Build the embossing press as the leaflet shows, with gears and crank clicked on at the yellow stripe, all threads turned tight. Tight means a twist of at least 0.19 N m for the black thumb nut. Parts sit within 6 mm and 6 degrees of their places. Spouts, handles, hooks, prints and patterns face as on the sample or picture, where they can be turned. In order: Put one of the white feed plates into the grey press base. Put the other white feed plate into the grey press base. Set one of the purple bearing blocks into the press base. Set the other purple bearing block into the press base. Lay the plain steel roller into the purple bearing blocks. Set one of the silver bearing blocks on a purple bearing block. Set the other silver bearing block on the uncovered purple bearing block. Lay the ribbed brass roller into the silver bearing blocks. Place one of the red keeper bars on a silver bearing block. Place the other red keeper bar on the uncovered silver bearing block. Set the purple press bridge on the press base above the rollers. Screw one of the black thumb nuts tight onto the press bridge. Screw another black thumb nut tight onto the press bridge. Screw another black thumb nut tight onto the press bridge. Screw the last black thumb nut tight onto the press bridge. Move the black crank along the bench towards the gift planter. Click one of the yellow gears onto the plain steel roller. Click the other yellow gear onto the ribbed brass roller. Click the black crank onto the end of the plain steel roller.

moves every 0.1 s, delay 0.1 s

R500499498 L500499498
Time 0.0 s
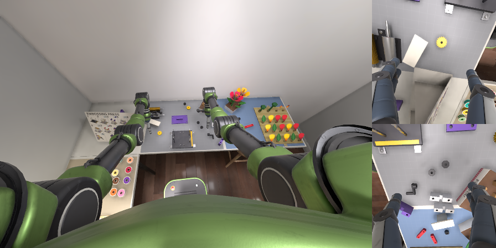C561 R540715381500600500490500599126t500425646i512574647m488574647e547628317 L430715369500600500511500401126t500575645i512426647m488426647e437628305

R499500503503499501500 L500501499502500500500
R499503511508497502500 L500504500506500501500
R498504516513490505500 L500507499513501501500
R499504516516480508500 L499508496521502502500
R499501511518470511500 L495503493526507501500
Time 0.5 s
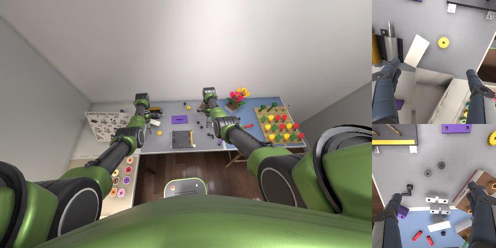C561 R540716385496600509484491598126t500425646i512574647m488574647e547631314 L430716370499600508510508401126t500575645i512426647m488426647e438636297

R501497504519461511500 L489495493527514500500
R503492495519454509500 L482486492524524499500
R507488486518450506500 L476480491521532501500
R510484477516449502500 L471476487518539504500
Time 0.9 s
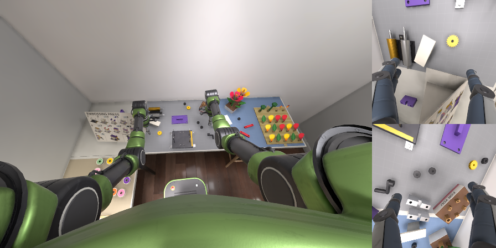C561 R539715387477594523446468578126t500425646i512574647m488574647e550642301 L426715369504593536493536407126t500575645i512426647m488426647e438647278

R514480469514449497500 L468474481515542507500
R519476462512449493500 L467472472512543510500
R524472455510449489500 L466471463509543513500
R530468449508450485500 L466470455505543517500
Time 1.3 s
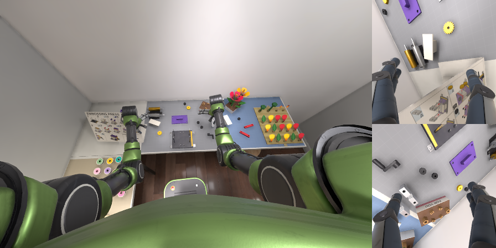C561 R543709379466592522416460536126t500425646i512574647m488574647e552649286 L418707364516587547455548425126t500575645i512426647m488426647e437651267

R535464444506452481500 L465469448501542520500
R540461442503454477500 L463469442497541523500
R543460442499457475500 L462468437493540524500
R541465449496463475500 L463471436488539524500
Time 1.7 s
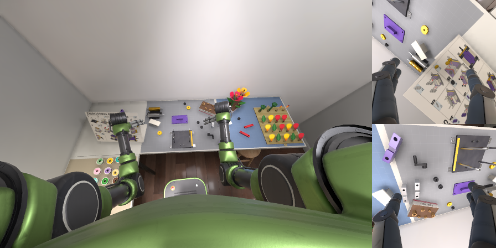C561 R556697360478597511405481476126t500425646i512574647m488574647e554655262 L404696346519590539414534463126t500575645i512426647m488426647e440655250

R534474460494471479500 L466476436481538523500
R523484474494481485500 L472484444478534520500
R513492486496489492500 L478490455477528516500
L485495469481520511500
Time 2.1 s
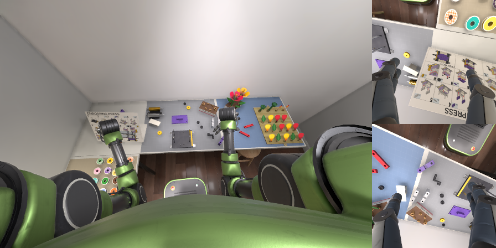C561 R567688348498600502415499447126t500425646i512574647m488574647e554655254 L393689326507599515400507499126t500575645i512426647m488426647e443655243

L492498482488512507500
L497499491
L500500496498502501500
L500499498499500500500
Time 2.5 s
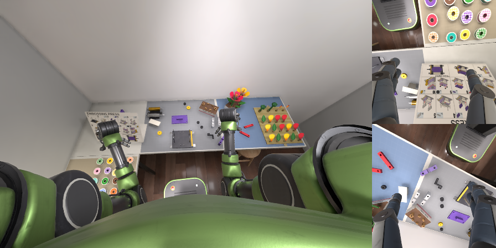C561 R568688347500600500417500445126t500425646i512574647m488574647e554655253 L390688320500600501401500512126t500575645i512426647m488426647e443655242

hold
hold
hold
R502502502500501500500t500508500i500492500m500492500 L501492500503497502500t500492500i500509500m500509500
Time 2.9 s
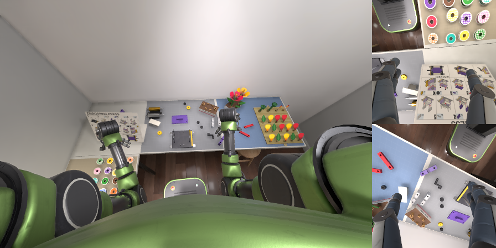C561 R568688347500600500417500445126t500425646i512574647m488574647e554655253 L390688320500600500401500513126t500575645i512426647m488426647e443655242

R505505507t500512500i500488500m500488500 L503485502506493503500t500488500i500512500m500512500
R512515519501504500500t500511500i500489500m500489500 L507484507511481505500t500489500i500511500m500511500
R519525533502506501500t500510499i500490499m500490499 L512488513516469506500t500489499i500511499m500511499
R526536547503508501500t500511500i500489500m500489500 L516494520525457504500t500489500i500511500m500511500
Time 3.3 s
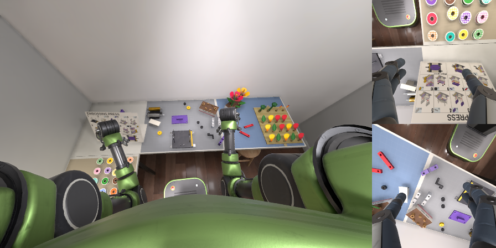C561 R570691350499600501415500447108t500437646i512562647m488562647e554655258 L391684321496600507400496500108t500563646i512438647m488438647e444655242

R531543556504509502500t500511500i500489500m500489500 L519498524532450502500t500489500i500511500m500511500
R533547560504510502500t500512500i500488500m500488500 L519500526536447496500t500488500i500512500m500512500
R534548561505511502500t500511500i500489500m500489500 L519500526536446490500t500488500i500512500m500512500
R534548561505511501500t500511500i500489500m500489500 L518499527534448482500t500489500i500512500m500512500
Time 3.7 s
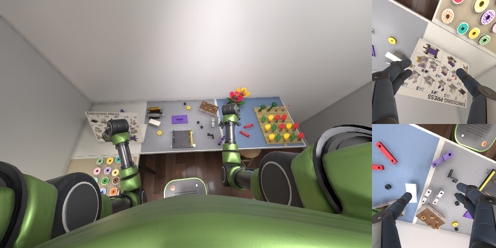C561 R579705368497600504410499456081t500450646i512548647m488548647e556652275 L397683330483592536415505447081t500550646i512452647m488452647e444655239

R533548559505510501500t500503500i500498500m500498500 L518499527530450476500t500497500i500503500m500503500
R528546550504508501500t500514498i500489499m500489499 L517500528528452470500t500486498i500511499m500511499
R522544539503506500500t500501500i500499500m500499500 L517500528526454466500t500499500i500501500m500501500
R514535523503504500500t500514498i500489499m500489499 L517500527525456463500t500486498i500511499m500511499
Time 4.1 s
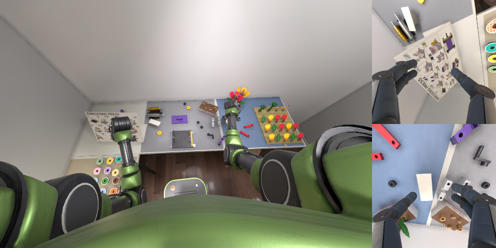C561 R590721387496600508406499466061t500461645i512539646m488539646e561644296 L403683340480581556463546420059t500538645i512462646m488462646e443655244

R507525511t500499500i500499500m500499500 L517499527522457461500t500502500i500499500m500499500
R502513503t500499500 L518499527516458459500t500502500
R500505500t500495501i500503500m500503500 L517498527510457457500
R499501499 L517498529505457456500
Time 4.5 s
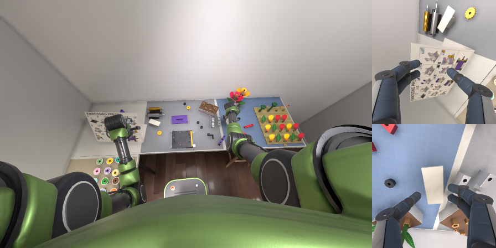C561 R592730392496599510405500469056t500463645i512536646m488536646e563640302 L409683349483574565527567431057t500537645i512464646m488464646e441655248

L517499530502456456500
L518499531498454458500
L518499530493452460500
L519498530488450463500
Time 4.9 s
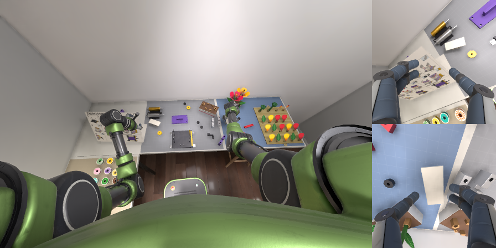C561 R592730392497599511405500468059t500461646i512538646m488538646e563640302 L415683359489580559583540462059t500539645i512463646m488463646e437654257

L519498530484448466500
L519498531482446470500
L520498531481444475500
L520499531482442480500
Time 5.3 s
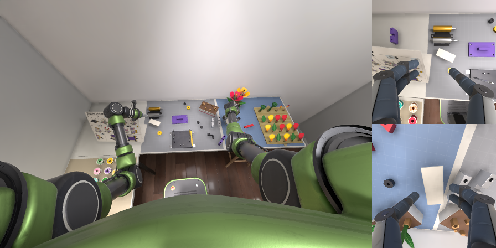C561 R592730392497599511405500468059t500461646i512538646m488538646e563640302 L421683370492592537599502516059t500539645i512463646m488463646e435651268

L520502530484442485500
L520510529488442490500
L519521527491445494500
L515535522494455497500
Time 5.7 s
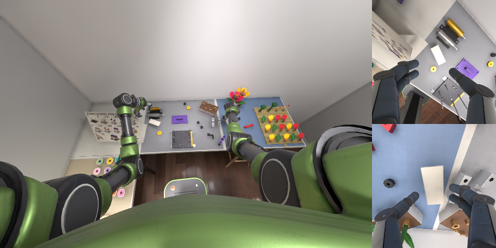C561 R592730392497599511405500468059t500461646i512538646m488538646e563641301 L427685379491599513568496573059t500539645i512462646m488463646e437648276

L511546516496467499500
L506553509498480500500
L502557503
L500557499
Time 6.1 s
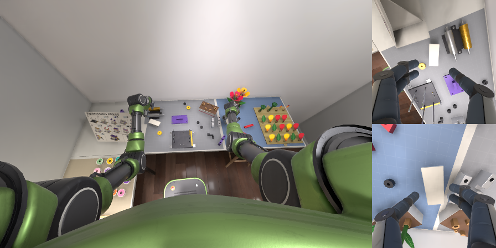C561 R592730392497599511405500468059t500461646i512538646m488538646e563641301 L431700385490599504537500593059t500539645i512463646m488463646e439646280

L499557498500499500500
L499556498500500500500
L499553498
L500543498
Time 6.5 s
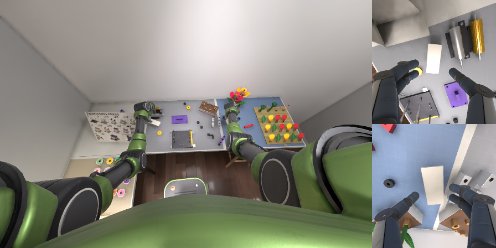C561 R592730392497599511405500468059t500461646i512538646m488538646e563641302 L431719385490599504535500594059t500539645i512462646m488462646e439645283

L500531498
L500518498
hold
hold
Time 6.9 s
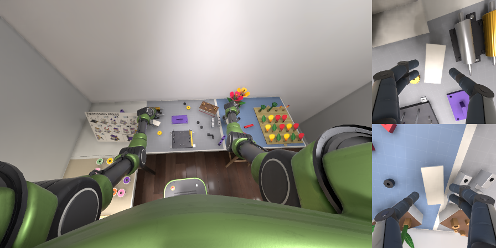C561 R592730392497599511405500468059t500461646i512538646m488538646e563641301 L431730385490599504535500594059t500539645i512462646m488462646e439644285

hold
L500499499
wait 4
R499498497 L499498498
hold
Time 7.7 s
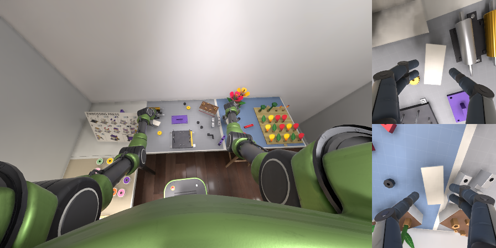C561 R592730392497599511405500468059t500461646i512538646m488538646e563641301 L431730385490599504535500594059t500539645i512462646m488462646e439644285

hold
R500498499
R500498499
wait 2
R500505499
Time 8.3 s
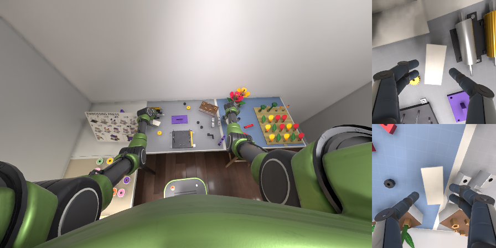C561 R592730391497599511405500468059t500461646i512538646m488538646e563641301 L431730385490599504535500594059t500539645i512462646m488462646e439644285

R500511499t500504500i500496500m500496500
R500516499500501500500t500505500i500495500m500495500
R499516499t500505500
R499511499t500505500i500495500m500495500
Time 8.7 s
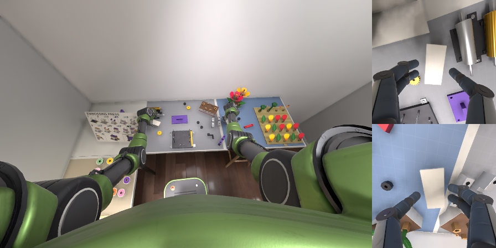C561 R592734391497599510405500469053t500465646i512534646m488534646e563639303 L431730385490599504535500594059t500539645i512462646m488462646e439644285

Rt500505500i500495500m500495500
Rt500505500
Rt500505500i500495500m500495500
Rt500505500i500495500m500495500 L500499498
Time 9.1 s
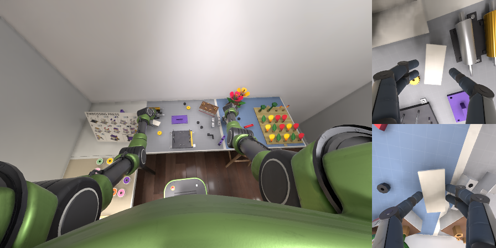C561 R592736391497599511405500469041t500471646i512529647m488529647e564638306 L431730385490599504535500594059t500539645i512462646m488462646e439644285

Rt500501500i500499500m500501500
Rt500507498i500496499m500496499
Rt500513496i500492498m500492498
Rt500517494i500488497m500487497 L500499499
Rt500516495i500487497
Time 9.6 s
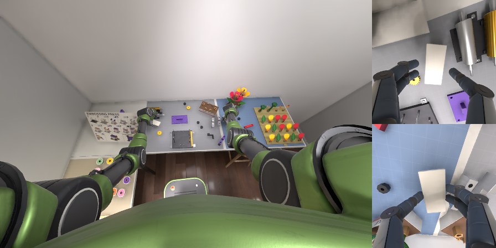C561 R592736391497599510405500469039t500473645i512529646m488529646e564638306 L431730385490599504535500594059t500539645i512462646m488462646e439644285

R499496498500499500500i500486497m500486497
R496491497
R488479492500495500500
R477466487500492500500
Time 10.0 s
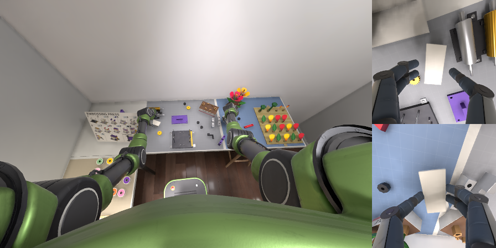C561 R591734391496599510405500468038t500474645i512528647m488529646e563640302 L431730384490599504535500594059t500539645i512462646m488462646e439644285

R462453477500486500500
R449443471500481500500
R440439466500478500500
R437437464500476500500
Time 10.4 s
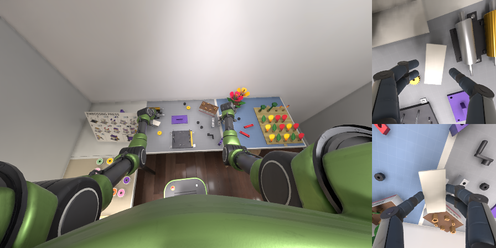C561 R579720384495599510411500454038t500474645i512528647m488529646e558648288 L431730385490599504535500594059t500539645i512462646m488462646e439644285

R436439463500476500500
R436443464499476501500
R436453464499476501500
R436465464499476501500
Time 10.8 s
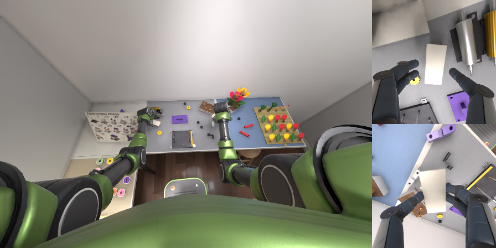C561 R556698372493599508429501429038t500474645i512528647m488529646e553654269 L431730385490599504535500594059t500539645i512462646m488462646e439644285

R436479464500476501500
R436490464500476501500
R436497464499476501500
R437499464499476500500
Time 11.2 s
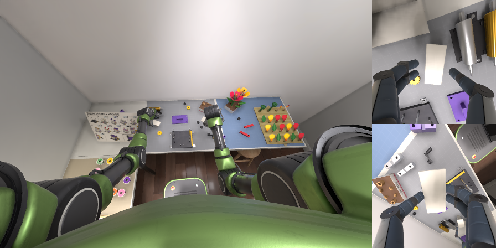C561 R535693360491599506451500413038t500474645i512528647m488529646e552655259 L431730385490599504535500594059t500539645i512462646m488462646e439644285

R437500465500476500500
R436500465500476501500
R436503465500476501500
R437508465499476501500
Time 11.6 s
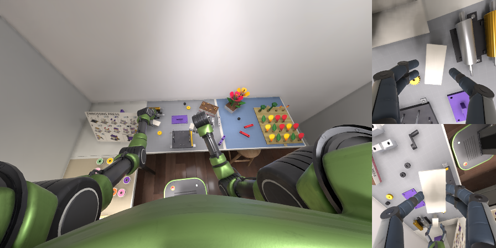C561 R514693349490599503476500403038t500474645i512528647m488529646e553655254 L431730385490599504535500594059t500539645i512462646m488462646e439644285

R440520466499477501500
R446533469499480501500
R459545477500485501500
R473553484500490501500
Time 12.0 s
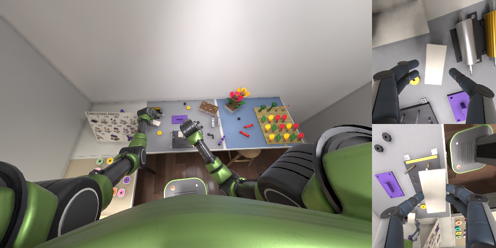C561 R497700339490599500498500400038t500474645i512528647m488529646e553655253 L431730385490599504535500594059t500539645i512462646m488462646e439644285

R487556491
R495556496
R499551498
R500543499
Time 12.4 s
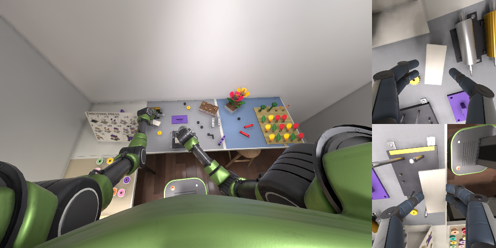C561 R492721336490599499504499400038t500474645i512528647m488529646e553655253 L431730385490599504535500594059t500539645i512462646m488462646e439644285

R501529499
R501516499
hold
hold
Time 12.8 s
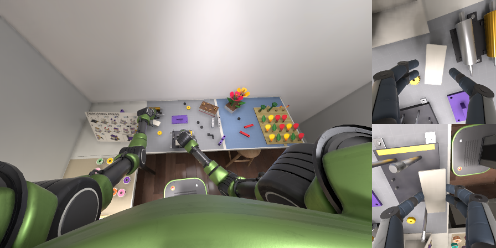C561 R492729336489599499504499400038t500474645i512528647m488529646e553655254 L431730385490599504535500594059t500539645i512462646m488462646e439644285

R500500499
Rt500514496i500486496m500486496
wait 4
R501499500
hold
hold
hold
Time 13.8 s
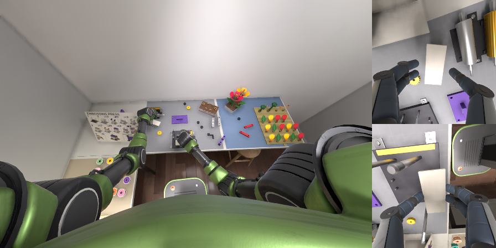C561 R492729337489599499504500400038t500473645i512528646m488528646e552655254 L431730385490599504535500594059t500539645i512462646m488462646e439644285

hold
R500500500499500499500
R500501500
R500503500499500499500
R500506500
R500509499
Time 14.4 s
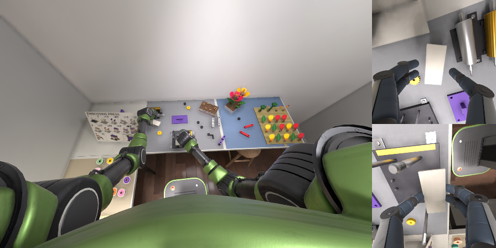C561 R492730337490600498504498400038t500473645i512528646m488528646e552655255 L431730385490599504535500594059t500539645i512462646m488462646e439644285

R500510499
R501509499
R501506499
hold
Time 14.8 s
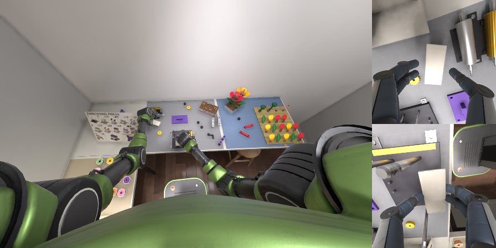C561 R492733337491600498504498400038t500473645i512528646m488528646e551655255 L431730385490599504535500594059t500539645i512462646m488462646e439644285

R500501499
hold
hold
Rt500511498i500490498m500490498 L500505500
Rt500504499i500496499m500497499 L500512500t500496500i500504500m500504500
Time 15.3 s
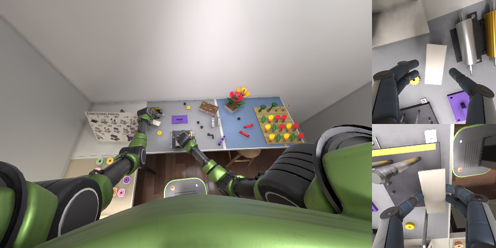C561 R492733337490600498504498400038t500473645i512528646m488528646e551655256 L431730385490599504535500594059t500539645i512462646m488462646e439644286

Rt500499500i500501500m500501500 L500517500t500495500i500505500m500505500
Rt500498500i500502500m500502500 L500517499
R500499499t500497500i500503500m500503500 L500511499t500495500i500505500m500505500
R500496499t500496500i500504500m500504500 Lt500495500i500505500m500505500
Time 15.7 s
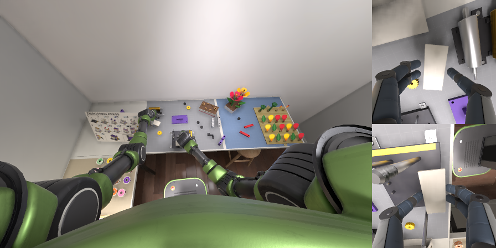C561 R492734337490600498504498400043t500470645i512530646m488530646e551655255 L431735385490599504535500594050t500534645i512467646m488467646e439642289

R500486499
R501474499500502500500t500497500 Lt500496500i500505500m500505500
R505459500500509500500t500498500 L501499499t500496500i500505500m500505500
R511449500500518500500t500498500i500501500 Lt500501500
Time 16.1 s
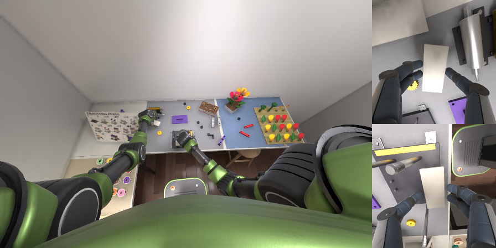C561 R492727337490599498502498400049t500467645i512533646m488533646e552655254 L431736385490599504535500594041t500530645i512472646m488472646e439642289

R518446501501532500500 Lt500497500i500502500m500501500
R524448501501544501500t500504500i500496500m500497500 Lt500490498i500505499m500505499
R528459501502553502500m500496500 Lt500483495i500509497m500509497
R531472501503557503500i500496500 Lt500483495i500511497m500511497
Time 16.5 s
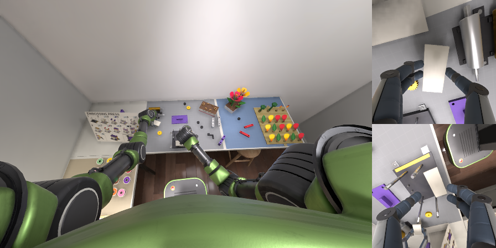C561 R498711338489599503467499406048t500467645i512532646m488532646e553655253 L431736385490599504535500594039t500529645i512473647m488473647e439641290

R532485502505559504500t500504500i500496500m500496500 L500497499500501500500t500483495i500513496m500513496
R533493502506560506500t500504500i500496500m500496500 L501492499500503500500t500485496i500514497m500514497
R533498502507560509500t500501500i500499500m500499500 L504480498500509500500
R533500501509559512500t500506498i500495499m500495499 L507466496500518500500
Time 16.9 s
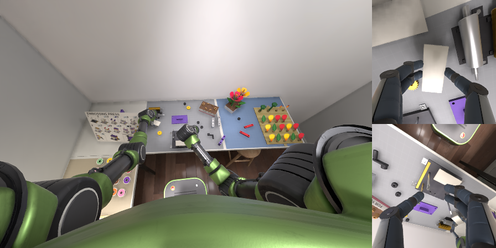C561 R508706339489598515416499446038t500472645i512527646m488528646e553655253 L431735385490599504537500593038t500528645i512473646m488473646e439642289

R533500501509558515500t500502500i500499500m500499500 L511453494500530500500
R533500501510558517500t500507498i500494499m500495499 L514445493500541500500
R533500501508557519500t500500501i500499501m500500501 L517446493500548500500
R532500501507557520500t500497501i500501501 L518452493500551500500
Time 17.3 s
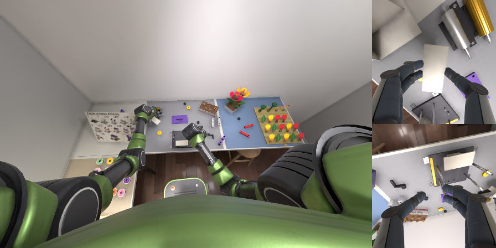C561 R519706340488593533402484509031t500477644i512524646m488525646e555655251 L435720384491599507566500575038t500528645i512473647m488473647e439645283

R532500502505556521500 L518465493501552500500
R532500502503555522500 L518478494501553500500
R532500503502554523500 L518490493501553500500
R532500502502554523500 L519495493502553500500
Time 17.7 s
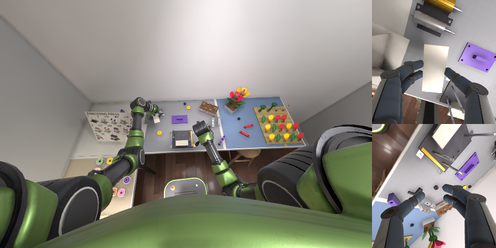C561 R530706341491588546439458567036t500473645i512525647m488526647e556655247 L441709382497599513598501518038t500528645i512473647m488473647e438643286

R532500502500553524500 L519498492504553501500
R532499502499553524500 L519498492506552502500
R532499502497553524500 L518499492508552503500
R532499502495553524500 L518499492510552504500
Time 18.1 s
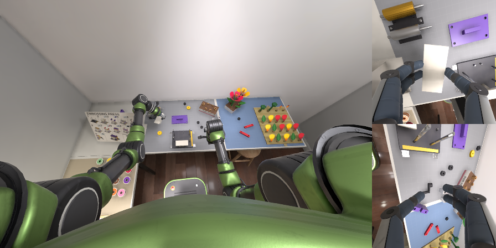C561 R540706342496587550493450586036t500473645i512526647m488526647e555655245 L447709380503598517594503466038t500528645i512473647m488473647e438641290

R532499503493553524500 L518499491512552506500
R532499504492553523500 L518499491514552507500
R531499504490554522500 L519499492514551509500
R531499504488554520500 L519499492512551510500
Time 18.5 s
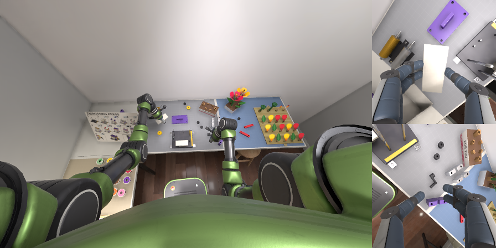C561 R552706344502591542563466570036t500473645i512526647m488526647e553655247 L453709377511595529552519417038t500528645i512473647m488473647e442641290

R531499503485555519500 L519499493508551512500
R532501504483556517500 L519499493503551513500
R532509504482557515500 L519499494497550513500
R532518504483558513500 L519498494493550513500
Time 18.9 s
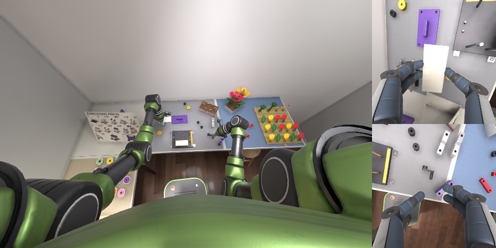C561 R561707345503597525595489528036t500473645i512526647m488526647e553655251 L459709376514595529502529404038t500528645i512473647m488473647e446641290

R531532504485558511500 L519498495490551512500
R530543503488556508500 L519498494488551511500
R525550502491547505500 L519498494488552510500
R519550500493537503500 L519498493489552509500
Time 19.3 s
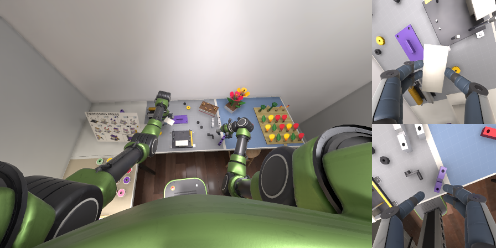C561 R572720346501600505591502459036t500473645i512526647m488526647e555655256 L466709373512599507440513421038t500528645i512473647m488473647e455633300

R512542500496523501500 L518498493491552507500
R506531499497512500500 L518498493492552505500
R502517499 L518499493494552504500
R500508498 L518499493496552503500
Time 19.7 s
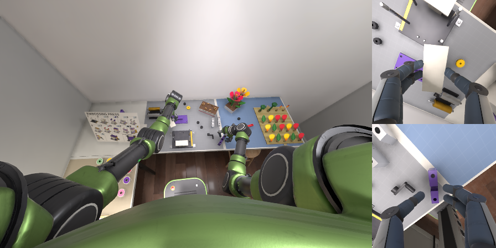C561 R575732346500600500581500441036t500473645i512526647m488526647e556655258 L472709371505600492405502469038t500528645i512473647m488473647e462631301

L518499492498552502500
L518499492499552501500
R499499499500500500500 L518499492499552501500
L518499492500552500500
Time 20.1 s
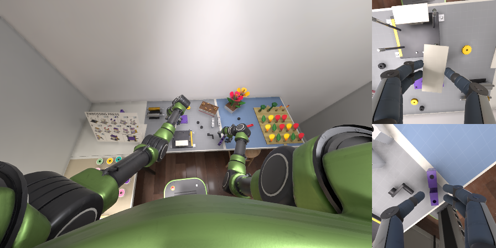C561 R575733346500600500581500441036t500473645i512526647m488526647e556655258 L477709370498599490402500520038t500528645i512473647m488473647e464636294

L518499492500552500500
L517500492500552500500
L517504491500553500500
L517510491500552500500
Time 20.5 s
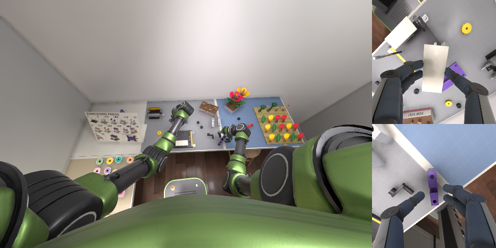C561 R575733346500600500581500441036t500473645i512526647m488526647e556655259 L484710367491599492436500577038t500528645i512473647m488473647e463644280

L517524492501550500500
L515536493501545499500
L511544494501535499500
L507543496500524499500
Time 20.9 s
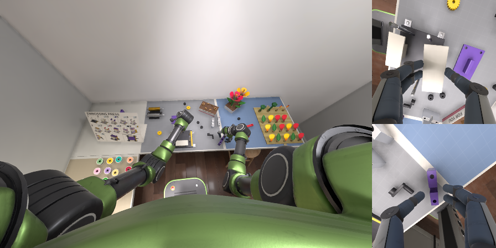C561 R575733346500600500581500441036t500473645i512526647m488526647e556655259 L490719366489599498484500599038t500528645i512473647m488473647e460648273

L503533497
L501521498
L500510499
hold
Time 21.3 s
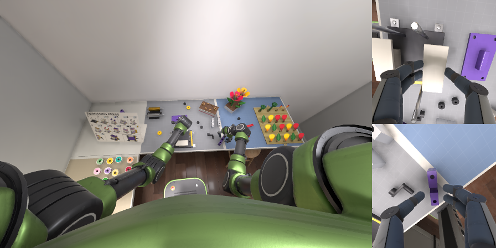C561 R575733346500600500581500441036t500473645i512526647m488526647e556655259 L491729365489599499495500600038t500528645i512473647m488473647e460648274

L499500499
L499499498501501500500
hold
R499499499 L499499499
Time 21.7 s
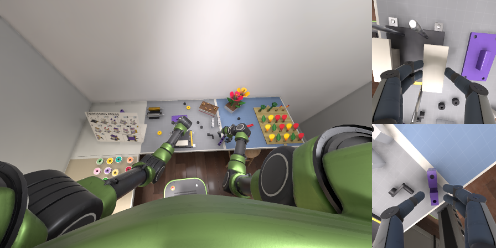C561 R575733346500600500581500441036t500473645i512526647m488526647e556655259 L491729365489599500495500600038t500528645i512473647m488473647e460648274

L499499499500500500500
hold
hold
R498499499
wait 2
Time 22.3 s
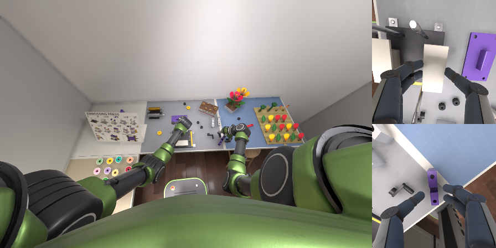C561 R575733346500600500581500441036t500473645i512526647m488526647e556655259 L491729365489599500495500600038t500528645i512473647m488473647e460648274

hold
L499499500499500500500
L499499501497499499500
L499501501
L499503500
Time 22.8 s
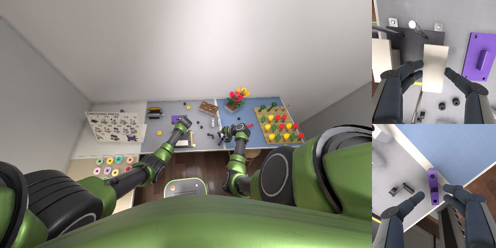C561 R575732346500600500581500441036t500473645i512526647m488526647e556655259 L491729365489599499495501600038t500528645i512473647m488473647e461647275

L499506499499500500500
L499508499
L499509498
L499508499
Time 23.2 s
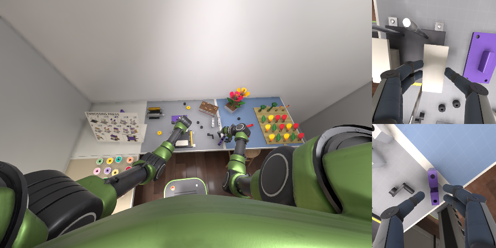C561 R575733346500600500581500441036t500473645i512526647m488526647e556655259 L490731365489599496495503600038t500528645i512473647m488473647e461646277

hold
L500502499
hold
hold
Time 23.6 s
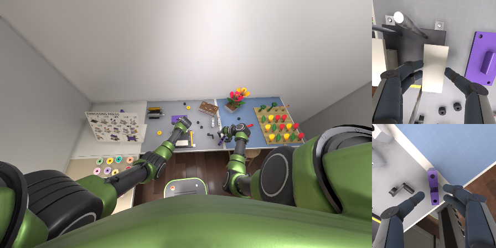C561 R575733346500600500581500441036t500473645i512526647m488526647e556655259 L490733365489599496495503600038t500528645i512473647m488473647e462646277

hold
R499502499 Lt500489498i500511497m500511497
R499507499 L499500499t500496499i500504499m500504499
R499517499 Lt500501500i500499500m500499500
R500525499t500504500i500495500m500496500 Lt500502500i500498500m500498500
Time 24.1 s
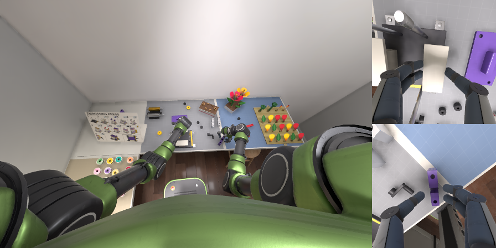C561 R575735346500600500581500441036t500473645i512526647m488526647e557655260 L491733365489599496495503600040t500529645i512472647m488472647e462646277

R500525499m500495500 L499499499t500503500i500497500m500497500
R500519499t500504500i500494500m500495500 L499496499t500504500i500496500m500496500
R499510498t500504500i500494500m500495500 L499486499t500505500i500495500m500495500
R499504498t500504500i500494500m500495500 L499474498
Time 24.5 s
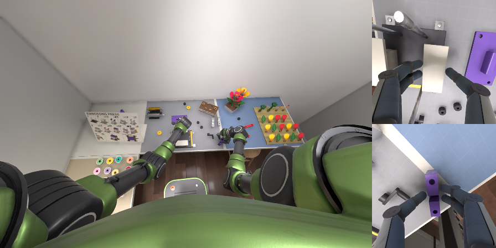C561 R575742346500600500581500441026t500477645i512520647m488521647e557655262 L490732365489599496495503600048t500533645i512468647m488468647e461646276

Rt500504500i500494500m500495500 L498459498
Rt500504500i500494500m500495500 L495448499500499500500
Rt500504500i500494500m500495500 L485444498500497499500
Rt500499500i500499499m500495500 L472446498501494497500
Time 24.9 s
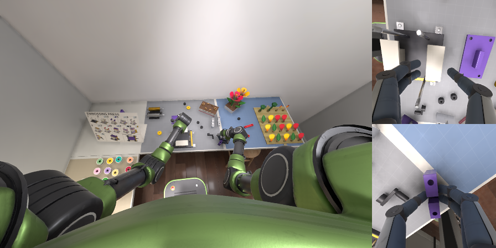C561 R575742346500600500581500441017t500481646i512515647m488516647e557655262 L489717365490599497494503600052t500535645i512466647m488466647e459648272

Rt500503499i500496498m500498499 L455458497502491495500
Rt500509497i500492497m500494498 L442471497502488494500
Rt500516494i500488496m500491496 L439485496502487494500
R499498500t500517493i500487495m500489495 L444493496503488495500
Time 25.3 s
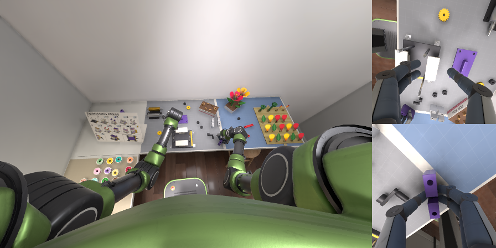C561 R575742346500600500581500441015t500482645i512513647m488514647e557655262 L473706365496600498482501598052t500535645i512466647m488466647e452651266

R499495500i500487495m500488495 L460497497502491496500
R500490500 L475499498
R500477499t500515494
R500467499
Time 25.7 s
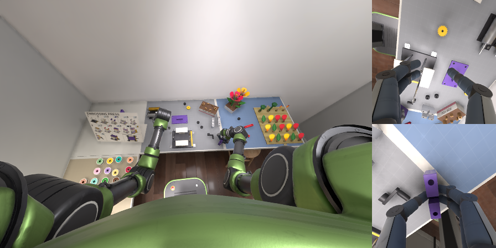C561 R575741346500600500581500441014t500483645i512514647m488514646e558655262 L463705364500600500475500597052t500535645i512466647m488466647e449652263

R500466498
R499472498 L499499499
R499483499
hold
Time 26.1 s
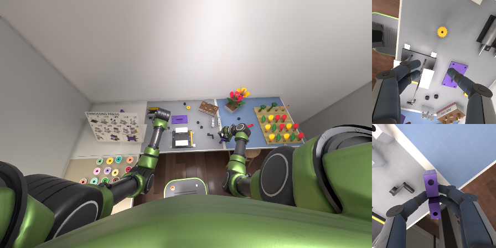C561 R575730346500600500581500441014t500483645i512514647m488514646e556655258 L462705364500600500474500597052t500535645i512466647m488466647e448653263

hold
hold
R499496499 L499496499t500496501i500504500m500504500
R496491498500499500500 L496491498501498500500i500505500m500505500
R486479497500497500500 L486479494501495500500t500495500i500505500m500505500
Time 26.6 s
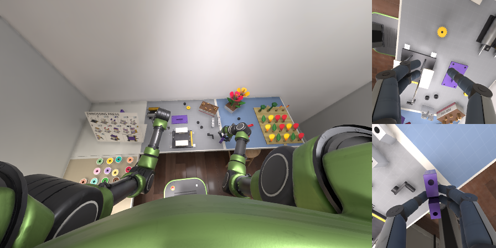C561 R575730346500600500581500441014t500483645i512514647m488514646e556655258 L462705364500600500474500597051t500535645i512466647m488466647e448653263

R473466495500494500500 L474467490500491500500t500495500i500505500m500505500
R456453493500489500500 L458454484500486500500t500497500i500502500m500502500
R443444490500486500500 L445446479500481500500t500493498i500505499m500505499
R433440489500483500500 L436443476500478500500t500497500i500502500m500502500
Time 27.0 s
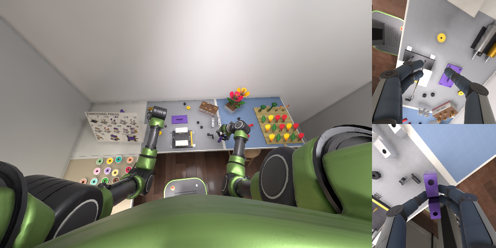C561 R567721345500600500584500446014t500483645i512514647m488514646e554655254 L455696362500600500466500594040t500529646i512472647m488472647e447653261

R429439488500482500500 L432445475500476500500t500492498i500507499m500507499
R428446488500482500500 L431456475499475500500t500498500i500502500m500502500
R428455488500482501500 L431468475499475500500t500502500i500499500m500499500
R428470488500482501500 L431482475499475500500t500504501
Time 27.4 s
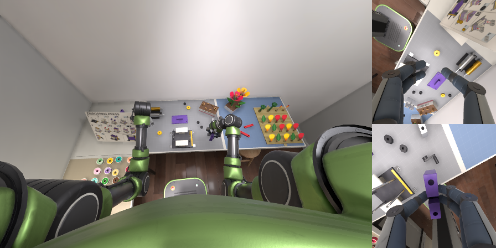C561 R543700342501600500594499466014t500483645i512514647m488514646e554655250 L432677354501600501440500580029t500523644i512477646m488477646e443654259

R428482489500481501500 L431491475499476501500
R427492489500481501500 L431497474499476501500
R427497489500482501500 L432499474499476501500
R428499489500482501500 L432499475500475501500
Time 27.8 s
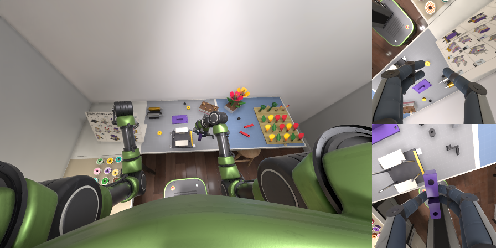C561 R519694338501600500599499486014t500483645i512514647m488514646e553655253 L409674346501600500420501561035t500526645i512474646m488474646e439654258

R431500489500483501500 L432499475500475501500
R441499491500485501500 L432500475500476501500
R454499492499488501500 L432500475500476501500
R471499495 L432499475500476501500
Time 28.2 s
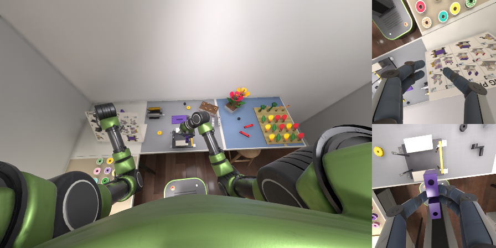C561 R498694335501600500600499505014t500483645i512514647m488514646e550655259 L387674338501600500407501536035t500526645i512474646m488474646e435653260

R485500497500496501500 L432499475500476501500
L433499475500476501500
L433499474500476501500
R501499499 L433498475500475500500
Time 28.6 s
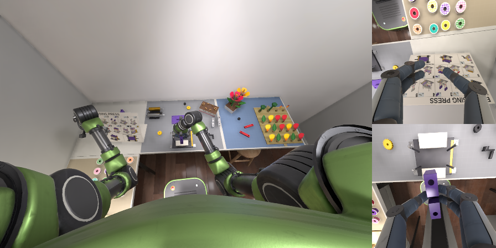C561 R492694334500600500599500510014t500483645i512514647m488514646e550655261 L364674330500600501400500509035t500526645i512474646m488474646e427651263

L433499475499475500500
L432499475499476501500
L433499475499476501500
L436498476500477501500
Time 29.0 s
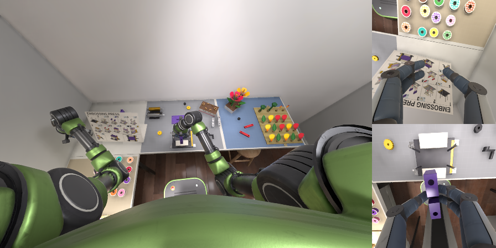C561 R492694334500600500599500510014t500483645i512514647m488514646e550655261 L341674322501600500402501481035t500526645i512474646m488474646e415646268

L442498478500479501500
L456498482500484501500
L470498487500489501500
L485498493500494501500
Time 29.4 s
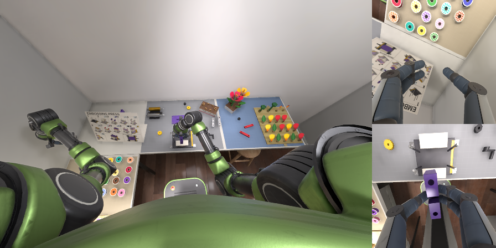C561 R492694334500600500600500510014t500483645i512514647m488514646e550655261 L323674315501600500409501459035t500526645i512474646m488474646e404640271

L494498497
hold
R501499499
L501499499
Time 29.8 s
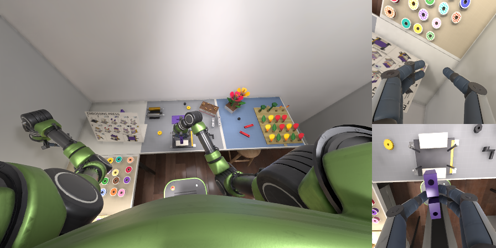C561 R492694334500600500600500510014t500483645i512514647m488514646e550655261 L320674314500600500410500456035t500526645i512474646m488474646e403640272

hold
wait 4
R503499499 L503498499
hold
R503499499
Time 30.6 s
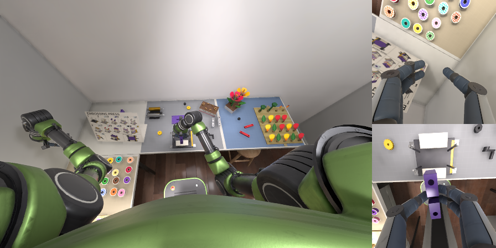C561 R492694334500600500600500510014t500483645i512514647m488514646e550655261 L320674314500600500410500456035t500526645i512474646m488474646e403640272

hold
hold
hold
B502500498
B509501491
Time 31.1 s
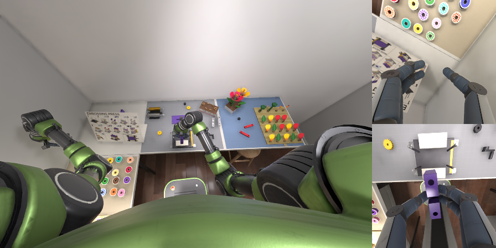C561 R493694334500600500600500510014t500483645i512514647m488514646e550655261 L320674314500600500410500456035t500526645i512474646m488474646e403640272

B521502480
B533503470
B542504461
B548504455
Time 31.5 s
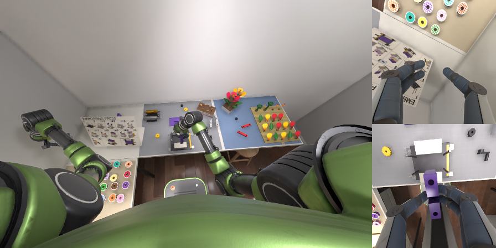C561 R492693336500600501600500510014t500483645i512514647m488514646e549655265 L320674316500600501410500456035t500526645i512474646m488474646e403640279

B552504451
B552504451
R503498497500500500500 B549504453
B544504458
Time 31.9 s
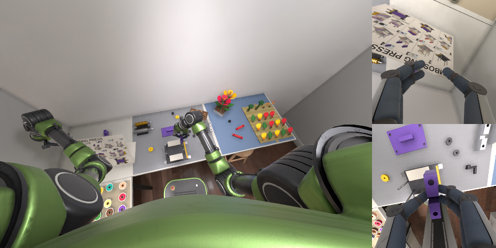C561 R493694334500600500600500510014t500483645i512514647m488514646e551655260 L321675314500600500410500456035t500526645i512474646m488474646e404640271

B536503465
Rt500514495i500486495m500487495 B526503474
B515502485
hold
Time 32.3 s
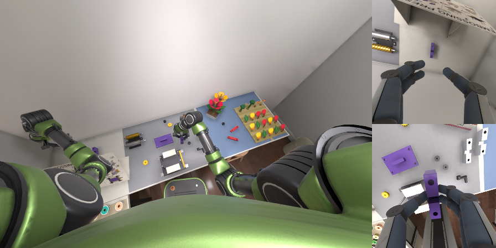C561 R493694333500600500600500510014t500482645i512514647m488514646e550655258 L320674313500600500410500456035t500526645i512474646m488474646e403640270

hold
hold
R501499499
hold
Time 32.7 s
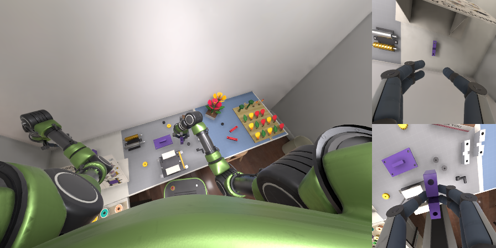C561 R493694334500600500599500510014t500482645i512513647m488514646e550655261 L320674314500600500410500456035t500526645i512474646m488474646e403640272

hold
hold
hold
hold
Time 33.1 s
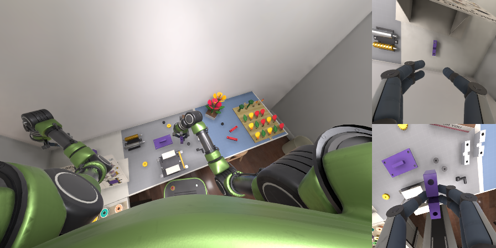C561 R493694334500600500600500510014t500482645i512513647m488514646e550655260 L320674314500600500410500456035t500526645i512474646m488474646e403640271

hold
hold
hold
hold
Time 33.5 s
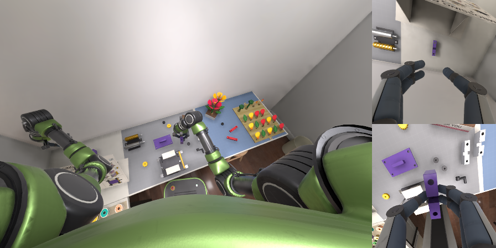C561 R493694334500600500599500510014t500482645i512513647m488514646e550655261 L320674314500600500410500456035t500526645i512474646m488474646e403640272

R501501500 L501501499
R501507499e500508501 L501507499e500508500
R501516498e500517501 L501516498e500517500
R501524498e500525501 L502524498e500524501
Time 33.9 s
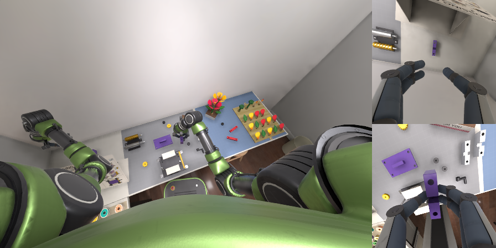C561 R493694334500600500600500510014t500482645i512513647m488514646e550656260 L320675314500600500410500456035t500526645i512474646m488474646e403641271

R501527499e500527501 L501526499e500527501
R501524499e499527501 L501524499e499526501
R501516499e499520501 L501516499e499519501
hold
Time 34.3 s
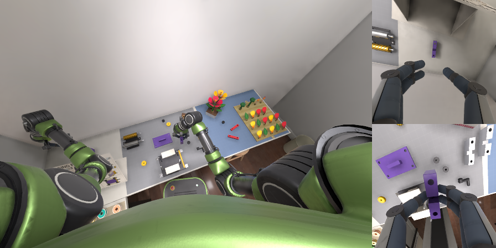C561 R493694334500600500600500510014t500482645i512513647m488514646e550656261 L320675314500600500410500456035t500526645i512474646m488474646e403641271

hold
hold
hold
hold
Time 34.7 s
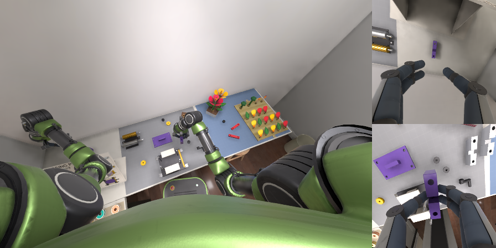C561 R492694334500600500600500510014t500482645i512513647m488514646e550655261 L320674314500600500410500456035t500526645i512474646m488474646e403640271

hold
R501496497500499500500 L501499500
R500492492500498500500
R498494479500495500500
R495498465500492500500
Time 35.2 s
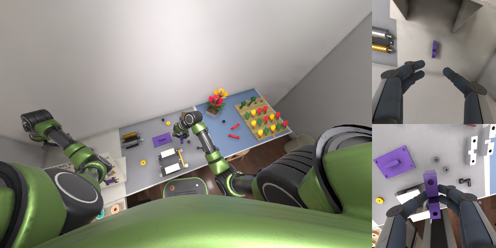C561 R492693333500600500599500511014t500482645i512513647m488514646e550655259 L320674314500600500410500456035t500526645i512474646m488474646e403640271

R492504449500488500500
R489506440500485501500
R490507442500485501500
R492507450500487501500
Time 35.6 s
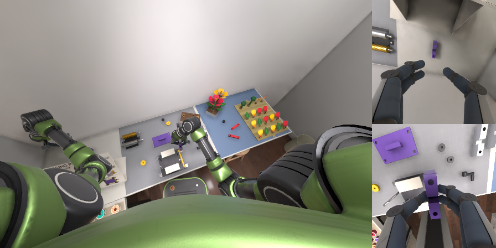C561 R490693319500600500597499522014t500482645i512513647m488514646e554655253 L320674314500600500410500456035t500526645i512474646m488474646e403640272

R495505467
R498503481499496500500
R500501492499498500500
hold
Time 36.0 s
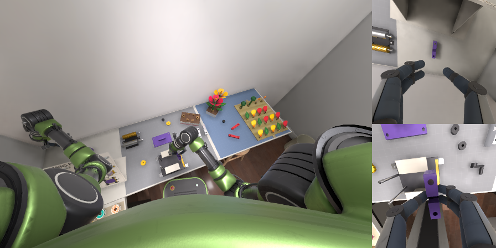C561 R487696306500600500594500533014t500482645i512513647m488514646e559655247 L320674314500600500410500456035t500526645i512474646m488474646e403640272

hold
hold
R501499499502501500500 L500501501
R502499499503502499500 L500506503
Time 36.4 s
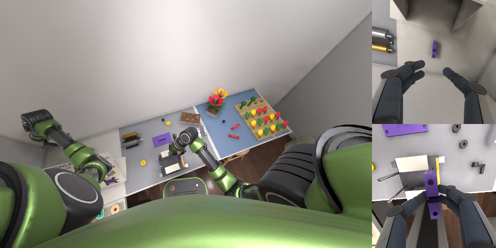C561 R487696306500600500594500534014t500482645i512513647m488514646e559655247 L320674314500600500410500456035t500526645i512474646m488474646e403640272

R502501499503502498500 L499517504
R502503499 L500530502
R501506499 L501542500
R501509499 L501550499
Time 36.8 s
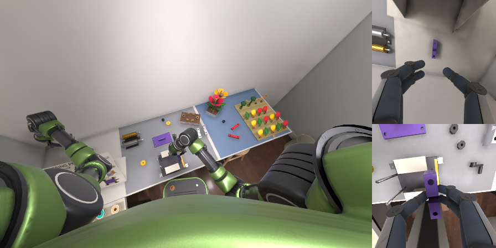C561 R487697306502600502595497532014t500482645i512513647m488514646e560655246 L319681316500600500410500456035t500526645i512474646m488474646e403640272

R501512498 L501555499
R501515498 L501557499
R501522499 L502557499
R501527500 L502556499
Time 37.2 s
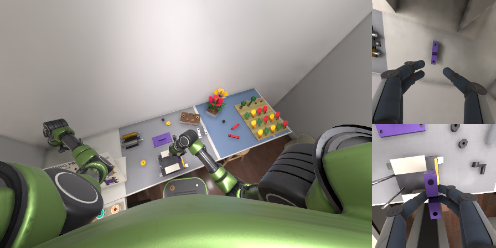C561 R487701306502600503595497532014t500482645i512513647m488514646e560655246 L319699316500600500410500456035t500526645i512474646m488474646e404640271

R502534499 L502552499
R501536499 L501547499
R501538499 L501535499
R501538499501500500500 L501522499
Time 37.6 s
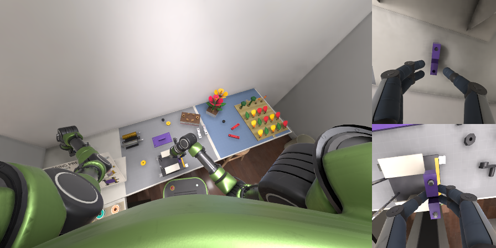C561 R488714306502600502595497532014t500482645i512513647m488514646e560655245 L319718316500600500410500456035t500526645i512474646m488474646e402638273

R500537499 L501511499
R500534499
R500527499
R500519499
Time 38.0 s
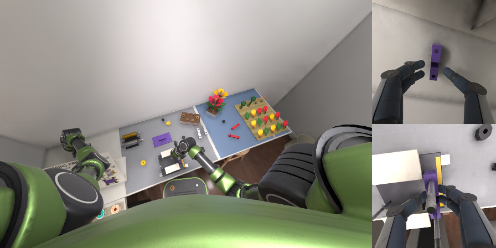C561 R487724306503600503595497532014t500482645i512513647m488514646e560655246 L319721316500600500410500456035t500526645i512474646m488474646e401638274

R500510499 L501498499
R500504499t500514495i500485493m500487494
hold
R500500499
L501499499
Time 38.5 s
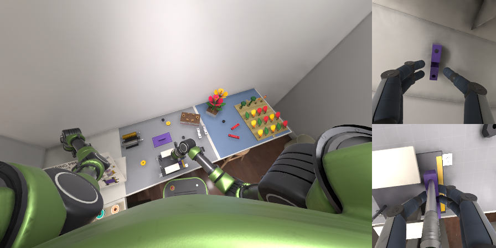C561 R487728306502600503595497532014t500483645i512514647m488514646e559655247 L319721316500600500410500456035t500526645i512474646m488474646e400638274

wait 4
L500499499
hold
hold
hold
R500500499t500510496i500489495m500490496 L500503498
Rt500503499i500496499m500497499 L500507497500501500500
Rt500499500i500501500m500501500 L500517497
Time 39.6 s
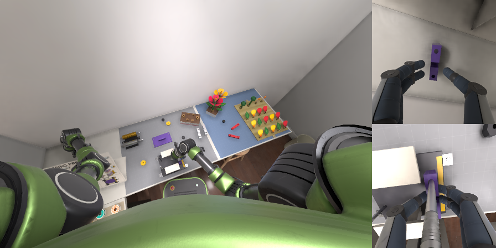C561 R487728306502600503595497532015t500483645i512514647m488515646e559655247 L319722316500600500410500456035t500526645i512474646m488474646e400637274

Rt500498500i500502500m500502500 L500524498t500497500i500503500m500503500
R501499499t500496500i500503500m500503500 L501525499t500496500i500504500m500504500
R501496499t500495500i500503500m500503500 L501519499t500496500
R501486499i500507499m500505500 Lt500496500i500504500m500504500
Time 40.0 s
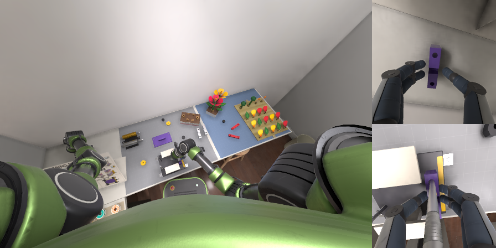C561 R487728306502600503595497532020t500480645i512517647m488517646e559655247 L319728315500600500410500457031t500524645i512476646m488476646e397634276

R501474499t500498500i500505499 L502503499t500496500i500504500m500504500
R502460500 Lt500496500i500504500m500504500
R504449502500502500500i500501500 Lt500496500i500504500m500504500
R510442510500505500500 L501499499t500496500i500504500m500504500
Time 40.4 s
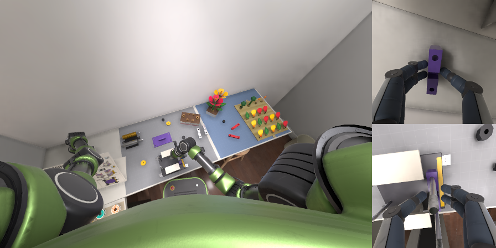C561 R487719306502600503595497532028t500477645i512522646m488522646e560655245 L319731315500600500410500457021t500519645i512481646m488481646e395633277

R518441520499509500500 Lt500496500i500504500m500504500
R528446534499515501500 Lt500501500i500499500m500499500
R537454544499519501500 Lt500495498i500504499m500504499
R543468551499522501500t500500501 Lt500489495i500508497m500508497
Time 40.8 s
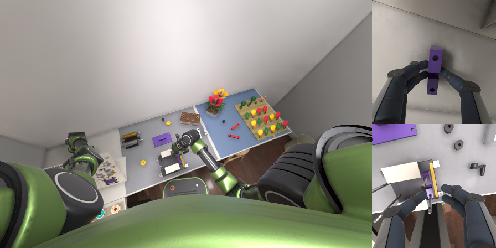C561 R492703312502600502597498524029t500477645i512522646m488522646e559655246 L319731315500600500410500457018t500517646i512483647m488483647e395632278

R546481554499524500500 L501498499t500484494i500512496m500512496
R547491556499525500500 L501496499t500486494
R546497555499524501500 L501492499i500512496m500512496
R542499550500522501500 L501481499500500501500
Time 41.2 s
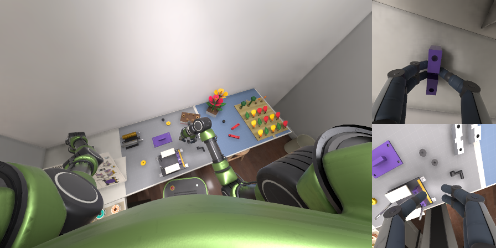C561 R507694331501600500600499494029t500477646i512522646m488522646e555655252 L319731315500600500410500457015t500515644i512483646m488483646e396633277

R536500542500518501500 L502469499
R526500529501513500500 L502455499501500501500
R516500517501508500500 L502445499501500501500
R508500507 L502439499502500503500
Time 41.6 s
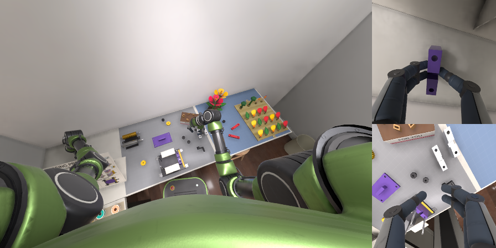C561 R518694344499600500597501475029t500477646i512522646m488522646e553655257 L319721315499600500410499457014t500515644i512483646m488483646e402639272

L502437498503500504500
L504437498504499507500
L508437498506496510500
L520437497511489513500
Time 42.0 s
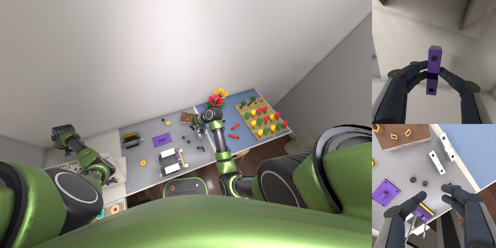C561 R519694346500600500596500473029t500477646i512522646m488522646e553655258 L319703315495600503410497456014t500515644i512483646m488483646e407643269

L534437494516480516500
L550437492523471517500
L561438491529464517500
L565438491536461515500
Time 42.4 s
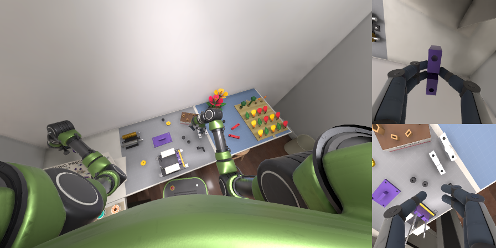C561 R519694346500600500596500473029t500477646i512522646m488522646e553655258 L330680314473595518424491435014t500515644i512483646m488483646e424651258

L565440493541461512500
L562445496543463507500
L559452500544466500500
L555466504544469492500
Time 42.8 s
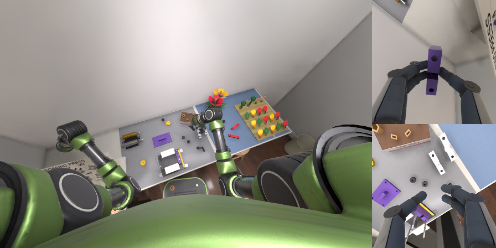C561 R519694346500600500596500473029t500477646i512522646m488522646e553655258 L350661313449576541458519411014t500515644i512483646m488484646e438655247

L553479508543472485500
L553490512542474479500
L553496516541477474500
L556499518539479469500
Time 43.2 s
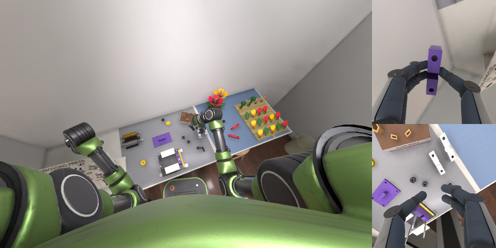C561 R519694346500600500596500473029t500477646i512522646m488522646e553655258 L366654316443561555488560421014t500515644i512484646m488484646e444655241

L559500520537481464500
L565500519533482458500
L570500519529482453500
L578499517523482448500
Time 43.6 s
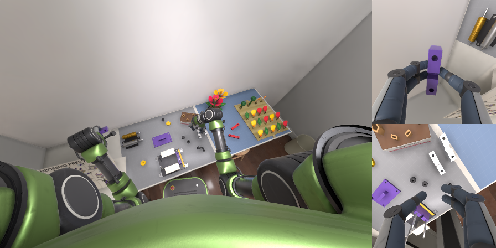C561 R519694346500600500596500473029t500477646i512522646m488522646e553655258 L387653323452555568537583459014t500515644i512484646m488484646e450655232

L584499516517482444500
L591499512509481441500
L596499507503480440500
L602499497494477441500
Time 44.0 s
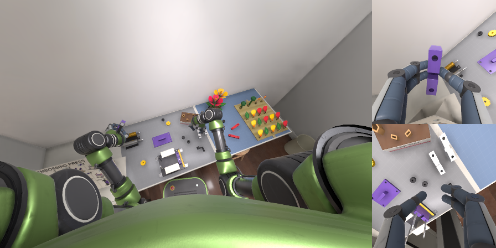C561 R519694346500600500596500473029t500477646i512522646m488522646e553655258 L411653328470563572581557484014t500515644i512484646m488484646e452654229

L604501487487475444500
L598509477478473452500
L586519471470474462500
L561533465465479477500t500488496i500512495m500512495
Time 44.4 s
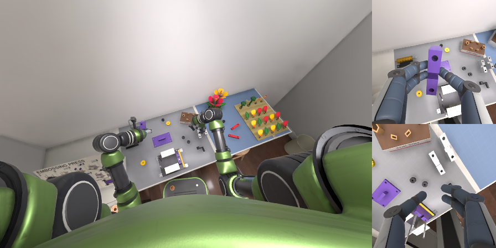C561 R519694346500600500596500473029t500477646i512522646m488522646e553655258 L444654325496581559600498508014t500515644i512484646m488484646e450653219

L535544461463485489500
L512552456467492498500
L498555453473496502500
L493557455480499504500
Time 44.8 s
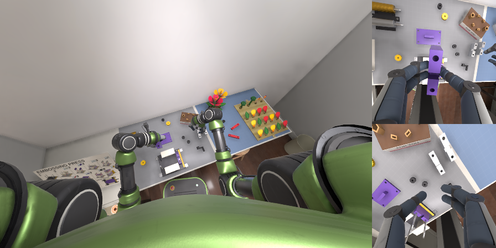C561 R519694346500600500596500473029t500477646i512522646m488522646e553655258 L460670311504598520594490533015t500516645i512484646m488484646e445651214

R500499498 L492556460485500503500
L494552469490500502500
L495546478493500502500
L497534485
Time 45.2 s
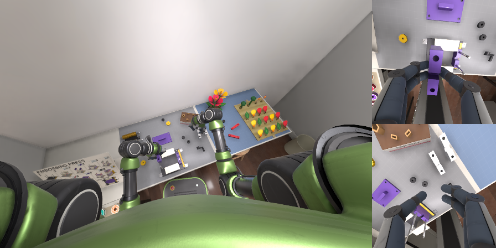C561 R519694346500600500596501473029t500477646i512522646m488522646e553655258 L457688298501600503594498534015t500516645i512484646m488484646e446648206

L498521491
L499510494
hold
hold
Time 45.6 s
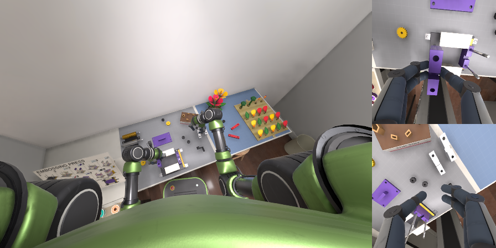C561 R519694346500600500596501473029t500477646i512522646m488522646e553655258 L457696295500600500594500534015t500516645i512484646m488484646e447647203

hold
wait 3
R499499499
hold
hold
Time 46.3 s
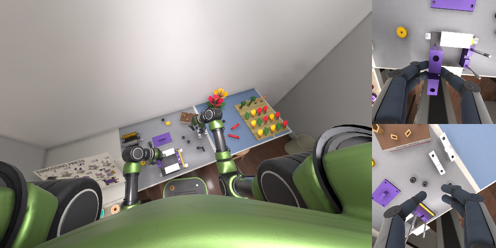C561 R519694346500600500596501473029t500477646i512522646m488522646e553655258 L457696295500600500594500534015t500516645i512484646m488484646e447647203

R500500499
hold
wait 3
L501501499
L501503499
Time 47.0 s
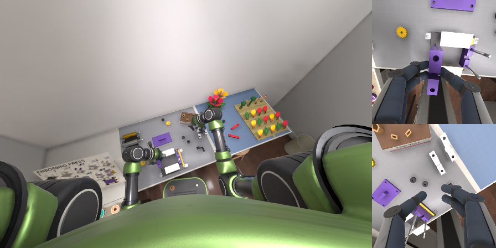C561 R519694346500600500596501473029t500477646i512522646m488522646e553655258 L457696295500600500594500534015t500516645i512484646m488484646e447647203

L501506499
L500509499
L500512499
L500516498
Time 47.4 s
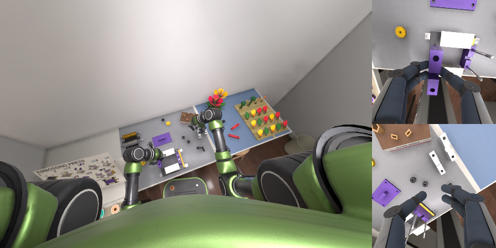C561 R519694346500600500596501473029t500477646i512522646m488522646e553655258 L457699295500600500594500534015t500516645i512484646m488484646e447647203

L500522498
L500528499
L500533499
L500536499
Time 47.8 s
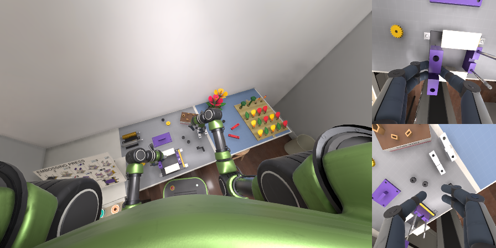C561 R519694346500600500596501473029t500477646i512522646m488522646e553655258 L457708295500600500594500534015t500516645i512484646m488484646e447647203

L500538499
L500538499
L500536499
L499534498
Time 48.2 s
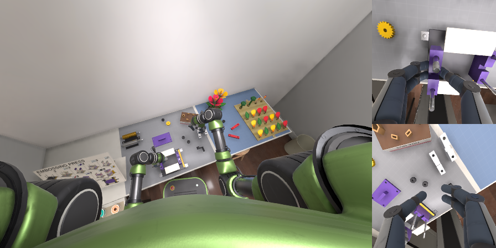C561 R519694346500600500596501473029t500477646i512522646m488522646e553655258 L457721295500600500594500534015t500516645i512484646m488484646e447648204

L499527498
L499519498
L500510499
R500499499
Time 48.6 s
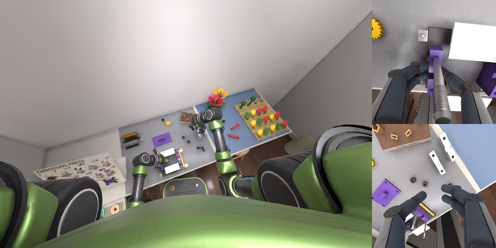C561 R519694346499600500596501473029t500477646i512522646m488522646e552655258 L456728295500600500594500534015t500516645i512484646m488485646e447649206

Lt500486494i500511496m500511496
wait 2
Lt500493498i500506498m500506498
Lt500501500i500501500m500501500
Lt500502500i500499500m500499500
Lt500503500i500497500m500497500
Lt500503500i500496500m500496500
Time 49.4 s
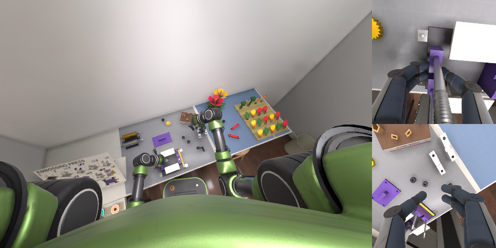C561 R519694346500600500596501473029t500477646i512522646m488522646e553655258 L456728295500600500594500534019t500519645i512483646m488483646e447649206

Lt500503500i500496500m500496500
Lt500503500
Lt500503500i500498500m500498500
Li500498500m500498500
hold
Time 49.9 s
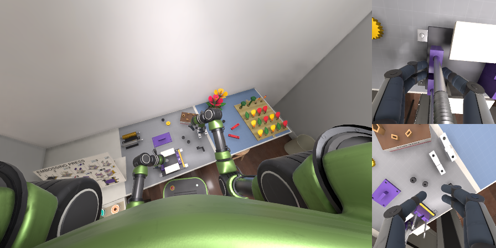C561 R519694346500600500596501473029t500477646i512522646m488522646e552655258 L456729295500600500594500534027t500523645i512479646m488479646e447649206

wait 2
L500499499
L500498499
L500491500
L500481500
L500467501
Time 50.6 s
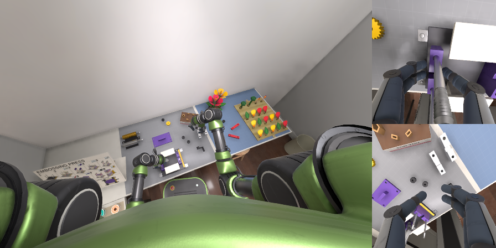C561 R519694346500600500596501473029t500477646i512522646m488522646e553655258 L456726295500600500594500534029t500523645i512478646m488478646e447648206

L501454501
L500445502
L500440503
L493443507499500499500t500509500i500491500m500491500
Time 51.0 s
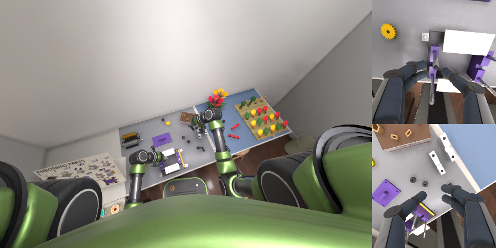C561 R519694346500600500596501473029t500477646i512522646m488522646e553655258 L456710296500600501594500534029t500523645i512478646m488478646e447648204

L483448514498500499500t500518500i500482500m500482500
L469462522497500499500t500525500i500475500m500475500
L456479530496500499500t500527500i500472500m500472500
L446498535495500498500t500527500i500473500m500472500
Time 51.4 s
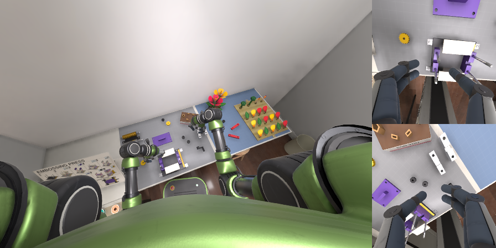C561 R518694346499600500596501473029t500477646i512522646m488522646e552655259 L448696302501600498594500534076t500547646i512455647m488455647e450651214

L440512537495500498500t500521500i500476500m500479500
L437521536495500498500t500515500m500485500
L437525535495500499500
L438527534495500499500
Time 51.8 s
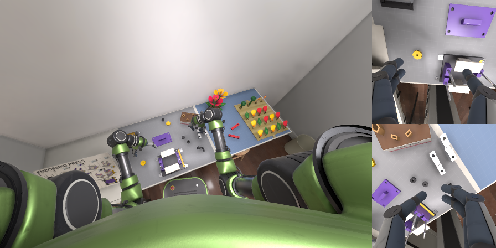C561 R519694346499600500596501473029t500477646i512522646m488522646e553655258 L428701314504600492594499534121t500570646i512431647m488432647e447655235

L439527534495500499500
L440527535495500499500
L440526536495500499500
L442526535496500499500
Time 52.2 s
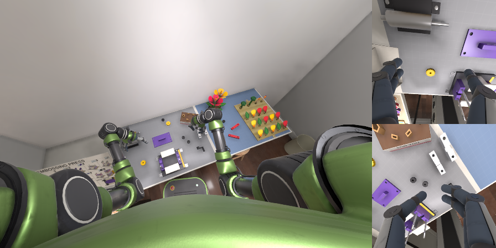C561 R519694346500600500596501473029t500477646i512522646m488522646e553655258 L411710324506599487594499534123t500570646i512430647m488431647e438655250

L446526533496500499500
L456525527497500499500
L469522519
L483517510
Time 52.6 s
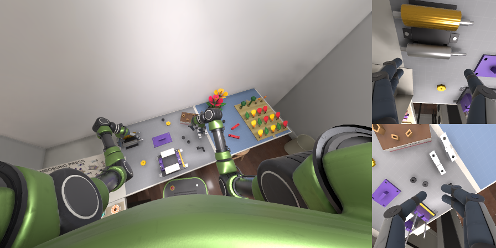C561 R519694346500600500596500473029t500477646i512522646m488522646e553655257 L393719335508598482594499534123t500570646i512430647m488431647e422647271

L493511503
L498505500
hold
hold
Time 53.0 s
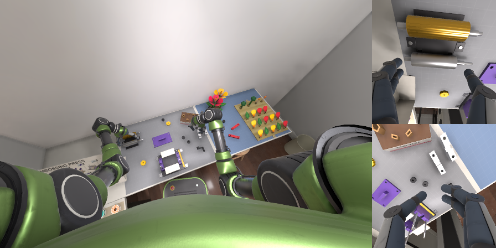C561 R519694346500600500596500473029t500477646i512522646m488522646e553655258 L390722337508598482594499534123t500570646i512430647m488431647e419646274

hold
hold
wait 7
L501505499
L501511498499499500500t500497500i500504500m500503500
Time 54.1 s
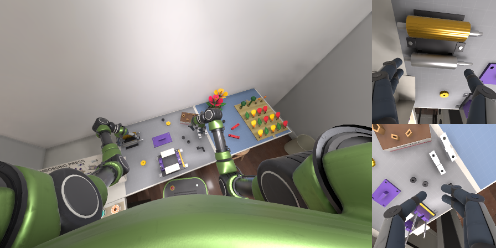C561 R519694346500600500596500473029t500477646i512522646m488522646e553655258 L390723337508598482594499534123t500570646i512430647m488431647e420646273

L501517498t500496500i500505500m500504500
L501518498t500496500m500504500
L501514499t500496500i500504500m500504500
L501507499t500496500i500504500m500504500
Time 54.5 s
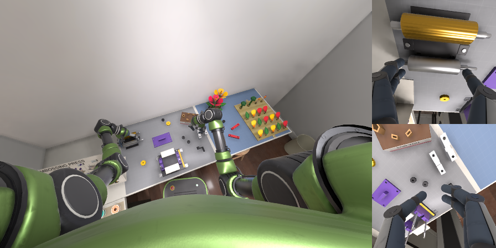C561 R519694346500600500596500473029t500477646i512522646m488522646e553655258 L390729336508598481594499535113t500566646i512436647m488436647e418645275

Lt500496500i500504500m500504500
Lt500496500i500504500m500504500
Lt500496500i500504500m500504500
Lt500495500i500505500
Lt500495500i500499500m500498500
Lt500494501i500504501m500503501
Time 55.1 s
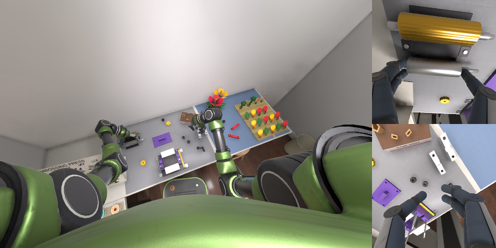C561 R519694346500600500596500473029t500477646i512522646m488522646e553655258 L390729336508598481594499535104t500561645i512440647m488439647e418645276

Lt500481502i500515502m500515502
Lt500468500i500527501m500526501
L501498499t500463499i500531500m500529500
L503494498t500464498m500530500
L511483495501500501500t500464498i500531500
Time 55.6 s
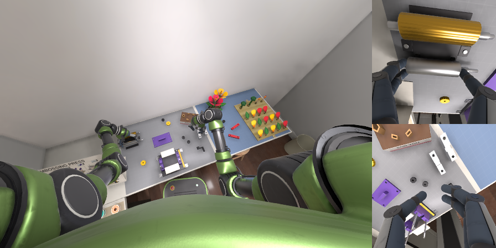C561 R519694346500600500596500473029t500477646i512522646m488522646e553655258 L391729336508598481594499535100t500558646i512441647m488441647e418645275

L522468490502500501500
L538453483503500501500i500531499
L551441476503500502500
L561436471504500502500
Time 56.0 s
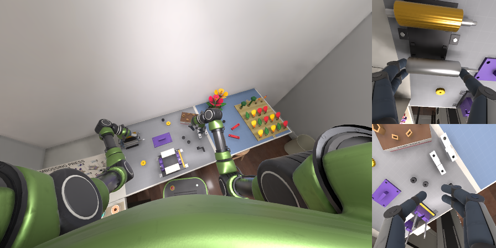C561 R519694345500600500596500473029t500477646i512522646m488522646e553655257 L398719333507598483594499535100t500558646i512441647m488441647e425649267

L565434470504500502500
L566438470504500501500
L567443470504500501500
L567455470504500501500
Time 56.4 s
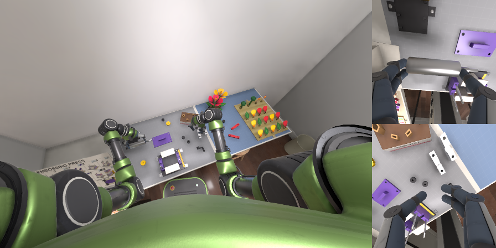C561 R519694346500600500596500473029t500477646i512522646m488522646e553655258 L419699324505599488594500535100t500558646i512441647m488441647e439655250

L567467469505501501500
L567481469505501501500
L567491469505500500500
L566499469504500500500
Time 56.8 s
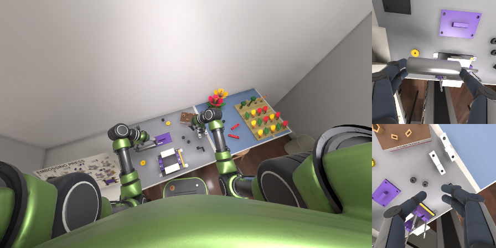C561 R519694346500600500596500473029t500477646i512522646m488522646e553655258 L444689313502600494594500534100t500558646i512441647m488441647e447655229

L566506470504500500500
L562518472504500501500
L556531475505500501500
L542543481
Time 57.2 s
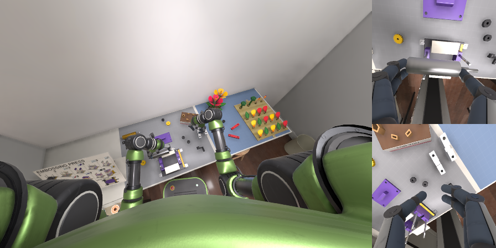C561 R519694346500600500596501473029t500477646i512522646m488522646e552655258 L464694303501600498594500534100t500558646i512441647m488441647e442651214

L528549487
L515548493
L507541497
L502528499
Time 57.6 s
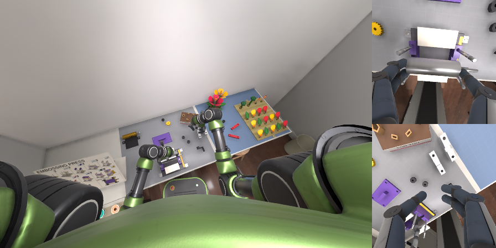C561 R519694346500600500596500473029t500477646i512522646m488522646e553655258 L472710300501600499594500534100t500558646i512441647m488441647e438650210

L500515500
hold
hold
hold
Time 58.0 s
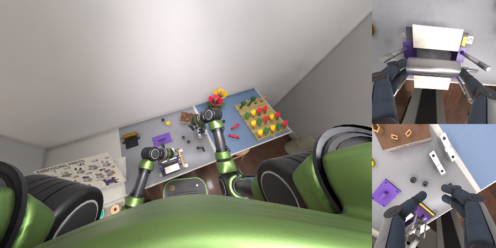C561 R519694346500600500596501473029t500477646i512522646m488522646e553655258 L471714300501600500594499534100t500558646i512441647m488441647e438650210

hold
L500498499501500498500
L500498499502499496500
L500500498503499494500
L499501498503499494500
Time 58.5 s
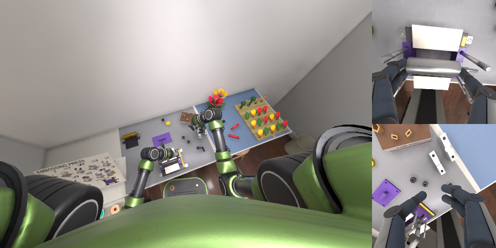C561 R519694346500600500596501473029t500477646i512522646m488522646e553655258 L472714300503600501594496535100t500558646i512441647m488441647e439650208

L500503498
L500503499
L499502498
L498500498
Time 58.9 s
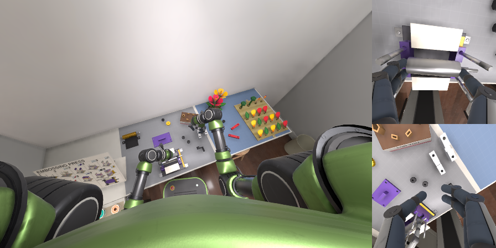C561 R519694346500600500596501473029t500477646i512522646m488522646e553655258 L472715300508600503593492535100t500558646i512441647m488441647e439649208

L498500498
L499501498500500501500
L501504499499500502500
L502507500499500503500
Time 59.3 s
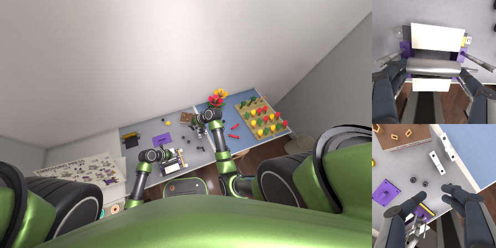C561 R519694346500600500596501473029t500477646i512522646m488522646e553655258 L471717300507600503593492535100t500558646i512441647m488441647e440649207

L502509500499500504500
L502509501499500504500
L502507500499500504500
L502504500
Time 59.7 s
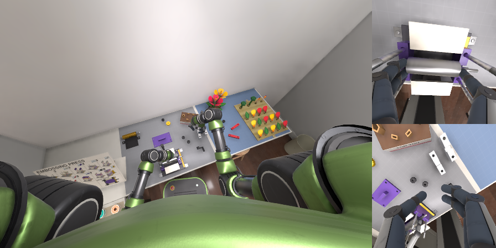C561 R519694346500600500596501473029t500477646i512522646m488522646e553655258 L471720300504600501593496535100t500558646i512441647m488441647e439650209

hold
hold
hold
R501497499 L501502499t500482501i500516501m500515501
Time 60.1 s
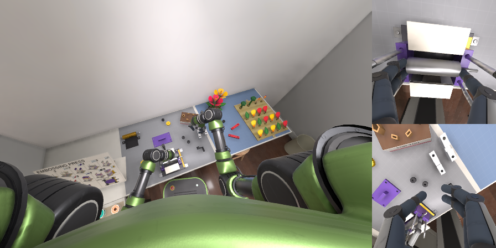C561 R519694346500600500596501473029t500477646i512522646m488522646e552655258 L472721300501600500594499535100t500558646i512441647m488441647e438650211

R504492500500501500500 Lt500499500i500500501m500500501
R513479503500504500500 Lt500502500i500499500m500499500
R525466507500507500500 L500501498t500503500i500498500m500498500
R542453511500512500500 L499500498t500504500i500497500m500497500
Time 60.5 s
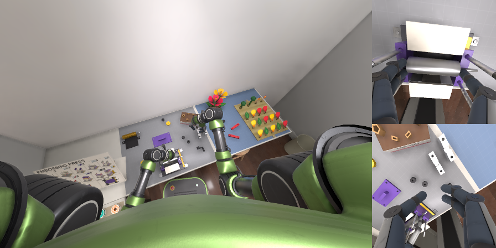C561 R521691347499600500596501471029t500477646i512522646m488522646e552655259 L472721301500600500594499535104t500560645i512439647m488439647e437650211

R555445515500515500500 L499497498i500497500m500496500
R564441518500518499500 L499487498t500502500i500498500m500496500
R568441518500519499500 L500475499t500503500
R570448519500520499500 L501460499502501499500m500501500
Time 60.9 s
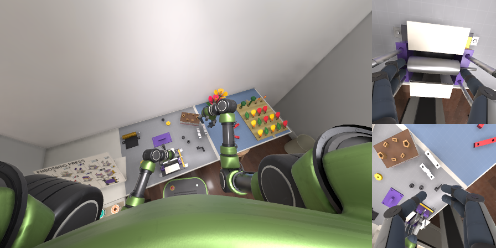C561 R536676351499600500590501457029t500477646i512522646m488522646e554655265 L472720300501600501594499535110t500563645i512436647m488436647e438650210

R570458518500520499500 L502450500502503499500m500501500
R565472517499518499500 L505446503504511499500
R557484515499516499500 L508450507506522499500
R541493511500512499500 L514462513509535499500
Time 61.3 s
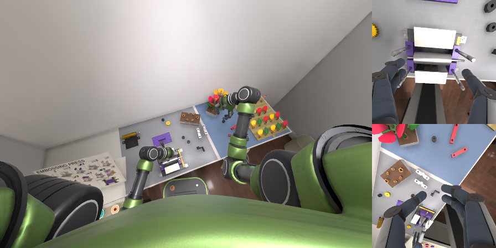C561 R558661358499600500579501438029t500477646i512522646m488522646e558652276 L472705301502600503595497532113t500566645i512436647m488436647e437649209

R526497507 L518476518512546499500t500495500i500504500m500503500
R513499502500504499500 L521488520516554499500m500504500
L522495521519557500500t500495500i500504500
R501499499500501500500 L523498521523558502500t500497500
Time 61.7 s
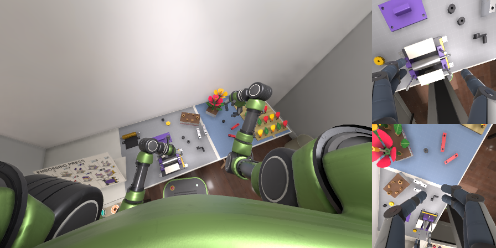C561 R569659361500600500572500430029t500477646i512522646m488522646e561651280 L477695306507599514599495485107t500562645i512439647m488438647e439652217

L523499521525557504500t500489501i500508501m500507501
L524500521527556507500t500500501i500501500m500501500
L524500522527555509500t500502500
L524500522527554512500m500498499
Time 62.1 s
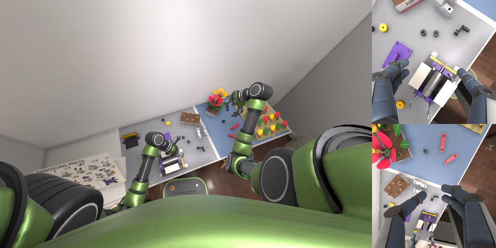C561 R570659361500600500571500430029t500477646i512522646m488522646e562651280 L485695314518593532569511429094t500555646i512444647m488443647e440654226

L524500522526552515500
L524500522526551519500
L524499523525550521500
L524499523523550524500
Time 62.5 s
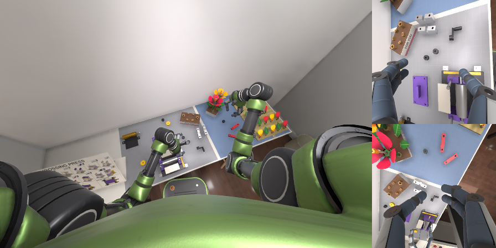C561 R570659361500600500571500430029t500477646i512522646m488522646e562651279 L494695323528584547506547412102t500560646i512442647m488441647e442655236

L524499523521549526500
L524499523518549528500
L524499523515549530500
L524499523511549531500
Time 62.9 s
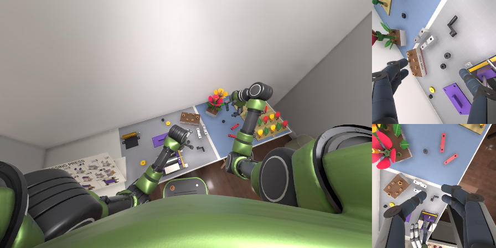C561 R570659361500600500571500430029t500477646i512522646m488522646e562651279 L502695330532581549453559434102t500560646i512442647m488441647e445655243

L524498523509550532500
L524498524506551531500
L524498524504552531500
L524499524500553531500
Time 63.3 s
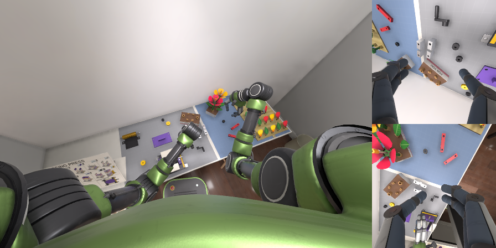C561 R570659361500600500571500430029t500477646i512522646m488522646e561651279 L511695339528587540407535488102t500560646i512442647m488441647e457653256

L524501525496554530500
L524509525492556529500
L524520525490557526500
L523534524490558522500
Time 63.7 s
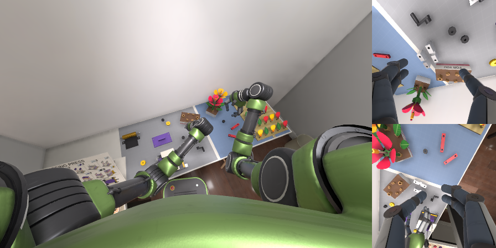C561 R569659361500600500571500430029t500477646i512522646m488522646e561651279 L519697347515597521412504547102t500560646i512441647m488441647e468648266

L522544523490556517500
L519551520492549512500
L515551515494539508500
L509544509496525504500
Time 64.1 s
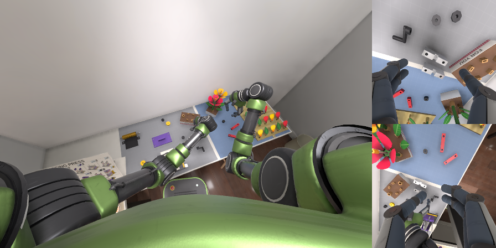C561 R569659361500600500571500430029t500477646i512522646m488522646e561651279 L526711355502600504455498589102t500560646i512441647m488441647e475643275

L504533503497513502500
L501519500
L500509499
hold
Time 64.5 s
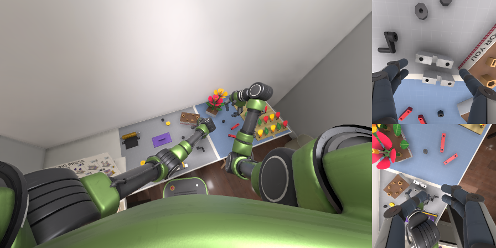C561 R569659361500600500571500430029t500477646i512522646m488522646e561651279 L528722357499600500471500596102t500560646i512441647m488441647e478640278

hold
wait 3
R498499499 L498499499
hold
L498500498
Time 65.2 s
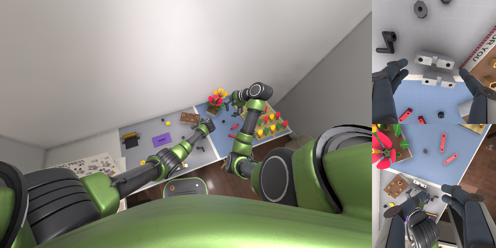C561 R569659361500600500571500430029t500477646i512522646m488522646e561651279 L528722357500600500470500596102t500560646i512441647m488441647e478640278

L498500498
hold
L499499499
hold
L499500499
L499504499
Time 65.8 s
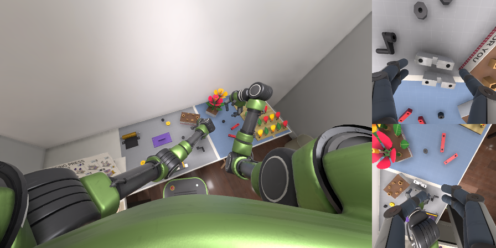C561 R569659361500600500571500430029t500477646i512522646m488522646e561651279 L527723357500600500470500595102t500560646i512441647m488441647e478640278

L498510499t500496500i500504500m500504500
L498517499t500489500i500511500m500512500
L498521499t500496500i500503500m500504500
L499516499t500498500i500502500m500502500
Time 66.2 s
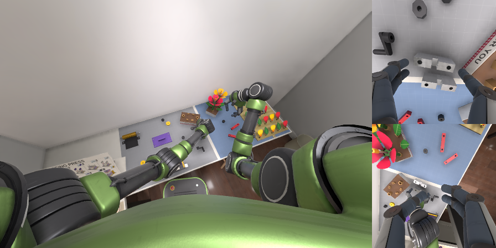C561 R569659361500600500571500430029t500477646i512522646m488522646e561651279 L527727357500600500470500595089t500554646i512447647m488447647e479639280

L500509499t500499500i500501500m500501500
Lt500492500i500507500m500507500
Lt500497500i500503500m500503500
L499499499t500499500i500501500
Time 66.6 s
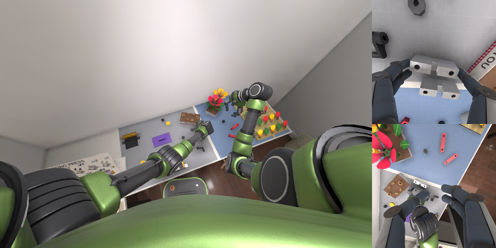C561 R569659361500600500571500430029t500477646i512522646m488522646e561651279 L527730357500600500470500595084t500551646i512449647m488451647e480638281

Lt500493500i500506500m500504500
Lt500486500i500512500m500509500
Lt500483499i500515500m500512500
Lt500483499i500518500m500512500
Lt500487499i500516500m500506500
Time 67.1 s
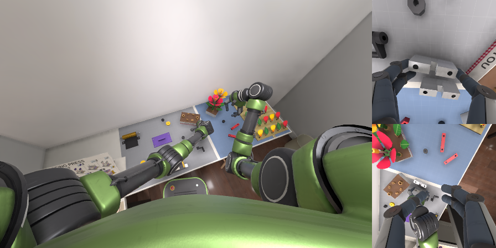C561 R569659361500600500571500430029t500477646i512522646m488522646e561651279 L527730357500600500470500595078t500548646i512448646m488458647e480638281

Lt500492500i500514500m500499500
Lt500495500i500512500m500495500
L499498499t500497500i500510500m500494500
L498497499t500498500i500509500m500495500
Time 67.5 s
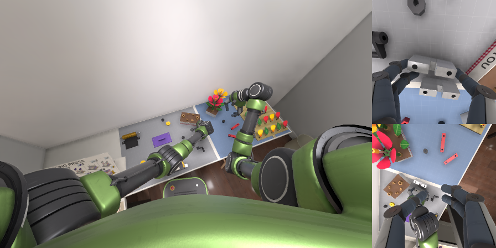C561 R569659361500600500571500430029t500477646i512522646m488522646e561651279 L527730357500600500470500595077t500548645i512447646m488461647e480638281

L495490496t500498500i500508500m500496500
L490480491i500507500m500496500
L480468482500499500500t500498500
L471458473500498500500i500506500
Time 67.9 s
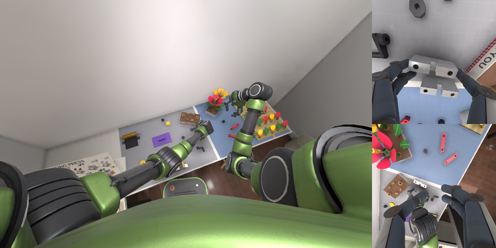C561 R569659361500600500571500430029t500477646i512522646m488522646e561651279 L526728356500600500470500595080t500549645i512448646m488457647e478640278

L460448464500497500500t500497500i500507500
L453442458500497500500t500495500i500509500m500501500
L447439453499497500500t500494500m500502500
L445439451499497500500i500508500
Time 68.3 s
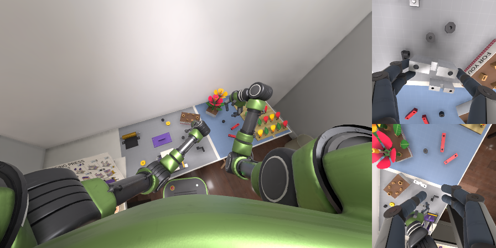C561 R569659361500600500571500430029t500477646i512522646m488522646e561651279 L515713346500600501468499595081t500550645i512449646m488455647e464650264

R499499499 L444445451499496500500t500495500m500501500
L445454451500496500500t500496500i500507500m500499500
L445469451500496501500t500497500i500506500
L445484451500496501500m500498500
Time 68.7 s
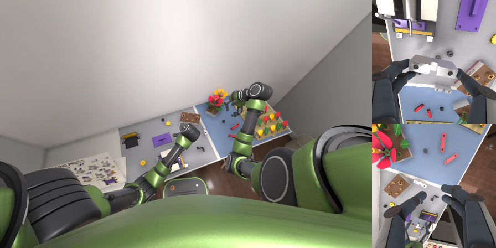C561 R569659361500600500571500430029t500477646i512522646m488522646e561651279 L495693328501600501464500593080t500550645i512449646m488456647e446655244

L444496451499496501500
L444503451499496500500
L445506451499496500500
L446508452500496500500t500496501m500501500
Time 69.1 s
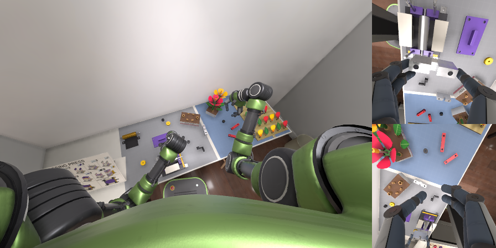C561 R569659361500600500571500430029t500477646i512522646m488522646e562651279 L477691313500600500459500591081t500550645i512449646m488455647e433654225

L450507456i500507501
L456507461500497501500t500495500i500508500
L468505471t500493500i500510501m500503500
L481504481t500489500i500512500m500505500
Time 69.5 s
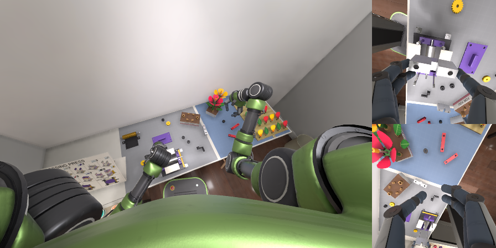C561 R569659361500600500571500430029t500477646i512522646m488522646e562651280 L461694299500600500456500590081t500550646i512449646m488456647e424647208

L491501491t500491500i500511500m500504500
Lt500493500i500510500m500501500
Lt500495500i500508500m500498500
Lt500497500i500507500m500497500
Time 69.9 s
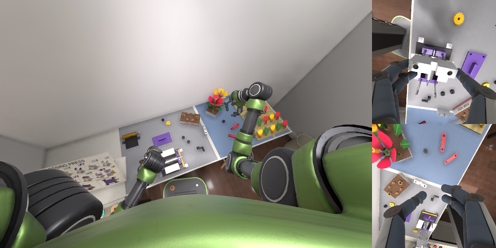C561 R569659361500600500571500430029t500477646i512522646m488522646e562651280 L458695296500600500455500590078t500549646i512448646m488459647e423646205

Lm500497500
Lt500498500i500507500m500497500
Li500506500
L500500499t500497500
R499500499500499500500t500496500i500504500m500504500 Lt500494500i500509500m500501500
R496503499500496500500 Lt500493500i500510500m500503500
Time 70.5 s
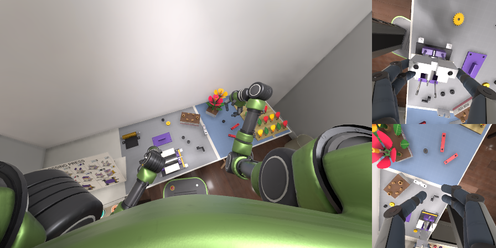C561 R569659361500600500571500430029t500477646i512522646m488522646e562651280 L458695296500600500456500590081t500550645i512448646m488456647e423646205

R490508500500490500500i500503500m500503500 L499500500501499499500
R477520502500479500500 L499501500t500494500i500508500m500501500
R464532504500467500500 L499504499t500496500i500507500m500499500
R450544505500455500500 L499507499m500498500
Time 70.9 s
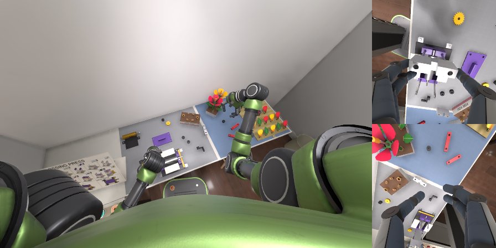C561 R563665362500600500584500445036t500473646i512526646m488526647e560651280 L457695296501600501455500589079t500550645i512448646m488458647e423646204

R443552506501448500500 L499510499t500497500i500506500
R442556506501447501500 L500513499m500498500
R448557506500452501500 L500517499t500497500m500498500
R462556504500465501500 L499523498
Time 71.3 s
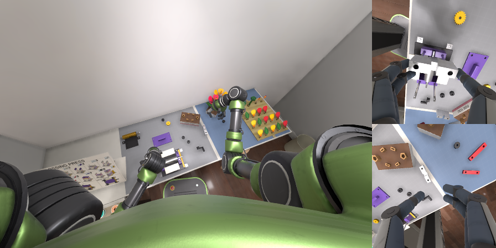C561 R547680364501600500600499493036t500473646i512526646m488526647e557651281 L457699296501600501455500589081t500550645i512448646m488456647e424645204

R476557502500478501500 L499529498
R489557500501489501500 L499533498t500495501i500508501m500501500
R496557499 L499534498i500509501m500502500
R499556499 L499529499t500494500
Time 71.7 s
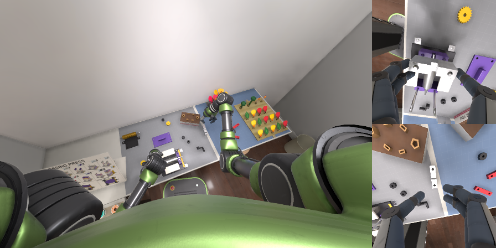C561 R539699365500600500598500519036t500473646i512526646m488526647e554650283 L457708295501600501455500589081t500550645i512449646m488455647e424645204

R500555498 L499522499t500492500i500511500m500504500
R500549498 L499513499t500488500i500513500m500505500
R500539499 Lt500490500i500511500m500504500
R500525499 Lt500493500i500510500m500501500
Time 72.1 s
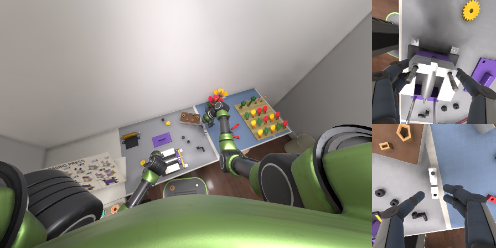C561 R539719365500600500598500520036t500473646i512526646m488526647e554650283 L457716296501600501455500589077t500548646i512448646m488460647e424646204

R500514499 Lt500496500i500509500m500498500
Lt500497500i500508500m500496500
Lt500498500m500496500
Li500507500
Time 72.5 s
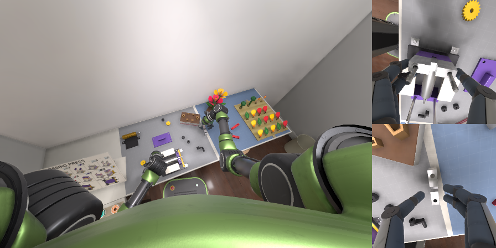C561 R539723365500600500598500520036t500473646i512526646m488526647e554650284 L457716296501600501455500589079t500549645i512448646m488458647e424646204

Lm500498500
L500500499
hold
R499501500 Lt500498500i500503500m500501500
R499505500 Lt500501500i500499500m500501500
R499513500 Lt500502500i500498500m500498500
R500523499500500499500t500503500i500499500m500498500 Lt500503500i500497500m500496500
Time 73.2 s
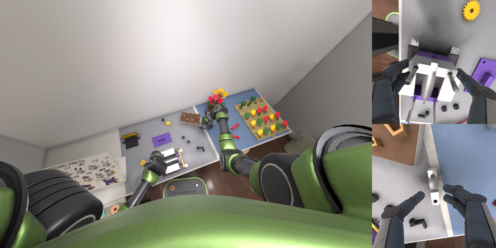C561 R539724365500600500598500520036t500473646i512526646m488526647e554650284 L457716296501600501455500589082t500551645i512447646m488456647e424646205

R500526499t500506500i500495500m500495500 L500500499t500504500i500496500m500495500
R500524499 Lt500507500i500493500m500488500
R500516499500500500500t500506500i500495500m500495500 L500497499i500497500
Rt500506500i500495500m500495500 L500492499
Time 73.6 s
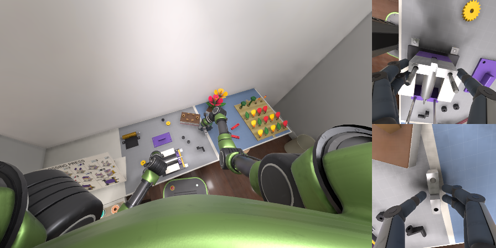C561 R539732365500600500598500520027t500478646i512522646m488522647e554649287 L457716296501600501455500589094t500556645i512442646m488448647e424646204

Rt500506500i500495500m500495500 L499480500500498500500
Rt500506500i500495500m500495500 L498466501500495500500
Rt500506500i500495500m500495500 L493455505501486500500
Rt500503499i500499500m500498500 L486451510502475500500t500501500i500499501m500498500
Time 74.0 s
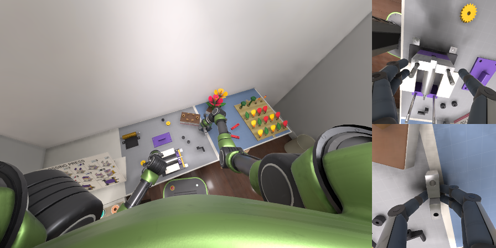C561 R539733365500600500598500520017t500483646i512518647m488517647e554649287 L457709296501600501452500588099t500558645i512442646m488443647e424646204

Rt500509496i500494498m500494498 L479459516503461499500t500510500i500491501m500490500
Rt500514493i500490496m500489496 L474473521504451498500t500512500i500489500m500488500
Rt500516492i500487495m500487495 L470489523506444498500
Rt500516493i500486495m500486495 L468501524508442497500
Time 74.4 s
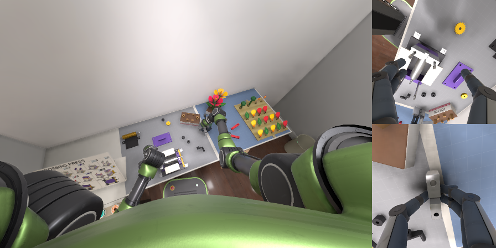C561 R539733365500600500598500520015t500485645i512517647m488517647e554649287 L450696301502600505419498559118t500568646i512433647m488433647e432649210

L468509523512441496500
R500497499 L467512523516441495500i500499500
R496490495 L468513522518442494500
R491479489500499500500 L467512523519442492500
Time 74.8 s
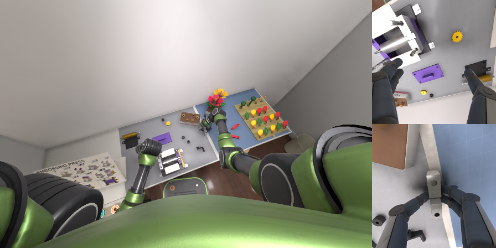C561 R539733365500600500598500520014t500486645i512517647m488517647e554649286 L439699310499598519400500495123t500571645i512431646m488431647e439652216

R481465478 L468512523517443490500
R470452465500497500500 L467512524515443487500
R461443455500497500500 L467513524513444485500
R455439448500496500500 L467513524512444484500
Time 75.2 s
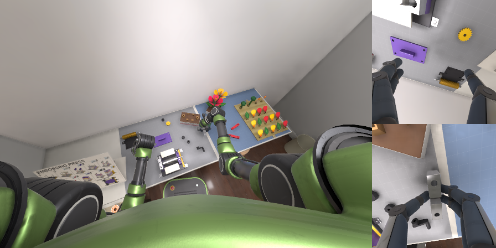C561 R532721358500600500598500522014t500486645i512517647m488517647e552653273 L428703318493593535425518437123t500571645i512431646m488431647e444654225

R453441445500496500500 L468512524511445483500
R452447444500496501500 L468512524511445481500
R452459444499496501500 L468512524511446480500
R452473444499496501500 L468512524511446479500
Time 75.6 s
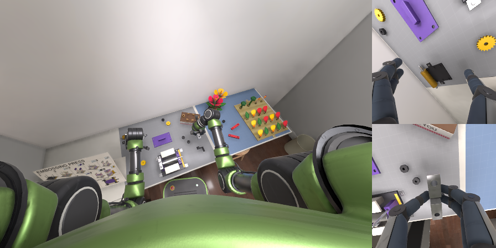C561 R517703340501600501597499526014t500486645i512517647m488517647e552655259 L418708327487590541481539410123t500571645i512431646m488431647e445655237

R452486444499496500500 L468512524509446479500
R452494444499496500500 L468511525506446478500
R453498445499496501500 L468511525503446477500
R454500447499496501500t500515494m500485494 L468511525501446476500
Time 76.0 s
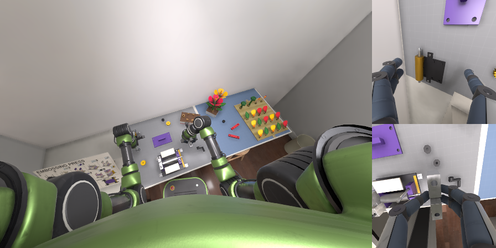C561 R501698322501600500595499530014t500486645i512517647m488517647e555655250 L407712335484590541546544423123t500571645i512431646m488431647e441655248

R461500454500497501500 L467512525498445476500
R469500464500498501500 L467511526494445476500
R480500476 L467511526490444477500
R489500487500499501500 L468511526487444478500
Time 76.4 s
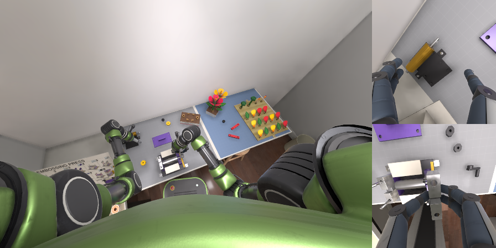C561 R489698308501600500594499534014t500485645i512517647m488517647e559655247 L396717344487595528592522467123t500571645i512431646m488431647e430652263

L472511524486448482500
L476510520487455486500
L483509514489467491500
L490507507492480494500
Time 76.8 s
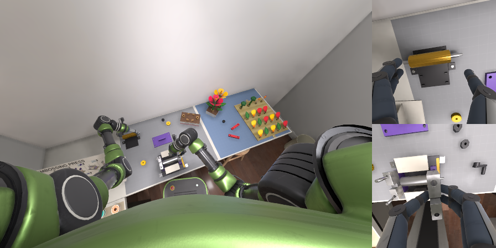C561 R487698305500600500594500534014t500485645i512517647m488517647e559655246 L388720351496599510599503516123t500571645i512431646m488431647e422647273

L496504503495490497500
L499502500497496498500
L501500500498499499500
hold
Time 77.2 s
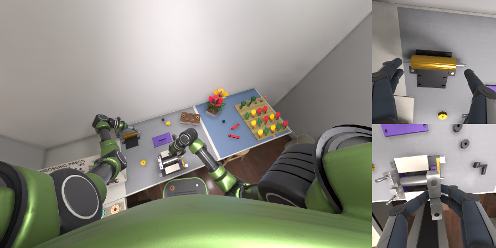C561 R487698305500600500594500534014t500485645i512517647m488517647e559655246 L385723353501600501594499534123t500571645i512431646m488431647e417643279

hold
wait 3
R502499499
L502498499
hold
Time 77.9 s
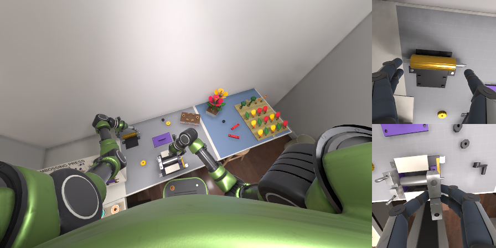C561 R487698306500600500594500534014t500485645i512517647m488517647e559655246 L385723353501600500594499534123t500571645i512431646m488431647e417643279

R502499499
hold
L501499499
Rt500514495i500486494
R501499499500500499500t500519492i500482492m500481492 L501501499
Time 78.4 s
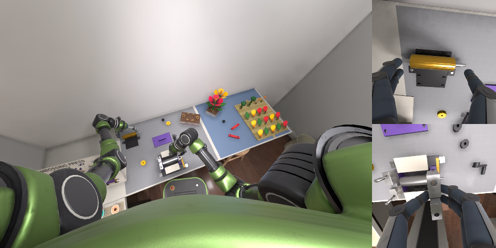C561 R487698306500600500594500534014t500485645i512517647m488517647e559655246 L385722353501600500594499534123t500571645i512431646m488431647e417643279

R500499499501500498500t500528485i500475488m500475488 L500506499
R499499499501499496500t500529484 L499512498t500495500i500506500m500504500
R499501499501499496500 L499517498
R499503499501499496500m500475488 L500517499t500495500i500505500m500504500
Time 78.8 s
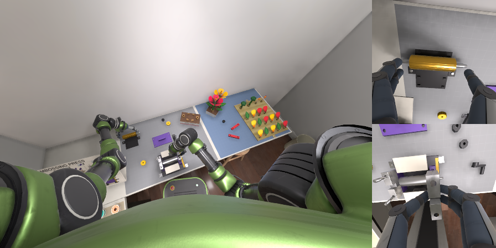C561 R487698306503600501594497535013t500486645i512516646m488516646e558655247 L385725353501600500594499534118t500568646i512434647m488433647e416642280

R500506499501500498500 L501512499t500495500i500505500m500504500
R500508498 Lt500495500i500505500m500504500
R501511498 Lt500495500i500505500m500504500
R502515499 Lt500495500i500501500m500504500
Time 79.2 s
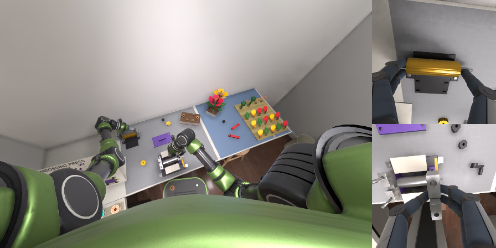C561 R487700305505600502594494535013t500486645i512516646m488516646e559655247 L385729352501600500594499534107t500563645i512439646m488438647e415641281

R502521500 Lt500495500m500504499
R503527500 Lt500497501i500503501m500501500
R502532500 Lt500484502i500515502m500511502
R502533499 Lt500470500i500525501m500522502
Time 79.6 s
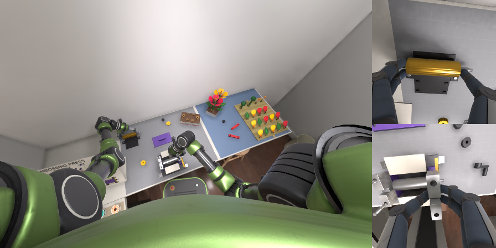C561 R487708306505600502594494535013t500486645i512516646m488516646e559655247 L385729353501600500594499534104t500560645i512439646m488439646e415641281

R502531499 Lt500463498i500531500m500529501
R501525499 L501498499
R499516499 L501492499t500464497i500532499m500530500
R498508498 L501485499
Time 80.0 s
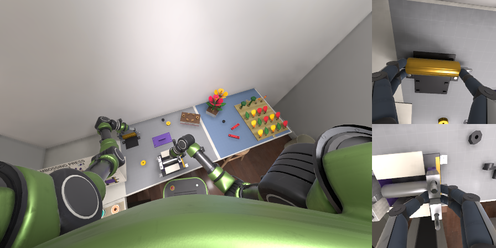C561 R487718306505600502594494535013t500486645i512516646m488516646e559655247 L385729353502600500594498534100t500557646i512440647m488440647e415641281

L501474500
R500502498t500527486i500474488m500474487 L501470500
L501475499
L501484499
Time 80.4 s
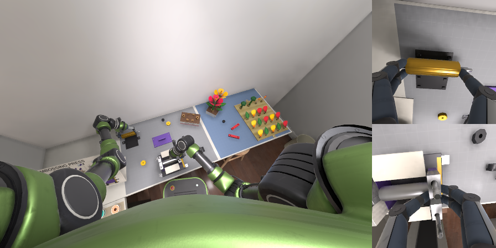C561 R486719305505600502594495535013t500486644i512517646m488516646e559655247 L385722352501600500594499534100t500557645i512440647m488440647e417643278

hold
hold
hold
Rt500524488i500476489m500476488 L501495499
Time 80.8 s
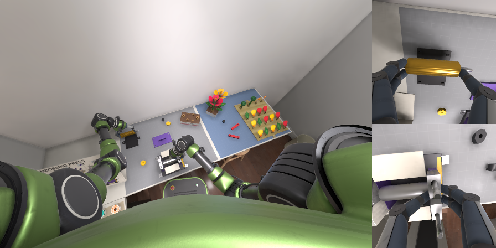C561 R486718305505600502594495535013t500487644i512517646m488517646e559655247 L385720352501600500594499534100t500557645i512440647m488440647e417643278

Rt500511496i500489496m500488496 L504490497
Rt500499500i500500501m500500501 L512478492
Rt500498500i500501500m500501500 L523465486
R501500498t500496500i500502499m500502499 L538452477
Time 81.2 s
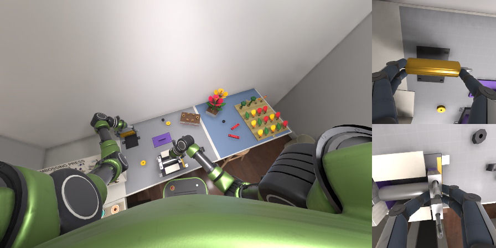C561 R486719305505600502594495535016t500486644i512520648m488519648e559655247 L388715350501600500594499534100t500557645i512440647m488440647e420646274

R501495498t500495501i500502499m500502499 L550444470
R502482499t500492501i500503499m500503499 L559445464
R506467501500501500500t500492501 L562450462
R516457507501505500500t500495501i500501500m500501500 L564465461
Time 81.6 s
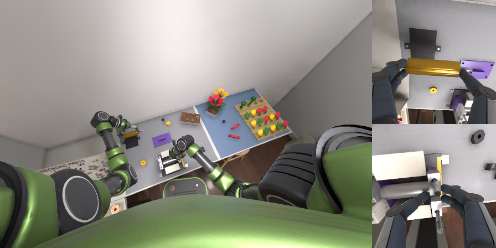C561 R487714305505600502594494535026t500479645i512522646m488522646e559655247 L405698340501600501594499534100t500557645i512440647m488440647e433653260

R528456514501509501500 L564478461
R542467523502514501500 L563489462
R553480529502517501500t500496500i500503500m500504500 L563495462
R560491532503519501500 L563498462
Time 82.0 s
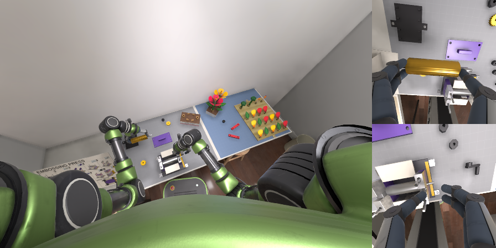C561 R496703311504600503597495524029t500477646i512522646m488522647e560655244 L423693330501600501594499534100t500557645i512441647m488440647e441655248

R563496534503520501500m500503500 L563499461
R564499534504520500500 L562498461
R564500535504520500500 L562498461
R564500535504521499500 L562498462
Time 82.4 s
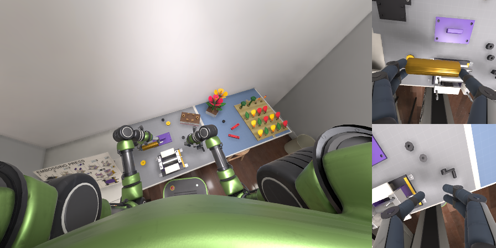C561 R515701323503600505600497502035t500473645i512525646m488526647e559654239 L444693317500600500594499534100t500557645i512441647m488440647e447655231

R564500535503521499500 L561500462
R564500535503521499500 L557504464
R564500535504521499500 L550512468
R563500535504521499500 L537523476
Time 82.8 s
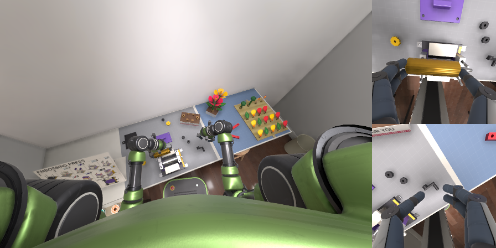C561 R539701336505600507597497475036t500473645i512525646m488526647e554655242 L465695304500600500594500534100t500557645i512441647m488441647e441651213

R563500535504521499500 L524532485
R563500536504520499500 L512528492
R563500536504520498500 L505517497
R563501536503521498500
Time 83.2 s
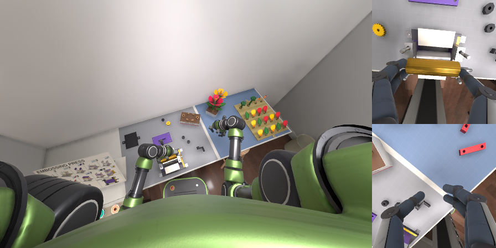C561 R560701348507599510589498454036t500473645i512525646m488526647e553655250 L472704300501600500594499534100t500557645i512441647m488441647e438650210

R563504535503521498500
R564513535503521498500
R563523535504520498500
R562536534504520498500
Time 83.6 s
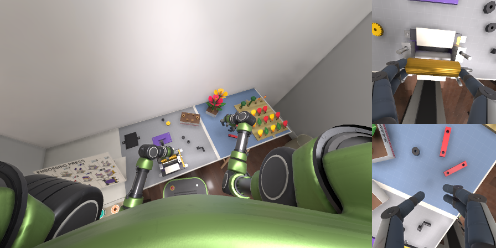C561 R581705360511599511575499434036t500473645i512525646m488526647e557655262 L472704300501600500594499534100t500557645i512441647m488441647e438650210

R559546533503519497500
R550552527503517497500
R538551520502513498500
R522542512502508499500
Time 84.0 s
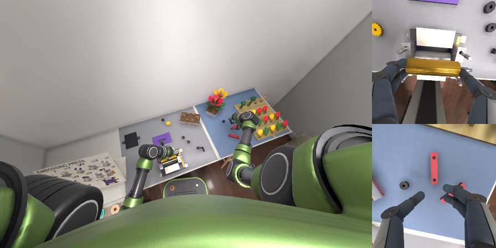C561 R598721370515598511560499420036t500473645i512525646m488526647e563653273 L472704300501600500594499534100t500557645i512441647m488441647e437650209

R511530505
R503517501
hold
hold
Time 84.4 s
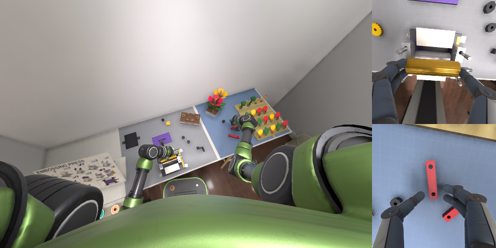C561 R601729371516598511558500418036t500473645i512525646m488526647e565652276 L472704300501600500594499534100t500557645i512441647m488441647e437650209

hold
L500498499
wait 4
R498498499 L498499498
hold
hold
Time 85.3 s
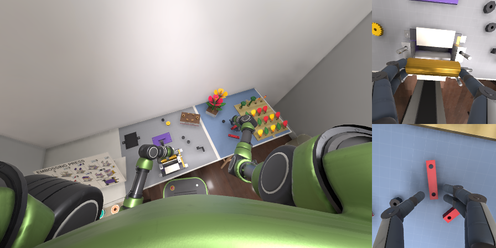C561 R601729371516598511558500418036t500473645i512525646m488526647e565652276 L472704300501600500594499534100t500557645i512441647m488441647e437650209

hold
hold
R501506500 L500498500501500499500
R501512501t500504500i500496500m500496500 L500498500501500498500
R502516501t500505500m500495500 L500499500501500497500
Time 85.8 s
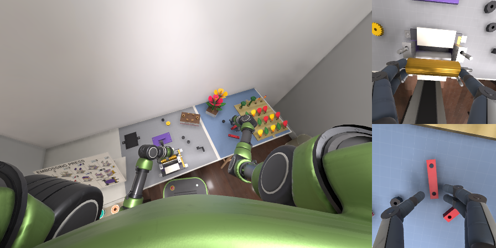C561 R601730372516598511558500418036t500473645i512525646m488526647e565651277 L471705300502600501594498534100t500557645i512441647m488441647e438650209

R501516500500500499500t500505500i500496500m500495500 L500501500501501496500
R500511500t500505500i500496500m500495500 L500502500
Rt500505500i500496500m500495500 L500502499
R499502499t500505500i500496500m500495500 L498501498501500500500
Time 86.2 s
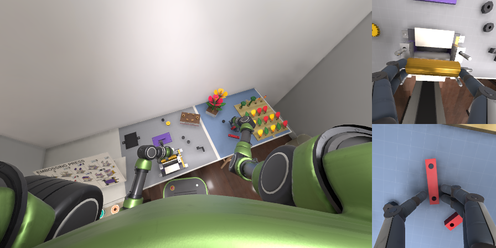C561 R601735372517598511558500418024t500479645i512521646m488520646e566651278 L472705301505600502594495533100t500557645i512441647m488441647e439650208

Rt500505500i500496500 L497500498
Rt500505500i500496500m500495500 L498500499
Rt500499500i500496500 L499501500500500501500
Rt500506498i500496499m500496499 L501504500499500502500
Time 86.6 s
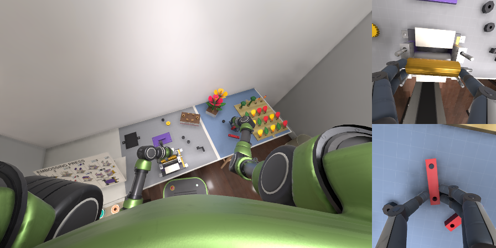C561 R601735372517598511558499418017t500483646i512517647m488518646e566651279 L471706301505600502594495533100t500557645i512441647m488441647e439649208

Rt500518492i500487495m500487495 L502507500499500503500
Rt500529484i500480490m500480491 L503509500498500504500
R499500499t500529483i500477489m500477490 L502509500499500504500
R499493498 L502507500499500503500
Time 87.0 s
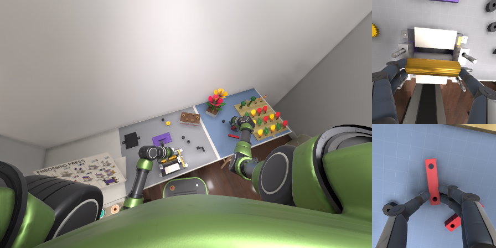C561 R601735372517598511558499418014t500486644i512516646m488517646e566651279 L472709301501600501594499533100t500557645i512441647m488441647e438650210

R498485498t500527485i500476489m500476490 L501504499499500502500
R498477498t500524487i500478490m500478490 L501502499
R498474498t500518492i500482493m500482493
R498480497
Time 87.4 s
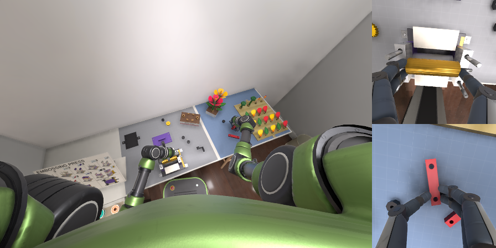C561 R601731372517598511558500418013t500487644i512516646m488517646e565651277 L472711301499600499594501533100t500557645i512441647m488441647e437650211

hold
hold
hold
hold
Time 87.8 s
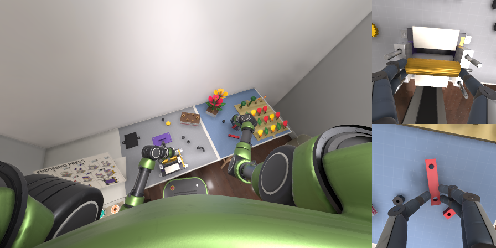C561 R600727371517598511558500418014t500486644i512517646m488517646e565652275 L472711301499600499594501533100t500557645i512441647m488440647e437650211

hold
R499496499t500517493i500483494m500483494 L499500499t500472500i500523501m500523502
R497491498t500514494i500485494m500485494 Lt500491501i500508501m500508501
R488479493500497500500t500513495i500487495m500487495 Lt500501500i500499500m500499500
R477466486500494500500t500512496i500488495m500488496 L499499499t500502500i500498500m500498500
R462453477500490500500t500511496m500489496 L499498499t500503500i500497500m500497500
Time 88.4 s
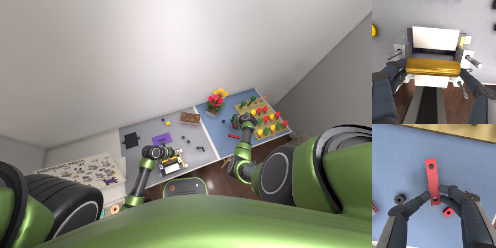C561 R599724371517598511558500419014t500486644i512517647m488517646e564652274 L472711301499600499594502533102t500559645i512439646m488440647e437650211

R450445470500487500500 L497495499501499500500t500504500i500495500m500496500
R442442465500485500500t500513495m500488496 L491486501501497500500t500507500m500495500
R438445463500484500500t500514494i500487495m500487495 L482474504500493500500t500505500i500498500m500498500
R437455462500483501500t500515494 L466460510500487500500
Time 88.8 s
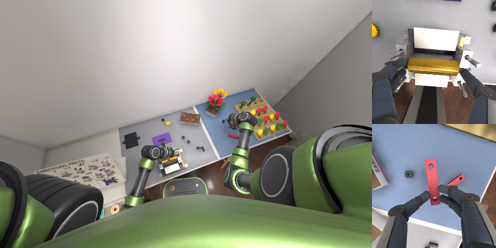C561 R583705362515598514570500429014t500485645i512516646m488517646e556655259 L471709301499600500594501535113t500565645i512435647m488434647e438650210

R437468462500483501500t500514494 L452449516500481500500
R437483462499483501500 L441443520500476500500
R437493462499483501500 L435439522500474500500
R437500463499483501500 L432439522500473500500
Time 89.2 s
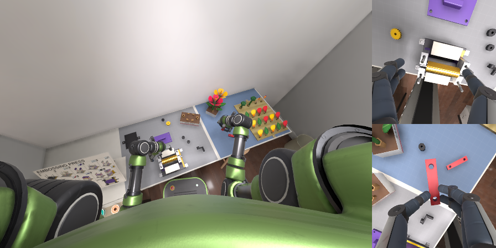C561 R562695350512598517582500443014t500485645i512516646m488517646e552655245 L455693307500600500584500554115t500566645i512435647m488435647e446651214

R437502463500483501500 L430441522500473500500
R437503463500483500500 L430449522500473501500
R437502462500483500500 L431459522500473501500
R437503462500483501500 L437473520500475501500
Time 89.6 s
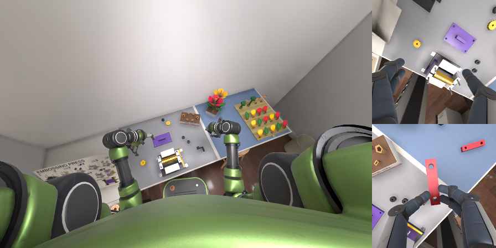C561 R541696338509598518592499460014t500485645i512516646m488517646e555653234 L433674314500600500564500577115t500566645i512435647m488435647e449655230

R438503462500484501500 L446485517500479501500
R438503463500484501500 L462493512500485501500
R438503463500484501500 L477497507500491501500
R438503463500483501500
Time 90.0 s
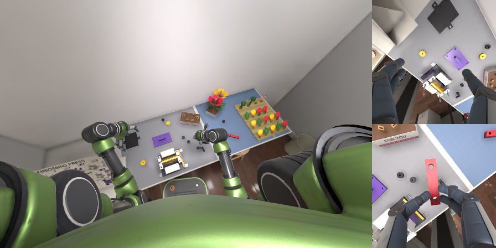C561 R521697325506598520597499478014t500485645i512516646m488517646e563652229 L416669320500600500545500589115t500566645i512435647m488435647e445655239

R437503462499483501500
R437503462499483501500
R437503463499483501500
R437503463500483501500 L500500499
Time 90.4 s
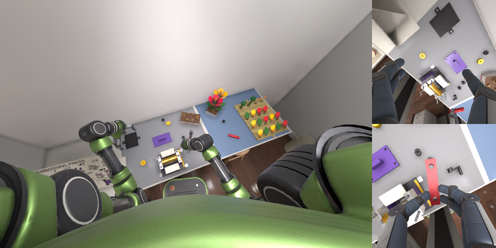C561 R500698313502598520600499497014t500485645i512516646m488517646e569652234 L414669320500600500543500590115t500566645i512435647m488435647e445655240

R437502463500483501500t500513495
R437502463500483501500
R437502463499484501500
R439503464499484501500
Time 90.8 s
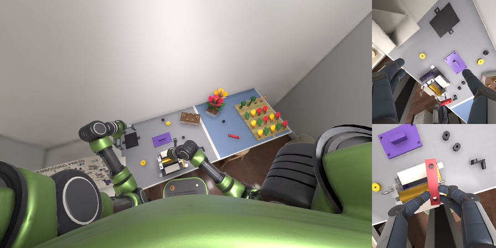C561 R479699301498598520599499516014t500485645i512516646m488517646e567654244 L414669320500600500543500590115t500566645i512435647m488435647e445655239

R443503467499485501500
R455502474500488501500
R468501481500492501500
R483500489
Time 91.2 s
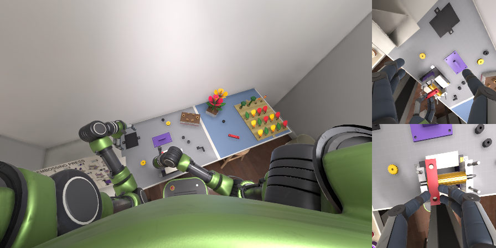C561 R463700292495598519595499530014t500485645i512516646m488517646e560655250 L414669320500600500543500590115t500566645i512435647m488435647e445655239

R492500494499498501500t500508498i500491497m500491497
hold
Ri500491496
Rt500510497
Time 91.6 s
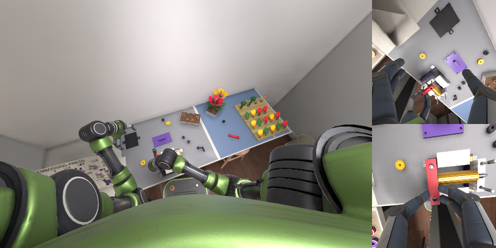C561 R459700289493598519594500534015t500484646i512516646m488516646e558655251 L414669320500600500543500590115t500566645i512435647m488435647e445655240

hold
hold
hold
hold
R502500499 L502499499
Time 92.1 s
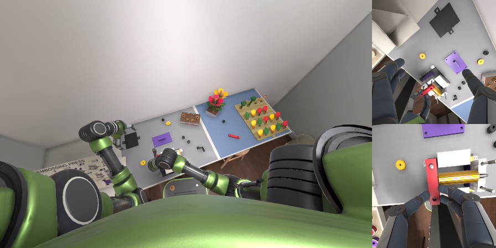C561 R458700289493598518594500534015t500484646i512516646m488516646e558655251 L414669320500600500543500590115t500566645i512435647m488435647e445655239

hold
R502500499 L502499499
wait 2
R501499499502500498500
R500500499503500496500
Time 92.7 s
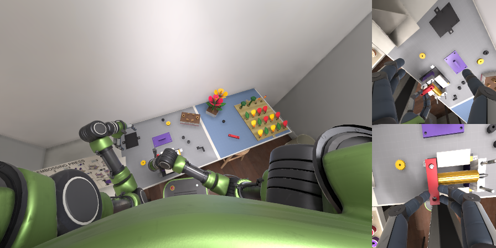C561 R459700289493598518594500534015t500484646i512516646m488516646e558655251 L415669320500600500543500590115t500566645i512435647m488435647e445655239

R500501499504501496500
R500504498
R501507499502500498500
R501511499
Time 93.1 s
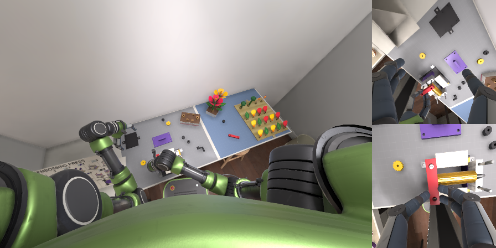C561 R459701289497598522594495533015t500484646i512516646m488516646e557655251 L415669320500600500543500590115t500566645i512435647m488435647e445655239

R500519499
R500525498500500500500t500510496i500492498
R500525498
R500519499
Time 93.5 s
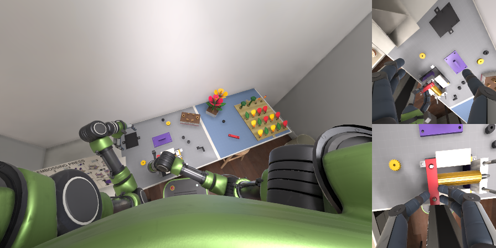C561 R459707289498597522594494533015t500484646i512516646m488516646e557655252 L415669320500600500543500590115t500566645i512435647m488435647e445655239

hold
hold
R501502499t500510496i500491497
Rt500512495i500490496m500489496
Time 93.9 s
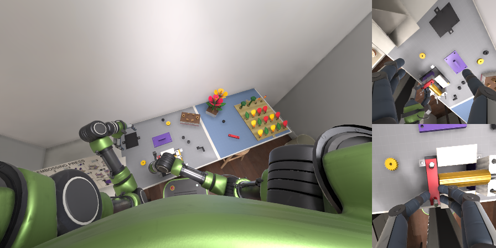C561 R458711290498597522594495533015t500485645i512516646m488516646e556655252 L415669321500600500543500590115t500566645i512435647m488435647e445655240

Rt500513494i500488495m500488495
Rt500514494
Rt500507498i500494498m500494498
Rt500500501i500500501m500500501
Rt500498500i500502500m500502500
Rt500497500i500503500m500503500
Rt500496499i500504500m500504499
Rt500494500i500506501m500504500
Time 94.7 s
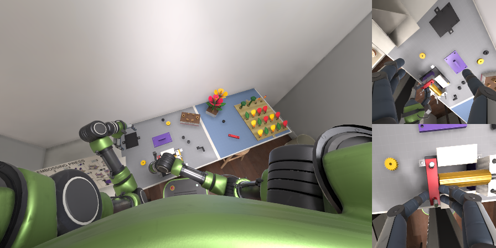C561 R458711289498597522594494533020t500481645i512518645m488519646e557655252 L415669320500600500543500590115t500566645i512435647m488435647e445655239

Ri500507501
Ri500507502
Ri500507502
Ri500507502
R501500499i500507502
R501498499i500507502
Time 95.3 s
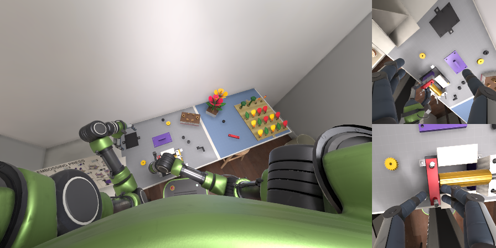C561 R458711289498597523594494534028t500477645i512522646m488522646e557655252 L415669321500600500543500590115t500566645i512435647m488435647e445655240

R502488500
R504474501500501500500
R511461504499505500500i500498500
R522456508499510500500i500495499
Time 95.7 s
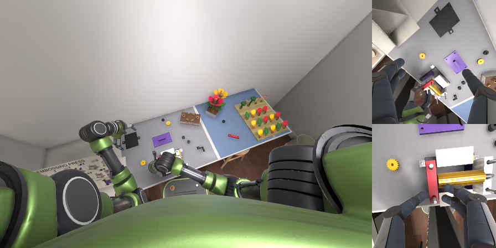C561 R459704290498597522594495532031t500477645i512528648m488522646e557655251 L415669320500600500543500590115t500566645i512435647m488435647e445655239

R537463514498516500500
R551478520498522500500
R561495524498526500500t500496500i500502499m500504500
R565507526498528500500i500503500
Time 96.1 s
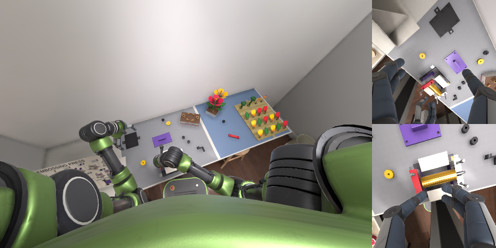C561 R474695296502598519599496511030t500476645i512523647m488523646e565655247 L415669320500600500543500590115t500566645i512435647m488435647e445655239

R567513527498528501500
R567515527498529501500i500501500
R567516527498529501500
R567516527498529501500
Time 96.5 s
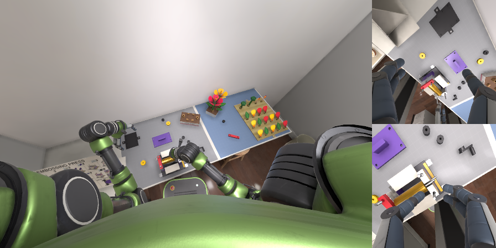C561 R495700305506599515598497479036t500473645i512526646m488526646e573652235 L415669320500600500543500590115t500566645i512435647m488435647e445655239

R567516528498529501500
R567516528498529501500
R567517528498529501500
R567517528499529501500
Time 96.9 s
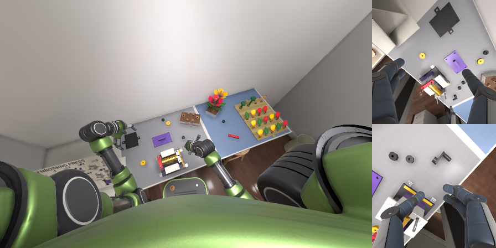C561 R517705314508599509585497448036t500473645i512526646m488526646e569650225 L415669321500600500543500590115t500566645i512435647m488435647e445655240

R568517528499529501500
R568517528499529501500
R568516528499529501500
R568516528500529502500
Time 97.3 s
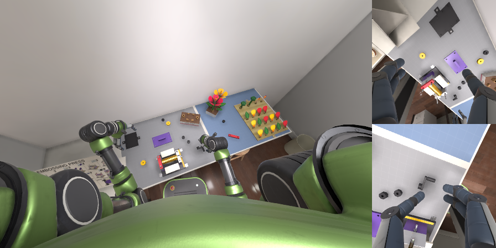C561 R539711324508600504564498423036t500473645i512526646m488526646e558650223 L415669321500600500543500590115t500566645i512435647m488435647e445655240

R568516528500529502500
R569516529500528502500
R569516529500528502500
R569516529500529502500
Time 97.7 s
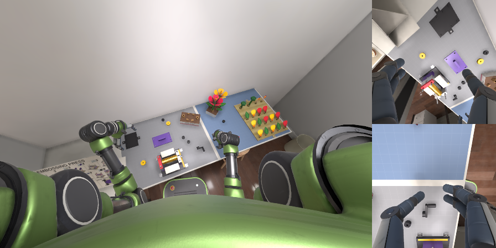C561 R562716333505600501536499407036t500473645i512526646m488526646e550653231 L415669320500600500543500590115t500566645i512435647m488435647e445655239

R569517528500529502500
R569516528500529501500
R568516528501529501500
R567516528501528501500
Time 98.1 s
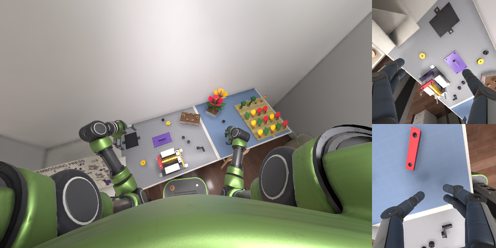C561 R584722342502600499503499400036t500473645i512526646m488526646e551655245 L415669320500600500543500590115t500566645i512435647m488435647e445655239

R562515526501526502500
R553515522501522501500
R539513516501517501500
R523511509501510500500
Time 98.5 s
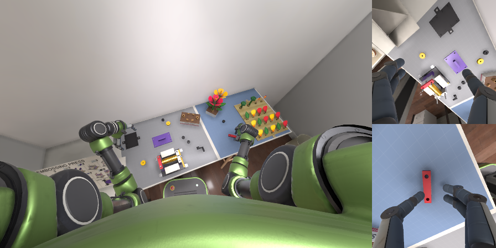C561 R602727349500600500477500403036t500473645i512526646m488526646e557655258 L415669320500600500543500590115t500566645i512435647m488435647e445655239

R511507504
hold
hold
hold
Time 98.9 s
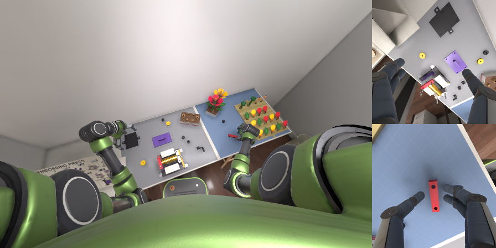C561 R605729351500600500473500404036t500473645i512526646m488526646e558655260 L415669320500600500543500590115t500566645i512435647m488435647e445655239

R500499500
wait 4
R499499499
hold
hold
R499506499
R499512499t500504500i500496500m500496500
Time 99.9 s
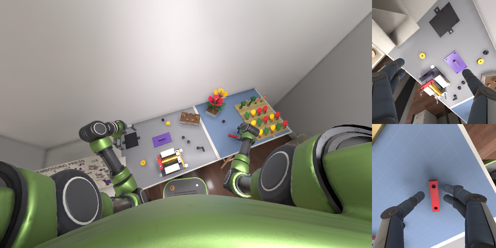C561 R604729351500600500473500404036t500473645i512526646m488526646e558655260 L415669320500600500543500590115t500566645i512435647m488435647e445655239

R499518500t500505500
R499519500i500496500m500496500
R499514499t500505500i500496500m500496500
R500507499t500505500i500496500m500496500
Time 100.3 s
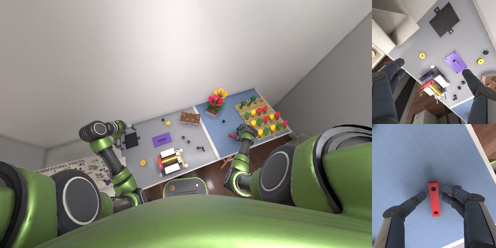C561 R604735351500600500473500404028t500477645i512522646m488522646e559655262 L415669320500600500543500590115t500566645i512435647m488435647e445655239

Ri500496500m500496500
Rt500504500i500496500m500496500
Rt500504500i500496500m500496500
Rt500504500i500496500m500496500
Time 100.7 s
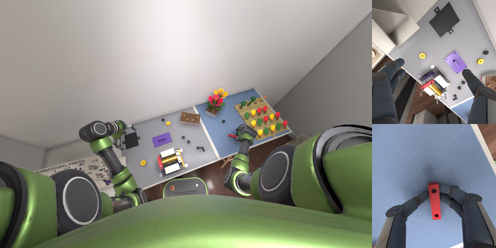C561 R604735351500600501473501404020t500481645i512518646m488518646e559655262 L415669320500600500543500590115t500566645i512435647m488435647e445655239

Rt500499500i500496500m500499500
Rt500503498i500498499m500498499
Rt500509496i500494497m500494497
Rt500516494i500490496m500490496
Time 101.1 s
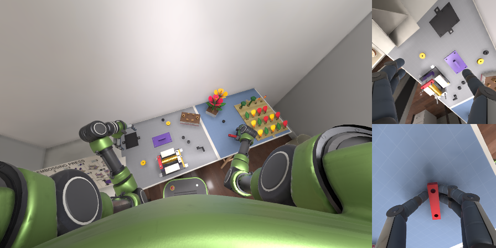C561 R604735351500600501473501404016t500483645i512516646m488516646e559655262 L415669320500600500543500590115t500566645i512435647m488435647e445655239

R499499499t500516494m500489496
R497495498499499500500t500514495i500489497
R490484495500495500500
R479470492500489500500i500488496
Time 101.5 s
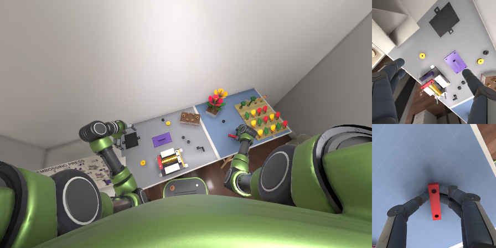C561 R604735351500600500474500404015t500485644i512516646m488516646e559655262 L415669320500600500543500590115t500566645i512435647m488435647e445655239

R463456487500481500500
R448446482500473500500
R438441478500468500500
R433440477500465500500
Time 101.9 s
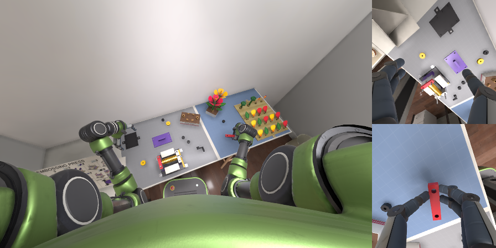C561 R589718346501600500500500400015t500484644i512516646m488516646e552655250 L415669320500600500543500590115t500566645i512435647m488435647e445655239

R431446477500464501500
R431454476499463501500
R431468476499463501500
R431481476499463501500
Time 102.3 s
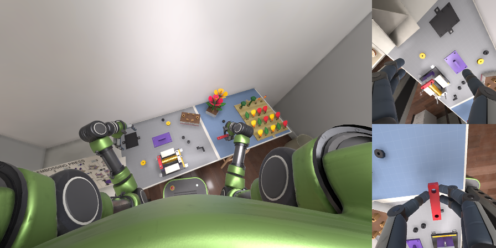C561 R569704340501600500535500406015t500484644i512516646m488516646e550655242 L415669320500600500543500590115t500566645i512435647m488435647e445655239

R431492476500463501500
R431497476500463501500
R430499476500463502500
R430500476499463501500
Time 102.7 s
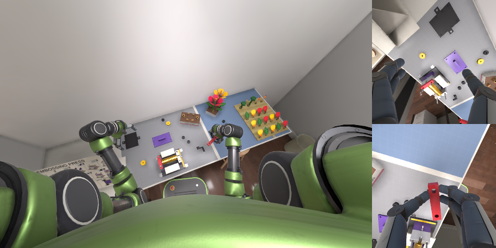C561 R544700331501600500574499433015t500484644i512516646m488516646e553653233 L415669320500600500543500590115t500566645i512435647m488435647e445655239

R430500476499463501500
R431501476499463501500
R431500476500463501500
R431500476500464501500
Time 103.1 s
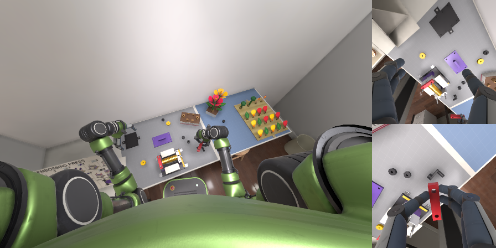C561 R521700324501600500595499469015t500484644i512516646m488516646e558654235 L415669320500600500543500590115t500566645i512435647m488435647e445655239

R430500476499464502500
R430500476499464501500
R433500477499465501500
R438500479499468501500
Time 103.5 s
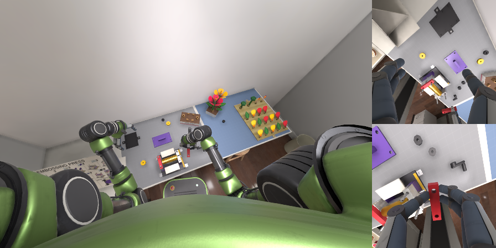C561 R498700316501600501600499509015t500484644i512516646m488516646e559655244 L415669320500600500543500590115t500566645i512435647m488435647e445655239

R452500483499475501500
R466500488499482501500
R482500493
R492500497500495501500
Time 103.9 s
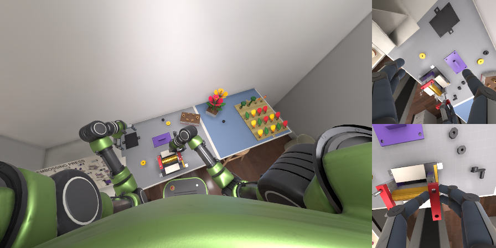C561 R485700312501600500594499533015t500484644i512516646m488516646e556655251 L415669320500600500543500590115t500566645i512435647m488435647e445655239

R498500498
hold
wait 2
R501500499500501501500
R501500498
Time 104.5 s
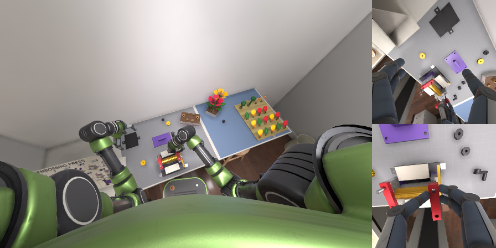C561 R484700311500600500594500534015t500484644i512516646m488516646e555655251 L415669320500600500543500590115t500566645i512435647m488435647e445655239

R502501497500501501500
R501503497
R501507498
R501511499
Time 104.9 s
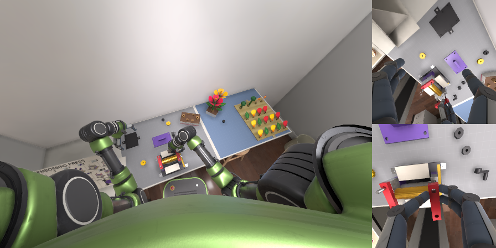C561 R485701311499600500594501533015t500484644i512516646m488516646e556655250 L415669320500600500543500590115t500566645i512435647m488435647e445655239

R501519500
R501525500t500512495i500487494
R500525499
R499520498
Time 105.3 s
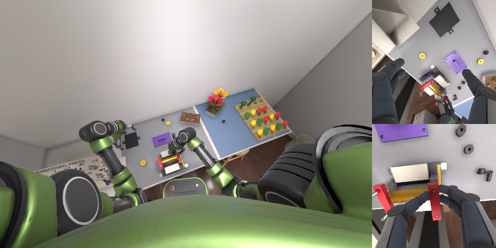C561 R485706311499600500594501533015t500484644i512516646m488516646e556655250 L415669320500600500543500590115t500566645i512435647m488435647e445655239

R498512498
hold
hold
hold
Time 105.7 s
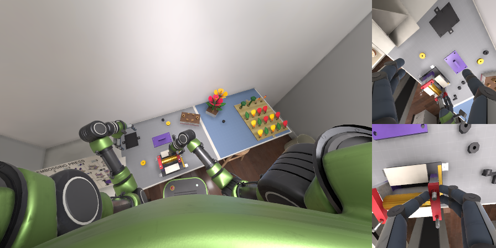C561 R484712311499600500594501533014t500485644i512516645m488516646e556655250 L415669320500600500543500590115t500566645i512435647m488435647e445655239

Rt500509497i500490497m500491497 L501501499502502500500t500495500i500504500m500504500
Rt500503499i500497499m500497499 L502502500504507501500t500487500i500512500m500512500
Rt500499500i500501500m500501500 L505506501508519503500i500512500
Rt500498500i500502500m500502500 L507509502511531506500t500488500i500512500m500512500
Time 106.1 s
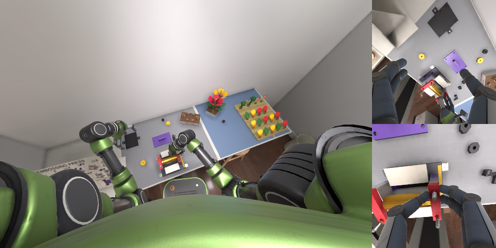C561 R484712311499600500594501533016t500485644i512517646m488517646e556655250 L415670321499600502547498588100t500558645i512442647m488442647e445655239

R499498498t500497500i500502500m500502500 L510514504516543511500t500488500i500512500m500512500
R500493499 L513517505520551516500t500487500i500512500m500512500
R501480500t500498500m500501500 L515519506521555520500t500488500i500512500m500512500
R504467503500501500500 L516519506519556522500t500488500i500512500m500512500
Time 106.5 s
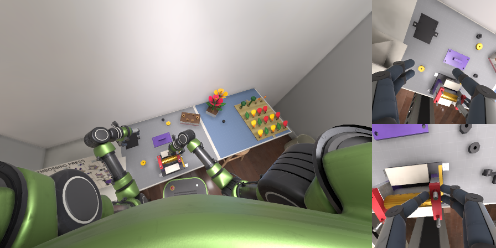C561 R484711311499600500594501533022t500482644i512520646m488520646e556655250 L418674322492597522583494556071t500544645i512456647m488455647e449655233

R510458513500502500500 L515519507516556524500t500488500i500512500m500512500
R518459525500503500500t500498500i500501500 L515519507513555526500t500488500i500512500m500512500
R528478539500504500500t500497501m500501500 L515520508510554528500t500489500i500512500m500512500
R535501549500505499500t500493501i500505501m500505500 L515520508507552529500t500497500i500502500m500503500
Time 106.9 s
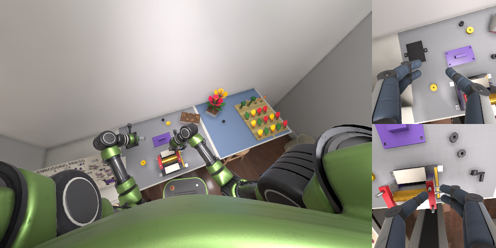C561 R488698316499600500595501531023t500480644i512520646m488520646e555655252 L423681326487588546599516496044t500530645i512469647m488469647e451654228

R539526554500505499500i500505501 L515519509504551531500t500492498i500506499m500507499
R539542553500505499500 L514519508502550531500t500499500i500501500m500501500
R533552544500505499500 L514518508499550532500t500493499i500506499m500506499
R525555533 L514518508497549532500t500501501i500502500m500502500
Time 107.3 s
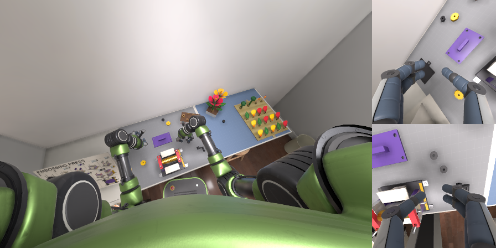C561 R500706333499600499597501526034t500474645i512525647m488525646e551655258 L427687329488581558570548447032t500524645i512475646m488475646e449654227

R515554519 L514518508496549532500t500496499i500504499m500504499
R508549509 L514519508495549532500t500502501i500500501m500500501
R503537502 L514519508492549531500
R502524500 L514518509490549531500
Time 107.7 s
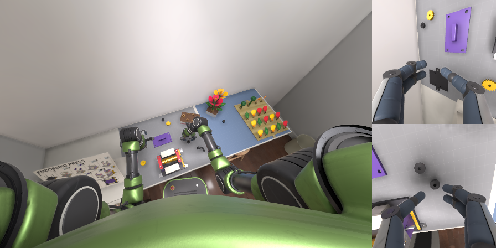C561 R505725340500600499597500523034t500474645i512525647m488525646e550655264 L432695332493580559502559420029t500523645i512477647m488477647e445655229

R501512499 L514518509488550530500
L514518509486551528500t500501500
R500501499 L514518510484552526500
L513518510483552525500
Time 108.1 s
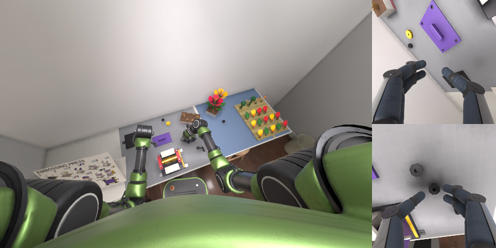C561 R505728340500600500597500523034t500474645i512525647m488525646e550654265 L436700335496586551446542426031t500524646i512476647m488476647e444655233

L513518510480554522500
L513518510478555520500
L514517510477556517500
L514518510478557514500
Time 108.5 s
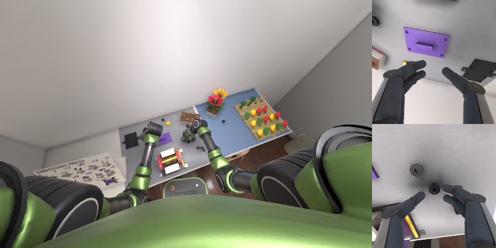C561 R505728340500600500597500523034t500474645i512525647m488525646e550654265 L441707339500596528403507476031t500525646i512476647m488476647e444655242

L514518510480558511500
L513518510483559508500
L513518509488559506500
L513518508492559504500
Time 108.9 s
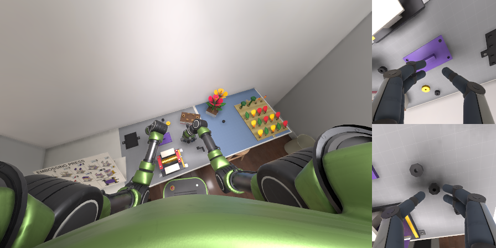C561 R505728340500600500597500523034t500474645i512525647m488525646e549654264 L446714342501600506409498541031t500525646i512476647m488476647e445655246

L513519508495557503500
L512519508497554502500
L509518506498543501500
L506517504500531500500
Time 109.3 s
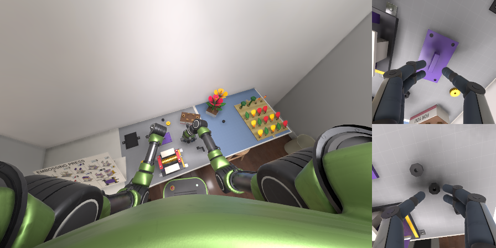C561 R505728340500600500597500523034t500474645i512525647m488525646e550654264 L450720345500600500450500586031t500525646i512476647m488476647e445655245

L504513502500518500500
L502509500
L501505499
hold
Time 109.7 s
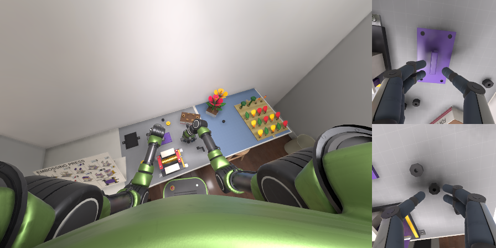C561 R505728340500600500597500523034t500474645i512525647m488525646e550654264 L451724346500600500464500593031t500525646i512476647m488476647e445655245

hold
hold
L500499499
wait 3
L500504499500501500500
L499510499
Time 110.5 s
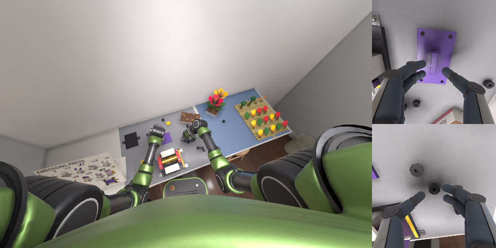C561 R505728340500600500597500523034t500474645i512525647m488525646e550654264 L451725345500600500464500593031t500525646i512476647m488476647e445655244

L499518499
L499523499t500495500i500505500m500505500
L500520499i500506500m500506500
L500513499t500495500i500506500m500506500
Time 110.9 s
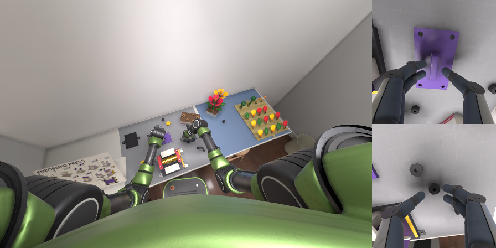C561 R505728340500600500597500523034t500474645i512525647m488525646e550654264 L451731345500600500465500593025t500521646i512480647m488480647e445655246

Lt500495500i500506500m500506500
Lt500495500i500506500m500506500
Lt500495500i500506500m500506500
Lt500495500i500506500m500507500
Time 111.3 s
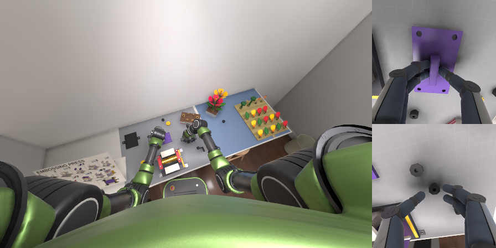C561 R505728340500600500597500523034t500474645i512525647m488525646e550654264 L451733345500600500465500593014t500516646i512485647m488486647e445655246

Lt500497499i500503499m500504499
Lt500491496i500507497m500507497
Lt500485492i500511494m500511494
Lt500483492i500512494m500513494
Li500513495
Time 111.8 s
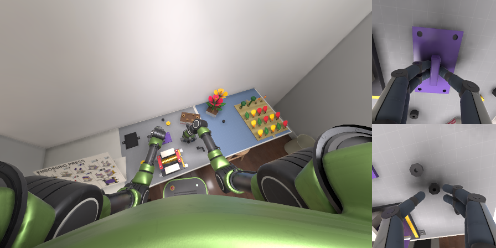C561 R505728340500600500597500523034t500474645i512525647m488525646e550654264 L451733345500600500465500593011t500515645i512487647m488487647e445655246

L501497499
L501491499
L501483498
L502469495
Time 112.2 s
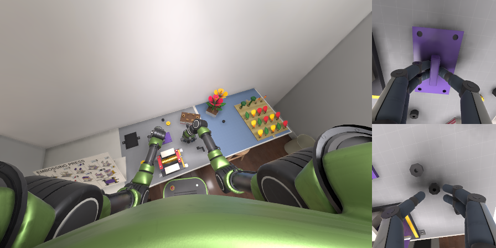C561 R505728340500600500597500523034t500474645i512525647m488525646e550654264 L451732345500600500464500593010t500515645i512487647m488487647e445655245

L505456488
L512445474
L518439459
L525438445
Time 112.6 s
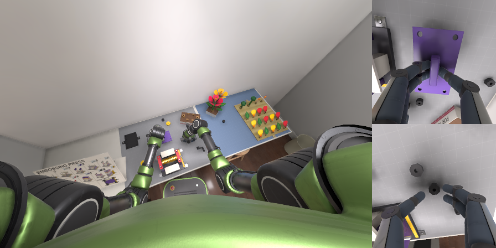C561 R505728340500600500597500523034t500474645i512525647m488525646e550654264 L453718340500600500464499593010t500514645i512487647m488487647e443655237

L528439438500501499500
L530446434
L530456434
L528474436
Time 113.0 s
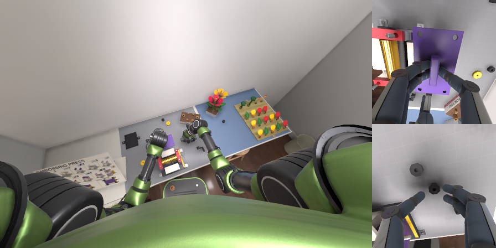C561 R505728340500600500597500523034t500474645i512525647m488525646e549654265 L461700324500600501465499594010t500514645i512487647m488487647e438654226

L526492441
L520505454499500500500
L514510468
L508509483
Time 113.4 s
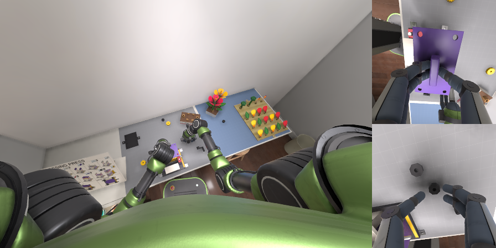C561 R505728340500600500597500523034t500474645i512525647m488525646e549654265 L470695305500600501465499594010t500514645i512487647m488487647e427651217

L504505492
hold
L501500498
hold
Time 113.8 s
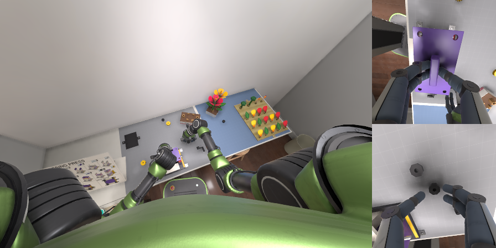C561 R505728340500600500597500523034t500474645i512525647m488525646e549654265 L472697300500600501465500594010t500514645i512487647m488487647e424650216

hold
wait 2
L500499499498501500500
L500499500496501500500
L500501500495501500500
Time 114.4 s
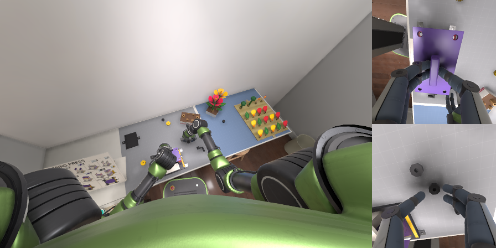C561 R505728340500600500597500523034t500474645i512525647m488525646e550654265 L472697300500600498466502594010t500514645i512487647m488487647e425650217

L501503500
L501506499
L501510499
L500516499
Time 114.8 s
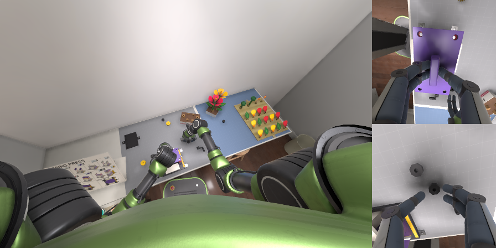C561 R505728340500600500597500523034t500474645i512525647m488525646e549654265 L472700300500600495466504594010t500514645i512487647m488487647e426651217

L500521499
L500517499t500485494i500514494m500514494
hold
hold
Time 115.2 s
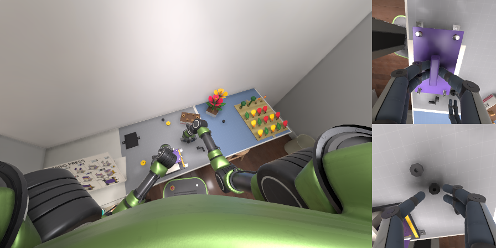C561 R505728340500600500597500523034t500474645i512525647m488525646e550654265 L472705300500600495466504594010t500514645i512487647m488487647e426651217

hold
R500505499 L500501499t500489496i500511496m500510496
R499511499t500503500i500496500m500496500 Lt500496499i500504499m500504499
R499518499t500504500i500495500 Lt500501500i500499500m500499500
R500520500t500504500i500495500m500496500 L500500499t500502500i500498500m500498500
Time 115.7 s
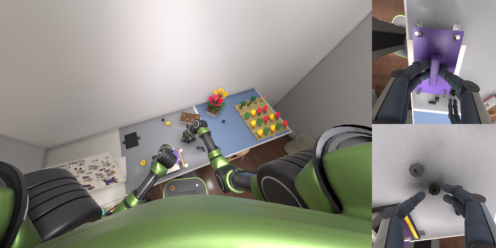C561 R505730340500600500597500524033t500474645i512525647m488525646e549654265 L472705301500600496466504594011t500515645i512487647m488487647e426651217

R500516500t500504500i500495500m500496500 L500497499t500503500i500497500m500497500
Rt500504500i500495500m500496500 L500490499t500504500i500496500m500496500
Rt500504500i500495500m500496500 L498476502500499500500t500506500i500494499m500494499
Rt500504500i500495500m500496500 L494464506500497500500t500503500i500496499
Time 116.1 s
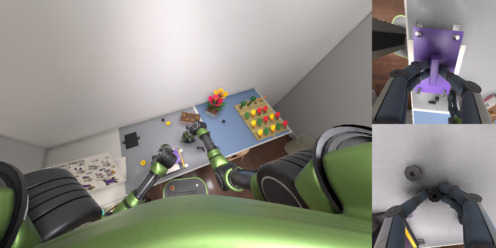C561 R505735341500600500597500523022t500480645i512518646m488519646e549654267 L471704300500600495466504594019t500519645i512483647m488483647e426651217

Rt500499500i500495500m500501500 L483467517500493500500m500497500
Rt500501500i500499500m500499500 L472478528501489500500i500499500
R501502498t500509497i500494498m500493498 L462491539501485500500
Rt500517493i500488495m500487495 L455497546502482501500
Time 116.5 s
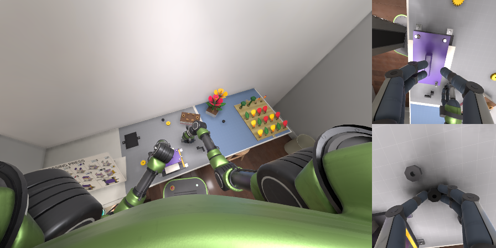C561 R505735341500600500597500523020t500480645i512516647m488519647e549654267 L466694307501600496459504591025t500521645i512480646m488479647e433652219

Rt500522490i500483493m500483494 L451499550502480501500
R500500498m500484494 L450499551502479502500
R500495498m500484494 L450499551502479501500
R500488497 L451499550502480502500
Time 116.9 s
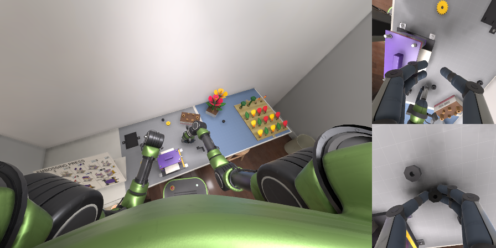C561 R505735341500600500597500523016t500484644i512515646m488517646e549654267 L450694323501600498439503580025t500521645i512480646m488479647e442655230

R499473495500498500500m500483494 L456499544502482502500
R497459489500495500500 L464499536502485502500
R492448476500489500500 L476499524501490501500
R486442461500482500500 L486499513
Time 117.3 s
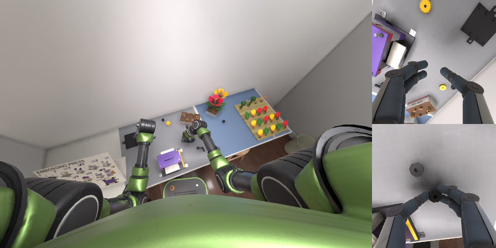C561 R504728339500600500597500525016t500484644i512515646m488517646e550655264 L437694336501600499426501567025t500521645i512480646m488479647e444655240

R481439447500475500500
R478439438500470500500
R476443433499467500500
R476451432499466500500
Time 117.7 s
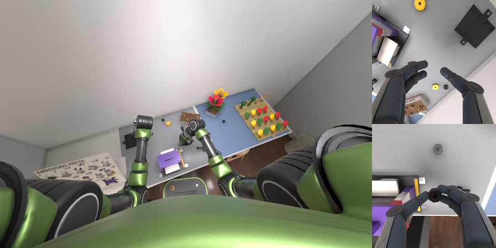C561 R498707322500600501586499552016t500484644i512515646m488517646e553655253 L433694340500600500423501564025t500521645i512480646m488479647e444655244

R477465437499469500500
R481479445499473500500
R486489460499480500500
R491496475499488500500
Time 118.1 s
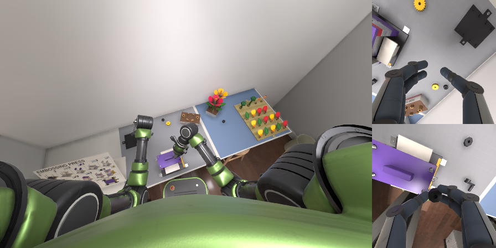C561 R491696304500600501566499575016t500484644i512515646m488517646e555655250 L433694340500600500423501564025t500521645i512480646m488479647e444655244

R496499487499494500500t500518492i500483493m500483493
hold
hold
R500499499
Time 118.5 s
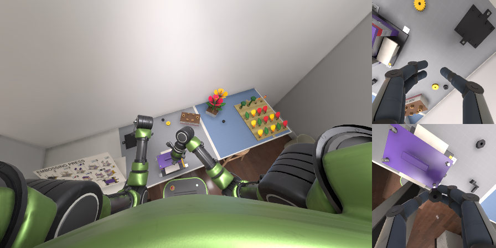C561 R489695298500600500557500582016t500483644i512515646m488517646e556655250 L433694340500600500423501564025t500521645i512480646m488479647e444655244

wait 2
R500501499501500499500
R499504499503500498500
R499513499504500497500
R499521498504500497500
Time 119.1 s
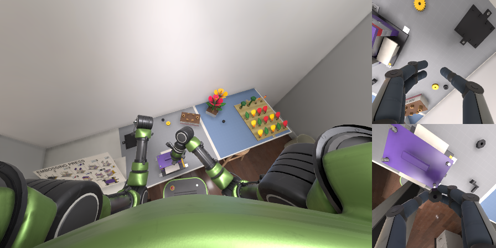C561 R489695298501600501557498582016t500483644i512515646m488517646e556655250 L433694340500600500423501564025t500521645i512480646m488479647e444655244

R500524498
R500521498
R501516499
R501511499
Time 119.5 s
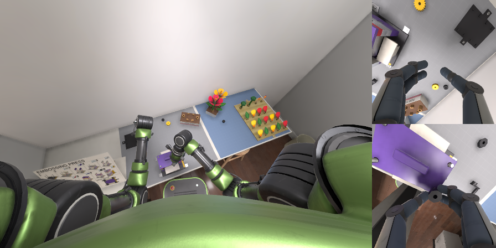C561 R489703298504600504557494582016t500483644i512515646m488517646e557655249 L433694340500600500423501564025t500521645i512480646m488479647e444655244

R501507499500503500500
R500503499500508500500
R500501500500523500500
R500501500500538500500
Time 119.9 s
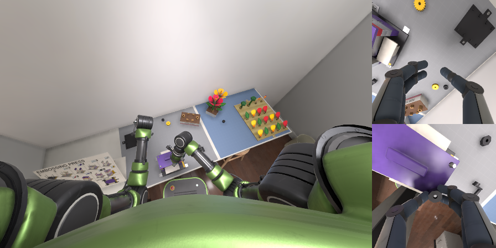C561 R489705298504600504559494580016t500484644i512515646m488517646e557655249 L433694340500600500423501564025t500521645i512480646m488479647e444655244

R500501500500548500500
R500501500500550500500t500513495i500487495m500487495
R500501500500538501500t500505499i500495499m500495499
R500501499500523501500t500499500i500501500m500501500
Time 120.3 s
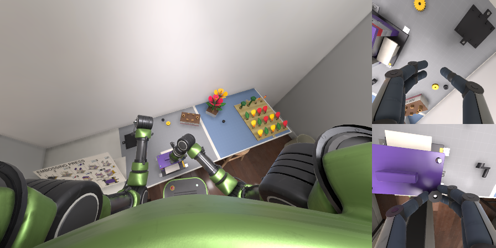C561 R489705299506600502589494546016t500483644i512515646m488517646e562655245 L433694340500600500423501564025t500521645i512480646m488479647e444655245

R500501499500507501500t500498500i500502500m500502500
R500501499500495502500t500500499i500500499m500499500
R502500499499480504500t500500499i500501500m500500499
R502498499499469505500
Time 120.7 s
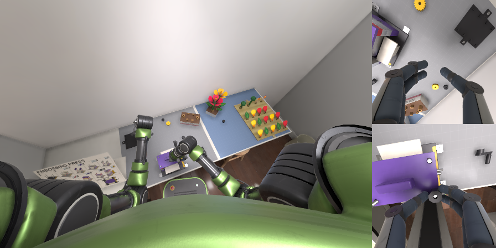C561 R489705299505600501595495532020t500481644i512517646m488519646e563654243 L433694340500600500423501564025t500521645i512480646m488479647e444655245

R502497499499472505500
R501498501499482503500t500501500
R498499511i500499500
R493499519m500500501
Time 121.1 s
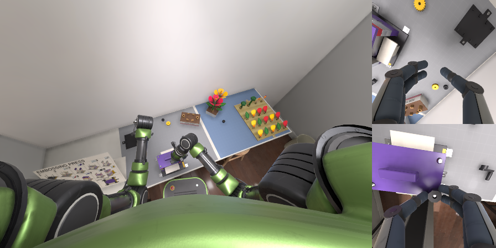C561 R489705299500600500582500557022t500480644i512518646m488519646e561655245 L433694340500600500423501564025t500521645i512480646m488479647e444655244

R488499515t500502500
R486499503
R493499486i500503500
R504499474t500499501
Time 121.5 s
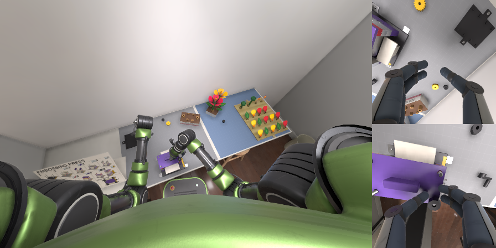C561 R486705303500600500582500558020t500481644i512517646m488520647e557655248 L433694340500600500423501564025t500521645i512480646m488479647e444655244

R515500469
R522500469m500493498
R523500482t500499500m500491497
R520500496i500493499m500496499
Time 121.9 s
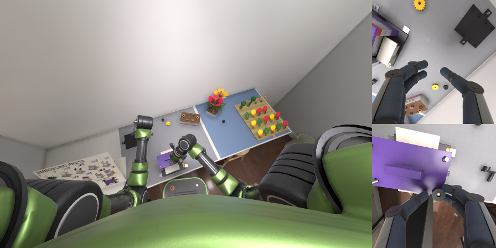C561 R490705294500600500582500558026t500480645i512526648m488521647e564654241 L433694340500600500423501564025t500521645i512480646m488479647e444655244

R509500513i500493499m500499500
R497500524i500498500m500501501
R485500528t500499501
R479499527i500501500 L500500500
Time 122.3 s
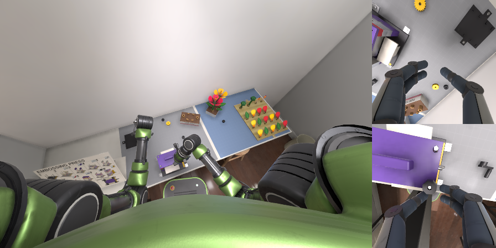C561 R492705298500600499581501558027t500476646i512519646m488520647e561655244 L433694340500600500423500564025t500521645i512480646m488479647e444655245

R478500517t500506499
R481500501t500506499
R492499484t500502499
R504499473
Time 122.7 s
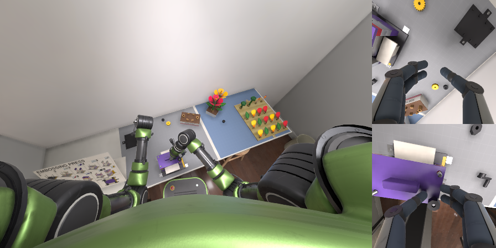C561 R486705303500600499582500558024t500479645i512520646m488520647e557655248 L434694340500600499423501564025t500521645i512480646m488479647e444655244

R515499469t500499500
R521500470m500493498
R523500483m500491498
R520500496m500496499
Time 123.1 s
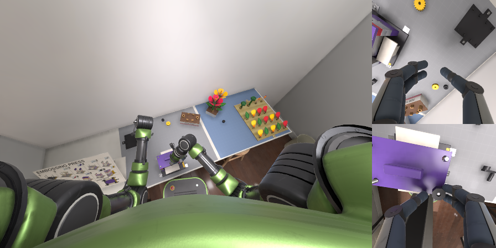C561 R490705294500600500582500558028t500479645i512527648m488521647e564654241 L433694340500600500423501564025t500521645i512480646m488479647e444655244

R509500513i500493499m500499500
R497499524i500498500m500501500
R485500529
R479500527i500501500
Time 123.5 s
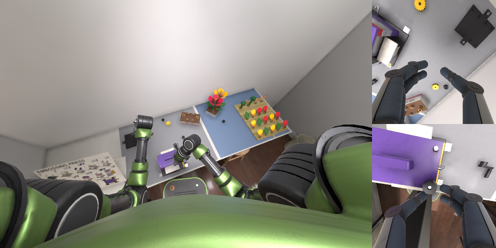C561 R492705298500600499582501558028t500475646i512520647m488520646e561655244 L433694340500600500423500564025t500521645i512480646m488479647e444655245

R478500517t500506499
R481500501t500506499
R492499484t500502500
R504499473
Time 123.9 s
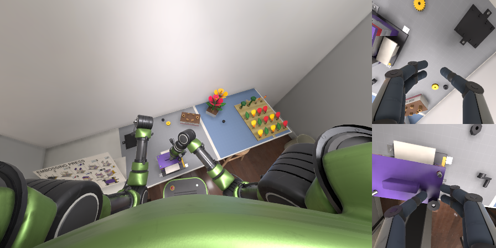C561 R486705303500600499582500558025t500479646i512520647m488520647e557655248 L434694340500600500423501564025t500521645i512480646m488479647e444655244

R515499469t500499500
R521500470
R523500482m500492498
R520500496i500493499m500496499
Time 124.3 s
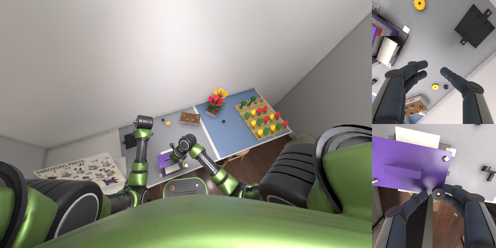C561 R490705294500600500582500558028t500479645i512527648m488522647e564654241 L433694340500600500423501564025t500521645i512480646m488479647e444655244

R509500513i500493499m500499500
R497499524i500498499
R486500528
R479499527i500501500
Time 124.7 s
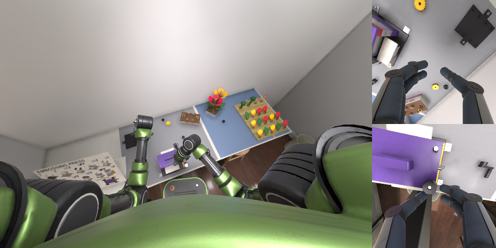C561 R492705298500600499582501558028t500475646i512519646m488520646e561655244 L433694340500600500423500564025t500521645i512480646m488479647e444655245

R478500517t500506499
R481500501t500506499
R492499484t500502499
R504499473
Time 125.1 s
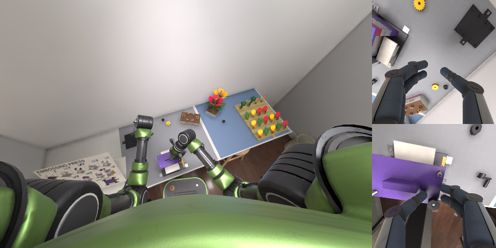C561 R486705302500600500582500558024t500479646i512520647m488520647e558655248 L433694340500600499423501564025t500521645i512480646m488479647e444655244

R515499469t500499500
R521500470
R522500482m500492498
R519500496i500493498
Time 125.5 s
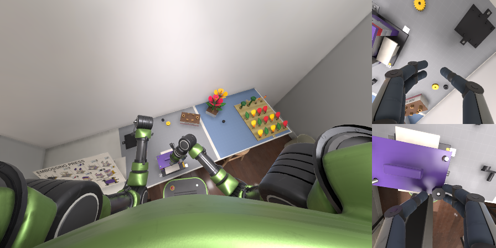C561 R489705295500600500582500558029t500479645i512526648m488523647e562654243 L433694340500600500423501564025t500521645i512480646m488479647e444655244

R504500510i500493499m500499500
R490500517i500498499
R486500514i500500501
Ri500501500
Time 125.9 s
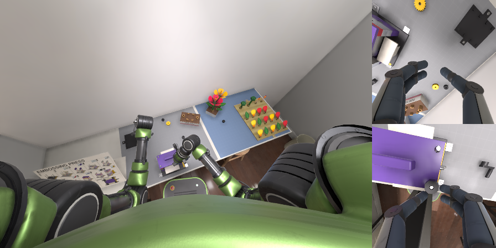C561 R491705297500600500582500558024t500479645i512520646m488520647e561655244 L433694340500600500423500564025t500521645i512480646m488479647e444655245

R496499502
hold
hold
hold
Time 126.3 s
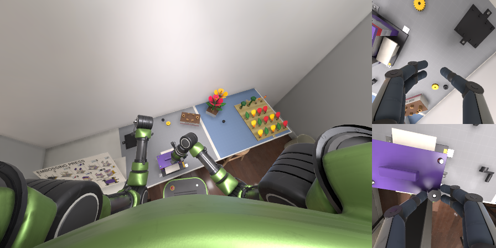C561 R489705298500600500582500558025t500478645i512520646m488520647e561655244 L433694340500600500423501564025t500521645i512480646m488479647e444655244

R497500511
R493500520
R488499517
R486499503
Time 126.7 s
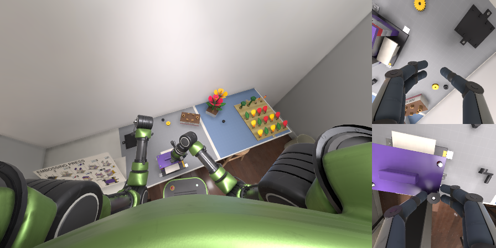C561 R488705302500600500582500558025t500478645i512520646m488520647e558655248 L433694340500600500423500564025t500521645i512480646m488479647e444655245

R493499485
R504500474
R515500469
R522500470
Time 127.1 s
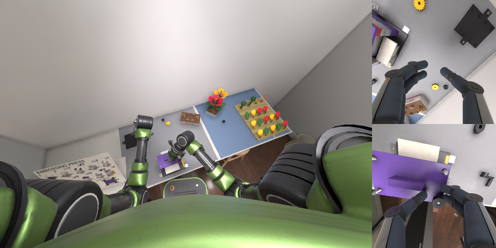C561 R486705299500600500582500558029t500478645i512520646m488528648e561655245 L434694340500600500423501564025t500521645i512480646m488479647e444655244

R523499482m500491498
R520500496i500493499m500496499
R509500513i500494499m500499500
R497500524i500498500m500501500
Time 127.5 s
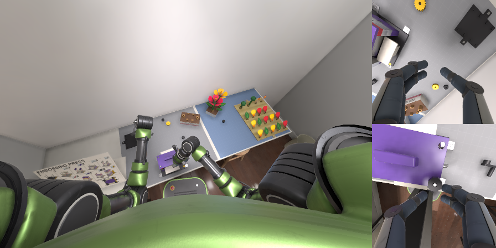C561 R493705294500600500582500558025t500478645i512521647m488519646e564654241 L433694340500600500423500564025t500521645i512480646m488479647e444655245

R486500529
R479499527
R478500516t500506499
R481499501t500506499
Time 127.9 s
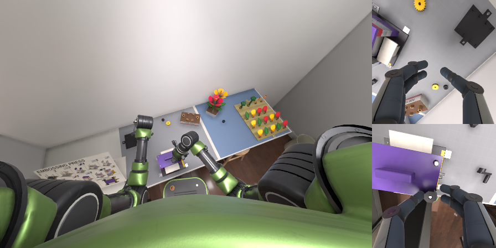C561 R490705302500600500582500558029t500474646i512520647m488520647e559655246 L433694340500600500423500564025t500521645i512480646m488479647e444655245

R492499484t500502500
R504499473
R515500469t500499500
R521500470m500493499
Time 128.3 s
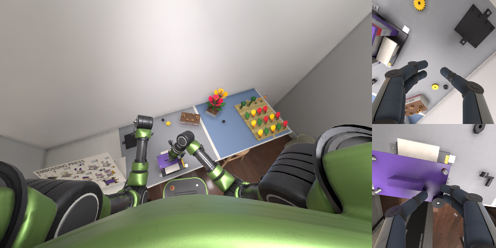C561 R486705298500600500582500558028t500479646i512520647m488528648e561655245 L433694340500600500423501564025t500521645i512480646m488479647e444655244

R523500483m500491498
R520500496m500496499
R509500513i500494498m500499500
R497499524i500498499m500501500
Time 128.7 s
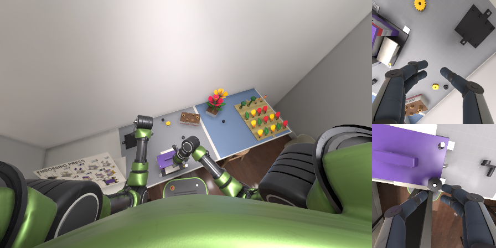C561 R493705294500600500582500558025t500478646i512521647m488519646e564654241 L433694340500600500423500564025t500521645i512480646m488479647e444655245

R485500528
R479500526i500501500m500501500
R478500516t500506498
R481499501t500506498
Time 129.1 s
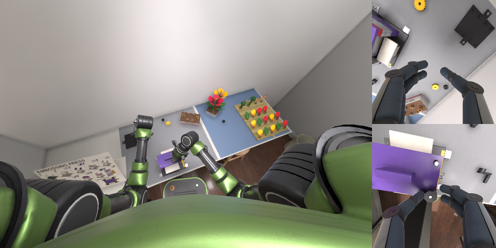C561 R489705303500600500582500558027t500476646i512520646m488520646e558655248 L433694340500600500423501564025t500521645i512480646m488479647e444655245

R492499484t500502499
R504499474t500500501
R515500469
R521500470m500493499
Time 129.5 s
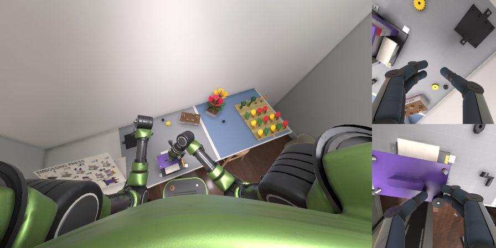C561 R486705298500600500582500558028t500479645i512521646m488528648e561655245 L433694340500600500423501564025t500521645i512480646m488479647e444655244

R523500482m500491498
R520500495i500493499m500496499
R505500509i500492499m500499500
R490499517i500497500
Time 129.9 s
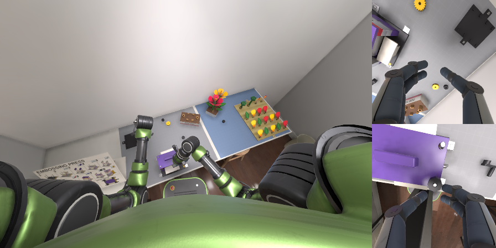C561 R493705294500600500582500558025t500478646i512521647m488519646e564654241 L433694340500600500423500564025t500521645i512480646m488479647e444655245

R485500515i500499500m500501500
Ri500501500m500501500
hold
Rt500500499
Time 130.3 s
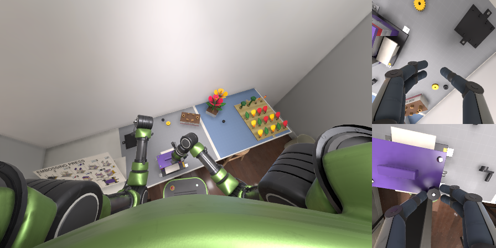C561 R489705298500600500582500558025t500478646i512520646m488520646e561655244 L434694340500600500423501564025t500521645i512480646m488479647e444655244

hold
hold
hold
hold
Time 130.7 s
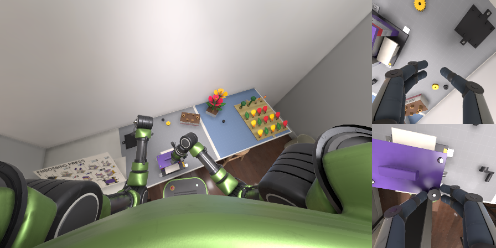C561 R489705299500600500582500558025t500478645i512520646m488520646e561655245 L433694340500600500423500564025t500521645i512480646m488479647e444655245

hold
hold
R501500499
hold
hold
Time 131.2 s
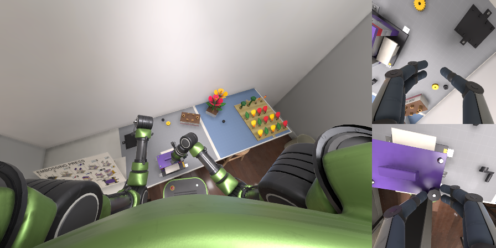C561 R489705299500600500582500558025t500478645i512520646m488520646e561655244 L433694340500600500423501564025t500521645i512480646m488479647e444655244

R500500499500489500500t500497500i500503500m500503500
R500500499500479500500t500503500i500496500m500496500
R499500499500472500500
R499500498500473500500
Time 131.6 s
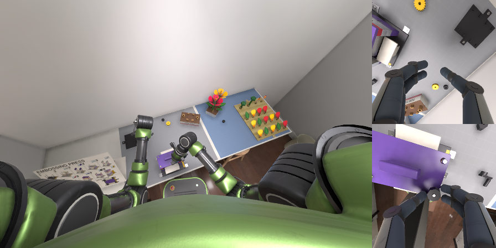C561 R489705298500600500573500568025t500478645i512520646m488520646e560655246 L433694340500600500423500564025t500521645i512480646m488479647e444655244

R499500498500480500500t500499500i500495500m500495500
Ri500495500m500501500
R500500499500497500500t500504499i500497499m500496499
R500500499500504500500t500513495i500491496m500490496
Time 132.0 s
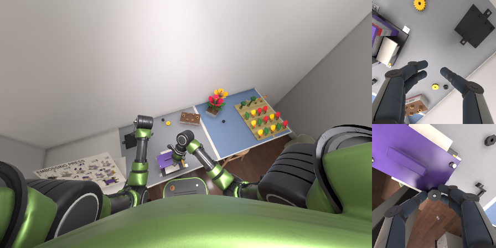C561 R489705298500600500557500582022t500479645i512516647m488518647e557655249 L433694340500600500423501564025t500521645i512480646m488479647e444655244

R500500499500519500500t500521491i500485493m500484493
R499500499500535500500t500518493m500485494
R500499500500550500500t500513495i500490496m500488496
R500499500500559500500t500512496m500489496
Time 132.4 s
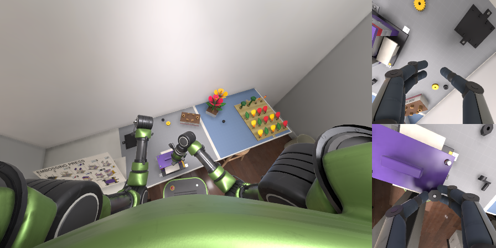C561 R489706298501600500580500561016t500482644i512515646m488516646e561655245 L433694340500600500423501564025t500521645i512480646m488479647e444655244

R500499500500564501500
R500499500501565501500t500515494i500488495m500487495
R500499500501563501500t500517493i500487495m500485495
R500499500501558501500t500514495i500489496m500488496
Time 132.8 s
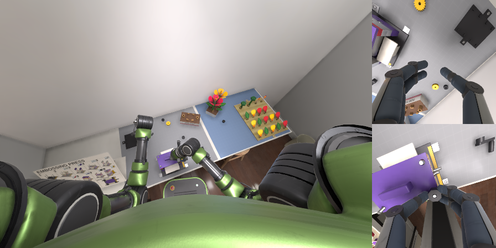C561 R489706299501600500600499501016t500482644i512515646m488516646e567654239 L433694340500600500423501564025t500521645i512480646m488479647e444655245

R499499499501543501500t500505499i500497499m500496499
R499499499501527501500t500499500i500501500m500501500
R499499498500513501500t500498500i500503500m500501500
Rt500496500i500504500m500502499
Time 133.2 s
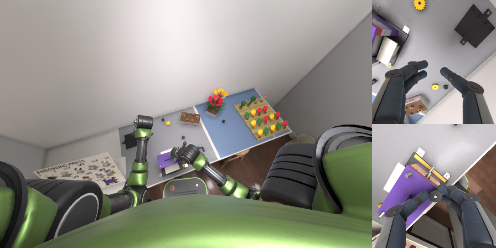C561 R489705299500600500590500456019t500481644i512515646m488520647e572652237 L433694340500600500423501564025t500521645i512480646m488479647e444655244

R499499497500499500500i500504500
R499500497500492499500i500503500m500501499
R500500498500477499500t500500499i500502500
R501500498500460499500t500501500
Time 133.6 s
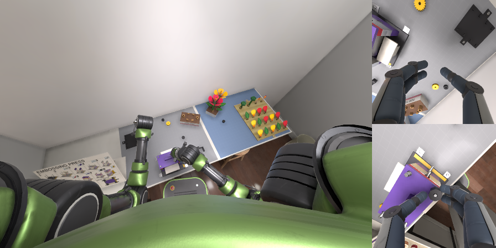C561 R489705299500600500592500462026t500478644i512520646m488521646e572652238 L433694340500600500423500564025t500521645i512480646m488479647e444655245

R501500499500446500500
R500500499500438501500t500499501i500502500m500501501
R499499499500435501500t500498501m500502501
R499499499500434501500i500502500
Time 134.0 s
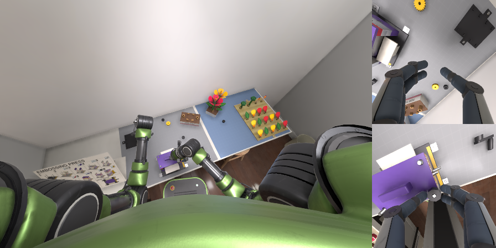C561 R489706298501600500599499516027t500478645i512521646m488522646e567653239 L433694340500600500423501564025t500521645i512480646m488479647e444655245

R499498499500439501500m500501500
R500499499500446500500t500503500i500496500m500496500
R500499499499462500500t500504500m500495500
R501499499499478500500t500504500m500495500
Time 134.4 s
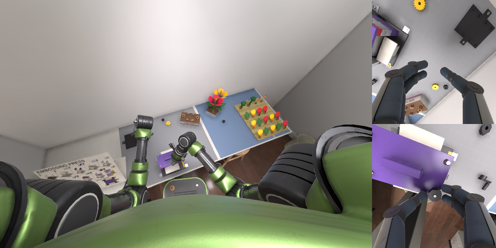C561 R489705298500600500563500578024t500479645i512520646m488520647e558655248 L433694340500600500423501564025t500521645i512480646m488479647e444655244

Rt500504500i500496500m500495500
R501500499500498500500t500499500i500496500m500499500
R500500499500505500500i500496500
R500500499500513500500t500504499i500498500m500496499
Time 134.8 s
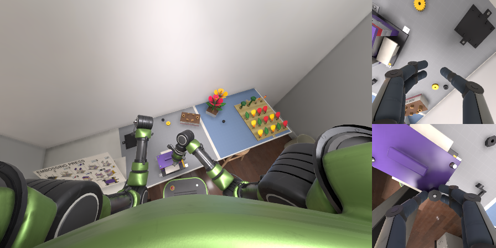C561 R489705298499600500557500582021t500480646i512517647m488519647e557655249 L433694340500600500423501564025t500521645i512480646m488479647e444655244

R500500499500530500500t500513495i500492497m500489496
R500500499500545500500t500517494i500489496m500486495
R500500499500558500500t500516493i500489495m500485494
R500499499500564500500t500517493i500489495m500483493
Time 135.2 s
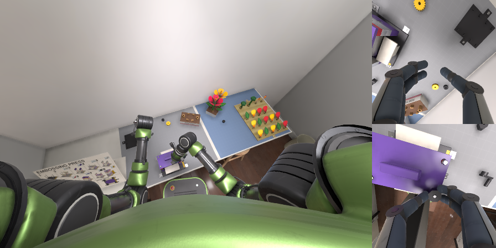C561 R489705298500600500581500558016t500483644i512514646m488518647e560655245 L433694340500600500423501564025t500521645i512480646m488479647e444655244

R501499499500566500500t500519492i500488495m500482493
R501499499500566501500m500480492
R501499498501559501500
R500499496501549501500t500514494i500494497m500484494
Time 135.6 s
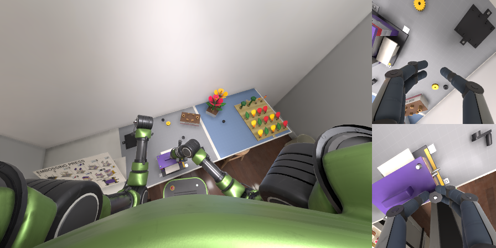C561 R489706299501600499598499481013t500484644i512509644m488519647e570653237 L433694340500600499423501564025t500521645i512480646m488479647e444655244

R499498495501532501500t500504498i500501500m500494498
R499498494500518501500t500498500i500506501m500499500
R499498494500508501500t500496501i500508502m500500499
R498498494500502501500t500496501i500509502m500501500
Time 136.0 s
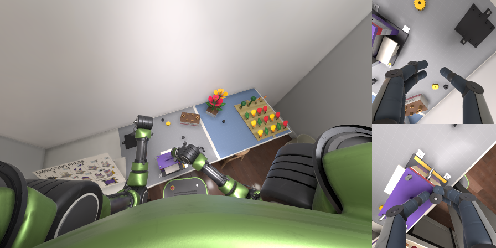C561 R489706299500600500589500455016t500482644i512507643m488522647e572652237 L433694339500600499423501564025t500521645i512480646m488479647e444655243

R498498494500493500500t500495500i500511501m500502499
R498498493500482500500t500498500i500512502
R499499493499466499500i500513502
R500499493499451499500i500513502
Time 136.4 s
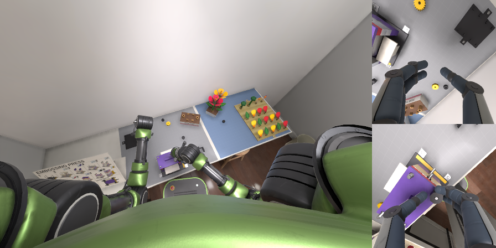C561 R489705299500600501595500470023t500478644i512512644m488524646e571652237 L433694339500600499423501564025t500521645i512480646m488479647e444655243

R500499493499440500500i500513502
R499498497500435501500t500499500i500506501
R499499500500434501500i500499500
R499499501500436501500t500502501i500498501m500496500
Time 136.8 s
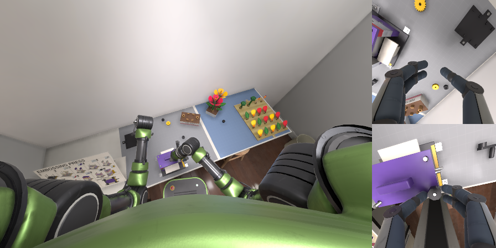C561 R489705298501600500595499530029t500478645i512523646m488524646e566654241 L433694340500600500423500564025t500521645i512480646m488479647e444655245

R500499500499445501500i500497501
R500499500499458501500t500503501i500497501m500496500
R500499499499475500500t500505500i500496500m500496500
Rt500499500i500495500m500496500
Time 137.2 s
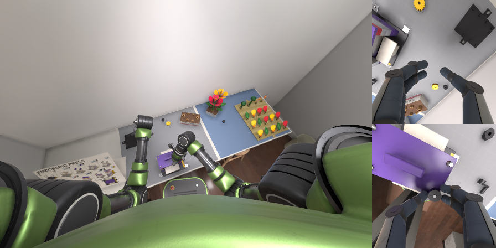C561 R489705298499600500562500578024t500480646i512520647m488521646e559655247 L433694340500600500423501564025t500521645i512480646m488479647e444655244

Rt500499500i500495500m500496500
R501500499500501500500i500495500m500501500
R501500499500512500500t500510497i500495498m500494498
R500500499500525500500t500518493i500489496m500488496
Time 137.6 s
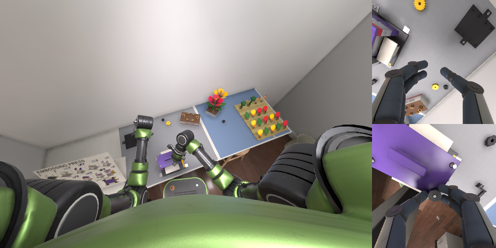C561 R489705298500600500558500582021t500479646i512517647m488519647e557655249 L433694340500600500423501564025t500521645i512480646m488479647e444655244

R500500499500542500500t500518493i500489495m500487496
R500499499500554500500t500518492i500488495m500487495
R502499499500563500500t500519492i500487495m500484494
R502499498500566500500t500520491i500487494m500481492
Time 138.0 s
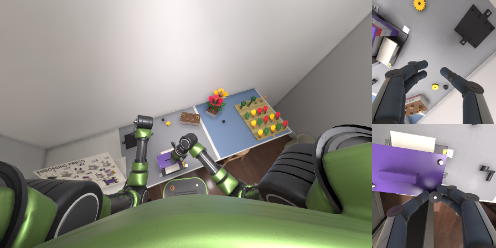C561 R489706299501600500592500539016t500484644i512513645m488520647e563654242 L434694340500600500423501564025t500521645i512480646m488479647e444655244

R502499497500567501500i500489495m500479492
R502499498501563501500m500480492
R501499496500551502500i500491496m500482494
R500498495501536502500
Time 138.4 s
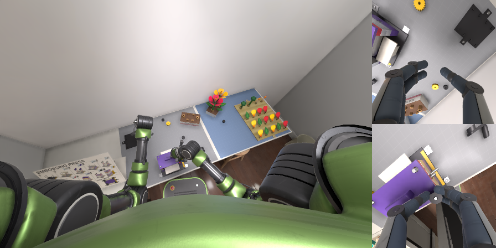C561 R489706299501600500596499471012t500485644i512507643m488520647e571653237 L433694339500600499423501564025t500521645i512480646m488479647e444655243

R499498494500521501500i500497498m500481493
hold
Ri500496498
hold
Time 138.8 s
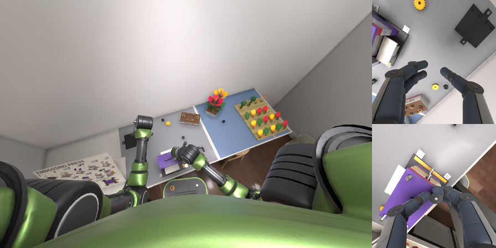C561 R489706299500600500589500455011t500485644i512506643m488522647e572652237 L433694339500600499423501564025t500521645i512480646m488479647e444655243

hold
Rt500514494i500497498m500485495
Rt500505498i500499499m500495498
Rt500499500i500501500m500501500
Rt500498500i500503500m500502500
Rt500497500i500504500m500503500
Rt500496500i500506500m500504500
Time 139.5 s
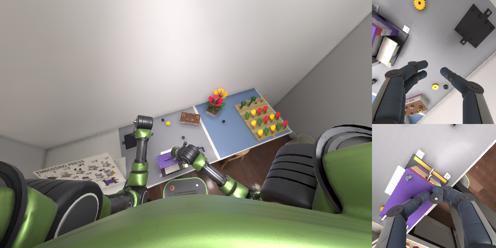C561 R489706299500600500589500454016t500482644i512506643m488524647e572652237 L433694339500600499423501564025t500521645i512480646m488479647e444655243

Rt500492501i500518503m500505500
Ri500523503m500501499
R499498493500501500500i500526504m500499500
Ri500526504m500498500
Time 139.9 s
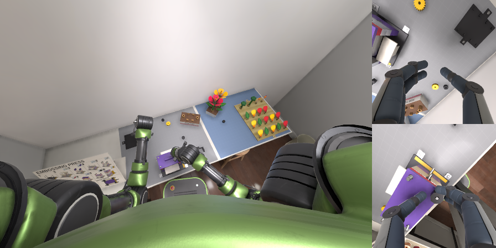C561 R489706298500600499589500454032t500475645i512522645m488527647e573652237 L433694339500600500423501564025t500521645i512480646m488479647e444655243

Ri500510502
Rt500499500i500497500
R500498502i500492500 Lt500505500i500495500m500496499
R503492503500501500500 L503502501m500495499
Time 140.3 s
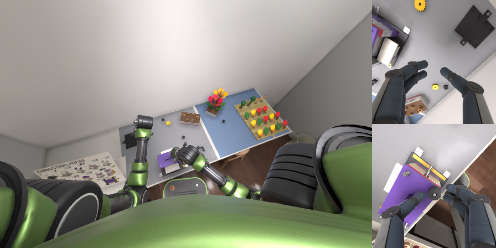C561 R489705299500600500589500454037t500474645i512530647m488526647e573652238 L433694340500600500423500564025t500521645i512480646m488479647e444655245

R507485506500502500500 L509504501500502500500t500505500m500496500
R517484514500506500500 L523510502500505500500
R528488525500510500500 L538517504501509500500
R539493536500514500500 L554525507501512500500
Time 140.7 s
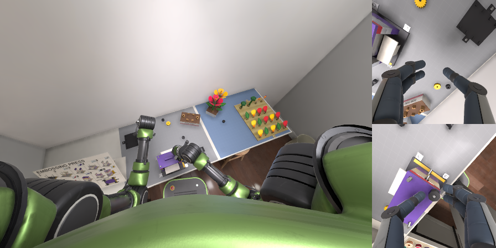C561 R492701302500600500587500450035t500474645i512525647m488526647e573652237 L438696341500600499425501566035t500527645i512475646m488475647e444655245

R547497543500516500500 L564530510500514500500
R551499547500517500500 L570533511500515500500
R553500549500518500500 L571534511500516500500
R553500550501518499500 L571534511501517499500
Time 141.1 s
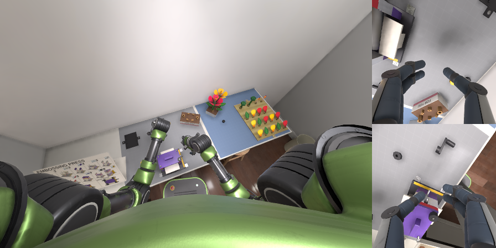C561 R509700318499600499575500434035t500474645i512525647m488526647e565652232 L461708345499600499438500579035t500527645i512475646m488475647e446655249

R553500549501519499500 L571534511501517499500
R553500548501518499500 L570534510500516499500
R553499549501518499500 L566533509500515499500
R553499549500518499500 L554531508500512499500
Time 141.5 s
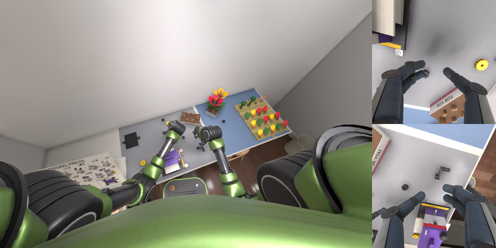C561 R526700335499600500559501419035t500474645i512525647m488526647e557654237 L484719349499600500454500589035t500527645i512475646m488475647e453654257

R553499549500519499500 L539529505501509499500
R553499549500519499500 L523522503
R552499549501519499500 L510515501
R552499549501518499500
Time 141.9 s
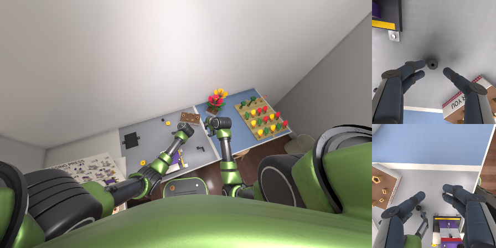C561 R542701349499600499543500410035t500474645i512525647m488526647e554655246 L494727350500600500461500592035t500527645i512475646m488475647e456652261

R552500549501518499500 L500503499
R552504549500518499500 L499500499500500500500
R553511548500518499500
R552524549500518499500
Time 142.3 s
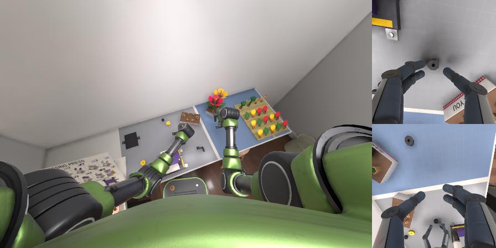C561 R559702365499600499523500403035t500474645i512525647m488526647e554655261 L494728350500600500461500592035t500527645i512475646m488475647e457652262

R552537548501518499500
R548547545501517499500
R543552540501516499500
R531550529501512499500
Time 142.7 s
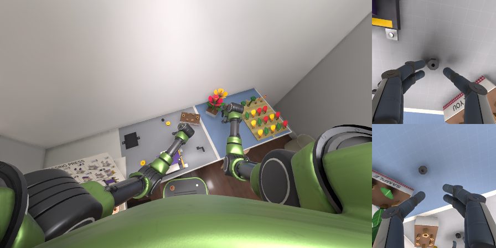C561 R578716383499600499501499400035t500474645i512525647m488526647e560650282 L494728350500600500461500592035t500527645i512475646m488475647e457652262

R520543518
R509530508501503499500
R503517502
R499508499
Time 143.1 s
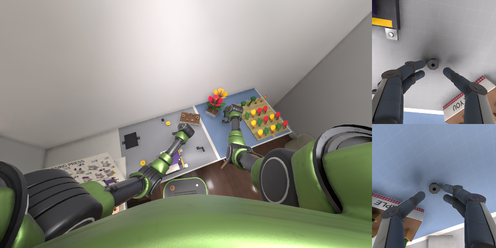C561 R583727388500600499495499400035t500474645i512525647m488526647e562647289 L494728350500600500461500592035t500527645i512475646m488475647e457652262

hold
hold
hold
hold
hold
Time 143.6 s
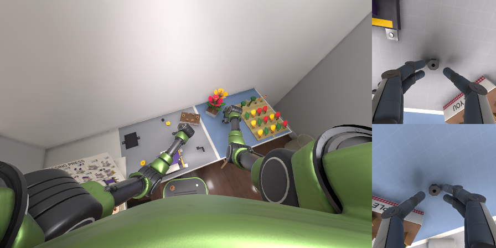C561 R583729388500600500495500400035t500474645i512525647m488526647e562647290 L494728350500600500461500592035t500527645i512475646m488475647e457652262

R499498499
R498497499 L498499499
hold
hold
L499500499
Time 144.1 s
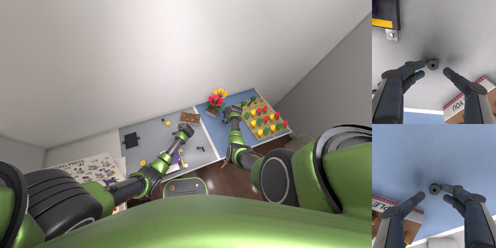C561 R583729388500600500495500400035t500474645i512525647m488526647e562647290 L494728350500600500461500592035t500527645i512475646m488475647e457652262

hold
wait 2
L499505499
L499511499t500497500i500504500m500504500
L499518499t500496500m500505500
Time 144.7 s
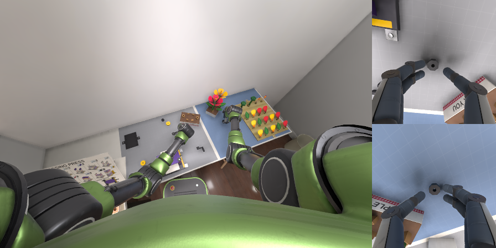C561 R583729388500600500495500400035t500474645i512525647m488526647e562647290 L494729350500600500461500592035t500527645i512475646m488475647e457652262

L499520499t500496500i500504500m500505500
L499515499t500496500i500504500m500505500
Lt500496500i500504500m500505500
L499503499t500496500i500504500m500505500
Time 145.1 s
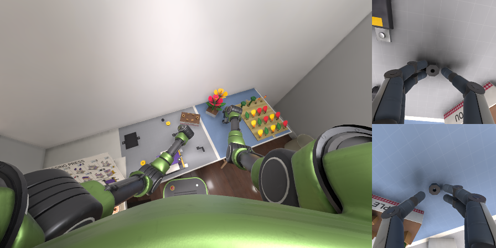C561 R583729388500600500495500400035t500474645i512525647m488526647e562647290 L494735350500600500461500592025t500522645i512480646m488480647e458651264

Lt500496500i500504500m500505500
Lt500499500i500504500m500505500
Li500501500m500501500
Lt500492497i500506498m500506498
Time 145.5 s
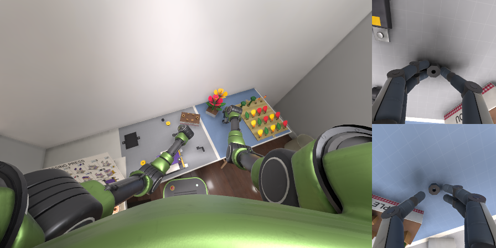C561 R583729388500600500495500400035t500474645i512525647m488526647e562647290 L494735350500600500461500592020t500520645i512483647m488483647e458651264

Lt500483493i500512495m500512495
Lt500478490i500516493m500517493
L499500498t500480491
L499495498i500516494
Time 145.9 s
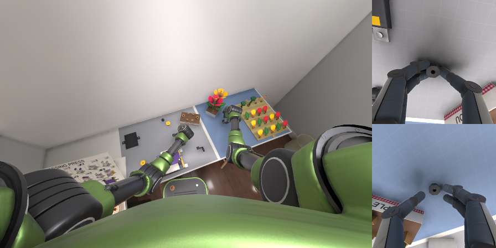C561 R583729388500600500495500400035t500474645i512525647m488526647e562647290 L494735350500600500461500592016t500517644i512484646m488484646e458651264

L499487498
L497473495500499500500t500482492
L494459490500497500500
L487448477500492500500
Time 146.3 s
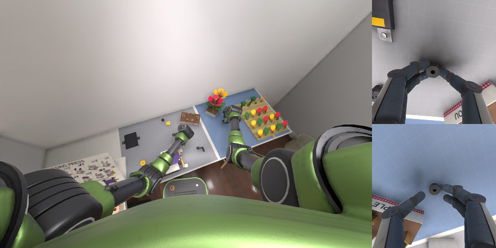C561 R583729388500600500495500400035t500474645i512525647m488526647e562647290 L493730349500600500461500592016t500517644i512484646m488484646e456652261

L480442464500487500500
L472439451500482500500
L467439442500479500500
L464444437499477500500
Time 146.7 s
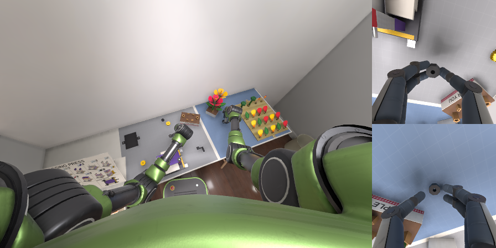C561 R583729388500600500495500400035t500474645i512525647m488526647e562647290 L487712338500600501448499585016t500517644i512484646m488484646e448655248

L463451435499476500500
L463465435499475500500
L463478435499475500500
L463490436499475500500
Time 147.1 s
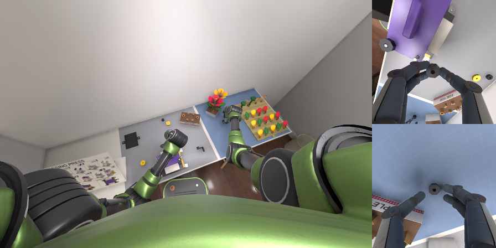C561 R583729388500600500495500400035t500474645i512525647m488526647e563647290 L475696317501600501427500568016t500517644i512484646m488484646e438655233

L463496436499475501500
L465499439499477501500
L468500444499479501500
L475500457499484500500
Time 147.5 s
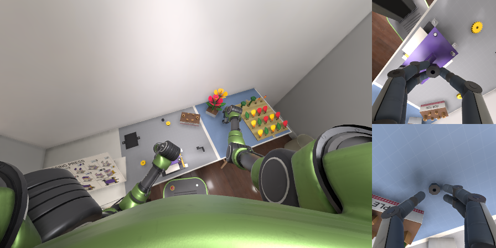C561 R583729388500600500495500400035t500474645i512525647m488526647e563647290 L464695297500600501411500546016t500517644i512484646m488484646e427651219

L483500471500489500500
L491500485500494500500
hold
L499500497
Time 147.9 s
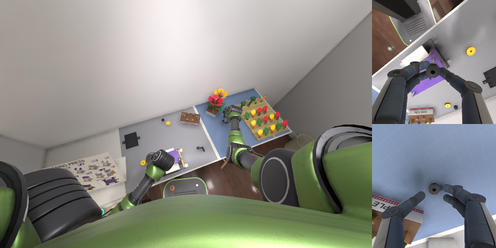C561 R583729388500600500495500400035t500474645i512525647m488526647e563647291 L458695288500600501406500534016t500517644i512484646m488484646e423649213

hold
hold
hold
R499505499t500502501i500497500m500497500 L500501499
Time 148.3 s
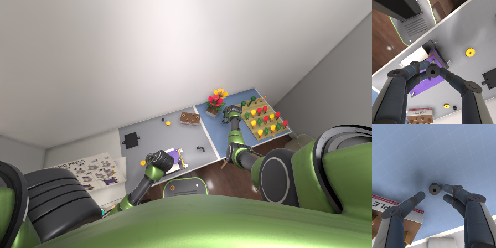C561 R583729388500600500495500400035t500474645i512525647m488526647e563647290 L458695287500600500406500534016t500517644i512484646m488484646e422649213

R499511499500501500500t500504499i500496499m500495499 L500504500
R499517500t500502500i500496500m500496500 L500512500500500499500
R499520499t500505500i500495500m500494500 L500521500
R500515499i500495500m500495500 L500524499
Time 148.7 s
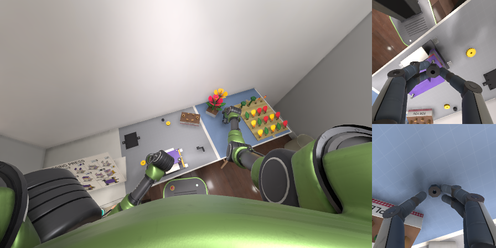C561 R583733388500600500494500400027t500477645i512521647m488521647e563646293 L458698288501600500406501534016t500517644i512484646m488484646e423649213

Rt500504500i500495500m500495500 L500521499
R500502499t500505500i500495500m500495500 L500516498
Rt500499500i500495500m500495500 L500512498
Rt500501500i500499500m500499500 L499511499500503500500
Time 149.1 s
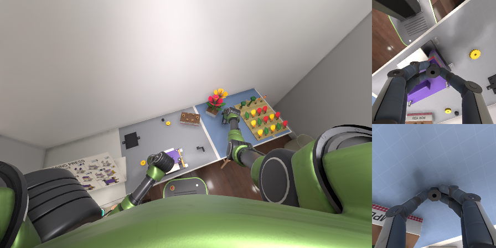C561 R583735389500600500494500400020t500480646i512517647m488517647e563645294 L459704288501600500406501534016t500517644i512484646m488484646e422649213

Rt500509496i500493497m500493497 L500504500500508500500
R500501500t500518493i500487495m500488495 L500501500500523500500t500483493i500517493m500517493
R500498499t500523490i500483493m500484493 L500501500500538500500
R500487499t500521491 L500501500500549500500
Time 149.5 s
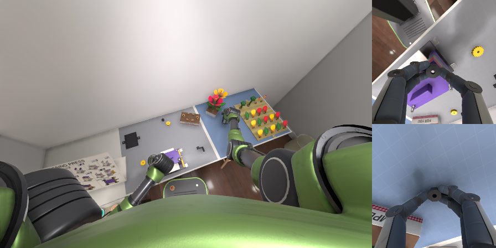C561 R582735389500600500494500400016t500483644i512516646m488515646e563645294 L459705288501600500415502552015t500517644i512484646m488485646e420647211

R500476499m500484493 L500501500500550500500t500487495i500513495m500513495
R500471499i500483493 L500501500501538500500t500495499i500504499m500504499
R500475498 L500501500501523500500t500501500i500499500m500499500
R500484498 L500500499t500501500i500499500m500499500
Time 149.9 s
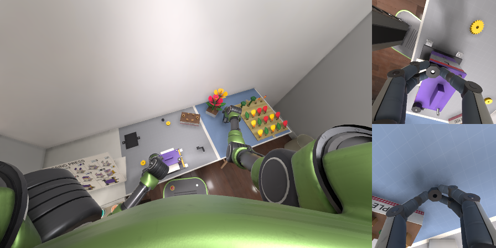C561 R583729389500600500494500400016t500483644i512516646m488515646e563647291 L459705288501600499445502583017t500517644i512483646m488484646e417644205

L500500498501504501500
L500499498
L502499498
L512499500
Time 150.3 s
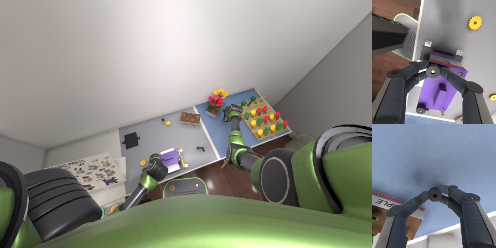C561 R583726388500600500494500400016t500483644i512516646m488515646e562647290 L459705288500600499450501586020t500519644i512482646m488483646e416643204

L521499503
L518499510501500500500t500498499
L505499513t500497499
L488499508i500499500m500499500
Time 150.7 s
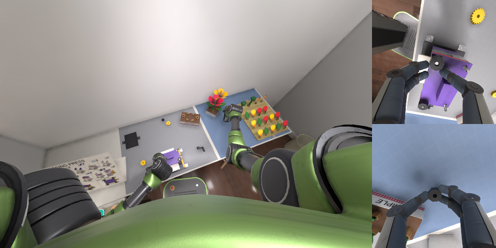C561 R583726388500600500494500400016t500483644i512516646m488515646e563647290 L464705290500600500450500587019t500519644i512482646m488483646e416645209

L476499497t500501500m500498500
L469500486t500501501
L469500480i500508498
L480500478i500509498
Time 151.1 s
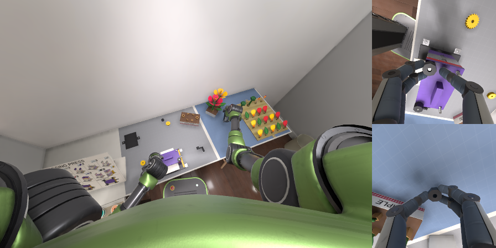C561 R582726388500600500494500400016t500483644i512516646m488515646e562647290 L456705288500600500450500586026t500519644i512478647m488474647e417642201

R498499500 L494500480m500507499
L512500490i500501500m500507499
L524500500t500501501i500499501m500502500
L530500511t500502501i500498501m500500501
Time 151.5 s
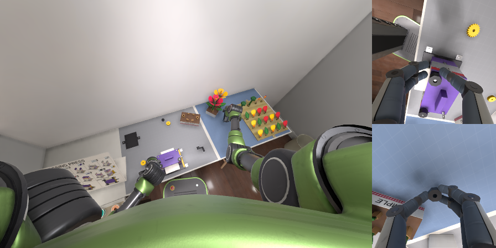C561 R583726389500600500494500400016t500483644i512516646m488515646e563647290 L457705284500600500450500586022t500521645i512482646m488482646e412641202

L530499517m500498500
L520499520t500494498
L505499518t500494498m500499500
L487499509t500498499
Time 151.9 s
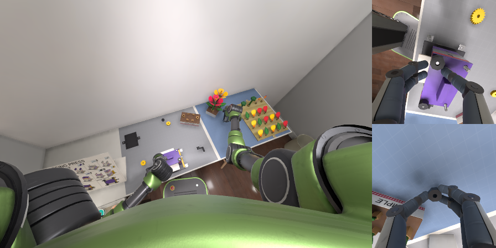C561 R582726388500600500494500400016t500483644i512516646m488515646e562647289 L464705290500600500450500586024t500521645i512480647m488480646e416646209

L475500497
L468500486t500501501
L469501480
L481500478i500508498
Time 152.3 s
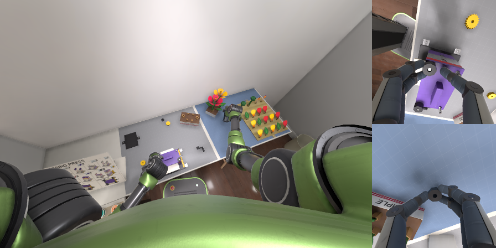C561 R582726388500600500494500400016t500483644i512516646m488515646e562647290 L457705289501600500450500586028t500521645i512476648m488475648e417644204

L495500480i500503499m500507499
L512500490i500501500m500506499
L524500500i500499500m500502499
L530500511
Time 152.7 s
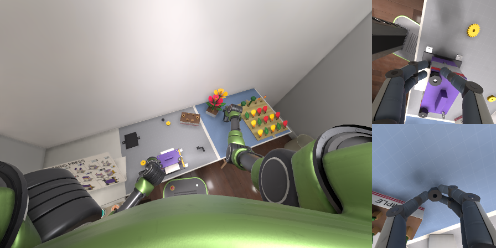C561 R583726389500600500494500400016t500483644i512516646m488515646e563647290 L457705284500600500450500586024t500522646i512480646m488481647e412641202

L529499517m500499500
L519499520
L504499518t500494498
L487499509t500498499
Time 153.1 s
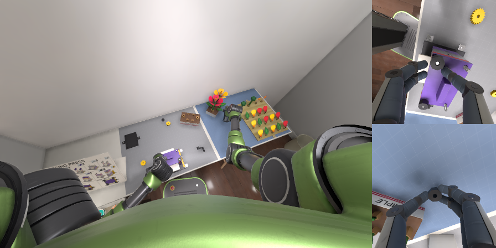C561 R582726388500600500494500400016t500483644i512516646m488515646e562647289 L464705290500600500450500586025t500522646i512480646m488480646e416646209

L475500497
L469500486t500501500
L469500480i500507499
L481500478i500508499
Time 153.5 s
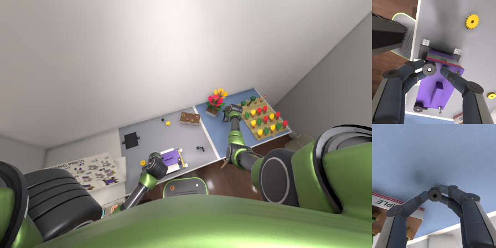C561 R582726388500600500494500400016t500483644i512516646m488515646e562647290 L456705288500600500450500586029t500521645i512477647m488474648e417642201

L495500480i500503500m500507499
Rt500519492 L513500490m500506499
L524500500i500499500m500502499
L530500511
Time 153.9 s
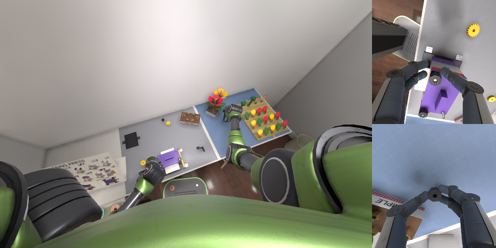C561 R583726389500600500494500400016t500483644i512516646m488515646e563647290 L458705284500600500450500587025t500522645i512480647m488480646e412641202

L529500517m500499500
L519500520t500494499
L504499518t500494499
L487499509t500498500
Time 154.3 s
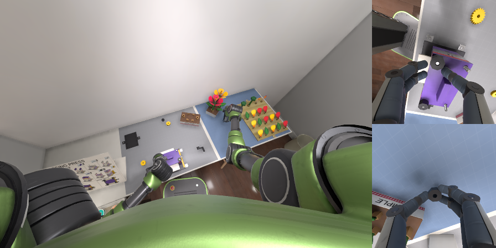C561 R582726388500600500494500400016t500483644i512516646m488515646e562647289 L464705290500600500450500586025t500522645i512480647m488480646e416646209

L475499497
L469500486t500501500
L469500480i500507498
L481500478i500508498
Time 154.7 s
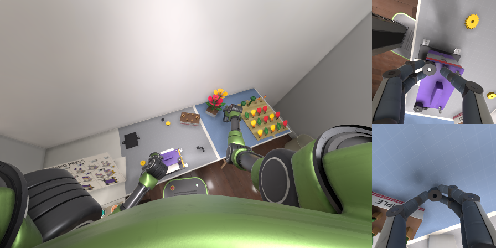C561 R582726388500600500494500400016t500483644i512516646m488515646e562647290 L456705288500600500450500586029t500521645i512477647m488474648e417642201

L494500481i500503499m500507499
L510500494m500506499
L518500508i500499500m500502499
L516500512m500500499
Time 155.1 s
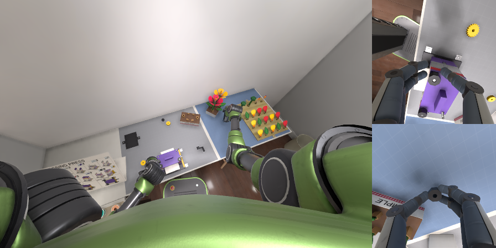C561 R583726389500600500494500400016t500483644i512516646m488515646e563647290 L456705285500600500450500587024t500522645i512480646m488480647e414640199

Lm500499500
hold
hold
hold
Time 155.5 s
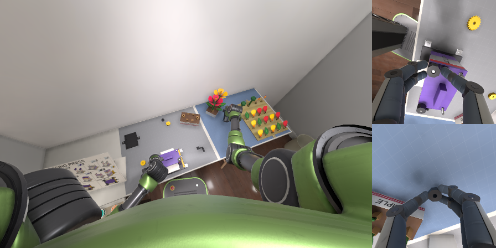C561 R582726388500600500494500400016t500483644i512516646m488515646e562647289 L459705287500600500450500586025t500522645i512479646m488479646e415643204

hold
L512500502
L522500505
L519499511
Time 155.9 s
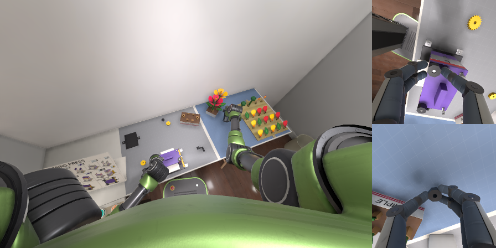C561 R583726388500600500494500400016t500483644i512516646m488515646e562647290 L462705288500600500450500586026t500522645i512479646m488479646e415644207

L505499513
L487499507
L475500497
L469500486i500502500
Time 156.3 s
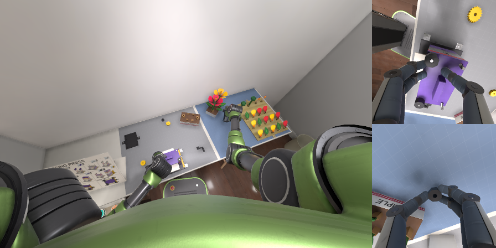C561 R582726388500600500494500400016t500483644i512516646m488515646e562647289 L462705291500600500450500586028t500522645i512475647m488479646e417646208

L470500480i500507499
L481500478i500509499
L495500480i500503500m500507499
L512500490m500506499
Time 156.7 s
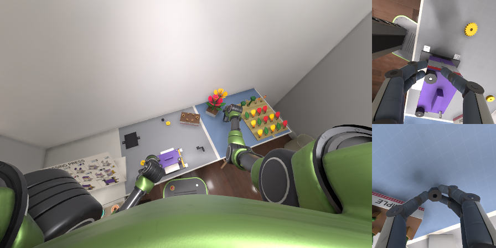C561 R582726389500600500494500400016t500483644i512516646m488515646e562647290 L454705285500600500450500586026t500522645i512481646m488478647e415640199

L524500500i500499500m500502500
L530500511
L529499517m500499500
L519499519t500494499
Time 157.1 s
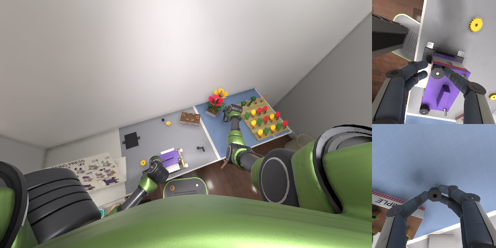C561 R583726388500600500494500400016t500483644i512516646m488515646e563647289 L462705287500600500450500586029t500526646i512480647m488480647e414644207

L504499518t500494499
Rt500518492i500482492 L487499509t500498500
L475500498
L469500486t500501500
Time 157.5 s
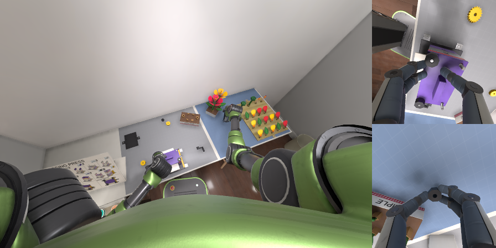C561 R582726388500600500494500400016t500483644i512516646m488515646e562647289 L461705291500600500450500586027t500521645i512474648m488480647e418645206

L469500480i500507499
L481500478i500508498
L495500480i500503499m500507499
L512500489m500506499
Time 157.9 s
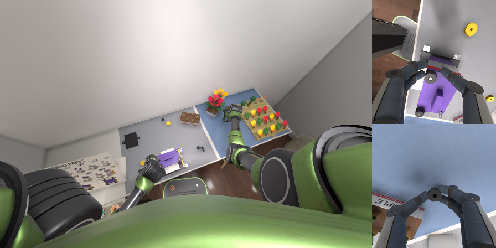C561 R582726389500600500494500400016t500483644i512516646m488515646e562647290 L454705286500600500450500586026t500522645i512480646m488477647e417641199

L524500500i500499500m500502499
L530500511m500500499
L529499518m500499500
L519499520t500494499
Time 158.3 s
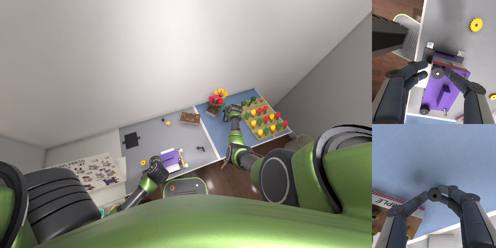C561 R583726388500600500494500400016t500483644i512516646m488515646e563647289 L462705287500600500450500586029t500526646i512480646m488480646e414644207

L505499517t500494499
L490499504500499500500t500498500
L482500490500496500500t500503500i500497500m500497500
L483500485500483500500
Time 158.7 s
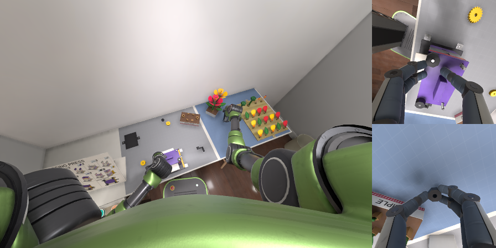C561 R582726388500600500494500400016t500483644i512516646m488515646e562647289 L462705290500600500449500586025t500521645i512478646m488479646e417646208

L488501489500469500500i500499500
L495501496500455500500
L498501500500449500500t500496500i500503500m500504500
L500500501500457501500t500495500i500505500
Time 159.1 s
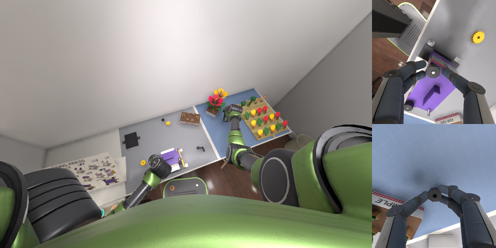C561 R583726388500600500494500400016t500483644i512516646m488515646e563647290 L459705287501600500418501557030t500524645i512477646m488477646e419647210

L500499500500471501500t500495500m500504500
L500499499500485501500t500495500i500505500m500504500
Lt500495500i500505500m500504500
L499500498500500500500t500500499i500499500m500504500
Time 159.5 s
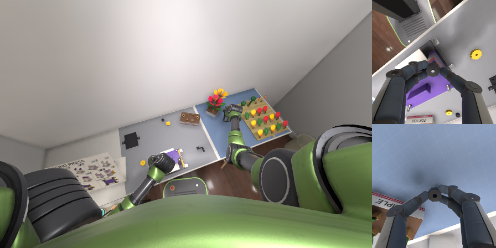C561 R582726388500600500494500400016t500483644i512516646m488515646e562647289 L458705287500600500406500534021t500519646i512481647m488481647e422649213

L500500499500506500500t500495498i500504499m500503499
L500500499500521500500t500487494i500510496m500509496
L500500499499537500500t500479491i500517494m500515494
L500500499500552500500t500478490i500517493m500516494
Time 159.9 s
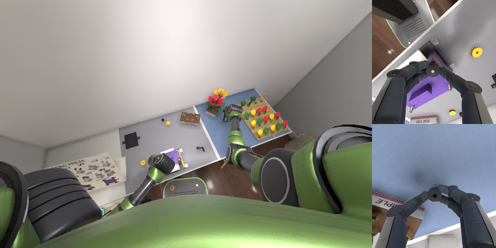C561 R582726388500600500494500400016t500483644i512516646m488515646e562647289 L459705288500600500414500550018t500518645i512482646m488483646e420647211

L500499499500560500500
L500499498500565500500
L500499498500566499500t500480491
L500499498501561499500
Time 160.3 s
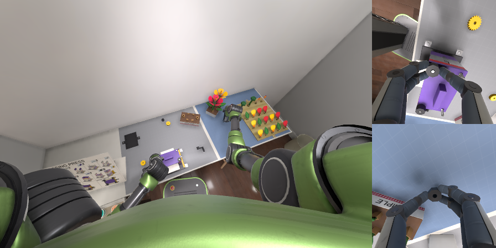C561 R583726388500600500494500400016t500483644i512516646m488515646e562647289 L459706288500600498467502594017t500517644i512482646m488484646e416642201

L499499498502553499500t500484493i500513495m500511496
L499499499502536499500t500495498i500504499m500503499
L499499499502521500500t500501500i500499500m500499500
Lt500502500i500498500m500498500
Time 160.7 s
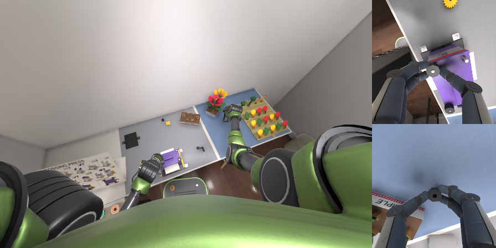C561 R582726388500600500494500400016t500483644i512516646m488515646e562647290 L459705288500600499514501599020t500519645i512482646m488483646e422639192

L499499499501502500500t500503500i500497500m500497500
L499499499500495499500t500503500i500497500m500496500
L499500499500487499500i500497500
L499500499500474500500m500497500
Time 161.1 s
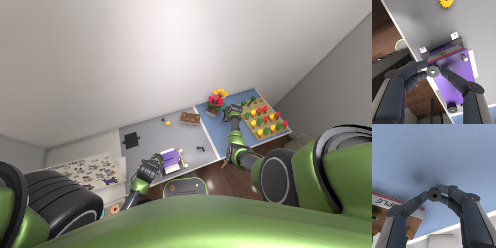C561 R583726388500600500494500400016t500483644i512516646m488515646e562647290 L459705288500600500512500599026t500522645i512478646m488479646e422639192

L499500499500461500500t500501500i500498500
L499499500500449501500t500502500m500498500
L499499500501441500500
L500499501501436501500
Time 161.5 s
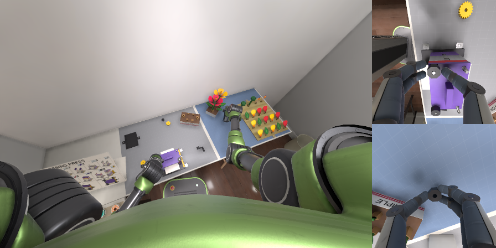C561 R583726388500600500494500400016t500483644i512516646m488515646e562647290 L459706288500600499462501593030t500524645i512477646m488477646e416642201

L500499500501434501500i500501500
L500499499500441501500t500496500i500505500m500504500
L501499499500452501500
L500499498500467501500i500505500
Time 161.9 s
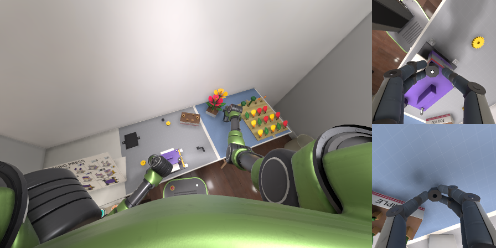C561 R582726388500600500494500400016t500483644i512516646m488515646e562647289 L458705288500600500412500548025t500522645i512480647m488479646e420647211

Lt500496500i500505500m500504500
Lt500497501i500499500m500504501
Lt500497501i500499500
L500500500499507500500m500499500
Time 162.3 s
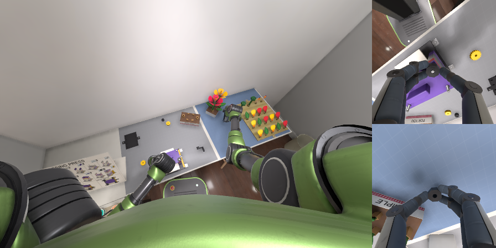C561 R582726388500600500494500400016t500483644i512516646m488515646e562647290 L458705287500600500406499534021t500519646i512480647m488481647e422649213

L500500500499518500500t500493497i500509497m500507497
L500500500500534499500t500487494i500515495m500512495
L500500499500549499500i500513496m500511496
L500499499500560499500t500487494i500513496m500511496
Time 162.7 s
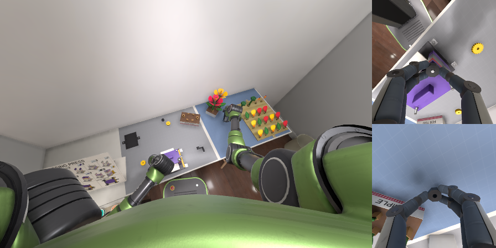C561 R582726388500600500494500400016t500483644i512516646m488515646e562647289 L459705288500600499421501561017t500517645i512483646m488483646e419647209

L500499499501565500500t500486494i500513496m500512496
L500499499501564500500t500484493i500515495m500513495
L500499498501560500500t500482492i500516494m500515495
L500499499501552499500t500481491i500516494m500515494
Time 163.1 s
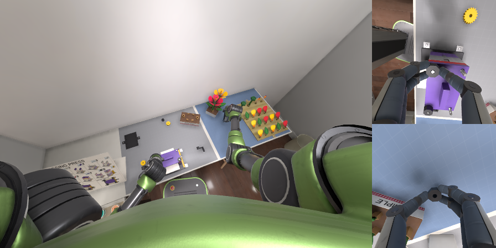C561 R582726388500600500494500400016t500483644i512516646m488515646e562647289 L459705288500600498481502598016t500517644i512484646m488484646e417641198

L500499499502538499500
L499499499502524499500
L499499499
L499499499501506500500
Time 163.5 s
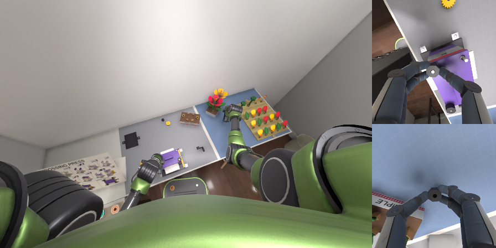C561 R582726388500600500494500400016t500483644i512516646m488515646e562647290 L459705288500600500515500599016t500517644i512484646m488484646e422639192

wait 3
Lt500488495i500510497m500509497
Lt500498499i500502499m500502499
Lt500501500i500499500m500499500
Lt500502500i500498500m500498500
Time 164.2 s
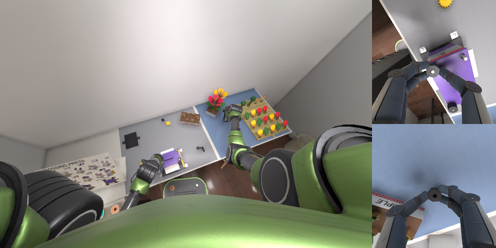C561 R582726388500600500494500400016t500483644i512516646m488515646e562647290 L459705288500600500517500599018t500518644i512483647m488483646e422639192

Lt500503500i500497500m500496500
Lt500504500i500497500m500496500
Li500497500
Lt500501500m500498500
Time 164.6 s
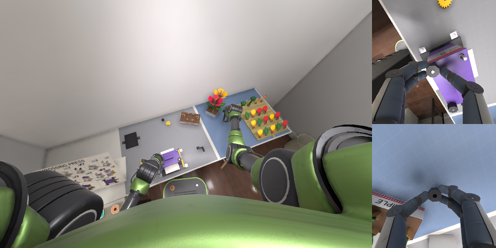C561 R582726388500600500494500400016t500483644i512516646m488515646e562647290 L459705288500600501517500599025t500521645i512479647m488479646e423639191

Li500498500
Lt500501500
Lt500502501m500499500
L500500499500499500500i500499500m500499500
L500500499499493500500
L500500499499479500500t500501500
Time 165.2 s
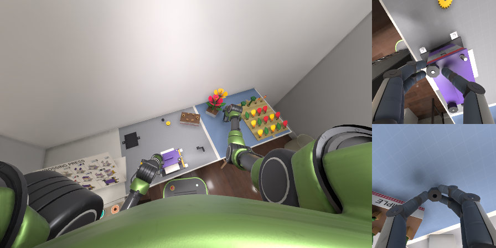C561 R582726388500600500494500400016t500483644i512516646m488515646e562647290 L459705288500600500515500599030t500524645i512477647m488477646e422639192

L499500499499464500500
L499499499500449500500
L499499500501440500500
L500499500502435501500
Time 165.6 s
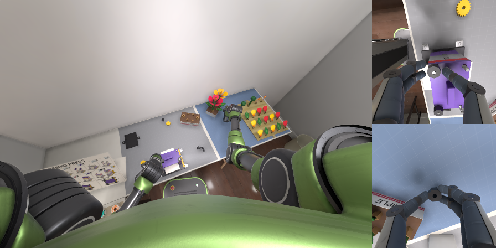C561 R583726388500600500494500400016t500483644i512516646m488515646e562647290 L459706287500600498467502594031t500524645i512477647m488477646e416642200

Rt500518493m500483492 L500499500501434501500
L500499499501437501500
L500499499500447501500t500496500i500505500m500505500
L500499499500463501500
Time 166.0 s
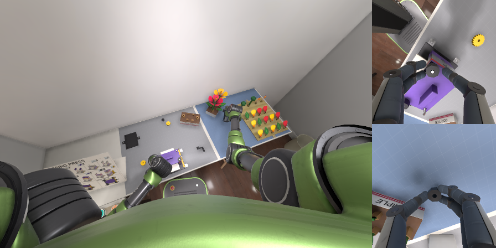C561 R582726388500600500494500400016t500482645i512516646m488514645e562647289 L459705287500600501413500550030t500524645i512477647m488477646e420647211

L500499499499479501500t500496500i500505500
Lt500496500i500506500m500505500
L500500499499499500500t500496500i500501500m500501500
Rm500484494 L500500499500504500500t500496500m500499500
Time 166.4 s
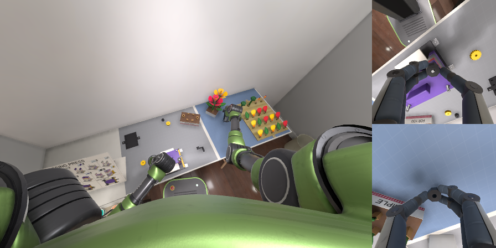C561 R582726388500600500494500400016t500482645i512516646m488514645e562647290 L459705288500600500406500534021t500520645i512482647m488481647e422649213

L499500499500514500500t500494498i500506498m500506498
L500500499500530499500t500487494i500514495m500513495
L500500499500546499500t500479490i500520492m500519493
L500500499500558500500
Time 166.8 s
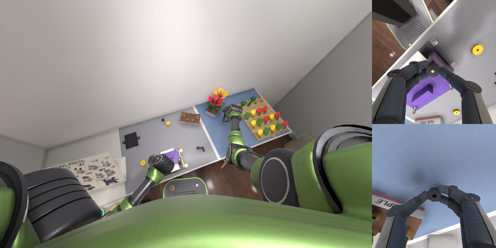C561 R582726388500600500494500400016t500482645i512516646m488514646e562647289 L459705288500600499418501558017t500517644i512482647m488484646e419647210

L500499499501563500500i500520492m500515495
L499499498501564500500i500520492m500513495
L499499497501561500500i500521492m500511496
L498499497501555500500
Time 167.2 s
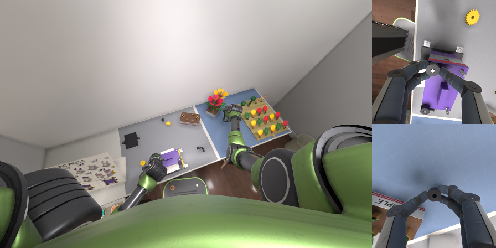C561 R582726388500600500494500400016t500482645i512516646m488514646e562647289 L459705288500600499475501597015t500517644i512482647m488487645e416641199

L498499498501546500500
L496499498501531500500
L495499499i500520492m500509495
hold
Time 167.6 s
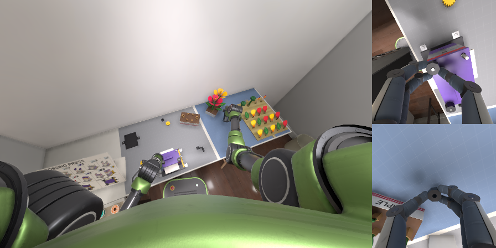C561 R582726388500600500494500400016t500482645i512516646m488514646e561647290 L459705288500600499515501599013t500516644i512481647m488491644e421639193

L494499499501503500500
hold
hold
hold
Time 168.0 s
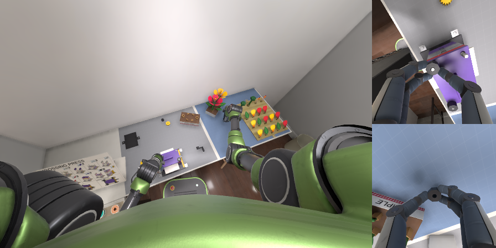C561 R582726388500600500494500400016t500482645i512516646m488514646e561647290 L459705288501600500516500599013t500515644i512480647m488491644e421639192

R499496499503500500500 Lt500487495i500515495m500506497
R498491499506500499500 Lt500496499i500504499m500502499
R498479498513500497500 Lt500501500i500499500m500499500
R498466497518500496500 L494499499t500502500i500498500m500498500
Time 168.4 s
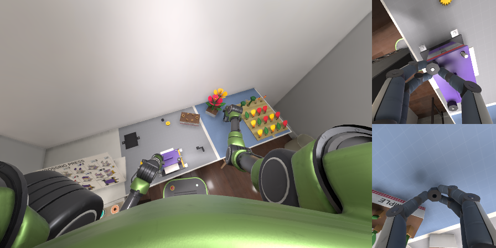C561 R582724389501600506494506400016t500482645i512516646m488514646e560649286 L459705288501600500517500599015t500516644i512479648m488490645e421639192

R498453496516500496500 L494496499t500503500i500497500m500497500
R498444497 L494491499t500505500i500496500m500494500
R498442499 L495479500t500508501i500496500m500486501
R499446500 L496466504502500500500t500506501i500498499m500484500
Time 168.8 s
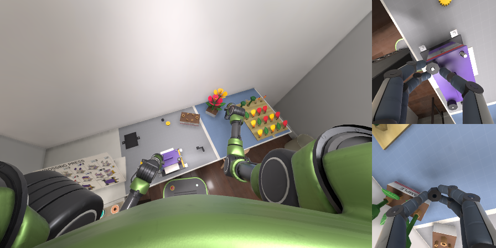C561 R582707389504598520495520402016t500482645i512516646m488514646e558652277 L459703288500600500517500599025t500521644i512475648m488483646e422639192

R499459499 L503455516505500498500t500504501m500488500
R501472499 L509450528510500497500m500496500
L515455543515500496500m500500501
R501493499 L518465554519500495500t500501500m500502501
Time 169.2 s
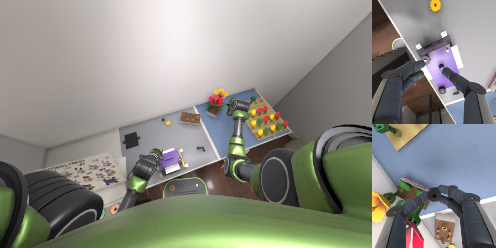C561 R583697388504598520495520402016t500482645i512516646m488514646e560652276 L461690294502600507517493598034t500525645i512475647m488473646e424639192

L519480560520500494500
L518490559520500493500
L514497548517500494500
L510499534513500496500
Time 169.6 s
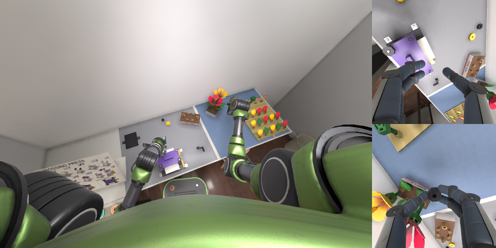C561 R583696388504598519495520402016t500482645i512516646m488514646e559652276 L467683314509595528516471594034t500526645i512475647m488475647e428645200

R500499499 L506499518508500498500
L503499508
hold
hold
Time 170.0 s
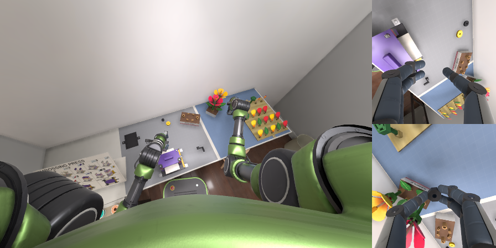C561 R583696388504598520495520402016t500482645i512516646m488514646e559652276 L469683321511592537515462591034t500526645i512475647m488475647e430647204

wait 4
R500500499
hold
hold
hold
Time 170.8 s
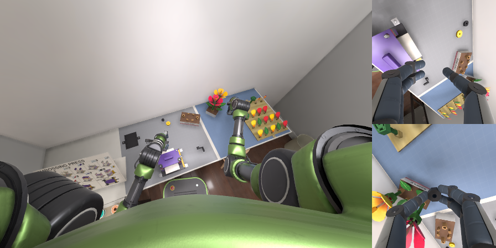C561 R583696388504598520495520402016t500482645i512516646m488514646e559652276 L469683321511592537515462591034t500526645i512475647m488475647e430647204

L500500499
R500504499e500505501 L500505499e501505500
R500512499e500513501 L500513499e501513500
R500521499e500521501 L500522499e501521500
R500526499e500525501 L500526499e500526500
R500525499e500527501 L500525499e501527500
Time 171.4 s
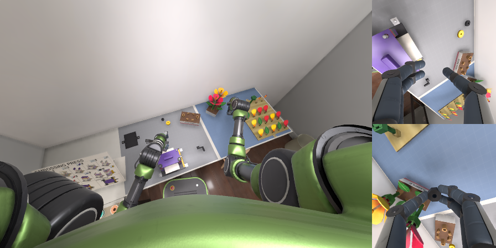C561 R583696388504598519495520402016t500482645i512516646m488514646e559652277 L469683321511592537515462591034t500526645i512475647m488475647e430647204

R500518499e500521501 L500518499e501521500
Rt500519492i500484493m500484493
hold
hold
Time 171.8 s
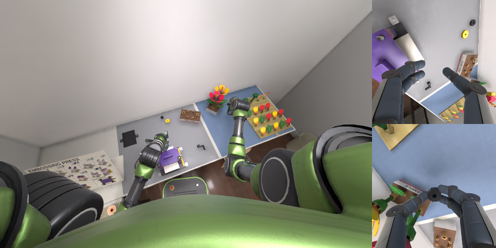C561 R583696388504598519495520402016t500482645i512516646m488514646e559652276 L469683321511592537515462591034t500526645i512475647m488475647e430647204

hold
L499500500500498500500t500501500
L499500502500493500500
L498501506500483500500
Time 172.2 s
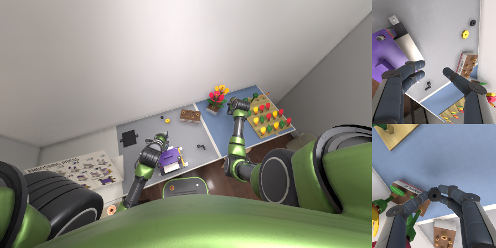C561 R583696388504598520495520402016t500482645i512516646m488514646e559652277 L469683321510592537513462592035t500527645i512475647m488475647e429647205

R499498499 L498500510500471499500
R497491497500498500500 L497499516501459498500
R492482494500495500500 L496498520503450497500
R482471485499487501500 L496497522506445494500
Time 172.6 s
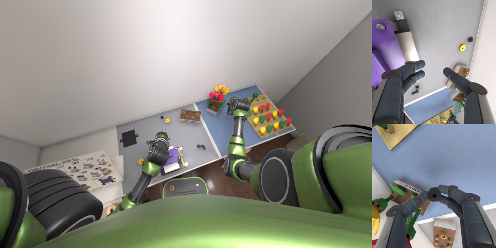C561 R582694388504598520496520402016t500482645i512516646m488514646e559652276 L468684326497592538476462589035t500527645i512475647m488475647e428651216

R470465476498479501500 L496497522509443491500
R458471466497470500500 L495498521513444486500
R449482460497464500500 L495499520517445482500
R444493456497461499500 L494500519522447477500
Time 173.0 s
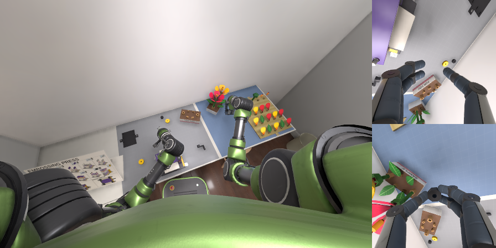C561 R570685379498598517524517405016t500482645i512516646m488514646e557654270 L466683333484589543424461551035t500527645i512475647m488475647e437655232

R442497455497459500500 L493500519525449473500
R442499455497459499500 L492500519525451469500
R442499456497459499500 L493500520523454466500
R441500455497459499500 L492499521519456463500
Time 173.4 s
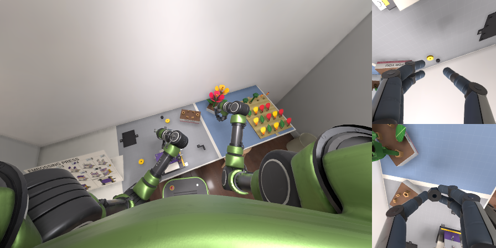C561 R551684364493599512564514425016t500482645i512516646m488514646e555655262 L464683340484580557401486492035t500527645i512475647m488475647e443655239

R441500455497459498500 L492499521516458461500
R441500455497459498500 L492499521512460459500
R441500455497459498500 L492499521510461457500
R442499455497459498500 L492499521508463456500
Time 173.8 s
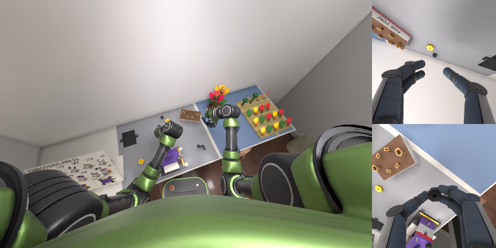C561 R534684352492599507589510456016t500482645i512516646m488514646e554655258 L462683347490576564416527454035t500527645i512475647m488475647e445655243

R441499455498459497500 L492499521507464455500
R441499455499459497500 L492499521505465455500
R441500454499459497500 L492499521502465455500
R441500454499459497500 L492499521498465456500
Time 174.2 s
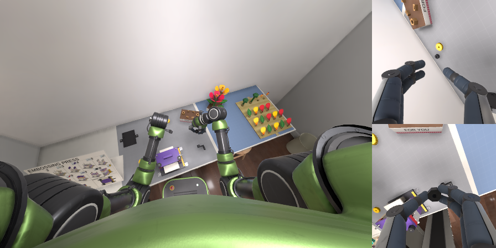C561 R513684335495600502600505506016t500482645i512516646m488514646e553655255 L459683355502573568473566430035t500527645i512475647m488475647e446655249

R441500454499459497500 L492498522494465456500
R442500455500460497500 L493498523490464458500
R444500456500461498500 L493498523488463459500
R452500462500466498500 L494499522486461461500
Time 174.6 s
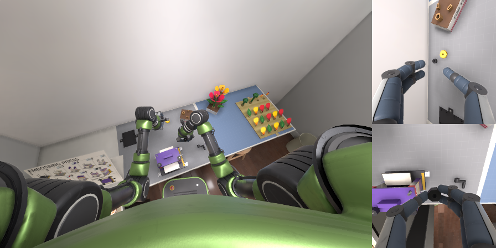C561 R497684323498600500590502545016t500482645i512516646m488514646e551655257 L457683362510575565527561425035t500527645i512475647m488475647e445654255

R461500469500473499500 L494499521484459463500
R475500480500482499500 L494498522480456467500
R487499488 L494497523475453470500
R495500495 L495497523470451475500
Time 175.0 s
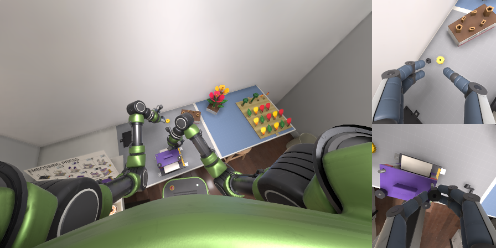C561 R484684313500600500572499569016t500482645i512516646m488514646e548655260 L455683370513584553583520448035t500527645i512475647m488475647e442652266

L495498523467449479500
L496500523467447483500
L495503523469445487500
L495512523474444491500
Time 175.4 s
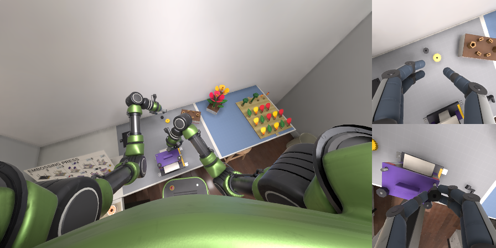C561 R484684312500600500571500570016t500482645i512516646m488514646e547655260 L453684378509596525599490504035t500527645i512475647m488475647e440647278

L495522522478443495500
L496535522484443497500
L495545522488443499500
R501499499 L495552521491444501500
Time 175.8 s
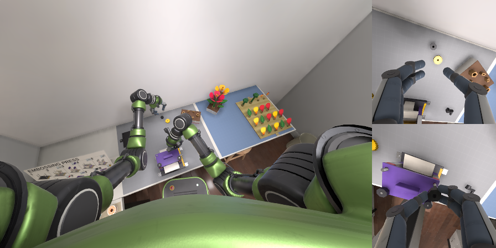C561 R484684312500600500572500570016t500482645i512516646m488514646e547655260 L451694385504600506575493565035t500527645i512475647m488475647e441645284

L495554520494448502500
L496552516496458502500
L497548511498469502500
L498537505499482502500
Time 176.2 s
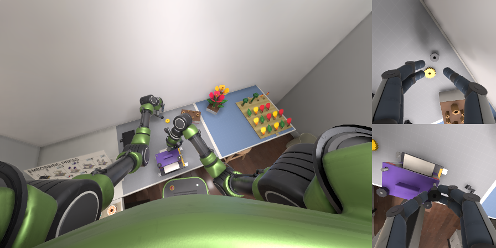C561 R484684312500600500572500570016t500482645i512516646m488514646e547655260 L449709391502600500537499593035t500527645i512475647m488475647e443643287

L499526501
L500513499
L500506499
hold
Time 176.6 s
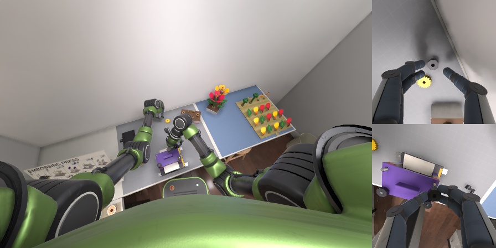C561 R484684312500600500572500570016t500482645i512516646m488514646e547655260 L449718392500600500526500597035t500527645i512475647m488475647e444641291

L500500499500500500500
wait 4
R501500499 Lt500500501
hold
hold
R501501498 L500505499500499500500
R501503498 L500511498500498500500t500494499i500504500m500504500
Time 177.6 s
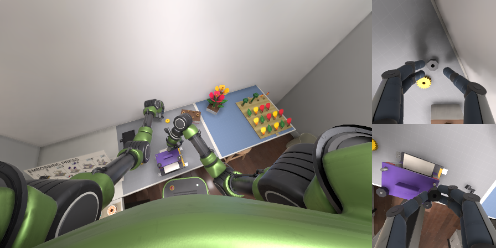C561 R484684312500600500572500570016t500482645i512516646m488514646e548655260 L449718392500600500526500597035t500527646i512475647m488475647e444641291

R501512499 L500517498t500493499i500505500m500505500
R501521499 L500519499i500505500m500505500
R501524499 L500515499t500495500i500505500m500505500
R501521499 Lt500495500i500505500m500505500
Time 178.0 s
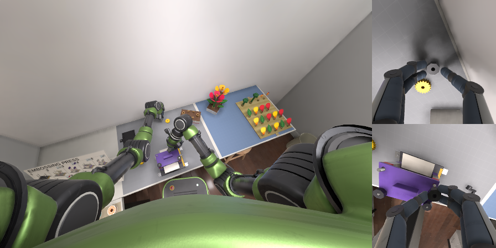C561 R484689312500600500572500570016t500482645i512516646m488514646e549655259 L449724392500600500524500597024t500521645i512479647m488479647e444639293

R500516499500500500500 L500502499i500505500m500505500
R500512499 Lt500501500i500505500m500501500
R500508499500502500500t500520491i500484494 Lt500495499i500503499m500504499
R501504499500507500500 Lt500487494i500509496m500510496
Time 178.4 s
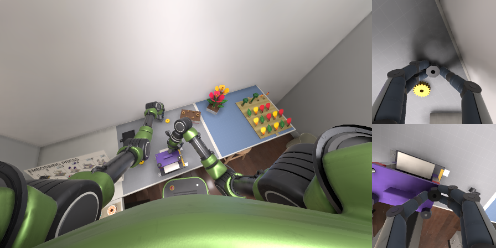C561 R484694313500600500572500570016t500482645i512516646m488514646e549655258 L449724392500600500524500597020t500519646i512482647m488482647e444639294

R501502499500521500500 Lt500479490i500515494m500515494
R501501499500537500500 Lt500478489i500516493m500517493
R501501499500548500500 Lt500480491
R501501499499551500500t500515494i500488496m500488495 L501499498t500481492i500516494
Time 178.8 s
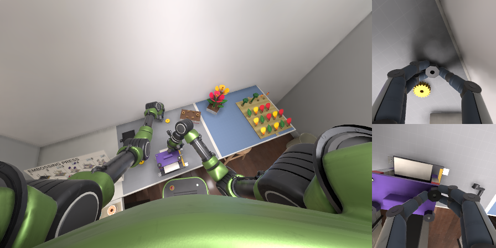C561 R484694313500600500587500549016t500482644i512516646m488514646e553655254 L449725392500600500524500597015t500516644i512483646m488483646e444639294

R501501499500539501500t500505499i500496499m500496499 L501489499
R501501499500525501500t500499500i500501500m500501500 L501478498
R501500498t500498500i500502500m500502500 L500471499
R501500499501503500500i500502500 L500473499
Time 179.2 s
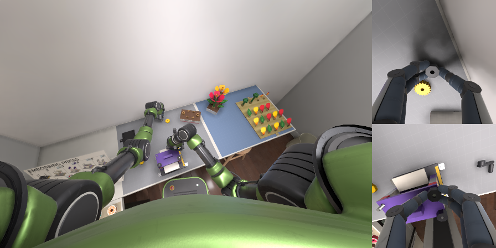C561 R484694313500600499600500510019t500480645i512517646m488515646e556655249 L449721392500600500524500597016t500516644i512483646m488483646e444641291

R501499499 L500483499
R501498501501498500500
R503498511 L500496499
R504498521
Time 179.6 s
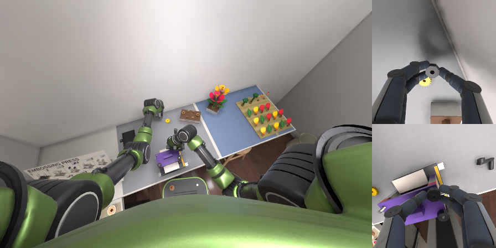C561 R484695313500600500600500509022t500479645i512518646m488516646e556655249 L449716392500600500524500597016t500516644i512483646m488483646e444641290

R498499520t500502499
R490500510t500503499
R488499491i500501500m500502500
R491499476t500500501
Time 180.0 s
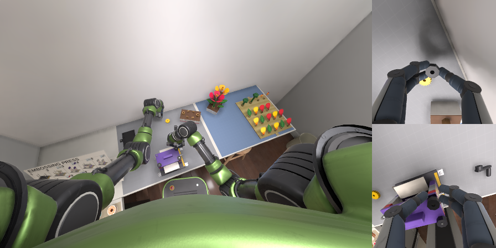C561 R483694318500600500600500510021t500480644i512518646m488518646e553655253 L449715392500600500524500597016t500516644i512483646m488483646e444641290

R498499465t500499501m500501500
R504500463m500494499
R511500473m500493499 L500499498
R516500486
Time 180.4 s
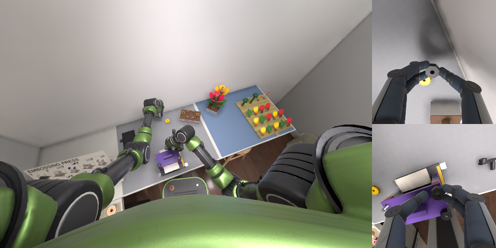C561 R482694309500600501600500510027t500480645i512525647m488521647e558655247 L448715392500600500524500597016t500516644i512483646m488483646e444641290

R515500507i500494499m500499500
R510500522i500498500
R502500532i500500501m500501500
R496499534i500501500
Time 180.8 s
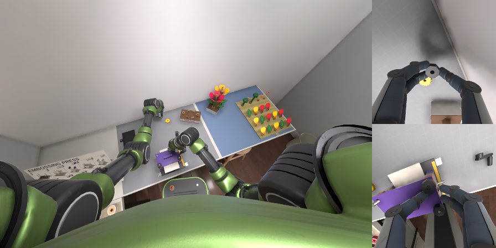C561 R487694310499600500599501510024t500478646i512519646m488519646e559655246 L449715392500600500524500597016t500516644i512483646m488483646e444641290

R490500525i500501500
R485500510t500507498
R486499491t500503499
R491499475t500501500
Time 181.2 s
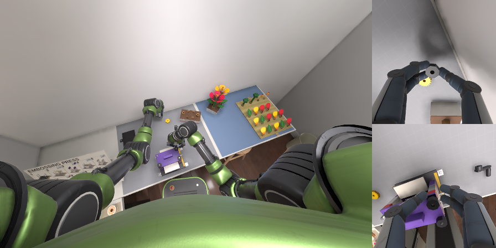C561 R484694318500600500600500510024t500479645i512520646m488520646e553655252 L449716392500600500524500597016t500516644i512483646m488483646e444641290

R498499466t500499500
R504500464
R511500474m500494499
R516500487i500494499m500498500
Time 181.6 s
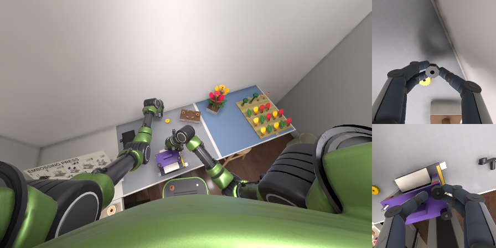C561 R483694309500600501600500510027t500479645i512525647m488521647e558655247 L449715392500600500524500597016t500516644i512483646m488483646e444641290

R515499507i500495499
R510500522t500500501i500499500
R502500531
R495500533t500501500
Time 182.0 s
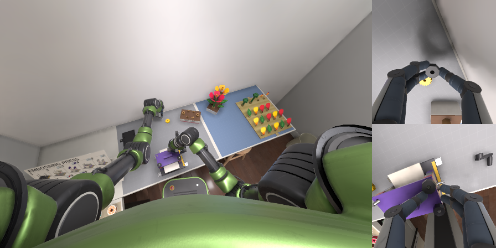C561 R487694311499600500599501510029t500475646i512520646m488520647e557655248 L449715392500600500524500597016t500516644i512483646m488483646e444641290

R490500526t500507498
R485499511t500507498
R486499491t500503499
R491499475t500500501
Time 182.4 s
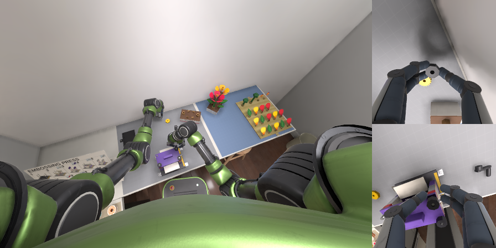C561 R483694318500600500600500510024t500479645i512520647m488520647e553655252 L449716392500600500524500597016t500516644i512483646m488483646e444641289

R498499465t500499501
R504500464t500499500 Lt500482492i500517493m500517493
R511500474m500494498
R516500487i500494498m500498499
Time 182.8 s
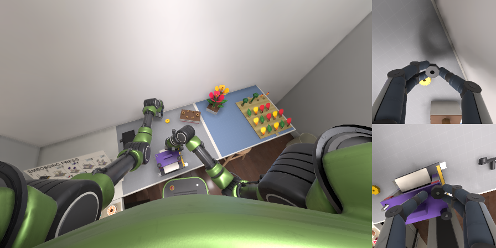C561 R482694309500600501600500510028t500479646i512526648m488521647e558655247 L449715392500600500524500597016t500516644i512483646m488483646e444641290

R515499507i500495499
R510500522i500498500m500501500
R502500531
R495500533i500501500
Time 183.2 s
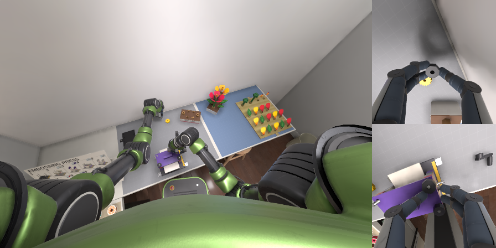C561 R487694311499600500599501510029t500474646i512520647m488520646e557655248 L449715392500600500524500597016t500516644i512483646m488483646e444641290

R490500526t500507499
R485499511t500507499
R486499491t500503500
R491499475t500501500
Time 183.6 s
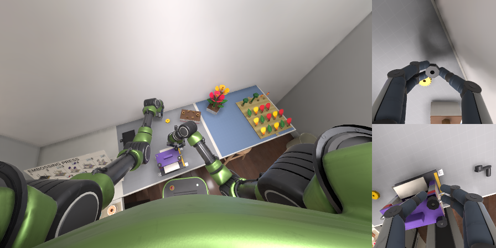C561 R483694318500600500600500510025t500479645i512521646m488521646e553655253 L449716392500600500524500597016t500516644i512483646m488483646e444641289

R499499466t500499500
R504499464m500494499
R511500474m500493499
R515500487i500494499m500498500
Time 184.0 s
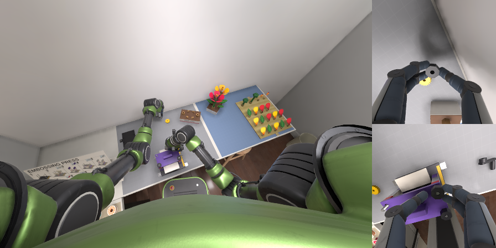C561 R483694309500600501600500510028t500479645i512526647m488521647e558655247 L449715392500600500524500597016t500516644i512483646m488483646e444641290

R509500506i500495499
R500500519i500498500
R495500519
hold
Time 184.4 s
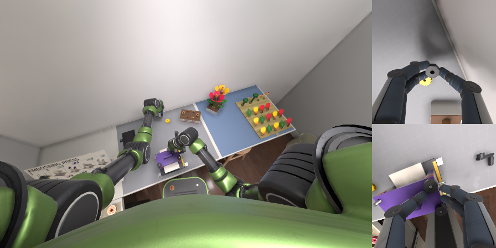C561 R485694311500600500600500510025t500478645i512520646m488520647e557655248 L449715392500600500524500597016t500516644i512483646m488483646e444641290

hold
R500499500
hold
Rt500501500
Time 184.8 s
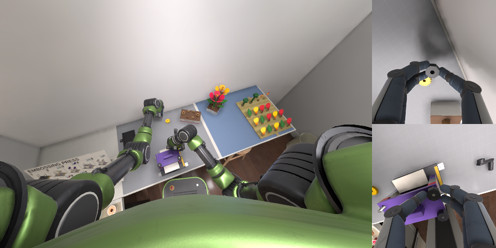C561 R484694313500600500600500510025t500478646i512520647m488520647e557655249 L449715392500600500524500597016t500516644i512483646m488483646e444641290

Lt500483493
hold
Rt500502500 L501499500
hold
hold
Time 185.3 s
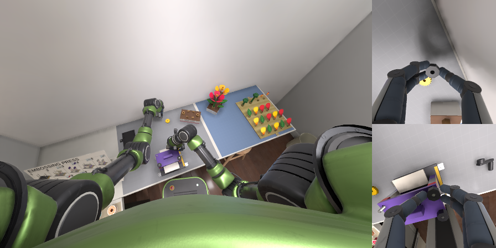C561 R484694313500600500600500510025t500478646i512520647m488520647e556655249 L449715392500600500524500597016t500516644i512484646m488483646e444641290

Rt500502499 L501499499
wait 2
R503499511
R504499521
R498499521
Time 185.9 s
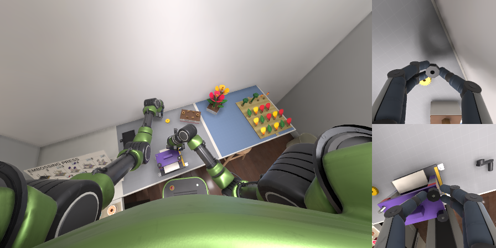C561 R485694316500600500600500510025t500478645i512520647m488520647e555655251 L449715392500600500524500597016t500516644i512484646m488483646e444641290

R490500509
R488499491t500500501
R492499476t500499500
R499499466
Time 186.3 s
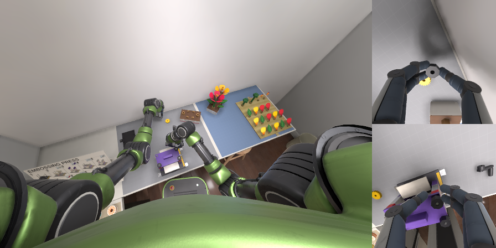C561 R482694316500600500600500510027t500479646i512520647m488526648e554655252 L449716392500600500524500597016t500516644i512484646m488483646e444641289

R505500463t500499500
R511500473m500493498
R516500487m500497499
R515500507i500495499m500499500
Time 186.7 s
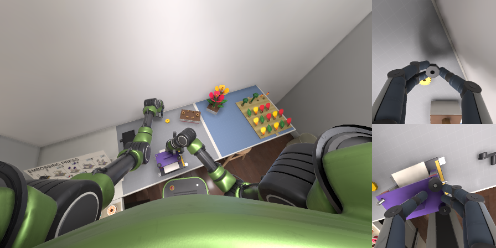C561 R484694307500600501600500510026t500478645i512522647m488520646e558655247 L449715392500600500524500597016t500516644i512484646m488483646e444641290

R510500522i500499500
R502500531
R495499533m500501500
R489500526t500507499
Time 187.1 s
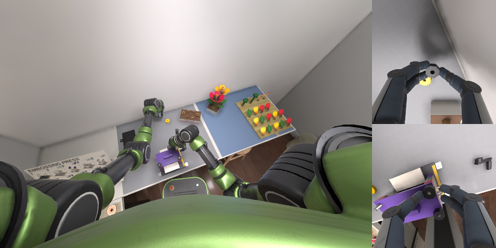C561 R486694315499600500599501510030t500473647i512520647m488520647e556655250 L449715392500600500524500597016t500516644i512484646m488483646e445641291

R485500511t500508498
R486499491t500503499 L501499499
R491499475
R499499466t500499500
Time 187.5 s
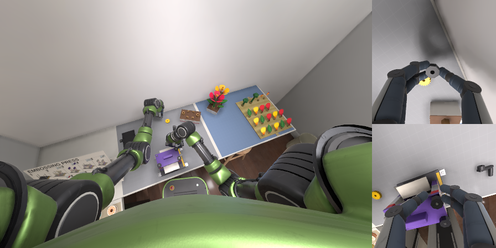C561 R482694315500600500600500510026t500480645i512520647m488526647e554655252 L449716391500600500524500597016t500516644i512484646m488483646e444641289

R505499464m500494499
R512500474m500493498
R516500487i500494498m500497499
R514500507m500499500
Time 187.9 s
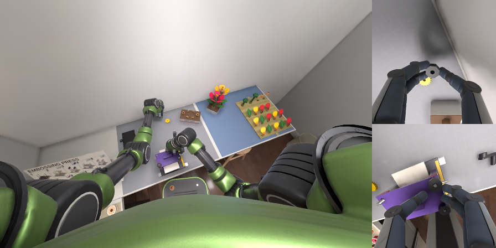C561 R484694307500600501600500510025t500479645i512522647m488520646e558655247 L449715392500600500524500597016t500516644i512484646m488483646e444641290

R510500522i500499499m500501500
R502499531
R495499533t500501500m500501500
R489500526t500507499
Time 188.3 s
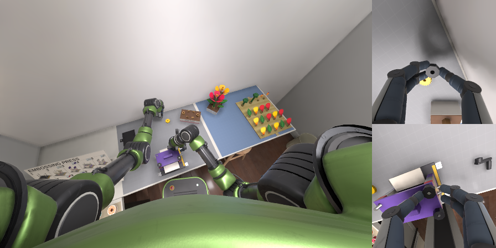C561 R486694316499600500599501510030t500473646i512520646m488520646e556655250 L449715392500600500524500597016t500516644i512484646m488483646e445641291

R486500511t500507499
R492499492500499500500
R501499478500496500500t500497500i500503501m500503501
R505499478500484500500
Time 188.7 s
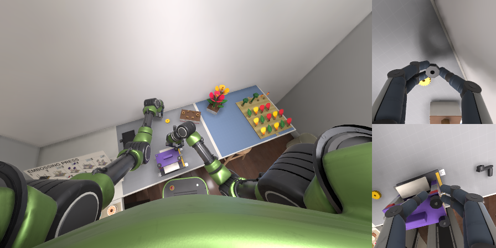C561 R483694315500600500599500511026t500479646i512521646m488522647e554655251 L449716392500600500524500597016t500516644i512484646m488483646e444641289

R504500485500469500500m500502500
R501500494500456500500m500501500
R500501499500450500500t500505500i500495500m500495500
R499500500500459500500i500494500
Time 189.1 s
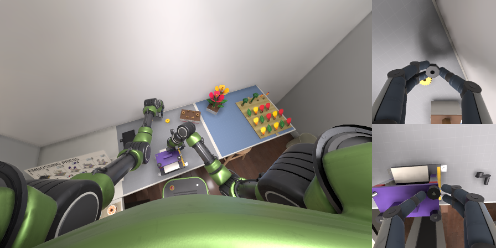C561 R484695313500600500586500550030t500476646i512522647m488523647e552655255 L449715392500600500524500597016t500516644i512484646m488483646e444641290

R499500499500472500500t500505500m500494500
R500499498t500505500i500494500m500494500
Rt500500499i500494500m500494500
R501499499499501500500t500504499i500496499m500496499
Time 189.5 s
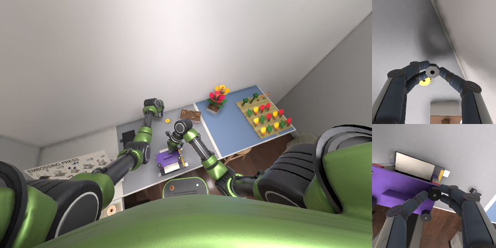C561 R484695312500600501572500570020t500481646i512517647m488518647e550655257 L449715392500600500524500597016t500516644i512484646m488483646e444641290

R500500499499507500500t500512495i500490496m500490496
R500500499500522500500t500521491i500484493m500485493
R500500499500538500500
R500499499500553500500m500487495
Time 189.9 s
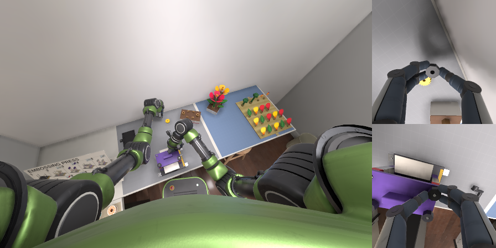C561 R484695312500600500584500555016t500482645i512516647m488515646e551655255 L449716392500600500524500597016t500516644i512484646m488483646e444641290

R500499499500561500500m500487495
R501499500500565501500t500521491i500483493m500485494
R501499500501564501500
R501499500501555501500
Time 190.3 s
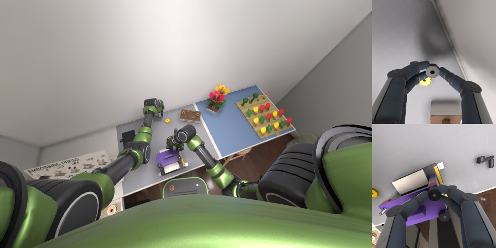C561 R484695313501600499600499497016t500482645i512515647m488515646e556655249 L449716392500600500524500597016t500516644i512484646m488483646e444641290

R500498499501543501500t500516494i500488495m500489496 Lt500483494i500518492m500518493
R500498499501527501500t500505499i500496499m500496499
Rt500499500i500501500m500501500
Rt500498500i500503500m500502500
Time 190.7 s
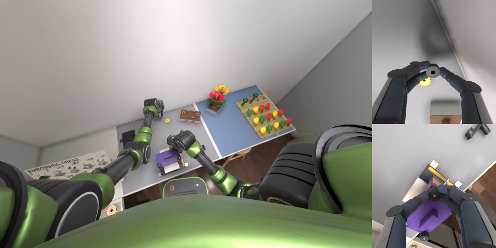C561 R484695313500600500588500452018t500481645i512515647m488517647e560655245 L449716392500600500524500597016t500517645i512485645m488484646e444641290

R500499498500500500500t500497500i500504500m500502500 Lt500481492i500515493m500516493
R500499498500490500500t500496500i500504500m500503500
R500500499500477500500t500495500i500507500m500505500
R500500499500460500500m500505500
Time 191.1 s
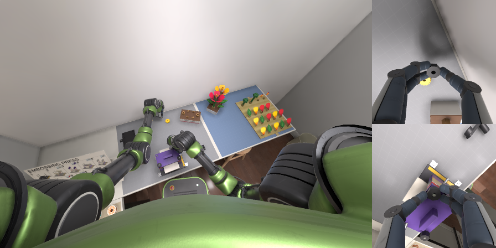C561 R484694313500600500590500456025t500478645i512520647m488519647e561655246 L449715392500600500524500597016t500518645i512485645m488485646e444641290

R500500499500447500500t500499500i500503500
R500499499500438500500
R500499499500435501500
R500499499500437501500
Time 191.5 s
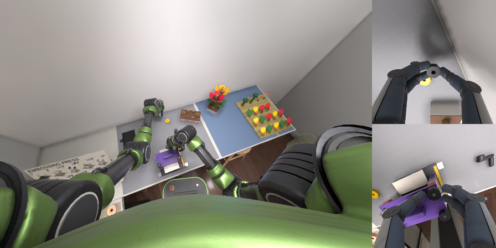C561 R484695312501600500597499522031t500476645i512524647m488523647e555655251 L449715392500600500524500597016t500518645i512485645m488485646e444641290

R500499499500444501500t500504500i500495500m500495500
R500499499500460501500i500494500
R500499499500477500500t500504500m500494500
R500499499500490500500t500504501i500494500m500494500
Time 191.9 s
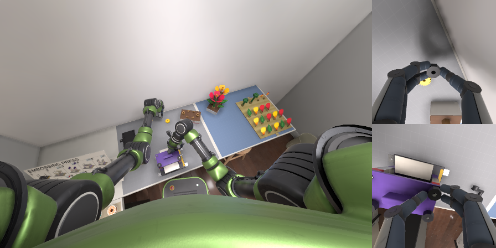C561 R484695312499600500573500568023t500479645i512519647m488519647e550655257 L449716392500600500524500597016t500518645i512485645m488485646e444641290

Rt500504501i500494500m500494500
R500499499500503500500t500503499i500496499m500497499 Lt500480491i500514494
R500500499500511500500t500511495i500490496m500491496
R500500499500527500500t500519491i500484493m500485493
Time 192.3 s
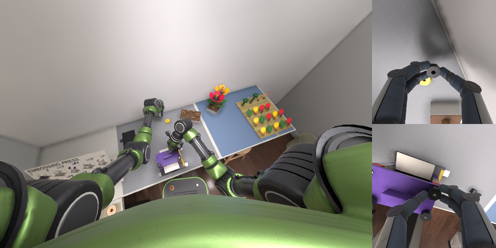C561 R484694312500600500574500567020t500481646i512517647m488517647e550655257 L449716392500600500524500597016t500517645i512485645m488484646e444641290

R500500499500543500500t500521489i500483492m500482492
R500499499500556500500t500521490i500483493m500482493
R501499499500563500500t500520491m500482493
R501499499500565501500i500485494
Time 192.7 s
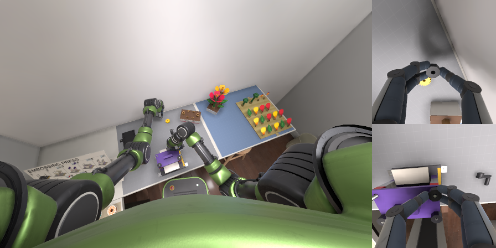C561 R484695313501600500596499528015t500483644i512514646m488517646e553655252 L449716392500600500524500597016t500517645i512485645m488484646e444641290

R501498498500564501500
R501498498501552501500
R501498497501538501500
R500498497501523501500i500488495m500480492
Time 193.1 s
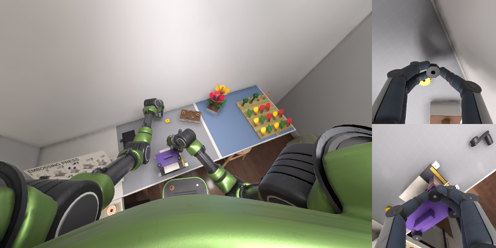C561 R484695313500600500591500459015t500483644i512512645m488518647e560655245 L449716391500600500524500597016t500517645i512485645m488484646e444641289

hold
Ri500492496m500479491
hold
hold
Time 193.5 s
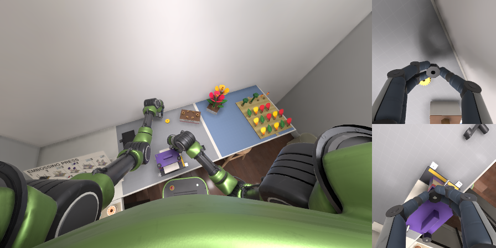C561 R484695313500600500587500451014t500483644i512510645m488518647e560655245 L449716391500600500524500597016t500517645i512485645m488484646e444641289

Rt500515494i500495498m500483494
Rt500505498i500498499m500494498
Rt500499500i500501500m500501500
Rt500498500i500502500m500502500
Rt500497500i500503500m500503500
Rt500496500i500505500m500504500
Rt500494501i500512501
Rt500496501i500514501
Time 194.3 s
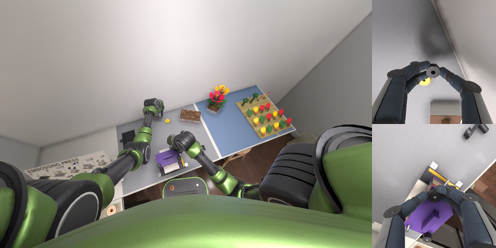C561 R484695313500600501587501450023t500478644i512514645m488522647e561655245 L449716391500600500524500597016t500517645i512485645m488484646e444641289

Rt500498501i500512501
Ri500504500
Ri500499500 Li500514495
R501500500500499500500
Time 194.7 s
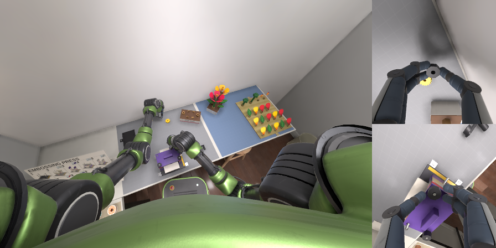C561 R484694313500600500587500450033t500475645i512526647m488524647e561655246 L449716392500600500524500597016t500517645i512485645m488484646e444641290

R501500499500496500500
R501500499500483500500
R501500498500469500500
R500499499500453500500
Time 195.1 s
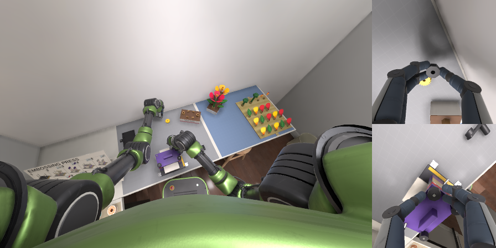C561 R484695313500600500591500459032t500475645i512524646m488524647e561655245 L449715392500600500524500597016t500517645i512484645m488484646e444641290

R500499499500443500500
R499499499500436500500
R499499499500435501500
R499499499500441501500
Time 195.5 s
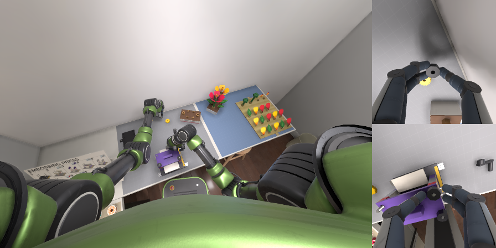C561 R484695312500600500595499530032t500475645i512524646m488524647e554655252 L449716392500600500524500597016t500517645i512484645m488484646e444641290

R500499499500450501500t500504500i500496500m500494499
R500499499500467500500t500505500i500495500
R501499499500482500500t500505500m500494499
Rt500505500i500495500m500495500
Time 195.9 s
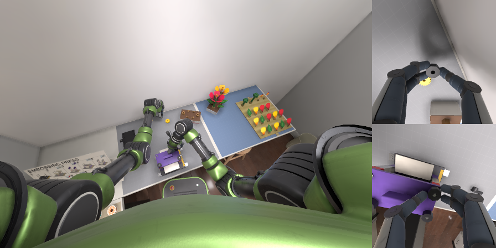C561 R484694312500600500572500569023t500480645i512520646m488519646e550655257 L449715392500600500524500597016t500517645i512484645m488484646e444641290

R501500499500499500500t500505500i500495500m500495500
R500500499500507500500t500499500i500495500m500501500
R500500499500517500500t500504498i500497499m500497499
R500500499500534500500t500513495i500492497m500491497
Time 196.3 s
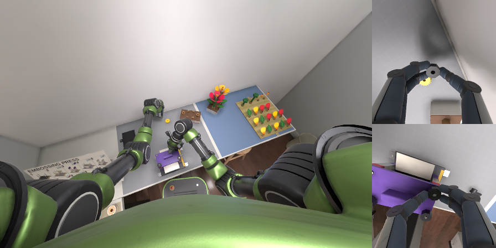C561 R484694312500600500576500565020t500480646i512517647m488518647e550655257 L449716392500600500524500597016t500517645i512484645m488484646e444641290

R500500499500549500500t500517493i500489495m500487495
R500499499500560500500t500517493i500489495m500488495
R501499499500564500500t500518492i500488495m500486494
R501499500500565501500t500520491i500485494m500484494
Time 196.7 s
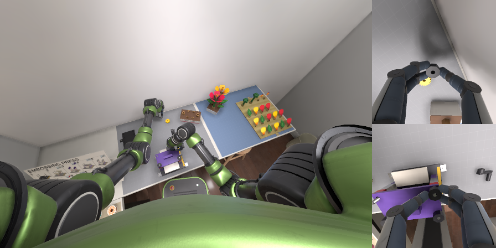C561 R484695312501600500598499520017t500482645i512517646m488516646e554655252 L449715392500600500524500597016t500517645i512484645m488484646e444641290

R501499502501561501500t500521490i500483493m500487495
R501499500501547501500i500485494
R501499498501531501500i500487495m500485494
R501499497
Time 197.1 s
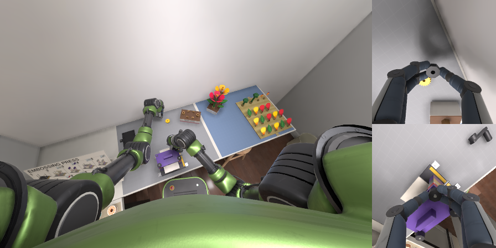C561 R484695313500600500590500456016t500483644i512513645m488518646e560655245 L449716391500600500524500597016t500517645i512484645m488484646e444641289

R500499496500508501500t500520491i500490496m500481493
hold
hold
hold
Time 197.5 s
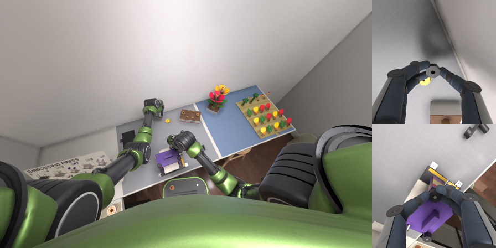C561 R484695313499600500587501450015t500483644i512512645m488518646e560655245 L449716391500600500524500597016t500517645i512484645m488484646e444641289

Rt500515494i500494498m500485495 L500496497
Rt500505498i500498499m500495498 L500491495
Rt500499500i500501500m500501500 L500479485
R499498495500500500500t500498500i500502500m500502500 L501466472
R500490496500497500500t500497500i500504500m500503500 L502453455500501500500
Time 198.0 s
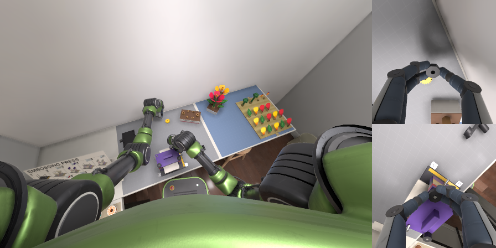C561 R484695313499600500587501450018t500481645i512513645m488519646e561655245 L449712389500600500524500597016t500517645i512484645m488484646e444644284

R502481496501493500500t500496500i500505500m500504500 L503445441
R506470498502481501500t500494500i500510500m500505500 L504442431500501500500
R512467501503469502500i500509500 L504445427500501500500
R518474505506456503500t500497501i500507501 L505457426499502500500
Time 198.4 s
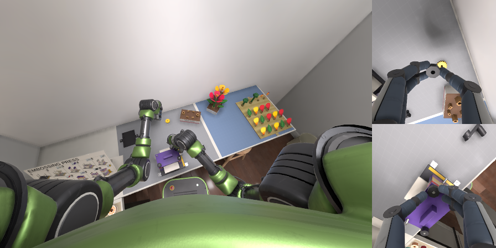C561 R485688313499600501592502461029t500476645i512520646m488524646e560655246 L450694372500600501525499597016t500517645i512484645m488484646e444652266

R522485506510448504500t500496501i500506501m500504500 L505470427
R523495506515444505500t500488501i500513501m500512501 L505483427
R524499504521442506500t500485500i500516500m500515500 L504492426499501500500
R523500504527442506500 L504497425
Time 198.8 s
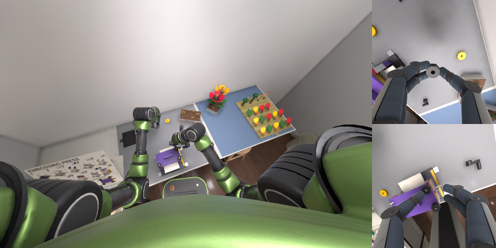C561 R492684315491599510598507518046t500468646i512531647m488531647e560655243 L452685348500600501527499596016t500517645i512484645m488484646e444655245

R523500503533443505500i500507500 L504499425499502500500
R523500503536444501500 L505500426
R523500503537446495500 L505500428
R523500504536448488500 L504500433500501500500
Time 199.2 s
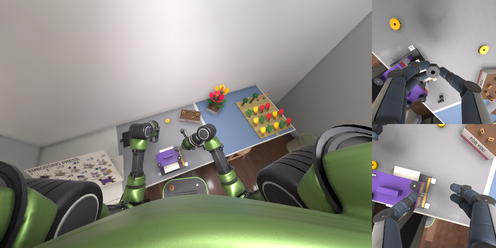C561 R500684318472590534567492574064t500459645i512540647m488540646e562653235 L453684324500600501528500596016t500517645i512484645m488484646e442653221

R522500505535450482500 L503500441500501500500
R522501504534452477500 L502500455
R522500504533454474500 L501500471
R522500504530455470500 L501500485
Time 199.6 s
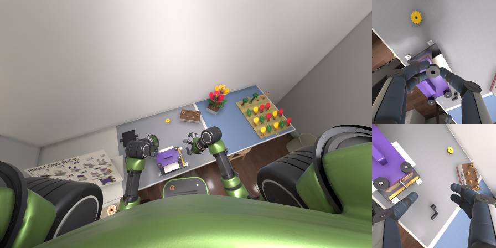C561 R506683320465580549521456587065t500459645i512540647m488540646e563653232 L454685307500600501529499596016t500517645i512484645m488484646e440648206

R522500506527456466500 L501500494
R522501506522456463500
R522502507519456460500
R521508507514456459500
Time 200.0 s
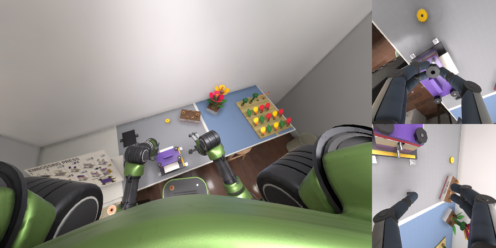C561 R514684322466576556452435559065t500459645i512540647m488540646e568651230 L454685303500600500529500596016t500517645i512484645m488484646e439647202

R521517507511455458500
R521531507505454459500
R521543507498452459500
R521551508488451462500
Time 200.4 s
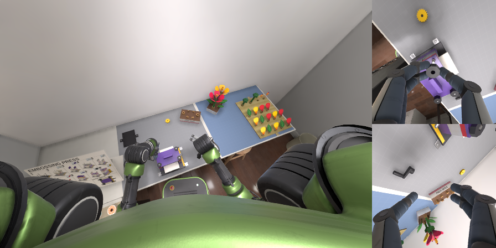C561 R521691324475583549408464514065t500459645i512540647m488540646e570652232 L454685303500600500529500596016t500517645i512484645m488484646e439647202

R519554508480452465500
R515552507475461472500
R510546505474472480500
R506534503478484487500
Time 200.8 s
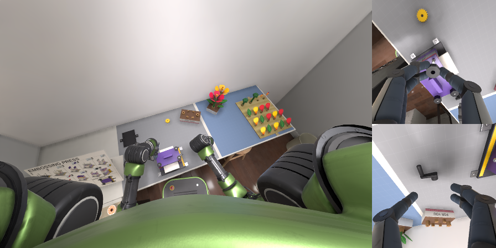C561 R527708326491598520405498468065t500459645i512540647m488540646e563654239 L454685303500600500529500596016t500517645i512484645m488484646e439647202

R503522502483492492500
R501511500489497496500
hold
hold
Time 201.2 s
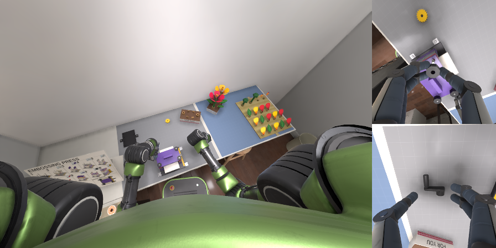C561 R529716326500600501409500458065t500459645i512540647m488540646e558655246 L454685303500600500529500596016t500517645i512484645m488484646e439647202

hold
hold
Lt500480491i500514496
R500502500 Lt500475488i500518494m500520491
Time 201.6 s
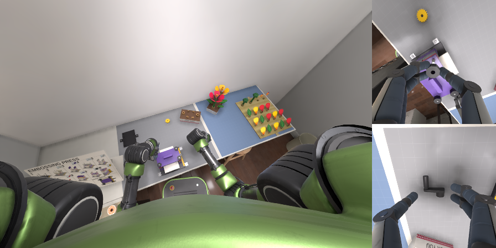C561 R529716326500600500409499458065t500459645i512540647m488540646e558655246 L454685303500600500529500596016t500517645i512484646m488484646e439647202

R500506500501501500500 L500501500t500474487i500519493m500521490
R500514500 L500507500i500520492m500522490
R500522500 L500517500500500499500i500520491
R500524500t500505500i500495500m500495500 L500523499
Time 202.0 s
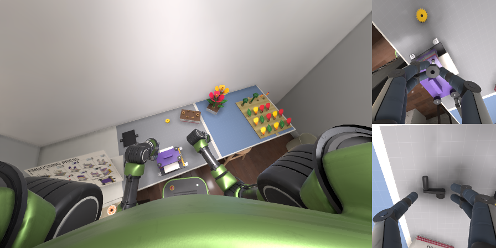C561 R529720326500600500409500459065t500459645i512540647m488540646e558655246 L454687303500600500529500596015t500516644i512484646m488484646e440647202

R500518499 L500523499
R500510499t500505500i500495500m500495500 L500518499
Rt500505500i500495500m500495500 L500513500
Rt500505500i500495500m500495500 L500509499500502500500
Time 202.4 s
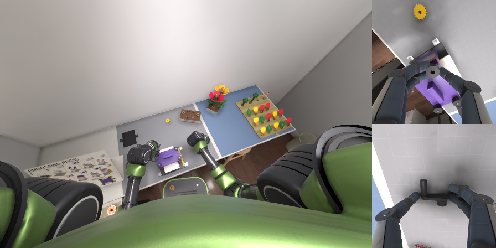C561 R529725326500600500409500459055t500464645i512536647m488536646e557655247 L454693303501600500529500596015t500516644i512484646m488484646e440646201

Rt500505500m500495500 L501505500500505500500
R501501500t500501500i500495500m500499500 L501503499500516500500
Ri500495500 L501501499500532500500
Rt500499500i500495500 L501501498500545500500
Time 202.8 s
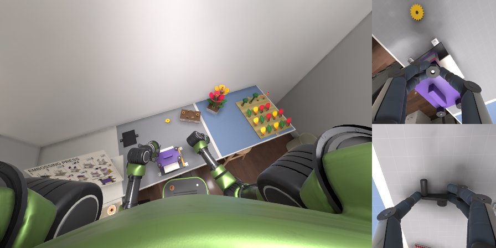C561 R529725327499600500409500459050t500466645i512532647m488534647e558655247 L454695303501600500543500590015t500516644i512484646m488484646e442647202

Ri500495500 L501501499500551500500
Ri500495500 L501501499500544499500t500486495i500510497m500511496
Ri500495500 L501501499500530499500t500501500i500501500m500501500
Ri500495500 Lt500502500i500499500m500499500
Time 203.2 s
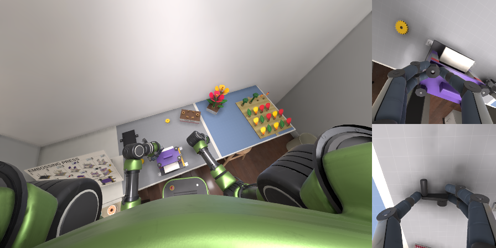C561 R528725327499600500409500459049t500466645i512529647m488534647e557655247 L454694303500600500581500559017t500517645i512484646m488483646e447649208

Ri500495500 L500500498t500502500i500498500m500498500
Ri500495500 L499500498500501500500
Ri500495500 L499499498
Ri500495500 L501499492
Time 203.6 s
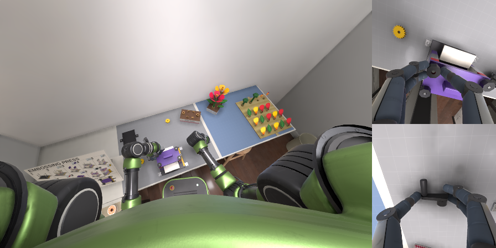C561 R529725327499600500409500459047t500465645i512525646m488534647e557655247 L454694303501600500583500555021t500520645i512482646m488481646e447649208

Ri500495500 L505499481
Ri500495500 L510499479
Ri500495500 L515499488t500497499
Ri500495500 L512499505501500500500t500498499
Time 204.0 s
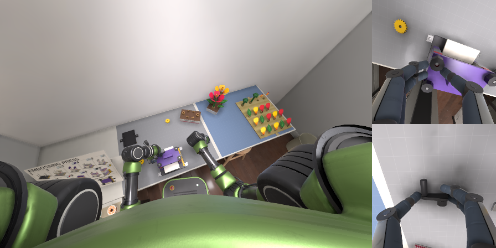C561 R529725327499600500409500459045t500465645i512520646m488534647e557655247 L456694298500600499583500555021t500520645i512481646m488481646e447648204

Ri500495500 L503500520t500501500i500499500
Ri500495500 L492500527
Ri500495500 L483499531
Ri500496500 L479499524i500508498
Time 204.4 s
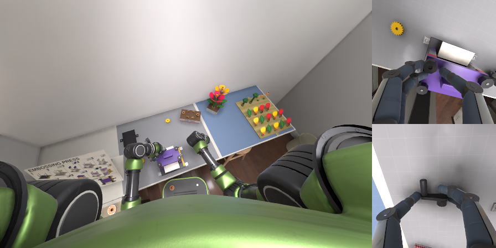C561 R529725327500600501409500459042t500465645i512514646m488534646e558655247 L455694304500600500583500556026t500520645i512476647m488477647e446650210

Ri500496500 L479499512i500507498
Ri500496500 L485500495i500502499m500507498
Ri500496500 L497500480m500504499
Ri500496500 L509500471t500501501i500498501m500501500
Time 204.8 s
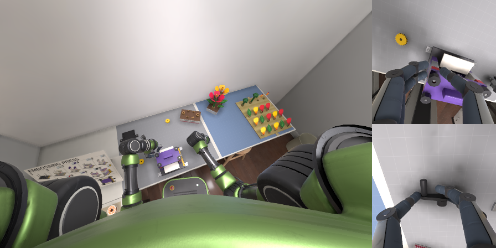C561 R529725326500600500409500459039t500465645i512510646m488534646e558655246 L450694305501600500583499555022t500520645i512482645m488481646e449650210

Ri500496500 L518500470m500499501
Ri500496500 L522500475
Rt500511498i500494497m500491499 L521501488t500493498
R500496499t500522494i500487493m500483497 L514499506t500496499
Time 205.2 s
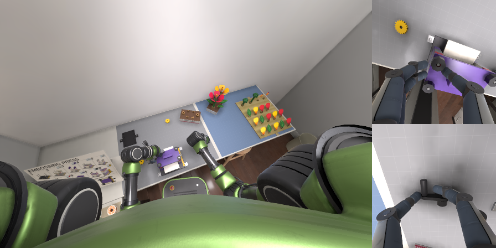C561 R528725327500600501409500459036t500466645i512505646m488533646e557655247 L456694298500600500583500555024t500521646i512480646m488480647e446647202

R500487500t500530489i500482489m500476493 L504500520t500499500
R500477500t500526491i500486492m500474493 L493500527t500502501
R501469500t500525491i500489495m500468491 L484499530
R501471500 L479499523t500501500i500508498
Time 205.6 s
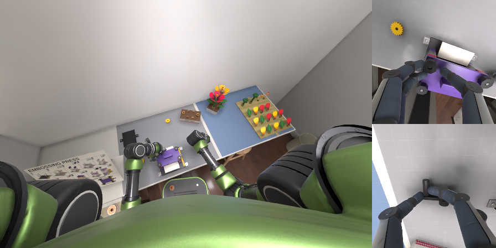C561 R529719327500600501409500459027t500473644i512497642m488536647e558655246 L456694304500600500583500555028t500521646i512476647m488476647e446650209

R501480500 L478499511
Ri500489494 L485500495i500502500m500507499
R500496499 L496500480m500504499
L509500471i500499500m500501499
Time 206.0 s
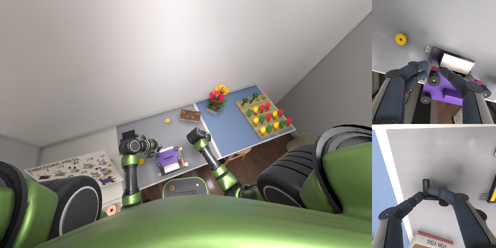C561 R529714326500600500409500459027t500472644i512497642m488535647e558655245 L450694306501600500583499555024t500521645i512481646m488480647e448651212

L517499469i500499500
L522500475m500499500
L522500488t500493498
L515500506t500496499
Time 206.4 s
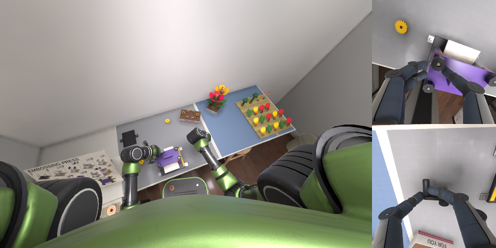C561 R528714326500600501409500459027t500472644i512497642m488535647e558655246 L455694298500600500583500555026t500523646i512480646m488480646e447647203

L503500520t500499500
L492500527t500502501
L483499531
L480500523i500507498
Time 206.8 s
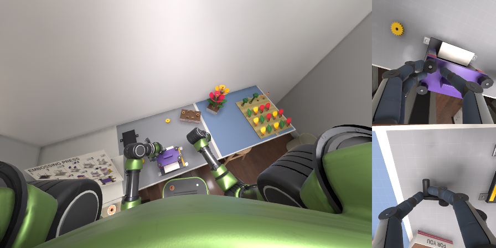C561 R529714327500600501409500459027t500472644i512497642m488535647e558655246 L456694304500600500583500555028t500521645i512476647m488476647e446650209

L479499511i500505499
L485500494i500502500m500507499
L496500480
L508500471i500499500m500501500
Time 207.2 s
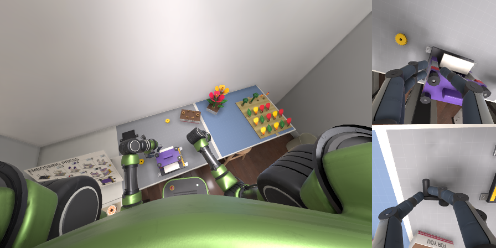C561 R529714326500600500409500459027t500472644i512497642m488535647e558655245 L450694305501600500583499555024t500521646i512480646m488480647e449650210

L517499469
L522500475
L522500488t500493498
L515500506
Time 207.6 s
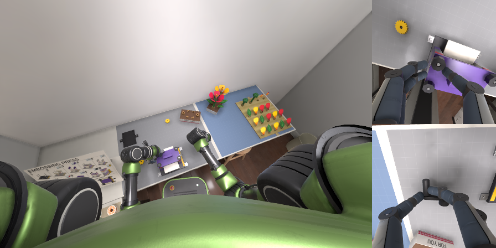C561 R528714326500600501409500459027t500472644i512497642m488535647e558655246 L456694298500600500583500555025t500522646i512479646m488480647e446647202

L503500520t500499500
Rt500524493m500468490 L492500527
L483499530i500503500
L480500523t500501500i500507499
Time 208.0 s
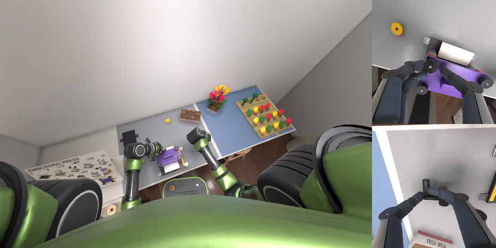C561 R529714327500600501409500459027t500472644i512497642m488535647e558655246 L456694304500600500583500555028t500521646i512476647m488476647e446650209

L479499511i500505499
L488500496i500502500m500507499
L503500485m500504499
L513500482i500499500m500501499
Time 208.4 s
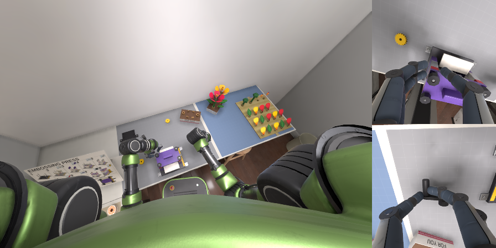C561 R529714326500600500409500459027t500472645i512496642m488535647e558655245 L451694305501600500583499555025t500522645i512480647m488480647e448650210

L512499487
L506499493m500499500
hold
hold
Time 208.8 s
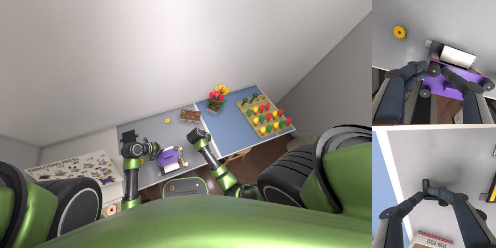C561 R529714327500600501409500459027t500472645i512496642m488535647e558655246 L454694303500600500583500555025t500522645i512479646m488480646e447649208

hold
L504500488
L507500478
L513500481
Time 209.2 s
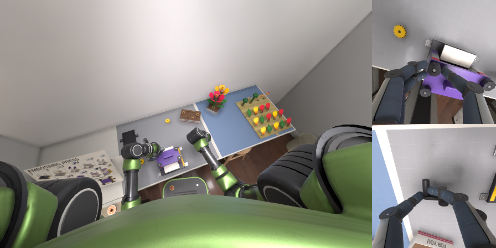C561 R529714326500600500409500459027t500472645i512496642m488535647e558655245 L454694301500600500583500555026t500522645i512479646m488479646e447649206

L515499495
L508499513
L497500524
L486500529i500501500
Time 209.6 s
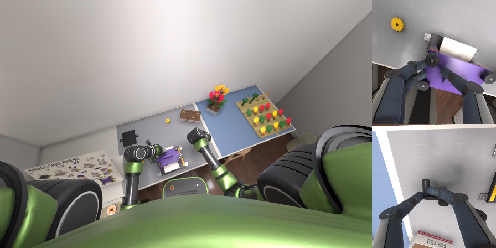C561 R529714327500600501409500459027t500472645i512496642m488535647e558655246 L458694300500600500583500555027t500521645i512476647m488479646e445648204

L480500528500500500500i500506499
L479499517i500508499
L481500503i500503499m500506499
L490500487i500501500m500506499
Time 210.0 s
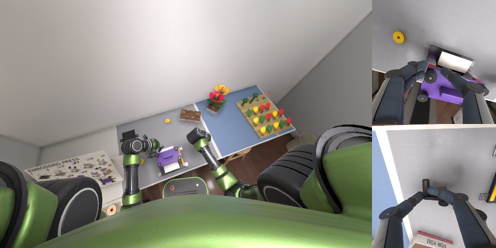C561 R529714326500600500409500459027t500472645i512496642m488535647e558655245 L451694307500600500583500556025t500522645i512480646m488478647e448651213

L502500474i500499500m500502500
L513499470
L520499471
Ri500491495m500468490 L522500481t500493499
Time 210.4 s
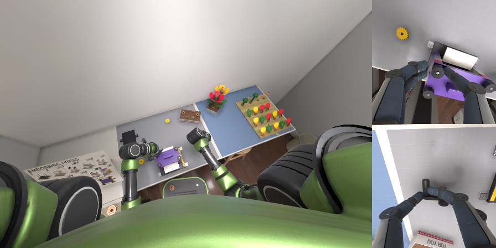C561 R529714326500600500409500459027t500472645i512496642m488535647e558655245 L453694299500600500583500556029t500526646i512480646m488480647e448648204

L520500496t500493499
L510500514t500498500
L498500524
L487500530
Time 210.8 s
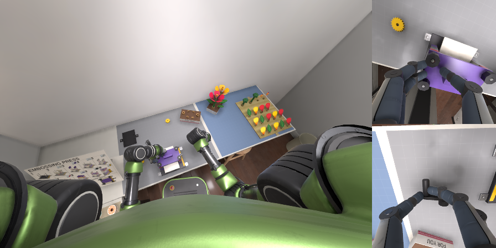C561 R529714327500600501409500459027t500472645i512497642m488535647e558655246 L458694300500600500583500556025t500520645i512477647m488480647e445648204

L481500528t500501500i500506499
L479499517i500508499
L480500503i500503500
L490500487m500506498
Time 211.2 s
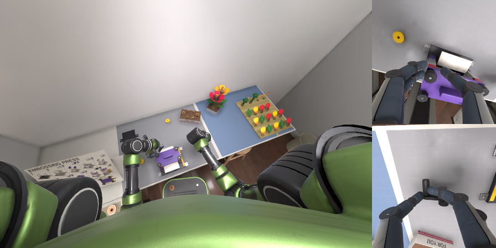C561 R529714326500600501409500459027t500472645i512497642m488535647e558655246 L452694307500600500583500556026t500521646i512480647m488477647e447651212

L502500474i500499500m500502499
L514499469
L520499470
L522500481
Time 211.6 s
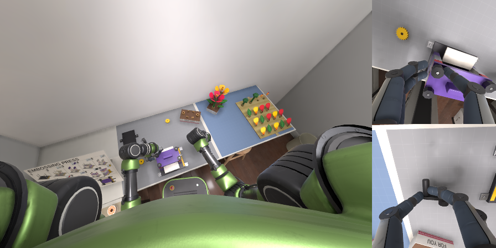C561 R529714326500600500409500459027t500472645i512497642m488535647e558655245 L453694300500600500583499556030t500527647i512480647m488480646e449649206

L518500496t500494499
L505500511500499500500t500498500
L491500517500496500500t500504500i500497500m500496501
L487500516500484500500
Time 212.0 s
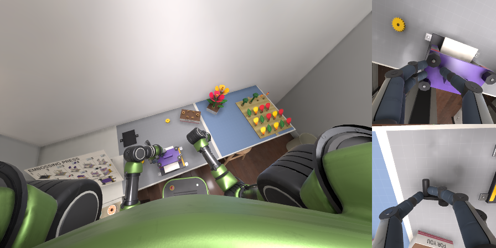C561 R529714326500600501409500459027t500472645i512497642m488535647e558655246 L457694300500600500582500557025t500521646i512478647m488480646e446648205

L491500509500469500500i500498500
L497501503500455500500m500499500
L500500500500450500500t500495500i500505500m500505500
L500499500501459500500m500506500
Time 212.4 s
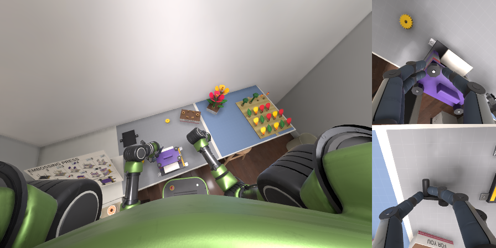C561 R529714326500600500409500459027t500472645i512497642m488535647e558655246 L454695302500600499552501585030t500524646i512477647m488477647e443647202

L501499501502473500500t500495500i500506500m500506500
Lt500499500i500506500m500506500
Lt500501500i500506500m500506500
L501500499500501500500t500495499i500503499m500504499
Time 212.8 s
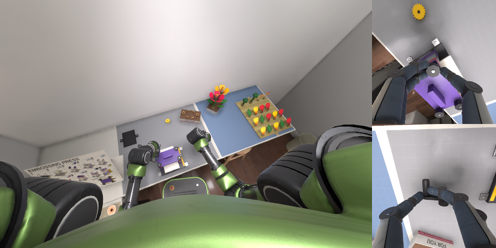C561 R529714326500600500409500459027t500472645i512497642m488535647e558655246 L454695303500600500531500595021t500521646i512482647m488483648e440646200

L501500500500507500500t500487495i500509496m500510496
L501500500500522500500t500479491i500515493m500516493
L501500499499538500500t500478489i500517492m500517492
L500499499500552500500i500518493m500517493
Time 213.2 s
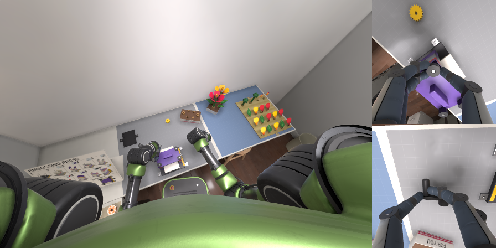C561 R529714326500600500409500459027t500472645i512497642m488535647e558655246 L454695303500600500548500588017t500518645i512483646m488485646e442647202

L500499499500561500500t500479491
L501499499501565499500
L501498499501565499500
L501498499500556499500
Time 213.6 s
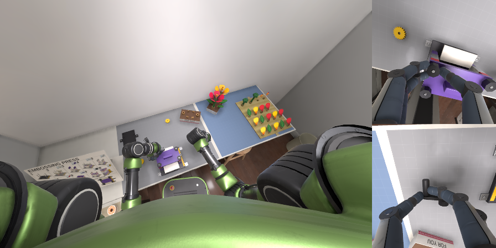C561 R529714326500600500409500459027t500472645i512497642m488535647e558655246 L454695302499600500589501545017t500518644i512483646m488485646e446649208

L500498500500544499500t500484494i500514495m500512495
L501498500499527499500t500495498i500505498m500504498
Lt500501500i500499500m500499500
Lt500502500i500498500m500498500
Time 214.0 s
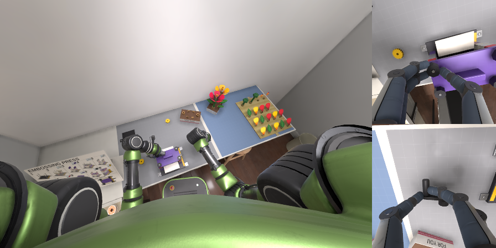C561 R529714326500600500409500459027t500472645i512497642m488535647e558655246 L454695302500600500600500499019t500519645i512482647m488484646e447652217

L500499500500499500500t500503500i500497500m500498500
L500499499500489500500t500504500i500497500m500497500
L500500499500476500500
L500500499500459500500t500500499
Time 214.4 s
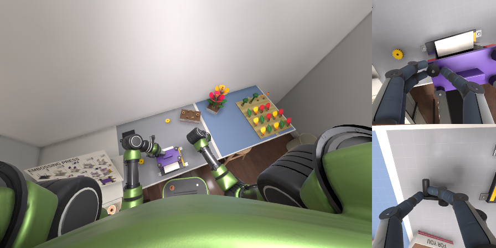C561 R529714326500600500409500459027t500472645i512497642m488535647e558655245 L454695302500600500600500503026t500522645i512479647m488481647e447652218

L500500499500446500500t500500501i500498500m500497500
L500500499500438500500t500501501m500497500
L500499499501436500500
L500499500501439500500
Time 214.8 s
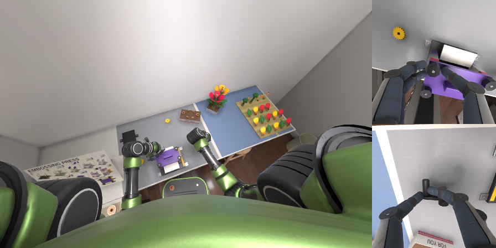C561 R529714326500600500409500459027t500472645i512497642m488535647e558655246 L454695302500600499581501559029t500524645i512477647m488478647e447650209

L500499500502445500500t500496500i500505500m500505500
L500499501502461500500t500495500
Rt500524492i500492496m500468489 L501499501502476500500t500495500i500506500m500506500
Lt500495500i500506500m500506500
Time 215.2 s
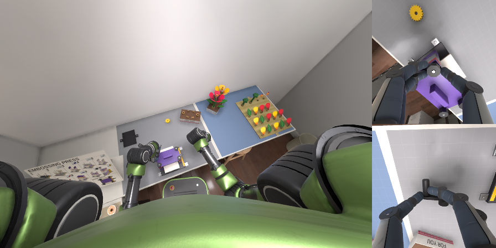C561 R529714326500600500409500459027t500472645i512497642m488535647e558655246 L454695303500600500533500594022t500520646i512481647m488481647e440646201

L501500499500497500500t500495500i500506500m500503500
L501500499500504500500t500496499i500504499m500504499
L500500499500511500500t500488495i500510496m500510496
L501500499500526500500t500481490i500516493m500516493
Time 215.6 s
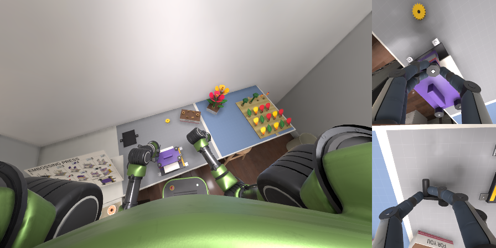C561 R529714326500600500409500459027t500472645i512497643m488535646e558655246 L454695303500600500534500594018t500518646i512483647m488483647e440646201

L501500499500543501500t500479489i500518492m500517492
L501499499500556500500t500478490
L501499499500563500500m500516494
L501498499500565499500
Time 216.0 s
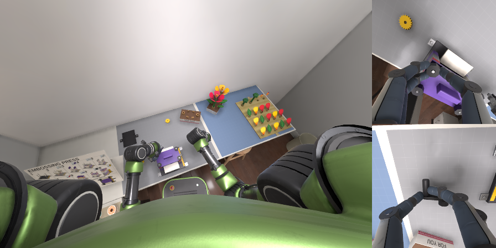C561 R529714326500600500409500459027t500472645i512497643m488535646e558655246 L454695302499600499578501563016t500517644i512484646m488485646e446649206

L501498499501564499500
L500498499500552499500
L500498499500538499500
L500498500500522499500
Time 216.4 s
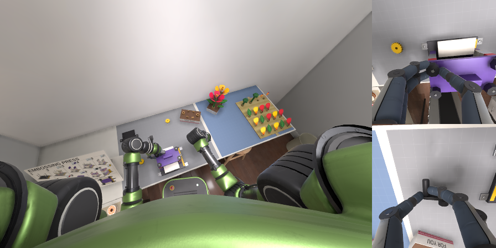C561 R529714326500600500409500459027t500472645i512497643m488535646e558655246 L454695302500600500600500507016t500517645i512483646m488485646e447652216

hold
Li500520492
hold
hold
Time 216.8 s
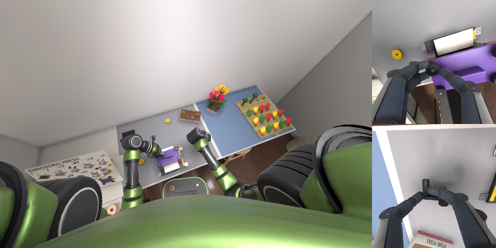C561 R529714327500600501409500459027t500472645i512497643m488535646e558655246 L455695302501600500600499497016t500517644i512482647m488486646e447652218

Lt500489496i500511497m500507498
Lt500500501i500501500m500499500
L500499502t500502500i500499500m500498500
Lt500503500i500498500m500497500
Lt500503499i500497499m500497499
Lt500505500i500496500m500493500
L500500501500500501500i500497499m500493499
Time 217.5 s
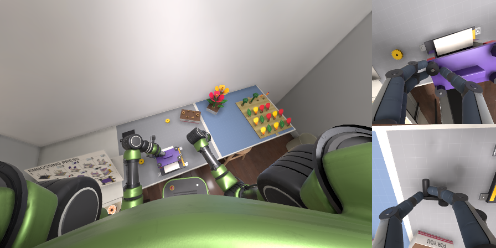C561 R529714326500600501409500459027t500472645i512497643m488535646e558655246 L455695302501600500600499497024t500521645i512478647m488481646e447653219

Lm500493500
Lm500497501
L500499498500498500500m500500501
L500499499500490500500
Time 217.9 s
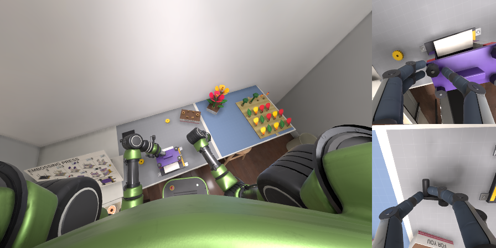C561 R529714326500600500409500459027t500472645i512497643m488535646e558655246 L454695302500600500600500497031t500524645i512476646m488475647e446653218

L500499499500476500500
L500500500500460500500
L500500500500447500500
L500500499501439501500
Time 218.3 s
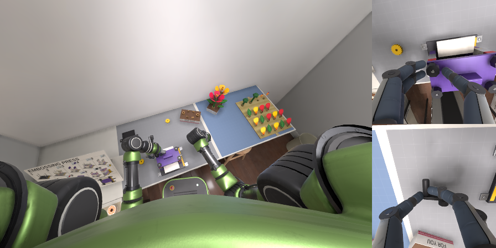C561 R529714326500600500409500459027t500472645i512497643m488535646e558655245 L454695302500600499597500526031t500524645i512476646m488476647e447651212

L500499499501435501500
L500499499501438500500
L500498500502445500500
L500499501502459500500t500496501i500504501m500506500
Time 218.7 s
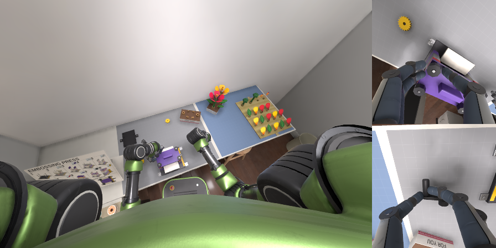C561 R529714326500600500409500459027t500472645i512497643m488535646e558655246 L454695302500600499556501583031t500524645i512476646m488476647e443647202

L500499501502475500500
Lt500496500i500504500
Lt500494500i500506500m500506500
L501500499500503500500t500494500i500506500m500506500
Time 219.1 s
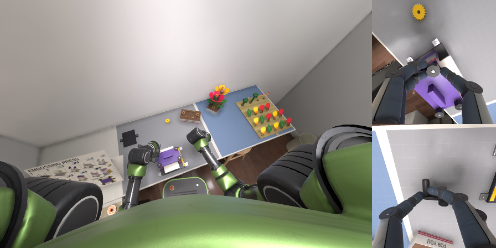C561 R529714326500600500409500459027t500472645i512497643m488535646e558655246 L454695303500600500530500595023t500520646i512480647m488482647e440646200

L501500499500511500500t500499500m500503500
L501500499500525500500t500495498i500504498m500505498
L501500499499541500500t500486494i500510496m500511496
L501500499500555500500t500478489i500515493m500515493
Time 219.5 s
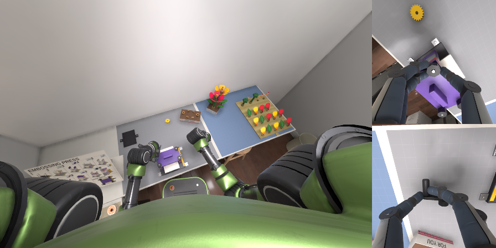C561 R529714326500600501409500459027t500472645i512497643m488535646e558655246 L454695303500600500545500589018t500519646i512483647m488484647e443647202

L501499499500563500500t500477489i500515494m500515493
L500499499501565499500
L499498501501565499500t500479490i500518493m500512495
L498498502501555499500t500481491i500521492m500509496
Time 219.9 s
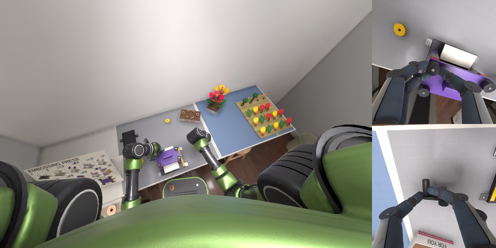C561 R528714327499600501409500459027t500472645i512497643m488535646e557655246 L454695302499600499591501541013t500516644i512480647m488490645e446650211

L498498504500540499500i500523491m500506497
L498498505500523499500i500521492m500507496
L499498506500511500500
Rt500523493i500491495m500468489
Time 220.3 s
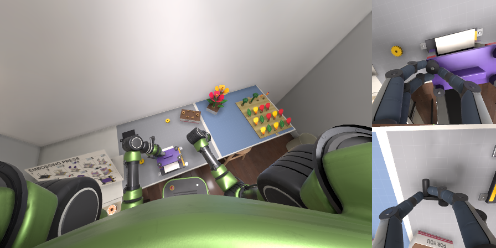C561 R529713327500600501409500459027t500472645i512497643m488535646e558655246 L455695301500600500600500499010t500514643i512479647m488495643e447652218

Lm500504498
hold
hold
R498501504500498500500 Lt500491497i500511497m500502499
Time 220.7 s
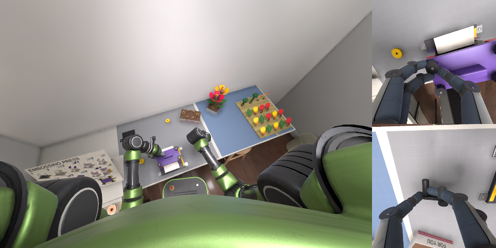C561 R529713327500600501409500459027t500471645i512496642m488534646e558655247 L455695302500600499600500497010t500514643i512479647m488495643e446652218

R494502508500494500500 Lt500499500i500501500m500500499
R485504517500483500500 Lt500501500i500499500m500498500
R475507528500472499500 L499496507t500503500i500498500m500497500
R464509539500461499500 L499489509501499500500t500503500i500497500m500496500
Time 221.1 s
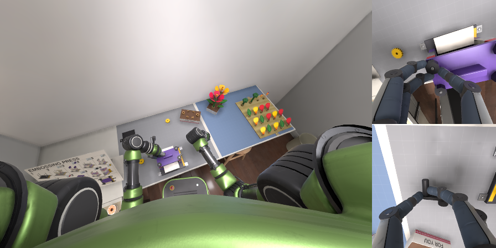C561 R527714329500600501412500453027t500471645i512496642m488534646e557655248 L455695302500600499600500497013t500516644i512477647m488494643e446652218

R458510546500455500500 L500480515501496500500t500507500i500494499m500487501
R456510547500453500500 L502471528501490500500t500509501i500497500m500484502
R460510544500456500500 L505466543501484500500i500500499m500485501
R469509534500465500500 L507475554500478500500t500504501i500502500m500491501
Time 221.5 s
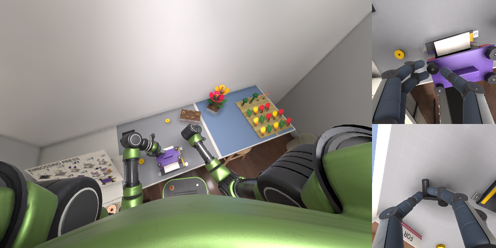C561 R513718344501600500448500415027t500471645i512496642m488534646e550655259 L455689307500600500600500503031t500524644i512473647m488479645e446654225

R480506523501476501500 L508485562500474500500m500498501
R489503511 L508494564500473500500
R496500504501495501500 L508497561500474500500
R499500500 L507498549501479500500
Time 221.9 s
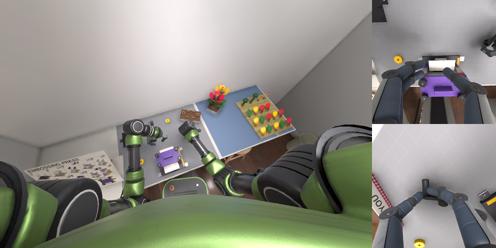C561 R506720350501600500472500404027t500471645i512496642m488534646e548655262 L457684324500600500596500527035t500526645i512474647m488474646e444655237

L505499535501485500500
L503499519
hold
hold
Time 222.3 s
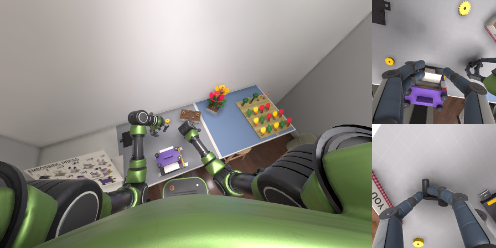C561 R506720351500600500473500404027t500471645i512496642m488534646e547655262 L459683338500600500589500546035t500526645i512475647m488475647e444655248

hold
R500503499 L500500499
R500507499
R500510499
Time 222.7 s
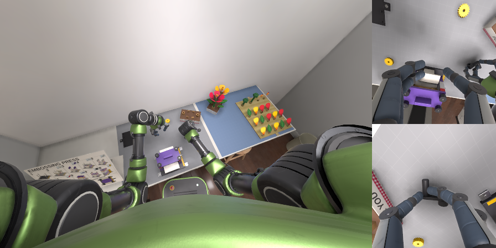C561 R506720351500600500473500404027t500471645i512496642m488534646e548655262 L459683338500600500589500546034t500526645i512475647m488475647e444655248

R500511499
R500509499
hold
R500502499t500525492i500493496m500469489
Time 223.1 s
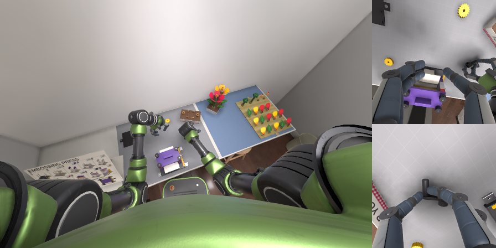C561 R505724351500600500473500404027t500471645i512496642m488534646e547655262 L459684338500600500589500546034t500526645i512475647m488475647e444655248

R501501499
hold
hold
hold
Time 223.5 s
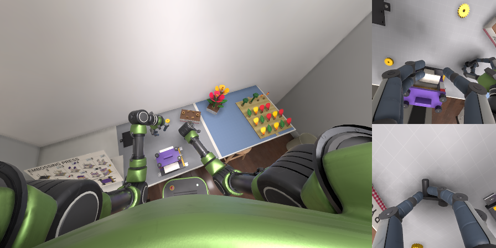C561 R505725351500600500473500404027t500471645i512496642m488534646e547655262 L459684338500600500589500546034t500526645i512475647m488475647e444655248

hold
Rt500513497i500496498m500483496
Rt500501500i500499500m500499500
Rt500499500i500502500m500501500
Rt500498500i500503500m500503500
Rt500497500i500504500m500503500
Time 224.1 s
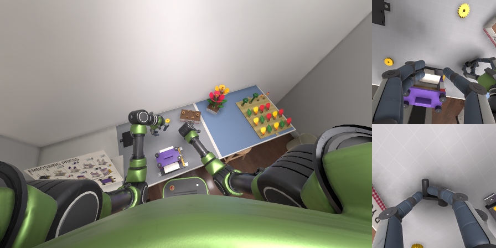C561 R506725351500600500473500404031t500469645i512497642m488536646e547655262 L459684338500600500589500546034t500526645i512475647m488475647e444655248

Rt500492500i500515502m500508500
Rt500485500i500525503m500512500
Rt500484500i500530504
Rt500492500i500529503m500509500
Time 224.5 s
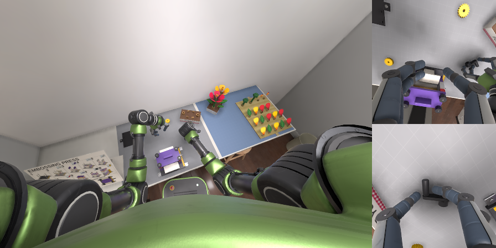C561 R506725351500600500473500404047t500462645i512509644m488542646e547655262 L459684338500600500589500546034t500526645i512475647m488475647e444655248

Rt500501500i500520501
Rt500507500i500513500m500501500
Ri500509500m500497500
Ri500507500m500494500
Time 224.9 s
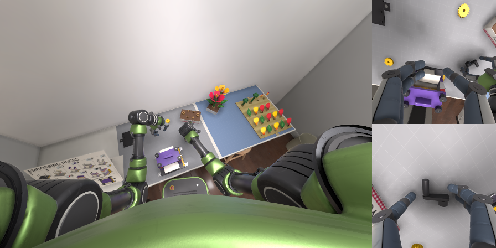C561 R506725351500600500473500404069t500457645i512537646m488550646e547655262 L459684338500600500589500546034t500526645i512475647m488475647e444655248

Rm500493500
Rm500493500
Rm500494500
hold
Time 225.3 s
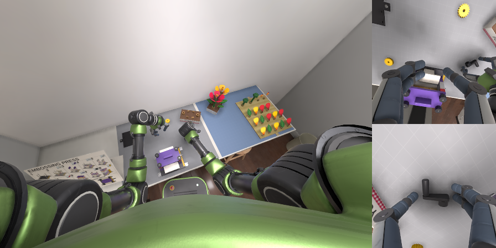C561 R506725351500600500473500404066t500460645i512542646m488543646e547655262 L459684338500600500589500546034t500526645i512475647m488475647e444655248

Ri500499500
Ri500498500
Ri500497500
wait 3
Ri500499500
Ri500498500
hold
R500498499
R500496499
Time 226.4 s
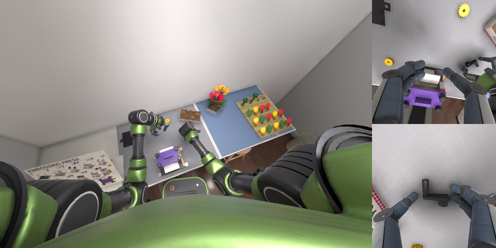C561 R506725351500600500473500404063t500460645i512539646m488540646e547655262 L459684338500600500589500546034t500526645i512475647m488475647e444655248

R500489500
R500477501i500501500
R500463508500501500500
R500451518500503500500
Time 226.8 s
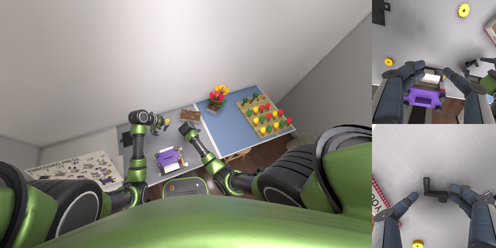C561 R506719351500600500473500404063t500460645i512539646m488540646e547655262 L459684338500600500589500546034t500526645i512475647m488475647e444655248

R501445534500506500500
R501445550500508500500
R501453562500510500500t500505500i500495500m500495500
R501467568500511500500
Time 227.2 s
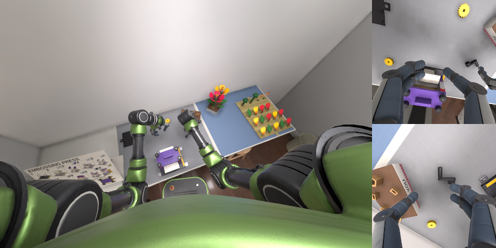C561 R506701366500600500465500406062t500460645i512539646m488539646e542652274 L459684338500600500589500546034t500526645i512475647m488475647e444655248

R502480566500511500500t500505500i500495500m500495500
R502489558500510500500t500505500i500495500m500495500
R501494544501507500500i500498500m500498500
R501497527501505500500t500513498i500490499m500491499
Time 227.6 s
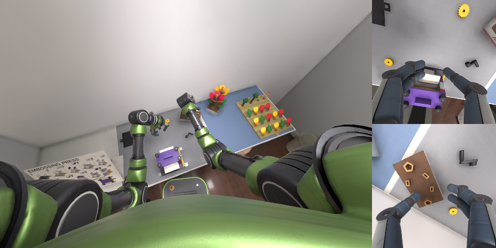C561 R506697384500600499455499410051t500466646i512533646m488534646e536646288 L459684338500600500589500546034t500526645i512475647m488475647e444655248

R501499513t500504500i500497500m500497500
Rt500498500i500500501m500499500
Rt500494501i500503501
hold
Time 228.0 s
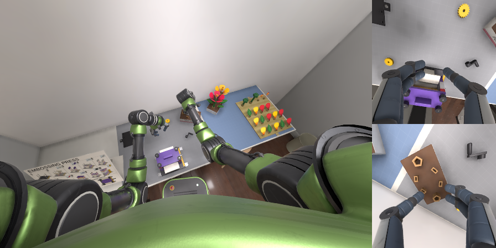C561 R506696389500600500453500412043t500470645i512530647m488530646e534643295 L459684338500600500589500546034t500526645i512475647m488475647e444655248

hold
hold
R500499499 B500498503
B500493513
B500484527
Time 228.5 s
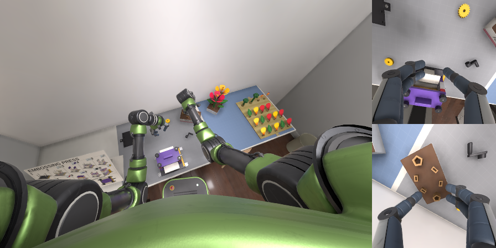C561 R506696389500600500453500412047t500467646i512531647m488531646e534643295 L459684338500600500589500546034t500526645i512475647m488475647e444655248

B500476541
B501469552
B501463562
B501458570
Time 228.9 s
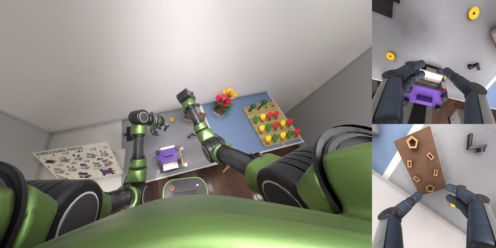C561 R506696390500600500453500412047t500467646i512531647m488531646e535643295 L459684338500600500589500546034t500526645i512475647m488475647e445655248

B502456576
B503456577
B502456576
B502458572
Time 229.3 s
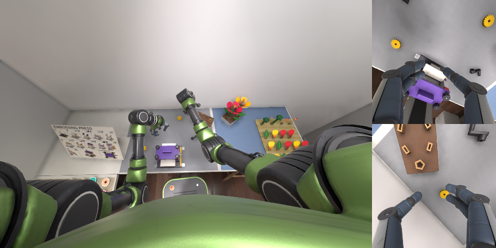C561 R506696390500600500453500412047t500467646i512531647m488531646e534642295 L459684338500600500589500546034t500526645i512475647m488475647e444655248

B501462565
B501468556
B500475544
B501482532
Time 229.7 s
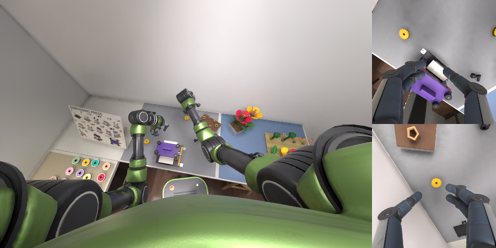C561 R505696389500600500453500412047t500467646i512531647m488531646e533642295 L458684338500600500589500546034t500526645i512475647m488475647e443655248

B500490517
hold
hold
hold
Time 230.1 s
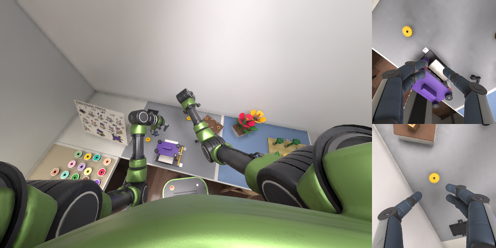C561 R506696389500600500453500412047t500467646i512531647m488531646e534643295 L459684338500600500589500546034t500526645i512475647m488475647e444655248

hold
hold
hold
hold
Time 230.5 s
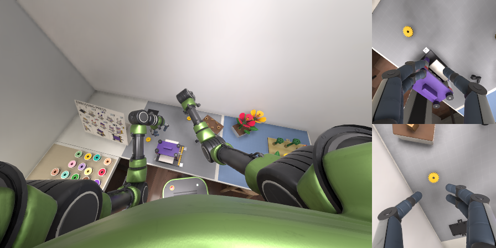C561 R506696389500600500453500412047t500467646i512531647m488531646e534643295 L459684338500600500589500546034t500526645i512475647m488475647e444655248

hold
hold
R501502499500509500500
R502506499500518500500
R503518499500522500500
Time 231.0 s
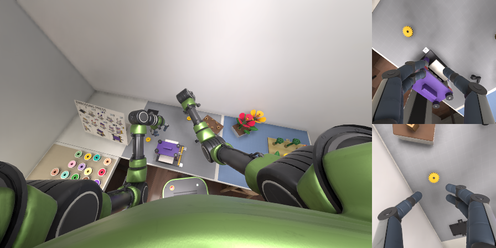C561 R506697389500600500449500414047t500467646i512531647m488531646e533642296 L459684338500600500589500546034t500526645i512475647m488475647e444655248

R503530499500520500500
R502542499500513500500
R501547499
R501544498
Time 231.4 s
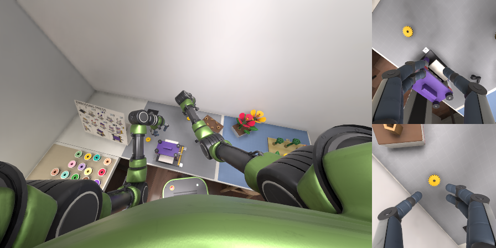C561 R507707389500600500432500427047t500467646i512531647m488531646e531639299 L459684338500600500589500546034t500526645i512475647m488475647e444655248

R500535499
R500522499
R500511499
hold
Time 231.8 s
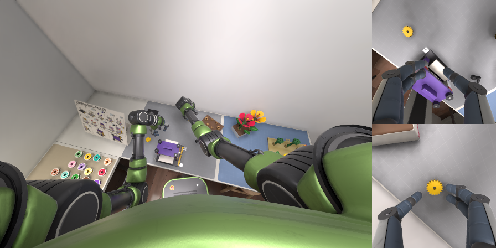C561 R507718389500600500431500427047t500467646i512531647m488531646e530638301 L459684338500600500589500546034t500526645i512475647m488475647e444655248

hold
hold
R501506499
R501512499t500504500i500495500m500497501
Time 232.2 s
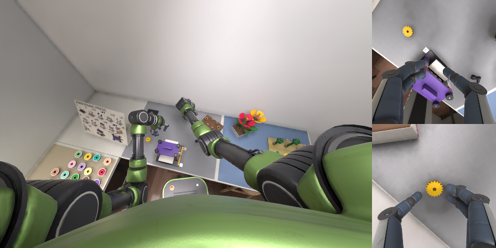C561 R507719389500600500432500427047t500467646i512531647m488531646e530638302 L459684338500600500589500546034t500526645i512475647m488475647e444655248

R501517499t500505500i500494500m500496501
R501516499t500505500m500495500
R501511498t500505500i500494500m500494500
R500505499t500505500i500494500m500494500
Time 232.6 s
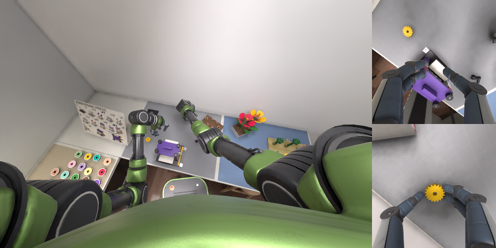C561 R507724389500600500432500427036t500473646i512525647m488526647e529636304 L459684338500600500589500546034t500526645i512475647m488475647e444655248

Rt500505500i500494500m500495500
R501502498t500505500i500494500m500494500
Rt500501500i500499500m500494500
Rt500506498i500495498m500496498
Rt500518493i500485495m500487495
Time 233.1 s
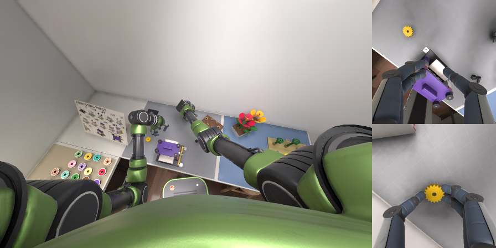C561 R507724390500600500432500427030t500475646i512523647m488522647e529635305 L459684338500600500589500546034t500526645i512475647m488475647e444655248

Rt500529486i500477491m500479491
R501501498501500500500t500531485i500475490m500476490
R501499497502501501500
R501492493507503505500t500528487
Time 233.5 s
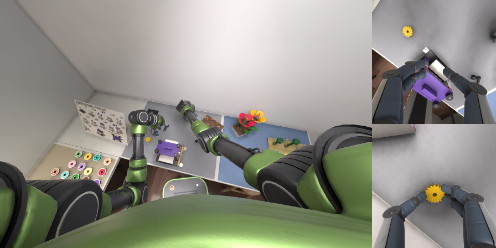C561 R507725390500600500431500427026t500478644i512521646m488521646e529636304 L459684338500600500589500546034t500526645i512475647m488475647e444655248

R502484487512505511500
R503472477514509518500
R505461465513513525500
R506456454508517530500
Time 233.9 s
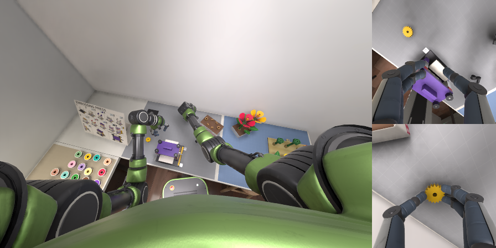C561 R507719385487598513427499432026t500478644i512521646m488521646e538647286 L459684338500600500589500546034t500526645i512475647m488475647e444655247

R506458445501520534500
R505466439493521536500
R504481436484522536500
R504494435477521534500
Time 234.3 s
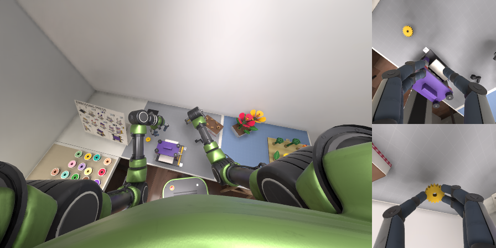C561 R508707369456587520419470450026t500478644i512521646m488521646e549654265 L459684338500600500589500546034t500526645i512475647m488475647e444655248

R503505435471521533500
R503510435468520532500
R503512435465520531500
R504513434462521531500
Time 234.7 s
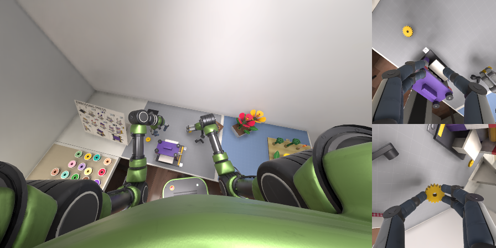C561 R508707350432573511427435480026t500478644i512521646m488521646e553655256 L459684338500600500589500546034t500526645i512475647m488475647e444655248

R503514434460521531500
R503515434457522533500
R503515434455523534500
R503514436453524535500
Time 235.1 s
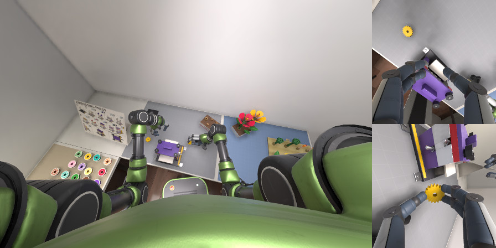C561 R509711328412548503455415529026t500478644i512521646m488521646e554655246 L459684338500600500589500546034t500526645i512475647m488475647e444655248

R502514442453525536500
R501512452457523534500
R500509467466518527500
R500506481477512519500
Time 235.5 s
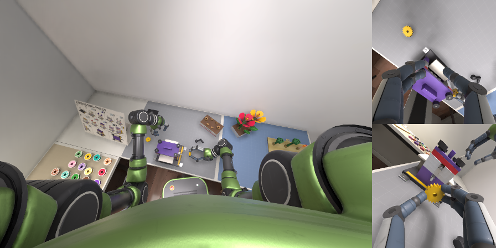C561 R509716308402510516507440580026t500478644i512521646m488521646e551655241 L459684339500600500589500546034t500526645i512475647m488475647e444655249

hold
R500502497495502504500
hold
hold
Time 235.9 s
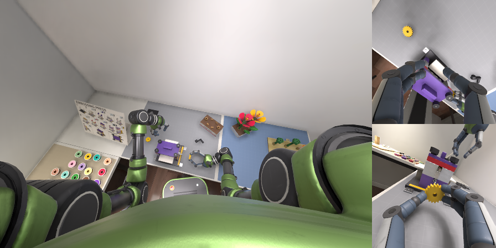C561 R509717305403500523520454587026t500478644i512521646m488521646e551655242 L459684339500600500589500546034t500526645i512475647m488475647e444655249

hold
R497499500
R492499501500500501500
R483499503500501501500
R475498505500501502500
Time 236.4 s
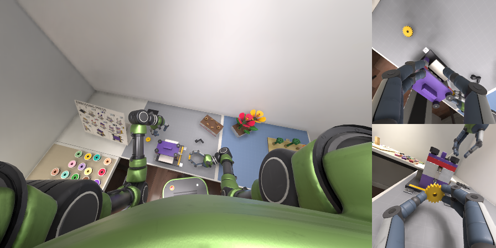C561 R508717305403500523520455587026t500478644i512521646m488521646e551655242 L459684339500600500589500546034t500526645i512475647m488475647e444655249

R474499506
R477499505501501501500
R482499504
R485499503
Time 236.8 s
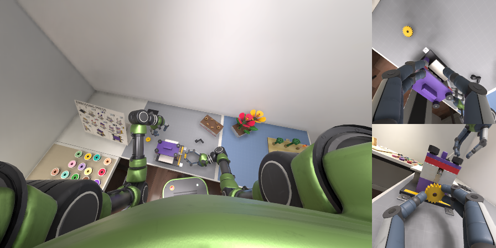C561 R500717307403498524522455586026t500478644i512521646m488521646e553655242 L459684339500600500589500546034t500526645i512475647m488475647e444655248

R486499503
R486499503
R487499502
R488499502
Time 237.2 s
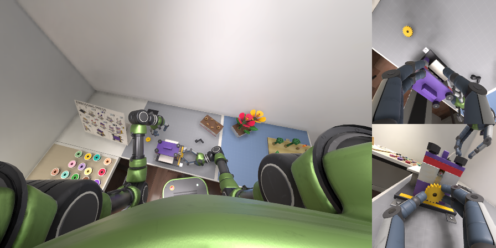C561 R495717308403498524522455586026t500478644i512521646m488521646e554655243 L459684339500600500589500546034t500526645i512475647m488475647e444655248

R491499501
hold
hold
hold
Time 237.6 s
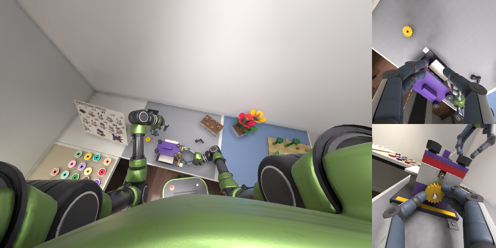C561 R492717309403498524522455586026t500478644i512521646m488521646e554655243 L459684339500600500589500546034t500526645i512475647m488475647e444655248

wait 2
Rt500520492i500482493m500482493
Rt500506499i500494499m500495499
Rt500499500i500501500m500501500
Rt500498500i500502500m500502500
Rt500498500i500503500m500503500
Rt500497500i500505500m500505500
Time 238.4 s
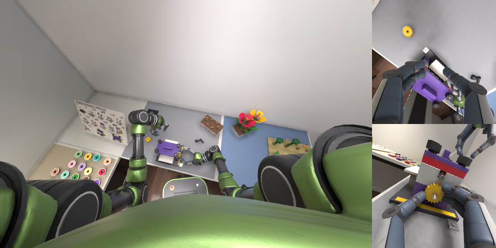C561 R492716309403498524522454586031t500475645i512523647m488523646e554655243 L459684339500600500589500546034t500526645i512475647m488475647e444655248

Rt500494500i500506500m500507500
Rm500505500
Rt500497501
hold
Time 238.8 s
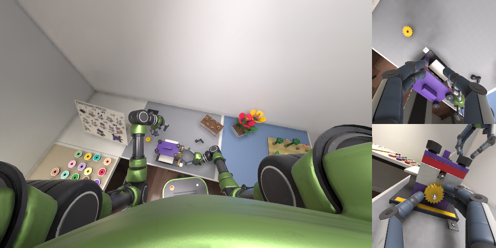C561 R492716309403498524522454586042t500470645i512529647m488529647e554655244 L459684339500600500589500546034t500526645i512475647m488475647e444655248

hold
R501500499
R503500499
R509500497
R513499496
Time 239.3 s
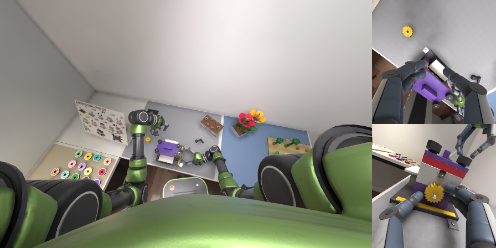C561 R493717309403498524522455586043t500470646i512529647m488529647e554655243 L459684339500600500589500546034t500526645i512475647m488475647e444655248

R512499496
hold
R503500499
hold
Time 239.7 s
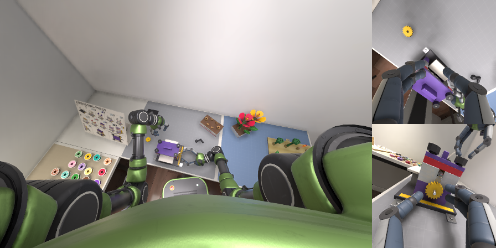C561 R496716308403498524522455586043t500470646i512529647m488529647e553655243 L459684339500600500589500546034t500526645i512475647m488475647e444655249

hold
Rt500505500i500495500m500495500
Rt500512500i500488500m500488500
Rt500512500i500488500m500488500
Rt500508500i500492500m500492500
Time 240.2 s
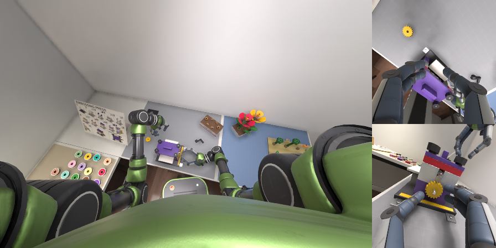C561 R496717308403498524522455586029t500477646i512523647m488523647e553655243 L459684339500600500589500546034t500526645i512475647m488475647e444655248

Rt500509497i500493498m500493498
Rt500503500i500496500m500496500
Rt500508497i500494498m500494498
Rt500516493i500487496m500488496
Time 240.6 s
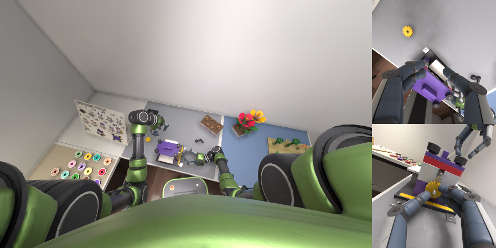C561 R496717308403498524522455586013t500485644i512515646m488515646e553655243 L459684339500600500589500546034t500526645i512475647m488475647e444655248

Rt500502499i500498499m500498499
Rt500506498i500495499m500495499
Rt500490505i500507503m500506503
Rt500492504
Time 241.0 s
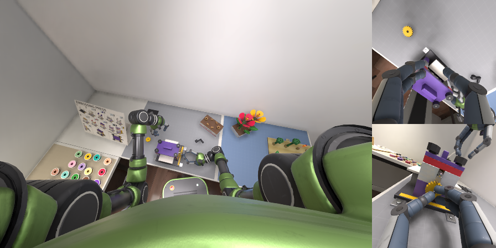C561 R496717308403498524522455586000t500493642i512509644m488509644e553655243 L459684339500600500589500546034t500526645i512475647m488475647e444655248

R499499499
R496499499
R492500500
R489500501
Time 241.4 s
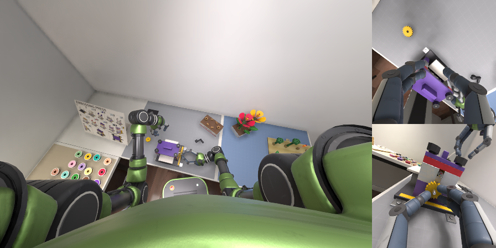C561 R496716308403498524522455586012t500485646i512514646m488514646e554655243 L459684339500600500589500546034t500526645i512475647m488475647e444655248

R488500502
R487499502
R485499504
R485499504t500498501
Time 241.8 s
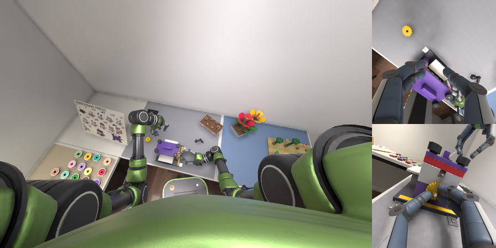C561 R493717308403498524522455586012t500486645i512515646m488515646e553655243 L458683339500600500589500546034t500526645i512475647m488475647e442655249

R484499504t500497501m500500501
R485499504t500498501
R487499504t500503499i500497499m500497499
R493499502500500500500
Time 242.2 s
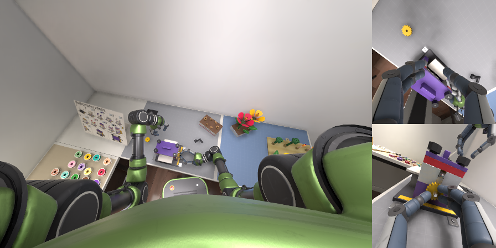C561 R492717308403498524523455586012t500486644i512515646m488515646e552655243 L457683339500600500589500546034t500526645i512475647m488475647e441655249

R500499501
R509499498t500497501i500502501m500503501
R516499497t500487502i500512502m500512502
R518499496t500481502i500517501m500518501
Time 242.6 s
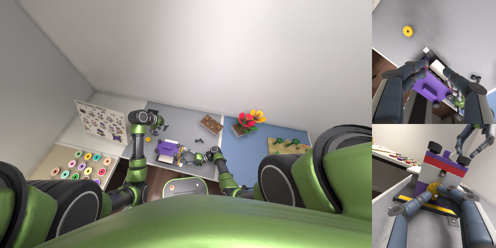C561 R495717308403499525522455586012t500486644i512515646m488515645e554655243 L458684339500600500589500546034t500526645i512475647m488475647e444655249

R515500496t500484501i500515501
Ri500509500m500509500
R504500498
hold
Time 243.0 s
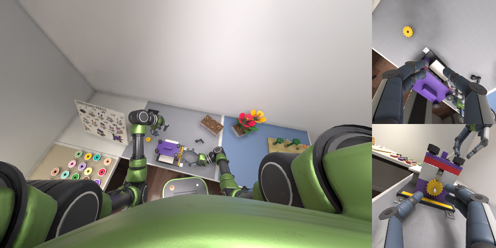C561 R499717307403498524523455586046t500468645i512531647m488531646e553655242 L458684339500600500589500546034t500526645i512475647m488475647e443655249

R500499499
hold
hold
R500498499 L498493498
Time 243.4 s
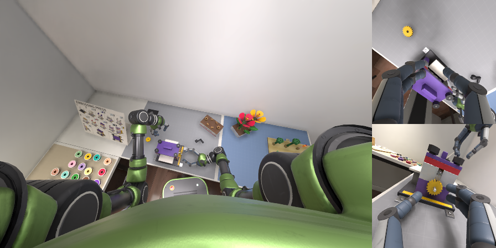C561 R500717307403498524523455586047t500467645i512532647m488531647e553655242 L459684339500600500589500546034t500526645i512475647m488475647e444655248

R500495499 L495484497500498500500
R500485499 L484476495500495500500
R500473499 L469473492500490500500
R500459499 L453480489500486500500
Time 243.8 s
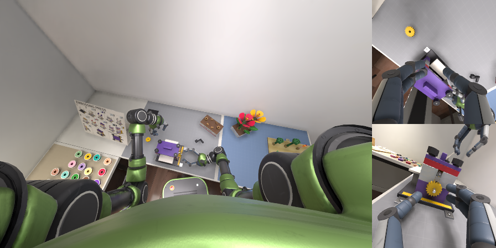C561 R500714307403498524523455586047t500467645i512532647m488531647e553654239 L456679338500600500587500549034t500526645i512475647m488475647e443655249

R500448499 L440492486500482500500
R498441499505499499500 L433502484500480500500
R497439500513498499500 L430508483500479500500
R491441504525495496500 L430509483500479501500
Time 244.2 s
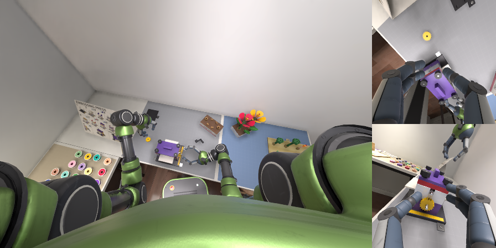C561 R499697307403499524522453585047t500467645i512532647m488531647e552653230 L436676334501600500576499565034t500526645i512475647m488475647e443655245

R482445509537490494500 L430510483500479501500
R472454514546485491500 L430510483500478501500
R464467518551480489500 L430510483500478501500
R459480521553478489500 L431510484500479501500
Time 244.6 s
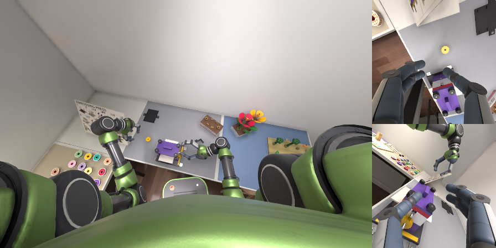C561 R493680310401499512508421561047t500467645i512532647m488531647e556653231 L413679329501600501557499582034t500526645i512475647m488475647e442655244

R457490522552477489500 L433510484499480501500
R456495522551477490500 L442509486499482501500
R455497522550476490500 L455507489500486501500
R455497521550476490500 L472505492500491501500
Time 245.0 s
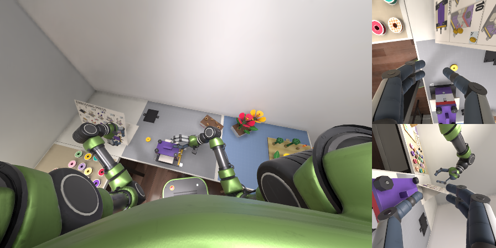C561 R479677317401512488487401505047t500467645i512532647m488531647e557655244 L392682324501600500538500593034t500526645i512475647m488475647e439655246

R456497521550476490500
R456497521550476490500 L495500498
R456497521549476489500
R455498520548475488500
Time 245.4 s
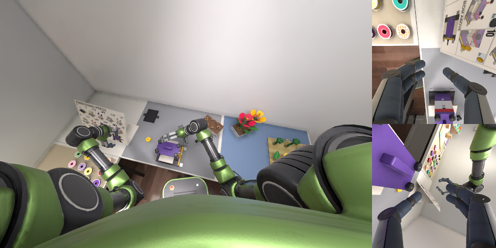C561 R466677323408531475484413453047t500467645i512532647m488531647e554655253 L387684322500600500533500595034t500526645i512475647m488475647e438655247

R455499520547475488500
R455505519545475486500
R455515519543475484500
R454528519540474480500
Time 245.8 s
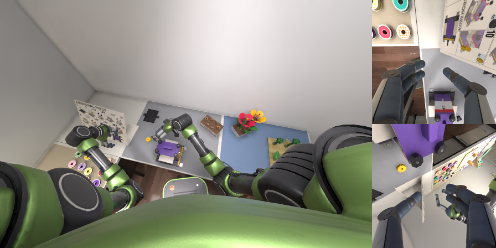C561 R449678331425561475497458409047t500467645i512532647m488531647e543654265 L387684322500600500533500595034t500526645i512475647m488475647e438655247

R454540519537473476500
R455549518534471473500
R457553517533470470500
R464555513529469469500
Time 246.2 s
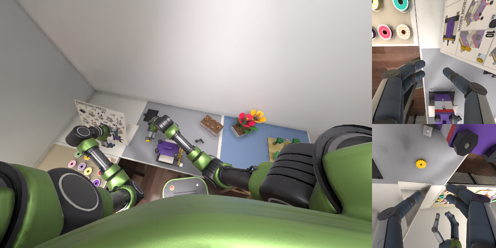C561 R435692338452587486522497403047t500467645i512532647m488531647e529649273 L387684322500600500533500595034t500526645i512475647m488475647e438655247

R473556509525470469500
R484553505517475471500
R492548502508483475500
R498536500501490482500
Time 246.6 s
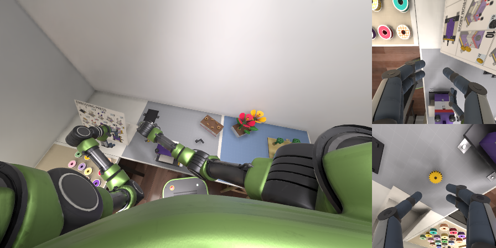C561 R426711341487599501554508416047t500467645i512532647m488531647e512641280 L387684322500600500533500595034t500526645i512475647m488475647e439655247

R501523499
R502512499499499496500
hold
hold
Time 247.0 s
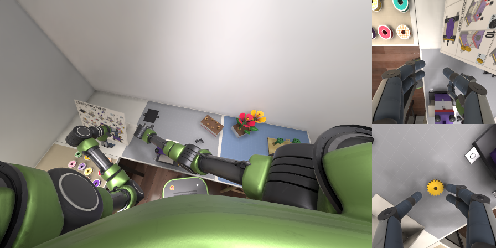C561 R426719341500600500559500419047t500467645i512532647m488531647e506636283 L387684322500600500533500595034t500526645i512475647m488475647e439655246

R501499499500500500500
hold
hold
R501505499
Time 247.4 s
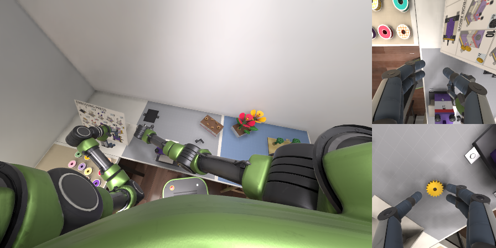C561 R426719341500600500559500419047t500467645i512532647m488531647e506636283 L387683322500600500533500595034t500526645i512475647m488475647e439655247

R502511499t500504500i500495500m500496500
R502516499t500505500m500495500
R502516499t500505500i500495500m500495500
R501511499t500505500i500495500m500495500
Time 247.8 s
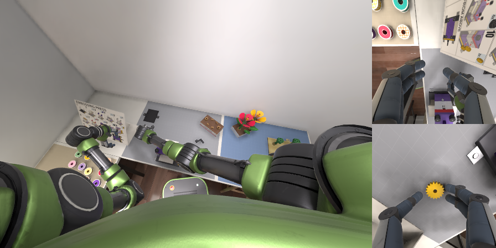C561 R426722341500600500559500419042t500470645i512529647m488529647e505635284 L387684322500600500533500595034t500526645i512475647m488475647e439655247

R501505499t500505500i500495500m500495500
Rt500505500i500495500m500495500
Rt500505500i500495500m500495500
Rt500501500i500495500m500495500
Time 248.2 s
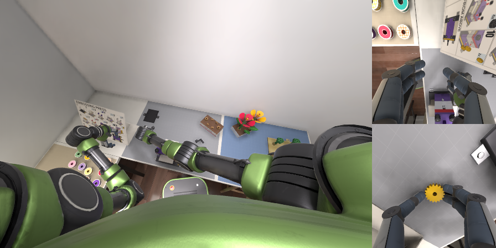C561 R426725342500600500559500419031t500476646i512524647m488523647e503633285 L387684322500600500533500595034t500526645i512475647m488475647e439655247

Rt500506498i500495499m500495499
Rt500518493i500486496m500487496
Rt500529486i500478491m500479491
Rt500530485i500476490m500476490
R502500499i500474490
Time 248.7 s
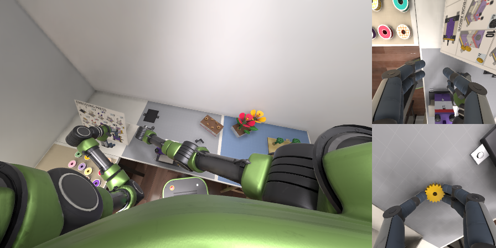C561 R426725342500600500559500419027t500478644i512523646m488521646e503633285 L387684322500600500533500595034t500526645i512475647m488475647e439655247

R502495499t500527487
R502487499t500527488
R501472499501500502500t500525489i500475491m500479492
R502458499503500505500t500519493i500480493m500483494
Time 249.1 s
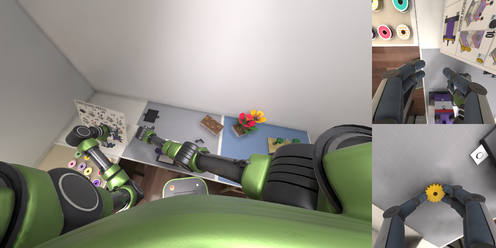C561 R426723341500600500559500419026t500479644i512524646m488521646e506635283 L387684322500600500533500595034t500526645i512475647m488475647e439655247

R506448496504503512500i500480494m500484495
R512443494505506519500t500522491i500478492m500481493
R524441490499512524500t500525489i500476491m500479492
R534440487492518527500t500528488i500474490m500477491
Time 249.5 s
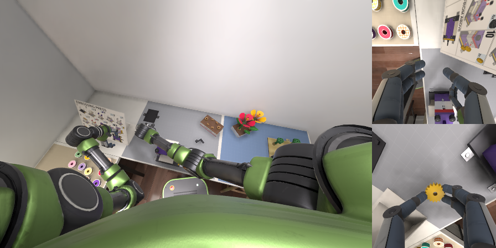C561 R427709341489599504557509418027t500479644i512524646m488521646e515643277 L387684322500600500533500595034t500526645i512475647m488475647e439655247

R543440483484522529500
R547441481478524529500
R549445480474524527500
R550452479471524524500
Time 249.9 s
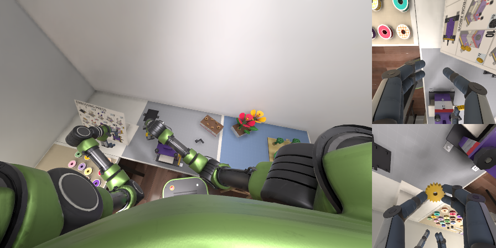C561 R438689336459591497533512406026t500479644i512524646m488521646e534652268 L387683322500600500533500595034t500526645i512475647m488475647e438655247

R550465479469523521500
R550478479466523518500
R549490479463523515500
R549497479462523513500
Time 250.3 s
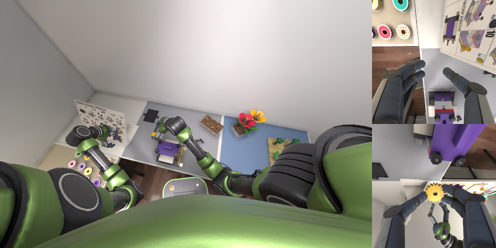C561 R456675329433572482504479402026t500479644i512524646m488521646e550655258 L387684322500600500533500595034t500526645i512475647m488475647e438655247

R549500479461524512500
R549501479460524511500
R548502478460525511500
R548503478459525510500
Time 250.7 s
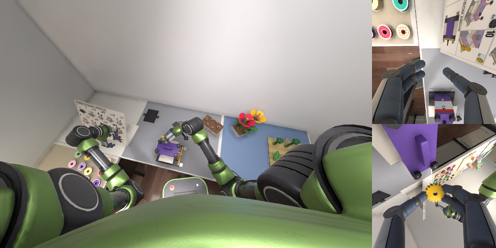C561 R469675322419554475487443419026t500479644i512524646m488521646e555655250 L387683322500600500533500595034t500526645i512475647m488475647e438655247

R547509478458526510500
R546517478455526510500
R545529478452527510500
R544539478449528510500
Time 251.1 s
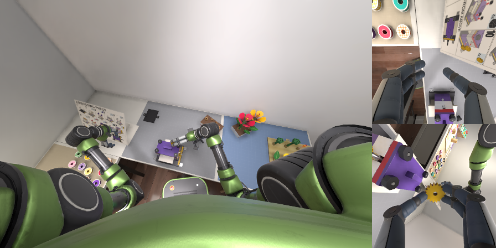C561 R486678315406530482477408468026t500479644i512524646m488521646e558654235 L387683322500600500533500595034t500526645i512475647m488475647e438655247

R543547478446530511500t500522492i500477492m500481493
R541550478444530513500t500518493i500480493m500484494
R536551480444529515500t500521492i500478492m500481493
R528549483447525516500t500525489i500476491m500479492
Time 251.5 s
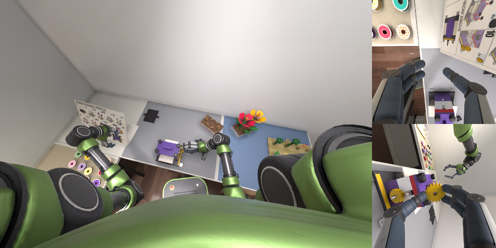C561 R500693309401511503491406534027t500479644i512523646m488521646e553652228 L387683323500600500533500595034t500526645i512475647m488475647e438655247

R518542489456518515500t500528487i500474489m500477490
R510532494466512512500
R505520497479506508500m500477491
R502510499489503504500t500522491i500478492m500482493
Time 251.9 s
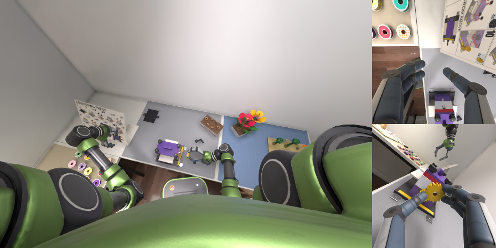C561 R506706306402501522516435574026t500479644i512523646m488520646e550653233 L387683323500600500533500595034t500526645i512475647m488475647e438655247

Rt500519493i500481493m500485495
R500501499499500500500
hold
hold
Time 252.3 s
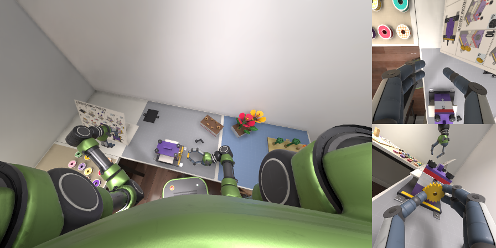C561 R507707306403500523518440578027t500478644i512523646m488521646e550653234 L387683322500600500533500595034t500526645i512475647m488475647e438655247

hold
R498499500
R493499501
R484500503
R476500505
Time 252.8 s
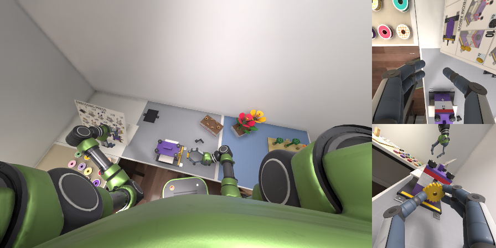C561 R505708306403500523518440578027t500478644i512523646m488521646e551653234 L387683322500600500533500595034t500526645i512475647m488475647e438655247

R474500505
R476500505t500521492i500480493m500483494
R481500504t500524490i500477492m500481493
R485499503t500519493i500481493m500484494
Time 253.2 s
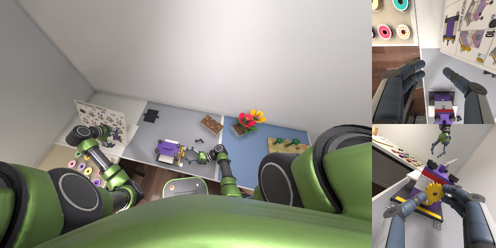C561 R497708308403500523518440578026t500478644i512523646m488520646e554654235 L387683322500600500533500595034t500526645i512475647m488475647e438655247

R488499502
R491499501
R494500500
hold
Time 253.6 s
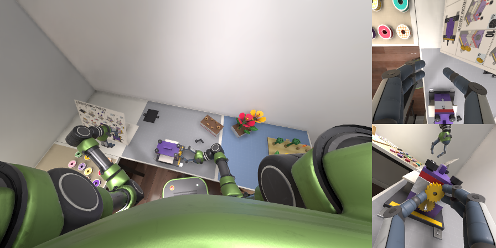C561 R493708309403500523518440578027t500478645i512523646m488520646e555654235 L387683322500600500533500595034t500526645i512475647m488475647e438655247

hold
hold
Rt500510497i500490497m500492498
Rt500499500i500499500m500499500
Rt500499500i500501500m500501500
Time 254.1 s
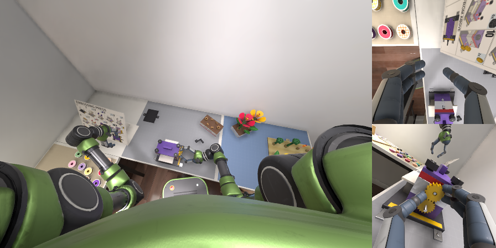C561 R492708309403500523518440578028t500477645i512523646m488521646e555654236 L387683322500600500533500595034t500526645i512475647m488475647e438655247

Rt500498500i500503500m500503500
Rt500497500i500504500m500504500
Rt500495500i500505500m500506500
R500499499t500495500m500506500
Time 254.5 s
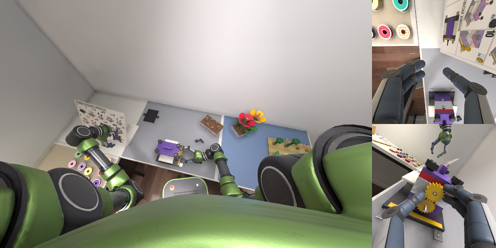C561 R492708309403500523518440578036t500473645i512527646m488525646e555654236 L387684322500600500533500595034t500526645i512475647m488475647e438655247

Ri500502500
hold
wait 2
R502500499
R505500498
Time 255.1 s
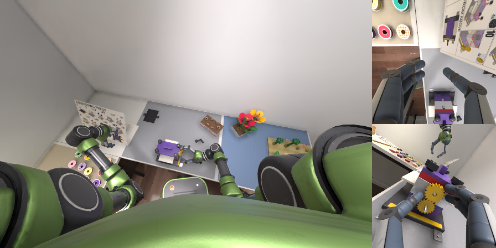C561 R492708309403500523518440578043t500470645i512529646m488529646e555654236 L387683322500600500533500595034t500526645i512475647m488475647e438655247

R512500497
R514499496
R511499497
hold
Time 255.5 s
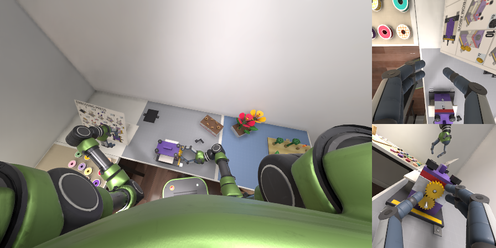C561 R496708308403500523518440578043t500470645i512529646m488529646e554654235 L387684322500600500533500595034t500526645i512475647m488475647e438655247

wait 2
R501500499t500503500i500496500m500497500
Rt500511500i500489500m500489500
Ri500489500
Rt500511500i500489500m500489500
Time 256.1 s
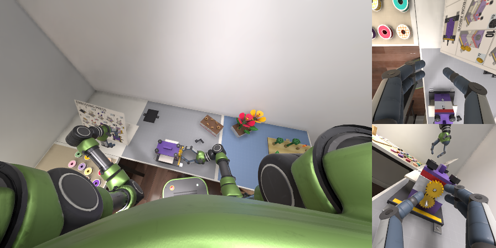C561 R496708308403500523518440578031t500476645i512523646m488524646e554654235 L387683322500600500533500595034t500526645i512475647m488475647e438655247

Rt500503499i500497499m500498499
Rt500512496i500490497m500491497
Rt500501500i500499500m500499500
Rt500511496i500491498m500491498
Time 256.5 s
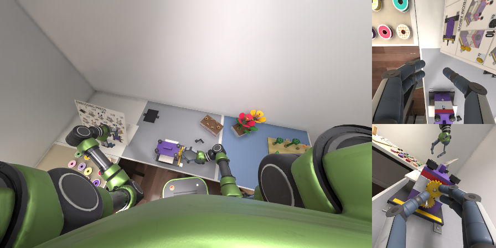C561 R496708308403500523518440578016t500483644i512516645m488517645e554654235 L387683322500600500533500595034t500526645i512475647m488475647e438655247

Rt500497503i500501502m500501502
Rt500503499i500497499m500497499
Rt500511495i500490496m500491496
Rt500497501i500502501m500501501
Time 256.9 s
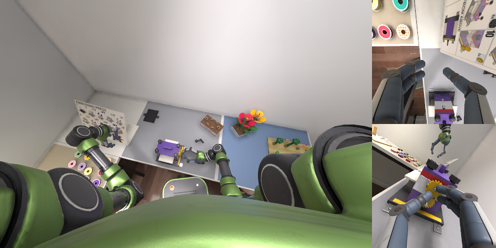C561 R496708308403500523518440578008t500488644i512512646m488513645e554654235 L387683322500600500533500595034t500526645i512475647m488475647e438655247

Rt500494503i500505502
hold
R500499499
R497498499
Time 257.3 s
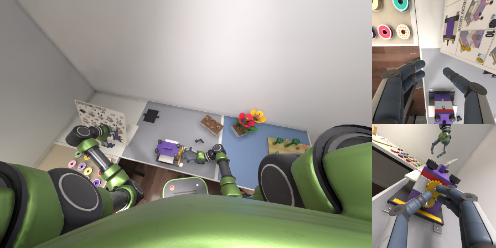C561 R496708308403500523518440578011t500485645i512514646m488513646e554654235 L387683322500600500533500595034t500526645i512475647m488475647e438655247

R494497499
R491497499
R489498500
R488498501
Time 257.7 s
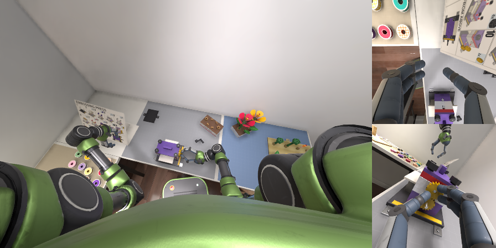C561 R495707308403500523518440578012t500485645i512514646m488514646e554654234 L387683322500600500533500595034t500526645i512475647m488475647e438655247

R485498502m500501501
R485498503t500499501i500500501
R485498503t500501500i500499500m500499500
Rt500505498i500496499m500496499
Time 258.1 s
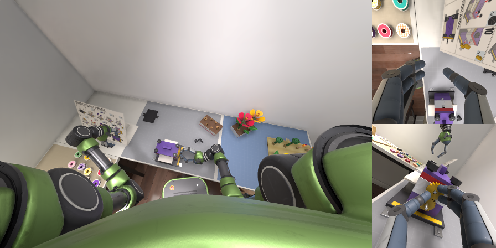C561 R492707308403500523518440578012t500485645i512515646m488514646e553654234 L386683323500600500533500595034t500526645i512475647m488475647e436655247

R487498502t500510497i500492498m500493498
R493498501t500514495i500489497m500489497
R500499499t500514494i500488496m500488496
R510500494t500501498i500497499m500497499
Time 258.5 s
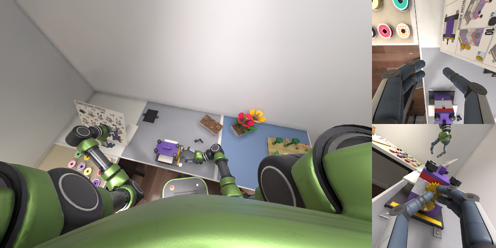C561 R492707309403500524519440577002t500493642i512512644m488511644e553654234 L386683322500600500533500595034t500526645i512475647m488475647e436655247

R517501491t500482504i500514503m500511502
R520499493500499501500t500473506i500523504m500523504
R516499496t500474505i500522503m500522503
Rt500484502
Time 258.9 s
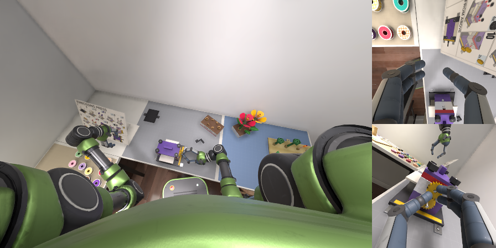C561 R499707307403500523518440578026t500478644i512521646m488521646e553653233 L387684322500600500533500595034t500526645i512475647m488475647e439655247

hold
R501500499
hold
hold
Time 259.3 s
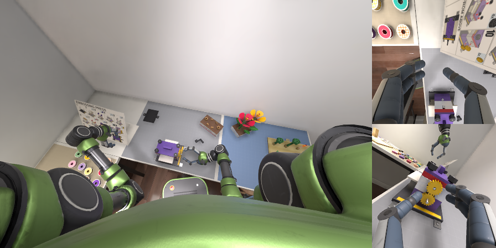C561 R500707307403499522518440578046t500468645i512531646m488531646e552653233 L387683322500600500533500595034t500526645i512475647m488475647e438655247

hold
R502499501502499498500t500492500i500509500m500509500
R504499503505498495500t500491500m500510500
R508499509514494488500i500508500
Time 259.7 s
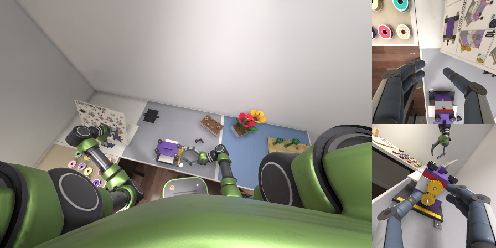C561 R500707307402500522517439577054t500464645i512535647m488534646e553653234 L387683323500600500533500595034t500526645i512475647m488475647e438655247

R512498514522490480500m500504500
R517497520531485472500
R520496524536481467500
R521496526537477464500
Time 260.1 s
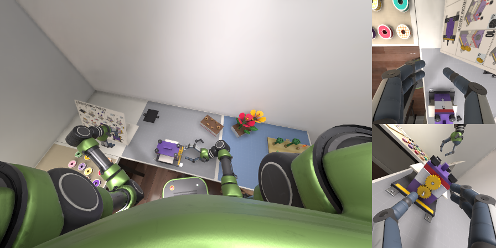C561 R504707312403518512492420560064t500459645i512540646m488540646e553654234 L387684322500600500533500595034t500526645i512475647m488475647e438655247

R521495527537475463500
R521495527534474462500
R521496527532473462500
R521496527529472462500
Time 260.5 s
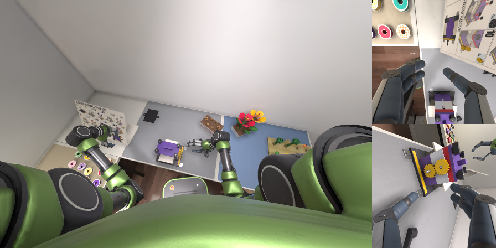C561 R511707320416555501446417515065t500459645i512540646m488540646e555654237 L387683322500600500533500595034t500526645i512475647m488475647e438655247

R520496527527472462500
R520497526524472462500
R519497525522472462500
R518498525519472461500
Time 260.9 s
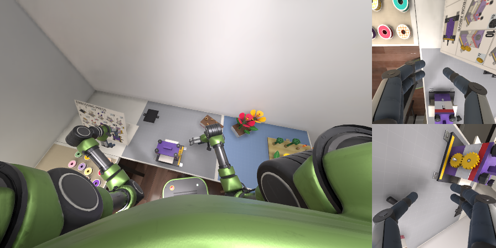C561 R518707329447585500419450471065t500459645i512540646m488540646e557655242 L387683322500600500533500595034t500526645i512475647m488475647e438655247

R516502522515473462500
R513515518508477465500
R509528513501482471500
R505528507497489480500
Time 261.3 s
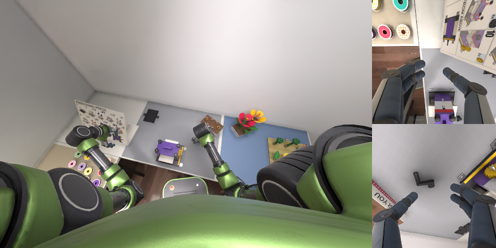C561 R524708336482598504418487444065t500459645i512540646m488540646e557655246 L387683322500600500533500595034t500526645i512475647m488475647e438655247

R502520503497494489500
R501509500
hold
hold
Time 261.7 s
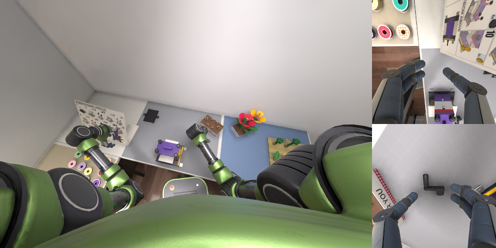C561 R525716338500600500423500436065t500459645i512540646m488540646e555655251 L387684322500600500533500595034t500526645i512475647m488475647e438655247

hold
hold
R501504499
R501509499500501500500
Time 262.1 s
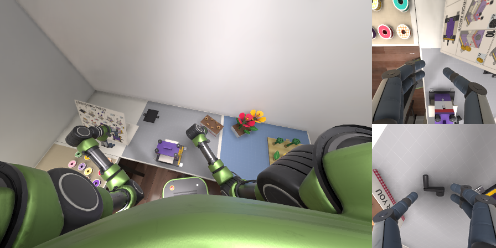C561 R525716338500600500423500436065t500459645i512540646m488540646e554655251 L387683322500600500533500595034t500526645i512475647m488475647e438655247

R501519499
R501524499t500504500i500496500m500496500
R501522499t500505500i500495500m500495500
R501515499t500505500i500495500m500495500
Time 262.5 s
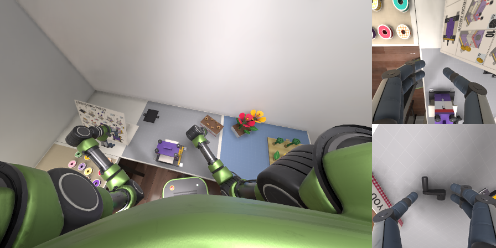C561 R525721338500600500423500436064t500459645i512540646m488540646e554655252 L387683322500600500533500595034t500526645i512475647m488475647e438655247

Rt500505500i500495500m500495500
Rt500505500i500495500m500495500
R500501499t500505500i500495500m500495500
Rt500505500i500495500m500495500
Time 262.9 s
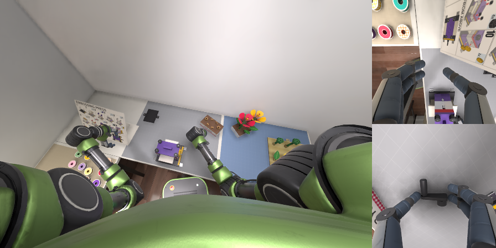C561 R525725338500600500423500436051t500466645i512534646m488534647e554655252 L387683322500600500533500595034t500526645i512475647m488475647e438655247

Rt500499500i500495500m500500501
Rt500499500i500495500m500501500
Ri500495500
Ri500495500
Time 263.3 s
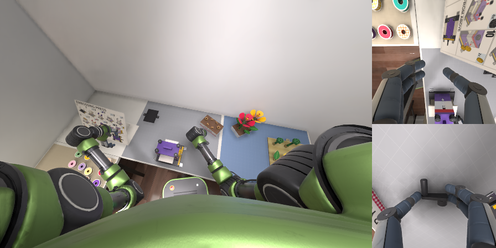C561 R525725338500600500423500436048t500466645i512528646m488534647e554655252 L387684322500600500533500595034t500526645i512475647m488475647e438655247

Ri500495500
Ri500495500
Ri500495500
Ri500495500
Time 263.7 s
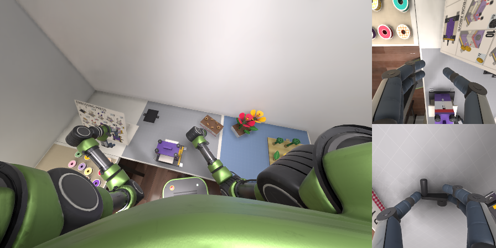C561 R525725338500600500423500436046t500466645i512523646m488534646e554655252 L387684322500600500533500595034t500526645i512475647m488475647e438655247

Ri500495500
Ri500496500
Ri500496500
Ri500496500
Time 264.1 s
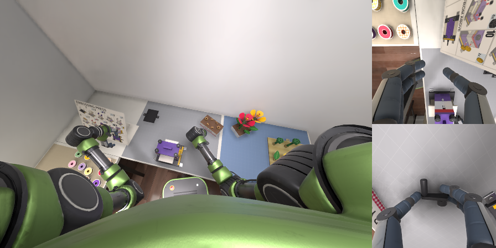C561 R525725338500600500423500436043t500466645i512518646m488534646e554655252 L387683322500600500533500595034t500526645i512475647m488475647e438655247

Ri500496500
Ri500496500
Ri500496500
Ri500496500
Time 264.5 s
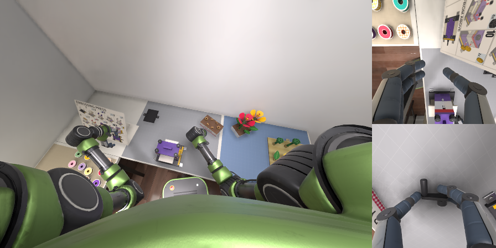C561 R525725338500600500423500436041t500466645i512513646m488534646e554655252 L387683322500600500533500595034t500526645i512475647m488475647e438655247

Ri500496500
Ri500496500
Ri500496500
Ri500496500
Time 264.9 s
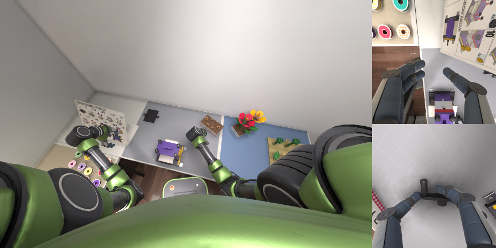C561 R525725338500600500423500436039t500466645i512509646m488534646e554655252 L387683322500600500533500595034t500526645i512475647m488475647e438655247

Ri500496500
Rt500506499i500497499m500496500
Rt500517496i500490495m500487498
Rt500528491i500483490m500478495
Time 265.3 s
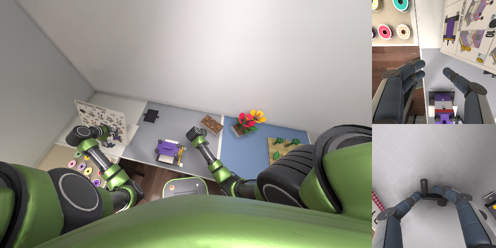C561 R525725338500600500423500436033t500469645i512504645m488534646e554655252 L387683322500600500533500595034t500526645i512475647m488475647e438655247

Rt500528490i500483490m500475493
R500499498500499500500t500527490i500487493m500471492
R497488495500497500500i500490496m500470492
R493476489500492500500i500491496
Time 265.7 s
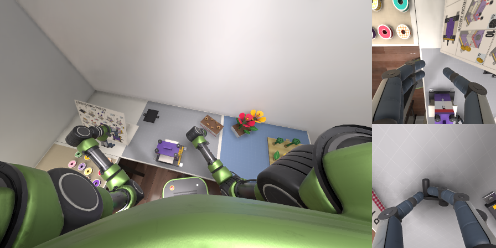C561 R525724337500600500423500436027t500472644i512496641m488535646e554655252 L387683322500600500533500595034t500526645i512475647m488475647e438655247

R483472477499483500500i500491495
R473476464498473500500
R465486453497465500500
R460493448497460500500
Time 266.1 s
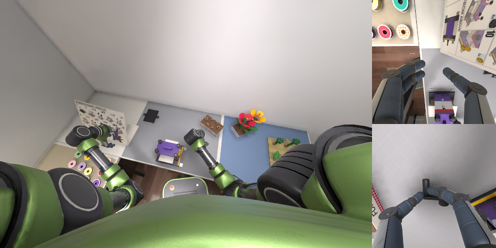C561 R519717330500600499438499422027t500472644i512496642m488535646e557655247 L387683322500600500533500595034t500526645i512475647m488475647e438655247

R461498450497461501500
R466500456498465501500
R476500468498475501500
R485500480499485501500
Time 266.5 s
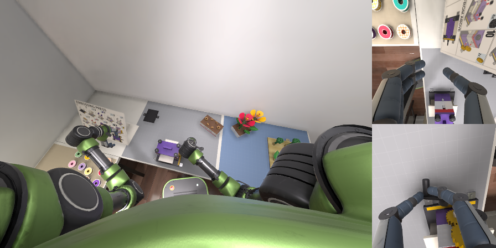C561 R506716313502600496479497402027t500472644i512496642m488535646e566654242 L387683323500600500533500595034t500526645i512475647m488475647e438655247

R493500490499493501500
R497500495
hold
hold
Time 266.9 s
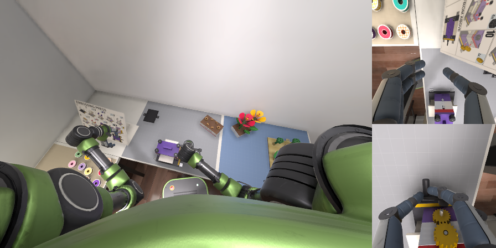C561 R504716311501600496485496401027t500472644i512496642m488535646e567654242 L387683322500600500533500595034t500526645i512475647m488475647e438655247

hold
R499499500499500498500
R497498502499499496500
R493498505499498494500
R490497506499498493500
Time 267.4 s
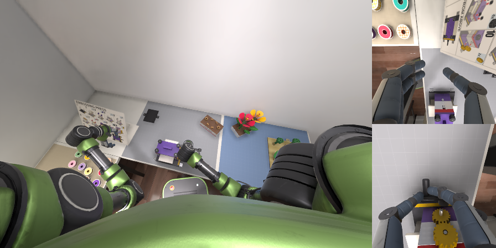C561 R503716311503600495485495401027t500472644i512496642m488535646e566654243 L387683322500600500533500595034t500526645i512475647m488475647e438655247

R487497505499499494500
R487498504
R490499502t500525491m500469491
hold
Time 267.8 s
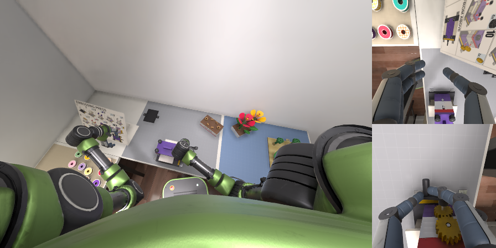C561 R500715313510599494487495401027t500472644i512496642m488535646e561655247 L387684322500600500533500595034t500526645i512475647m488475647e438655247

hold
hold
hold
R499499500
R497499500
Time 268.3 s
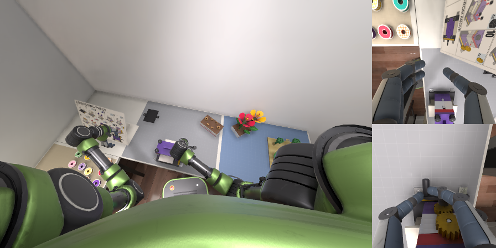C561 R498715313510599494486495401027t500472644i512496642m488535646e560655248 L387683322500600500533500595034t500526645i512475647m488475647e438655247

R493499501
R490499502
R488500502
R485499503
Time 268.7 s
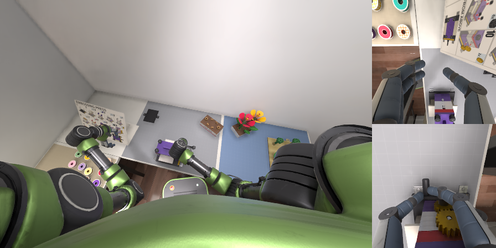C561 R497715314511599494486495401026t500472644i512496642m488535646e558655250 L387683322500600500533500595034t500526645i512475647m488475647e438655247

R486499502
R487498502
Rt500526490i500491494m500473493
hold
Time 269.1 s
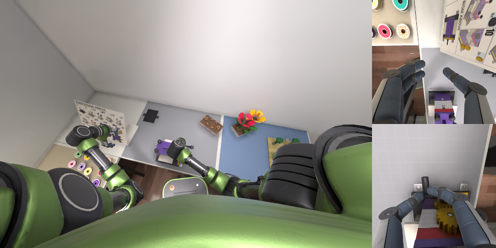C561 R494715314512599493486495401026t500472644i512496641m488535646e555655251 L386683323500600500533500595034t500526645i512475647m488475647e437655247

R494498501
R498497499
R503497498
R507498497
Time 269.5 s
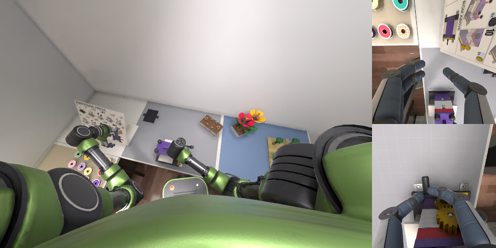C561 R495715314511599494487495401026t500473644i512496641m488535647e557655250 L387683322500600500533500595034t500526645i512475647m488475647e437655247

R508498497
hold
hold
hold
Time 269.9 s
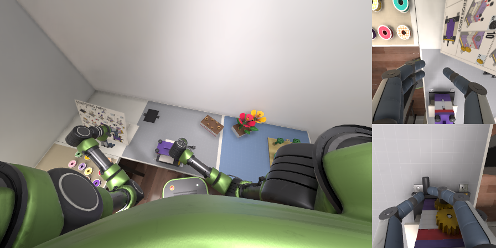C561 R497715314510599494486495401026t500473644i512496641m488535647e559655249 L387684322500600500533500595034t500526645i512475647m488475647e439655247

L502499499
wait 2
R503499499t500513496i500495497m500486497
R501499499t500499500i500499500m500499500
Rt500498500i500502500m500501500
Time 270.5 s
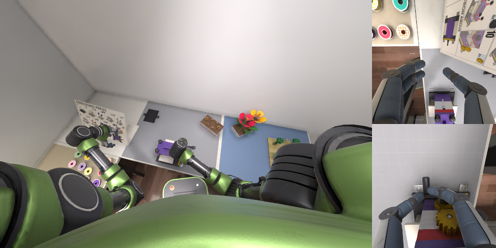C561 R497715314510599494486495401027t500472644i512497642m488536647e559655249 L387684322500600500533500595034t500526645i512475647m488475647e439655247

Rt500497500i500503500m500503500
R500499499t500497500i500505500m500503500
R500498499t500492501i500515503m500508500
R500492499t500487501i500530504m500511500
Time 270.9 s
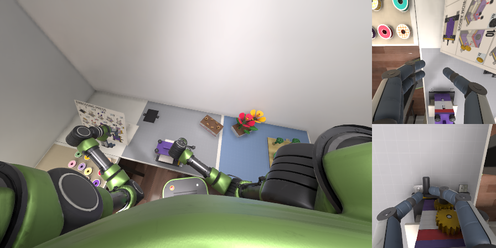C561 R497715314510599494486495401033t500469644i512500641m488539647e558655249 L387684322500600500533500595034t500526645i512475647m488475647e438655247

R502485498t500491501i500535504m500507499
R506484492500500502500t500496501i500528503m500501500
R510486486501501505500m500496500
R513492481502501507500i500508500m500494500
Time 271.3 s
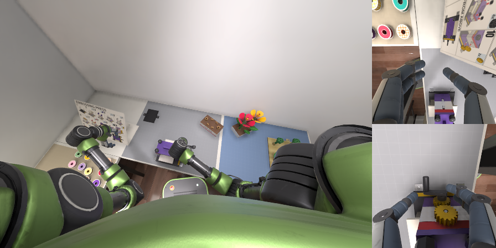C561 R498711312509599494486495401064t500459645i512534647m488546647e560655249 L387684322500600500533500595034t500526645i512475647m488475647e438655247

R514496481502501507500m500495500
R511500487501501505500i500502500
R507504494m500498500
R503510500
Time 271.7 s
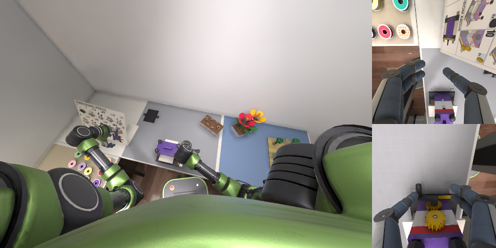C561 R501710308502600496485496401064t500459646i512539647m488540647e568654243 L387683323500600500533500595034t500526645i512475647m488475647e438655247

R502515502
R501519501
R500520499
R500521494
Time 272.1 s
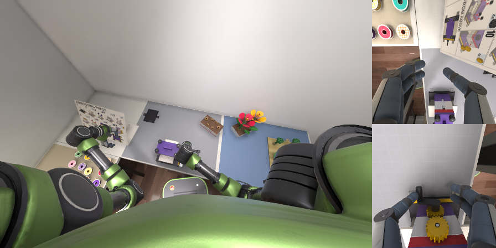C561 R501715308502600495485495401063t500459646i512540647m488540647e568654242 L387684322500600500533500595034t500526645i512475647m488475647e438655247

R499520491
R498517488
R497514486
R497510486
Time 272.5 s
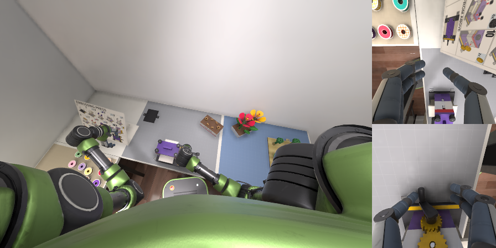C561 R501721305502600495485496401063t500459646i512540647m488540647e568654243 L387684322500600500533500595034t500526645i512475647m488475647e438655247

R498507487
R499504491
hold
R501500499
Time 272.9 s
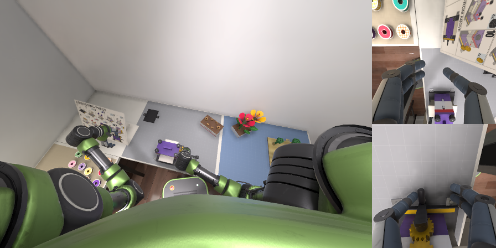C561 R500723302502600495485496401064t500459646i512540647m488540647e570654243 L387684322500600500533500595034t500526645i512475647m488475647e438655247

R501499502
R501499503
hold
R501500501
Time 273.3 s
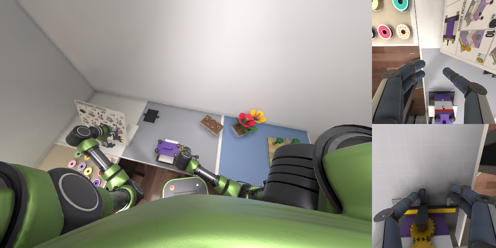C561 R500723303502600495485496401063t500459646i512540647m488540647e569654243 L387684322500600500533500595034t500526645i512475647m488475647e438655247

hold
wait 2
R505496498
R510492497
R516480495
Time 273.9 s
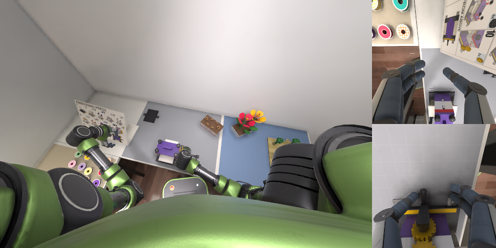C561 R501723303502600495485496401063t500459646i512540647m488540647e570653242 L387684322500600500533500595034t500526645i512475647m488475647e438655247

R519467494
R515454495
R509445497
R503441499
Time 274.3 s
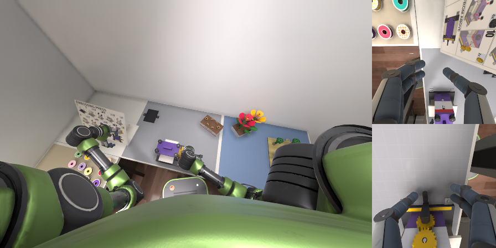C561 R506712301501600495485496401063t500459646i512540647m488540647e575652239 L387684322500600500533500595034t500526645i512475647m488475647e438655247

R501440499
R500445499
R500452499
R501466499
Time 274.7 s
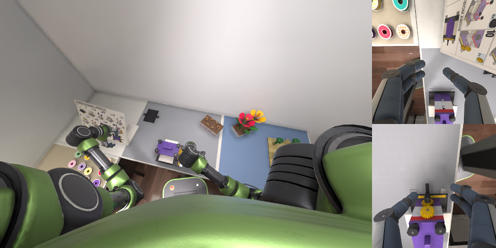C561 R506695301501600496485496401063t500459646i512540647m488540647e574652239 L387684322500600500533500595034t500526645i512475647m488475647e438655247

R501479499
hold
hold
hold
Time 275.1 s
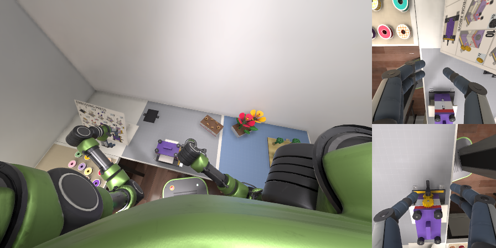C561 R506686301502600495485496401063t500459646i512540647m488540647e572653241 L387684323500600500533500595034t500526645i512475647m488475647e438655247

hold
hold
hold
hold
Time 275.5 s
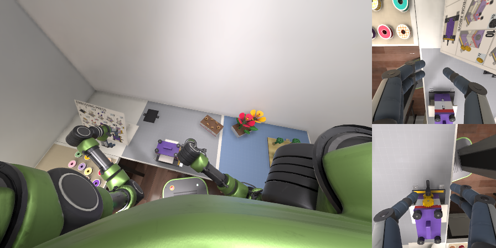C561 R506686301502600495485496401063t500459646i512540647m488540647e572653241 L387684322500600500533500595034t500526645i512475647m488475647e438655247

hold
hold
hold
hold
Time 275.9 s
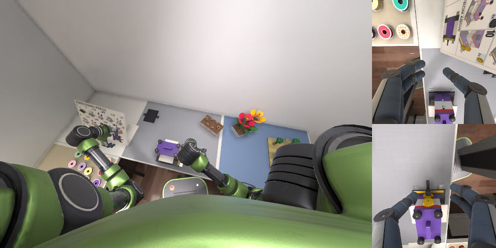C561 R506686301502600495485496401063t500459646i512540647m488540647e572653241 L387684322500600500533500595034t500526645i512475647m488475647e438655247

done
